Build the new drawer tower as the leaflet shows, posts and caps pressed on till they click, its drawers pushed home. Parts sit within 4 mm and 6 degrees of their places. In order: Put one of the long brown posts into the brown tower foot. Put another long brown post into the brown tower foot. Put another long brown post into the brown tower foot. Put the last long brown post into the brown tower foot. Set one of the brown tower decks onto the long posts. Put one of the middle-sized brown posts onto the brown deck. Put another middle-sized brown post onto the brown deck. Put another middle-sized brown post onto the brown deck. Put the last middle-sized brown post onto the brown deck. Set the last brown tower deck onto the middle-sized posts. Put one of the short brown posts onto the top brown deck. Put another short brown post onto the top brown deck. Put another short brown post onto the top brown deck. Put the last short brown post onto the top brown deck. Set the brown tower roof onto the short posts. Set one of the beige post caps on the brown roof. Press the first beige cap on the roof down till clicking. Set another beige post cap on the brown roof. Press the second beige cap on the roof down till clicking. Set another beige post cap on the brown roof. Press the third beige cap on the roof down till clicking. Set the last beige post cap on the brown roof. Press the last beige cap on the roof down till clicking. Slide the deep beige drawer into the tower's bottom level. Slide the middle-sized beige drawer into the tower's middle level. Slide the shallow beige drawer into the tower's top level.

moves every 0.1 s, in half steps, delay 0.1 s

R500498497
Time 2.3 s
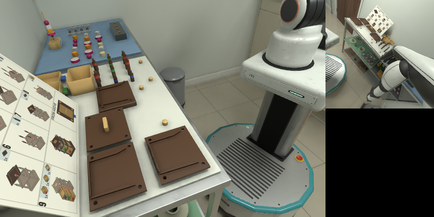C541 R562535521500600500420501440136t521485675i530648677m506649678r482650673l460647646e605464444

Ri499500500m500498500
Ri497500500m500473498r500485502l500497502
Ri494500500m501437479r501441491l502469509
Ri493500499m502422446r502416458l509424494
Rm503443439r503428424l511413455
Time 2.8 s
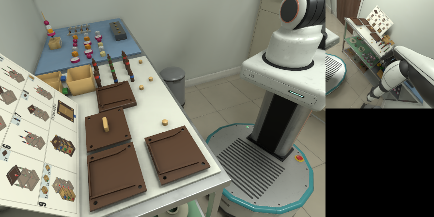C541 R562535521500600500420500440119t521485675i525648677m506602667r483610671l461628653e605464445

Rm502476455r501466433l506444432
Rm501495482r501493464l502483451
Rm500498491r501500491l501500480
Ri499501500m500500494r501500497l501501493
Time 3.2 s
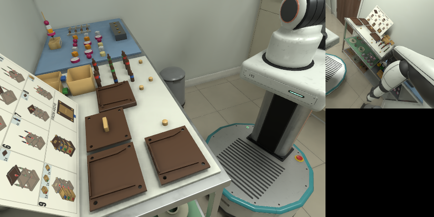C541 R562535521500600500420500440097t521484675i522643678m509562611r485557596l469554591e605464444

R491498492501502499500t500506501i499496500m500500495
R479496482501506499500t500511501i500490500
R460500466501512496500t500513501i500488500
R441510449503522494500t500513501i500489500
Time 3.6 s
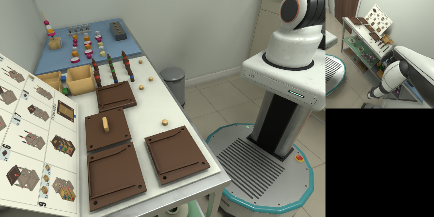C541 R559535518501600501418502443085t522493676i521635678m508562606r486557594l470555585e605464443

R426518438504530493500t500513500i500488500
R421520432506532494500t500512500i500488500
R419524431507532496500t500510500i500489500
R419526431507532496500t500511500i500488500
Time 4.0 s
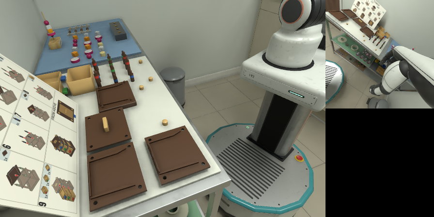C541 R543540506509600502408509462062t522508677i521620678m508562606r486557594l470555585e605461430

R421524432507532499500t500510500i500488500
R419526431507534501500t500510500i500488500
R419526431507534501500t500510500i500488500
R421526432506532503500t500510500i500495500
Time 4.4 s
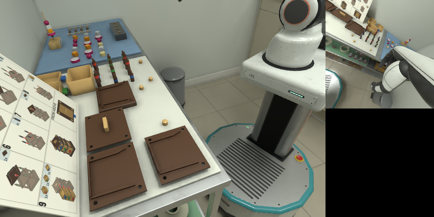C541 R526546491514599503402514487043t522520677i522606678m509562605r486557594l470555585e608459419

R421526432506532503500t500510500i500495500
R422528434507532504500t500499500
R424526435506532506500t500507499i501487498m500500498r500501498l500501498
R424526435504532507500t500502500i500498500m501500500r500501500l500501500
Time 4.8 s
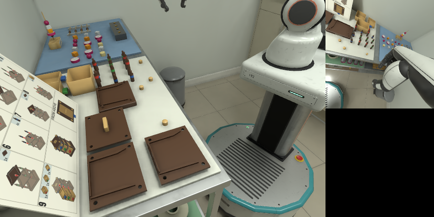C541 R510552479515599503402515509031t522529677i522601678m509562605r486557594l470555585e610459416

R426526438504530507500t500505500m500500501
R429524441504528507500t500504500i499499500m500500501r500500501l501500500
R432524444503528508500t500502500i499502500l501500500
R429524441501528510500
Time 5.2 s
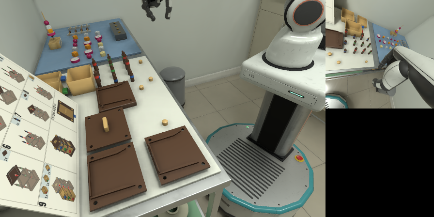C541 R492558465512599502407511535024t522534677i522596678m509562605r486557594l470556585e607459417

R429526438500530508500
R428526439500530508500
R425528437501530510500
R424528435501532510500
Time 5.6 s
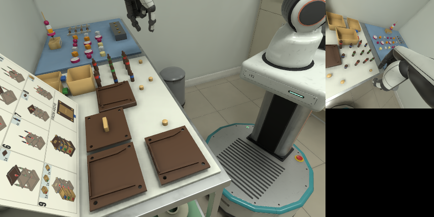C541 R476564452507600499417506556025t522534677i521599678m509562605r486557594l470556585e597461419

R425528437500532511500
R424530435499532513500
R425530437497532511500
R426530438497532511500
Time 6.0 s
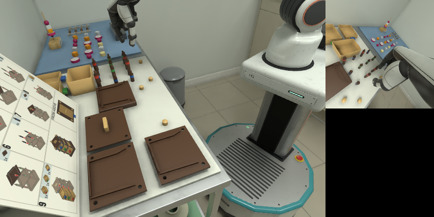C541 R458570437499600497434501575025t522534677i521599678m509562605r486557594l470556585e581465417

R428530437496532513500
R429530438496532513500
R433528442496530513500
R441528449496526510500
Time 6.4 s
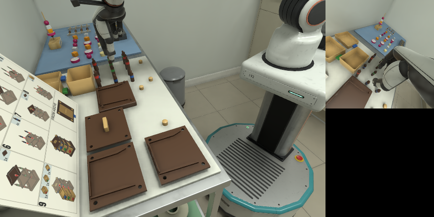C541 R441577424490599496454499589025t522534677i521599678m509562605r486557594l470556585e563473411

R453526459497520508500
R470520473496514507500
R484516484497508506500
R494508494
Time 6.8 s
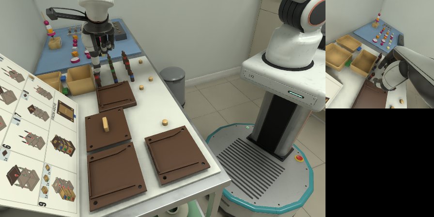C541 R431582416484599495468500595025t522534677i521599678m509562605r486557594l470556585e552483406

hold
R503498500
hold
hold
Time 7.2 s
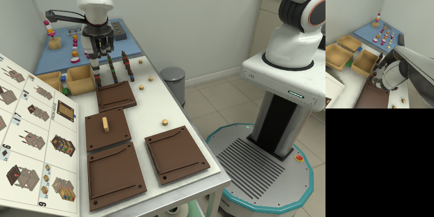C541 R431583415483598495468500595025t522534677i521599678m509562605r486557594l470556585e551484405

hold
R503496500
R504494501
hold
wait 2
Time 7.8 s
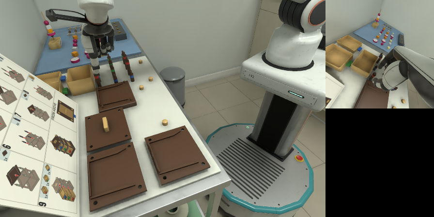C541 R431583415483598495468500595025t522534677i521599678m509562605r486557594l470556585e551483405

R499510499t500505500i500495500
R496520499
R494528497i500495500
R496528499499502501500t500504500i500495500
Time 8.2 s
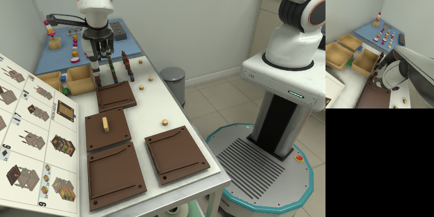C541 R430586415483598495468500595019t522538677i522595678m509562605r486557594l470556585e550485405

R499524499t500504500i500495500
R500514500t499504500i500494500
Rt499504500i500494500
R503500500t499504500i500494500
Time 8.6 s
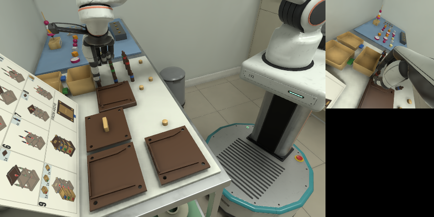C541 R429591415483598494469500595012t522542677i522589678m509562605r486557594l470556585e547487404

Rt500504500i500494500
Rt500504500i501494500
Rt500504500i501494500
Rt500505500i501494500
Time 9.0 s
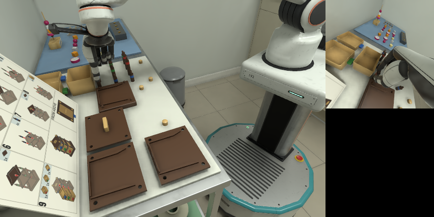C541 R429591415483598494469500595004t521547677i522583679m509562605r486557594l470556585e547487404

Rt501504499i501495498
Rt501512496i502487495m500500496r500500497l500500497
Rt502521492i503479491r500500496l501500496
Rt502522492i503478491m500500495r500500496
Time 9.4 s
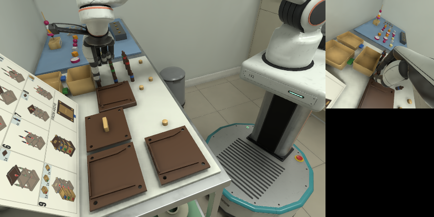C541 R429591415483598494469500595002t522548677i523580678m509562603r486557592l470556583e547487404

Rt502522493m500500495r500500496l501501496
Ri504478492r500500496
R503494500m500500496r500501496l501501497
R503482500m500500496r500501496l500501497
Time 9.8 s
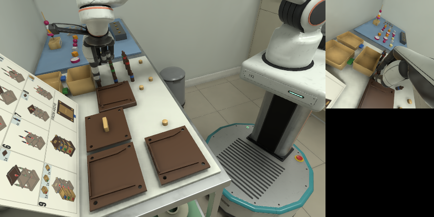C541 R429591415483598494469500595001t522549676i523580678m509562598r486557587l470557579e547487404

R503468500500498500500
R503454497501492499500m500500496r500501496l500501497
R507450496501486496500m500500496r499501496l500501497
R513462490503476494500
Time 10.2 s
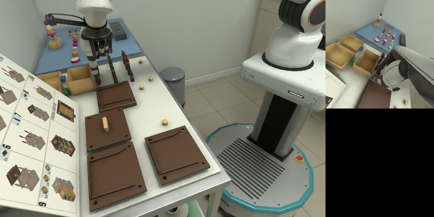C541 R429584414484599494465500594001t522549676i523580678m509562593r486558583l470558575e550485405

R517478486504468493500m500501497r499502498l500501498
R521488482503466492500
R521492482503466492500
R523492483503466492500
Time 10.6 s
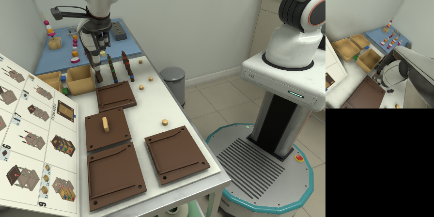C541 R433580411491599494444500583001t522549676i523580678m509563590r485560580l469559573e555480406

R524494482500466492500
R523496483499466493500
R523496483499466493500
R523496483499464493500
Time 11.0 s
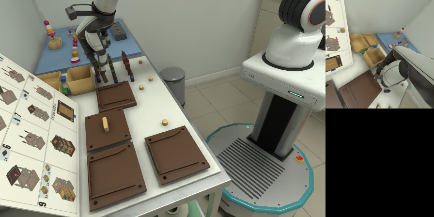C541 R438579407499600495424503565001t522549676i523580678m509563590r485560580l469559573e560476407

R523496483497464494500
R524496482496466493500
R524496482496466493500
R524496482494466494500
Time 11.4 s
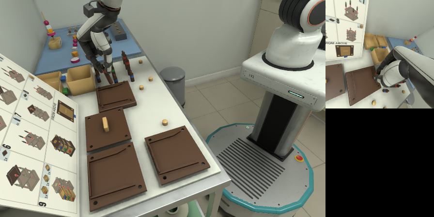C541 R443579402506600495410508543001t522549676i523580678m509563590r485560580l469559573e564473409

R524496482493466496500
R523496483492466497500
R525498483492466497500
R525496483490464499500
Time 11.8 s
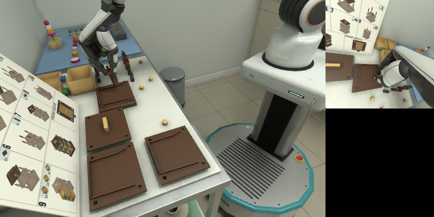C541 R448579398511599494402512517001t522549676i523580678m509563590r485560580l469559573e568471411

R525496483489466500500
R524496482490466501500
R524496482490466501500
R525498483490466501500
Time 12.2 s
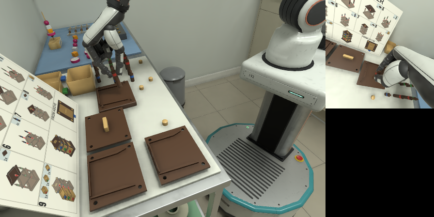C541 R453579394512599492401511489001t522549676i523580678m509563590r485560580l469559573e570469413

R524498484489466503500
R524498482489466503500
R524500482489466503500
R524500482490468504500
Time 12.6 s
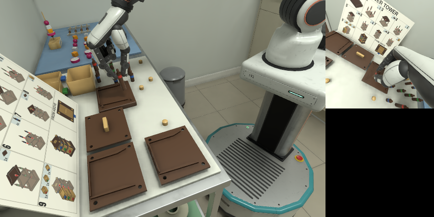C541 R458579390512599490408508463001t522549676i523580678m509563590r485560580l469559573e571469415

R523502486490470504500
R518504487490474504500
R516508490493478504500t503522493m500501499r500501499
R510512493496486501500
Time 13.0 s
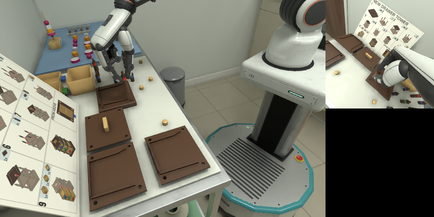C541 R462580386510599487418501443001t522549676i523580678m509563590r485560580l469559573e571469416

R506512497497494500500
hold
R503500500
hold
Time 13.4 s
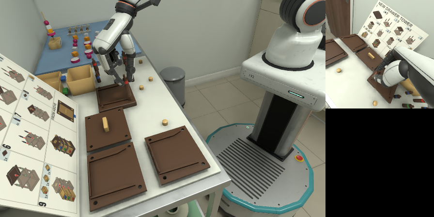C541 R463582386510599487421500439002t522549676i523580678m509565589r486561579l469559572e569470417

hold
R504500501
R507504501
R507506501499500501500
R506506500
R504506501
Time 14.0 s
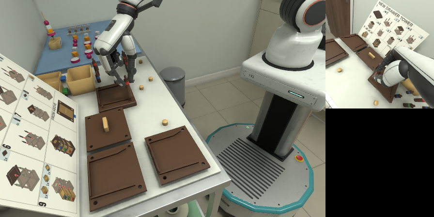C541 R464583386510599486421500439002t522549676i523580678m509565589r486561579l469559572e569470417

R503508500
R503510500
R503510500
R503510500
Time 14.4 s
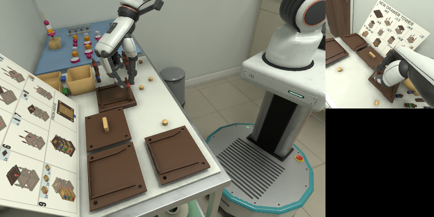C541 R464585386510598486421499439002t522549676i523580678m509565589r486561579l469559572e568470417

R503510500
R503510500
R503512500
R503516500
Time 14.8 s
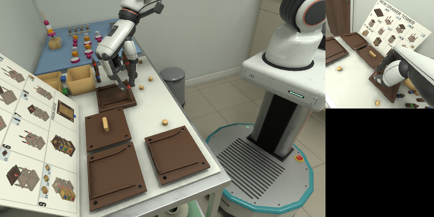C541 R464587386510598486421499439002t522549676i523580678m509565589r486561579l469559572e568471417

R504520501
R500498500500500500500
R503496500
hold
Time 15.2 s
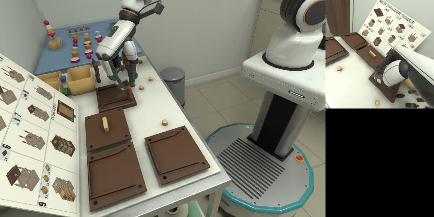C541 R464587386510598486421499439002t522549676i523580678m509564589r486561579l469559572e567471417

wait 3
Rt501517495i502483494
Rt501506498i501494498
R503498500t500499500i500501500
R503498500500502500500t500499500
R503496500t500498500i500502500
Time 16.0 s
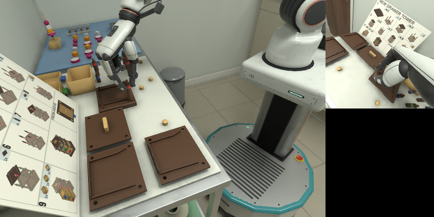C541 R464587386510598486420499439004t522547676i523581679m509564589r486561579l469559572e568471417

R503494500t501498500i500502500
R501484501t500495500i499507500m500499502r500499502l500499502
R501468501t500490500i498513499m500501505r500496504l500500504
R500444508t499487500i498515499m500499507r500497509l501497507
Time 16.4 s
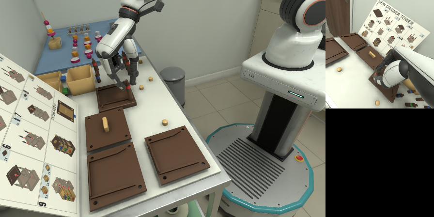C541 R464585386510598486420499440010t522544677i523586679m509564590r486560581l469559573e569470417

R499428521t500491500m500498511r500499506l501499504
R494446554501506501500t500496500r500500504l501497507
R490474583506514503500m499501505r500500503l501498504
R489500599508518503500m499500503l501498504
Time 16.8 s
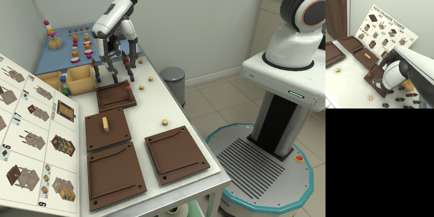C541 R463573394508599486418499443026t521533677i521599678m509562601r486557588l469556581e574467418

R489508602510518504500m500500503r500500503l501500502
R487512603510518504500m500500503r500500503l500500502
R487514600510518504500m500500503r500500503
R489514596510518504500
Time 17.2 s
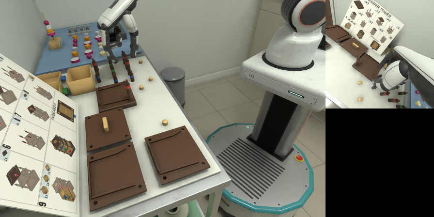C541 R460575417504600491411499455026t521533677i521600678m509562604r486557592l470555584e575467423

R490512592511518503500
R492514576511516503500r500500501
R493516561508512503500
R496518535506506503500
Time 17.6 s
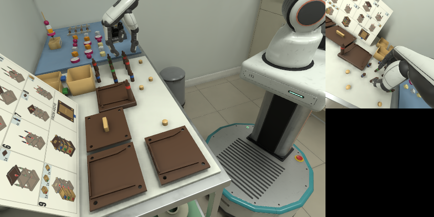C541 R457578436501600497406500466026t521533677i521600678m509562605r486557593l469555585e574468427

R500516517504504501500
R503510506
hold
hold
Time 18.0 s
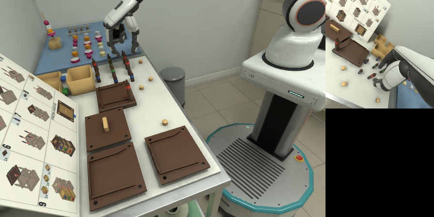C541 R457581440500600499405500469026t521533677i521600678m509562605r486557594l469555585e572469428

hold
hold
hold
R500500497
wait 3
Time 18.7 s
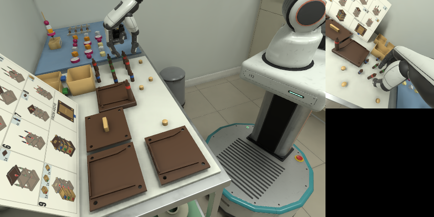C541 R456581439500600499405500469026t521533677i521600678m509562605r486557594l469555585e572469428

R504510499t500505500i500496500
R503526497501500501500
R501538499t500505500
R501538499t500504500i500496500
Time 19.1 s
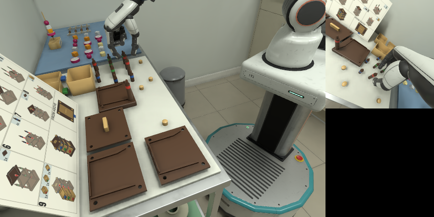C541 R457584439500600500405500469021t522537677i522597678m509562605r486557594l469555585e571470428

R503528500500498503500t500504500i500496500
R503518500t500504500i500496500
R503506500501500501500t500504500i500496500
Rt500504500i500496500
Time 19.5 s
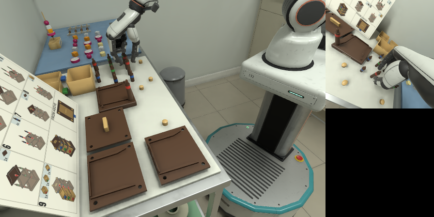C541 R456591439499600500405499468015t522541677i522593678m509562605r486557594l469555585e568471429

Rt500504500i500496500
Rt500504500i500495500
Rt499504500i500495500
Rt499504500i500495500
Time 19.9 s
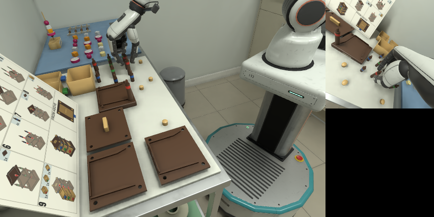C541 R456591439499600500405499468008t522546677i522589678m509562606r486557594l469555585e568471429

Rt499504500i500495500
Rt500504500i500495500
Rt500503499i500496499
Rt501511496i502489496m500500497r500501497l501501497
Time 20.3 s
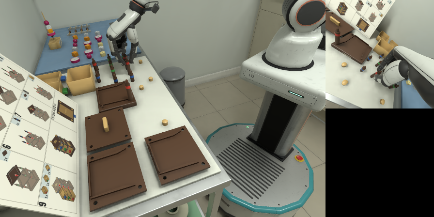C541 R456591439499600500405499468002t521549677i522584679m509562606r486557594l469555585e568471429

Rt502519493i503482493m500499495r500500496l501501496
Rt503522492i504480492r500500496l502501496
R501496499i503480492m500500495r500500496l501501496
R501484499t502521493m500500495r500500496
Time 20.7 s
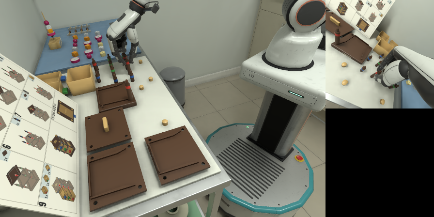C541 R456591439499600500405499468000t521551676i523582678m509561602r486557590l470556581e568471429

R500470497r500501496l500501497
R497452486500498500500m500500496r500501496l500501497
R494442469500494500500m500500496r500501496l500501497
R489458441500490500500
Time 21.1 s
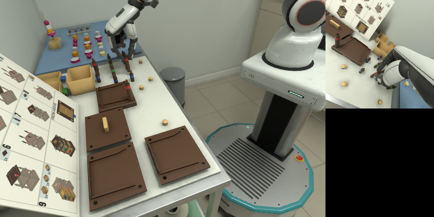C541 R456585438499600500405499468000t521551676i523582678m509562597r486558585l470557577e571470428

R480478415499488499500m500500496r499501496l500501497
R477494404500486497500m500500496l500501497
R476496402500486500500
R477494404499486501500m500501497r500502499
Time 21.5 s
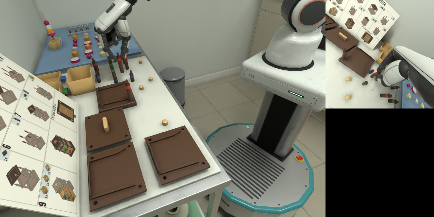C541 R452580422500600500409500459000t521551676i523582678m509562592r486559581l469559573e570470423

R479494405499486501500
R479496402500486500500
R479496405499486501500
R480496410499486501500
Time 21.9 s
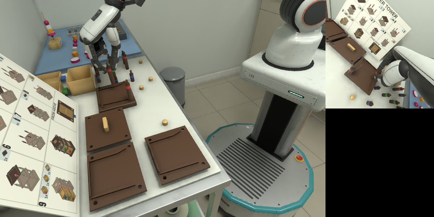C541 R446579400500600501414501450000t521551676i523582678m509563589r486560580l469559572e565472417

R480498415497486500500
R484502431497490500500
R489506446499492501500
R494510466
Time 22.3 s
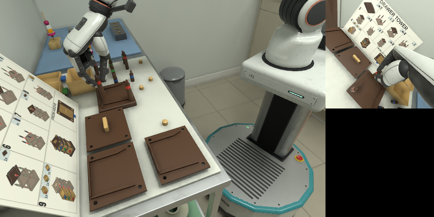C541 R442579382501600501419501442000t521551676i523582678m509563589r486560580l469559572e560476412

R499514484497498503500
R500508497
hold
hold
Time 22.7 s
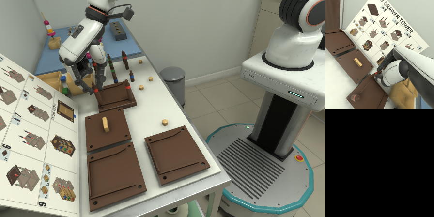C541 R440582377500600500420500440000t521551676i523582678m509563589r486560580l469559572e558477410

hold
hold
R503498503
hold
hold
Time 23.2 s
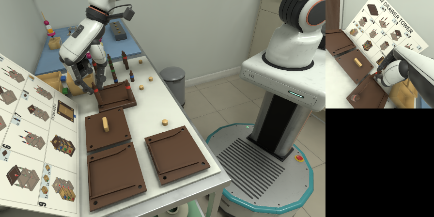C541 R440582377500600500420500440000t521551676i523582678m509563589r486560580l469559572e558477410

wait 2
R506500503
R507502504500500503500
R506504503
R506504500499500501500
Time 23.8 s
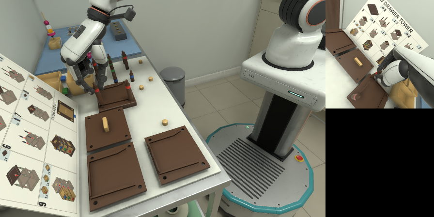C541 R441582378499600500420499440000t521551676i523582678m509563589r486560580l469559572e558477411

R506508500
R501510501
R501510501
R503508500
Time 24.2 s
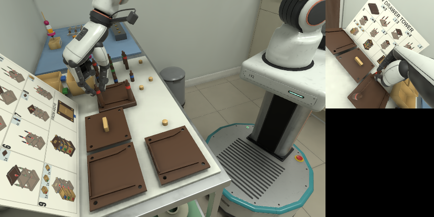C541 R441584378499600499420498440000t521551676i523582678m509563589r486560580l469559572e558477411

R503508500
R503508500
R503508500
R504512501
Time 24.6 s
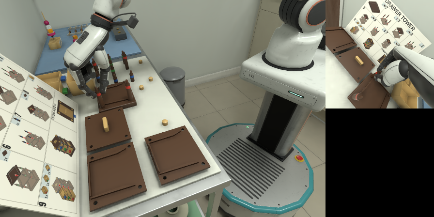C541 R441586378498600499420498440000t521551676i523582677m509563589r486560580l469559572e557478411

R504516501
R504522501
R504526501
R501498501500500500500
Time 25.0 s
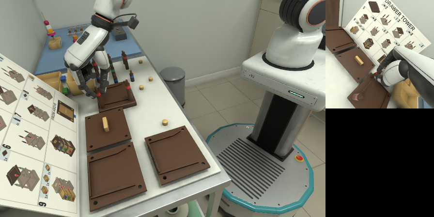C541 R441587378498600499420498440000t521551676i523582677m509563589r486560580l469559572e557478411

R503496500
hold
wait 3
R504498501t501514496i502487496
Rt500503499i500497499
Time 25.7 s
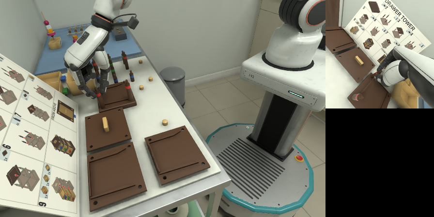C541 R441587378498600499420498440000t521551676i523582677m509563589r486560580l469559572e557478411

Rt500499500i500501500
Rt500498500i500501500
R501496501t500498500i500501500
R501492501t501497500i500502500
R503482500t500493500i499507500m500500503r500499502l500499502
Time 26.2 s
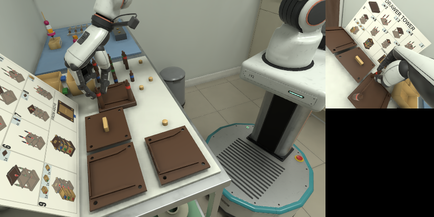C541 R441586378498600499420498440004t521549676i522585678m509563589r486560580l469559572e557477411

R501468501t500487500i499515499m500496506r500498506l501496504
R501444507t500488500i499513500m500499510r500498505l501497508
R504430521i499507500m500500506r500498509l501499505
R510442552500506497500i500501501m500501509l500500503
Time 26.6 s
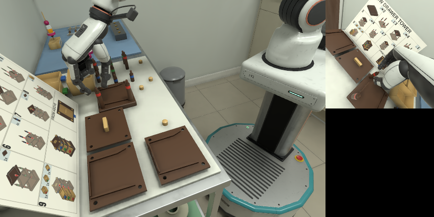C541 R441580379498600499420498440020t521538676i521598677m509560595r486558585l470556577e560476411

R513472583500510497500t500498500m499500507r500499506l500500502
R514494599500512497500l500500502
R514504602500512497500r500500503l501500502
R516508603501512499500m500501501l501500502
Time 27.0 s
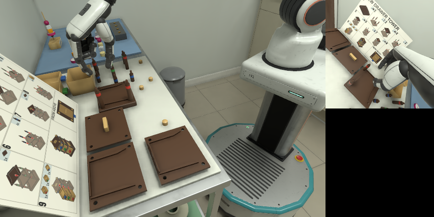C541 R444572394498600499416498445025t521534676i522600678m509561604r486557592l469556581e565472416

R516508600501512499500l501500503
R517508599501514499500
R516508600501514499500m500500501
R516508600501512499500
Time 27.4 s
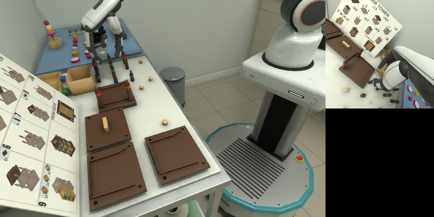C541 R447574417499600499411499454025t521534676i522599678m509562605r486557594l470556584e567471423

R516508598503512497500
R516508598503512497500
R514508590503512500500
R511512576503510500500
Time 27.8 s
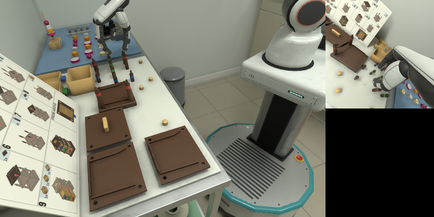C541 R450576439500600499407500462025t521534676i522599678m509561605r486557594l470556584e568472429

R510514558501508499500
R507514535501506499500
R504512518
R503508506
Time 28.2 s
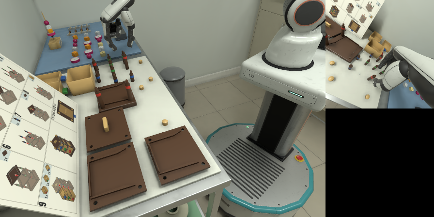C541 R452579452501600499405500468025t521534676i522599678m509561605r486557594l470556584e567473433

hold
hold
hold
hold
hold
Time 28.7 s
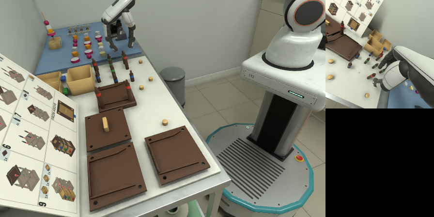C541 R452581453501600500405501468025t521534676i522599678m509561605r486557594l470556584e567473434

R501498496
hold
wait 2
R503512500t500504501i499494500
R504526499500500503500
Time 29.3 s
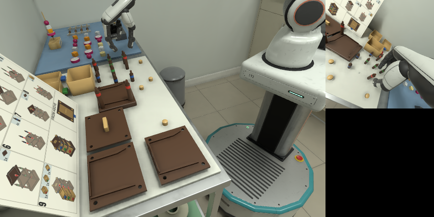C541 R452581453501600500405501468025t521534676i522599678m509561605r486557594l470556584e567473433

R504540499i500494499
R503540500t500506500i500493500
R501532499t500506500
R501520499t500506499i500495500
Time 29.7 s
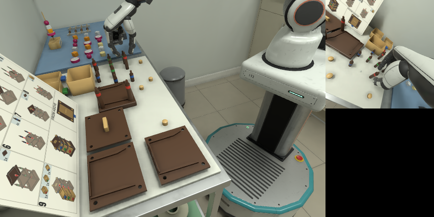C541 R452588453500600500405500468017t521538677i521593678m509561605r486557594l470556584e565475435

Rt500505500i501493500
Rt500505500i501493500
R503498500501500501500t500504500i501494500
Rt500505500i501493500
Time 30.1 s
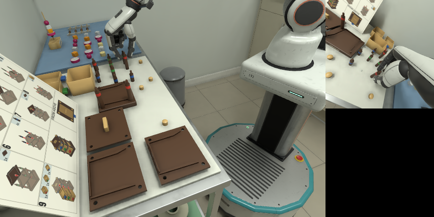C541 R452591453500600500405500468006t521545677i522585679m509562606r486557594l470556584e563476435

Rt500505500i501494500
Rt500505498i500495498m500500499r500500499
Rt501513496i502487495m500500496r500501496l500500497
Rt502521492i503480491m500499495r500500496l501500496
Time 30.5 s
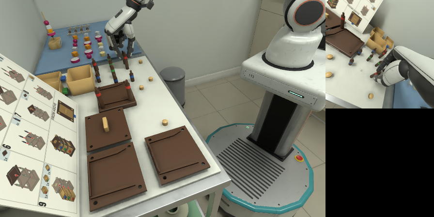C541 R452591453499600500405499468002t521548677i523581679m509562605r486557594l470556584e564475435

Rt502522492i504478491m500500495r500500496
Rt502523492i504477491m500500495r500500496l501501496
Rm500500495r499500496
Rt502522493m500500496r499500496l501501497
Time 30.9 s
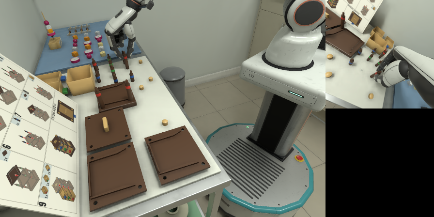C541 R452591453499600500405499468000t522549676i523580678m509562600r486557589l470556580e564476435

R503494497m500500496r500501496l500501497
R503482497m500500496r500501496l500501497
R501464499
R496438496500498500500m500500496r499501497l500501497
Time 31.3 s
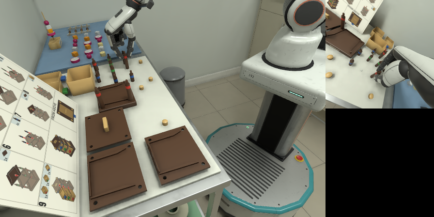C541 R452590453499600500405499468001t521549676i523580678m509562594r486558584l470558576e564475435

R487424487500496500500
R460440466500490500500m500501497r500502498l500501498
R436470445499486499500
R422494431500484497500m500502498r500502499
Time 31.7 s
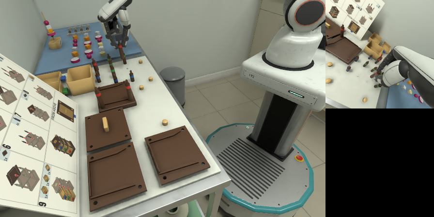C541 R447577449498600500406499465001t521549676i523580678m509562591r486559581l469559573e566474433

R426504424500482500500
R448506414499482501500
R467506402499482501500
R486504398500484503500
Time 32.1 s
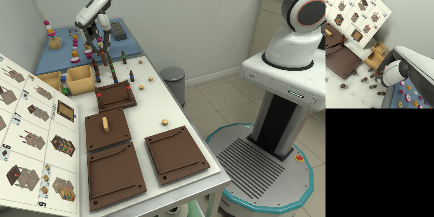C541 R432577433501600500412501453002t521549676i523580678m509564589r486560580l469559573e554482430

R500504401500484503500
R505506418499486501500
R504510436499490501500
R503516460499494501500
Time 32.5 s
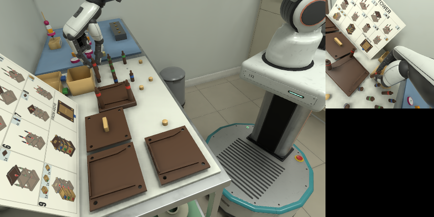C541 R430578412501600501418501442002t521549676i523580678m509565589r486560580l469559573e551483423

R504516482
R504510496497498500500
hold
hold
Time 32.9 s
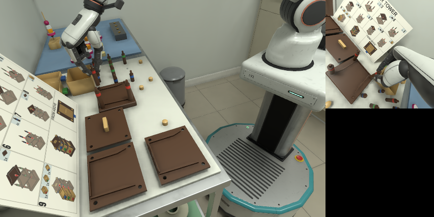C541 R430582407500600501420501440002t521549676i523580678m509565589r486560580l469559573e550484421

R503498500
hold
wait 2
R504496501
hold
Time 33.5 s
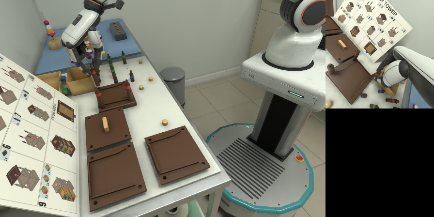C541 R430582407500600500420500440002t521549676i523580678m509565589r486560580l469559573e550484422

hold
R503498500
hold
R503500500
R506504500500500503500
R507508501
R504508501
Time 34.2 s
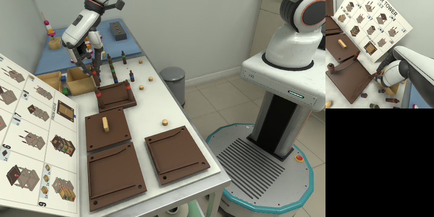C541 R431583407500600500420500439002t521549676i523580678m509565589r486560580l469559573e550484422

R503508500
R504510499
R504508499
R503508500
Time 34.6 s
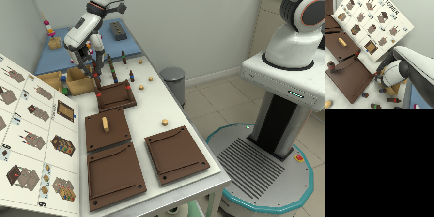C541 R431585407499600500420500440002t521549676i523580678m509565589r486560580l469559573e550484422

R503508500
R503508500
R503514500
R503518500
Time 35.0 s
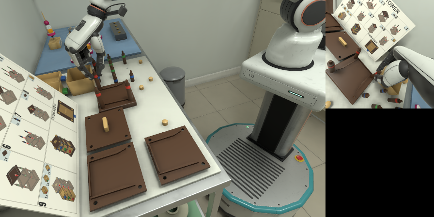C541 R431586407499600500420499440002t521549676i523580678m509565589r486560580l469559573e549484422

R504522499
R506526500
R503498500
hold
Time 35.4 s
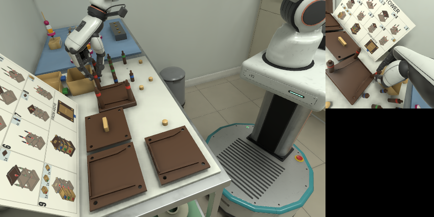C541 R430587407498600500420499440002t521549676i523580678m509564589r486560580l469559573e549485422

hold
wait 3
R506498500t501515496i502486495
Rt500504499i500497499
R503496500500502500500t500499500i500501500
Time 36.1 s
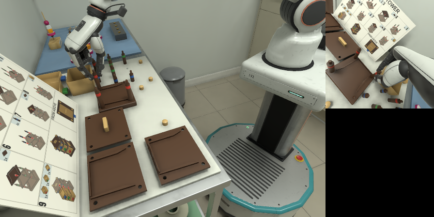C541 R431587407499600500420499440002t521549676i523580678m509564589r486560580l469559573e549485422

Rt500498500i500501500
R503496500t500498500i500501500
R503492500t501498500i500502500
R503482500t501494500i499508500m500500503r500499502l500499502
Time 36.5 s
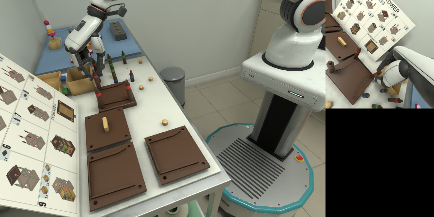C541 R431587407499600500420499440006t521546677i523582678m509564589r486560580l469559573e549484422

R503468500t500489500i498516499m500498509r500498506l500499504
R501444504t500488500i499516500m500499506r500499505l500498504
R500426511500502500500t500493500i499510500m500498509r500498509l501498508
R494442525500512500500i500503500m499501505l501498506
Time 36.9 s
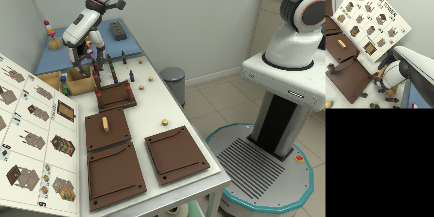C541 R431580407499600500420499440021t521536677i521596678m509563596r486558585l469558576e551483422

R489472537500526500500m499501505r500499507l500500504
R487496541500532500500m500500503l501500502
R490502541500534500500m500500503l501500502
R490506541501536499500
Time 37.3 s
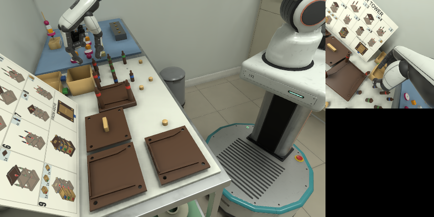C541 R428572414499600500411499454026t521534677i522600678m509563601r486557593l469556582e554480423

R489506542503536500500m500500503l500499502
R489506540501534501500
R490506541501536501500m500499502
R490506541503536500500
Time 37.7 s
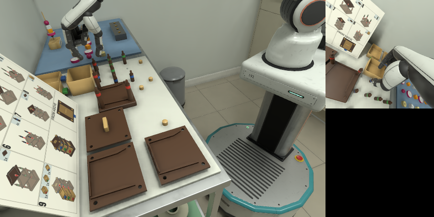C541 R426574422500600499403500476026t521534677i522600678m509562604r486557593l470555584e554480423

R489508540503536500500
R489508540503534500500
R489506540504536501500
R490506538504534501500
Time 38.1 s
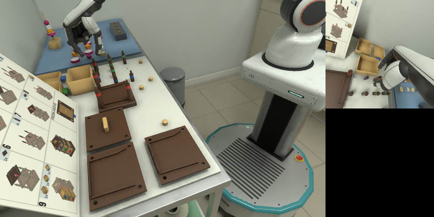C541 R423575431500600499400500504025t521534677i522600678m509562605r486557593l469555585e553481423

R492508534503532500500
R494512528503526500500
R496512521503522500500
R499514513503514500500
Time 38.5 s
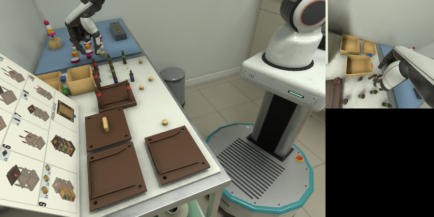C541 R420578440500600499405500530025t521534677i522600678m509562605r486557593l469555585e551483423

R501514504503506500500
hold
R503500500
hold
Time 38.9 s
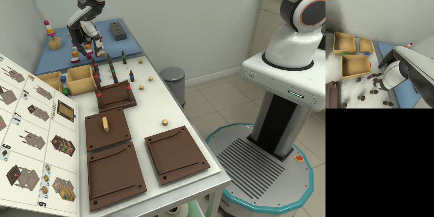C541 R419580442500600500407500537025t521534677i522600678m509562605r486557593l469555585e549485423

hold
R503512500t500503500i500498500
R503526500500500503500t500505500i500496500
R503538500t500505500i500496500
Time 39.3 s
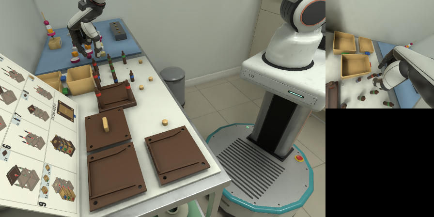C541 R419582442500600500407500537024t521535677i522599678m509562605r486557593l469555585e549485423

R503540500t500504500i500495500
R503532500t500504500i500495500
R503518500t500504500i500495500
R503506500t500504500i500495500
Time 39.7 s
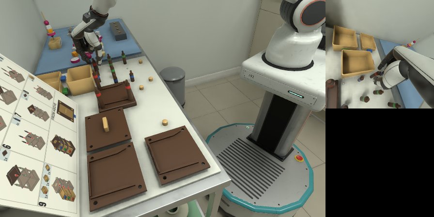C541 R419590442499600500407499537015t522541677i522593678m509562605r486557593l469555585e547487423

R504500499t500504500i500495500
Rt500504500i500495500
Rt499504500i500495500
Rt499504500i500495500
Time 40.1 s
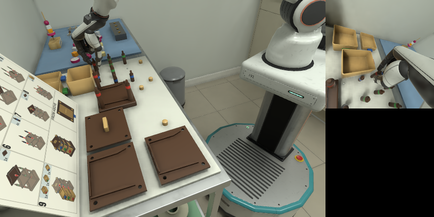C541 R419591442499600500407499537007t522546677i522588678m509562605r486557593l469555585e547487423

Rt499504500i500495500
Rt500504500i500494500
Rt501500500i500499500
Rt501508497i501492497m500500498r500500499l501501498
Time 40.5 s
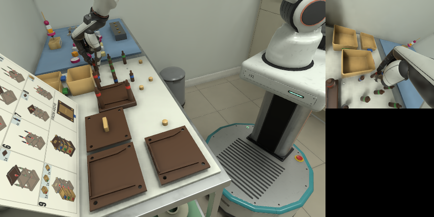C541 R419591442499600500407499537002t521549677i522583679m509562605r486557593l469555585e547487423

Rt502517494i503484494m500500495r500500496l501501496
Rt502523492i504479492
Rm500500495r500500496l501501496
R503494500i503479492m500500496r500500496l501501496
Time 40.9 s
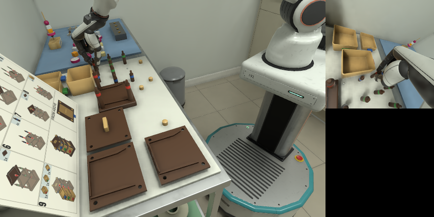C541 R419591442499600500407499537000t521550676i523582678m509562601r486557590l470556581e547487423

R503482500m500500496r500500496
R503466500m500500496r500501496l500501497
R504444499500498500500t504521493m500500496r500501496l500501497
R507428496500494500500m500500496r499501496l500501497
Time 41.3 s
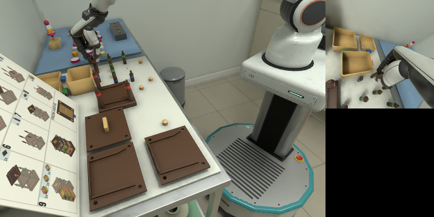C541 R419587442499600500407499537000t520551676i523581678m509562596r486558585l470558577e547486423

R520434486500482500500m500500496r499501496l500501497
R532456476500470500500m500500496l500501497
R541476470500466500500
R547488465499464499500m500501497r500502498
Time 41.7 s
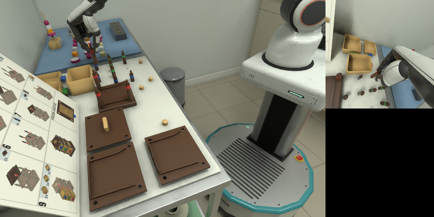C541 R424575439499600501402498521000t520550676i523581678m509562591r486558581l469559573e554480423

R548496463499464499500
R549498465499464499500
R549498465496464499500
R548496463496466499500
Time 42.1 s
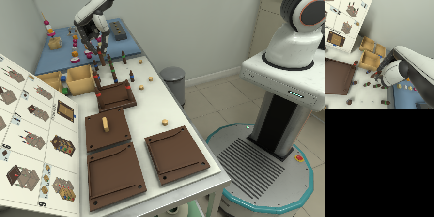C541 R434574431499600501400499494001t520550676i523581678m509563589r486560580l469559572e562475423

R548498463497466497500
R551498463497464497500
R549498465499464499500
R549500465499464499500
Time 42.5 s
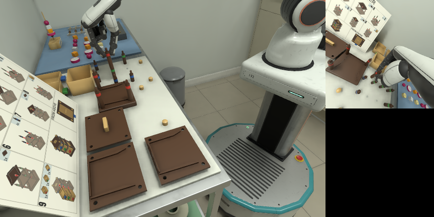C541 R444574423499600501405499468001t520550676i523581678m509563589r486560580l469559572e567471423

R545508466497466497500
R538516470497468497500
R528526480497474497500
R518530487497480497500
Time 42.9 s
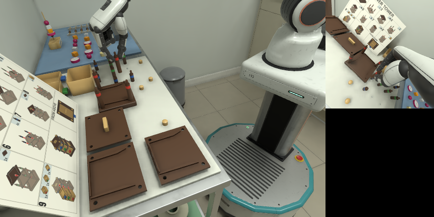C541 R453576416499600501416500445001t520550676i523581678m509563589r486560580l469559572e570469422

R511530494
R504524499
R503514500
hold
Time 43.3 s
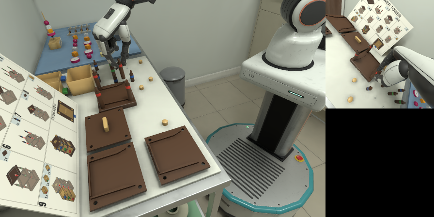C541 R454582415500600500420500440001t520550676i523581678m509563589r486560580l469559572e568471423

hold
hold
R506502500497500503500
R507506501494500506500
R507508501t505521493m500501500r499501500
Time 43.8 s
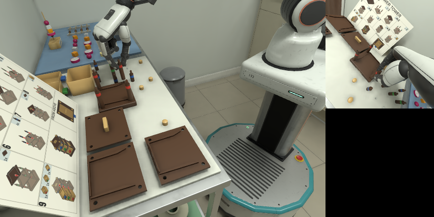C541 R454583415499600499420499440001t520550676i523581678m509563589r486560580l469559572e567471423

R504508501
R503508500
R501510499
R501510499
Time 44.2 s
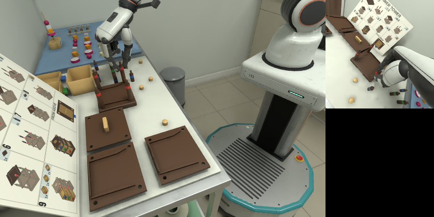C541 R455585415498600498420497440001t521550676i523581678m509564589r485561580l469559572e567471424

R503510500
R503508500
R503510500
R503516500
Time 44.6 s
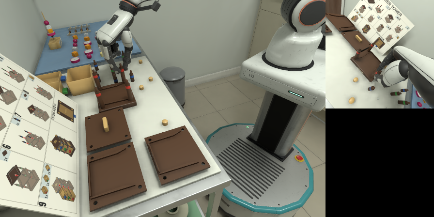C541 R455587415497600498420497440001t521551676i523581678m509564589r485561580l469559572e566472424

R503520500
R500500500500500500500
R503496500t503521493
hold
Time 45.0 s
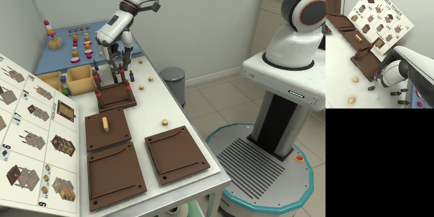C541 R455587415497600498420496440001t521551676i523581678m509564589r485561580l469559572e566472424

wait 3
Rt503520493i504480492
R504498499t501510497i501490497
Rt500499500i499500500
Ri499501500
Rt501498500i500501500
R503498500t501498500i500502500
R503494500t501497500i500503500
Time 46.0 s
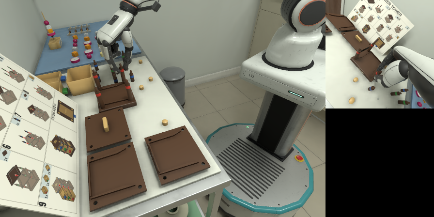C541 R455587415497600498420496440004t520548676i522583678m509564589r485561580l469559572e567472424

R503488500t500491500i499510499m500501504r500498506l500499502
R500482500t500486500i499515499m500498509r500498505l501497508
R500468500t500483500i499518500m500495509r501496506l500498505
R503454497t500482500i499518500m499498509r501499507l501497505
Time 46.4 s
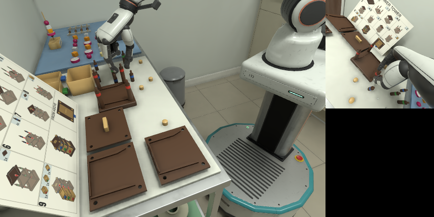C541 R455585415497600498420496440017t521540676i522592677m510564593r485559584l469558575e567471424

R513448487t500482500i500517500m499502505r500499506l501498504
R525452474501500499500t500482500i500518500m499501506r500501505
R538470459503502494500t500482500i500518500m500500504r500500503
R544488448506506492500t500482500i500518500r500500503l501500502
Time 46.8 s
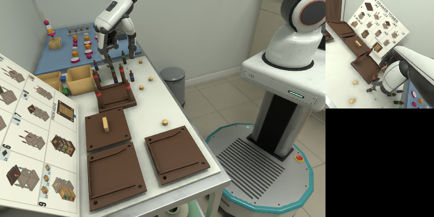C541 R458575412497600498420497440050t521518676i521615678m509563602r486557591l470554582e574468422

R548502443507506490500t500482500i500517500
R549508442508506489500t500482500i500516500l500501502
R548510443508506491500t500486500i500512500
R547510445507506493500i500507499
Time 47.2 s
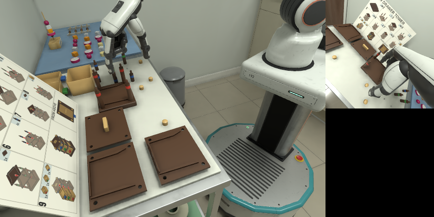C541 R468575400504600503417505444085t521494677i521639678m509562605r486557594l470555584e582464417

R549512445507506493500
R547512445506506494500
R544512442504506496500
R542512441504506496500
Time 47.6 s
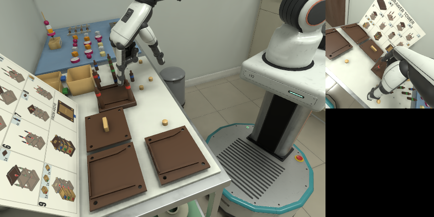C541 R478578388509599508415512449094t521487676i521644678m509562605r486557594l470555584e588462413

R541514439503506494500
R537512438501506499500
R532512436500506500500
R531512435500506500500
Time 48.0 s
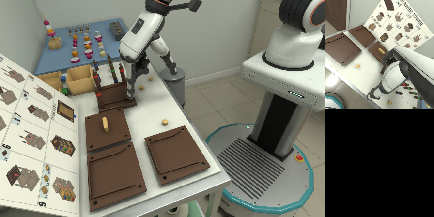C541 R487581375512599510412515454094t521487676i521644678m509562605r486557594l470555584e592462411

R528514435499506501500
R524512433497506503500
R521512433497506503500
R521514431497508506500
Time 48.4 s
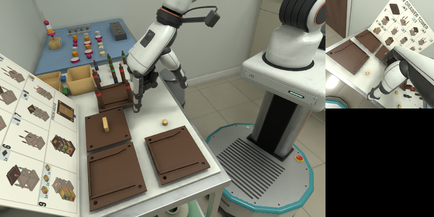C541 R492584362511599509411514458094t521487676i521644678m509562605r486557594l470555584e593462408

R521514431496508507500
R520512432493506507500
R520512435493506507500
R518514436493506507500
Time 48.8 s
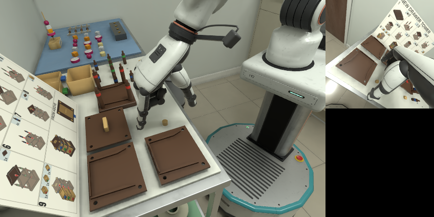C541 R496587345507600506408509463094t521487676i521644678m509562605r486557594l470555584e592462403

R517514443493506507500
R514512452493506507500
R511512463494504506500
R510512473496502504500
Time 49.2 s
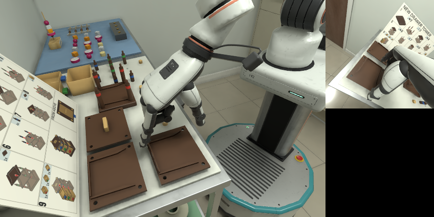C541 R499590331502600502406503467094t521487676i521644678m509562605r486557594l470555584e590463398

R507514484497502503500
R503510494
R500504500
R501500501
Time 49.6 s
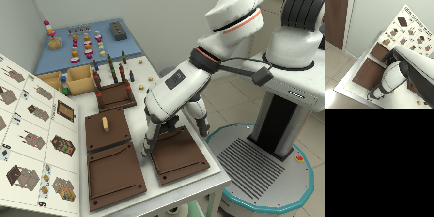C541 R501593327500600500405500468094t521487676i521644678m509562605r486557594l470555584e589464396

hold
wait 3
R500498503
R499500504
hold
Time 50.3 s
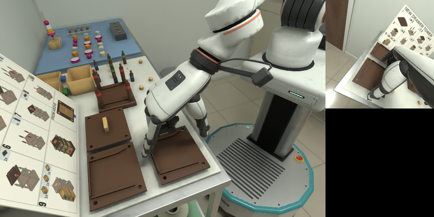C541 R501594327500600500405500468094t521487676i521644678m509562605r486557594l470555584e589464396

hold
hold
R500510503
R500522506
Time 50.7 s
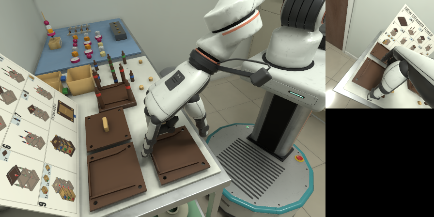C541 R500594327500600500405500468094t521487676i521644678m509562605r486557594l470555584e589464396

R501532507499500501500
R503532506
R503526503
R501516501
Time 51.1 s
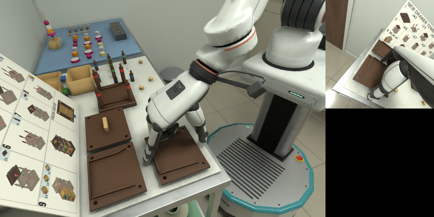C541 R501600328500600500405500468094t521487676i521644678m509562605r486557594l470555584e586466393

hold
R501500501
hold
hold
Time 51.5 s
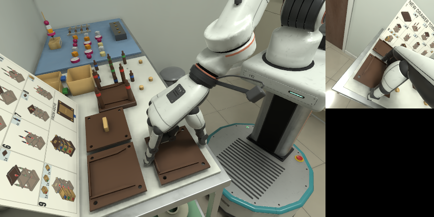C541 R501603328500600499405499468094t521487676i521644678m509562605r486557594l470555584e585467392

Rt500510501i500496500
Rt500515501i500490500
Rt500515501i500497501
Rt500506501i500498500r500500499
Rt501516503i501483504m500500497r500500496l501501497
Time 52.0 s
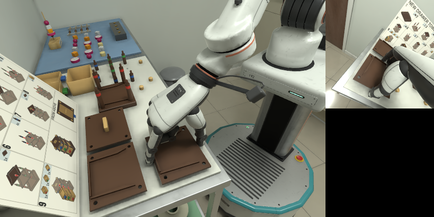C541 R501603328499600499405499468084t521496676i521640678m509562605r486557594l470555584e585467392

Rt501527503i501465505m500500495l501501496
Rt501534502i501463504r500500496
Rt501535501m500500495r500500496l501501496
Rm500500496r500500496
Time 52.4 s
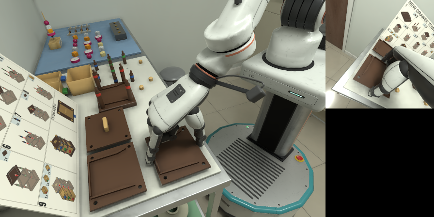C541 R500602328499600499405499468082t521496677i521638679m509562601r486557590l470556581e585466392

Ri502466503m500500496r500500496l501501497
Rm500500496r500501496l500501497
R500492503m500500496r500501496l500501497
R500476503m500500496r499501496l500501497
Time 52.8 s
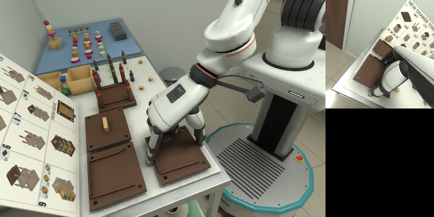C541 R500602328499600499405499468082t521496677i521638679m509562596r486557585l470557577e585466392

R489464509506502500500t501536501m500500496r499501497l500501497
R470464518513502499500
R459470527520500497500m500501497r500502498l500501498
R445470535524498496500
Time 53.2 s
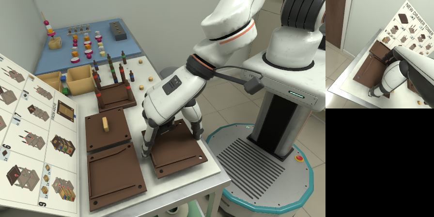C541 R497596330500600504405501469082t521496677i522637679m509562591r486558581l469559573e586466394

R432468545530498496500
R422468552530500496500m500501500r499502499
R421470554525500497500
R424468560521500499500
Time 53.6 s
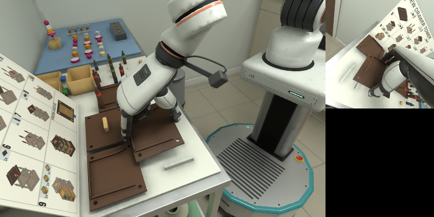C541 R483590340504597524405511470083t521496677i522638679m509563589r486560580l469560572e580468392

R429468565516500499500
R435466571
R438466579
R449466585494500503500
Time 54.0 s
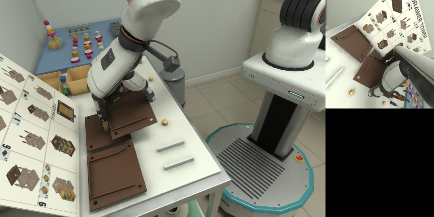C541 R467583355506594535406517472083t521496677i522638679m509564589r485561580l469560572e573471393

R456464592487500504500
R462464595482500504500
R463466599476500504500
R469472593473500504500
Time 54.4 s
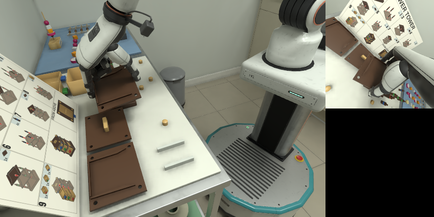C541 R457576374505596526405513470083t521496677i522638679m509564589r485561580l469560572e573469402

R472478588473502504500
R475490576475502506500
R480508562477500506500
R490522541486500503500
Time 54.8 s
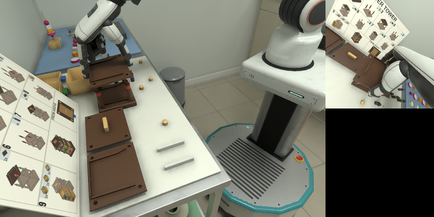C541 R450572392502600507405504469083t521496677i522638679m509564589r485561579l469560572e573468412

R497524520493502501500
R500516503
Rt502536501i500466503
hold
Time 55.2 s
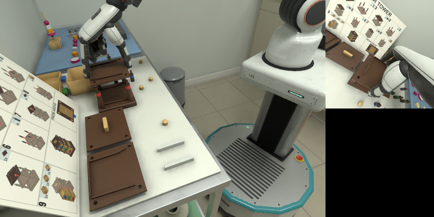C541 R448577397501600500405500469083t521496677i522638679m509564589r485561579l469560572e570469415

R503498500
hold
hold
R504500499501498501500
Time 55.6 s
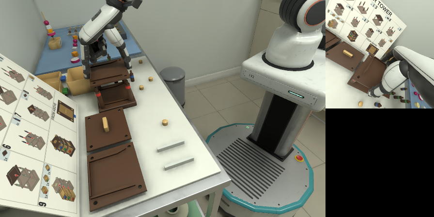C541 R448577397500600500405500469083t521496677i521638679m509564589r485561579l469560572e570469415

R503504497500498503500
R503504497
R503504500
R503506500501500501500
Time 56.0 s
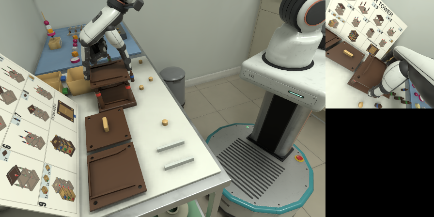C541 R448579396499600500405499468083t521496677i521638679m509564589r485561579l469560572e570469414

R503508500
R503508500
R501508501
R501508501
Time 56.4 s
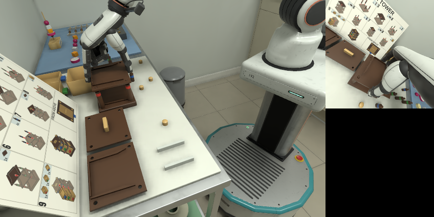C541 R448581396499600501405499468083t521496677i521638679m509564589r485561579l469560572e569470414

R503508500
R503508500
R503510500
R503510500
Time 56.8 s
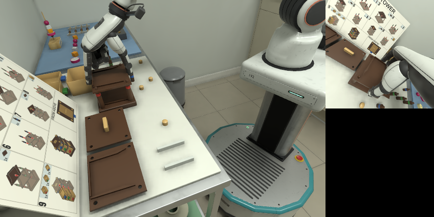C541 R448583396499600501405499468083t522496677i520638679m509564589r485561580l469560572e568470414

R503498500
hold
Rt500535501i502466503
hold
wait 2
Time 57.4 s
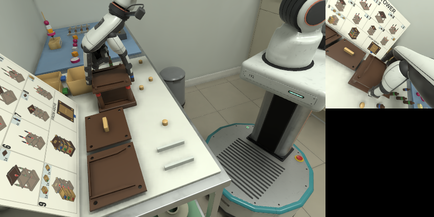C541 R448583396499600501405499468083t521496677i521638679m509564589r485561579l469560572e568470414

Rt500528501i501473503
Rt500511501i500490502
Rt500499500i500501500
Ri500501500
Rt500498501i500501500
Rt500499501i500501500
Rt500495500i500504499m500499502r500499501l500499501
Rt500494499i500507498m500499507r501496504l501498505
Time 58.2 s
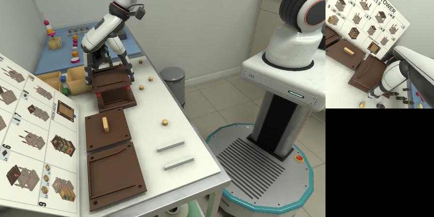C541 R448583396499600501405499468088t521492677i521640679m509564589r485561580l469560572e568470414

Rm500499508r500497509l500498504
Rt500496499m500500509r500498507l501498508
Rm500500508l500499505
Ri501500500m500499507r500500503l500500504
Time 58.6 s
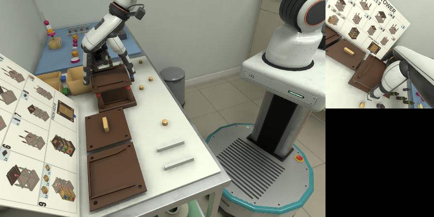C541 R448583396499600501405499468097t521486676i521647677m509563598r486557587l469557577e568470414

Rm500499505r500500503l500500502
Rr500500503l501500502
Rr500500503l501500502
Rr500500503l501500502
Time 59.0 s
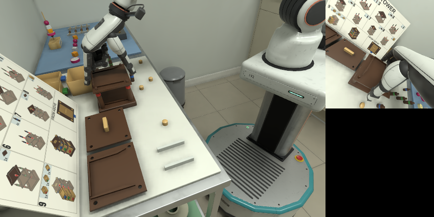C541 R448583396499600501405499468096t521486676i522644678m509562605r486557591l469557582e568470414

Rl501499502
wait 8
R501496501
hold
hold
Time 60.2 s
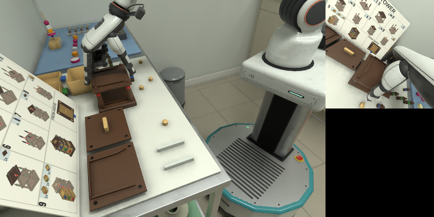C541 R448583396499600501405499468096t521486676i522644678m509562605r486557594l470556585e568470414

R503496500
R503488500
R503476500
R501458501
R501448501
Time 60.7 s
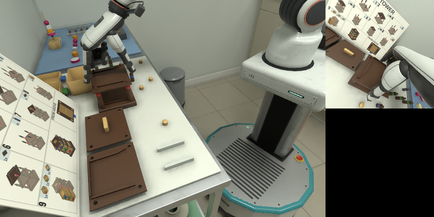C541 R448581396499600501405499468096t521486676i522644678m509562605r486557594l470556585e569470414

R501456501
R503474500
R501486499
hold
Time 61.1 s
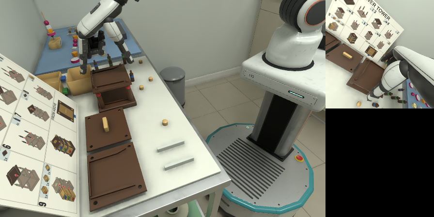C541 R448572397498600501405499468096t521486676i522644678m509562605r486557594l470556585e573468414

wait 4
R503498500
hold
hold
R503494500t500508501i499496500
R501490504t500513501i499491500
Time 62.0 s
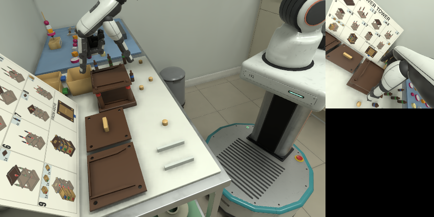C541 R448572396499600501405499468095t521486676i522644678m509562605r486557594l470556585e573468414

R500490514t500514501i499491500
R497494525t500511500i500493499
R493500535t500511500i500493499
R492506542499500499500t500511500i500490500
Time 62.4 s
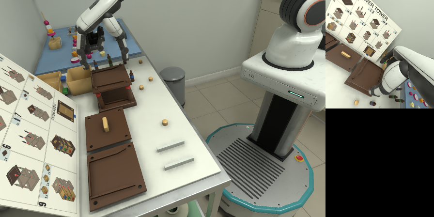C541 R447570400499600501405499468073t521502677i521631678m509562605r486557594l470556585e573468415

R490508550t500511500i500490500
R489508554t500510500i500489500
R490510555t500509500i500489500
R490510555t500509500i500489500
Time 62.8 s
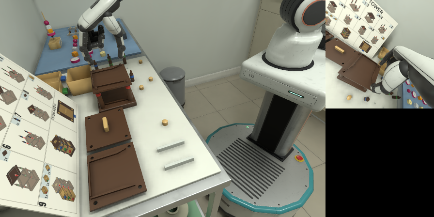C541 R445573411500600500405500468053t521515677i521618678m509562605r486557594l470556585e570470419

R490508555t500509500i500488500
R492510554t500509500i500487500
R490510552500500500500t500509500i500494500
R492512551t500509500i500494500
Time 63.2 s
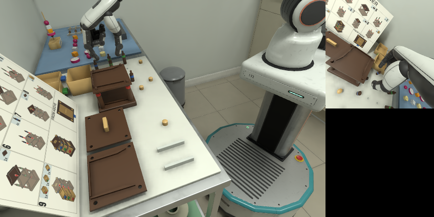C541 R442575423499600500405499468035t521526677i521603678m509562605r486557594l470556585e566472423

R492516542t501506499i501491499m500500499r500500499l500500499
R494520534t500501500i500496500m500500501r500500501l500499500
R497524523t500503499i500495499m500501500r500500501l500499500
R500526514t499501500i499502500m500500501r500500501l500500501
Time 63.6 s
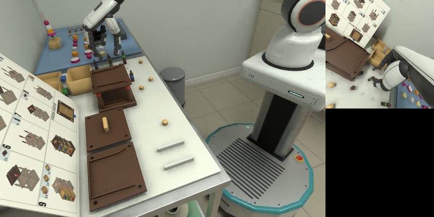C541 R440579432500600500405500468025t522533677i522597678m509561605r486557594l470555584e562475427

R501522504t500501500
R501516501
R503512500i500501500
R503508500
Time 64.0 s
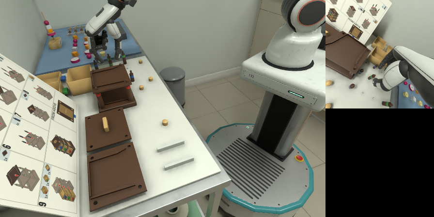C541 R440584434500600500405500468025t521534676i521598678m509562606r486557594l469555585e560477428

R501502499500500500500
hold
hold
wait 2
R504510501t500503500i500498500
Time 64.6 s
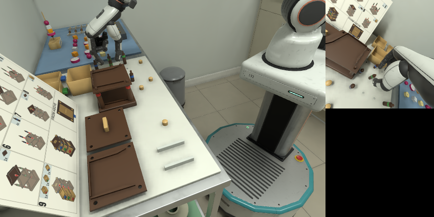C541 R440585433500600500405500468025t521534677i522599678m509562606r486557594l469555585e559477428

R507526501501502501500t500505500i500496500
R507538501i500496500
R506538500t500504500i500495500
R503532500t500504500i500495500
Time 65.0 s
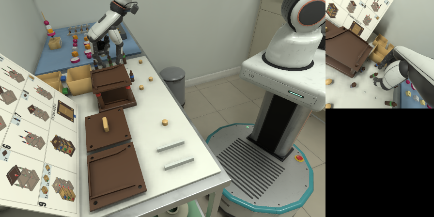C541 R440591434500600500405500469019t521538676i522596678m509561605r486557594l469555585e558478428

R503520500i500495500
R503506500t500504500i500495500
R503500500499500501500t500504500i500495500
Ri500495500
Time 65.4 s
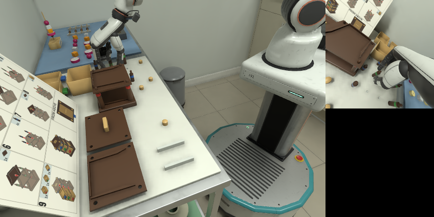C541 R440596434500600500405500469013t522542677i522591678m509561605r486557594l469555585e556479429

Rt500504500i500495500
Rt499504500i500495500
Rt499504500i500495500
Rt500504500i501494500
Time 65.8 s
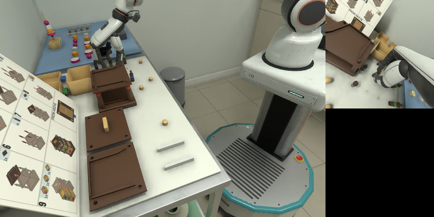C541 R440596434499600500405499469005t522547677i522584678m509561605r486557594l469555585e556480429

Rt501500500i500498500
Rt501508498i501491497m500500498r500500498l501500498
Rt502517494i503484493m500499495r500500496l501501496
Rt502523492i504479491r500500496
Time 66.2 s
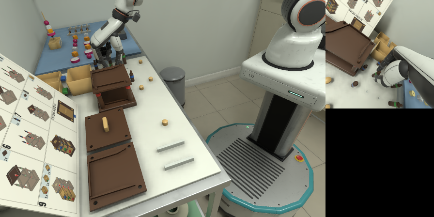C541 R440596434499600500405499469002t522548677i522582679m509561605r486557594l469555585e556479429

Rm500500495r500500496l501501496
R501494499i503479492m500500495r500500496l501501496
R501480499r500500496
R501462499m500500496r500501496l500501497
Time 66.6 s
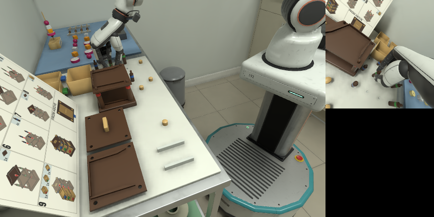C541 R440596434499600500405499469000t522550676i523581678m509561599r486557589l470557579e556479429

R503436500m500500496r500501496l500501497
R501412496
R501406476500494500500m500500496r500501496l500501497
R503412452501488499500
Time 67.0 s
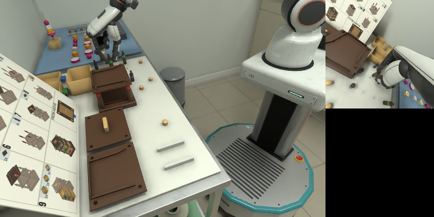C541 R440583434499600500405499469000t522550676i523581678m509561594r486558584l470558576e561476428

R503434426501484499500m500501497r499501497l500501497
R503456407499484499500
R503472395499484499500m500502498r499502498
R501472394500484500500
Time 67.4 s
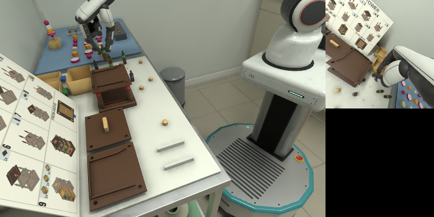C541 R440569419499600500409499459000t522550676i523581678m509562591r486559580l469559573e565472423

R503474393499484499500
R504476394499484499500
R503480401499484499500
R503486404499484499500
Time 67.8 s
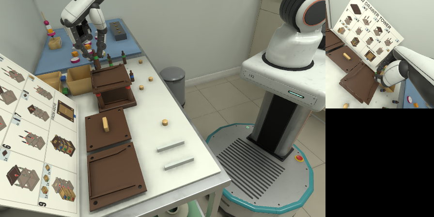C541 R440563395500600501414500448001t522550676i523581678m509564590r485560579l469559572e565472416

R504504422499488501500
R504522448499490501500
R503528475
R501524493
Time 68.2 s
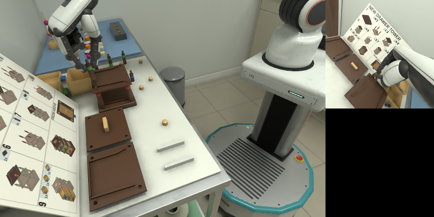C541 R441564378500600501420501440001t522550676i523581678m509564590r485560579l469559572e563474411

R503512503
hold
hold
R503498500
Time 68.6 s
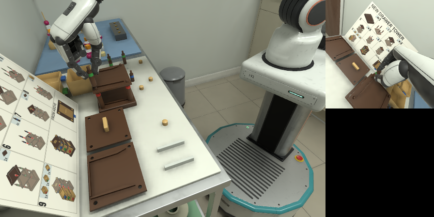C541 R441568377500600500420500439001t522550676i523581678m509564590r485560579l469559572e562474411

R503500500
R503502503499500499500
R503506506497500500500
R503508506497500500500
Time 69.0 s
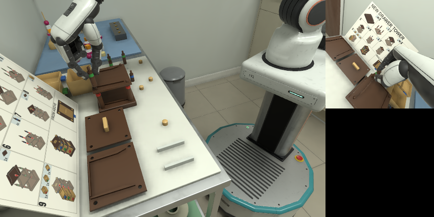C541 R441568377501600499420500439001t522550676i523581678m509564590r485560579l469559572e561475411

R504508501
R501508499
R501510499
R503510500
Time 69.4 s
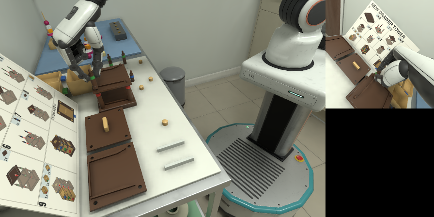C541 R441571378501600499420500439001t522550676i523581678m509564590r485560579l469559572e561475411

R504508501
R504510501
R503514500
R504518499
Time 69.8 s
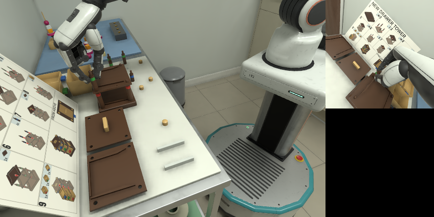C541 R441572378500600498420499439001t522550676i523581678m509564590r485560579l469559572e560475411

R504522499
R500498500500500500500
R503496500
hold
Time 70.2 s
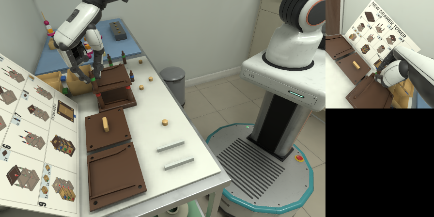C541 R441572378500600498420499439001t521550676i523581678m509564590r485560579l469559572e560475411

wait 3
Rt502519494i503481493m500500499r500501500
R503498500t501509498i502491498
Rt500499500i500501500m500500501r500499500
Rt500499500m500500501r500499500
R504498501t500499499i499502499
R504494501t500499500i499502500
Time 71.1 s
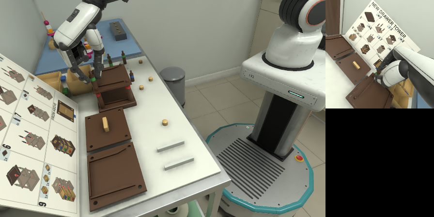C541 R441572378500600498420499440004t521548676i523582678m509564590r486560580l469559572e560475411

R503484500t500497500i499504500
R501468501t500490500i499512500m500500503r500500505l501498505
R501446507t500487500i499515500m500496507r500499505l500498505
R500434520499502499500m499499506r500498510l501497509
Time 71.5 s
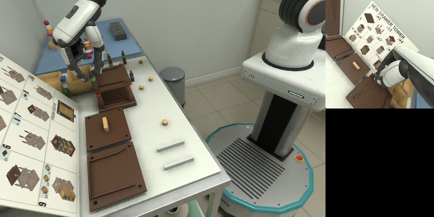C541 R441569378500600498420499440010t521544676i522587678m510564591r486559581l469559573e562474411

R497454551499506499500m499499509l500499505
R495494582501508499500m499500507r500499506l500500504
R495522596501512499500m500500508r500500503l500500502
R495530596500514500500m500500503r500500503l501499503
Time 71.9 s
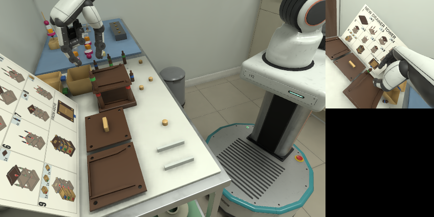C541 R440561388500600498418499443025t521534676i521600678m509561601r486557590l469556581e564473415

R496532595500514500500m500501503l501499503
R496534595503512500500
R496536595503512500500
R495534593503514500500
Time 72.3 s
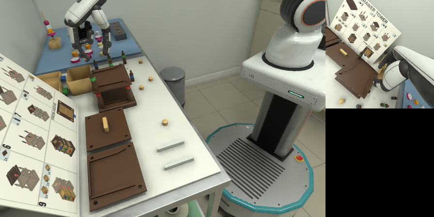C541 R438568409501600498413500451026t521533676i521600678m509562605r486557593l470555584e562474421

R496532592501514501500
R496530589501512501500
R496532589503512500500
R496532581503512500500
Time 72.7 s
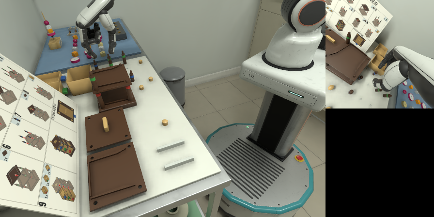C541 R437576430501600498408500460026t521533676i521600678m509562605r486557593l470555584e559477428

R499530566503510500500
R499526552501508501500
R500520531501506501500
R501516513
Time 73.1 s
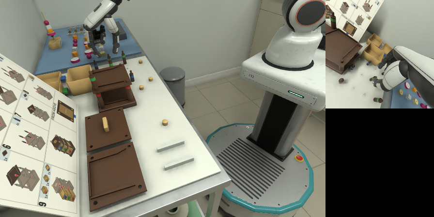C541 R436583446501600499406500467026t521533676i521600678m509562605r486557593l470555584e556481433

R503508503
hold
R503498500
hold
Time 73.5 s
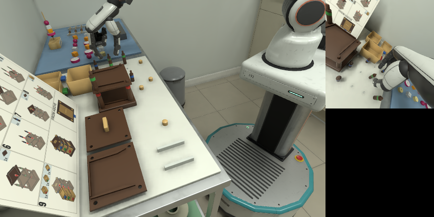C541 R436585447501600499405500468026t521533676i521600678m509562605r486557593l470555584e555482434

R501500499t501501501i500497500
R501510499501500501500t501504501i500495500
R503524500503500503500
R503536500t500505500i500495500
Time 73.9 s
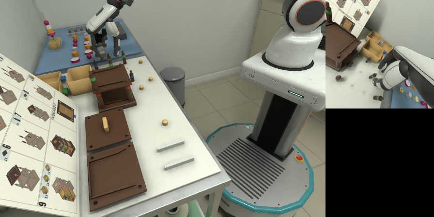C541 R435588448500600500405500468023t522536677i522597678m509562605r486557593l470555584e555482434

R503538500t500505500i500495500
R503530500t500505500i500495500
R503518500t500505500i500495500
R503506500t500505500i500495500
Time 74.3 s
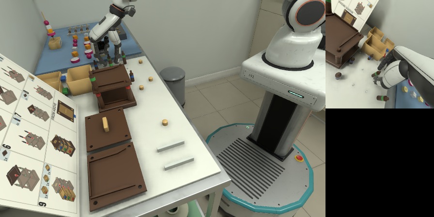C541 R435595448500600500405500468014t522541677i522592678m509562605r486557593l470555584e552484435

Rt499505500i500494500
R501496499t499505500i500494500
Rt499505500i500494500
Rt500506500i501494500
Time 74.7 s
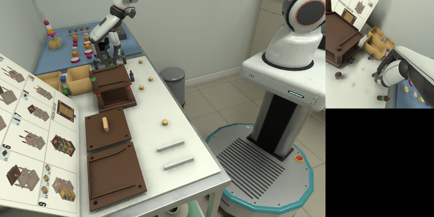C541 R435596448500600501405500468005t521547677i522585678m509562606r486557593l470555584e552484435

Rt500506500i501494500
Rt501508497i501492497m500500498r500500499l501500499
Rt502516494i503484494m500499495r500500496l501500496
Rt503523491i504477490
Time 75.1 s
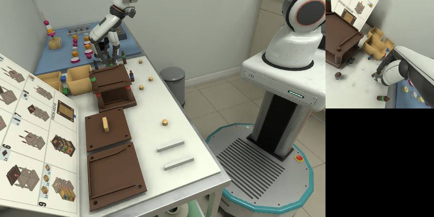C541 R435596448500600501405500468001t521550677i522582679m509562605r486557593l470555584e552484435

Ri504478492m500500495r500500496l501501496
Rm500500495r500500496l501501496
Rr500500496
Ri503477491m500500496r500501496l500501497
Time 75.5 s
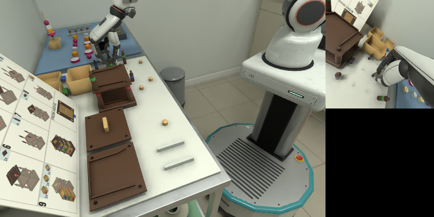C541 R435596448499600501405500468000t521551676i523582678m509562598r486557587l470556578e552484435

Rm500500496r500501496l500501497
R503496500
R503482500m500500496r499501496l500501497
R503462500m500500496
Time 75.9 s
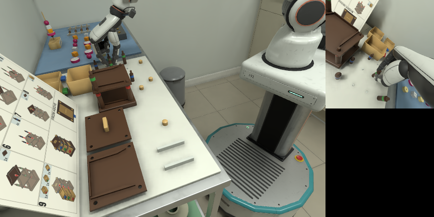C541 R435595448500600501405500468000t521551676i522582678m509562594r486558583l470558575e552484435

R503434500
R504414496m500501497r500502498l500501498
R511408477500494500500
R523414455500490500500
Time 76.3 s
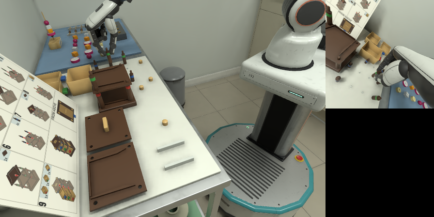C541 R436581447499600501405499468000t521551676i522582678m509563590r486559580l469559573e556480433

R534436432500488500500
R544460414500486497500
R546474405500486497500
R546478402500486497500
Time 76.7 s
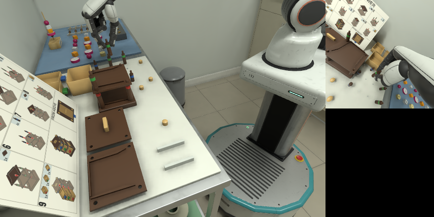C541 R443568431499600501409499459000t521551676i522582678m509563589r486560580l469559572e566473427

R548480401499486499500
R548482404499486499500
R548482404499486499500
R548482404499486496500
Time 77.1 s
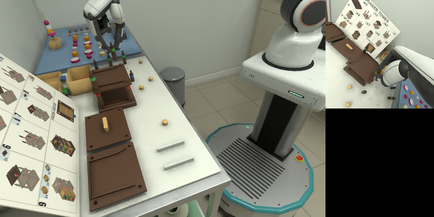C541 R453564410498600501413499450000t521551676i522582678m509563589r486560580l469559572e575467420

R546484405499486496500
R544490411499486499500
R537508429499488499500
R527524450499490499500
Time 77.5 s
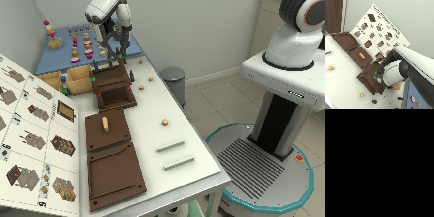C541 R461562393499600502418500443000t521551676i522582678m509563589r486560580l469559572e583464415

R514530475
R506526492
R501514499
hold
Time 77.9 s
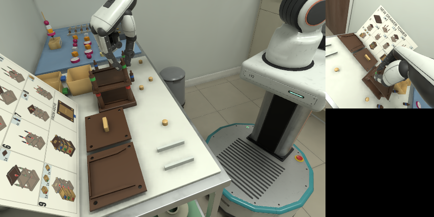C541 R465568386500600501420501439000t521551676i522582678m509563589r486560580l469559572e583464414

hold
hold
R501500501497500503500
R501504504493500507500
R503506506493500507500
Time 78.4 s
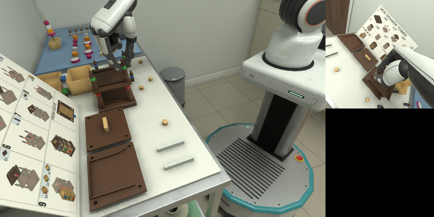C541 R465568386500600501421500439000t521551676i522582678m509563589r486560580l469559572e582464414

R501508504
R501510501
R501512501
R503510500
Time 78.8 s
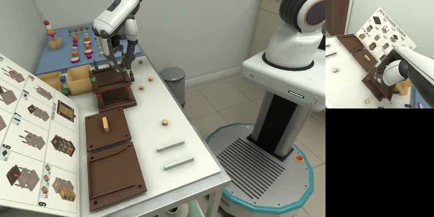C541 R465571386496600497421495439000t521551676i522582678m509563589r486560580l469559572e583464415

R503510500
R503508500
R503512500
R503516500
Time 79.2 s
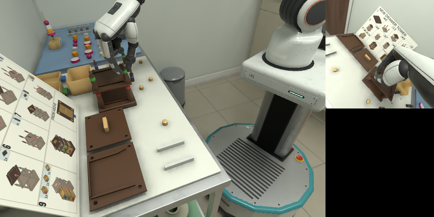C541 R465572386496600497421495439000t521551676i522582678m509563589r486560580l469559572e582464415

R503520500
R503526500
R501498501
hold
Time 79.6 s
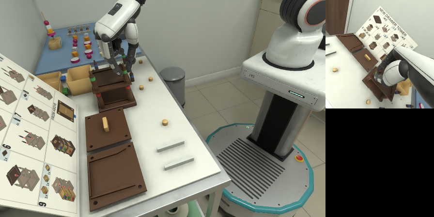C541 R464573386495600497421494440000t521551676i523581678m509563589r486560580l469559572e581464415

hold
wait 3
R503498500t501513496i502488496
Rt500501500i500499500
R503496500t500499500i500501500
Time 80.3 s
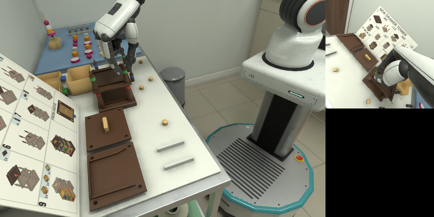C541 R465572386496600497421495439001t521550676i523582678m509563589r486560580l469559572e582464415

Rt500498500i500501500
Ri500501499
R501494501t500498500i499502500
R501482501t501493500i499509500m500500503r500498503l500499502
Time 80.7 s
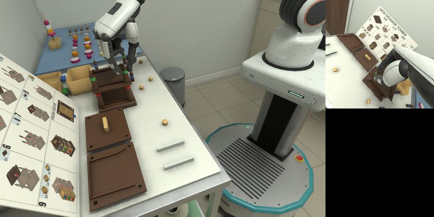C541 R465572386496600497421495439004t521548677i522584678m509563589r486560580l469559572e582464415

R501468501t501487500i499515500m500498510r500498509l501497507
R499448507t500488500m500500508l501498505
R492436520499502499500m500500504r500499505l501498508
R479456550499504499500m500498505r500500503
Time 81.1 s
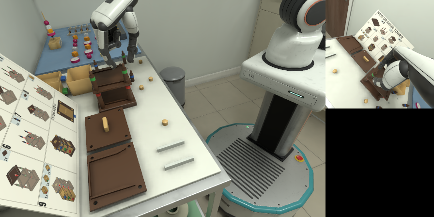C541 R464566387496600497421495439021t522537677i522597678m509562597r486558587l469557577e585463415

R466490576501508499500m500498506r500500503l501499506
R461518588501510499500r500500503l500500503
R461526591501512499500m500501503r500500503
R462530589501512499500m499501502r500500503l500500501
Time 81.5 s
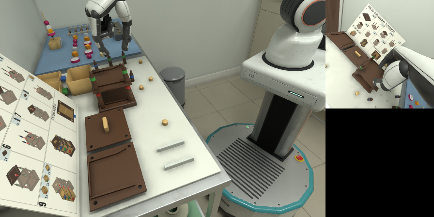C541 R457562404497600497417496445025t521534677i521600678m509560603r486558591l470556584e580465418

R465530586501512499500m499501502
R463530585501512499500
R462530586503512500500
R462530589503512500500
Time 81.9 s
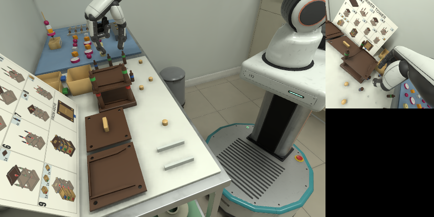C541 R448569423499600497412498452025t521534677i522600678m509561605r486558594l469556585e571469424

R463530588501512501500
R463528585501512501500
R463528585503512500500
R465530581503510500500
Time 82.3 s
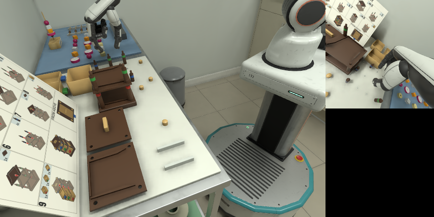C541 R439576443500600498408499460025t521534677i522600678m509561605r486558594l469556585e561476431

R468528575504510501500
R472526565504510501500
R480524548501508501500
R489522528
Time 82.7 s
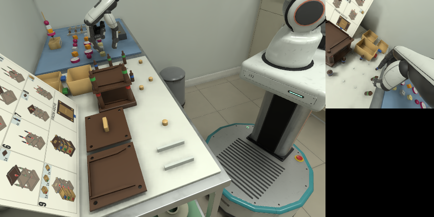C541 R432582458501600499406501467025t521534677i522600678m509561605r486558594l469556585e553485438

R494516514503502503500
R500508503
R501500499
hold
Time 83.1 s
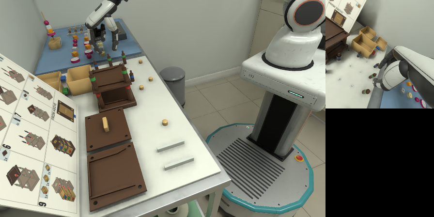C541 R431586461500600499405500468025t521534677i522600678m509561605r486558594l469556585e550488440

hold
hold
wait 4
R503510497t500505500i500495500
R503526497
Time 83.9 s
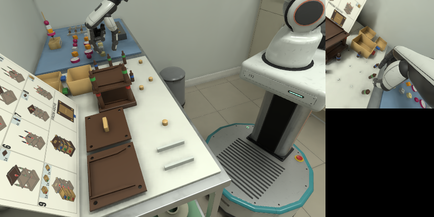C541 R431585461500600500405500468025t521534677i522600678m509561605r486558594l469556585e551488440

R504538499t500505500i500495500
R503538500t500504500i499494500
R503528500500502503500t500504500
R501518499t500504500i500494500
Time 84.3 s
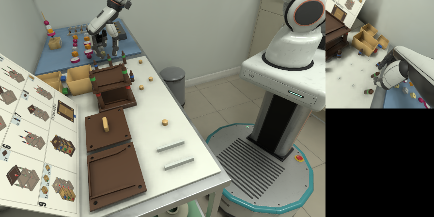C541 R431593461500600500405500468017t521540677i522595678m509561605r486558594l469556585e549490441

R503506500t500504500i501493500
Rt500504500i501493500
Rt500504500i501493500
Rt500504500i501493500
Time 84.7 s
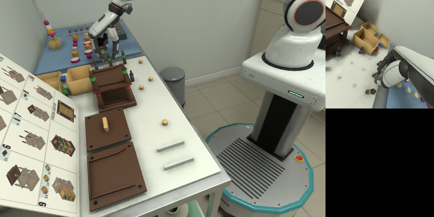C541 R431596461499600500405499469008t522544677i522587679m509561605r486558594l469556585e548491441

Rt500504500i501494500
Rt499504500i500493500
Rt500504499i500494498
Rt501513496i502486495m501500496r500500496l501501497
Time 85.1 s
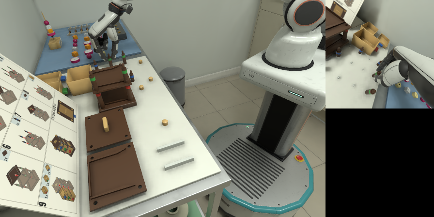C541 R431595461499600500405499469003t521547677i523581679m508562605r486558594l469556585e548490441

Rt503521493i504479491m501500495l501501496
Rt503523492i504479491r500500496
Rt503524492i504477491m500500495r500500496l501501496
Rm500500496r500500496
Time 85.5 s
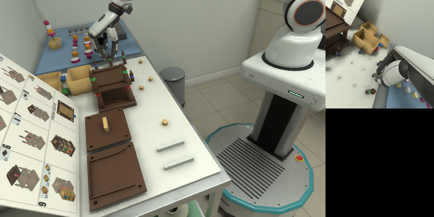C541 R431596461499600500405499469001t521549676i523580678m509562601r486558590l470556581e548490441

R501496499m500500496r500500496l501501497
R501484499t503522493m500500496r499501496l500501497
R503468494500498500500
R503454472500494500500m500500496r499501496l500501497
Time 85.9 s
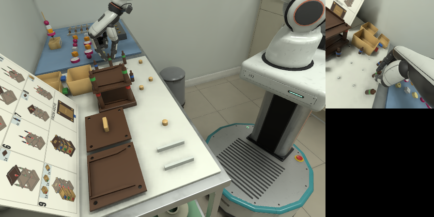C541 R431595461499600500405499469000t521549676i525580679m509562596r486558585l470558577e549490441

R503448446501490499500m500500496r500501496l500501497
R501450425501486499500
R501454411499484499500m500501497r500502498l500501498
R501456405499484499500
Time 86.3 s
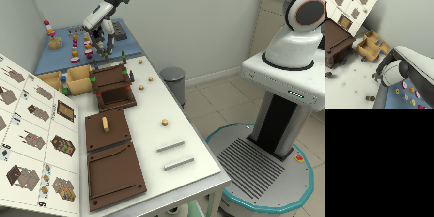C541 R431584451499600500407499462000t521549676i525580679m509562591r486559581l469559573e551486436

R503456407499484499500
R501456408499484499500
R501456408499484499500
R501456411499484499500
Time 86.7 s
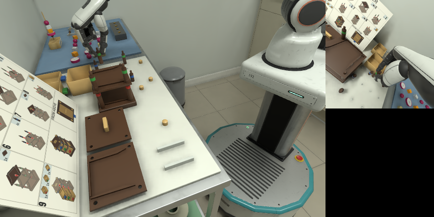C541 R431575430500600500413500451001t521549676i525580679m509563589r486560580l469560572e553482429

R503460415499484499500t504523493m500501500r499501499
R503470426497486500500
R503480441499490501500
R504496465500494500500
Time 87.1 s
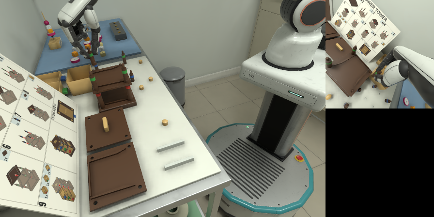C541 R431567411501600500419500441001t521550677i525580679m509564589r485561579l469560572e553481423

R503506483
R503506494
R503500500497500500500
hold
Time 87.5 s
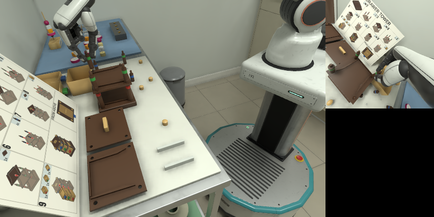C541 R431568406501600500421501439001t521550677i525580679m509564589r485561579l469560572e553481421

Rt505522492
hold
hold
hold
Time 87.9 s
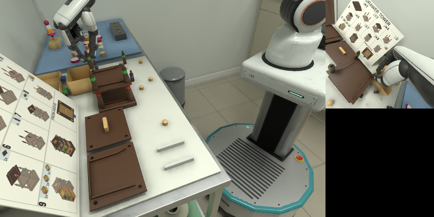C541 R431568406501600499421500439001t522550676i525580679m509564589r485561579l469560572e553481421

R504498501
hold
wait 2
R503500500500500503500
R506502503501500507500
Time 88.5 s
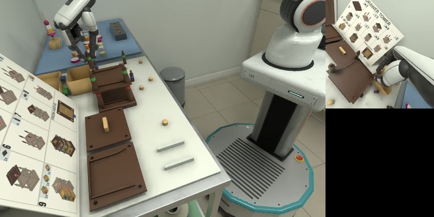C541 R431568406501600499421500439001t522550676i525580679m509564589r485561579l469560572e553481421

R506504503
R504506501501500504500
R503510500
R503508500
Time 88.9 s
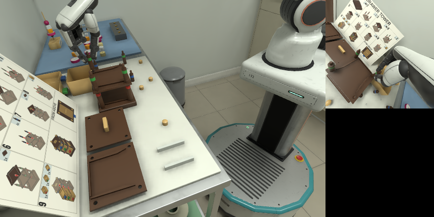C541 R431569407497600500421498439001t522550676i525580679m509564589r485561579l469560572e554480421

R503510500
R503510500
R503510500
R504512499
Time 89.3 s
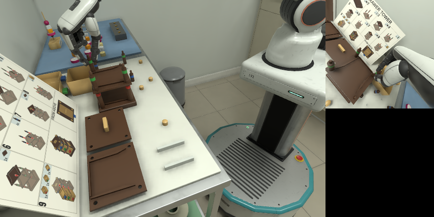C541 R431571407497600500421498439001t522550676i525580679m509564589r485561579l469560572e554480421

R504516499
R503520500
R504524501
R503496500t501522493
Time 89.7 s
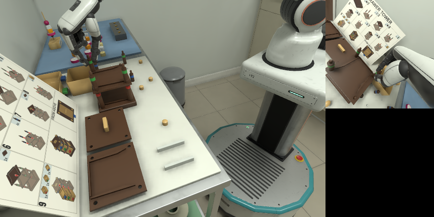C541 R431572407496600500421497439001t522550676i525580679m509564589r485561579l469560572e554480421

hold
hold
hold
hold
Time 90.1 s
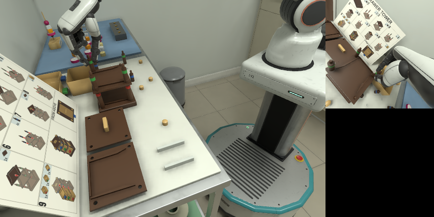C541 R431572407497600500421498439001t522550676i525580679m509564589r485561579l469560572e554480421

hold
Rt501512496i501487495
Rt500501500i500499500
Rt500499500i500501500
Rt500499500i500502500
R503496500t500498500i500502500
R503494500t500498500i500502500
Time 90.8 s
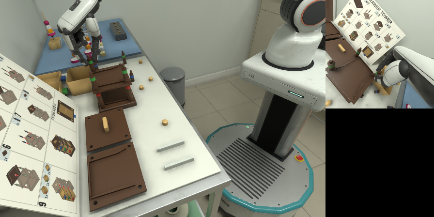C541 R431572407497600500421498439004t521547677i524582679m509564589r485561579l469560572e554480421

R503482500t500492499i498509499m500500503r500499502l500499502
R503468503t500488500i498514499m500500506r500497509l501497507
R504444510t500487500i498515499m500499506r500499507l501498505
R509432523500502500500t500493500m499498510r500499504l501498507
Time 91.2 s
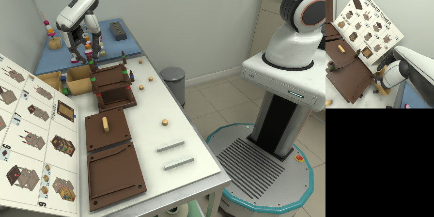C541 R431568407497600501421498439015t521540676i523590678m509564592r485559582l469559575e555479421

R517460554500506500500t500498500i499504500m499500506r500500503l500500504
R526504582500512497500m500500503l500500502
R527532595500514497500m500500503r500500503l501500502
R526536593499516499500m500500503r500500503l501500502
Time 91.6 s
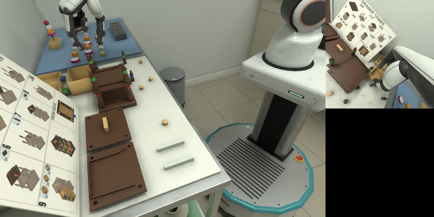C541 R434561418497600501418498443026t521534676i522600678m509563600r486558589l469557581e559477424

R527538592500516497500r500500503
R528540593501516499500m500500503r500500503l500499502
R527540592501516499500r500499502
R527538592501514499500r500499502l501499501
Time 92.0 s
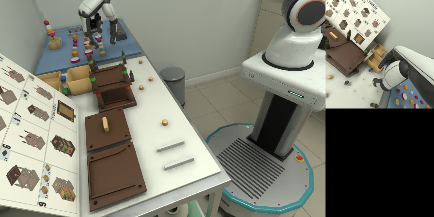C541 R439570439498600500411498454026t521534676i522600678m509562603r486558592l469557583e561476431

R526538590501514499500m500500501
R526536582501514499500
R521532566501512499500
R516530552501510499500
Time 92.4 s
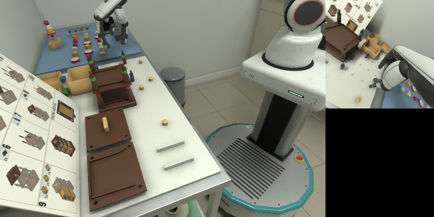C541 R445579459499600500407499464026t521534676i522600678m509562605r486557594l470556585e562478437

R511526531501506499500
R507518513
R503508503
hold
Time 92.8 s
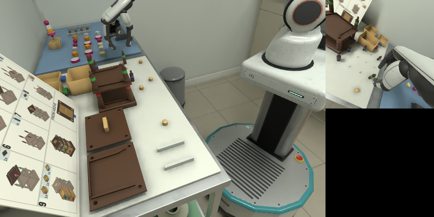C541 R447585467500600500405500468026t521534676i522600678m509562605r486557594l470556585e561479441

hold
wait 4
R500498497
hold
hold
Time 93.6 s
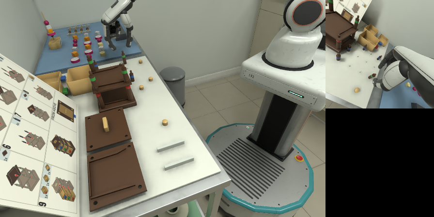C541 R447585467500600500405500468026t521534676i522600678m509562605r486557594l470556585e560479441

hold
R504512499t500504500i500495500
R506528500500502503500
R506540500t500504500
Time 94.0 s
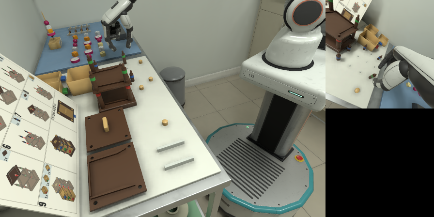C541 R447587467500600500405500468023t521536676i522598678m509562605r486557594l470556585e560480441

R503540500t500504500i500495500
R501532499i500495500
R501518499t500503500i500495500
R503506500t500504500i500495500
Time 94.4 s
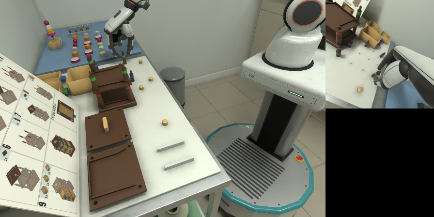C541 R447595467499600500405499469016t521540676i522592678m509562605r486557594l470556585e558482442

R503500500i500495500
Rt500504500i500495500
Rt500504500i500494500
Ri500494500
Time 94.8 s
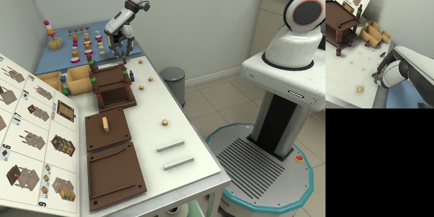C541 R447596467499600500405499469009t522544676i522587678m509562605r486557594l470556585e558482442

Rt500504500i501494500
Rt500504500i501494500
Rt499500500i500498500
Rt500508498i501491497m500500498r500500498l500500498
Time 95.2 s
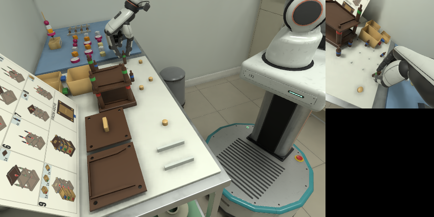C541 R447596467499600500405499469003t522547677i523582679m509562605r486557594l470556585e558482442

Rt502516495i503483493m500500495r500500496l500500496
Rt503523492i504478491r500500496l501500496
Ri504480492m500500495r500500496l501501496
R501496499t502523493i503479492m500500496r500500496l501501496
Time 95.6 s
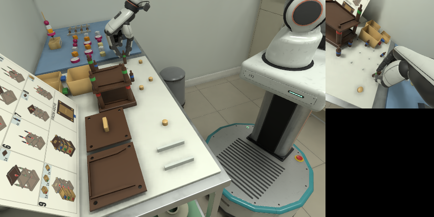C541 R447596467499600500405499469001t521548676i523579678m509562601r486557590l470556581e558482442

R501484499i503478492m500500496r500501496
R503468494t503522493m500500496r500501496l501501497
R506456475500494500500m500500496r500501496l500501497
R508450449500490500500m500500496r500501496l500501497
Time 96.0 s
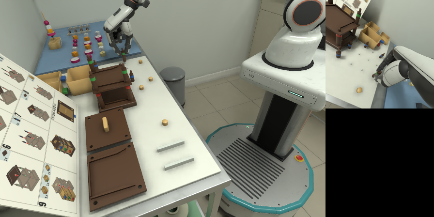C541 R447592466499600500405499468001t521549676i523580678m509562596r486558585l470557577e559481441

R510448428501486499500m500500496r500501496l500501497
R514452415500484497500m500501496l500501497
R514456409499484499500r499502498l500501498
R514458409499484499500
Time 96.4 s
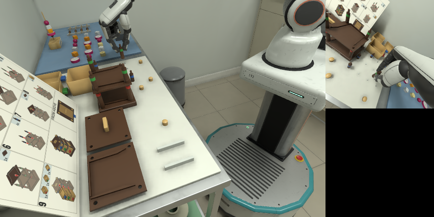C541 R449581449499600501409500458001t521549676i523580678m509563591r486558581l469559573e564475435

R514456409499482499500
R514456409499482499500i504478491m500501499r500502499
R514456412499484499500
R513462419499486499500
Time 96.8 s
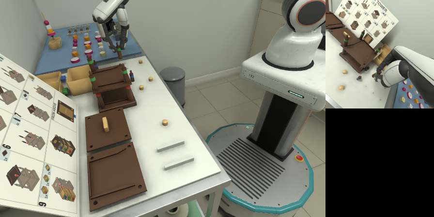C541 R452572430499600501415500447002t521549676i523580678m509564590r486561580l469559572e569471427

R511472432497488497500
R510482445497490497500
R507496465497494500500
R504508482499496501500
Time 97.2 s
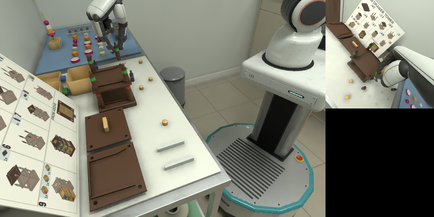C541 R454567416500600500420500440002t521549676i523580678m509564589r486561579l469559572e572469423

R503508494
R501502499499500499500
hold
Rt505522493
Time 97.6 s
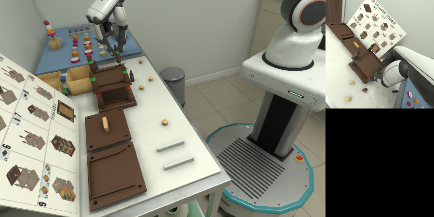C541 R454568414500600500421500439002t521549676i523580678m509564589r486561579l469559572e572469422

hold
R504502501
R506506503
R504508501
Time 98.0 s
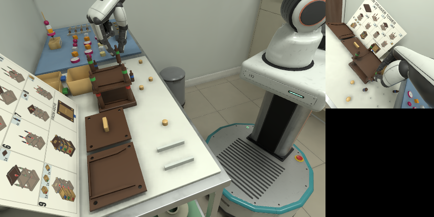C541 R454569415500600500420500439002t522549676i523580678m509564589r486561579l469559572e572469422

R503508500
R503508500
R503510500
R503510500
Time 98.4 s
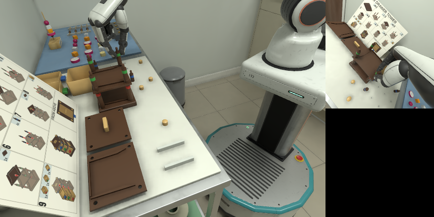C541 R455571415500600500420500439002t522549676i523580678m509564589r486561579l469559572e571469423

R503510500
R503510500
R503514500
R503518500
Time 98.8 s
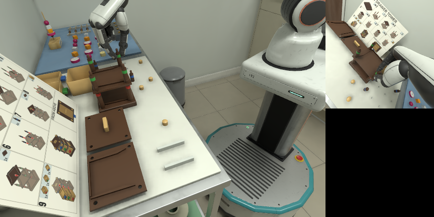C541 R454572415500600500420500439002t522549676i523579678m509564589r486561579l469559572e571469423

R504524499
R501498499500500500500
R503496500t502522493
hold
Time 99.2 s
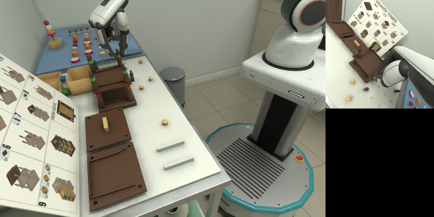C541 R454572415500600500420500439002t522548677i523579678m509564589r486561579l469559572e571469423

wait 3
Rt501517495i503483494
R503498500t500506498i501494498
Rt500499500i500501500
R503498500t500499500i500501500
R503496500t500498500i499502500
R503494500t500498500i499502500
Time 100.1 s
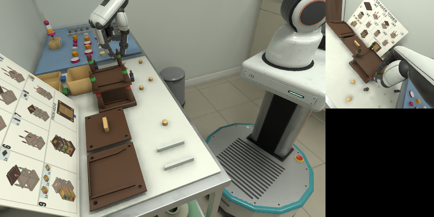C541 R454572415500600500420500439005t522546677i523581678m509564589r486561579l469559572e571469423

R503488500t500495500i499507500m500499502r500499502l500499502
R503478500t500490500i499514499m500501505
R503458500t500486500i499517500m500499507r500497508l501497507
R500442500t500484500i499518500m499498511r500498505l501499504
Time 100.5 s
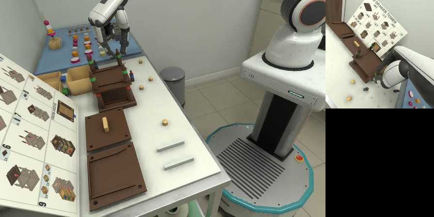C541 R455570415500600500420500439013t521541677i522588678m509564592r486560581l469558574e572469423

R500426500t500483500i500517500r500496506l501498508
R501424496t500482500i500517500m500501505r500497505
R503436477500502500500t500482500i500517500m500500503l501499506
R506460455500504500500t500482500i500518500m500499503r500500503
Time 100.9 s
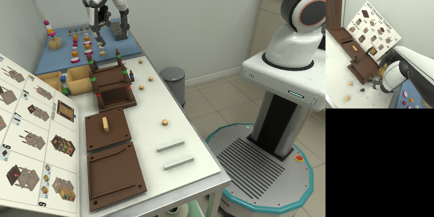C541 R455555415500600500420499440044t521521677i522611678m509562602r486556589l469556582e576467422

R508490435500506500500t500482500i500518500m500499503r500501502
R508514426500506500500t500482500i500518500r500501502
R508528424500506500500t500486499i500513500r500501502
R508530424500508500500t500489499i500509500
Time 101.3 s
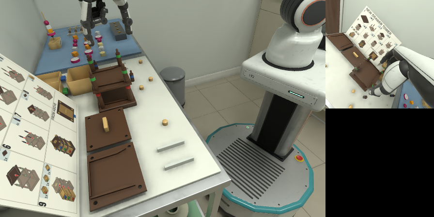C541 R456552402500600500418500443079t521497677i521634678m509562605r486556592l470556585e579465418

R510530425500508500500i500506499
R508530424499506501500i500504499
R508530426499506501500
R508530426499506501500
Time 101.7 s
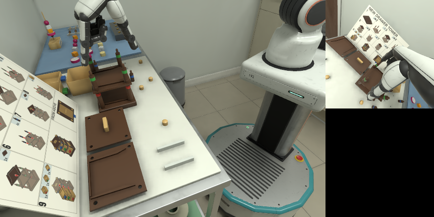C541 R457559385501600500415500448095t521487676i521645677m509562605r486557594l470556585e580465413

R510532425500506503500
R508532426501508501500
R508530426500508500500
R508530426499506501500
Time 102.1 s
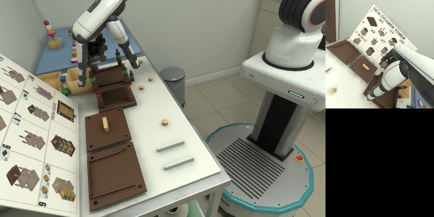C541 R458567368500600500412501453096t521487676i521646677m509562605r486557594l470556585e578466408

R508530426499506501500
R510532425499506501500
R507530425500506503500
R510530425499508501500
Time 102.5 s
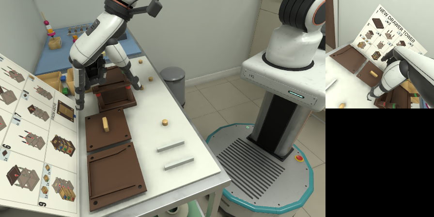C541 R459574351501600500410501457096t521487676i521646677m509562605r486557594l470556585e575468402

R508530426499508501500
R508532426499506501500
R508532426499506501500
R508530429500508503500
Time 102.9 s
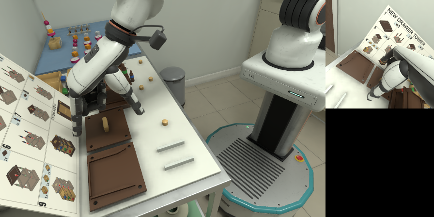C541 R461581335501600500407500462096t521487676i521646677m509562605r486557594l470556585e571472395

R508530435500506503500
R507528445499504501500
R506524455499504501500
R504522465500504500500
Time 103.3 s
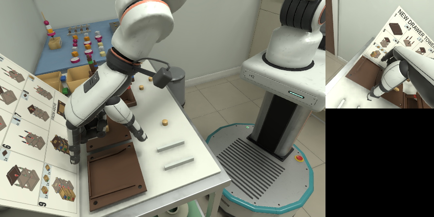C541 R462588320500600500406500467096t521487676i521646677m509562605r486557594l470556585e567477386

R503516480
R501514493
R500506500
R501502501
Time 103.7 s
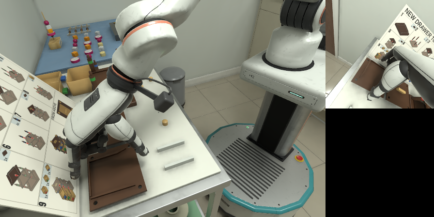C541 R462593314500600500405500468096t521487676i521646677m509562605r486557594l470556585e565480383

hold
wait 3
R501498504
hold
R500498503
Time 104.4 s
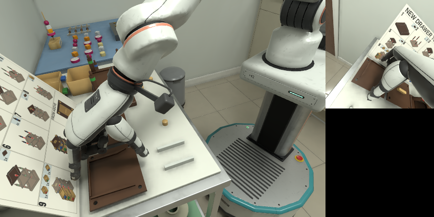C541 R462593315500600500405500468096t521487676i521646677m509562605r486557594l470556585e565480383

R500498503
hold
hold
R503510503499502501500
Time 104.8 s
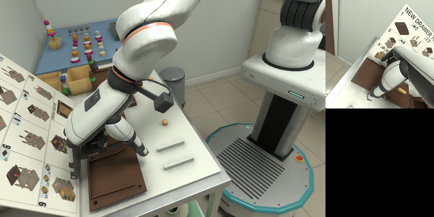C541 R462593315500600500405500468096t521487676i521646677m509562605r486557594l470556585e565480383

R504522501
R504534501
R503536503
R503526503
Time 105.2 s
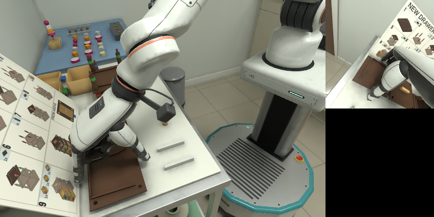C541 R462599315500600500405500469096t521487676i521646677m509562605r486557594l470556585e564481382

R501514501
R501506501
hold
hold
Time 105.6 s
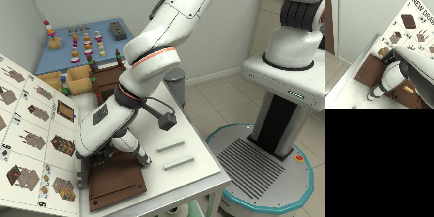C541 R463602315500600499405500469096t521487676i521646677m509562605r486557594l470556585e562482381

Rt500505501i500497501
Rt500510501i500492501
Rt500513501i500488501
Rt500511500
Rt500504501i500496501
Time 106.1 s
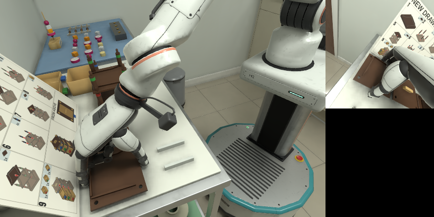C541 R463602315500600499405500469085t521495677i521639678m509562605r486557594l470556585e562482381

Rt500517503i500483504m500500496r500501497l500500497
Rt501530503i501468504r500500496l501500496
Rt501535502i502465503m500500495r500500496
Ri502465502m500500495r500500496l501501496
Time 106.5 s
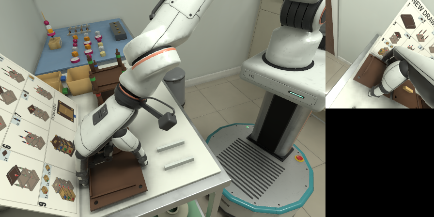C541 R463602315500600499405499469083t521496677i521638679m509562602r486557591l470556582e562482381

Rr500500496
Rt501535501m500500496r500500496l501501497
Rm500500496r500501496l500501497
hold
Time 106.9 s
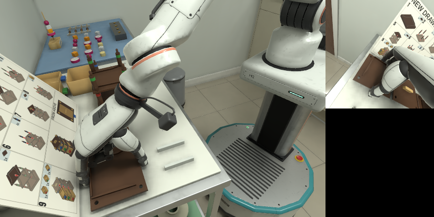C541 R462602315500600499405499469082t521496677i522637679m509562598r486557587l470557579e562482381

R500496503m500500496r499501496l500501497
R499484507m500500496l500501497
R496470513m500501496r499501497l500501497
R490452533
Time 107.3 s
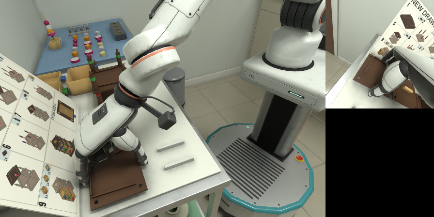C541 R462601315500600500405499469082t521496677i522637679m509562592r486558582l470558574e563482381

R483442551m500501498r500502499l500501499
R476434564506500497500
R473436569514500491500r500502499
R473436569520500489500
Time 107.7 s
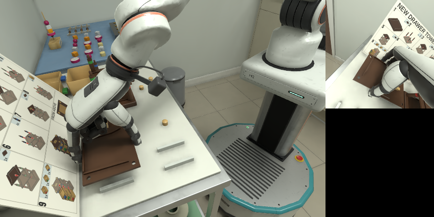C541 R459590325500600501405500469083t521496677i522637679m509564589r486559580l469559573e566477388

R473434569524498487500
R479436569523498489500
R480436574520500491500
R486438576
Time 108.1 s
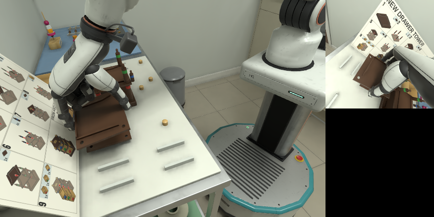C541 R454576341508598516406513470083t521496677i522637679m509564589r486560580l469560573e565476391

R489442582
R490450592499500501500
R493462595490500504500
R492474602482502507500
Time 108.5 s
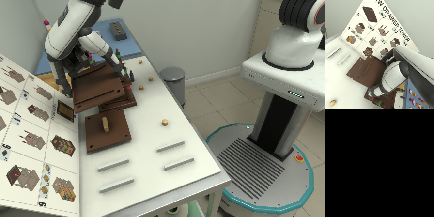C541 R451565357509598520406515470083t521496677i522637679m509564589r486560580l469560573e568472399

R493484603479502510500
R493494603479502510500
R496500595480500509500
R496506581487500504500
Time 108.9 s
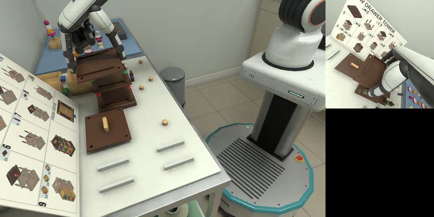C541 R449561381502600505405504469083t521496677i522637679m509564589r486560580l469560573e574467409

R496508564
R499508541
R500504525
R501500513t502536502r499501499
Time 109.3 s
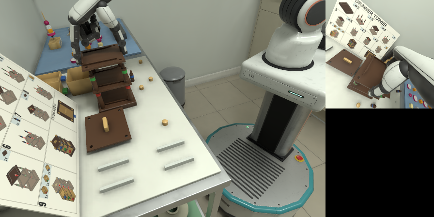C541 R447563395501600499405500469083t521496677i522637679m509564589r486560580l469560573e574467414

hold
R503498500501500501500
hold
hold
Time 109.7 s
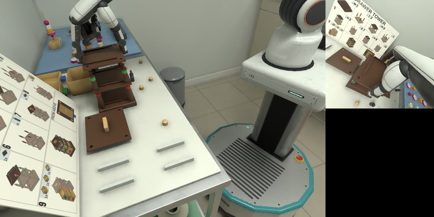C541 R447563396500600500405500469083t522496677i522636679m509564589r485561579l469560573e574467415

hold
hold
R503496500
R504496499
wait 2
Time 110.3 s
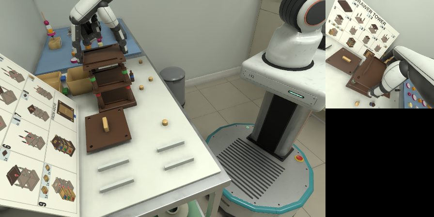C541 R448563396500600500405500469083t522496677i522636679m509564589r485561579l469560573e575467415

hold
R503500500
R503502500
R504504501501500501500
R504502501
R504504501
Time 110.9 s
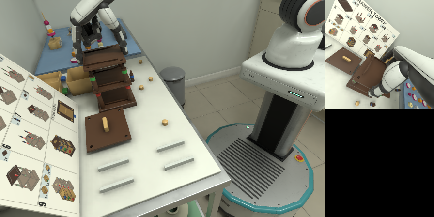C541 R448564396500600500405500469083t522496677i522636679m509564589r485561579l469560573e575467414

R504508501
R503510500
R503508500
R503508500
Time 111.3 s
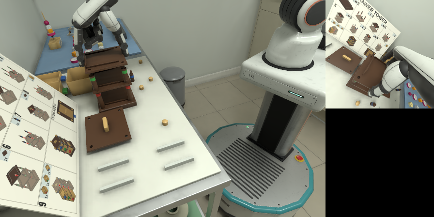C541 R448566396500600500405500469083t522496677i522636679m509564589r485561579l469560573e574467414

R501508501
R501508501
R503508500
R503510500
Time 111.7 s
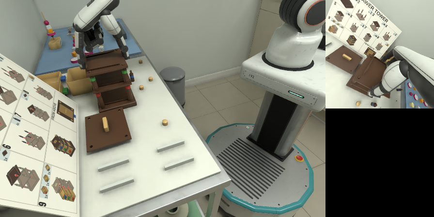C541 R448568396500600500405500469083t522496677i522636679m509564589r485561579l469560573e574468414

R503508500
R503498500
hold
hold
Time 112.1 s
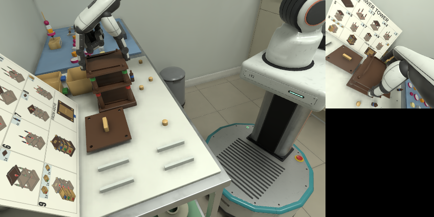C541 R448569396500600500405500469083t522496677i522636679m509564589r485561579l469560573e573468414

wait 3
Rt502529502i500474502
Rt501511502i500490502
Rt500499500i500501500
Rt500499500
Rt500498500i501501500
Rt500498500i500501500
Rt500496499i500504499m500500502r500499501l500499501
Rt500495499i500507498m500499508r500498506l501497504
Rm500499508r500498505l502496506
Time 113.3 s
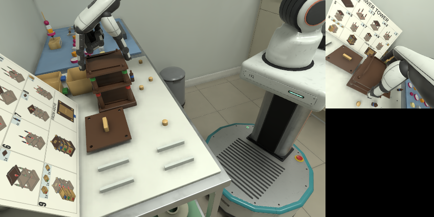C541 R448569396500600500405500469091t522490677i522641678m509563590r485560580l468559573e573468414

Rt500497499m500500509r500498509l501499506
Rm500500508l501499503
Rm500499507r500500505l500500502
Rm500499505r500500503l500500502
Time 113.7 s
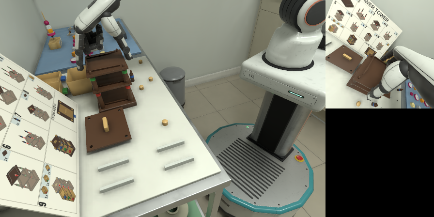C541 R448569396500600500405500469096t522487676i522646677m509562602r486557589l469556580e573468414

Rr500500503l500500502
Rr500500503l501500502
Rr500500502l501500502
Rl501500502
Rl500500502
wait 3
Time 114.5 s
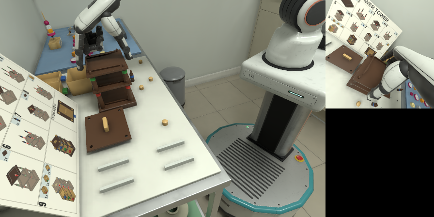C541 R448569396500600500405500469096t522486675i522646677m509562605r486557594l469556584e573468414

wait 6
R501496501
hold
R503486500
R503474500
R503458500
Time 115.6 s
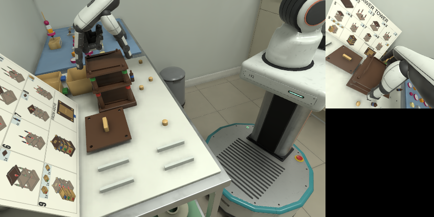C541 R448567396499600500405500469096t522486675i522646677m509562605r486557594l469556584e574467414

R501450501
R501458501
R503474500
R503488500
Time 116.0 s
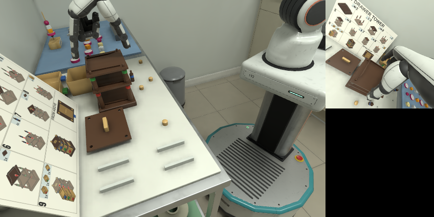C541 R448558396499600500405499469096t522486675i522646677m509562605r486557594l469556584e576466414

hold
hold
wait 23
R500494506t499508501i499492501
R499490513t499513501i499486501
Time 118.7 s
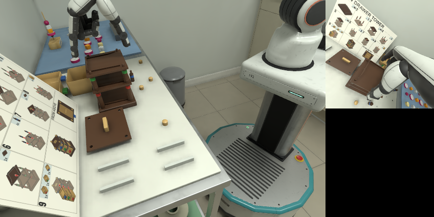C541 R448558396500600500405500469096t522487675i522646677m509562605r486557594l469556584e577466414

R496490524t500515501i500484501
R493492533499500501500t500513500i500487500
R490504547493500499500t500512500i500487500
R489516557490500496500t500513500i500487500
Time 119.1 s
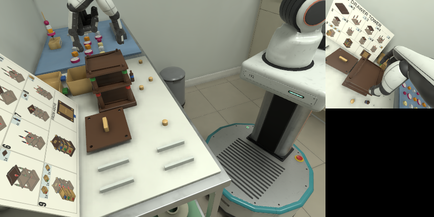C541 R446556402499600499405499469069t522504677i521627678m509562605r486557594l469556584e576466416

R490524561489500497500t500513500i500487500
R492528559489500497500t500511500i500488500
R494540554487502496500t500510500i500488500
R496550544489502497500t500509500i500488500
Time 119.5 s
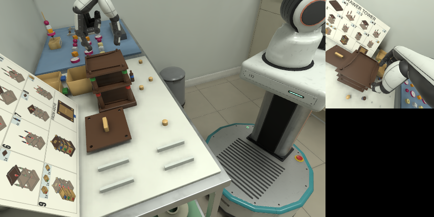C541 R444562415503600491405500469046t521519677i521611678m509562605r486557594l469556584e570469421

R499556535490500496500t500509500i500490500
R500558525492500497500t500510500i500495500
R503558517t500501500i500497500
R504552510t501511498i502486497m500500497r500500497l501500498
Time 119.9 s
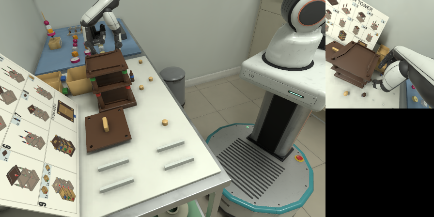C541 R443575421506598483405500469029t521530677i521601678m509562605r486557594l469556584e563474426

R504546504t500503500i500499500m500500501r500499500l501499500
R504540499t500508499i500494499m500500499r500500499l501500500
R503532497t501514498i501490498m500500497r500501497l500500497
R503526497t499499501i499503501m500500501r500500501l500500501
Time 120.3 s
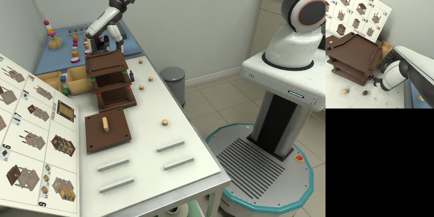C541 R443585422505598483405500469020t522536676i522595677m509561604r486557593l470556584e559477428

R504516499
R504510499t499490502r500500503
Rt500496500r500500501
hold
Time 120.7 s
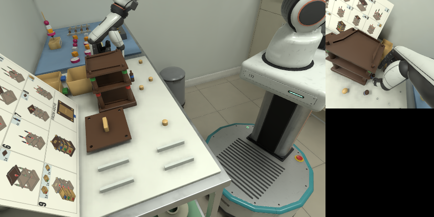C541 R444589422505599484405500469024t521534677i521598678m509561606r486557594l470555585e558478428

Ri500501500
hold
R503500500t500504500i500496500
R506512497t500505500i500494500
R507526496
R507536493t500504500i500494500
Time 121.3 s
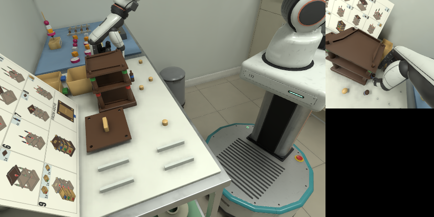C541 R444590422505599484405500469020t521537677i522596678m509561605r486557594l470555585e558478428

R507540493t500504500i500494500
R504530493i500494500
R504518496t500504500i500493500
Rt500504500i501493500
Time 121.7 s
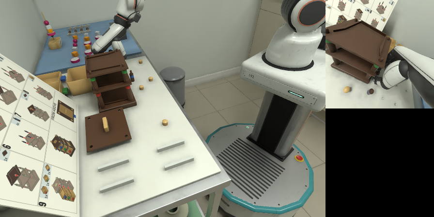C541 R445598421505598484405500469013t521541677i522590679m509561606r486557594l470555585e555480428

Rt500504500i501493500
Rt500504500i501493500
Rt500504500i501493500
Rt500501500i500497499
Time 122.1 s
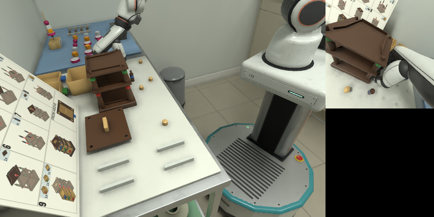C541 R445600420505599484405500469004t522546677i523581679m509561606r486557594l470555585e555481428

R503500500500498500500t501509498i502490496m500500498r500500498l501500498
Rt501517494i503482492m500499495r500500496l501501496
Rt502523492i504477491r500500496
Rm500500495r500500496l501501496
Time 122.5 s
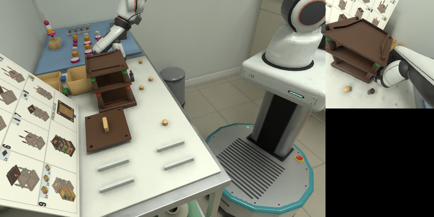C541 R445600420505599484405500468002t522547677i523579678m509561603r486557592l470556583e554481428

Rt502522493i504477491m500500495r500500496l501501496
R503494500r500500496
R501480499m500500496r500501496l500501497
R500462497m500500496r500501496l500501497
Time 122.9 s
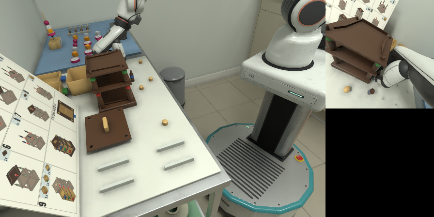C541 R445600420505599484405500468001t521548676i524579678m509561597r486557587l470557578e555481428

R499434496
R497410494t503521493m500500496r500501496l500501497
R496394493
R494392492m500501497r499501497l500501498
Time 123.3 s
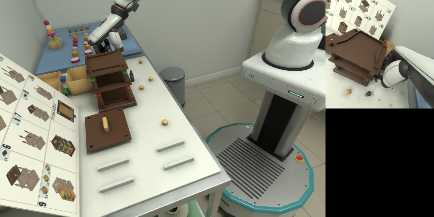C541 R444586420505599484405499468001t521548676i524579678m509561593r486558583l470558575e559477427

R493390490500496500500
R494392483497490500500m500502498r499502499
R493406465497482500500
R489422443497474500500
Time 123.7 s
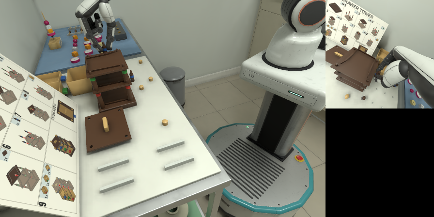C541 R443563417505598483406499465001t521548676i524579678m509562590r486559580l469559573e565473425

R487458417499470499500
R488488398500470497500
R494508393500476497500
R500510395500482497500
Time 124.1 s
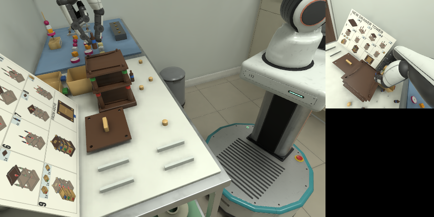C541 R440553401509598485415499447002t521548676i524579678m509564589r485560580l469559573e560475421

R505512412500490500500
R506514429t504521493r500501499
R506510452
R504506470
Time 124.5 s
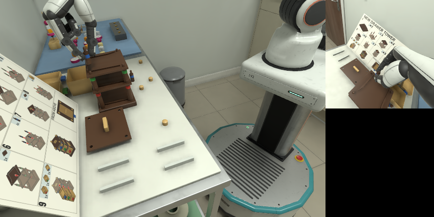C541 R440556383511598487420501440002t521548676i524579678m509564589r485560580l469559573e557477415

R503502486
hold
hold
hold
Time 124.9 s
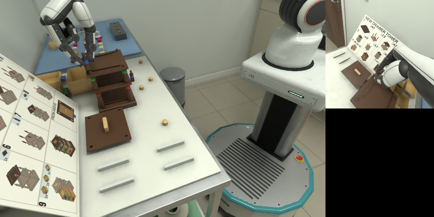C541 R440557377511598486420500440002t522548676i524579678m509564589r486561580l469559573e557477414

hold
R504500501501500499500
R504504501501500496500
R504508501501500496500
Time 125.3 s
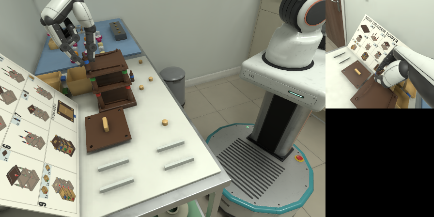C541 R440557378512598487420501440002t522548676i524579678m509564589r486561580l469559573e557477414

R504510501
R504510501
R503508500
R503508500
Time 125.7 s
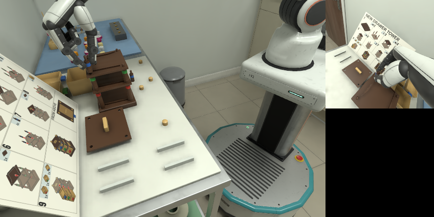C541 R441560378513598487420503440002t522548676i524579678m509564589r486561580l469559573e556478414

R503510500
R503510500
R503512500t505521493
R503516500
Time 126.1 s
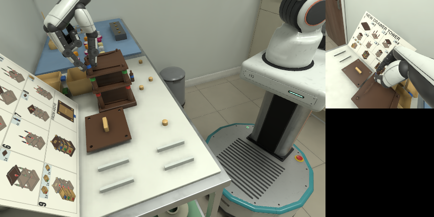C541 R440561378513598487420502440002t522548676i524579678m509564589r486561580l469559573e556478414

R503520500
R504524501
R500498500500500500500
R503498500t499521493
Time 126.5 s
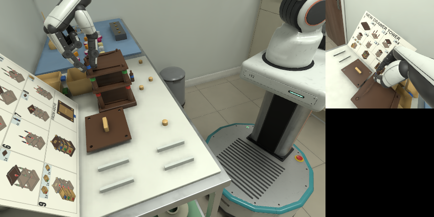C541 R440562378513598487420502440002t524548676i524578678m509564589r486561580l469559573e556479414

hold
hold
R504500501
hold
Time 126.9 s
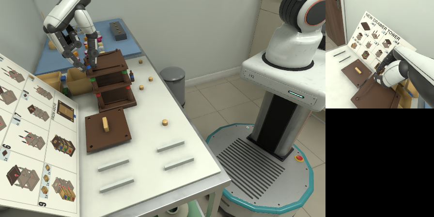C541 R440562377513598487420502440002t523548676i524578678m509564589r486561580l469559573e556479414

R504500501501500499500t501521494i503479492
R504498501t500510497i501490496
R504498501500500500500t500499500i499500500
R504498501i500501500
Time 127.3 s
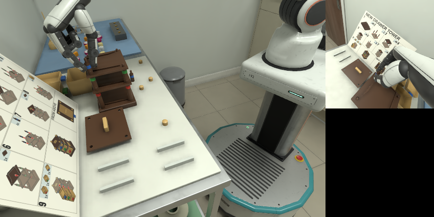C541 R440562378513598487420503440003t523547676i524579678m509564589r486561580l469559573e556478414

R504496501t500499500i500502500
Rt500499500i500502500
R503496500t500497500i500503500
R503486500t500491500i499513499m500500503r500497504l500500503
R503474500t499486500i498518499m500498510r500497509l500499505
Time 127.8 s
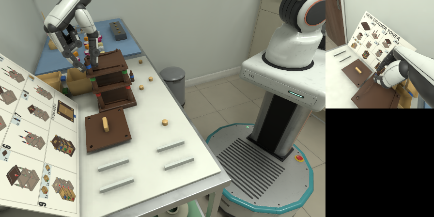C541 R440561378513598487420502440007t523545676i524582679m509564589r486561580l469559573e556478414

R503452506t499489500i498515500m500499507r500497509l501497509
R504428513t499495500m500497507r500499504
R513432541500504503500t500501500m500498505r500500503l500500504
R524458575499512504500m500498505r500500503l500500502
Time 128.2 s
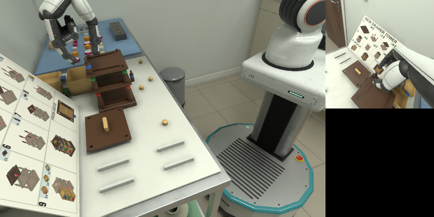C541 R441552379513598487420502440027t522532676i522599678m509562597r486557589l469556581e558477414

R528490596499516504500m499500503l500500502
R528506602500516503500m499501503r500500503l501498503
R527522600501518501500r500500503l501499501
R524532598500518500500m500501502l501499501
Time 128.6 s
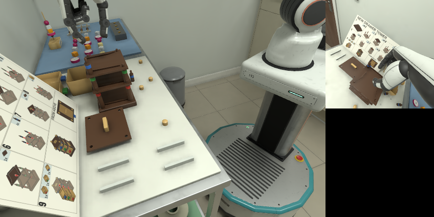C541 R446548398508599485414499449024t522534676i522600678m509560602r486557592l469556584e568471420

R523546593500516500500m500502502
R521558583501516499500
R523570571503516497500
R524580558501516496500
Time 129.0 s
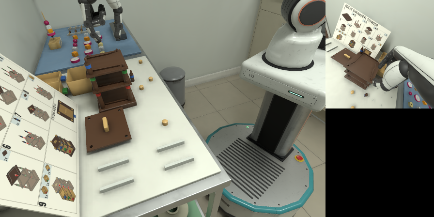C541 R450558418505598483408498461025t522534676i522600678m509562605r486557594l470555585e572469424

R528588540501512499500
R531590523
R533580510
R528568500
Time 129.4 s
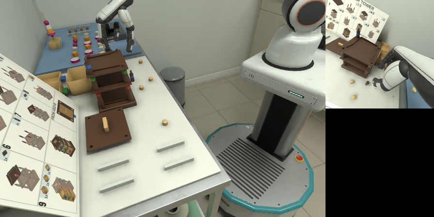C541 R455574427505598483405500469026t522534676i522600678m509562605r486557594l470555585e570470428

R523550497501500499500
R517532497
R508516497
hold
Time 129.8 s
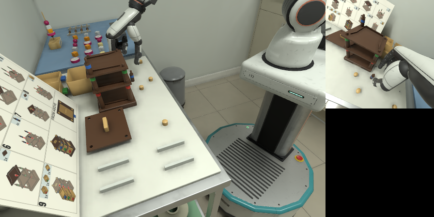C541 R460588428506598483405500469026t522534676i522600678m509562605r486557594l470555585e569471428

hold
hold
hold
R501512499501500501500t499503500i499496500
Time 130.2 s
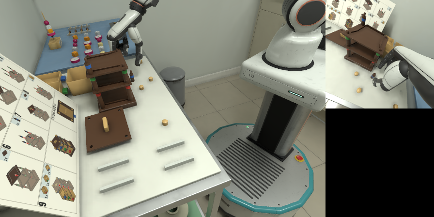C541 R460589427506598483405501469026t522534676i522600678m509562605r486557594l470555585e569471428

R501526496t499504500i499494500
R504538493500500503500t500504500
R504540493t500504500i500493499
R504532493t500503500i500493499
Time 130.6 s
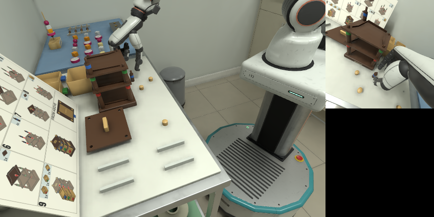C541 R461596427505599484405500469019t521538676i521595678m509562605r486557594l470555585e567472429

R503518494t500503500
R503508497t500503500i500496500
Rt500504500i501497500
Rt500504500i501496500m499500500
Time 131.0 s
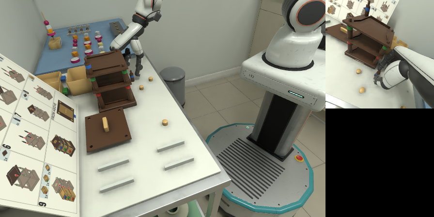C541 R461600426505599484405499469012t521541676i522589678m509562605r486557594l470555585e564474429

Rt500504500i501496500
Rt500504500i501496500
Rt500504500i501496500
Rt499504500i500496500
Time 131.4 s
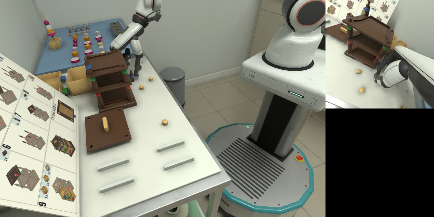C541 R461600426504599484405499469005t522546676i523584678m508562605r486557594l470555585e564474429

Rt500504500i500496500
Rt500503499i500497499
Rt501511496i501489496m501500496r500501497l500501497
Rt502519493i502482492r500500496l501500496
Rt502521493i503480492m501500495r500500496l501501496
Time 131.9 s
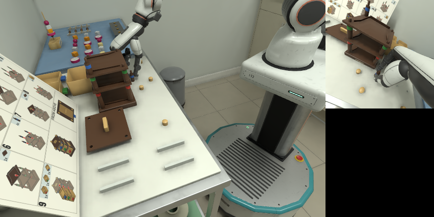C541 R461600426504599484405499469002t521548676i523581678m508562605r486557593l470555584e564474429

R503496500t502521493m500500495r500500496l501501496
R503484500r500500496l501501496
R501466499m500500496r500501496
R501440496m500500496r500501496l500501497
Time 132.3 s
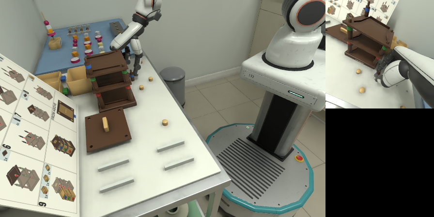C541 R461599426504599484405499469001t521549676i523581677m509562598r486557588l470557579e565473429

R501420496m500500496r500501496l500501497
R501404496m500500496r499501496l500501497
R501398493500498500500m500500496r499501496l500501497
R501398487499490499500
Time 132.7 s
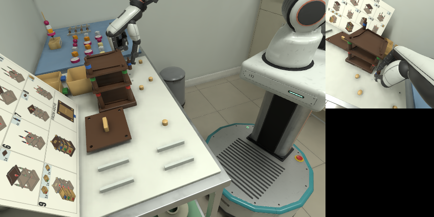C541 R461583425504599484405498469001t521550676i523581677m509563594r486558583l470558575e573469426

R501400479497480500500m500501497r500502498l500501498
R503412460497476500500
R506430438499476499500
R505450415500476497500m500500499r499502499
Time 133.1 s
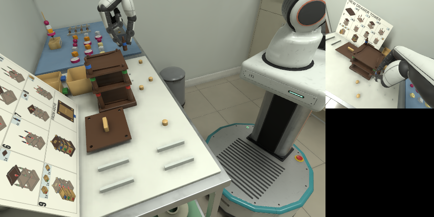C541 R461562420505599484409497458001t521550676i523581677m509564590r486560580l469559572e579466424

R505470404500476497500
R505486401500478497500
R507496408500482497500
R511506424500490497500
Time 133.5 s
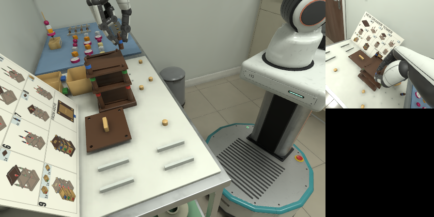C541 R462554401509599486418499443001t521550676i523581677m509564589r485561579l469559572e579466420

R513512439
R510512462
R508510477
R506504489
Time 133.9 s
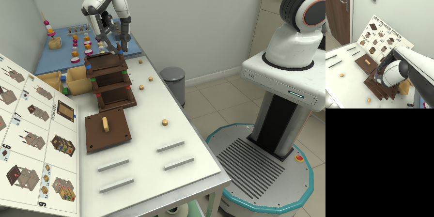C541 R464557387511599487421501439001t521550676i523581677m509564589r485561579l469559572e578466417

R503500497
hold
R501498501499500501500
hold
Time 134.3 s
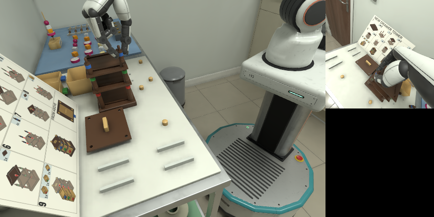C541 R464557386511599487420500439001t521550676i523581677m509564589r485561579l469559572e579465416

hold
hold
R504502501
R506508503
R503510503500500503500
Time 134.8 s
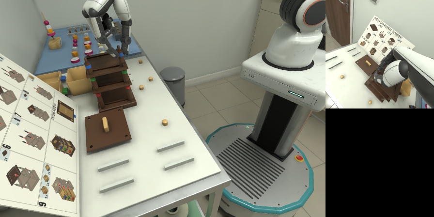C541 R464558386510599486420500439001t521550676i523581677m509564589r485561579l469559572e579465416

R501510501
R503510500
R503510500
R503508500
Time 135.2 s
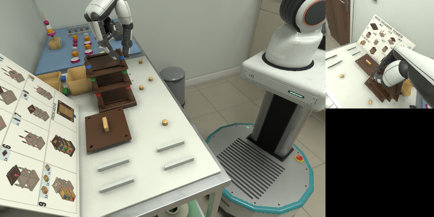C541 R465560386509599486421499439001t521550676i523581677m509564589r485561579l469559572e579465416

R501508501
R501510501
R503514500
R503520500
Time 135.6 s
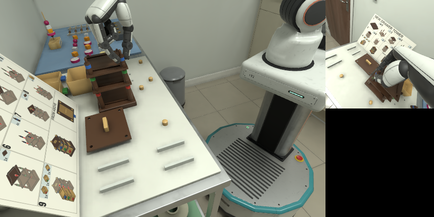C541 R464561386509599486420499439001t521550676i523581677m509564589r485561579l469559572e578466416

R503524500
R501498499
R503496500
hold
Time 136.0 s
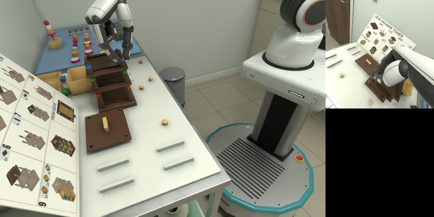C541 R465562386509599486420499439001t521550676i523581677m509564589r485561579l469559572e578466416

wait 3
Rt502514496i502487496
Rt500503499i500497499
Rt500499500i500501500
R503498500t500499500i500501500
Rt500498500i500502500
R501494501t500498500i499502500
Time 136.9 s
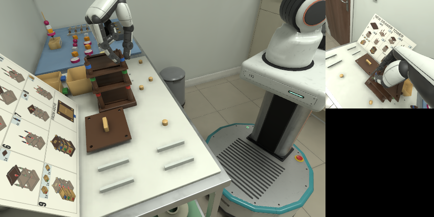C541 R465562386509599486420499439004t521548676i523583678m509564589r485561579l469559572e578466416

R501484501t500493500i499508500m500500503r500499502l500499502
R501470501t500488500i498514500m500496506r501495505l501496504
R497448506i499513500m500500508r500499507l501497507
R490436518t500493500i499509500m500500505r500499505l501499505
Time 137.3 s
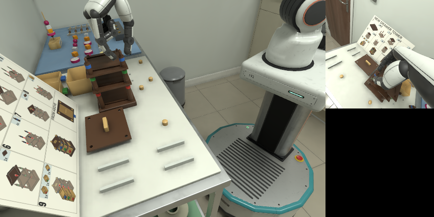C541 R464557386509599486421499439017t521539676i522593678m509561594r486558583l469556575e579465416

R470458544500504500500m500498506r500502507l501500503
R453498567503508500500m500499508r500501505l500501504
R448526575504508501500l500501504
R448534575504510504500r500499502l500500504
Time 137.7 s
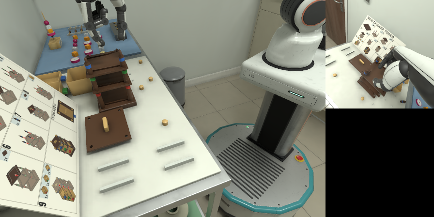C541 R457551397508599487418499442024t521534676i521599678m509560602r486559590l469556581e576466418

R449538574504512504500m499501502
R451538575506510503500r500499501
R449538574506510503500r500499502l501499501
R448538575507512504500
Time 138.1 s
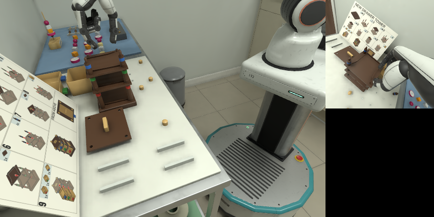C541 R445560414506599490414500448025t521534676i521600678m509561605r486558592l469556584e566472423

R449538576507512504500
R451538572506510506500
R451538572506510506500
R449538574507512504500
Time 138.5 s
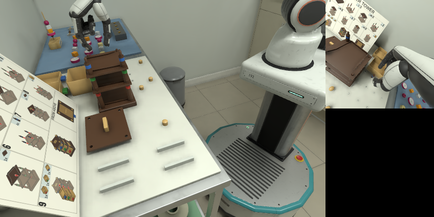C541 R433568430504600493410500456025t521534676i522600678m509562605r486557594l470555585e556480429

R451538572507512504500
R451538569507510504500
R453540567506510506500
R458544562506510506500
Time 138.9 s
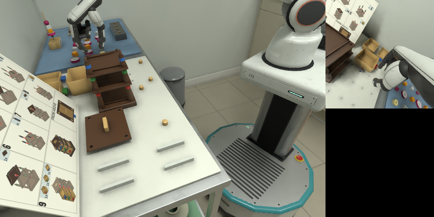C541 R421577447503600497407501463025t521534676i522600678m509562605r486557594l470555585e546491435

R469546545504508504500
R480544528504506504500
R490536513
R500524503503502503500
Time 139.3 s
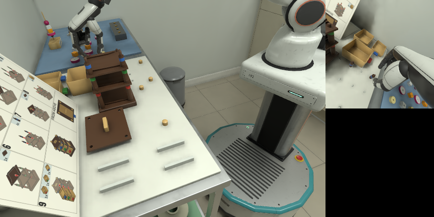C541 R415587456501600499405501468025t521534676i522600678m509562605r486557594l470555585e540501440

hold
R503500497
hold
hold
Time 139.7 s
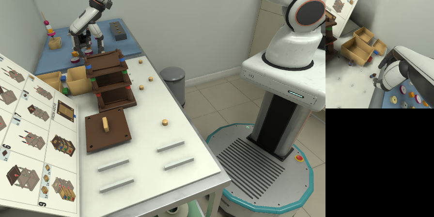C541 R415589456500600500405500468025t521534676i522600678m509562605r486557594l470555585e539501440

R501510499t501501500i500498500
R501526499t501504500i500496500
R503538500
R503538500500500503500i500496500
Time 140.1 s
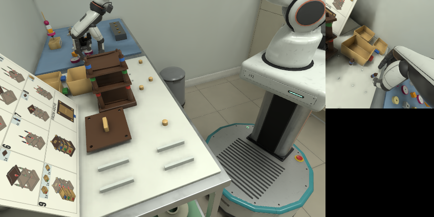C541 R414593456500600500405500468022t522536676i522598678m509562605r486557594l470555585e539503440

R504530499t500502500i500496500
R504518499t499502500i499496500
Rt499502500i499496500
Rt500503500i500495500
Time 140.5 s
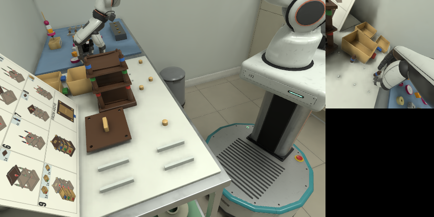C541 R415600456499600500405499468017t521539676i522594678m509562605r486557594l470555585e538504440

Ri500495500
Rt500503501i500495500
Rt500503501i501495500
Rt500503500i501495500
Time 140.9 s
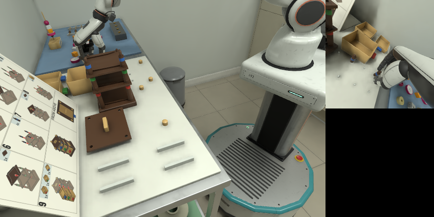C541 R415599456499600500405499468012t521542677i522589678m509562605r486557594l470555585e538504440

Rt500505500i501495500
Rt500506500i501495500
Ri501495500
Rt500505500i500495500
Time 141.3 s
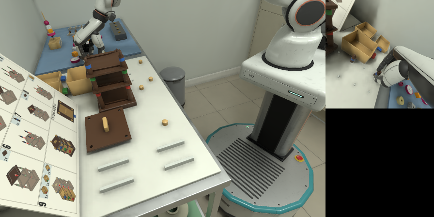C541 R415599456499600500405499468004t522547677i523583679m508562605r486557594l470555585e538504440

Rt500505498i500495498
Rt501513496i501487495m500500496r500500497l500501497
Rt502521493i503480492r500500496l501501496
Rt502522492i503479491m501500495r500500496
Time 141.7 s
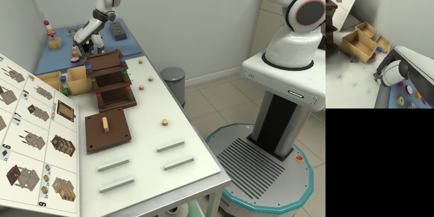C541 R415599456499600500405499468001t521549677i523581678m508562604r486557592l470556583e538504440

R503496500t503523492i504478492m501500495r500500496l501501496
R501484499r500500496
R503468497m500500496r500500496l501501497
R518450484500496500500m500500496r500501496l500501497
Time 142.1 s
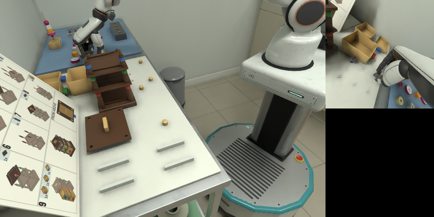C541 R414597456499600500405499468000t521550676i524581678m509562598r486557587l470557578e538504440

R535442467500492500500
R547438453500488500500m500500496r499501496l500501497
R555438445500486497500m500500496r499501496l500501497
R559440440500486497500
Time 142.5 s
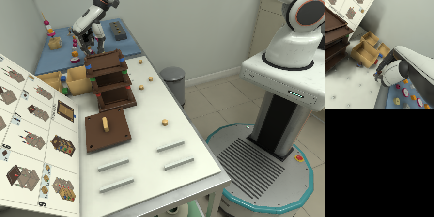C541 R422585448499600500407499462000t521550676i524581678m509562593r486558583l469558575e544493437

R561440439500486497500m500501497r500502498l500501498
R561440439500486497500
R559442440497486497500
R559442440497486497500
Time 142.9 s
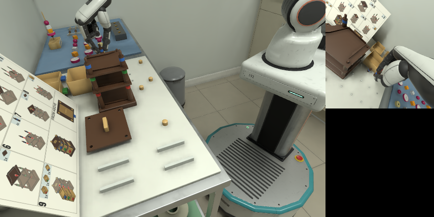C541 R435573435498600501412499453001t521550676i524581678m509563590r486560580l469559572e556480430

R559440440499486496500
R556444443499486496500
R554450446499486496500
R547458453500488497500
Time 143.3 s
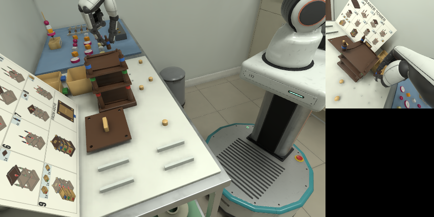C541 R447561422499600500417499444001t521550676i524581678m509563590r486560580l469559572e568471425

R538472462500492497500m500501499r499501499
R527492476497494497500
R516504487
hold
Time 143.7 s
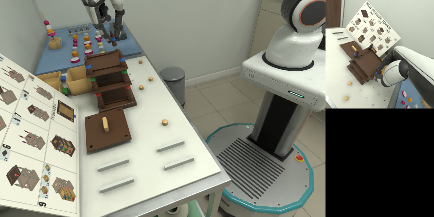C541 R454557415500600500420500440001t521550676i524581678m509564589r485561580l469559572e575467422

R501500499
hold
hold
R503500500
R506502500497500503500
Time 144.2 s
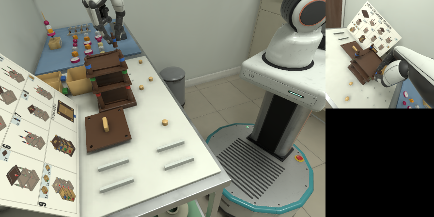C541 R454557415500600500420500439001t521550676i524581678m509564589r485561579l469559572e575467422

R510506501497500506500t504521493
R508506503497500506500
R504508501
R501510501500500500500
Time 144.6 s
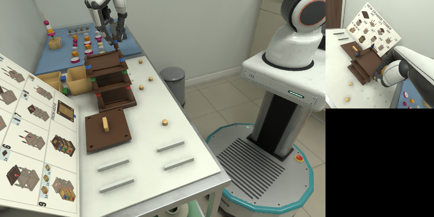C541 R455559415497600498421496439001t521550676i524580678m509564589r485561579l469559572e576467422

R503512500
R501512499
R501510499
R503510500
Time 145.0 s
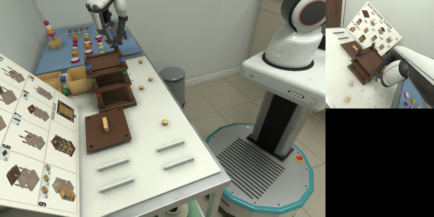C541 R455561415497600498421496439001t521550676i524580678m509564589r485561579l469559572e576467422

R503514500
R503518500
R503522500
R500498500500500500500
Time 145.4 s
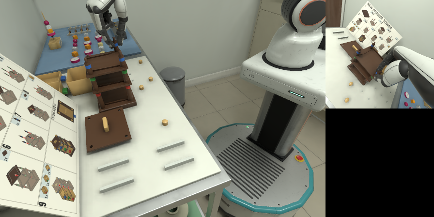C541 R455562415497600498421496439001t521550676i524580678m509564589r485561579l469559572e575467422

R503498500t502522493
hold
hold
hold
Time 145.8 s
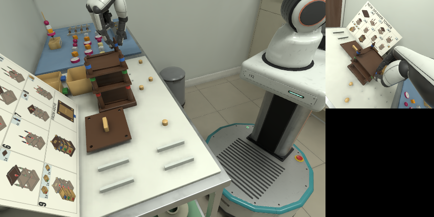C541 R455562415497600498421496439001t521550676i524581678m509564589r485561579l469559572e576467422

hold
R503498500t502517495i502483494
Rt501506498i501494498
R503496500t500499500i500501500
Rt500499500i500501500
Rt500498500i500502500
R501492499t500498500i500502500
R501482499t500495500i499506500m500499502r500499502l500499502
R501468499t500490500i498512499m500501505r501496505l500500504
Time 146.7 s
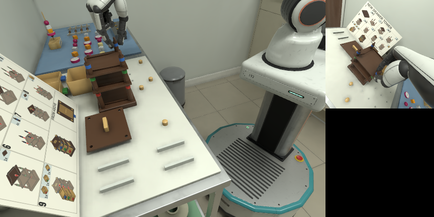C541 R455561415497600498421496439005t521547676i524584679m509564589r485561579l469559572e576467422

R501444493t501487500i498514499m500499507r500497509l500498505
R501430487501498499500t501491500m499498511r500499506l502497508
R499450476503486500500r500500504
R497484466504472501500m499501505r500500503l500500504
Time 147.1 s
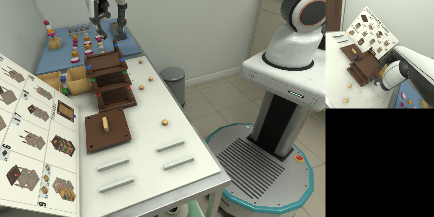C541 R455550413497600498421496439024t521535677i522598678m509563597r486557587l469557578e579466421

R496508465504466501500m500500503r500500503l500500503
R497512466503464503500m500500503r500500503
R500514469501464501500m500500503r500500503
R499514467500464503500m500500503r500500503l501499501
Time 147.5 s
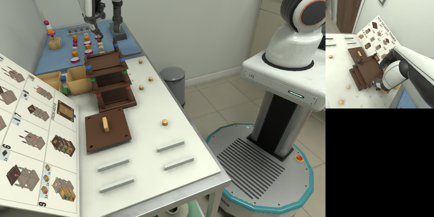C541 R454549406495600501438498422025t521534676i522599678m509562603r486557591l469556583e573468421

R499514467501464504500m500500502
R500514469503464503500r500500501
R500514469501466504500
R499514467501466504500
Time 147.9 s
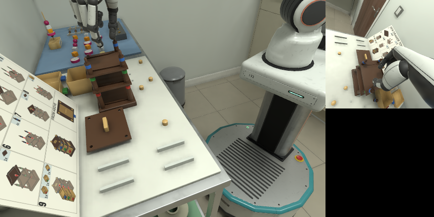C541 R453553399492600502462499408025t521534676i522599678m509562605r486557594l470555584e566472420

R499512470500466503500
R499512473500468503500
R500510477500472503500
R503508480500478503500
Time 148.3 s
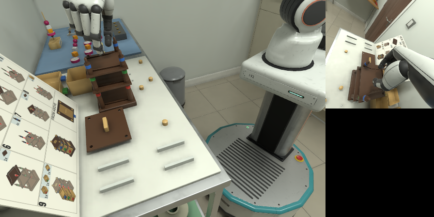C541 R452556393489599500487499401025t521534676i522599678m509562605r486557594l470555584e559476419

R503504486500484503500
R503502492500490500500
hold
R501500499
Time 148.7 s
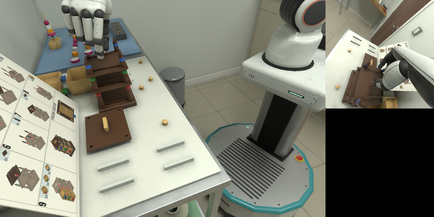C541 R452557389487599499500499400025t521534677i522599678m509562605r486557594l470555584e556478418

R503498500500500500500
hold
R503496500
hold
B500497500
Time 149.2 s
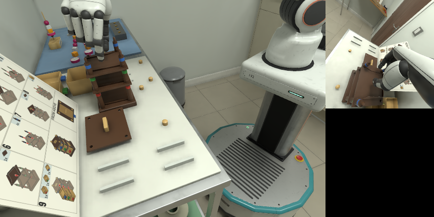C541 R452557389488599499501499400025t521534676i522599678m509562605r486557594l470555584e555479418

B498489500
B497478500
B495466500
B494456500
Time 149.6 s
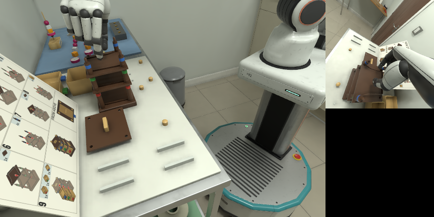C541 R450557393487599500501500400025t521534676i522599678m509562605r486557594l470555584e553479422

B493448500
B492442499
B491438499
B491436500
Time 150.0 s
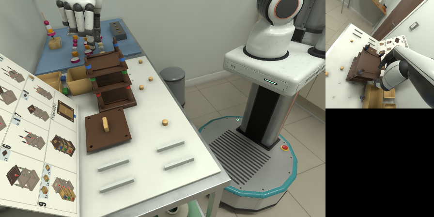C541 R438557413488599500501500400025t521534676i522599678m509562605r486557594l470555584e542479442

B491436500
B491439500
B492445500
B493452500
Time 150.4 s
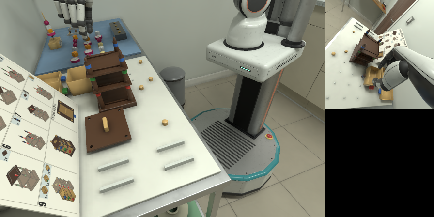C541 R424557438488599499501499400025t521534676i522599678m509562605r486557594l470555584e528479466

B495460500
B496471500
B497482499
hold
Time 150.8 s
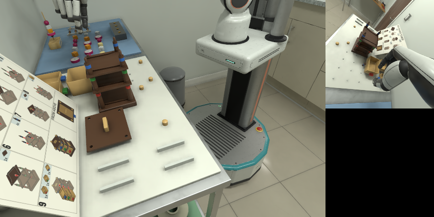C541 R416557453488599499501499400025t521534677i522599678m509562605r486557594l470555584e520479482

hold
hold
hold
R503500500
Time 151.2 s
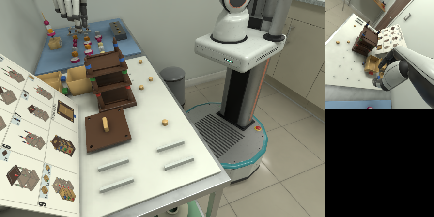C541 R415557455488599499500499400025t521534677i522599678m509562605r486557594l470555584e519479484

R507508490500496500500
R511518480499494501500
R518538465500488503500
R525552452501484504500
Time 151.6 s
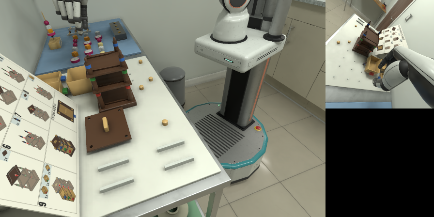C541 R416560453488599499503499400025t521534677i522599678m509562605r486557594l470555584e519479483

R530564442500480503500
R530566439500478503500
R530568439499478504500
R527562445499482504500
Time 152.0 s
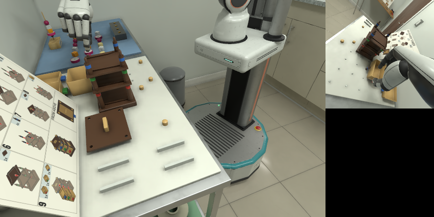C541 R421574440486599498518500402025t521534677i522599678m509562605r486557594l470555584e517480478

R523554458500484503500
R518544467499486501500
R511532483499492501500
R507520493
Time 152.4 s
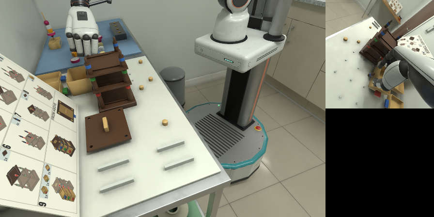C541 R426586430484599496530501405025t521534677i522599678m509562605r486557594l470555584e515483474

R504508499
hold
R501498501
hold
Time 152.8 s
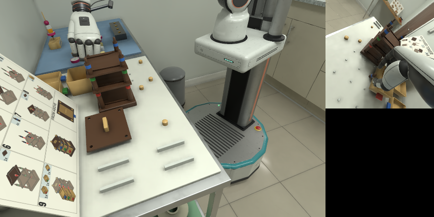C541 R426589429484599495531500405025t521534677i522599678m509562605r486557594l470555584e514483474

R501502501t500502500
R501512501499500501500t500505500i500497500
R500526500
R499538499t500504500
R497540497t499504500i499496500
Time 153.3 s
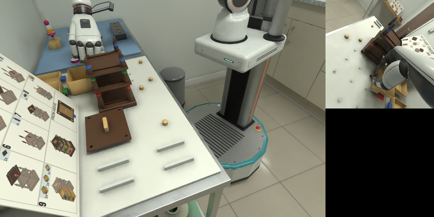C541 R426593429483598495531500405020t522538676i522598678m509562605r486557594l470555584e513485474

R496532499500498503500
R499518499t500504500i500496500
R501506501t500504500i500496500
Ri500496500
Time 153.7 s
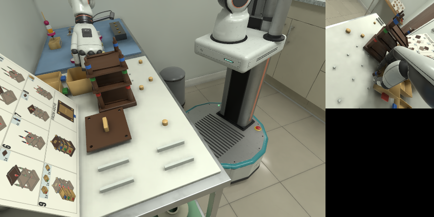C541 R425600428483598494532500405015t521542676i522594678m509562605r486557594l470555584e510488473

Rt500503500i500496500
Rt500504500i500495500
Ri500495500
Rt500504500i500495500
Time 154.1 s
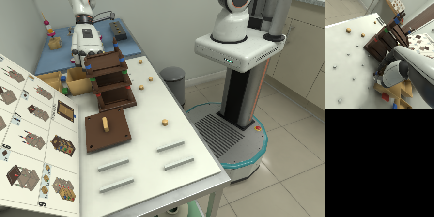C541 R425600429482598494532500405008t521546676i522590678m509562606r486557594l470555584e510488473

Rt500504500i500495500
Rt500504500i501495500
Rt500499500i500497500
Rt500507498i501492498m500500498r500500499l500500499
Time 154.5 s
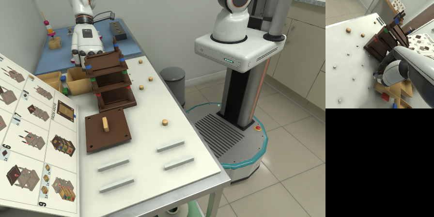C541 R425600429482598494532500405002t521550677i522585679m509562606r486557594l470555584e510488473

Rt501516494i502485494m500499495r500500496l501501496
Rt502523492i503479492
R503496500m500500495r500500496l501501496
R503484497m500500495r500500496l501501496
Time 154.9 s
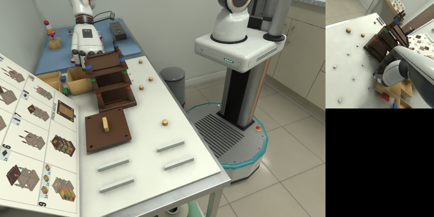C541 R425600429482598494532500405000t521551676i522582678m509561602r486557590l470556581e510488473

R503470497500502500500r500500496
R504460496500512500500m500500496r500501496l500501497
R506456494497522500500t503521493m500500496r500501496l500501497
R507454493497530500500
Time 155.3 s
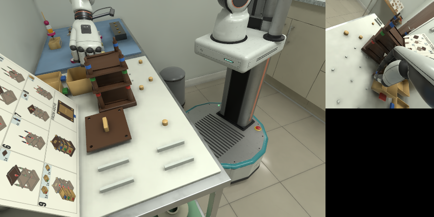C541 R425595428482598495528500404000t521551676i522582678m509562597r486557586l470557577e513485473

R507452493497534500500m500500496r500501496l500501497
R507450490497534500500m500500496l500501497
R507452490497534500500
R506452489499534499500i504479492m500501497r499502498l500501499
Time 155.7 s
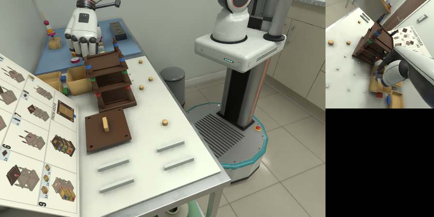C541 R426586426482598497507498400000t521551676i522582678m509562593r486558582l470558574e522477474

R506454489500534500500
R506452486499534501500
R506454486500534500500
R504456482501534499500
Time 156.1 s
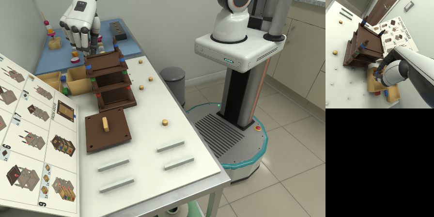C541 R427575424483598501477497403000t521552676i523582678m509563589r486560580l469560572e533470473

R504456479503534500500
R508458475501534501500
R510460473501534501500
R510460473503534500500
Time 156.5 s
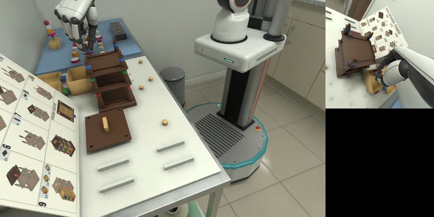C541 R428566419485599506452498412000t521552676i523582678m509563589r486560580l469560572e541466472

R513460473503532500500
R514464472503532500500
R513472470503530500500
R508484472503526500500
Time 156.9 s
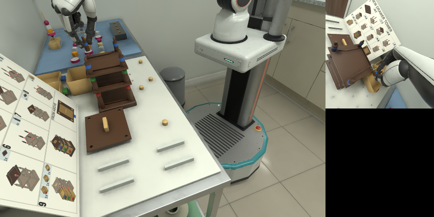C541 R430558413488599510431499427000t521552676i523582678m509563589r486560580l469560572e548464470

R506496475503520500500
R503506480503512500500
R503508486501506501500
R504504493
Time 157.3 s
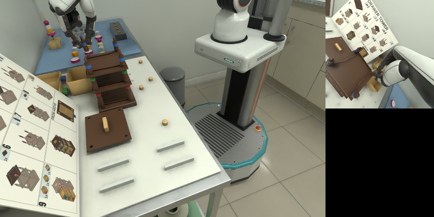C541 R431557408490599514421500439000t521552676i523582678m509563589r486560580l469560572e549464468

hold
Rt504521493m500501500r500501499
hold
hold
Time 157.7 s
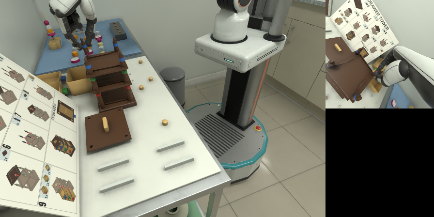C541 R431557406489598514420500440000t522552676i523582678m509563589r486560580l469560572e549464467

hold
R500498503
R501498504
hold
hold
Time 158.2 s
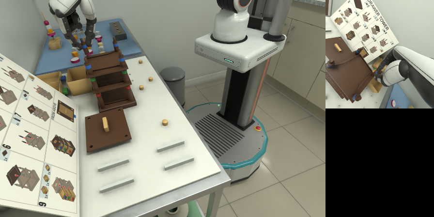C541 R431557407489598514420500440000t522552676i523583678m509564589r486561579l469560572e549464467

hold
R503500503500500503500
R504504504499500507500
R507506504496500507500
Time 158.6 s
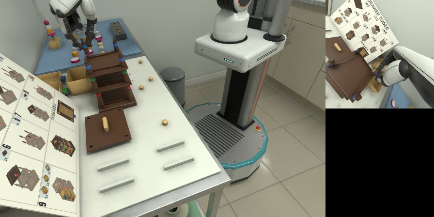C541 R431558407488598514420499440000t522552676i523583678m509564589r486561579l469560572e549464468

R506508503
R503510503
R500510503
R501510501
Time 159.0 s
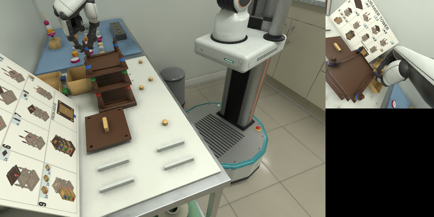C541 R432560407485598512420496440000t522552676i523583678m509564589r486561579l469560572e550464468

R501510501
R501510501
R503512503
R503516503
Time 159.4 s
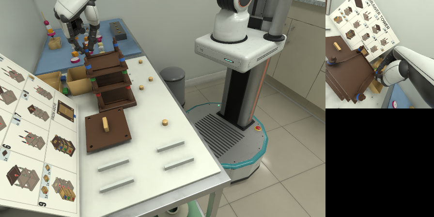C541 R432561407485598512420495440000t522552676i523582678m509564589r486561579l469560572e550464468

R503520503
R503524503
R501498501500500500500
Rt502521493
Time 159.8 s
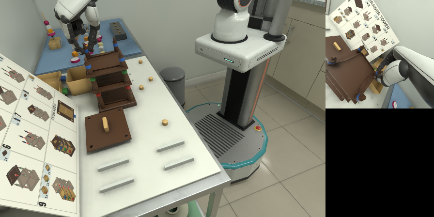C541 R432562407485598512420495440000t522552676i523582678m509564589r486561579l469560572e549464468

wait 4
R503498503t501513496i501487496
Rt500502499i500498499
R501496501t500499500i500501500
R501496501t500498500i500501500
Rt500498500i500501500
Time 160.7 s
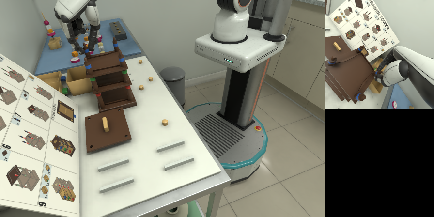C541 R432561407485598512420495440003t521550676i523584678m509564589r486561579l469560572e550464468

R501492501t500498500i500502500
R501480501t500492500i499508500m500498504r500499502l501498503
R501466501t500487500i499514500m500499505r500499505l500498504
R503440494t500487500m500498511r500495507l501497508
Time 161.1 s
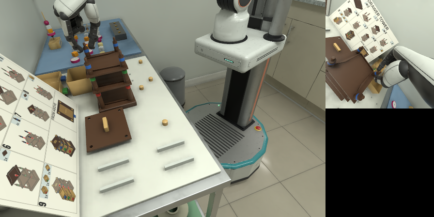C541 R432559407485598512420495440010t521545676i523589678m509563591r486560581l469558574e551464468

R507422484i499507500m499500507r500498509l500499505
R518438453500506497500r500500506l500500505
R528472421499510493500m500500503r500501505l500500502
R532498402497514494500m500500503r500500503l501500502
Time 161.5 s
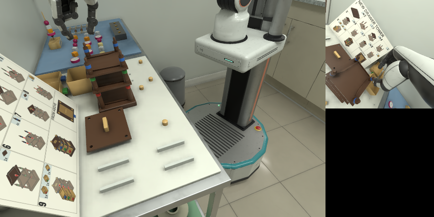C541 R435546400487598511418496442025t521534676i522599678m509562599r486558590l469557581e553463469

R532512400497516494500m500500503r500500503l501500502
R530522402494514494500m500500503r500499502l501500502
R528528407494514494500m500500503l500499502
R528542415493514493500m500500503
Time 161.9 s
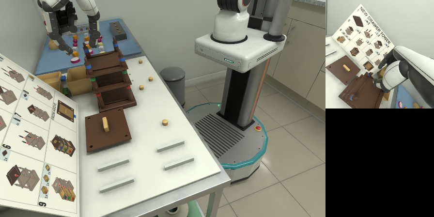C541 R441549377493599510412498452025t521534676i522599678m509562603r486557593l470557583e549466459

R525558424492514494500l501499501
R521576439490514496500
R517586458490514496500
R514592472490512496500
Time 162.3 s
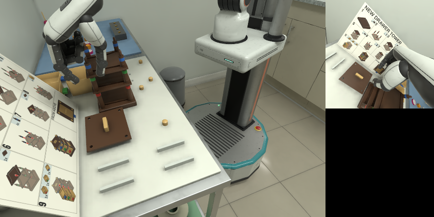C541 R446564361498600505407500463025t521534676i522599678m509562605r486557594l470555584e544471449

R511594477492510497500
R507580482494506500500
R507566487
R504544493
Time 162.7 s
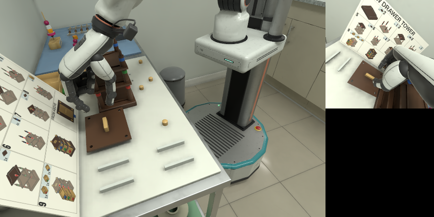C541 R448583355501600501405501469025t521534676i522599678m509562605r486557594l470555584e540477441

R503526497
R503510500
R501502501
hold
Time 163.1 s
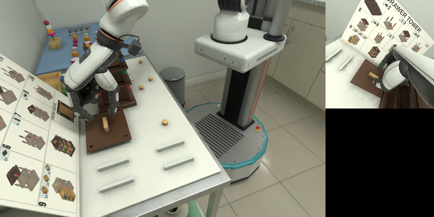C541 R449588354500600500405500469025t521534676i522599678m509562605r486557594l470555584e538479439

hold
hold
hold
R499496504
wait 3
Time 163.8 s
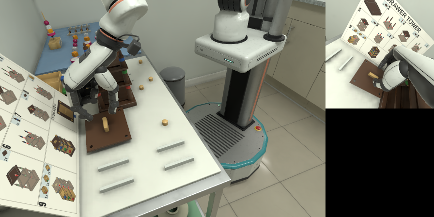C541 R448588354500600500405500469025t521534676i522599678m509562605r486557594l470555584e538479439

R501510501t500504500i500495500
R503524503499500501500
R503534503t500504500i500494500
R503534503t500503500i500494500
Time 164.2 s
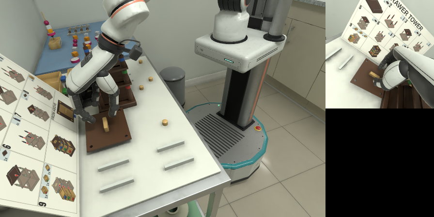C541 R449592354500600500405500468020t521537676i522595678m509562605r486557594l470555584e538479438

R501528504t500503500i500494500
R500516503t500503501i500494500
R500506503499500501500t500503500i500494500
Rt500504500i500494500
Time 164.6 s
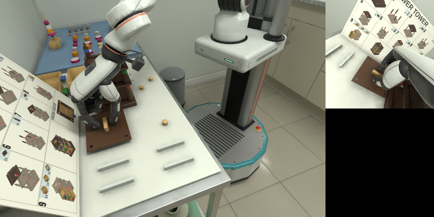C541 R449597354500600500405500468013t521540677i522589678m509562605r486557594l470555584e536481437

Rt500505500i501494500
Rt500505500i501494500
Rt500505500i501494500
Rt499505500i500494500
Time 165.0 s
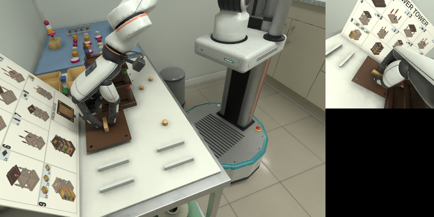C541 R449598354499600499405499468004t522546677i523581679m509562605r486557594l470555584e536481437

Rt500505500i500497500
Rt500502500i500500499
Rt501512496i502486495m500500498r500501498l500500499
Rt502523491i504474489m500499495r500500496l500500496
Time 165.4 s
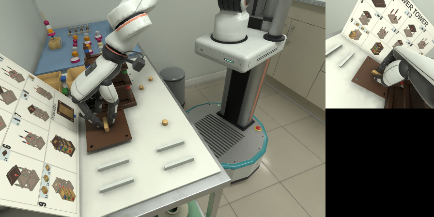C541 R449597354499600499405499468001t521549677i523579679m509562605r486557594l470555584e536481437

Rt504532487i507465485r500500496l501500496
Rm500500495r500500496l501501496
Rt503532487i506468485m500500495r500500496l501501496
Rr500500496
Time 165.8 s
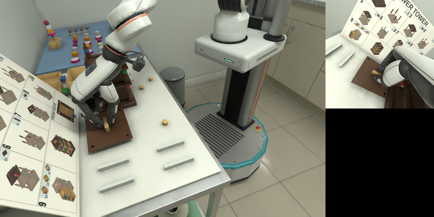C541 R449598354499600499405499468000t521549676i523576678m509561599r486557589l470556580e536481437

R501494501m500500496r500501496l500501497
R501482501m500500496r500501496l500501497
R500466500
R500438500t505532487m500500496r499501496l500501497
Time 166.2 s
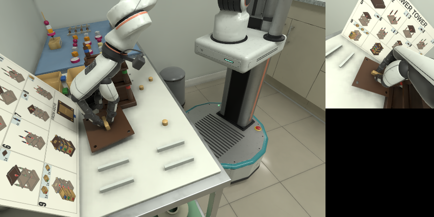C541 R449595354499600499405499468000t520550676i524576678m509561594r487557584l470558576e537481437

R500416500
R501400499m500501497r499502498l500501498
R501398499501500499500
R501394499508500500500m500502498r500502499l500501499
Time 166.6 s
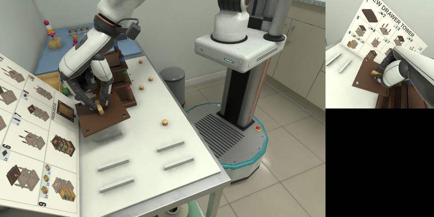C541 R449577353499600499405499469000t520550676i524576678m509562591r486559581l469559573e541476441

R501396501517500503500
R503400511520500503500r500502499
R503402525517498500500
R506420554510498499500
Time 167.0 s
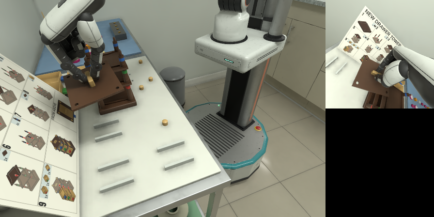C541 R449555355497599510405500469000t521550676i524576678m509564589r486561580l469560572e544474443

R507444581503500500500
R504466598494502497500
R500478605487500496500t506532488
R493490606484500496500
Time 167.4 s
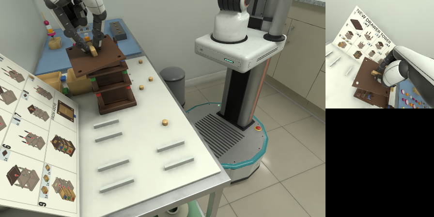C541 R450545373498600509405501468000t521550676i524576678m509564589r486561580l469560572e550467454

R489500599484502496500
R487508581490502496500
R487512561
R490512541t507532487
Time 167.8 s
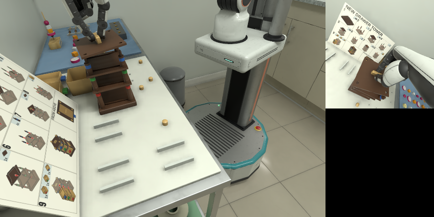C541 R448546392500600499405500468000t521550676i524576678m509564589r486561580l469560572e558462468

R494508525
R497504514
hold
hold
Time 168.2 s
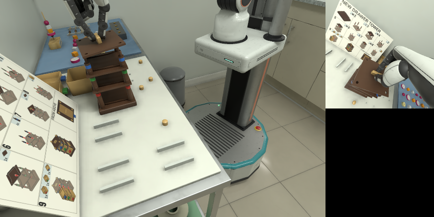C541 R447548396501600500405500469000t521550676i524576678m509564589r486561580l469560572e558462470

hold
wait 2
R503498500
hold
hold
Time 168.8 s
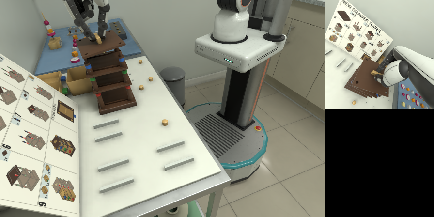C541 R447548396501600500405500469000t521550676i524576678m509564589r486561580l469560572e558462469

hold
R503500503499508504500
R506504506497514508500
R507504507497516511500
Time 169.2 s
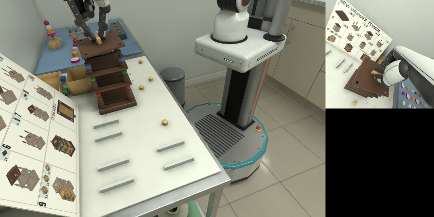C541 R447548396498600499404498472000t521550676i524576678m509564589r486561580l469560572e559462470

R506504506499514510500
R503500503500508506500t508532487i505469485
hold
hold
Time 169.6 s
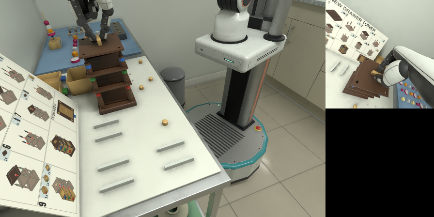C541 R447549397493600498402492480000t521550676i524576678m509564589r486561580l469560572e561461471

hold
hold
R501500501499496499500
R503502500
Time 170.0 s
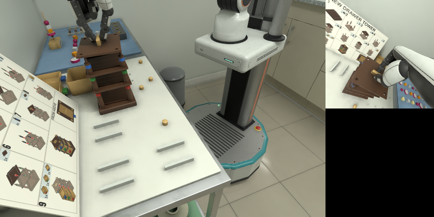C541 R447549397493600498402493480000t523550676i523576678m509564589r486561580l469560572e561461470

R501504501499498499500
R501506501
R501508504
R501498501
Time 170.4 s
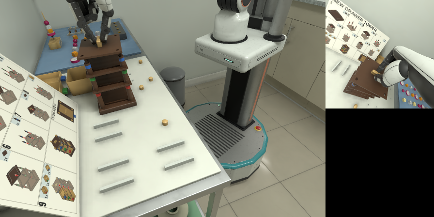C541 R447550396494600497403493478000t523550676i523576678m509564589r486561580l469560572e561461470

hold
hold
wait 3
R501498504
R501494504
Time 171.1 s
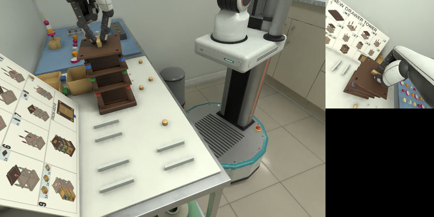C541 R447550396494600498403494478000t523550676i523576678m509564589r486561580l469560572e561461470

R501492501
R501490501
R501492501
hold
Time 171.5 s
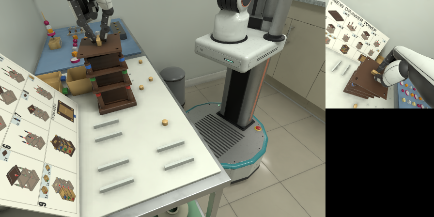C541 R448549397494600498403494478000t523550676i523576678m509564589r486561580l469560572e561461471

R501496501t505532487
hold
hold
R500498503500496500500
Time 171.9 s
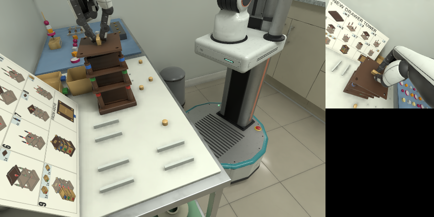C541 R448549397494600498403494478000t523550676i523576678m509564589r486561580l469560572e561461471

R500500503500490500500
R500500503500486500500
R501498501500486500500
R501500501500490500500
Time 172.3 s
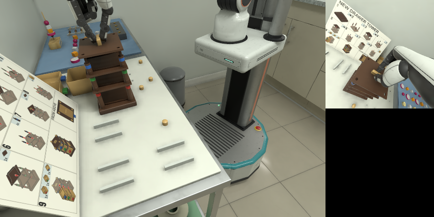C541 R447549397494600498405494471000t523550676i523576678m509564589r486561580l469560572e561461471

R501506504
R501510504499498501500
R501510501
R501508501
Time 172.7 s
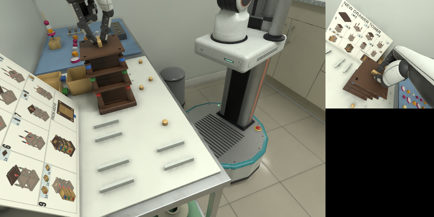C541 R447551397494600497406493467000t523550676i523576678m509564589r486561580l469560572e561461471

R501508501
R501508501
R501510501
R501510501
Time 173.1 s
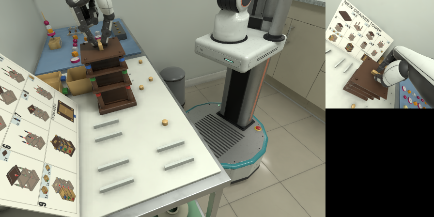C541 R447553397494600497406493467000t523550676i523576678m509564589r486561580l469560572e561461471

R501508501
R501498501
hold
hold
hold
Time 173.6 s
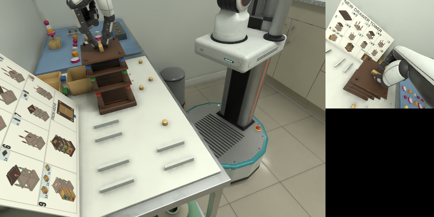C541 R447554396494600497406493467000t523550676i523576678m509564589r486561580l469560572e560461471

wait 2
R501498504t503524491i504475489
Rt501508498i501491497
R501498501t499499500i499500500
Ri495501500
Rt499499500i499502500
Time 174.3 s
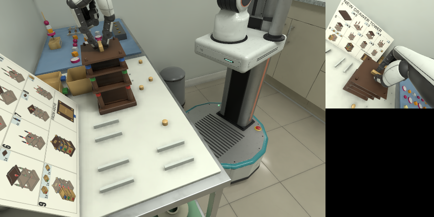C541 R447554397494600497406493467001t523548676i524578679m509564589r486561580l469560572e560461471

Rt500498499i499502499
Rt500495500i499507499m500499503r500499502l500499502
R500496503t499488500i497516499m500500503r500500505l500500504
R500482503t499485501i498518500m500498510r500498505l500498505
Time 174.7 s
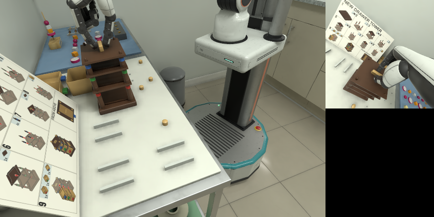C541 R447554397494600497406493467006t522545676i523582678m509563591r486560581l469559573e560461471

R504466501i499514500m500499506r500495506l501497508
R517452503500504500500t500496500m500499510r500496506
R531446506500512500500m500500507r500498505l501500504
R545462517499522501500m500500507r500500503l501500502
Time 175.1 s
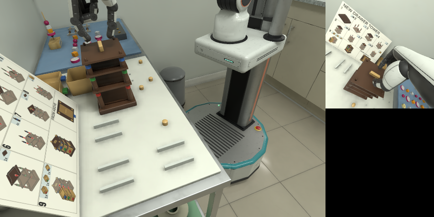C541 R450546397493600497405493470027t521532677i522599678m509562600r486556589l469556582e563461472

R555490530499532501500t500501500r500500503l501500502
R559510537499536501500
R559518537497538503500r500501502l500499502
R557524534496536501500r500501502
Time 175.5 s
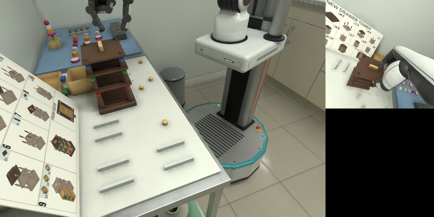C541 R461545403491599496401490493026t521534677i522600678m509562605r486556592l470556584e572459479

R554532531497536500500
R548544528496536499500
R540554523494536497500
R524560516494536497500
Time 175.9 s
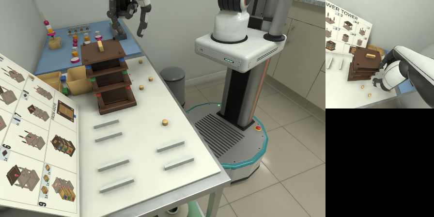C541 R472552409488599494403490521026t521534677i522600678m509562605r486557594l469555585e577459484

R510566510494536497500
R503570506493536496500
R499568504492536494500
R497568503492536494500
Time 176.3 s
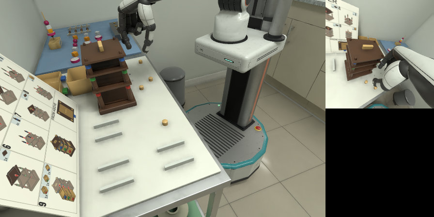C541 R474567410488599490412494548026t521534677i522600678m509562605r486557594l469555585e572459477

R497568503492534497500
R497576503494524497500
R497582503497512497500
R497578506499506499500
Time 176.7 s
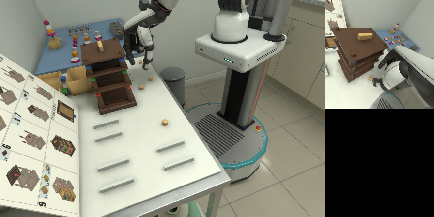C541 R473583410489599488424499565026t521534677i522600678m509562605r486557594l469555585e563461466

R499564504
R500544503
R499528501
R500512503
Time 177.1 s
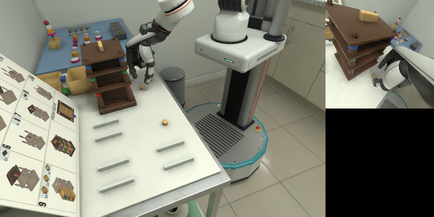C541 R472596410489599487426500567026t521534677i522600678m509562605r486557594l469555585e556464458

hold
hold
hold
R500508500500498503500t500503500i500498500
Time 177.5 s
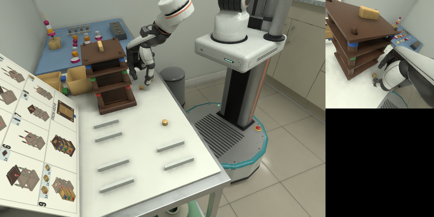C541 R472597411489599487425500567026t521534677i522600678m509562605r486557594l469555585e555465458

R499520499t500505500i500496500
R499526499499500501500i500496500
R497522497t500504500i500495500
R497516500t499500500i500499500
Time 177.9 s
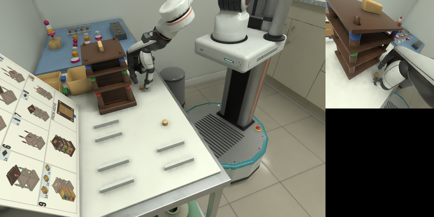C541 R472602410487598487425499566019t522538677i522596678m509562605r486557594l469555585e553466455

R499508501t500506499i500493499m499500498r500500498l501500498
R500504503t500501500i500498500m499500500r499500500l501500500
Rt500505499i500495499m500500499r500500499l501500499
Rt501510498i501490498m500500496r500501497l500501497
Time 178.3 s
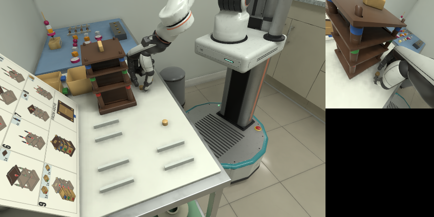C541 R471604410487598487425499566014t521542676i522592678m509561604r486557593l470555584e552467454

Rt500498500i499501500m500500501r500500501l500500501
Rt500496501l500500501
hold
R501500501
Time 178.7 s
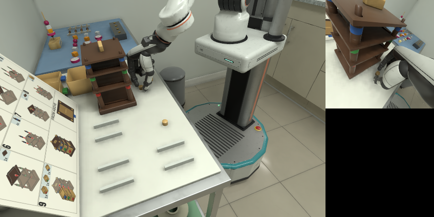C541 R471604410487598487425499566012t522543676i522592678m509561605r486557594l470555584e552467453

Rt500497501
hold
Ri501500500m499500500
Rt499496501
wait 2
Rt500504500i500497500
hold
Rt500505500
Rt500505500i500497500
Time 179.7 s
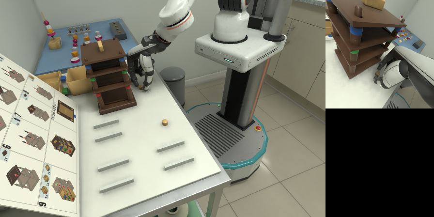C541 R472604410487598487425499566011t521543677i523590678m508562605r486557594l470555584e552467454

Rt500506499i500497500
Rt500507499i501496500m499500500
Rt500506499i501496500
Rt500505500
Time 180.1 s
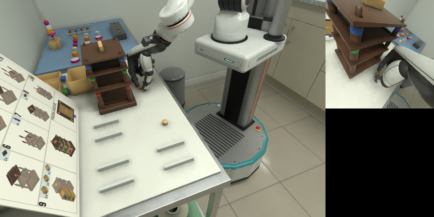C541 R472604409487598487425499566007t522546677i523588678m508561605r486557594l470555584e552467454

Rt500504500i500499500
Rt500504499i499497499m501500499r500500499
Rt501508497i500493497m501500496r500501496l501501497
Rt501512496i501488496m501500495r500500496l501501496
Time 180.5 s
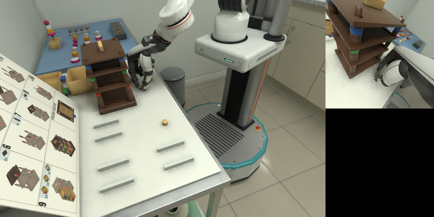C541 R472604410487598487425499566003t522549677i524586678m507561605r486557594l470555584e552467454

Ri501490497m500500495r500500496
Rm501500495r500500496l501501496
Ri500491497m501500496r500500496
Rm501500496r500501496l501501497
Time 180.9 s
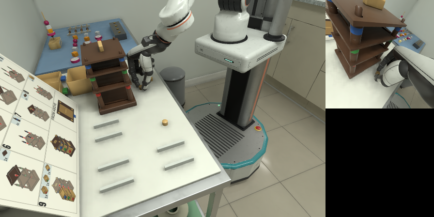C541 R472604410487598487425499566002t522550676i524584677m508562599r486557589l470557580e552467454

Ri501490497m500500496r500501496l500501497
hold
Rt500512496m500500496r500501496l500501497
Rm500500496l500501497
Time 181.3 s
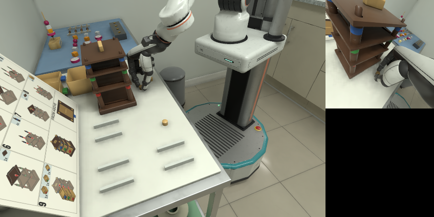C541 R472604410487598487425499566002t522549676i523584677m509562594r486558584l470558576e552467454

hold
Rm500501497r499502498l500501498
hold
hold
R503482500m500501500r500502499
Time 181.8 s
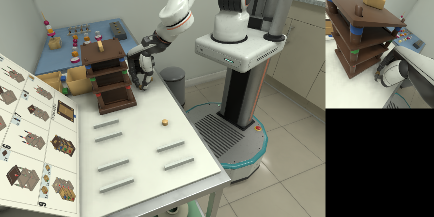C541 R472604410487598487425499566002t522550676i523584677m509563589r486560580l469560572e552467454

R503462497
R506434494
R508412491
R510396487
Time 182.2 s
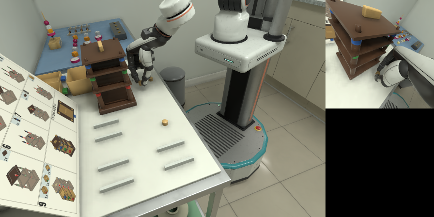C541 R472596409487598487425499566002t521550676i523584678m509564589r486561579l469560572e556465458

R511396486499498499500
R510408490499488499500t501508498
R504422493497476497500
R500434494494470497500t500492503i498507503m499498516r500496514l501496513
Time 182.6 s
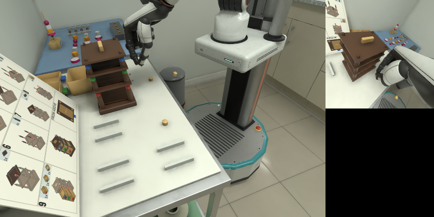C541 R475575406487598486423499563000t521559674i524576675m509564589r486561579l469560572e565461468

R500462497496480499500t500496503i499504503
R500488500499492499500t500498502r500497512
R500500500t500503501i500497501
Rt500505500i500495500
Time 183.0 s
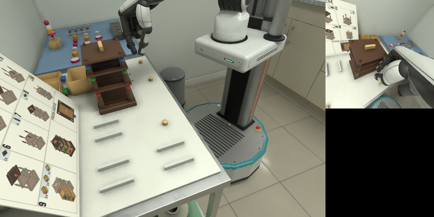C541 R475566405492598482414502551000t521554677i523581678m509562604r486557593l470556585e570460476

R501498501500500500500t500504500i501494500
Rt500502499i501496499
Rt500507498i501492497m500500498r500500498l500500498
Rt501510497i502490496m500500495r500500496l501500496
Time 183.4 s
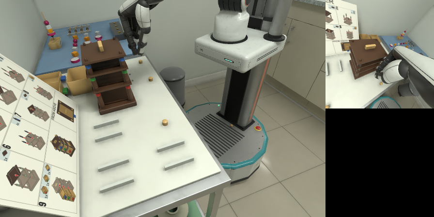C541 R475566405492598482414502551000t521558677i523577679m509562605r486557594l470556585e570460476

Rt500504499i500496499m500500497r500500497l501501497
R500496503500496500500t500499500i500500499m500499498r500500498
R503492506501492499500t500487501i498511501m500500502r500500501l500500501
R507482507504484499500t500477500i498521500m500500503r500500503l500499502
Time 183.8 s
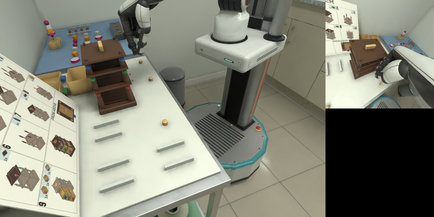C541 R475566405492598482413502550000t521558676i523576678m509562601r486557590l470556582e570460476

R510474507507474499500t500477500i498521501
R513470510508468497500i499515500m500500502l500500502
R514468511508466497500l500500501
R513466510510466499500m500500501
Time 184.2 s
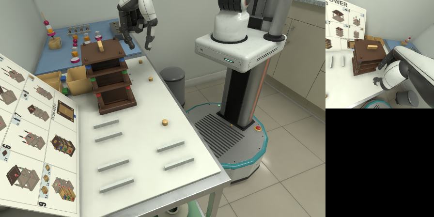C541 R477561407496599486406501534023t521535677i522597679m509562605r486557593l470555584e575459481

R513466510510466499500
R514468508510466499500
R516470510508468500500t500501500
R514472508507472499500
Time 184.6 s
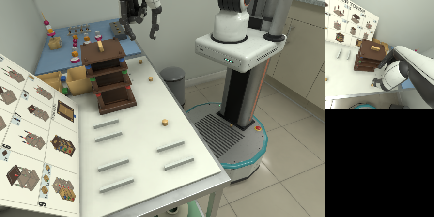C541 R481554409500600494400500508026t521533677i522599679m509562605r486557593l470556584e580460487

R510476507506478500500
R506484506504484501500
R504490504503490500500
R503494503501494499500
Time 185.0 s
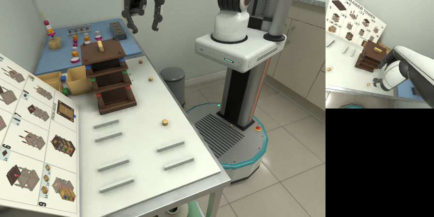C541 R483549411500600499401500490025t521534677i522599679m509562605r486557593l470556584e585461491

hold
R500498500
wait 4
R499500501
hold
hold
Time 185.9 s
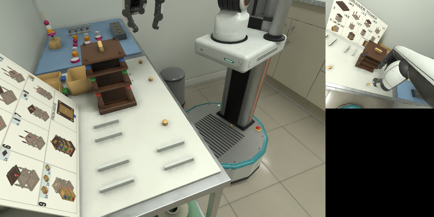C541 R483549411500600500401500487025t521534677i522599679m509562605r486557593l470556584e585461492

R497500511500498497500
R493504521499496493500
R487516535496492484500
R482532547494486477500
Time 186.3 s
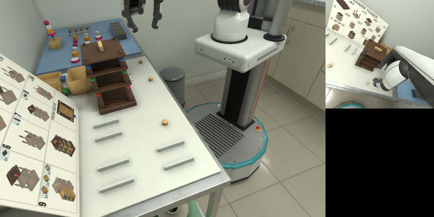C541 R483550414504600499401504485025t521534677i522599679m509562605r486557593l470556584e585461491

R476542555493482473500
R475548559491480472500
R475552562490478476500
R475556565489476480500
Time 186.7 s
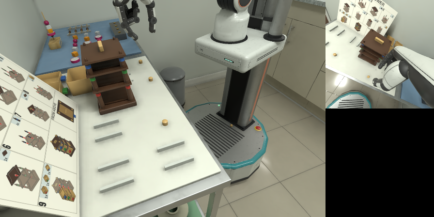C541 R479560425525597496407523470025t521534677i522599679m509562605r486557593l470556584e582460485

R476560569489476486500
R476566575490474493500
R479568578490474504500
R482568581492474514500
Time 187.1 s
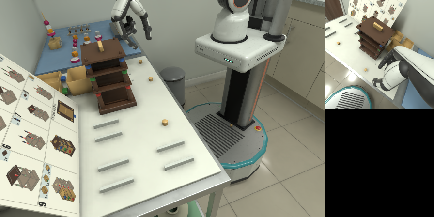C541 R474573441535593494418528450025t521534677i522599679m509562605r486557593l470556584e568460480

R487560572494476523500
R489556565499476527500
R490550558501478530500
R493548552503480531500
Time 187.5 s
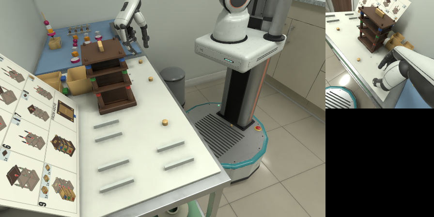C541 R469587456520598496426513434025t521534677i522599679m509562605r486557593l470556584e561460481

R496542541503484528500
R497534531503488523500
R500528520503492514500
R501520507503496508500
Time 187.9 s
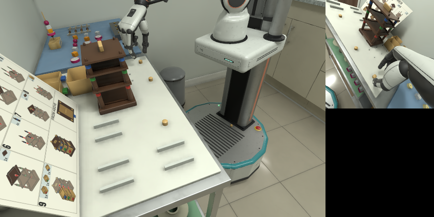C541 R467596465502600498432500427025t521534677i522599679m509562605r486557593l470556584e558461483

R501512501
hold
hold
hold
hold
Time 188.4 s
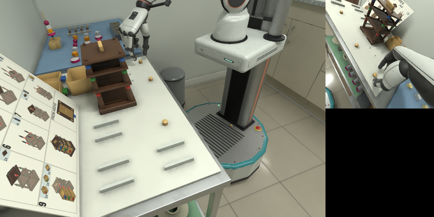C541 R467598465500600499433499426025t521534677i522599679m509562605r486557593l470556584e557461484

hold
R501498499500498500500
hold
hold
R500510500t500502500i500497500
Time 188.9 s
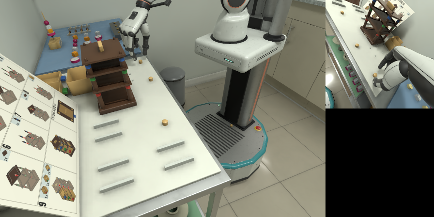C541 R467598465500600499433499425025t521534677i522599679m509562605r486557593l470556584e557461484

R497520500t500505500i500494500
R497524500
R500524500t500504500
R501518501500500503500t500503500i500495499m500500499
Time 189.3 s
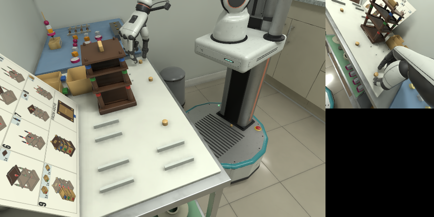C541 R466602465500600499433499425018t521538677i522595679m509562605r486557593l470556584e553462484

R501510501t500501500i500499500m500500501
Rt500501500m500500501
R500502500m500500501
Ri499501500
hold
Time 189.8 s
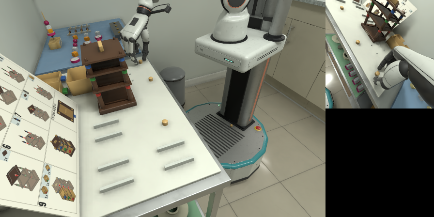C541 R466604465499600499433499425016t522540677i522592678m509561606r486557593l470556584e551463484

Rt500503500i500497500
Rt500505500i500494500
R501500499
Rt500506500i501492500
Rt500504500i501492499
Rt500504500i501492499
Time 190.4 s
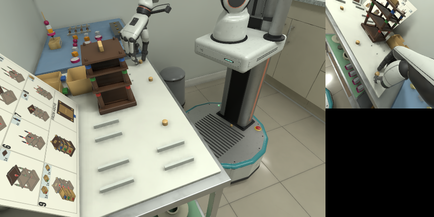C541 R466604465499600499433498425009t522545677i522588679m509562606r486557593l470556584e551463484

Rt500505500i501492499
Rt500502499i500497499
Rt500506498i501493498m500500497r500500498l501500498
Rt501511496i502489496m500499495r500500496l501501496
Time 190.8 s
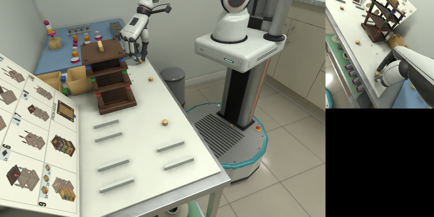C541 R466604465499600499433499425003t522547677i522583679m509562606r486557593l470556584e551463484

Rt501513496i502488496r500500496
Ri502487496m500500495r500500496l501501496
Rm500500495r500500496l501501497
Rr500500496l500501497
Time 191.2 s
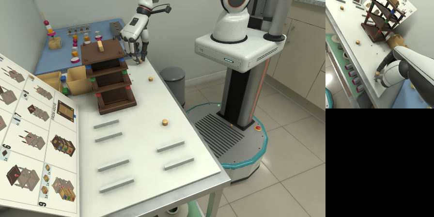C541 R466604465499600499433499425002t522549676i523582678m509561601r486557589l470557580e551463484

Rm500500496r500501496l500500497
Rm500500496r500501496l500501497
hold
Rm500500496r499501497l500501497
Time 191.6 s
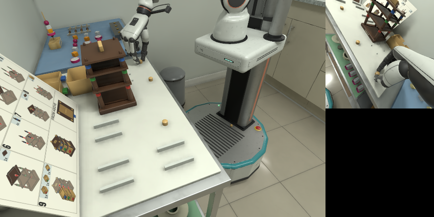C541 R466604465499600499433498425002t522549676i523582678m509562595r487557584l470557576e551463484

hold
Rm500501497r499502498l500501498
hold
Rm500502498r500502498l500501499
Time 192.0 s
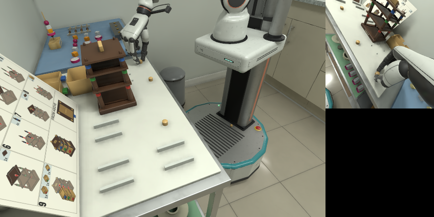C541 R466604465499600499433498425002t522549676i523582678m509562591r486559581l469559573e551463484

hold
R500498500
R497484497
R494466489
R484448470500502500500
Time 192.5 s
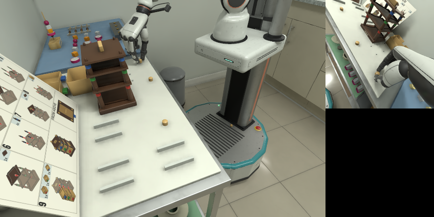C541 R466602464499600499433498425003t522549676i523582678m509564590r486560580l469560572e552462484

R474436455
R470428445501504499500
R469420438503508500500
R470420434503508500500
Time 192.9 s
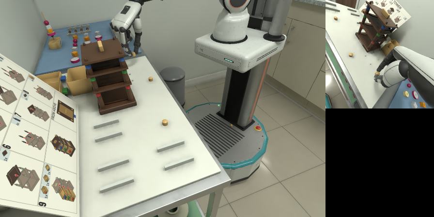C541 R460587454499600500431500427003t521549676i523582678m509564590r486560580l469560572e559461481

R473422436501508499500
R474422435500510500500
R474422432499510501500
R473424431497508500500
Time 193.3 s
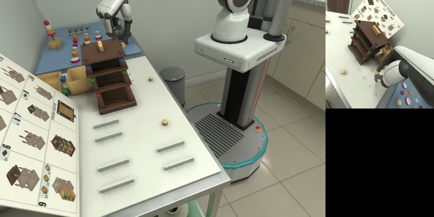C541 R454570440499600502426501432003t521549676i523582678m509564590r486560580l469560572e565460480

R472430429497508500500
R473434425496508501500
R473438422496508501500
R476448417496508501500
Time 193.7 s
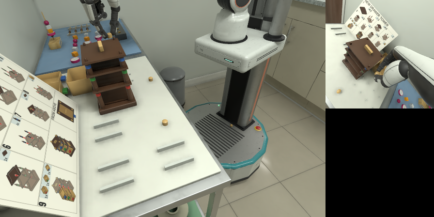C541 R448555423499600501422500437003t521549676i523582678m509564590r486560580l469560572e564460478

R479458408
R486472401497502500500
R490486400
R491498398
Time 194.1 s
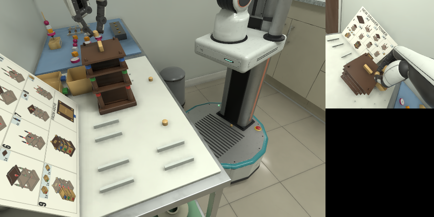C541 R443547403500600500420500440003t521549676i523582678m509564590r486560580l469560572e557461473

R493506405
R494512421497500503500
R494514438
R496512459t503512497m500500499r499501499
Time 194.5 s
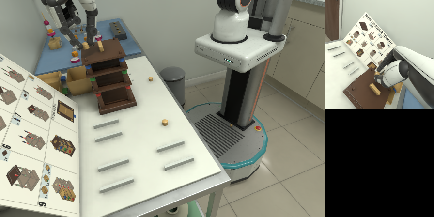C541 R441548383500600500420500440003t521549676i523582678m509564590r486560580l469560572e549465464

R497510475
R499504490
hold
hold
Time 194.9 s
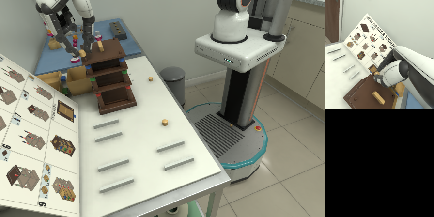C541 R440550377499600499420499440003t523548676i523582678m509564589r485561579l469560572e546467461

hold
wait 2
R501498504
hold
R501498504
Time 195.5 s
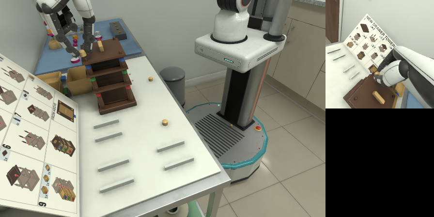C541 R440550378499600499420498440003t523548676i523582678m509564589r485561579l469560572e546466461

Rt501512497r500501500
hold
hold
R501500501501500499500
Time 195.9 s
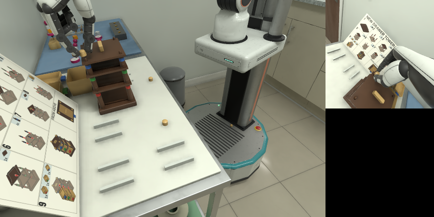C541 R440550378499600499420498440003t523548677i523582678m509564589r486561579l469560572e546466461

R504502499
R506506500501500499500
R504508501
R501508501
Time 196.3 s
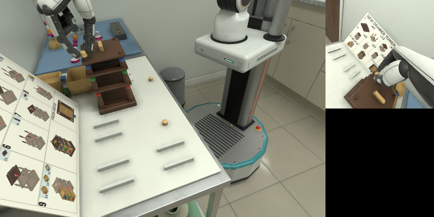C541 R441551378500600499420500440003t523548677i523582678m509564589r486561579l469560572e546467461

R501508501
R503508503
R501506501
R501506501
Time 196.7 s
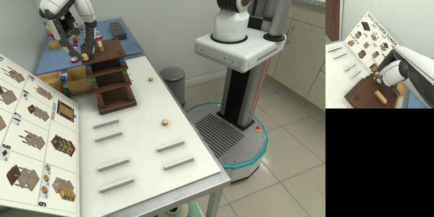C541 R441553378500600500420500440003t523548677i523582678m509564589r486561579l469560572e546467460

R501508501
R501506504
R501498501
Rt500512497
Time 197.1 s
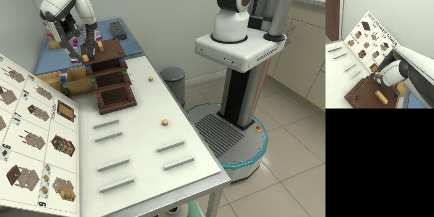C541 R441554378500600499420500440003t523548677i523582678m509564589r486561579l469560572e545467460

hold
R501498504
hold
hold
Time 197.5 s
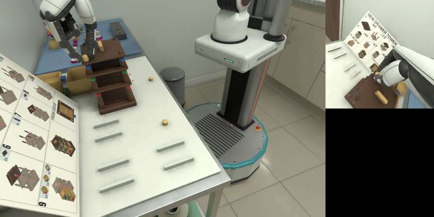C541 R441554378500600500420500440003t522548677i523582678m509564589r486561579l469560572e545467460

Rt500508498i501492498
Rt500502499i500498499
Rt500499500i500501500
Rt500498500i500501500
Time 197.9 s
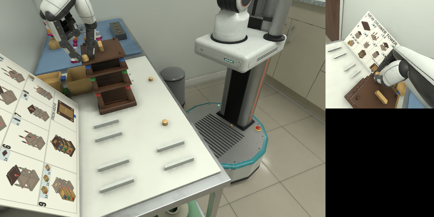C541 R441554378500600500420500440004t522548677i523582679m509564589r486561579l469560572e545467460

Rt500498500i500502500
Rt500498500i499503500
Rt500494500i499508500m500500503r500499502l500499502
Rt500490500i499513500m500496506r500500505l501497507
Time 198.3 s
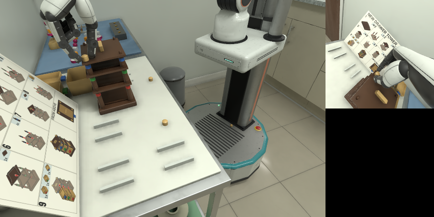C541 R441554378500600500420500440008t521545677i522585678m509564589r486561579l469560572e545467460

Rt500488500i499514500m500499508r500498505l500498505
Rt500492500m500497507r500497509l501498507
Rm499501509l501499506
Rm499500507r500501505
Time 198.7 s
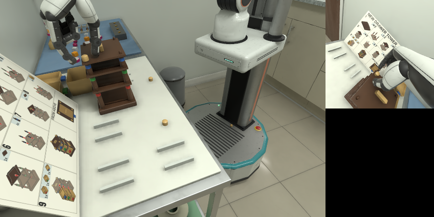C541 R441554378500600500420500440026t521533677i521600678m510561598r486558588l469557580e545467460

Rm499502505r500500503l501499503
Rm500501503r500500503
Rm500500502r500499502
Rr500499502
R501496501
R501486501
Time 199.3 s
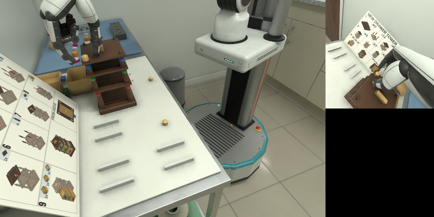C541 R441554378500600500420500440028t521532677i521601679m509562605r486558593l470555584e545467460

R500476500
R490472493
R480478486
R475488480
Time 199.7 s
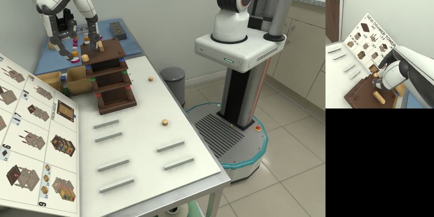C541 R440550377500600499420500440028t521532677i521601679m509561605r486557594l470555584e545467460

R475496480
R480502486500500500500
R489504494
R496500499
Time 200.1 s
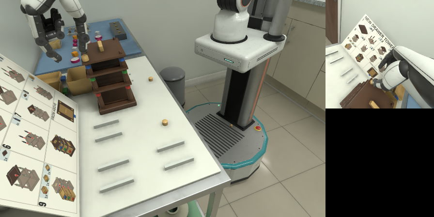C541 R435549373501600500420501440027t521532677i521601679m509561605r486557594l470555584e540470456

hold
hold
hold
R501502501
R501506501
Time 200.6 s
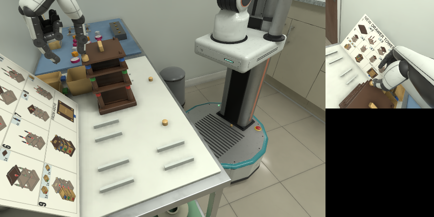C541 R434549372501600500420500440027t521532677i521601679m509561605r486557594l470555584e539471456

R501510501
R501512501500500503500
R503516503t500501500
R503520503500500500500
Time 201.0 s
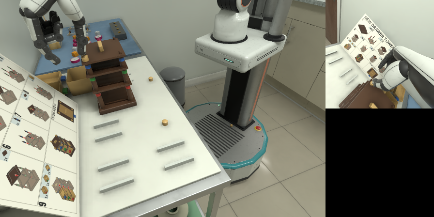C541 R434550372500600500420500440028t521532677i521601679m509561605r486557594l470555584e539471456

R500524503
R500528503
R501532504
R501500501
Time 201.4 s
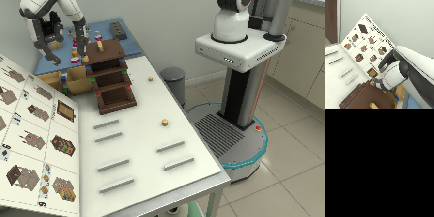C541 R434551372501600500420501440027t521533676i521601679m509561605r486557594l470555584e539471455

Rt500499500
Rt500499500
R501500504
hold
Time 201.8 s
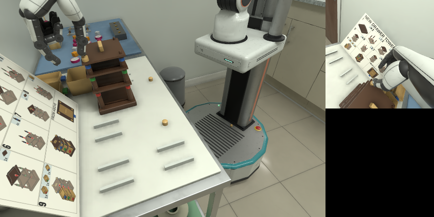C541 R434551372501600500420501440027t521533676i521601679m509561605r486557594l470555584e539471455

hold
hold
R506486508t500501500i500498499
R513472518501504501500
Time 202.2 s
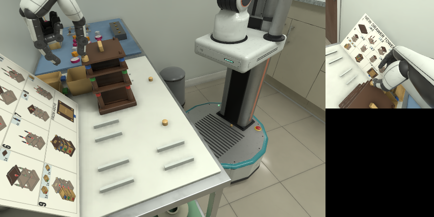C541 R434550372500600500420500440027t521533676i521601678m509561605r486557594l470555584e539471455

R530468538503516503500i500499500
R547474555507526504500
R558482564508532506500
R565486565507536507500
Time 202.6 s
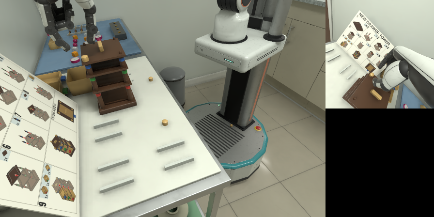C541 R441545381498600503412499452025t522534676i522600678m509561605r486557594l470555584e548466461

R569494566507536507500
R572500566508536506500
R571510565507536504500
R572518563506538503500
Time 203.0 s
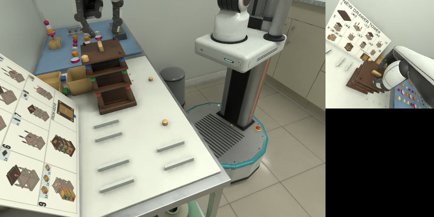C541 R456545396494600506403495478025t522534676i522600678m509561605r486557594l470555584e563461471

R574526559504538501500
R571534554501536501500
R562548551500536500500
R552562549499538499500
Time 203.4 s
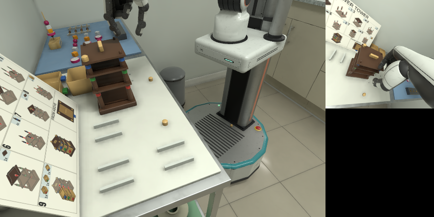C541 R472551408493599507400492506025t522534676i522600678m509561605r486557594l470555584e573459480

R538576547497538497500
R526582540496536496500
R516586532494536494500
R509586531493534496500
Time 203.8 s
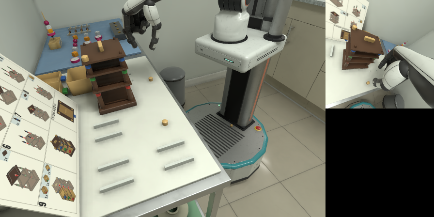C541 R479568417496600504406495533025t522534676i522600678m509561605r486557594l470555584e573459479

R503590528496530496500
R501590527497522497500
R500580520499512499500
R500564517
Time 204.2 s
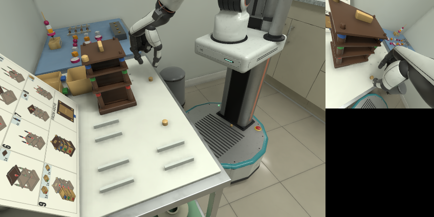C541 R480588422499600501414499552025t522534676i522600678m509561605r486557594l470555584e565460470

R501544513
R501530510
R500512506
R500502503
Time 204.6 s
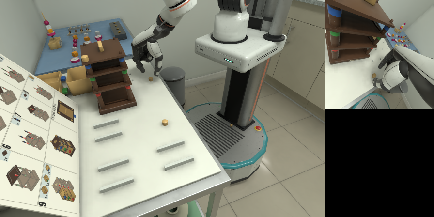C541 R480598424499600501415499552025t522534676i522600678m509561605r486557594l470555584e561462465

hold
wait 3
R500500500
hold
R500498500
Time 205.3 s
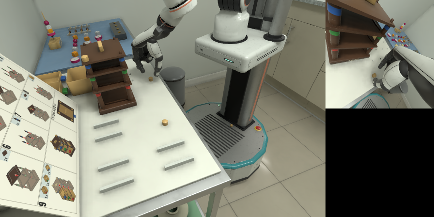C541 R480598424499600501415499552025t522534676i522600678m509561605r486557594l470555584e560462465

hold
hold
R501510501497502500500t500502500i500496500
R501520501t500504500i500494500
R501526501
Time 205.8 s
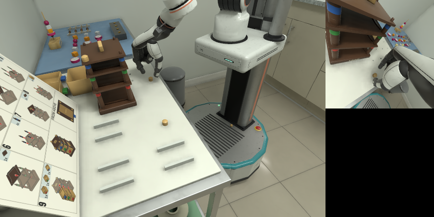C541 R480599424499600500415499553024t522535676i522599678m509561605r486557594l470555584e560462465

R501524501499500501500t500504500i500495499
R503516503t500499500i500498499
R503510503t500503500i500495499m500500499r500500499
R500504503t499501500i499499500m500500501r500501500
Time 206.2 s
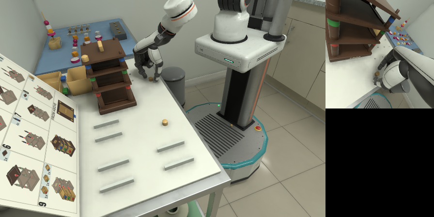C541 R480604424499600499415499553018t522538676i522593678m509561605r486557594l470555584e557463462

Rt500502500i500499500m500501500
Rt500507499i500495499m500500498r500500497l500501498
Rt501512497i501489497m500499495r500500496l501501496
R500500500i501490498m500500495r500500496
Rt499496501i499505501m500501503r500500503l500500502
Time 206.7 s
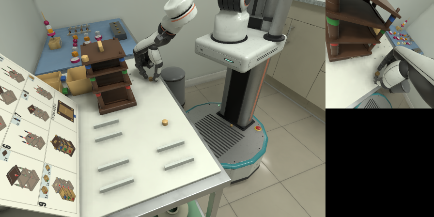C541 R480604424499600499415499553008t522544676i522587677m509561602r486557591l470556582e557463462

Rt499491502i499509502m500500503r500500503l500500503
R501500501t499491502i498509502m500500503
R501502501t500496501i499503501m500500502r500500501l501499501
Ri499502501
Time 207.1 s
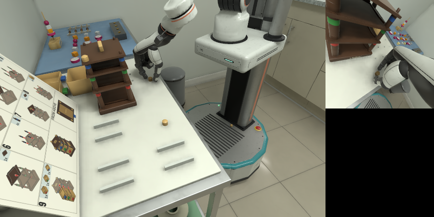C541 R480604424498600499415499553014t521541676i522592678m509561604r486557593l470556584e557463461

Rt500498501
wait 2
Ri500503500m499500500
hold
R501500501t500502500i500498500
Rt500505500i500496500
R500502503i500495500
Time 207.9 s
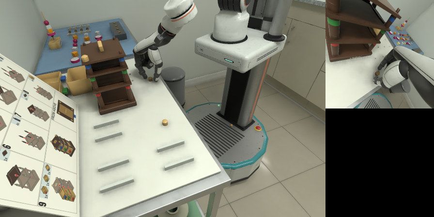C541 R480604424499600499415499553014t521541677i522593678m509561605r486557594l470555584e557463462

Rt500505500i500494500
Rt500506500i500494500
Ri500494500
Rt500506499i501492499
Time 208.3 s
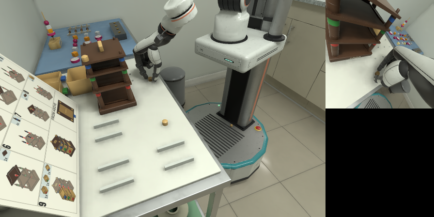C541 R480604424498600499415499553006t521547677i522588679m508561605r486557594l470555584e557463462

Rt500505499i501492499
Rt500501500i501496499
Rt500504499i501492498m500500499r500500499
Rt501509497i502488496m500500496r500500496l500501497
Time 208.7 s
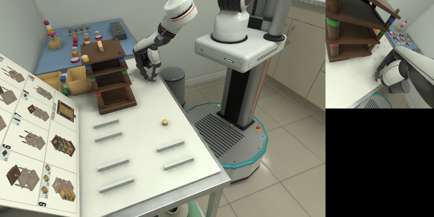C541 R480604424498600499415499553003t521549677i522586679m508561605r486557594l470555584e557463462

Rt501513496i502485495m501500495l501500496
Rm500500495r500500496l501501496
Rt501513496m500500495r500500496l501501496
Rm500500496r500500496
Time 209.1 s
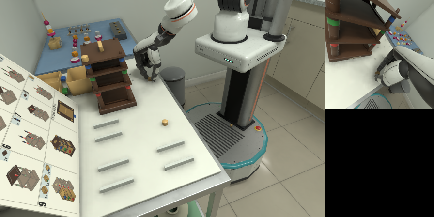C541 R480604424498600499415499553001t521550676i522584678m509562600r486557589l470556580e557463462

Rm500500496r500501496l500501497
Rm500500496r499501496l500501497
hold
Rm500500496r499501496l500501497
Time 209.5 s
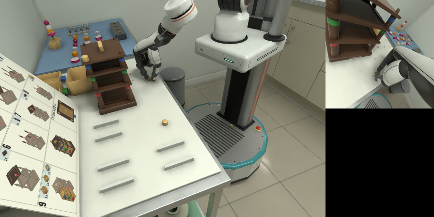C541 R480604424498600499415499553001t521551676i522584678m509562595r486558584l470558576e557463462

Rm500500496l500501497
hold
Rm500501497r500502498l500501498
hold
hold
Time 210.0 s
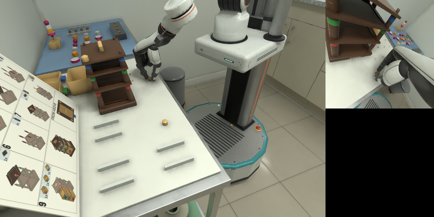C541 R480604424498600499415499553002t521551676i522584678m509563590r486559580l469559573e557463462

R497486503m500501499r500502499
R490468504500498500500
R476450507500486500500
R463442511500474497500
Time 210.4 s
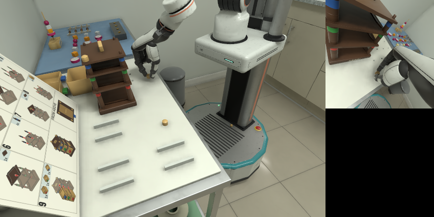C541 R478599424498600499414499551002t521551676i522584678m509564589r486561579l469559572e559463464

R455438514500468497500
R451434513499466499500
R451432510499464499500
R452434506500464500500
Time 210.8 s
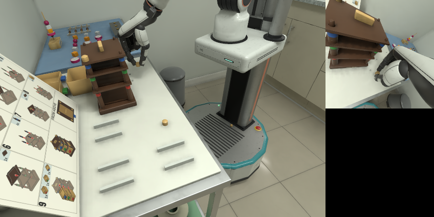C541 R468586427501600499404501528002t521551676i522584678m509564589r486561579l469559572e565460473

R450434499500464500500
R449434494499464501500
R448436490499464501500
R450440487497466500500
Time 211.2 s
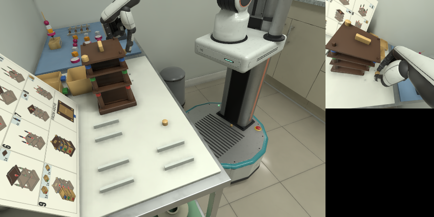C541 R457571426501600499400501500002t521551676i522584678m509564589r486561579l469559572e568460477

R450438485499466501500
R450440485499466501500
R450444479499464501500
R450444473497464503500
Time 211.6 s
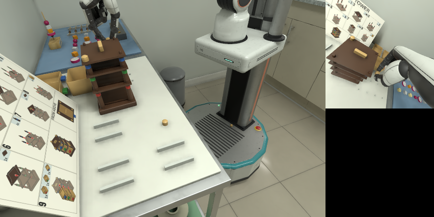C541 R446558423501600500403501474002t521551676i522584678m509564589r486561579l469559572e565460476

R453452462497464503500
R457466452497466500500
R465486451497470500500
R472502458497476503500
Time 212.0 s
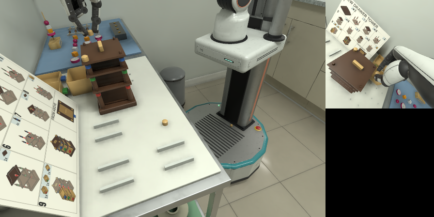C541 R435549414501600500414500449002t521551676i522584678m509564589r486561579l469559572e555462473

R482510470497484503500
R490510479497490500500
R497506489497494500500
hold
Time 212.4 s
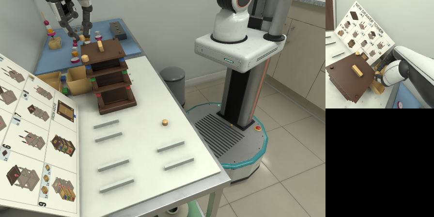C541 R431550407500600499420500440002t521551676i522584678m509564589r486561579l469559572e547464470

hold
hold
hold
hold
hold
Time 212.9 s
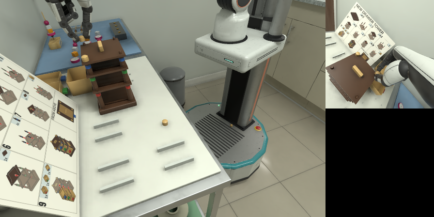C541 R431550407500600499420499439002t521551676i522584678m509564589r486561579l469559572e547464470

R504500501
hold
R503498503
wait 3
R501502501501500499500
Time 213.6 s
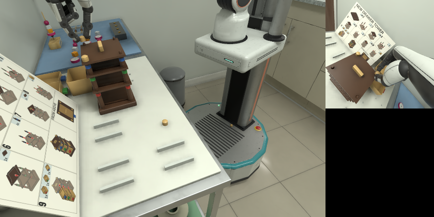C541 R432551407500600499420499439002t521551676i522584678m509564589r486561579l469559572e547464470

R501504504
R501506504t502512496
R501508501
R501508501
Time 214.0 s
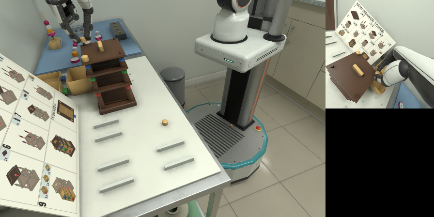C541 R431552408500600499420500439002t522550676i522584678m509564589r486561579l469559572e547464470

R501508501
R501506501
R501508501
R503506503
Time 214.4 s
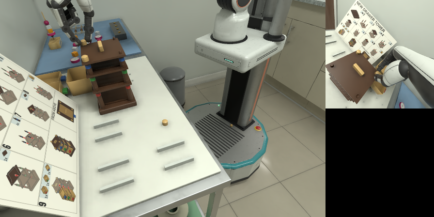C541 R431554407501600499420500439002t522550676i522584678m509564589r486561579l469559572e546465470

R503506503
R501498501
hold
hold
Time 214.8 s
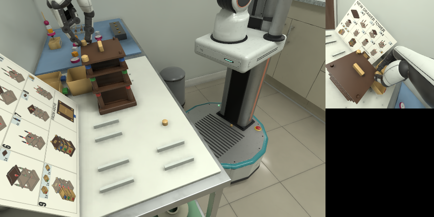C541 R431554407500600499420500439002t522550676i522584678m509564589r486561579l469559572e546465470

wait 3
Rt501508498i501492498
Rt500502500i500498500
Rt500499500i500501500
Rt500499500i500501500
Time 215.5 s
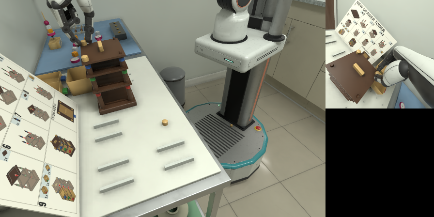C541 R431554407500600499420500439004t522549677i522585679m509564589r486561579l469559572e546465470

Rt500498499i500502499
Rt500498500i499502500
Rt500493500i499507500m500500503r500499502l500499502
R504498501t500488500i499512500m500495506r500500505l501496504
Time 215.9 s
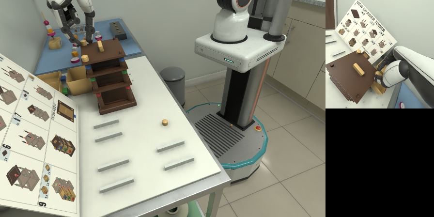C541 R431554407501600499420500439007t522547676i522587678m509564589r486561579l469559572e546465470

Rt500487500i500512499m500499508r500498505l500499506
Ri500508500m499499511r500497509l501499504
Rr500497507l501499508
Rm500500507r499501505
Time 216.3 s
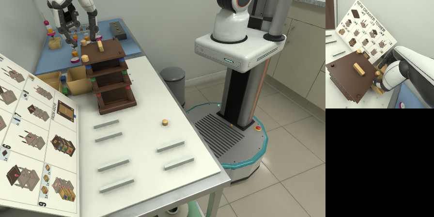C541 R432554407500600499420500439026t522534676i522600678m509562600r486558588l469557578e546465470

Rr500500503l501499505
Rm500500503r500500503l500500502
R501494501r500499502
R501484501r500499502
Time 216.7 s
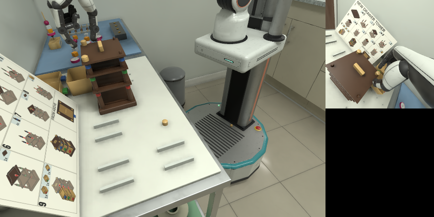C541 R432554407501600499420500439027t522533676i522600678m509562605r486558593l470555584e546465470

R499474499
R490472493
R482478484501500501500
R473488479
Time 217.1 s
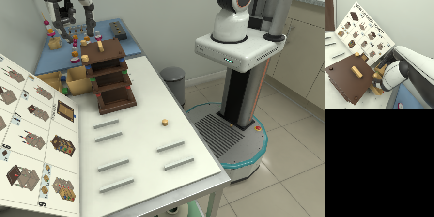C541 R430549406500600499420500440027t522533676i522600678m509561605r486557594l469555584e546465469

R473496476
R480504483
R487504490
hold
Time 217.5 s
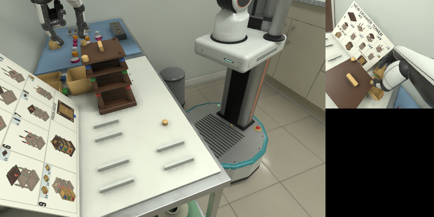C541 R424549402500600500420501439027t522533676i522600678m509561605r486557594l469555584e540467466

hold
hold
R501502501
R500506503
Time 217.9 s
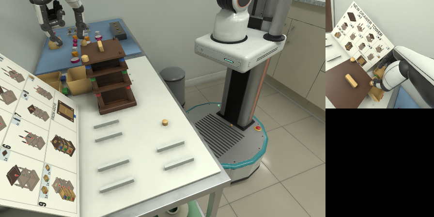C541 R424550401500600500420500439027t522533676i522600678m509561605r486557594l469555584e540468466

R501508501
R501510501
R501514501
R503518503t499500501
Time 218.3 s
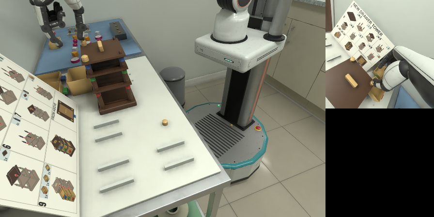C541 R424550401500600500420500439026t522533676i522600678m509561605r486557594l469555584e540468466

R503522503
R501526501t499499501
R501532501
R501500501
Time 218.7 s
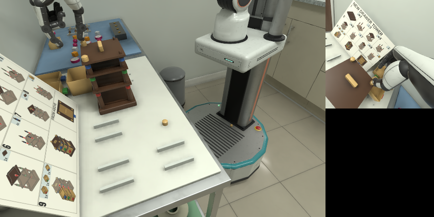C541 R424551401500600500420500440026t522534676i522600678m509561605r486557594l469555584e539468466

Rt498498501
hold
Rt500499500
hold
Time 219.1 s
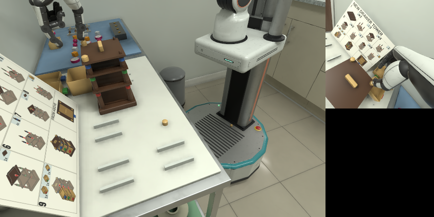C541 R424550401500600500420500440027t521533677i522600678m509561605r486557594l469555584e539468466

hold
R506486500t500501500i500499500
R516472496
R542466486
R569476476
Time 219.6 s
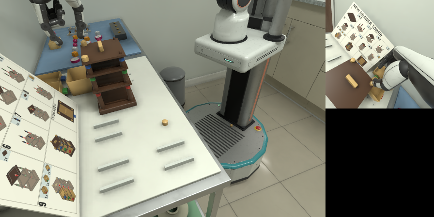C541 R425548401500600500420500439026t521533677i522600678m509561605r486557594l469555584e541467466

R583490464503504500500
R586504456504508496500
R589514450506510494500
R588518452504510496500
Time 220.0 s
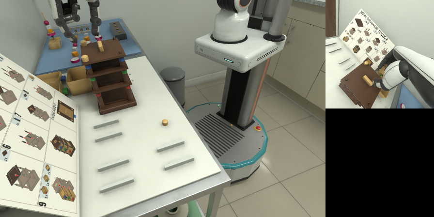C541 R442546394500600501418501442026t521534677i522600678m509561605r486557594l469555584e552463468

R586518453504508496500
R586520453504508496500
R583526453503510497500
R582534455500510497500
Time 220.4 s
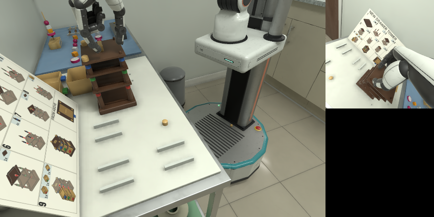C541 R461550383503600504414504449026t521534677i522600678m509561605r486557594l469555584e559462468

R576548457501510499500
R569558459500510500500
R556570463499510501500
R548580469499510501500
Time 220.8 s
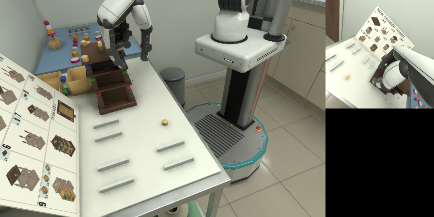C541 R477561372503600504410505456026t521534677i522600678m509561605r486557594l469555584e562462466

R544586470497508503500
R540584472496510501500
R535582473494510503500
R532578473496508504500
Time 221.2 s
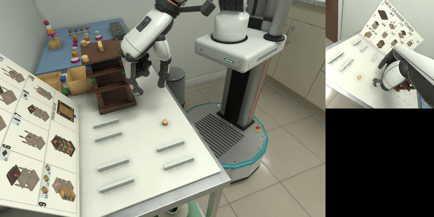C541 R487579365502600503407503463026t521534677i522600678m509561605r486557594l469555584e560464457

R528566477496508504500
R521550482
R514536489499502501500
R508522494
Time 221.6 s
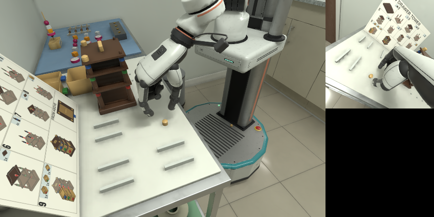C541 R493594359499600500405499468026t521534677i522600678m509561605r486557594l469555584e558468447

R504508499
hold
R500498503
hold
hold
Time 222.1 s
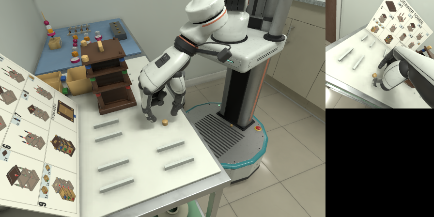C541 R494598358499600500405499468026t521534677i522600678m509561605r486557594l469555584e558469445

hold
hold
R499496504
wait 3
R501510501t500506500i499494500
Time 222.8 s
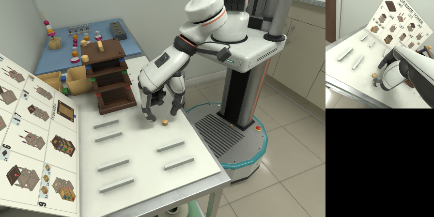C541 R493597358499600500405499468026t521534677i522600678m509561605r486557594l469555584e558469445

R503520503497502500500
R503524503t500506500i500493500
R501522504t500504499i500495499m500500499r500500499l501500500
R500516503t500501500i500498500m500501500r499500500
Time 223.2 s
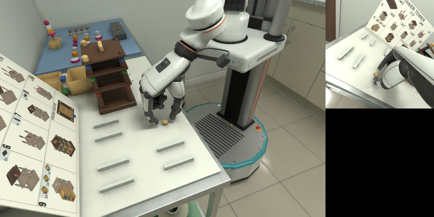C541 R494602358499600499405499469016t522540677i522594679m509561605r486557594l469555584e557470443

R500508503r499500500
R500502503m500500501r500500501
hold
hold
Rt500505500i501493500
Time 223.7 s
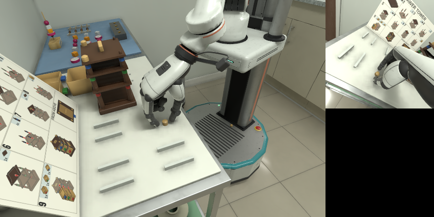C541 R494604358499600499405499469015t522541677i522592678m509562606r486557594l470555584e556470442

hold
Rt500506500i501493500
Rt500505500i501492499
Rt500505500i501492499
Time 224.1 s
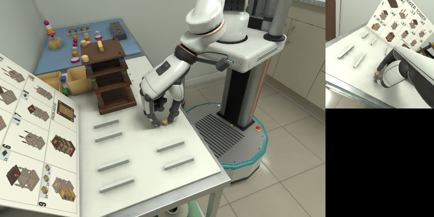C541 R494603358499600499405498469007t522546677i522588679m509562606r486557594l470555584e556470442

Rt499505500i500492499
Rt500503499i500496499r500500499
Rt500507497i501492497m500500497r500501497l500500498
Rt501512496i502488496m500499495r500500496l501500496
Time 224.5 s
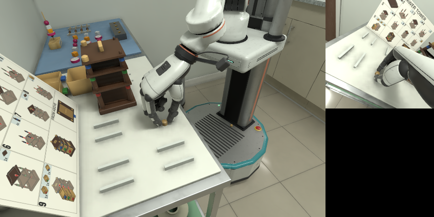C541 R494603358499600499405498469003t521548677i522584679m509562606r486557594l470555584e556470442

Rt501513496i502487495r500500496
Ri502487496m500500495r500500496l501501496
Rm500500495r500500496l501501496
Rr500500496
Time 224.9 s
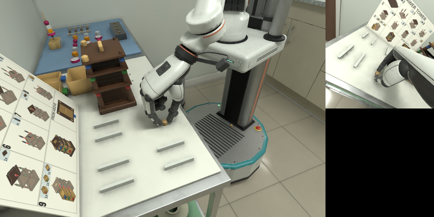C541 R494604358499600499405498469001t521549676i522583678m509561601r486557589l470556580e556470442

Rm500500496r500501496l500501497
Rm500500496r500501496l500501497
hold
Rm500500496r499501496l500501497
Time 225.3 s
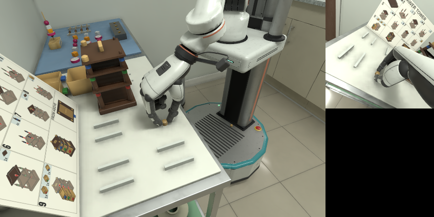C541 R494604358499600499405498469002t521549676i522583678m509562594r486558584l470557575e556470442

hold
Rm500501497r499502497l500501498
hold
Rm500502498r500502499l500501499
hold
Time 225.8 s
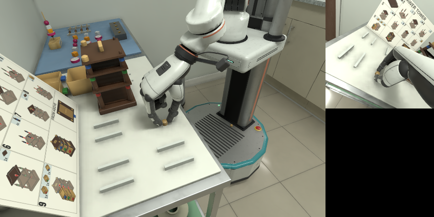C541 R494604358499600499405498469003t521549676i522583678m509564590r486560580l469559572e556470442

hold
R500484508
R499466516
R494442534
R492426554499498501500
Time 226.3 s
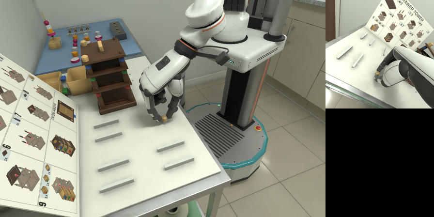C541 R493599360499600499405498469003t521549676i522583678m509564590r486560580l469559572e557469445

R492418565497494503500
R490416569497488506500
R486416568499486507500
R480416568500488506500
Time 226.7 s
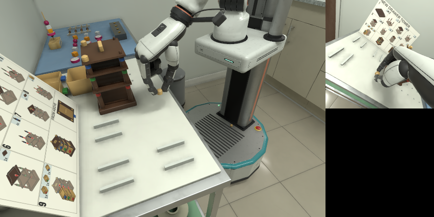C541 R491581374495600496407494463003t521549676i522583678m509564590r486560580l469559572e564462463

R470422567501488504500
R458426568501488501500
R448436564503488500500
R444444560501488499500
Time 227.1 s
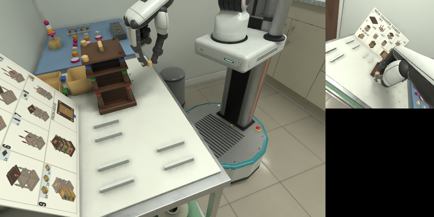C541 R484565388492600496411491455003t521549676i522583678m509564590r486560580l469559572e574459480

R444450557501490499500
R445452555503490497500
R445456555504490496500
R441458560504488496500
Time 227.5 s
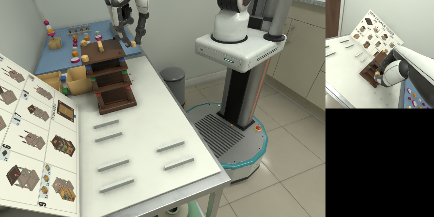C541 R472554401495600496415494447003t521549676i522583678m509564590r486560580l469559572e578459484

R438468560504488496500
R441490551503490494500
R448506541503492494500
R463510528
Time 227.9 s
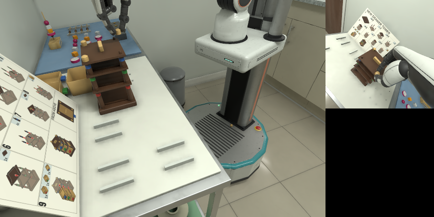C541 R459550412500600498420499441003t521549676i522583678m509564590r486560580l469559572e573459480

R479506518t502513496r499501499
R493502510
hold
R503500500
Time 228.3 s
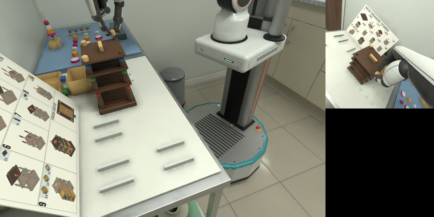C541 R455551416500600499420499440003t521549676i522583678m509564590r485561579l469560572e569460479

hold
hold
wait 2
R503500500
hold
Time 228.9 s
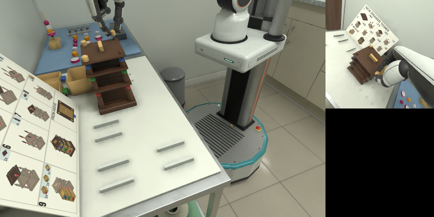C541 R455551415500600499420499440003t521549676i522583678m509564590r485561579l469560572e569460479

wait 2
R500500500
R497502500
R497504500
R500506500
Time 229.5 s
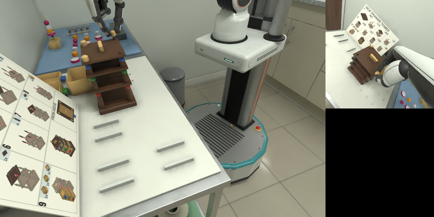C541 R455551415500600499420499440003t521549676i522583678m509564590r485561579l469560572e569460478

R501508501
R501508501
R501508501
R501508501
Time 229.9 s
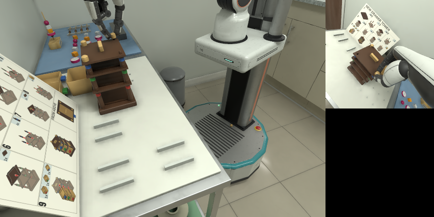C541 R455553415500600499420499440003t521549676i522583678m509564590r485561579l469560572e568460478

R501508501
R501508501
hold
R501498501
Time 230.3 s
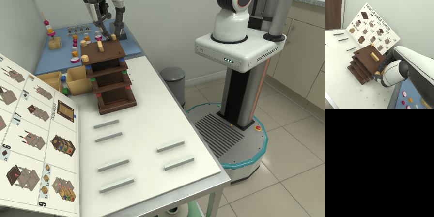C541 R455555415500600499420499440003t521549676i522583678m509564590r485561579l469560572e568460478

hold
hold
hold
hold
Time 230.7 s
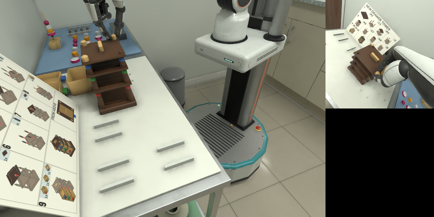C541 R455555415500600499420499440003t521549676i522583678m509564590r485561579l469560572e568460478

hold
Rt501506498i501493498
Rt500501500i500499500
Rt500499500i500501500
Rt500499500i500502500
Rt500498500i500502500
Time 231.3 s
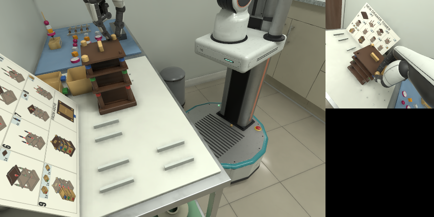C541 R455555415500600499420499440005t521548677i522584679m509564590r485561579l469560572e568460478

Rt500498500i499503500
Rt500491500i499509500m500498504r500498505l501498504
Rt500487500i499514500m500499505
Ri499513500m499498511r500498510l501497508
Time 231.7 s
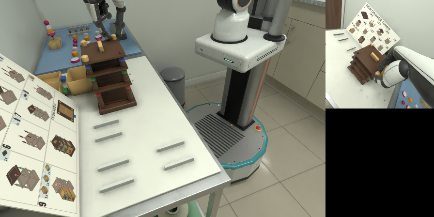C541 R455555415500600499420499440010t521544677i522587678m509564590r485560580l469559573e568460478

Rr500499507l500499505
Rm500501506r500500505
Rm500500503r500500503l501500502
Rm500500503r500500503l501500502
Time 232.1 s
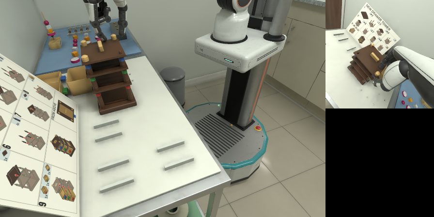C541 R455555415500600499420499440026t521533677i521601679m509561600r485558589l469556580e568460478

Rm500500503l501500502
Rm500500503r500499502l500500502
Rr500499502
R501492501l501499502
R501482501
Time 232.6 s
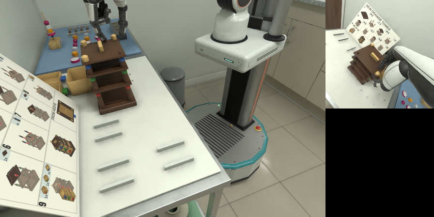C541 R455555415500600499420499440027t521533677i521601679m509561605r486557593l469556583e568460478

R496474496
R487474490
R477482483501500499500
R472492477
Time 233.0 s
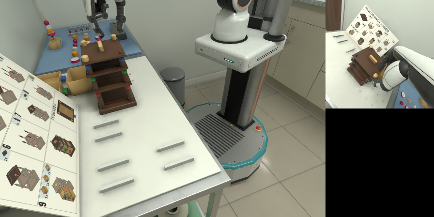C541 R453550414500600499420499440027t521533677i521601679m509561605r486557594l470555584e568460478

R473500479503500500500
R483504486
R493504493
R499500499
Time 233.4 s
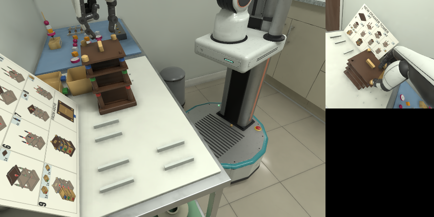C541 R448550410501600501420501440027t521533677i521601679m509561605r486557594l470555584e561461475

hold
hold
hold
R501502501
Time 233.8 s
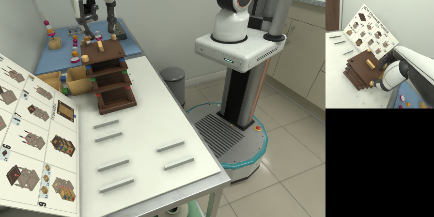C541 R448550409500600501420501440027t521533677i521601679m509561605r486557594l470555584e561461475

R500506503499500501500
R500510503
R503510503
R501514501
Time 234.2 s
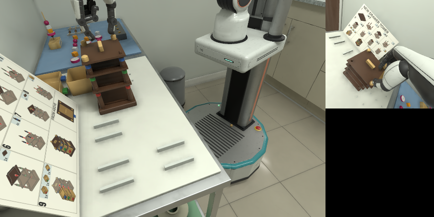C541 R447551409500600500420500440027t521533676i521601679m509561605r486557594l470555584e561461475

R501518501
R501524501
R501526501
R500500500500500500500t499499501
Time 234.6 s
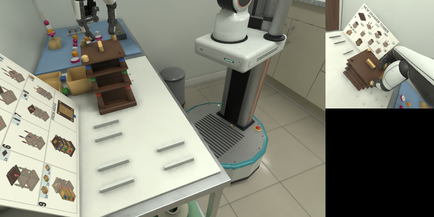C541 R448551410500600500420500440026t522533676i521601679m509561605r486557594l470555584e560461474

R500500500499500501500
hold
hold
hold
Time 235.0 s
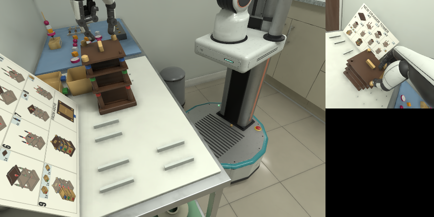C541 R447551409501600500420501440027t521533677i521601679m509561605r486557594l470555584e560461474

hold
R503484503t500502500i500496500
R503464503499500499500t500506500i500493500
R506440508499500501500i500493500
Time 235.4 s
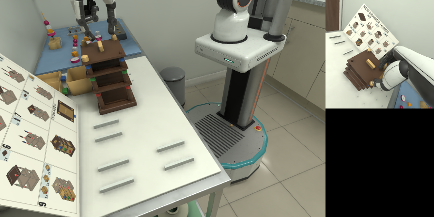C541 R448551409501600500420501440027t521533677i521601679m509561605r486557594l470555584e561461475

R516432510503500503500t500506500i500493500
R549438496504498504500t500501499i500496499
R583456479506498503500t501505499i501492498m500500499r500500498l500500499
R600470464504500501500t500502500i500499500m500500501r500500499l500500501
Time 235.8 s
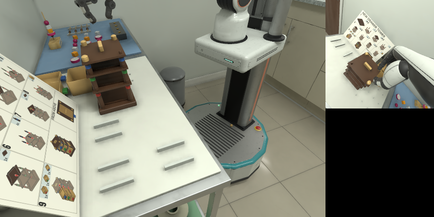C541 R452537410499600501420499440016t521540677i522592679m509561605r486557594l470555584e568460478

R599482455
R595492447497500497500r500500501l501500501
R590498440494498494500
R583504433493496490500
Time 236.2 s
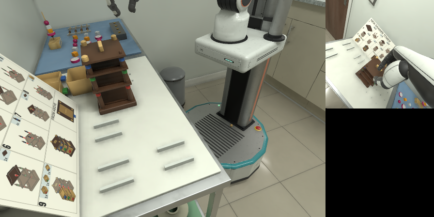C541 R474533400497600501420498440013t521542677i522591679m509561606r486557593l470555585e580460485

R576512426493494487500
R573518423491494486500
R573522426491492486500
R573524429491492486500
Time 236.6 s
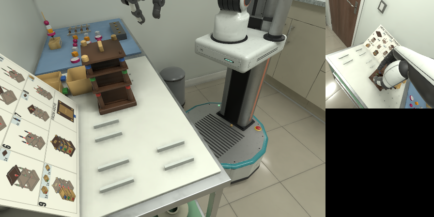C541 R491535384504600496422501438013t521541677i522591679m509561606r486557594l470555585e580460487

R576528429491492486500
R579534432493492484500
R578536436493492484500
R580538439494492483500
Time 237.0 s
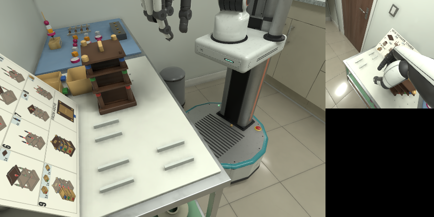C541 R508541369514599493426505433013t521541677i522591679m509561606r486557594l470555585e576459483

R579540443496492484500
R581542448496494484500
R583546450497494483500
R585548455499494484500
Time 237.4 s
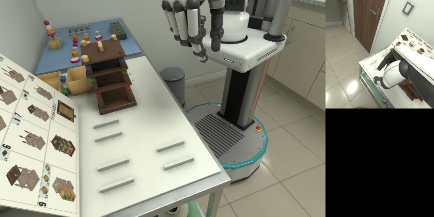C541 R526550355525597492431512429013t521541677i522591679m509561606r486557594l470555585e573459477

R586550459500494486500
R586552464501496484500
R588554469501496484500
R586554473501496484500
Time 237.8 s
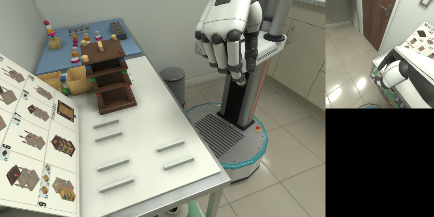C541 R546561346535593495436520426013t521541677i522591679m509561606r486557594l470555585e570460469

R589558479503498483500
R588560483504498484500
R589562490507498484500
R586562496508500486500
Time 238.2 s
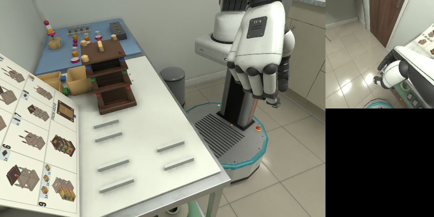C541 R565573340545589499441529425013t521541677i522591679m509561606r486557594l470555585e570462459

R586564501510502487500
R586566507511502489500
R585568511513502487500
R585568517514502489500
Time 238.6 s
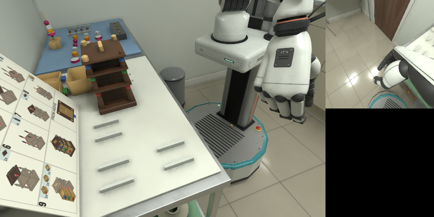C541 R585587340553585506443541428013t521541677i522591679m509561606r486557594l470555585e572465449

R581568521514502491500
R579570525514502491500
R578572530516502493500
R574572531516504493500
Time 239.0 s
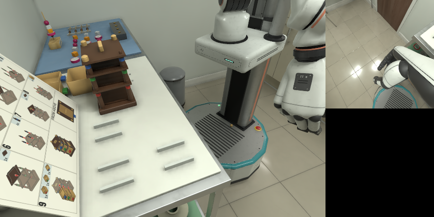C541 R603602344559579515446552434013t521541677i522591679m509561606r486557594l470555585e576470439

R569572535517504494500
R567576541517504497500
R564576544517504497500
R559578548517504497500
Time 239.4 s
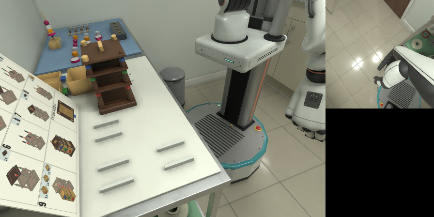C541 R619618352562575523446562443013t521541677i522591679m509561606r486557594l470555585e583476430

R554578551517506500500
R548578554517508503500
R541582558518508501500
R533586561520508503500
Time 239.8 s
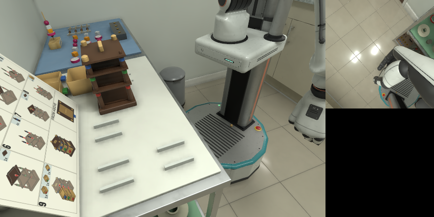C541 R632636363563571531444569454013t521541677i522591679m509561606r486557594l470555585e591485421

R526586562518510504500
R519584564518512507500
R507584564518514507500
R496586564518516510500
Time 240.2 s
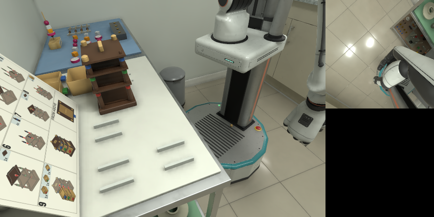C541 R639655376564568536439573470013t521541677i522591679m509561606r486557594l470555585e599496413

R487582561518516510500
R483572557516516510500
R482558550513514510500
R485542538511510508500
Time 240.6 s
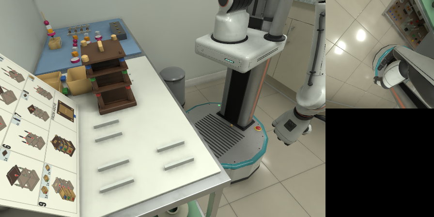C541 R637673390564567538432572488013t521541677i522591679m509561606r486557594l470555585e604509407

R489528525508506506500
R493514513
hold
hold
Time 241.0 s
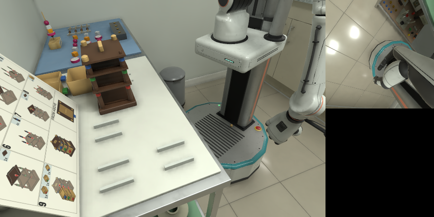C541 R635680396563567539428570496013t521541677i522591679m509561606r486557594l470555585e605515404

hold
hold
hold
R501506501e503508500
R500520503e503522500
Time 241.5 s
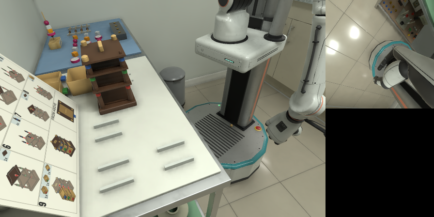C541 R634680396563567539428569496013t521541677i522591679m509561606r486557594l470555585e605515404

R499534501e501536499
R499544501500502500500e503546497
R500546500e503548497
R499540501500500500500e501542499
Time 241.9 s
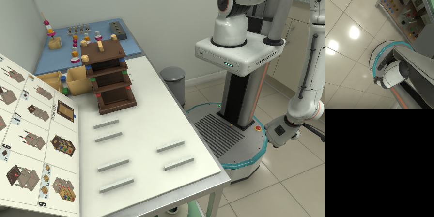C541 R635688396563567539428569496013t521541677i522591679m509561606r486557594l470555585e606522404

R497532500e500536500
R499534501e501536501
R500536500e501538501
R500538500e501540501
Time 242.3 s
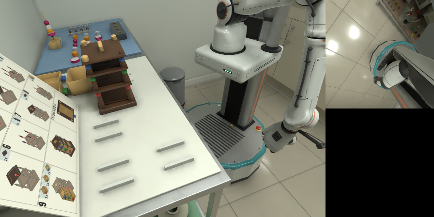C541 R634696396563567539428569497013t521541677i522591679m509561606r486557594l470555585e606531404

R499538501e501542501
R499540501e500542500
R500540500e501544499
R500534500e501536501
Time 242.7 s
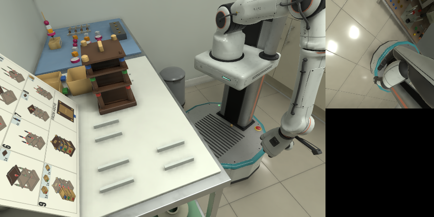C541 R634705396563567539428569496013t521541677i522591679m509561606r486557594l470555585e605540404

R499518501e500522506
hold
hold
R500500500
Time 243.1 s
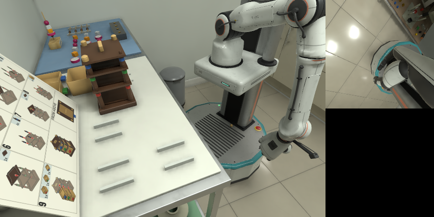C541 R634710396563567539428569497013t521541677i522591679m509561606r486557594l470555585e605545405

hold
hold
R496508510503502503500
R490520521507504504500
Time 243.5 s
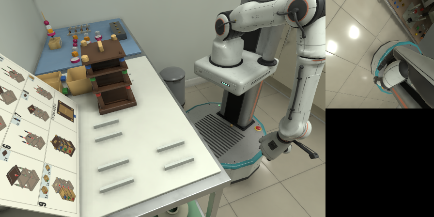C541 R634710396563567539428569497013t521541677i522591679m509561606r486557594l470555585e605545404

R486530534510508507500
R482538544513510510500
R475546557517512511500
R469554568520514514500
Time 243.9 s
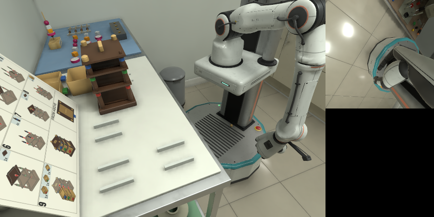C541 R632717402561568541424565506013t521541677i522591679m509561606r486557594l470555585e606551403

R465554572520514517500
R465552572520514517500
R463548574518512518500
R462544575520512520500
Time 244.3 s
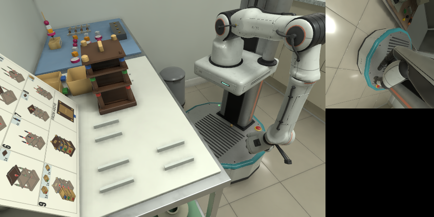C541 R624729418558568545419554524013t521541677i522591679m509561606r486557594l470555585e608564400

R461542576518512521500
R461542579518512521500
R461538579517510520500
R456534581517510520500
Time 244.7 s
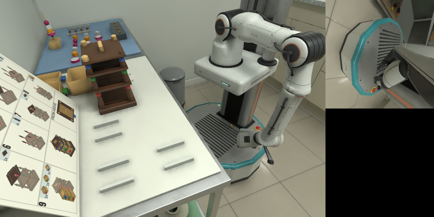C541 R616739435553569549415537539013t521541677i522591679m509561606r486557594l470555585e609577399

R458528576516510521500
R458526576517508523500
R462522569514506520500
R466518562511506517500
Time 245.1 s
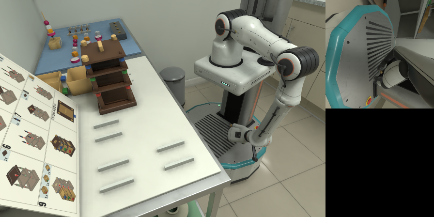C541 R606746452545570555414517549013t521541677i522591679m509561606r486557594l470555585e609590400

R472512551510506516500
R475508542509504514500
R482506530506502508500
R487504521503500506500
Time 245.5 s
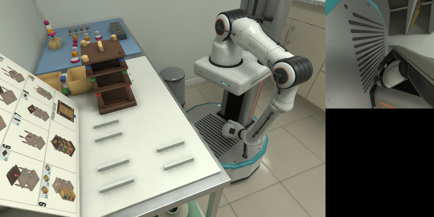C541 R599749464540571558416503554013t521541677i522591679m509561606r486557594l470555585e608598401

R494502511501500504500
hold
hold
R503502511500498500500
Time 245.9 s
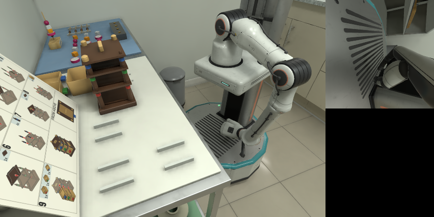C541 R597750467538571559416499554013t521541677i522591679m509561606r486557594l470555585e609600402

R509502523500496500500
R513502533501494499500
R516504538500494497500
R516504541499494499500
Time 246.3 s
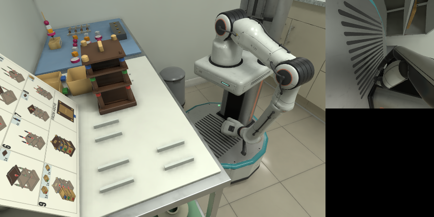C541 R599751472536571561414499551013t521541677i522591679m509561606r486557594l470555585e614601405

R514504540500494500500
R514504540501492499500
R516504538500492497500
R516504538500494497500
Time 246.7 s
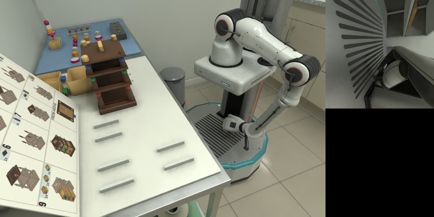C541 R603752481532571563411499546013t521541677i522591679m509561606r486557594l470555585e626603413

R514506537501496499500
R511508531501496499500
R509506523501496499500
R506504517
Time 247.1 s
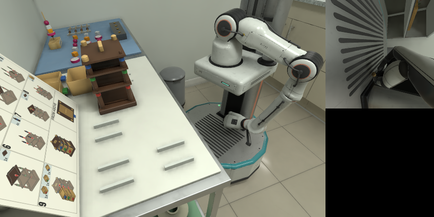C541 R606754489529571564409500542013t521541677i522591679m509561606r486557594l470555585e636605422

R504502510
R501500504500500497500
hold
hold
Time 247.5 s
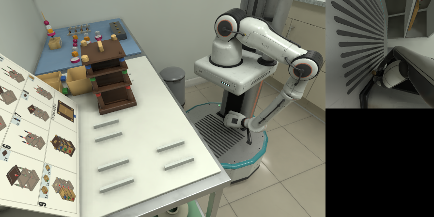C541 R608754492529571564409500541013t521541677i522591679m509561606r486557594l470555585e638606425

hold
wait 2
R497500500
hold
hold
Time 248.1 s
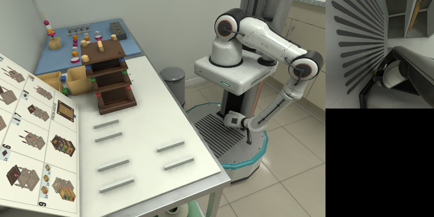C541 R607754492529571565409501541013t521541677i522591679m509561606r486557594l470555585e638606425

hold
R501504501501506501500
R504506504500512503500
R501508504499510501500
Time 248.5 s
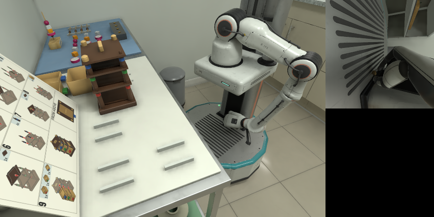C541 R608755492531571564410499544013t521541677i522591679m509561606r486557594l470555585e637607424

R500508500
R500506500
R500506500
hold
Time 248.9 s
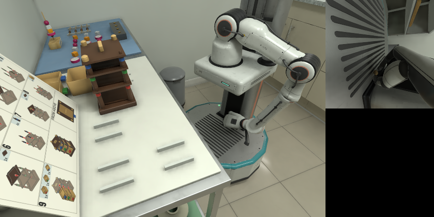C541 R608757492532571563411499546013t521541677i522591679m509561606r486557594l470555585e636608424

hold
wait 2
R500502500
hold
R499502501
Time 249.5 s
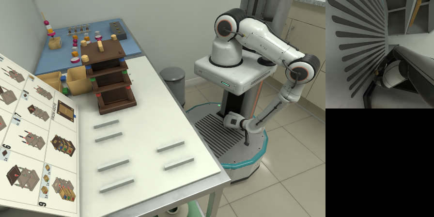C541 R608757492532571562411499546013t521541677i522591679m509561606r486557594l470555585e636609424

hold
hold
Rt500501500i500497500
Rt500506500i500493500
hold
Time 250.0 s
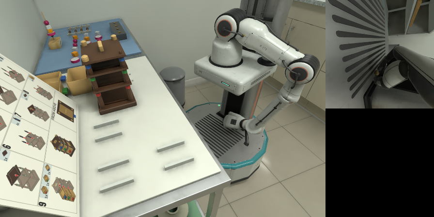C541 R608758492532571563411499546013t521542677i522591679m509561606r486557594l470555585e635609424

Rt500505500i501493500
Rt500505500i501493500
Rt500505500i501493500
Rt500501500i500496499
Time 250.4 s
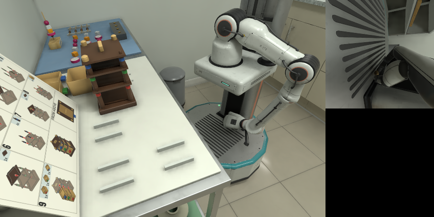C541 R608758492532571563411499546003t521547677i522583679m509561606r486557594l470555585e635609424

Rt501505498i501493497m500500498r500500498l500500498
Rt501508497i502491496m500499495r500500496l501500496
Rr500500496
Rt500509498i501491498m500500495r500500496l501501496
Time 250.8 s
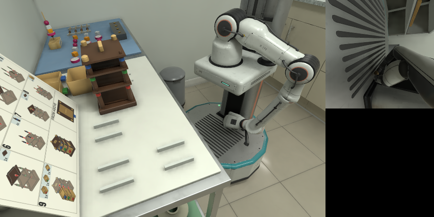C541 R608758492532571563411499546002t521548677i523581678m509561604r486557592l470556583e635609424

Rt501509498m500500495r500500496l501501496
Rr500501496
Rm500500496r500501496l500501497
Rm500500496r500501496l500501497
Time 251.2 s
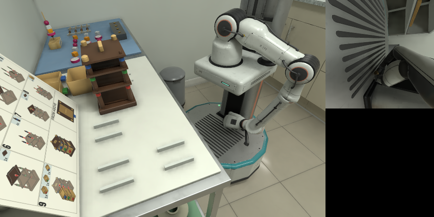C541 R608758492532571563411499546001t521549677i522581679m509561597r486557587l470557578e635609424

hold
Rm500500496r500501496l500501497
hold
R500498500m500501497r499501497l500501497
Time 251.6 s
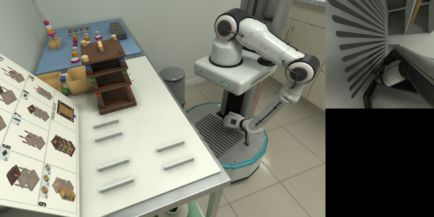C541 R608758492532571563411499546001t521549677i522581679m509561593r486558583l470558575e635609424

R499494499m500502498r499502498l500501498
R499490499t501507498i501492497m500502498l500501499
R499490499t501505499i501495498m500501500r500502501l501500501
R497490497t500504499i501495498m500500503r500500503l501499503
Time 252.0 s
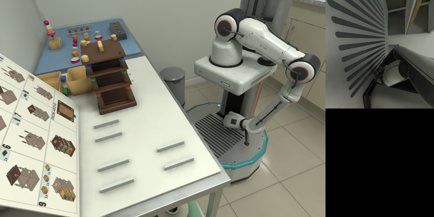C541 R608756492532571562411500546000t522549677i523579679m510563590r486559580l469559572e635608423

R499490496t500502500m500499504r500500504l501498504
Ri500499500m500499504r500499504
Rm499499503l501499502
Rt500500501i500503502m499499512r500498510l501498509
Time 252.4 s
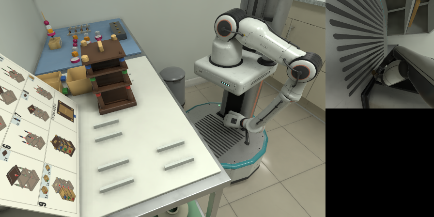C541 R608755491532571562412500547000t522554676i524575677m510563594r486559584l469558576e635606422

Rt500503501i500499502
Ri500498501
Rt500505500
hold
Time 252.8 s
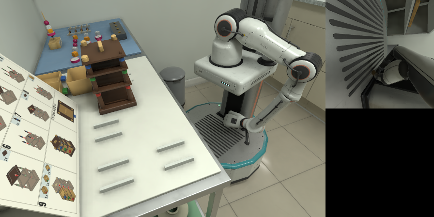C541 R608755491532571562411499546000t522556677i523576679m509561605r486557593l470555585e635606422

R501498499t500498500i500504500
R503498497t500490500i498514501
Rt500486499i499508498
Ri498512499
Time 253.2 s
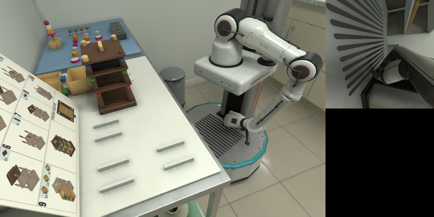C541 R608754491532571562411499546000t521554677i523579679m509562606r486557594l470556585e635606422

hold
hold
hold
hold
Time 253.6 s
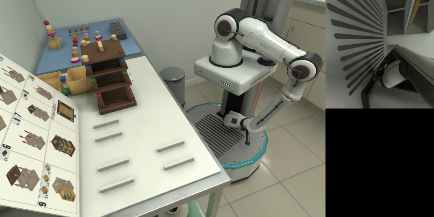C541 R608755491532571562411499546012t521543676i522589678m509562606r486557594l470556585e635606422

R500504500
R500508500i500501500
R497510500
R499508499500502497500i501501500
R500506500m499500499
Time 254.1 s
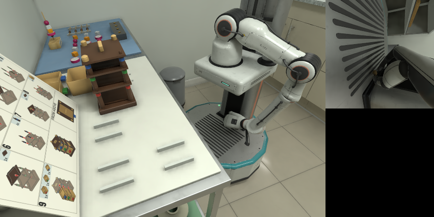C541 R608756491532571563411499546012t521542676i522590678m509562606r486557594l470556585e635608423

R500504500500500500500
hold
hold
R499500501
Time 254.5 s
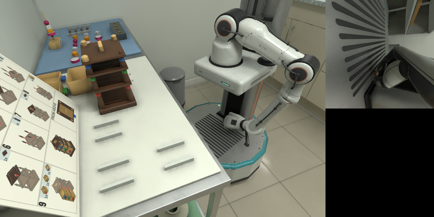C541 R608757491533571563412500547012t521542676i523590678m508562605r486557594l470556585e634609422

Rt500504500i500497500
R499500501
Ri501496500m499500500
Rt500503500i501496500
Rt500503500i501496500
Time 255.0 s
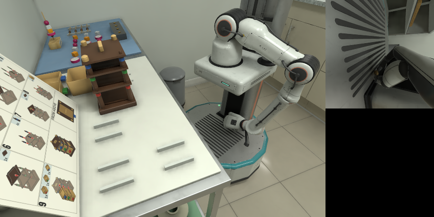C541 R608757491533571563412500547007t522546676i524586678m507562605r486557594l470556585e634609422

Ri500496500
Rt499503500i500496500
Rt500503500i500496500
Rt500499500i499500500
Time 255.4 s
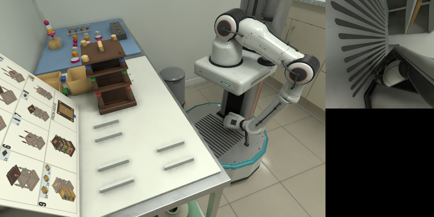C541 R608757491533571563412500547002t521549676i524583678m507562605r486557594l470556585e634609422

Rt501503499i500497498m501500498r500500498l500500498
Rm501500495r500500496l500500496
Rt501505499i500496499r500500496l501500496
Rm501500495r500500496l501501496
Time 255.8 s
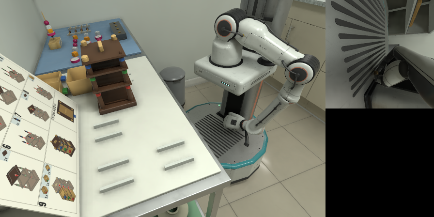C541 R608757491533571563412500547001t522549676i524581677m508562602r486557591l470556582e634609422

Rt500505499i499496500m501500496r500500496l501501496
Rm501500496r500501496
Ri500496499m500500496l500501497
Rr500502498
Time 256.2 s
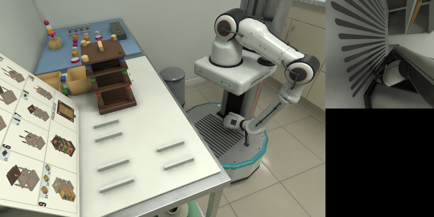C541 R608757491533571563412500547000t521550676i523581678m509562597r486558586l470557578e634609422

hold
R497500500500498500500
R496500499500496500500
R494500497500494500500
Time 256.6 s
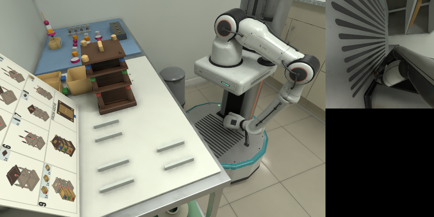C541 R608757491532571563411500546000t521550676i523581678m509563595r486559585l470557577e634609422

R494500497500490500500
R494500497500486500500
R493500496500484500500
R493500496500484500500
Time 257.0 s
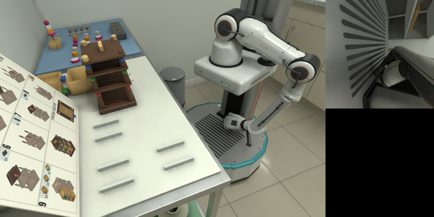C541 R606757490527570566408500538000t521550676i523581678m509563595r486559585l470557577e636608424

R492500497497482500500
R490500496497482500500
R490500496500482500500
R493500496500484500500
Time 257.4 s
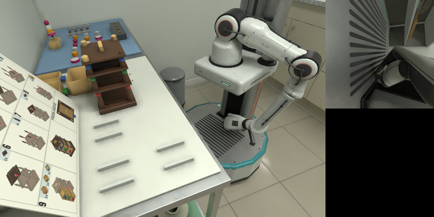C541 R604757489518571568403500526000t520550676i523580678m509563595r486559585l470557577e640608428

R493500499500486500500
R494500500500490500500
R497500500500494500500
hold
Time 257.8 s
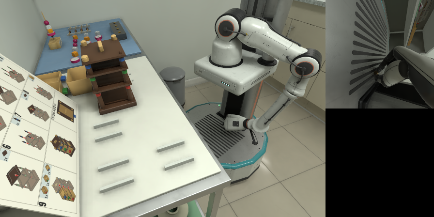C541 R602757489512571570401500517000t520550676i523580678m509563595r486559585l470557577e643607432

hold
Rm500500499r500500499
R500498500t500501500i500499500
Rt500499500i500501500m500500501r500500501
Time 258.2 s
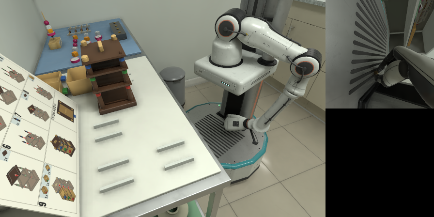C541 R602757489511571570401500516000t520550676i523580678m509563595r486559584l470557576e643607432

Rt500498500i500501500m500500501r500500501
R497498500t500498500i500502500
R497496500t500497500i499503500
R500490500t500495500i499507500m500499501r500500501l500500501
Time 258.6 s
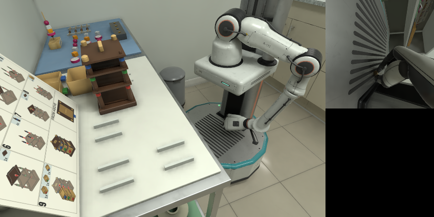C541 R602757489511571570401500516003t520548676i523581678m509563596r486559585l470557576e643607432

R500486500t501497500i499507500m500500503r500500503l500498503
R500484500t501498500l500498506
R499484501m500501505r499500503l501499506
R500490503500504500500m500500503r499500503l500501504
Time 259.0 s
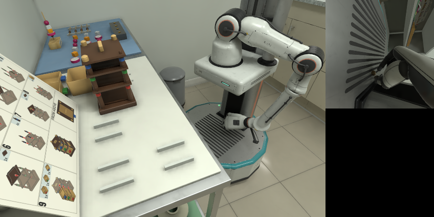C541 R602754489512571570401500516009t521544676i522588678m509563599r486559588l469555581e644605432

R501498501499510501500m500500503r499500503l501500502
R499498501501518501500m500500503r500500503l500500502
R496496501500522500500r500499502
R494496503500526500500m500500502r500499502
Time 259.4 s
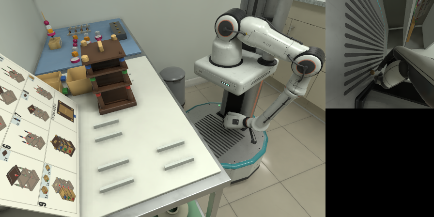C541 R603753489518571568403500526010t521544676i522589678m509563603r486559592l470556584e641604428

R494496503500528500500m500499502
R494496503500530500500r500499501
R496496504500532500500
R496496504500534500500
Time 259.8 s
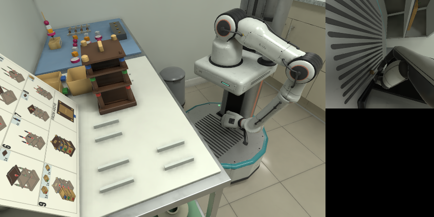C541 R602752489532571563411499546010t521544676i522589678m509562605r486557593l469556585e632604418

R496496504500534500500
R494498506499534499500
R494498506499536499500
R496498507500536500500
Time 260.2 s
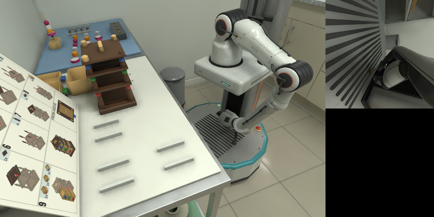C541 R602752489548571551427500568010t521544676i522589678m509562605r486557593l469556585e617606408

R497500506500536500500
R497500506500534500500
R497500508500534500500
R499502507500534500500
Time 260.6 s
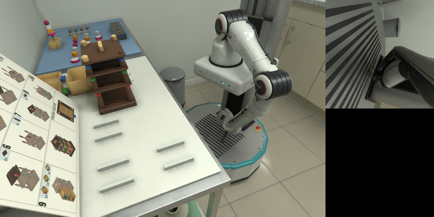C541 R602752490561571536448500586010t521544676i522589678m509562605r486557593l469556585e595609400

R499502504500532500500
R500502506500530500500
R500504506499528501500
R500504506500526503500
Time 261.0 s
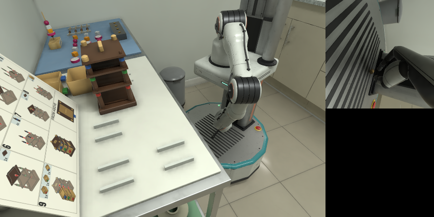C541 R602753490568570521471500596010t521544676i522589678m509562605r486557593l469556585e570613399

R500502506501524501500
R500502506500520500500
R500502503500516500500
R500500503501510501500
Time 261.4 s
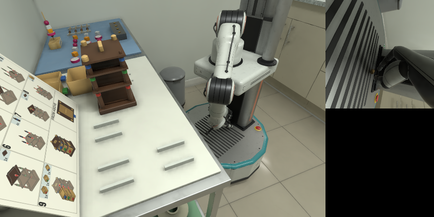C541 R602753490571570508488500599010t521544676i522589678m509562605r486557593l469556585e549616404

hold
R500500500
hold
R497500500
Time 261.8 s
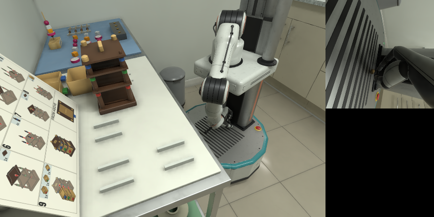C541 R602754490570571507491499600010t521544676i522589678m509562605r486557593l469556585e544616406

R492500497
R487500496497498500500
R490502496
R497506500
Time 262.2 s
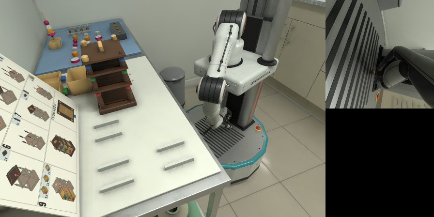C541 R600754490571571506490501600010t521544676i522589678m509562605r486557593l469556585e541616407

R500510500
R499512501
R499510501
R500508500
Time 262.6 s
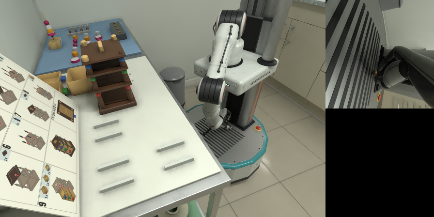C541 R600756490570571507490501600010t521544676i522589678m509562605r486557593l469556585e541617408

R500508500
R500506500
R500504500
hold
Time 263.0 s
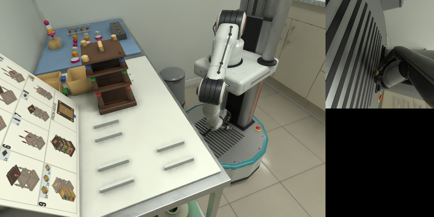C541 R600758490570571507490500600010t521544676i522589678m509562605r486557593l469556585e542618409

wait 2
Rt500504500i500495500
hold
Ri500495500
Rt501504500i501495500
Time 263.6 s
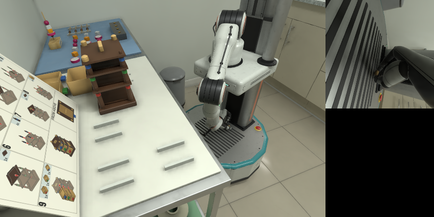C541 R600758490570571507490501600005t521547676i522585678m509562605r486557593l469556585e542619409

Ri501495500
Rt500499500i500499500
Rt500503499i500496498m500500499r500500499l501500499
Rt501506498i501494497m500499495r500500496l501501496
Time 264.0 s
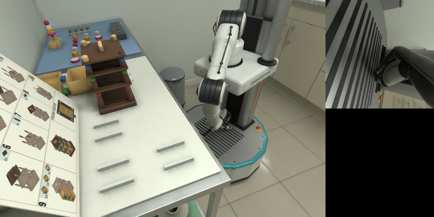C541 R600758490570571507490501600002t521548677i523583679m509562605r486557593l469556585e542619409

Ri501494498
Rt501507498m500500495r500500496l501501496
Rt501507498m500500495r500500496l501501497
Rr500501496l501501497
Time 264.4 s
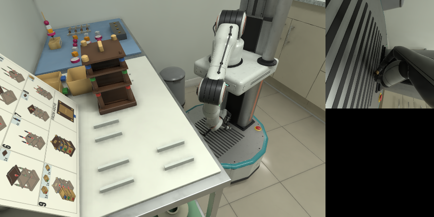C541 R600758490570571507490501600001t521549676i523581678m509561601r486557589l470557581e542619409

Ri501494498m500500496r500501496l500501497
Rm500500496r500501496l500501497
Rm500500496r500501496l500501497
Rm500500496r500501496l500501497
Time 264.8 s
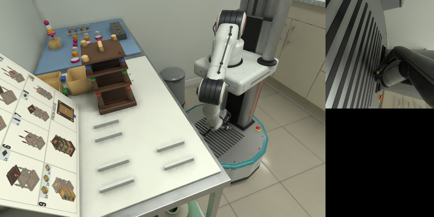C541 R600758490570571507490501600001t521549676i523581678m510562595r486558585l470558577e542619409

Rm500501496l500501497
Rr499502498l500501497
hold
R500498500t501507498m500501498r499502499
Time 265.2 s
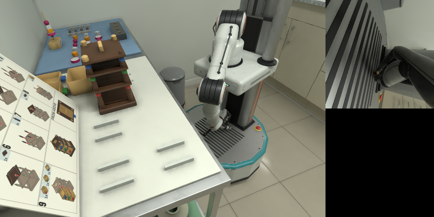C541 R600758490570571507490501600001t521549676i523581677m510563591r486559581l469560573e542619409

R500494500
R500492500
R500492500
R499490499
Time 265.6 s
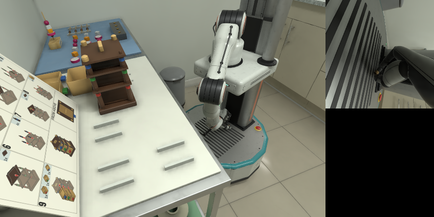C541 R600757489570571506490501600001t522549676i523580677m510564589r485561580l469560572e542618408

R499488496
R499492496
R499496499
hold
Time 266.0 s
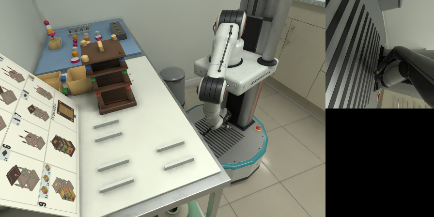C541 R599755489570571507490501600001t522549676i523580677m510564589r485561580l469560572e542616407

hold
R497498492501498499500
R494496480503494500500
R491494466501490501500
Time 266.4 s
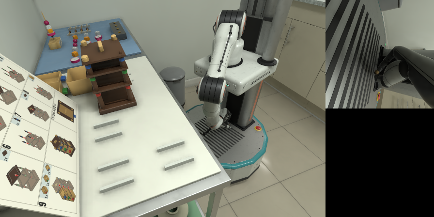C541 R599754488570571507490500599001t522549676i523580677m510564589r485561580l469560572e542615407

R494490458500486500500
R498488445500484497500
R504488434500484497500
R510488425499488499500
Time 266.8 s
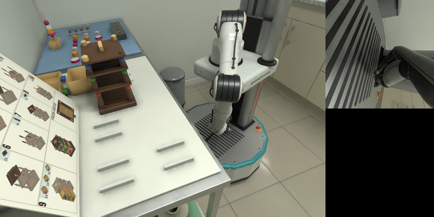C541 R598752479569571515480499598001t522549676i523580677m510564589r485561580l469560572e556609400

R514488418499492499500
R514486415497496500500
R514486415497496500500
R513486417499496501500
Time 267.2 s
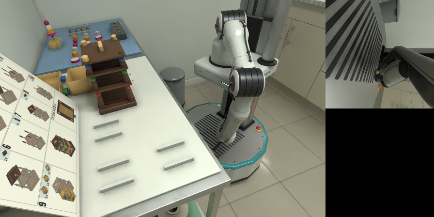C541 R601749462567572520472499596001t522549676i523580677m510564589r485561580l469560572e570601395

R508488418499496504500
R504488422497496506500
R500490426496498507500
R496494436496498507500
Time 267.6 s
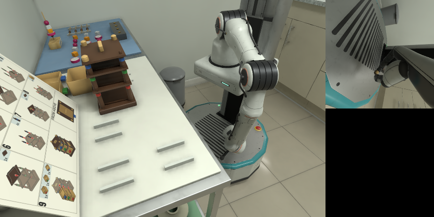C541 R603746444563574522468499595001t522549676i523580677m510564589r485561580l469560572e577593393

R496496451497500506500
R494496463497500506500
R494496475
R497498486
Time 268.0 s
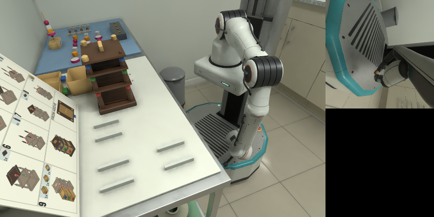C541 R602745432559578521468499595001t522549676i523580677m510564589r485561580l469560572e579590393

hold
hold
hold
R499492501e500492500
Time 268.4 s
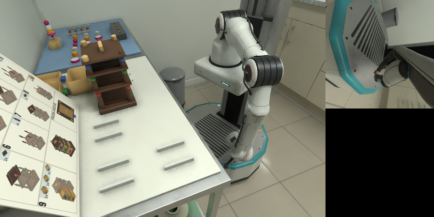C541 R601745430559578521467500595001t522549676i523580677m510564589r485561580l469560572e578590393

R499478501e500478500
R500464500e503464500
R500452500e503452500
R501446501e501446499
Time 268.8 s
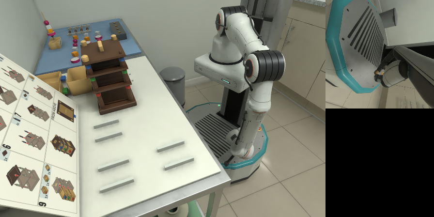C541 R601739430559578520467500595001t522549676i523580677m510564589r485561580l469560572e578585393

R500456500e503456500
R500460500e501460501
R499458501500500500500e500458500
R499460501e500462500
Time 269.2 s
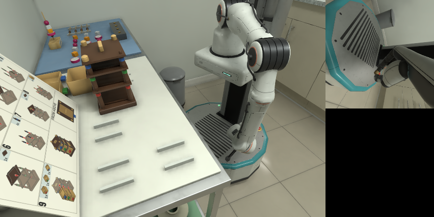C541 R601729430558579520467500595001t522549676i523580677m510564589r485561580l469560572e578575393

R500462500e501464501
R500456500e501458501
R500456500e500458500
R500462500e500462500
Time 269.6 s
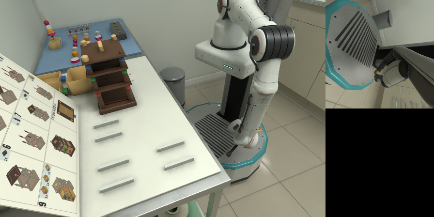C541 R601721430558579520468500595001t522549676i523580677m510564589r485561580l469560572e578566393

R500474503e501474501
R500486503
R500496500t500507498i501496499r500501499
hold
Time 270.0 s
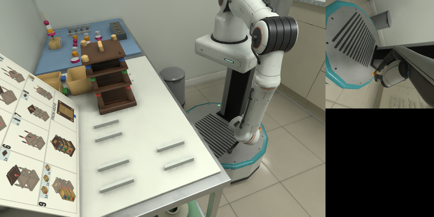C541 R601715430558579520468500595001t522549676i523580677m510564589r485561580l469560572e578560393

hold
hold
R501494493496496499500
R501490482492492497500
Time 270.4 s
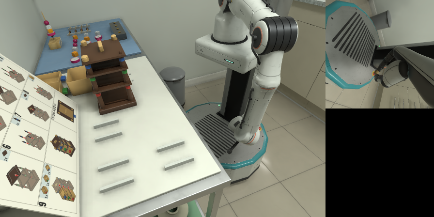C541 R601715430558579520467500594001t521550676i523581678m510564589r486561579l469560572e578560393

R504484467489488494500
R507480459484486493500
R511472449480480492500
R513466442479476490500
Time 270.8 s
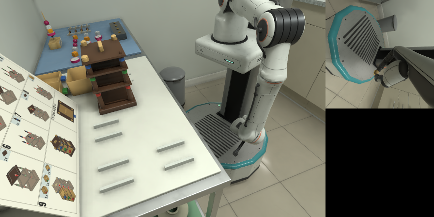C541 R603712422560578518458511590001t521550676i523581678m510564589r486561579l469560572e580554392

R514462438479474490500
R515458442479472490500
R518454439477472489500
R518452442480472489500
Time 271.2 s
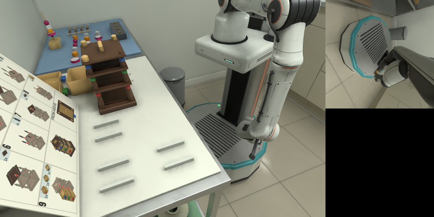C541 R606703409562576518442530576001t521550676i523581678m510564589r486561579l469560572e585542393

R520448443480470489500
R520446446482470490500
R520442446480470492500
R520438443480470492500
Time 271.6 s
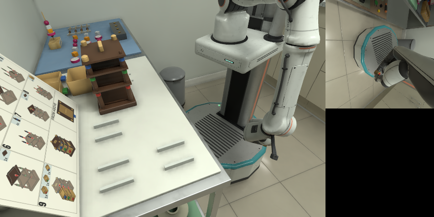C541 R611691396564574521430544556001t521550676i523581678m510564589r486561579l469560572e589529395

R518436445482470493500
R515432445482470493500
R513428442480470494500
R510422434480470494500
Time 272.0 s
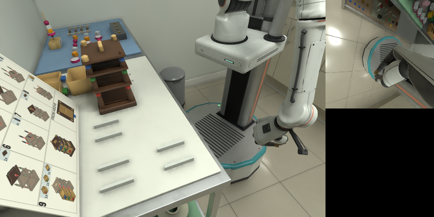C541 R614676384562574525422555531001t521550676i523581678m510564589r486561579l469560572e592516400

R501420434482472499500
R490416436484476501500
R479408448490480507500
R466406463497482511500
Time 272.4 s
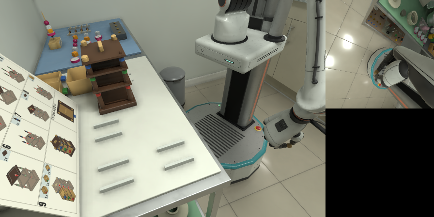C541 R613658370557577528418557507001t521550676i523581678m510564589r486561579l469560572e591503407

R455406472503486517500
R446410480506490520500
R443410486506494523500
R441412492507496524500
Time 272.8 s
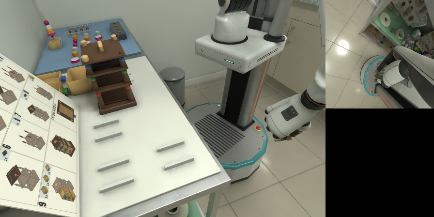C541 R602638364543584533411546499001t521550676i523581678m510564589r486561579l469560572e589492414

R438414492509500525500
R436414493507504527500
R436414493506506528500
R436414493506506528500
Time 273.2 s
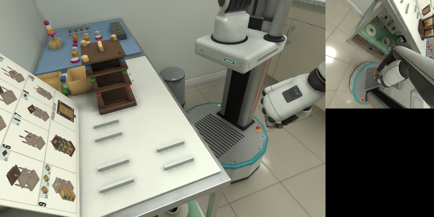C541 R587619363528589536404529502001t521550676i523581678m510564589r486561579l469560572e586485420

R436414493504508527500
R438414494501510527500
R438416492500512525500
R435418483499512524500t502506499i500495499
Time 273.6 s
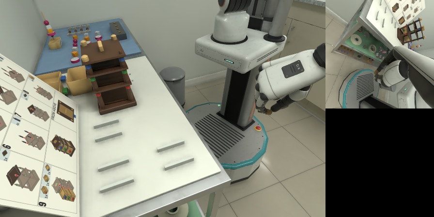C541 R573600361513593535401510509001t521550676i523581678m510564589r486561579l469560572e584480425

R426430475499508518500
R418444466499506513500
R407458469499506507500
R398466478500508503500t500507498i501493498
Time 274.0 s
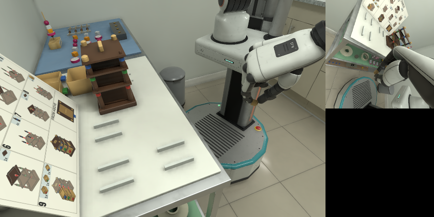C541 R556585354504595532401500515001t523550676i523581678m510564589r486561579l469560572e580479426

R395470486499508501500
R391470493499510501500
R393474503499510501500
R394478510500510500500
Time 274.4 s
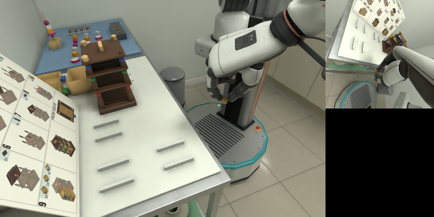C541 R533578351507595531402500522001t522551676i523581678m510564589r486561579l469560572e571480425

R394482519500510500500
R395488526501512501500
R395494537501514501500
R400506544503516500500
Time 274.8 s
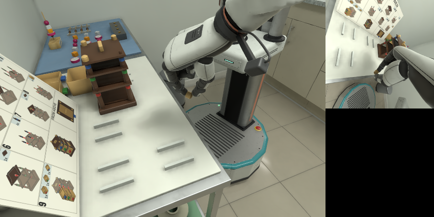C541 R509575355510594531405500530001t522551676i523581678m510564589r486561579l469560572e561481425

R414532544504516501500
R424558540504514501500
R441572531501512501500
R458572523500510503500
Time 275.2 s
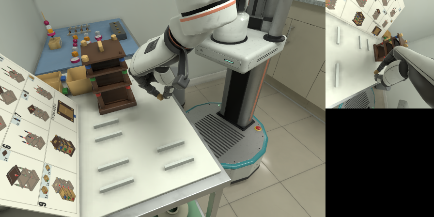C541 R491584364515593533409501541001t522551676i523581678m510564589r486561579l469560572e551485423

R472564514499506504500
R482554510497504503500
R489540506497504503500
R492530506
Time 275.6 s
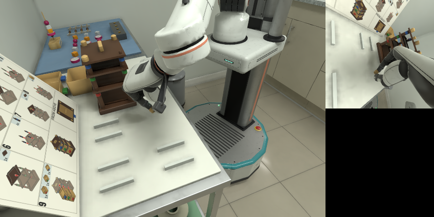C541 R485598367516594531411500546000t522551676i523581678m510564589r486561579l469560572e546491420

R496514504497502500500
hold
hold
hold
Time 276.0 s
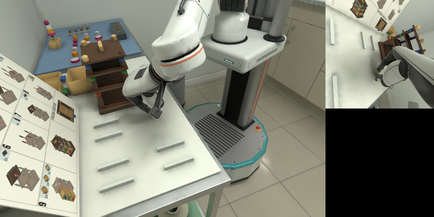C541 R484601367516594530412500547000t522551676i523581678m510564589r486561579l469560572e545492419

hold
Rt499506498
R501498504
R501496504
hold
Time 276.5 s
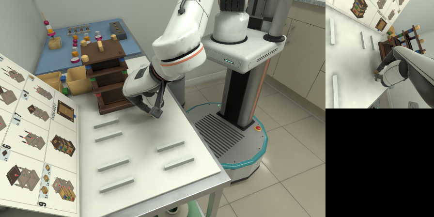C541 R484601367516594530412500547000t521551676i523581678m510564589r486561579l469560572e545492419

hold
hold
R500500503
R500504503
R501506504
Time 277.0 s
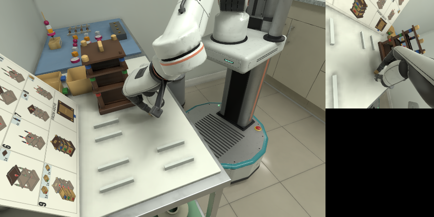C541 R484600367516594530412500547000t521551676i523581678m510564589r486561579l469560572e545492419

R501508504
R501506501
R501506501
R500506503
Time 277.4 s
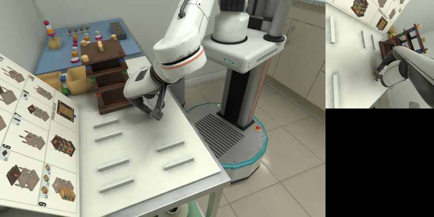C541 R484603367516594530412500547000t521551676i523581678m510564589r486561579l469560572e545493419

R500498503
hold
Rt503506499
hold
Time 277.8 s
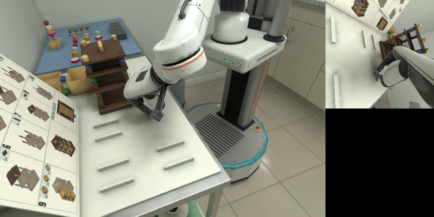C541 R484603367516594530412500547000t520551676i523581678m510564589r486561579l469560572e545493418

hold
hold
Rt501505498i501494498
Rt500502499i500498499
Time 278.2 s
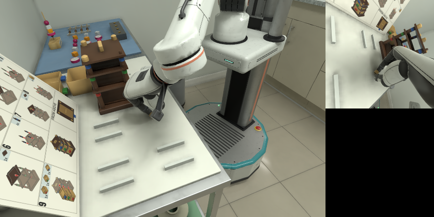C541 R484603367516594530412500547000t521551676i523581678m510564589r486561579l469560572e545493419

R500498503t500499500i500501500
Rt500499500i500502500
Rt500498500i500502500
R500498503t500498500i499502500
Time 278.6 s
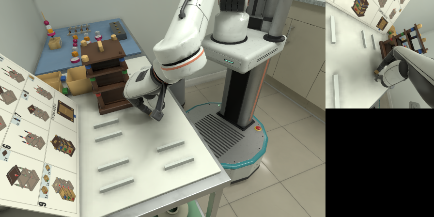C541 R484603367516594530412500547002t521549676i523582678m510564589r486561579l469560572e545493419

Rt500496500i499505500m500500501r500500501l500500501
Rt501490500i499511500m500500503r500499502l500499502
Rt501486500i499515500m499498510r500497508l501498504
Rt500489500m499499507r500498505l501498506
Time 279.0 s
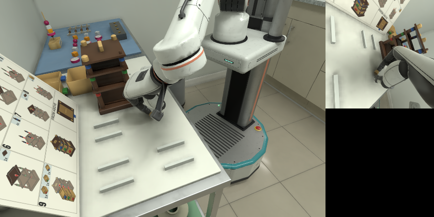C541 R484603367516594530412500547009t521545676i522587678m510564590r486561580l468560573e545493419

Rm499499511r500498509l502496507
Rm500500507r500499507l501498507
Rm500500507r500499507l501499505
Rt500500501r500500503l500500503
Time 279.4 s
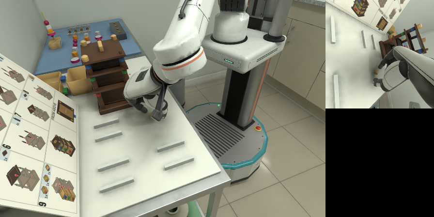C541 R484603367516594530412500547025t521534676i521599678m509561602r486558590l470555581e545493419

Rr500500502l500500502
R500496503
R500494503m500500501
R500486503
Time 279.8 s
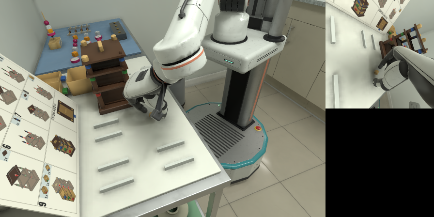C541 R484602367516594530412500547025t521534677i521599678m509562605r486558594l469556584e545493419

R500478503
R501472501503494500500
R501472499506484497500
R503478497507476496500
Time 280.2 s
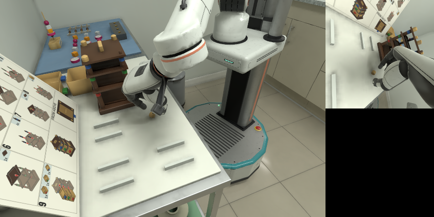C541 R484598367515594532410500544025t521534677i521599678m509562605r486558594l469556584e545491420

R501486499508470497500
R504492499511468497500
R506494497511468497500
R506494497510468499500
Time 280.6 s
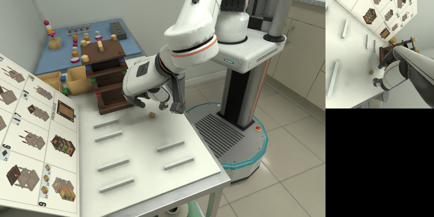C541 R484595366510590542403500522025t521534677i521599678m509562605r486558594l469556584e548489421

R506492497510468499500
R506492497508466500500
R506494494510466501500
R507496496510468501500
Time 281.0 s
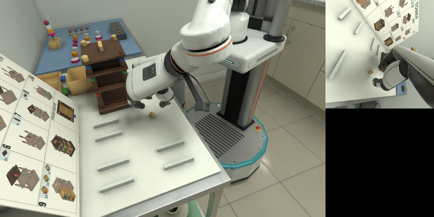C541 R485594365498586550400500497025t521534677i521599678m509562605r486558594l469556584e551486422

R508498494510468501500
R508498494508468503500
R507498496508468503500
R508500497510468504500
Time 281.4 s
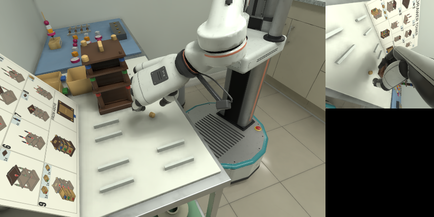C541 R486593364484582555404500472025t521534677i521599678m509562605r486558594l469556584e555484424

R508500497510468504500
R508502497510468504500
R507504499507468504500
R507504499506468506500
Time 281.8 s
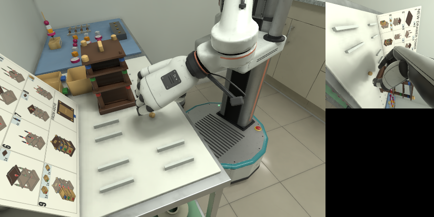C541 R486594363467576556414500449025t521534677i521599678m509562605r486558594l469556584e558481426

R507504501506470506500
R506504503506476506500
R503502503504482504500
R503506503503488503500
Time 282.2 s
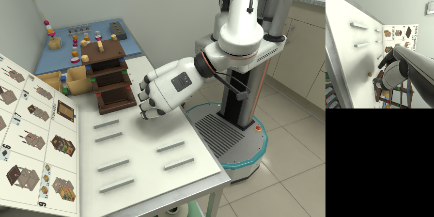C541 R487595362452571551427500432025t521534677i521599678m509562605r486558594l469556584e560478429

R501506504501494501500
R500504503500496500500
R500500503
hold
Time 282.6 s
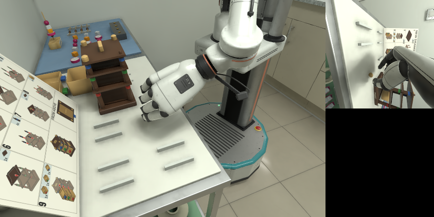C541 R487596362449570550430500428025t521534677i521599678m509562605r486558594l469556584e560478429

hold
R500508508497496500500t501503500i500498500
R499518516497492500500i500499500
R496526518497492500500t501506499i501495499m500500498r500500498l501500498
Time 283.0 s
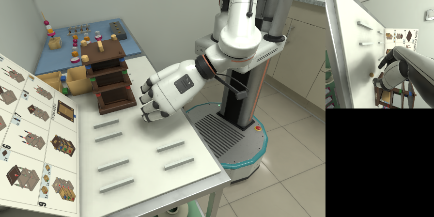C541 R487598363448571548432499427024t521535677i521599678m509562605r486558594l469556584e560478430

R493530518497494500500t500502500i500496500m500501500r500499500l501500500
R493526516t500503499r500500499l501500500
R496514510t499499500i499501500m500500501r500500501l500500501
R499504504i499500500
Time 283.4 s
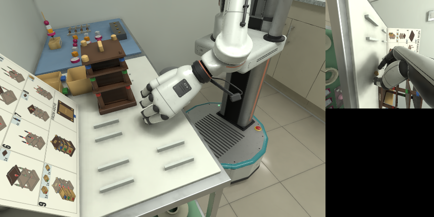C541 R485604365446571545434498425018t522539676i522595678m509562605r486557593l470556584e559478429

hold
Rt500499500i500499500
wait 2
R500502500501498501500
R500504500
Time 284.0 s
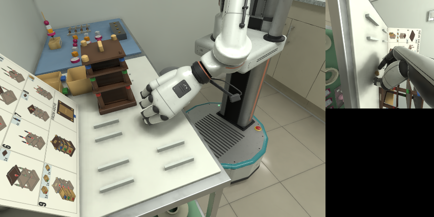C541 R485604366446571545435498424019t521538676i522595678m509562605r486557594l470556584e559478429

R499506501
R500498503t501501500
Rt501505499i500496499m500500498r500500498l501500499
Rt501507499i500494499m500499495r500500496l501501496
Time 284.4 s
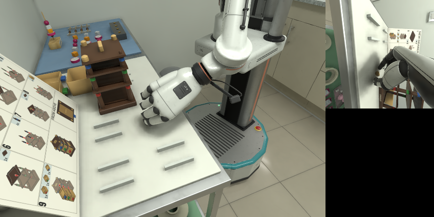C541 R485604365445571545435498424019t521538676i522595678m509562605r486557594l470556584e558479428

Ri501494499r500500496
Rt501504499m500500495r500500496l501501496
Rt501503500m500500495r500500496l501501497
Rt501504500i500497500r500500496l500501497
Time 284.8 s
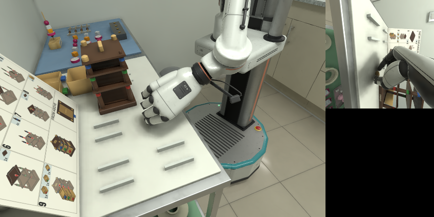C541 R485605365445571545435498424009t521544675i523589677m509561599r486557589l470557580e558479429

R500500503t500506499i500495499m500500496r500501496l500501497
Rt500507499i500493499m500500496r500501496l500501497
Rt501507498i501493498m500500496r500501496l500501497
Rt501505499m500501496r500501496l500501497
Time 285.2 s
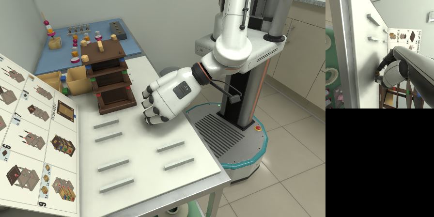C541 R485605365445571545435498424003t521549675i522585676m510561593r486558584l470558576e558479429

Rt501504499i501496499l500501497
R500500503t501504499i501495499m500502498r499502498
Rm500502498r499502498
Rt500505499i500494499
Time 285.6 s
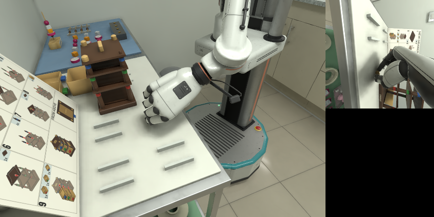C541 R485605365445571545435498424003t522550675i523584676m510563590r486560581l469559573e558479429

Rr500502499
Rt501506499
Ri501493498
Rt501507498
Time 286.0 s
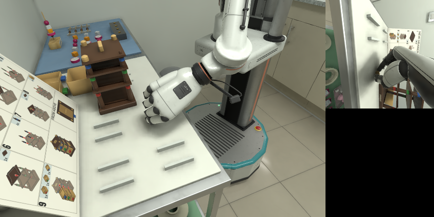C541 R485605365445571545435498424003t521550675i522584677m510564589r486561580l469559572e558479428

hold
R500496503
R500490503
R501488501t501505499i501494499
R501486501t500501500i500498500
R499484501t500500501m499499502r500499501l501499501
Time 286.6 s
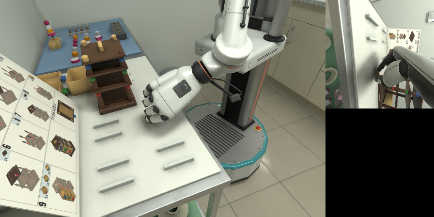C541 R485603365445571545435498424002t522550675i522584677m510564589r486561580l469559572e559478429

R500486503t500501500i500498499m499499504r500499502l501499502
R500490503t500503499i500497499r500499503l501499503
R501496501500498500500m500500503
hold
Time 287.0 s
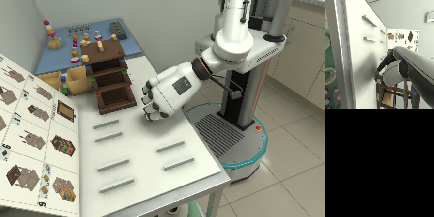C541 R485601365445571545435498424003t521549676i522585677m509563592r486560582l470558574e559477431

Rt500503500
Rt500502500m500500501r500499500
Rm500500502r500499501l500499501
Rt500501500i500498500
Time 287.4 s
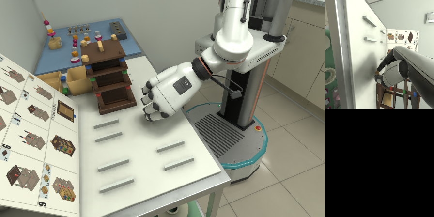C541 R485601365445571545436498423003t521549676i522585677m509563593r486560583l470558575e559477431

Rm500500503r500499502l500499502
hold
Rt500502499i500497499
Rl501500501
hold
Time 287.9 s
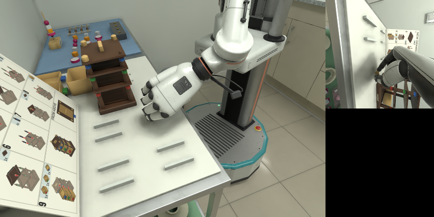C541 R485601365445571545436498423003t521549676i522584678m509562596r486559585l469557577e559477431

Rt500503500
R500498503499502499500
R500496500499504493500
R503492494497504486500
R506490492491508480500
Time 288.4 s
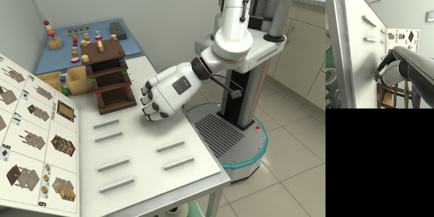C541 R485601365447572545435500424003t521549676i522584677m509562596r486559585l470557578e559477431

R506488489490510476500
R506488486487510473500
R508488486486510469500t501503499i501496500
R507488487486510469500t501504498i501496499m500500499l500501499
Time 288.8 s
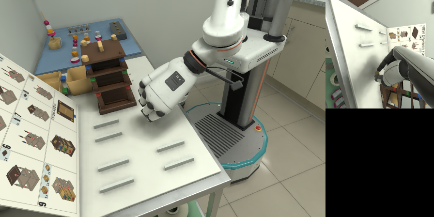C541 R487600362461581543431505428003t521549676i522584678m509562596r486559585l470557578e557475434

R507486487484510470500t501505499i501495499r499501498l500501498
R506488489483510469500t500506498i500494498m500500497r499501497
R504490490480508469500t500506499l500501498
R506492492479508470500m500501497r500501498
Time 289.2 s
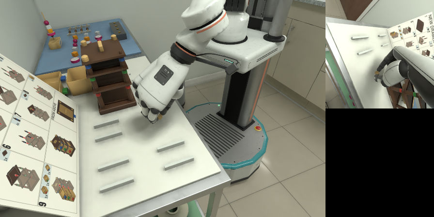C541 R491598358487593535428515432002t522550676i523584678m509563595r486559584l469558576e555474438

R507492493479508470500l501500499
R504492493477506472500
R504494493476506473500
R507498496474506475500
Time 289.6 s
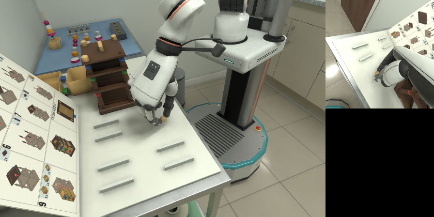C541 R493597354509598520429520433002t521550676i522584678m509564592r486560582l469558575e551472442

R506500497472506477500
R504500499473506482500
R504498501475506483500
R504500501476506484500
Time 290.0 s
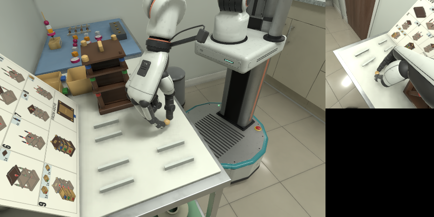C541 R495597352525597501429519432002t521550676i522584678m509564592r486560582l469558575e549471446

R504502501477506486500
R504502501479506487500
R504504504479506490500
R504504504479506490500
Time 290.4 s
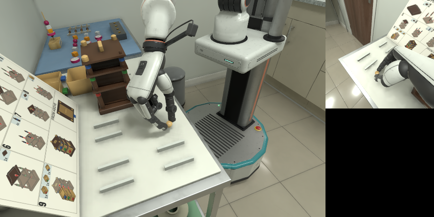C541 R496597350534593484428515432002t521550676i522584678m509564592r486560582l469558575e546471448

R504504504479506490500
R504504504477508489500
R506504503475510489500
R503506503473510490500
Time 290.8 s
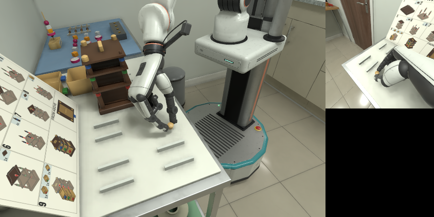C541 R497598349539587470427510433002t521550676i522584678m509564592r486560582l469558575e544472449

R503506503473510490500
R501506504475510492500
R501504504479510493500
R501502504486506494500
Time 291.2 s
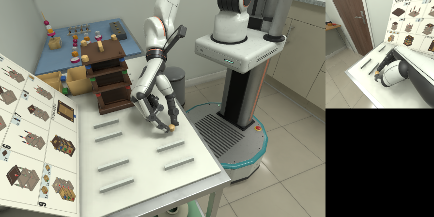C541 R498599349542575450422502437002t521550676i522584678m509564592r486560582l469558575e540473449

hold
Rt501504499i501496499
Rt501503499i500497499m500499502r500500501l501500501
Rm500499503r500499502l501499502
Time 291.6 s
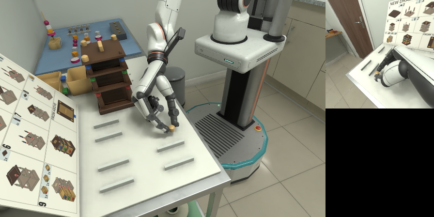C541 R498600349542571444420500440002t521550676i522584678m509564592r486560582l469558575e539474448

R500500503r500499503
R500504503m499500502l500499502
R501506501
R501506501
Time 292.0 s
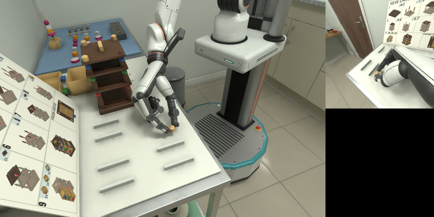C541 R498600349542571444420500439002t522550676i522584678m509562595r486559585l470557577e538475448

R503508503
R501508504500502500500
R501508501
R501506501
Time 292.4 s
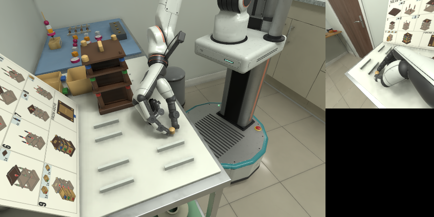C541 R498602349542571444420500440002t522550676i522584678m509563595r486559585l469557577e537476447

R501506501
R500506503
R500508503
R500508503
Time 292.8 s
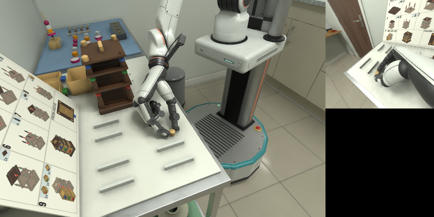C541 R498604348542571444420500440002t522550676i522584678m509563595r486559585l469557577e536477446

R501496501
hold
hold
hold
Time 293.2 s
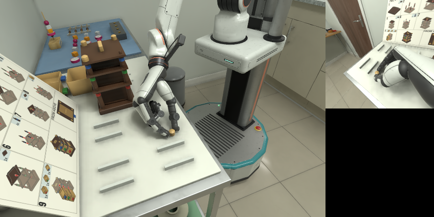C541 R498604348542571444420500440002t522549676i522584678m509563595r486559585l469557577e536477446

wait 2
Rt499502500i500498500
Rt501500500i500499500
Rt500499500i500501500
Rt500498500i500501500
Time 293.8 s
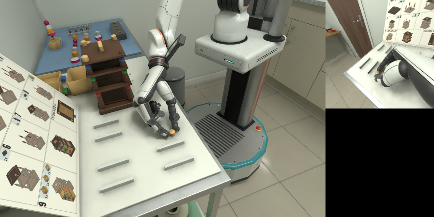C541 R498604348542571444420500440003t522549676i522585678m509563595r486559585l469557577e536477446

Rt500498500i500503500
Rt500497500i499503500
Rt500491500i499509500m500500503r500500503l500500502
Rt500487500i499512500
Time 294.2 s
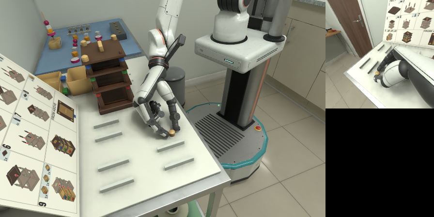C541 R498604348542571444420500440007t522547676i522587678m509563596r486559585l469557577e536477446

Rm500500503r500501504l500500504
Rt499494500m500500503r500500503
Rm500500503r500500503
Rm500500503r500499502l501500502
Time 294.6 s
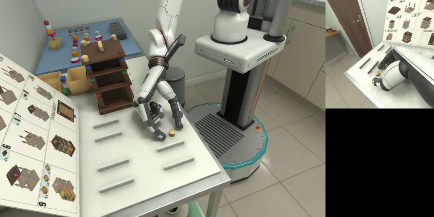C541 R498604348542571444420500440025t522535676i522598678m509563599r486559589l469557581e536477446

Rm500500503r500499502
Rm500500503r500499502
R500496503m500500503l500499501
Rr500499502
R501490501m500500502l501499501
R501480501
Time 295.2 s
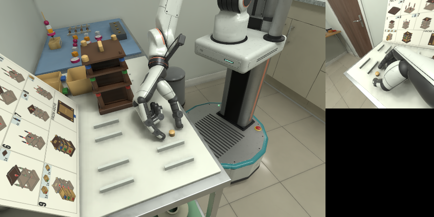C541 R498604349542571444420500440025t521534677i522599678m509562604r486558593l469556584e536476446

R501476501501500496500
R501478501508504489500
R500482500514506483500
R499486499518506482500
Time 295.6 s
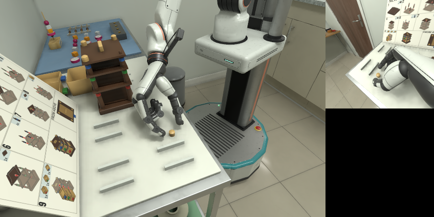C541 R498600348544571445419505441025t521534677i522599678m509562606r486557594l470556584e539474448

R499490499521506482500
R499490499523506489500
R500488497524504496500
R503488497524504501500
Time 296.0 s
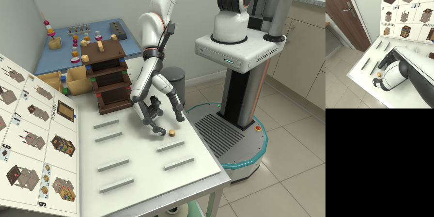C541 R498598348551572454418524448025t521534677i522599678m509562606r486557594l470556584e541473449

R503490497521504507500
R504490496520502511500
R504488496518500513500
R506490497517500514500
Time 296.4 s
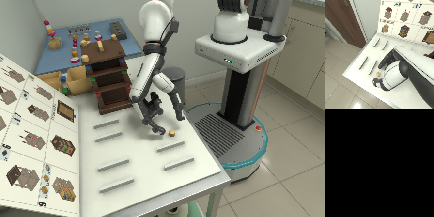C541 R498597348548580463416529454025t521534677i522599678m509562606r486557594l470556584e546471448

R506494500517500514500
R507494499516502516500
R506494497516502518500
R508494497516500518500
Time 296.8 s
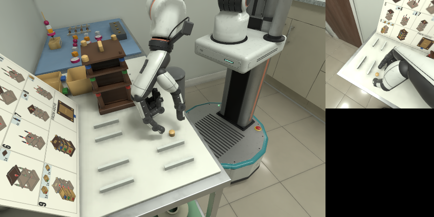C541 R498596347537589474412525459025t521534677i522599678m509562606r486557594l470556584e550470448

R507496499516502518500
R507498499517502520500
R507500499516502521500
R507502499516504524500
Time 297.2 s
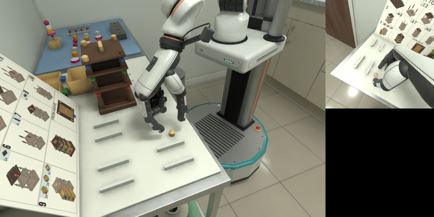C541 R498595347524596485409517463025t521534677i522599678m509562606r486557594l470556584e554470446

R508504500517504525500
R507502499517504523500
R506502500513504518500
R504504501509502514500
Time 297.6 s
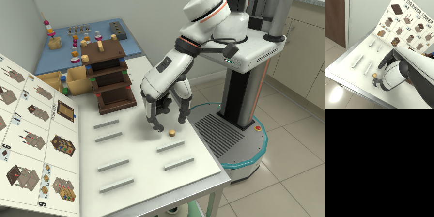C541 R499596346507600495406505467025t521534677i522599678m509562606r486557594l470556584e557471442

R503508506506502508500
R501506504
hold
hold
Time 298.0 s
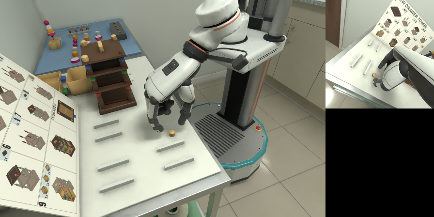C541 R499597346500600500405500468025t521534677i522599678m509562606r486557594l470556584e558472439

hold
hold
R500510503t500503500i500497500
R500520503t500505500i500495500
R501524504499500501500
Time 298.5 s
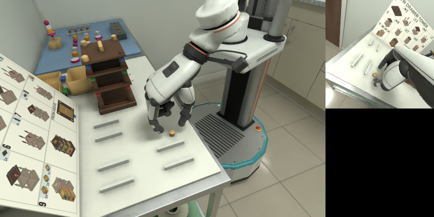C541 R499599346500600500405500468023t521535677i522598678m509562606r486557594l470556584e558472439

R501522504t501500500i500499500
R500516503t500503499i500496499m500500498r500500498l500500499
R499510501t500501500i500498500m499500500r499500500l500500501
Rl500500501
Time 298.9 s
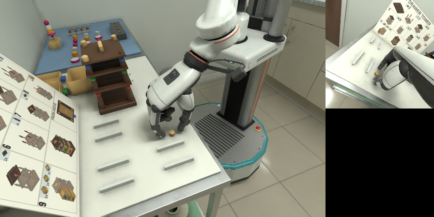C541 R499604346499600499405499468018t522539676i522594678m509562605r486557593l470556584e557474436

Rt500504499i500496499m500500497r500501497l500500498
Rt500505499i500495499m500500495r500500496l501500496
Rr500500496l501501496
Rm500500495r500500496l501501496
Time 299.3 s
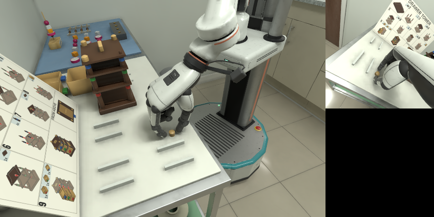C541 R499604346499600499405499468011t522543675i522590677m509562601r486557590l470556582e557474436

Rt500502500i500498500m500500496r500500496l501501496
Rt500496501i499505501m500500503r500500503l500499504
Ri499506501m500500503r500500506l501498504
Ri499507501m500500503
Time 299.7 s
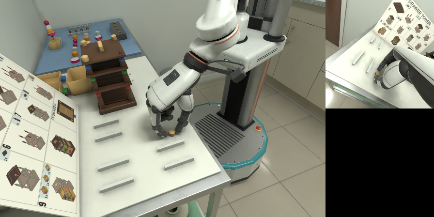C541 R499604346499600499405499468011t522543676i522589677m509562600r486557589l470556581e557474436

Ri499505501m500500503l500500502
Rt500498501m500500503r500500501
Rm500500503
Rt500500501i499503501m500500503
Rt500505500i500496500
Rt500506500i500495500
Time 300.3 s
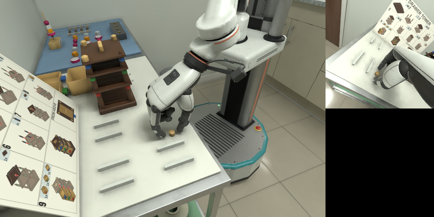C541 R499603346499600499405499468016t521541677i521594678m509562605r486557594l470555584e557474436

Rt500507500i501493500
Rt500505500i501493500
Rt500505500i501492500
Rt500505499i501491499
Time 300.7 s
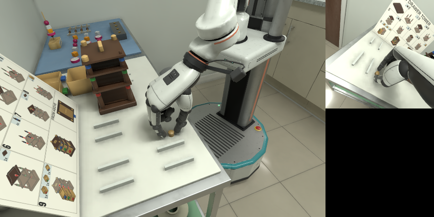C541 R498603346499600499405499468006t522548677i522590679m509562606r486557594l470555584e557474436

Rt500505500i501490499
Rt500501500i501495499
Rt500505498i501491497m500500498r500500499l501500499
Rt501510496i502487495m500499495r500500496l501501496
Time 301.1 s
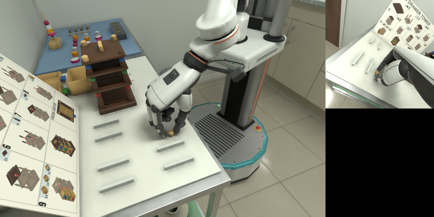C541 R498603346499600499405499468002t521550677i522586679m509562606r486557594l470555584e557474436

Rt501514495i502485495
Ri502487496m500500495r500500496l501501496
Rm500500495r500500496l501501496
Rt502512496r500500496
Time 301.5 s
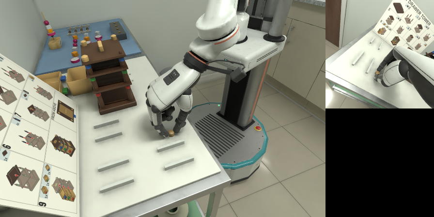C541 R499603346499600499405499468001t521550676i522584678m509561600r486557589l470556580e557474436

Rm500500496r500501496l500501497
Rm500500496r500501496l500501497
hold
Rt501513496m500500496r499501496l500501497
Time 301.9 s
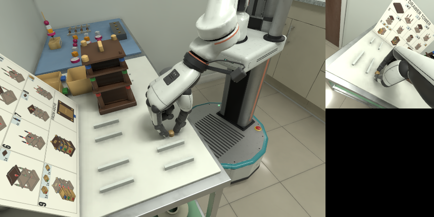C541 R499603346499600499405499468001t522550676i522584678m509562595r486558584l470558575e557474436

Rm500500496
hold
Rm500501497r500502498l500501499
hold
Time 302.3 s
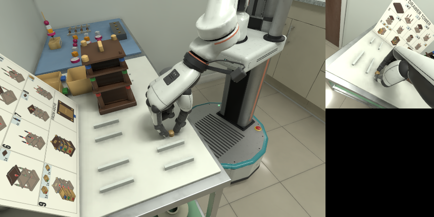C541 R499603346499600499405499468001t521550676i522584678m510562590r486559581l469559573e557474436

Rt502513497m500502498
hold
hold
R500490503
R500472503
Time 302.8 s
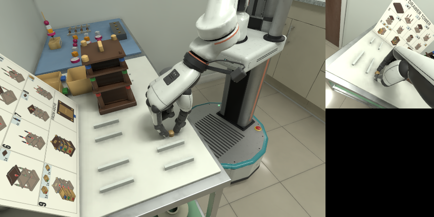C541 R499603346499600499405499468002t522550677i522584678m510564589r486560580l469559572e557474436

R490448513500498500500
R476430530500492500500
R462420547499488499500
R453418555499488499500
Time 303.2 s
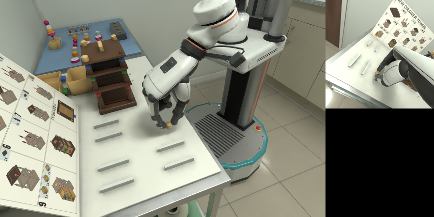C541 R496594349499600499406498466002t522550677i522584678m510564589r486560580l469559572e558470443

R452420557501488499500
R452420557501486499500
R451418558500486500500
R451420558500488500500
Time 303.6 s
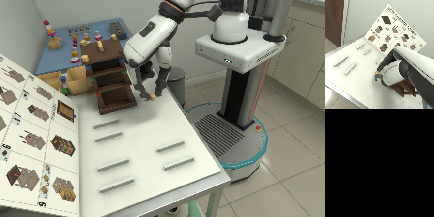C541 R486576361499600499410499456002t522550677i522584678m510564589r486560580l469559572e561464458

R451420558501488499500
R451420558503486500500
R452422557501486501500
R453424558500488500500
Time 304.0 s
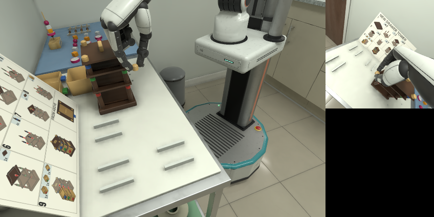C541 R475559374499600499415499448002t522550677i522584678m510564589r486560580l469559572e564461469

R458446551501488499500
R465476544503490500500
R477504528503494500500
R490518513500498500500
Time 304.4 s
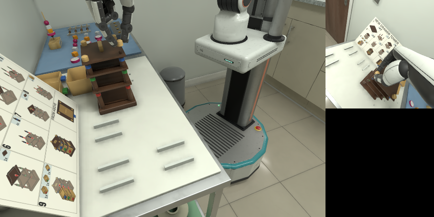C541 R466547385500600499420499440002t522550677i522584678m510564589r486560580l469559572e566461474

R499518504
hold
hold
hold
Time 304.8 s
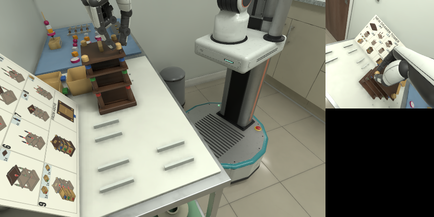C541 R465551386500600499420499439002t522550677i522584678m510564589r486560580l469559572e565461473

R503500503
R503504503
R503508503
R501510504
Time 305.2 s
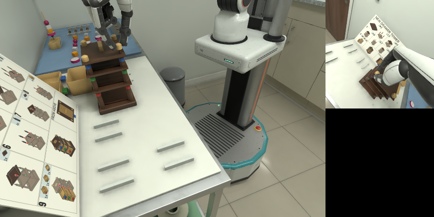C541 R465551386500600499420499439002t522550677i522584678m510564589r486560580l469559572e565461473

R500508503
R501506501
R501508501
R501508501
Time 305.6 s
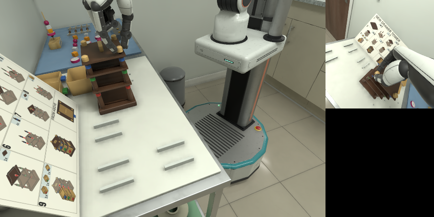C541 R465553386500600499420499439002t522550677i522584678m510564589r486560580l469559572e565461473

R500508503
R500506503
R501506501
R501498501
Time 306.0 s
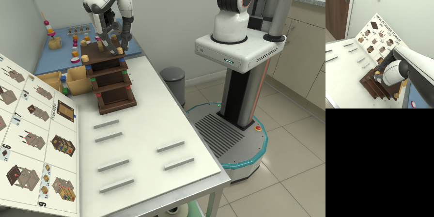C541 R465554386500600499420499439002t522551677i522584678m510564589r486560580l469559572e564461473

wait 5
Rt501507498i501493498
Rt500501500i500499500
Rt500499500i500501500
Rt500498500i500501500
Rt500498500i500502500
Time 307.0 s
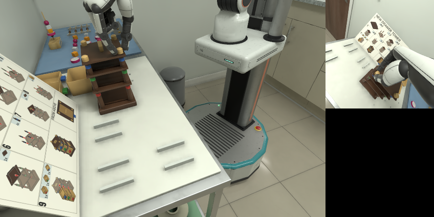C541 R465554386500600499420499439004t521549677i522586679m510564589r486560580l469559572e564461473

Rt500498500i499503500
Rt500492499i499508499m500500503r500498503l500499502
Rt500487500i499512499m499498510r500498509l501497507
Rt500487500i499512500m499499507r500498508l500498505
Ri500507500m499499510l501498507
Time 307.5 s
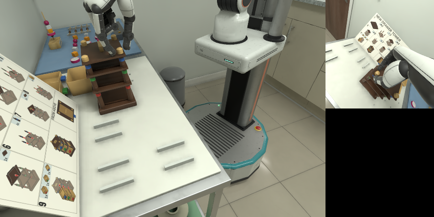C541 R465554386500600499420499439015t521541676i522593678m510563592r486558583l469558575e564461473

Rm500500508r500500503l501499506
Rr500500503
Rr500500503
Rm500500502r500500503l500500501
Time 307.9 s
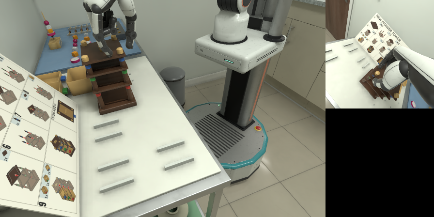C541 R465554386500600499420499439027t521533677i522601678m509562603r486558590l470556583e564461473

Rr500500503
hold
R500494503
R501482501
R497474497
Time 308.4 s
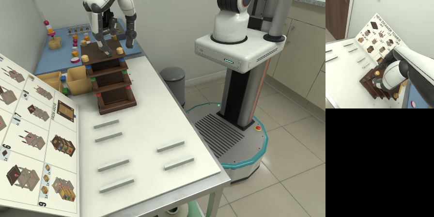C541 R465554386500600499420499439027t521533677i522601678m509562605r486558594l469556584e564461473

R489474492
R477482483
R470492479501500499500
R472500480
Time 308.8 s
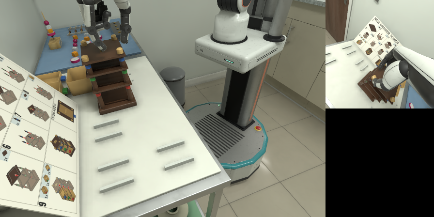C541 R461549383500600500420500439027t521533677i522601678m509562605r486558594l469556584e563461472

R480502486
R490502493
hold
hold
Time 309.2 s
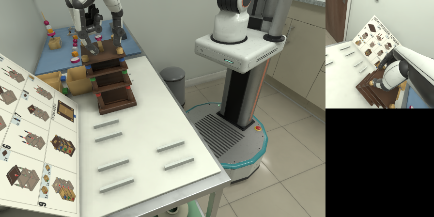C541 R457550380501600500420501439027t521533677i522601678m509562605r486558594l469556584e558463468

hold
R501500501
R501506501
R501510501
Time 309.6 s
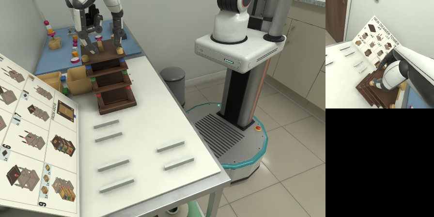C541 R457550380500600500420500439027t521533677i522601678m509562605r486558594l469556584e558463468

R501510501
R501514501501500501500
R500518503
R500522503t500499500
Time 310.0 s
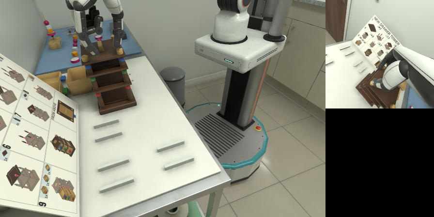C541 R458551380500600501420500439026t521533677i522601678m509562605r486558594l469556584e558463467

R500526503499500501500
R501532504
R499500501500500500500
R500500503
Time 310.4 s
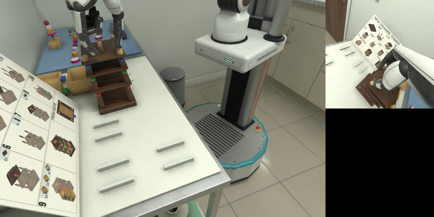C541 R458551380501600501420501439026t521533676i522601678m509562605r486558594l469556584e557463467

hold
R503500503
hold
hold
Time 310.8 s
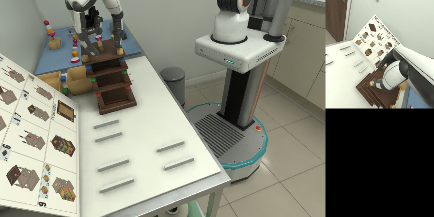C541 R457551380500600501420501439027t521533676i522601678m509562605r486558594l469556584e557463467

R497486506t500496501i500503500
R490472513t500493501i500505500
R469468531t500495500
R446474551
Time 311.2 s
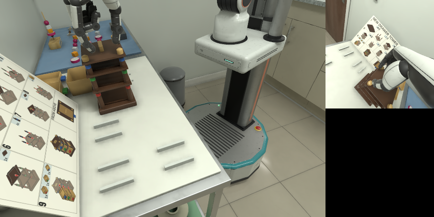C541 R456547382500600501420500439033t521528677i522604678m509562605r486558594l469556584e558463468

R432486568t500500499
R432498577501502499500
R434512578500508492500
R435526576500514483500
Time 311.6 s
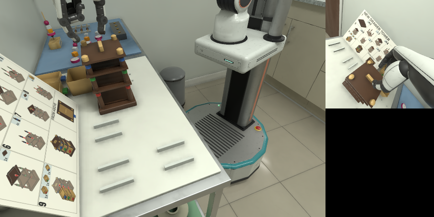C541 R441545397502600501420502440035t521527676i522605678m509562605r486558594l469556584e553463469

R435538574499516482500
R437542572499518484500
R441544574496518490500
R442546575492520494500
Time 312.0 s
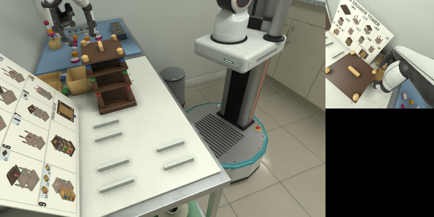C541 R427554412515599498414512451035t521527676i522605678m509562605r486558594l469556584e540468468

R446548576489520500500
R449552574486518506500
R458560568482518510500
R463568562480518511500
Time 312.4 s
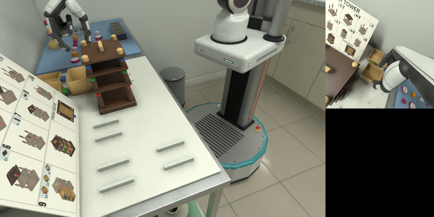C541 R415565428515598486408508462035t521527676i522606678m509562605r486558594l469556584e532471472

R463576554484514510500
R465578541493508507500
R472568528497504506500
R479554521
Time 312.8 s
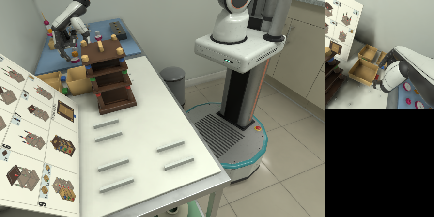C541 R406582438509597476405501469035t521527676i522606678m509562605r486558594l469556584e524476476

R487536513
R493522507501500501500
R497508503
hold
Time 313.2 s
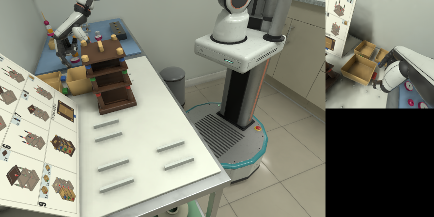C541 R403589441508597475405500469035t521527676i522606678m509562605r486558594l469556584e518480477

R503498500
hold
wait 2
R501498499
R503498497
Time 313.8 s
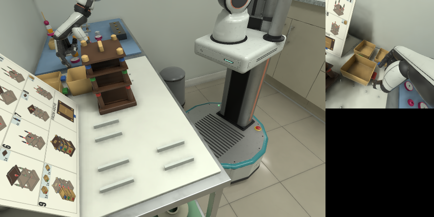C541 R403590441508597476405500469035t521527676i522606678m509562605r486558594l469556584e518480477

hold
hold
hold
R504508499t500501500i500499500
R506520497t500505500i500495500m500500498r500500498l501500499
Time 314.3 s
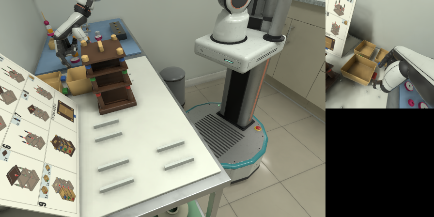C541 R403590440508597476405500469035t521527676i522606678m509562605r486558594l469556584e518480477

R507532496t500501500i500499500m499500500r500499500l501500500
R506534497499500501500t500505499i500495499m500500499r500500499l501500499
R506526497t500499500i499500500m500500501r500500501l500500501
R504514499m500500501
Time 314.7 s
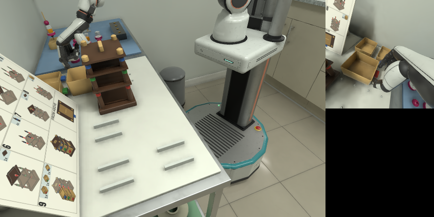C541 R404596439508597475405500469031t521530676i522603678m509562604r486557593l470556584e516482477

hold
hold
hold
Rt500505500i500494500
Rt500510500i500488500
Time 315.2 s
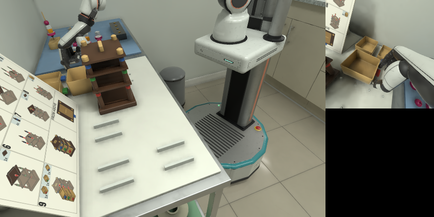C541 R404598439507597475405499469031t521530676i521603678m509562605r486557594l470556585e515482477

Rt500511501i500487500
Rt500510501i501487500
Rt500510500i501487500
Rt500500499i500498499
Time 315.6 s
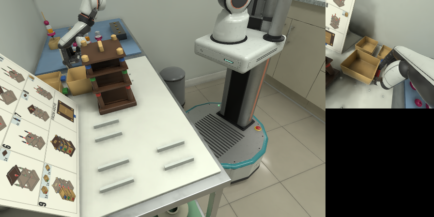C541 R404598439507597475405499469015t521540677i522591679m509562605r486557594l470556585e515482477

Rt501512496i502487495m500500498r500500498l500500498
Rt502525491i504476490m500499495r500500496l501500496
Rt503535488i505469487m500499495
Rt503533489m500500495r500500496l501501496
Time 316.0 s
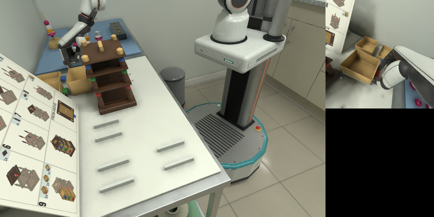C541 R404598439507597475405499469013t522541676i522588678m509562604r486557592l470556583e515483477

Rt503533489i506468488m500500495r500500496l501501496
Rr499500496
Rm500500496r499501496l500501497
Rm500500496r500501496l500501497
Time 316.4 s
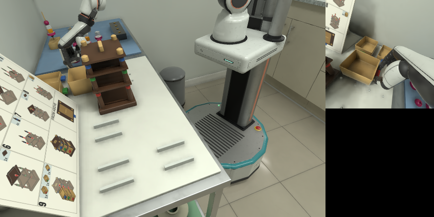C541 R404598439507597475405499469012t521542676i524588678m509562597r486557587l470557578e515482477

hold
R503490500t505533489m500500496r500501496l500501497
R506474503
R517460514501504496500m500501497r499501497l500501498
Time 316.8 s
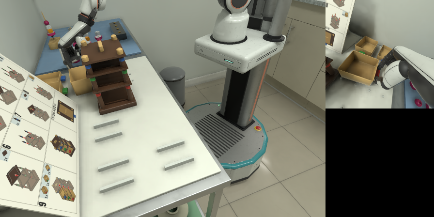C541 R404598439507597475405499469012t521542676i525588678m509562593r486558583l470558575e516482477

R537454528504514490500
R554456537507522487500t505533489m500502498r499502499
R564458538511526483500
R569464535513528482500
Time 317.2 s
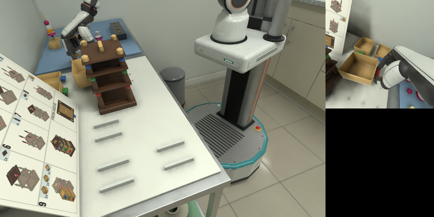C541 R411589444510597477402505479012t521542676i525588678m509563590r486559580l469559573e525475478

R572464532516528482500
R578464532516530482500
R581464532516530484500
R586466530517530486500
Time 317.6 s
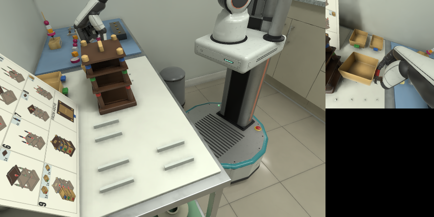C541 R427582452517597482402518503013t522542676i525588678m509564589r485560580l469559573e540467477

R591468522517530489500t506533489r500501499
R598474513517532491500
R603482501517534494500
R605490488514534497500
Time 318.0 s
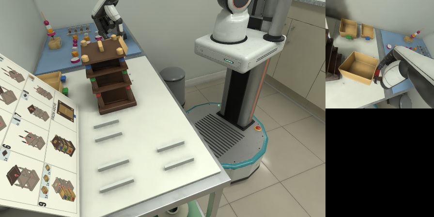C541 R447575457519597487407522529013t523542676i525588678m509564589r486561580l469559573e558461478

R606496479513532501500
R603504470511532503500
R600510462508532506500
R595516456504532510500
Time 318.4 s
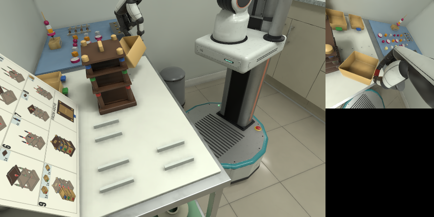C541 R470575453513599491418516555013t523542676i525588678m509564589r486561580l469559572e576460481

R590518452503532514500t506532489
R581522448500530514500
R573528440497530514500
R559534438496530516500
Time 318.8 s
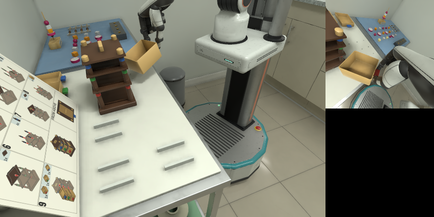C541 R488578443497600491433505574013t524542677i525588678m509564589r486561580l469559572e581460487

R547538433494530517500
R534540429493528516500
R522540429490526516500
R513536436489524514500
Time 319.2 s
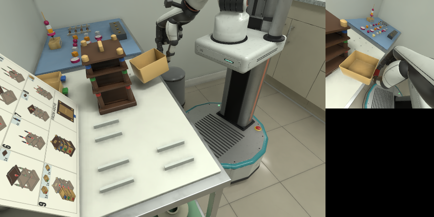C541 R497585430482598491449499586013t525542677i525588678m509564589r486561580l469559572e571460476

R504530448490520513500
R500520460492514509500
R497514472494510506500
R499506484496506504500
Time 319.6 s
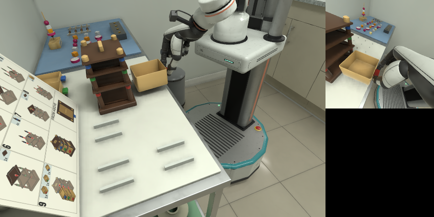C541 R499592417468594490465498594013t525542677i525588678m509564589r486561580l469559572e565463460

R499502493
hold
hold
R500498503
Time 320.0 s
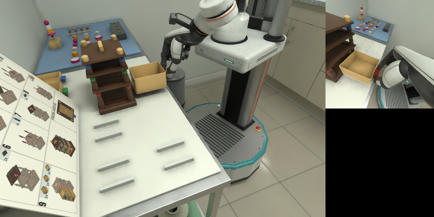C541 R498593413465593489469500595013t525542677i525588678m509564589r486561580l469559572e564464457

hold
hold
R499500504
hold
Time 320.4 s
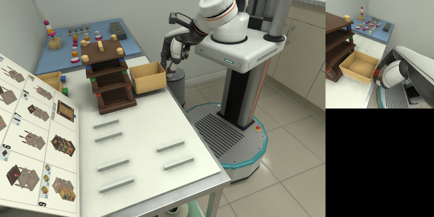C541 R498593414466593489468500595013t525542677i525588678m509564589r486561580l469559572e564464458

hold
hold
R499498501
R494498500
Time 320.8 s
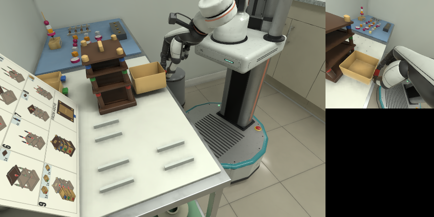C541 R498593414466593489468500595013t525542677i525588678m509564589r486561580l469559572e564464458

R493498499500498500500
R493500499
R493500499
R493498499501500501500
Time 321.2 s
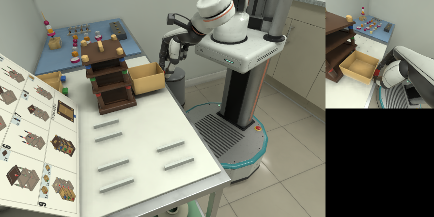C541 R496594413466593489467500595013t525542677i525588678m509564589r486561580l469559572e564464457

R493498499
R490498499
R490498499
R492498500
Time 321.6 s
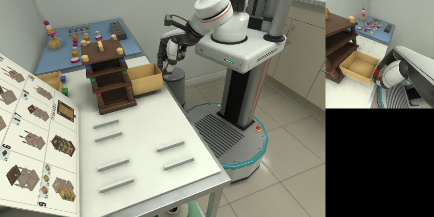C541 R494594413466593489468499595013t525542677i525588678m509564589r486561580l469559572e563464456

R492498500
R490498499
R493498499
hold
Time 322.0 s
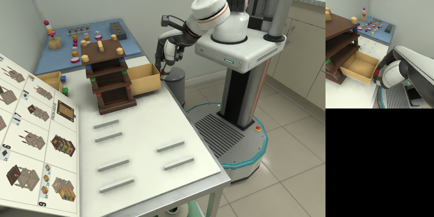C541 R492594412466593489468499595013t525542677i525588678m509564589r486561580l469559572e562465455

hold
R493500499
R484500496
R470500493
R459500490
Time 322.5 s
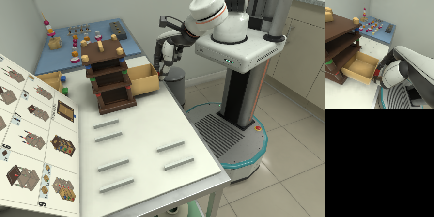C541 R490594411466593489467499595013t525542677i525588678m509564589r486561580l469559572e561465454

R453500487
R452498486
R450498485
R450498485
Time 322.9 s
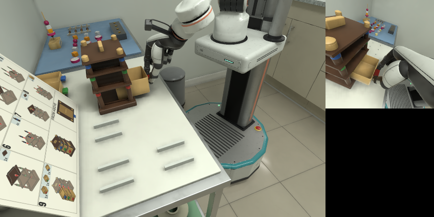C541 R480594408466593489468499595013t525542677i525588678m509564589r486561580l469559572e556467450

R455498486499498501500
R459496487
R472496492
R483498497
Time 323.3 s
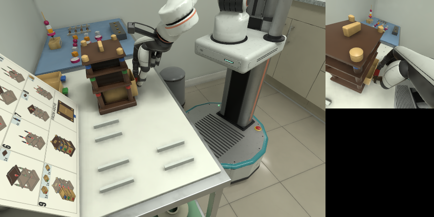C541 R470594404466594489467499594013t525542677i525588678m509564589r486561580l469559572e551470447

R492498500
hold
hold
hold
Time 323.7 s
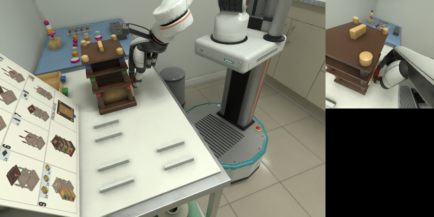C541 R467594404466593489467499594013t525542677i525588678m509564589r486561580l469559572e550471446

hold
hold
R497496500
R493496499
R493498499
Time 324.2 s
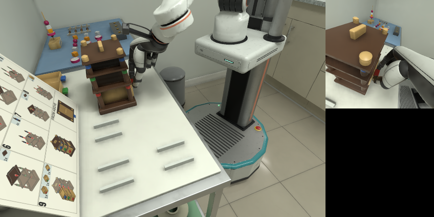C541 R467594403466593489467499594013t525542677i525588678m509564589r486561580l469559572e550471446

R492498500
R490498499
R501498501t506533489i503468487
hold
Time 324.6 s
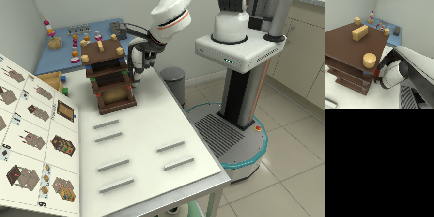C541 R466593403466593489467499594013t524542676i525588678m509564589r486561580l469559572e549471445

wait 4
Rt504523493i502476492
Rt501507498i500493498
Rt500499500i500501500
Rt500499500i500501500
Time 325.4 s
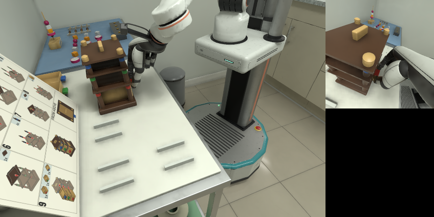C541 R466593403466593489467499594013t524542677i524589678m509564589r486561580l469559572e550471445

Rt500498500i500501500
Ri500502500
Rt500494500i500506500m500499503r500499502l500499502
R504496504t499490500i499513499m500499508r500499505l500499504
R516496510t498489500i498513499m500499508r500498505l500498504
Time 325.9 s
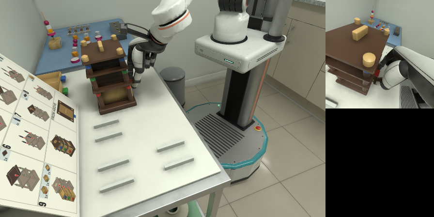C541 R466593403466593489467499594019t524538677i524593679m509564590r486560580l469559573e549471445

R525494520t498493500i498508500m500500509r500498509l501498508
R523486548m500500508r500500506
R510478575i499500500m500499507r500500505l500500504
R486476591r500500503l501500502
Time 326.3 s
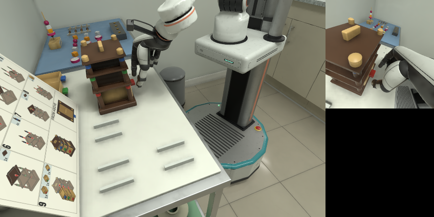C541 R470592408465593489467499594035t522528677i522605678m509563601r486558589l469556581e553468450

R465478595501502496500r500499504l501500502
R446484588m500500501r500499502
R434488578504502496500r500499502l500499502
R422488569506502494500
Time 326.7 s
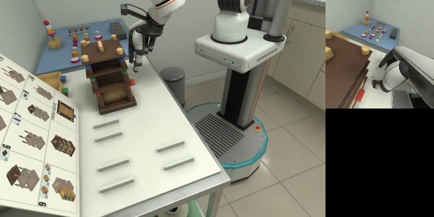C541 R464588427468594488467500594035t522527677i521605678m509562605r486558593l470556584e555464461

R415490557504502493500
R405492536504502490500l501500500
R397492513504502490500
R394492487506502489500
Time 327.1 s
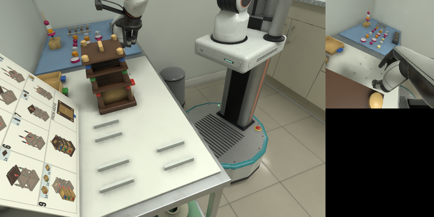C541 R446586440474596491467500595035t522527677i521605678m509562605r486557594l469555585e547466462

R400492468507502487500
R402494454506500489500
R409498449503500492500
R412500444
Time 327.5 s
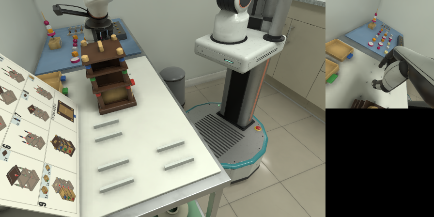C541 R424584434485599495468500595035t522527677i521605678m509562605r486557594l470555585e529478454

R419506437
R431514431
R443520429
R456522434
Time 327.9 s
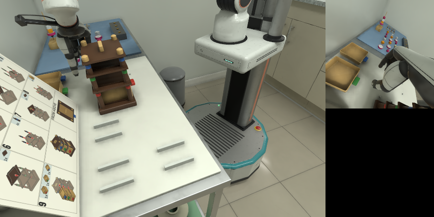C541 R406586421488599496469500595035t522527677i521605678m509562605r486557594l470555585e514495444

R470522445
R482518462
R490512476
R497504489
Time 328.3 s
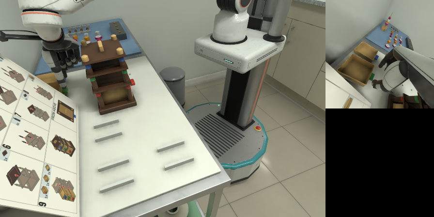C541 R398591409487599496469499595035t522527677i521605678m509562605r486557594l470555585e507511437

hold
hold
hold
hold
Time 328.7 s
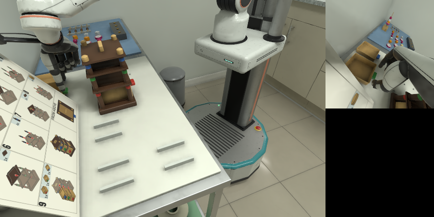C541 R398591407486599496469500595035t522527677i521605678m509562605r486557594l470555585e507512436

hold
hold
R503498500
hold
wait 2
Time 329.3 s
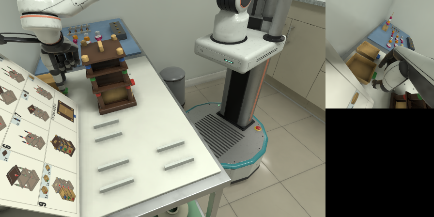C541 R398591407486599496469500595035t522527677i521605678m509562605r486557594l470555585e507512436

R501506501t500503500i500498500
R500518500t500507499i501494499m500500498r500500498l500500498
R500526500t500503500i500498500m499500500r500500499l500501500
R500526500499500501500t500506499i500494499m500500498r500501498l500500499
R501524501t499498500i499502500m500500501r500500501l500500501
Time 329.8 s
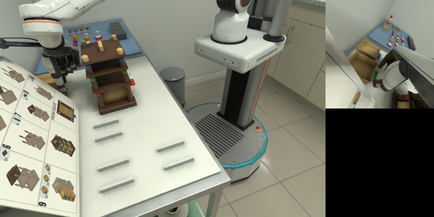C541 R398595407486599496469500595028t522532676i522601677m509562604r486557593l470555583e506514436

R500520503m500500501
R500512503i500503501
R501506501
hold
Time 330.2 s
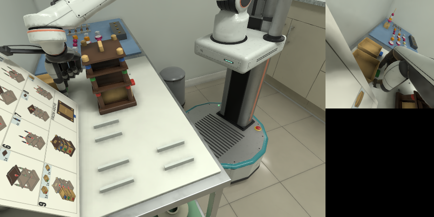C541 R397600407486599495469500595030t521531676i521603678m509562605r486557594l470555584e506515436

hold
hold
Rt500505501i499494500
Rt500511501i499488500
Rt500512500i500487500
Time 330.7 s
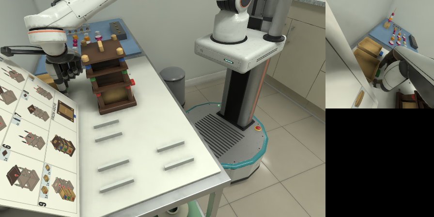C541 R397600407486599495469500595030t521531676i522603678m509561605r486557594l470555584e506515435

Rt500513500i501486500
Rt500512500i501486500
Rt501504499i501493498
Rt502516494i503481493m500500497r500501497l501501497
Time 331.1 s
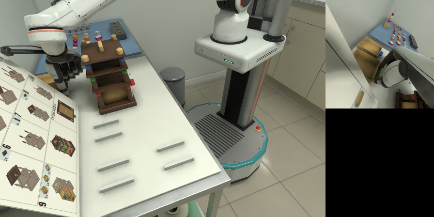C541 R397600407486599495469500595013t521542678i521591680m509562605r486557594l470555584e506515436

Rt503528489i505471488m500500495r500500496l501501496
Rt503532488i505470488r500500496
Rt503533488i505470488m500500495r500500496l501501496
Rm500500496r500500496
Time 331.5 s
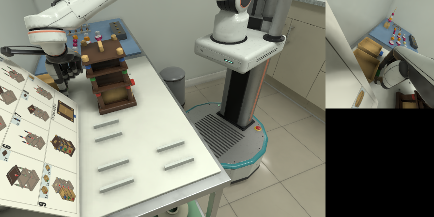C541 R397600407486599495469500595012t522542676i522589678m509562601r486557590l470556581e506515435

Ri505469488m500500496r500500496l501501497
Rm500500496r500501496l500501497
R501490501m500500496r500501496l500501497
R501474504m500500496r499501496l500501497
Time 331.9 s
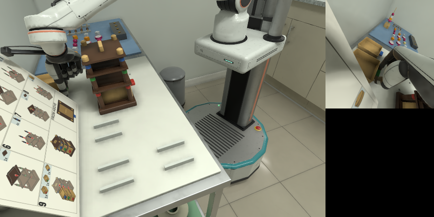C541 R397600407486599495469500595012t521542676i522589678m509562596r486558585l470558576e506515435

R507454516m500500496r499501496l500501497
R514438534
R528432551499500499500m500501497r500502498l500501498
R548442562496500496500
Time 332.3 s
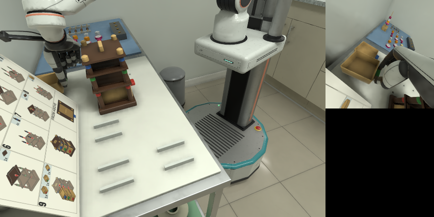C541 R399589411486599495468500595012t521543676i522589678m509562591r486558580l469559573e508508438

R564452569493500496500
R571458568492500494500m500501499r499502499
R574462565492502494500
R576464565492502494500
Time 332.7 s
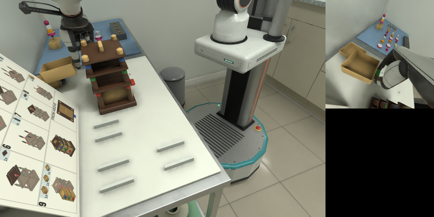C541 R414580426488599489468507594012t521543676i522589678m509564589r486560579l469560572e520486450

R579468562493500493500
R582470556493500493500
R588474551494502494500
R592478546496502496500
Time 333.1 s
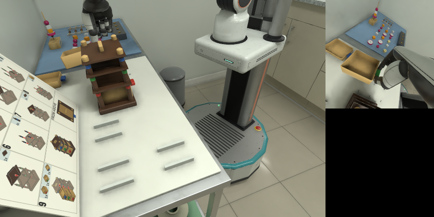C541 R432574438491598482469515594012t521543676i522589678m509564589r485561579l469560572e536471461

R595484538
R598488532500500497500
R599492525
R602496520501502499500
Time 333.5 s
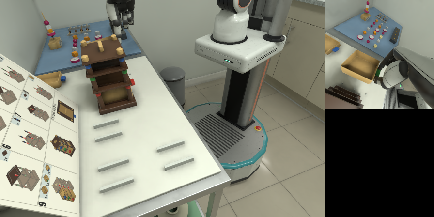C541 R453571446492598480469517594012t521543676i522589678m509564589r485561579l469560572e554463471

R602498511501502501500
R605500503503500503500
R603502490506500503500
R598504473506500503500
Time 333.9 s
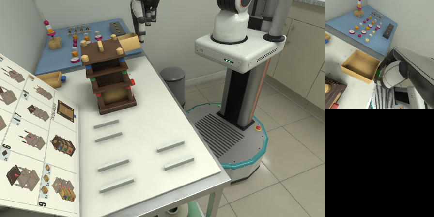C541 R476571448488597481469515594012t521543676i522589678m509564589r485561579l469560572e573460480

R585506452507500504500
R566510428507500504500
R549512411507500504500
R535512405507500504500
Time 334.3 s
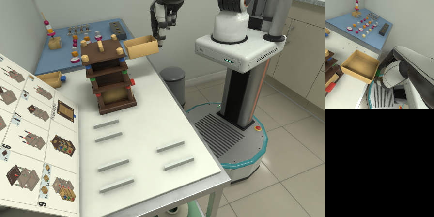C541 R493573436483598486469508595012t521543676i522589678m509564589r485561579l469560572e577460484

R527510411506498506500
R518510425504498504500
R511506443503498503500
R506504460
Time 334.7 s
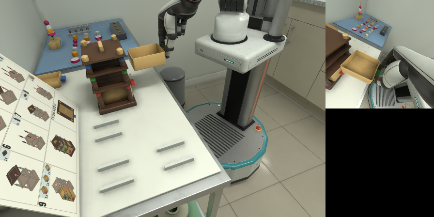C541 R498576419478597492469501595012t521543676i522589678m509564589r485561579l469560572e569461472

R501502476499500501500
R500500489
hold
hold
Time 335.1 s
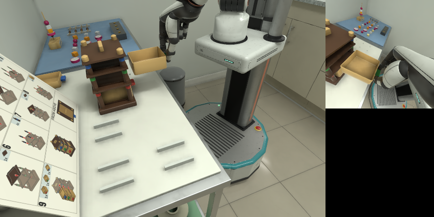C541 R498576414477597493469500595012t521543676i522589678m509564589r485561579l469560572e567461467

R500498503
hold
hold
R497498503
hold
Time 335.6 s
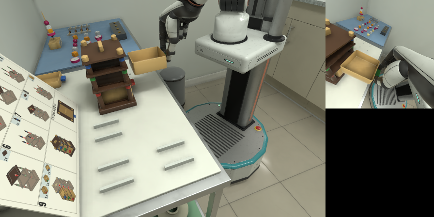C541 R498576414477597492469500595012t521543676i522589678m509564589r485561579l469560572e567461467

hold
hold
R500500500
R496500499
R492500497503498500500
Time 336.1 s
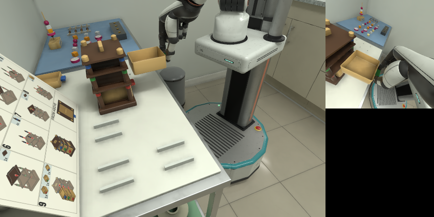C541 R498576414477597492469500595012t521543676i522589678m509564589r485561579l469560572e567461467

R492500497
R493500496
R493500496
R492498497
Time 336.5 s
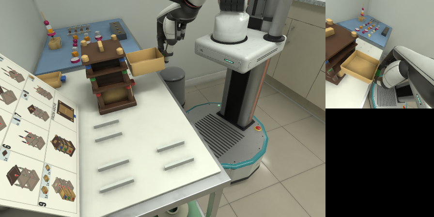C541 R496576413478597493468499595012t521543676i522589678m509564589r485561579l469560572e566462465

R492498497
R493498499
R492500500
R492500500
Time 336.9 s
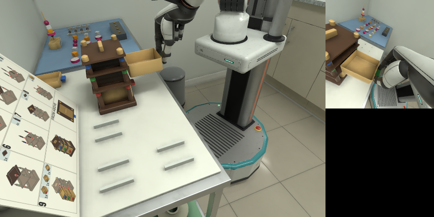C541 R494576412478597493468499595012t521543676i522589678m509564589r485561579l469560572e565462464

R490498499
R490496499
R490498499
hold
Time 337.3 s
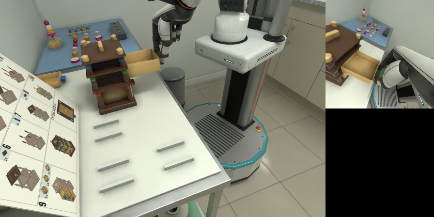C541 R492576412478597493468499595012t521543676i522589678m509564589r485561579l469560572e564462462

R499498501
hold
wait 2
R492500500
R483500497
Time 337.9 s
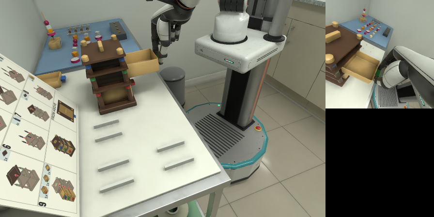C541 R491576411478597493468499595012t521543676i522589678m509564589r485561579l469560572e564463462

R470502493
R460500489
R453498487
R450498485501500501500
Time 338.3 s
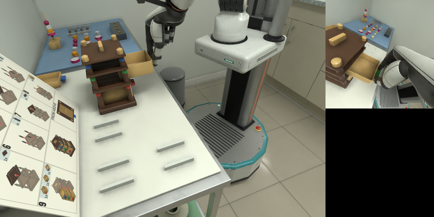C541 R485577410478597494468499595012t521543676i522589678m509564589r485561579l469560572e561464459

R448498485
R449498483
R455498486499500501500
R460498489
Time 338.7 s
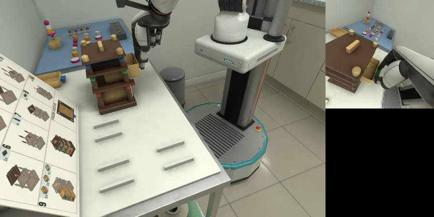C541 R474577406478597495468498595012t521543676i522589678m509564589r485561579l469560572e555467453

R473498493
R482496496
hold
hold
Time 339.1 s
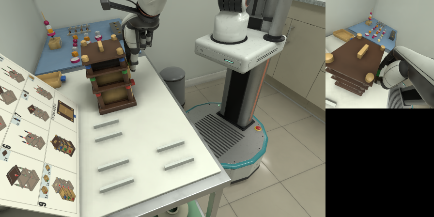C541 R467577403478597495468498595012t521543676i522589678m509564589r485561579l469560572e551469450

hold
Rt502531489i506468487
hold
R501498501
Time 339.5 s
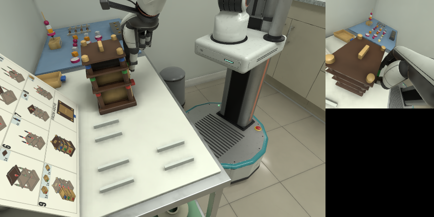C541 R467577403478597494468498595012t521543676i522589678m509564589r485561579l469560572e551469450

hold
hold
R499496501
R496496499
R493498499
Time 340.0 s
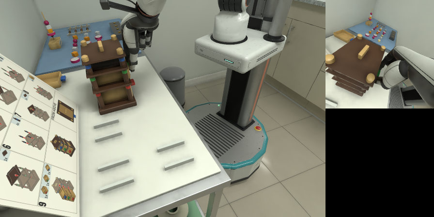C541 R467576403478597494469498595012t521543676i523589678m509564589r485561579l469560572e551469450

R490498499499498499500
R490498499
R500498503
hold
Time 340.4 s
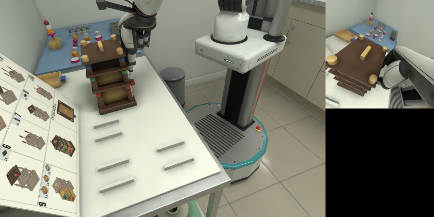C541 R465576403479598494468499595013t521542676i523588678m509564589r485561579l469560572e550470449

hold
Rt503532489
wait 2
R501498501t503529490i504472489
R501498501500500500500t501513497i501487496
Rt500499500i500501500
hold
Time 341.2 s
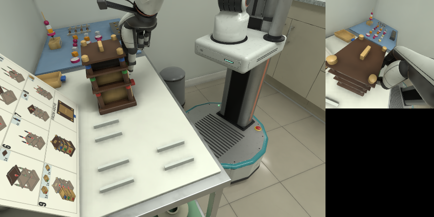C541 R466576403478597494468499595013t522542676i523589678m509564589r485561579l469560572e550469449

Rt500498500i501501500
Rt500498500i500501500
R503496503t500496500i500503500
R504496504t500491500i499510500m500498507r500498506l501498505
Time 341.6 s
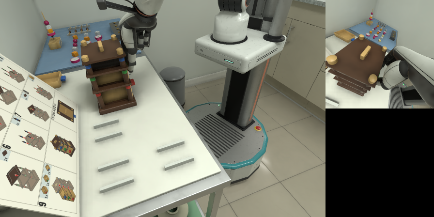C541 R466576403479597494468499595017t521539677i523591678m509564589r485561579l469560572e550469449

R516494510t500489500i499513500m500499508r500498505l500498504
R527486516m500499508r501497510l501497508
R523458528t500496500m500500509r500499506l500499503
R509430540m500499508r500500505l502497505
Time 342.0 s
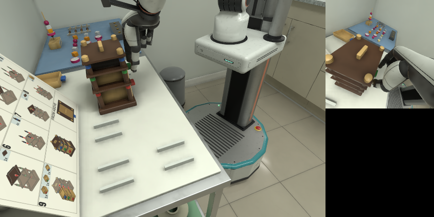C541 R469575404478597494468499595033t521529677i522604678m509563597r486558585l469557577e553468452

R486414545497500497500r500500503l501498504
R466412545496502496500m500500503r500500503
R445418547497502497500r500500503l500500502
R432432545496502499500r500499502l500501502
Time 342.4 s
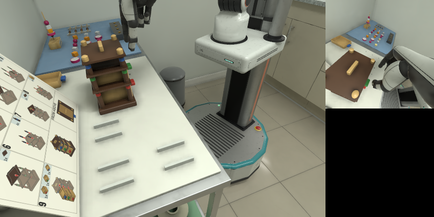C541 R467558413480598491468502595034t521528677i522605678m509562605r486558592l470555583e558463462

R419454544496502499500
R410478543497502500500
R405508536497502500500
R404530531497502503500
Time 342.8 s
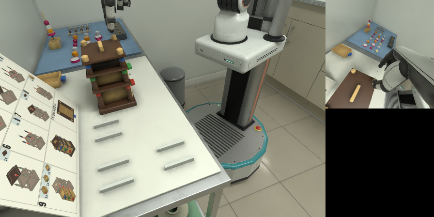C541 R450548422482598489469505595035t521528677i522605678m509562605r486557594l469555585e554464464

R407546528
R412552523499502504500
R414556521
R415558520
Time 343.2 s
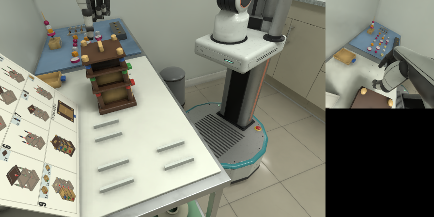C541 R429556428482598487470507595035t521528677i522605678m509562605r486557594l470556585e540470459

R418560520501500507500
R418562520503502508500
R418564517503502506500
R418568514503500506500
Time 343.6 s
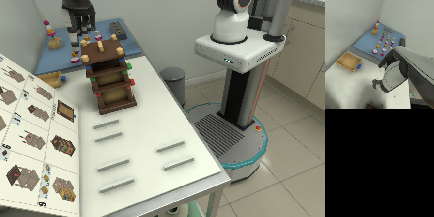C541 R410569432480597489471505596035t521528677i522605678m509562605r486557594l470556585e525479455

R425572513504500507500
R435572509504502507500
R446562503
R458552503501500504500
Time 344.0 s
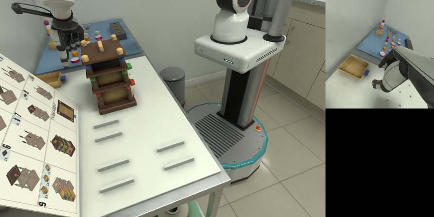C541 R393584435478597492472501596035t521528677i522605678m509562605r486557594l470556585e511494451

R472538503
R483526500
R493512499
R499502499500500503500
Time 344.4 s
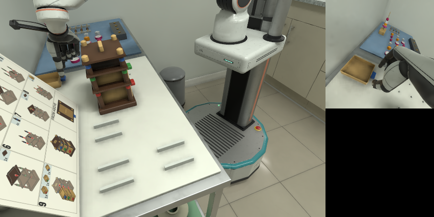C541 R386593436477597493472500596035t521528677i522605678m509562605r486557594l470556585e505503450

hold
hold
hold
hold
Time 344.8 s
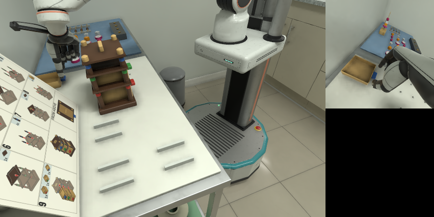C541 R385594436476597493472500596035t521528677i522605678m509562605r486557594l470556585e505503450

R503498497
hold
hold
hold
R500510503499500501500t500502500i500497499
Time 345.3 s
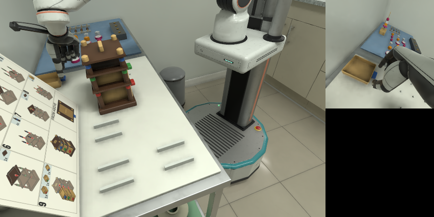C541 R385594435476597493472500596035t521528677i522605678m509562605r486557594l470556585e505503450

R499522501499500504500t500506499i500493499m500500498r500501498l501500498
R499532501t500502500i500498500m499500500r499500500l501500500
R497532500t500504500i500496500m500500499r500500499l500500499
R497524500499500501500t500498500i500502500m500500501r500500501l500500501
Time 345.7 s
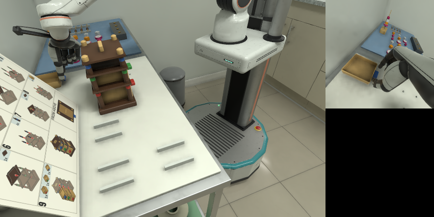C541 R385598435474596492472500596028t521531676i522601678m509562604r486557593l470556584e504505449

R500512500t500499500m500500501
R501504501
hold
hold
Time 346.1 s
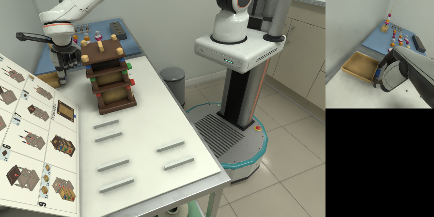C541 R384602435474596492472500596030t521530676i522602678m509562605r486557593l470556585e503506449

R503498500
Rt500502500i499498500
Rt500508500i499493500
Rt500511500i499489500
Rt500511500i500489500
Rt500510500i501488500
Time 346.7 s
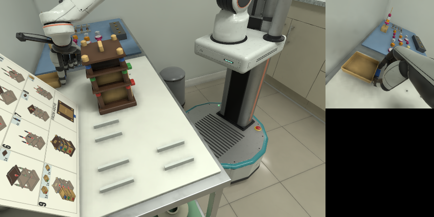C541 R384602435474596492472500596021t521537676i521597678m509562605r486557594l470556585e503507449

Rt500509500i501488500
Rt501503499i501494498
Rt502516494i503483493m500500496r500500496l501500497
Rt503529489i505472488
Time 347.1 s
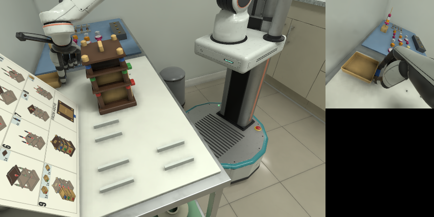C541 R384602435474596492472500596013t521541677i521590679m509562605r486557594l470556585e503506449

Rt503532488i505471488m500500495r500500496l501501496
Rt503532489i505470489m500500495r500500496l501501496
Rr500500496
Rm500500496r500501496l501501497
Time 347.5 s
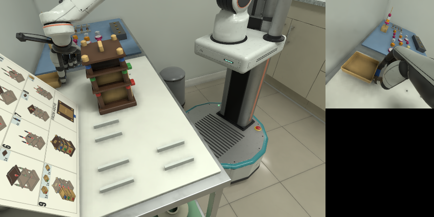C541 R384602435474596492472500596011t522543676i522589677m509562600r486557589l470556580e503507449

Rm500500496r500501496l500501497
hold
R503496503m500500496r499501496l500501497
R508484503m500500496r499501496l500501497
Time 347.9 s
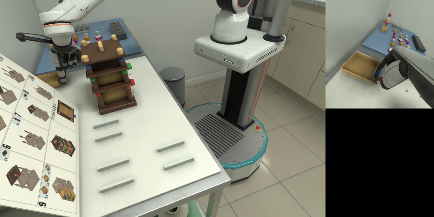C541 R384602435474596492472500596012t522543676i522589678m509562595r486558584l470558576e503507449

R520470503
R550462507i505469488m500501497r500502498l500501498
R579464514499500501500
R598470518499500504500
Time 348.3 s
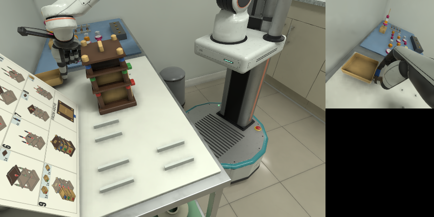C541 R389598436474596492472500596012t522543676i522589678m509563591r486559580l469559573e507499450

R603478518497500503500m500501499r499502499
R606480518499500501500
R606480518499500501500
R605480517499500501500
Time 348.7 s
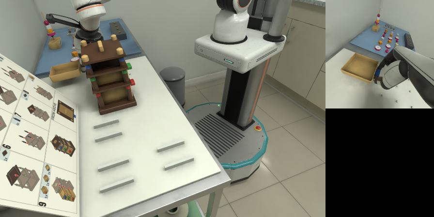C541 R411592439470595490471501596012t522543676i523589678m509564589r486561579l469560572e524481455

R605478517
R606478515499500499500
R603478515499498499500
R605476514500498500500
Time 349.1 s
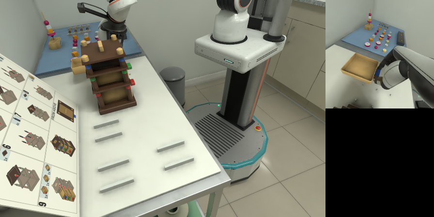C541 R435588443468594488471502596012t522543676i523589678m509564589r485561579l469560572e541469462

R605474511500500500500
R605474508
R603474507501500499500
R602472503
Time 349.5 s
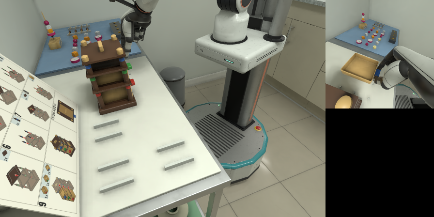C541 R458583445467593487470502595012t522543676i523589678m509564589r485561579l469560572e560462470

R600470498
R599466488500498497500
R595464476
R582460455503500497500
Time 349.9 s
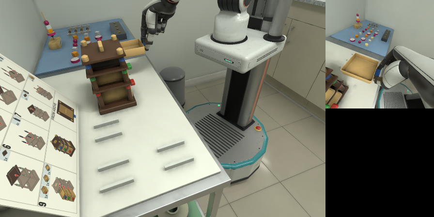C541 R480577444466593488469501595012t522543676i523589678m509564589r485561579l469560572e576460482

R562458432
R541460414501498496500t505531489
R525466409
R518476417
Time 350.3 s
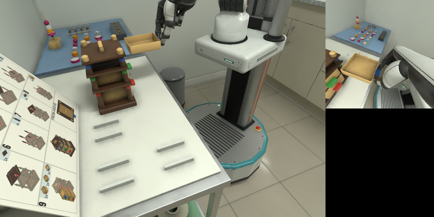C541 R495568431466593489469499595012t522543676i523589678m509564589r485561579l469560572e577460485

R513486428
R507492448
R503496466
R501498484
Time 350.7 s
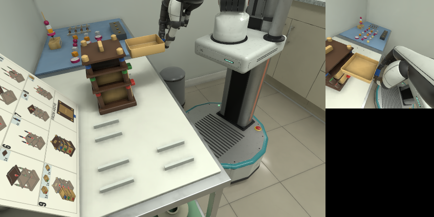C541 R498564416467594490469499595012t523543676i523589678m509564589r485561579l469560572e572460476

hold
R500498500
hold
hold
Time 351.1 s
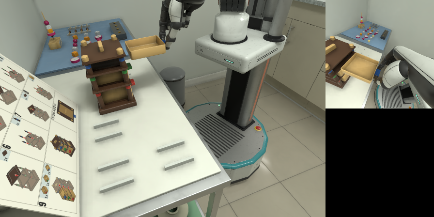C541 R499564414467594489469500595012t523543676i523589678m509564589r485561579l469560572e572460475

hold
R497498503
hold
hold
hold
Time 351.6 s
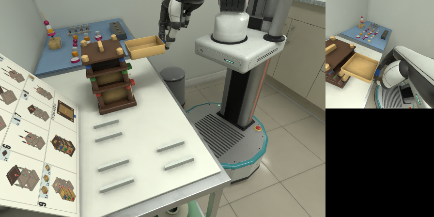C541 R498564414467594489468500595012t523543676i523589678m509564589r485561579l469560572e572460475

R499500501
R494500500
R492498500501500499500
R492498500
R493500499
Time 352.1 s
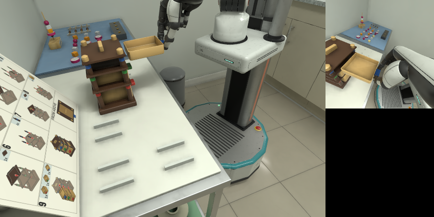C541 R497564414468594489468500595012t523543676i523589678m509564589r485561579l469560572e571460474

R493500499
R492498500500500500500
R492498500
R490500499
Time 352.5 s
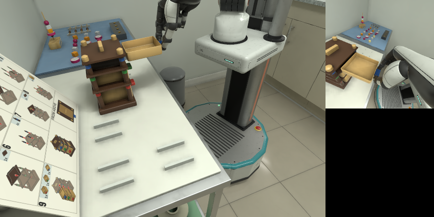C541 R495564413468594490468500595012t523543676i523589678m509564589r485561579l469560572e571460473

R492500497
R492498497
R490498499
R492498500
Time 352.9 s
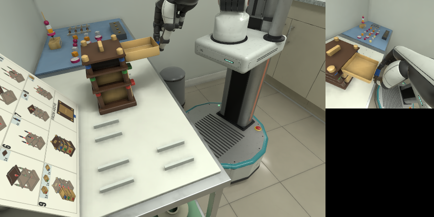C541 R493564412468594490468500595012t523543676i523589678m509564589r485561579l469560572e570461471

R492498500
R493498499
hold
hold
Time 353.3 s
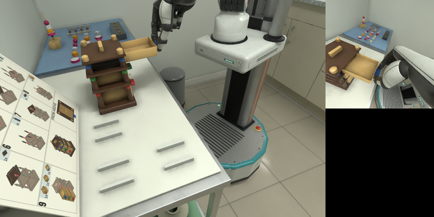C541 R492565412468594490468500595012t523543676i523589678m509564589r485561579l469560572e569461470

R500498503
hold
R496498501
R489500500
R477500494
R465500490
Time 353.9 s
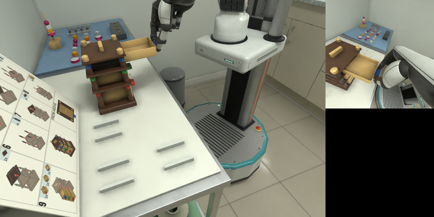C541 R491565411468594490468500595012t523543676i523589678m509564589r485561579l469560572e569461470

R456500487
R452500486499500499500
R450498485
R450498485
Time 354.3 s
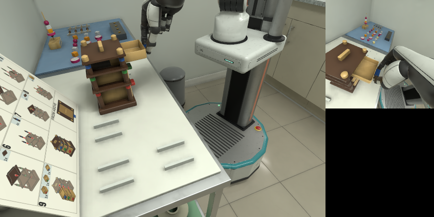C541 R481565408469595489469500595012t523543676i523589678m509564589r485561579l469560572e564462464

R452498486
R456498487
R465498490
R477498494
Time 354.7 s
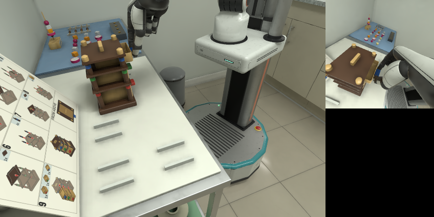C541 R471565405470595490469500595012t523543676i523589678m509564589r485561579l469560572e559464458

R489498497
hold
R500498503
hold
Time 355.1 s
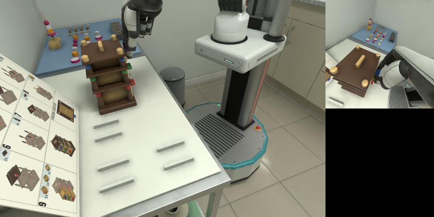C541 R467565403469595489468500595012t523543676i523589678m509564589r485561579l469560572e557465457

hold
hold
hold
R503498503
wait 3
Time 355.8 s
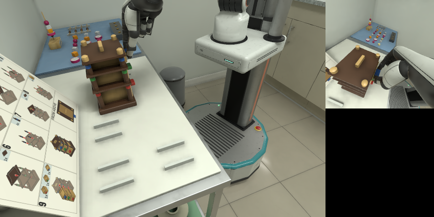C541 R468565404469594489468500595012t523543676i523589678m509564589r485561579l469560572e557465457

R499498501
R494496500
R492496500
R490498499
R492498497
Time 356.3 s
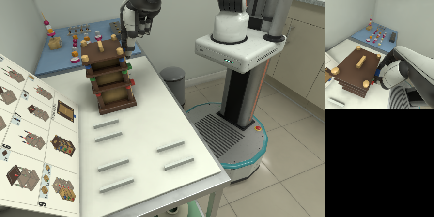C541 R466564403469595489468500595012t523543676i523589678m509564589r485561579l469560572e557465456

R492498500
R501498504
R503498503
hold
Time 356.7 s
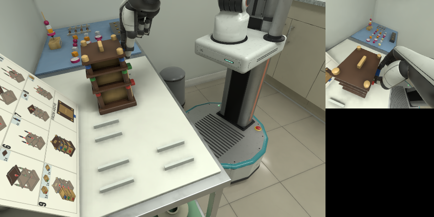C541 R466564403469595489468500595012t523543676i523589678m509564589r485561579l469560572e556466456

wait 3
Rt503518495i502483495
Rt500502500i500498500
Rt500499500i500501500
Rt500499500i500501500
Rt500499499i500502499
Rt500498500i500502500
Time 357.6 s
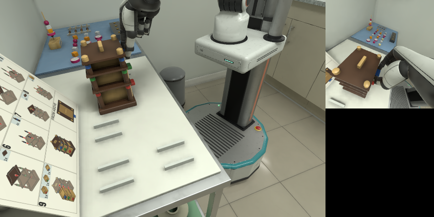C541 R466564403469594489468500595016t522541676i522592678m509564589r485561579l469560572e556465456

Rt500491500i500508500m500499505r500499502l500499502
Rt500486500i500513500m500499508r500497509l501497507
Ri499511500m500499508r500498506l501498505
Rt499494500m499500509r501496506l501498507
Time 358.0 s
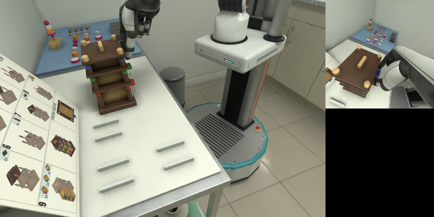C541 R466564403469594489468500595027t522533676i522599678m509563593r486560582l469558575e556465456

Ri499502500m499499508r501497505l501499506
Rm500499507
Rm500500503r500500503
Rm500500502r499501502l500500501
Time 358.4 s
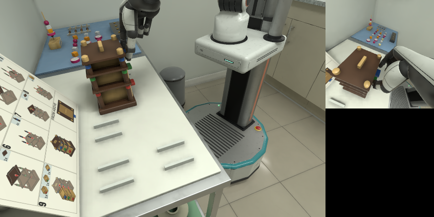C541 R466564403469594489468500595036t521527676i521606678m509562604r487555590l470556583e556465456

hold
R501496501r500501502
Rr500501502
Rl501500501
R507498504
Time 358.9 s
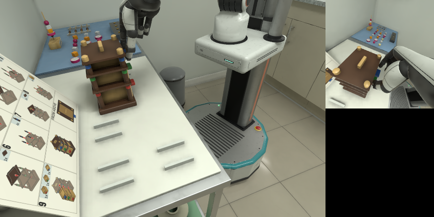C541 R466564403469594489468500595036t521527676i521606678m509562605r486557593l469556584e556465456

R520496508
R537488508
R558474504
R568464497
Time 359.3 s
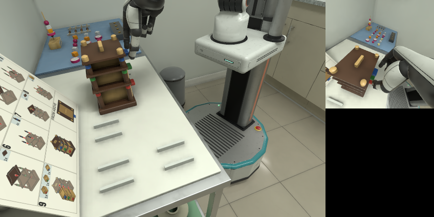C541 R470563404469594489468501595036t521527676i521606678m509562605r486557594l470556585e559464458

R561462493
R545468491
R530478493
R517486494
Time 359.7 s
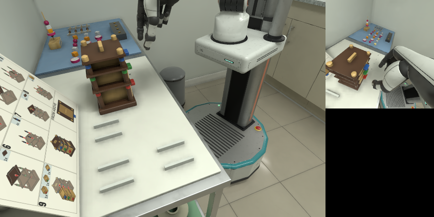C541 R483556402468594489468500595036t521527676i521606678m509562605r486557594l470556585e565462464

hold
hold
hold
hold
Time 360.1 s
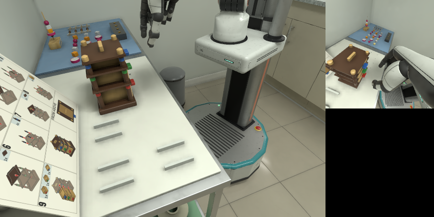C541 R485554401469594489468500595036t521527676i521606678m509562605r486557594l470556585e565462464

hold
hold
hold
hold
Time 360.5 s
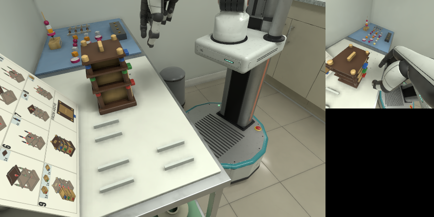C541 R485554401469594489468501595036t521527676i521606678m509562605r486557594l470556585e565462464

hold
hold
hold
hold
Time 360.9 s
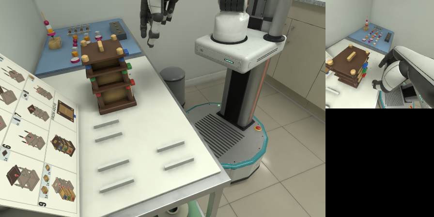C541 R485554401469594489468501595036t521527676i521606678m509562605r486557594l470556585e565462464

done
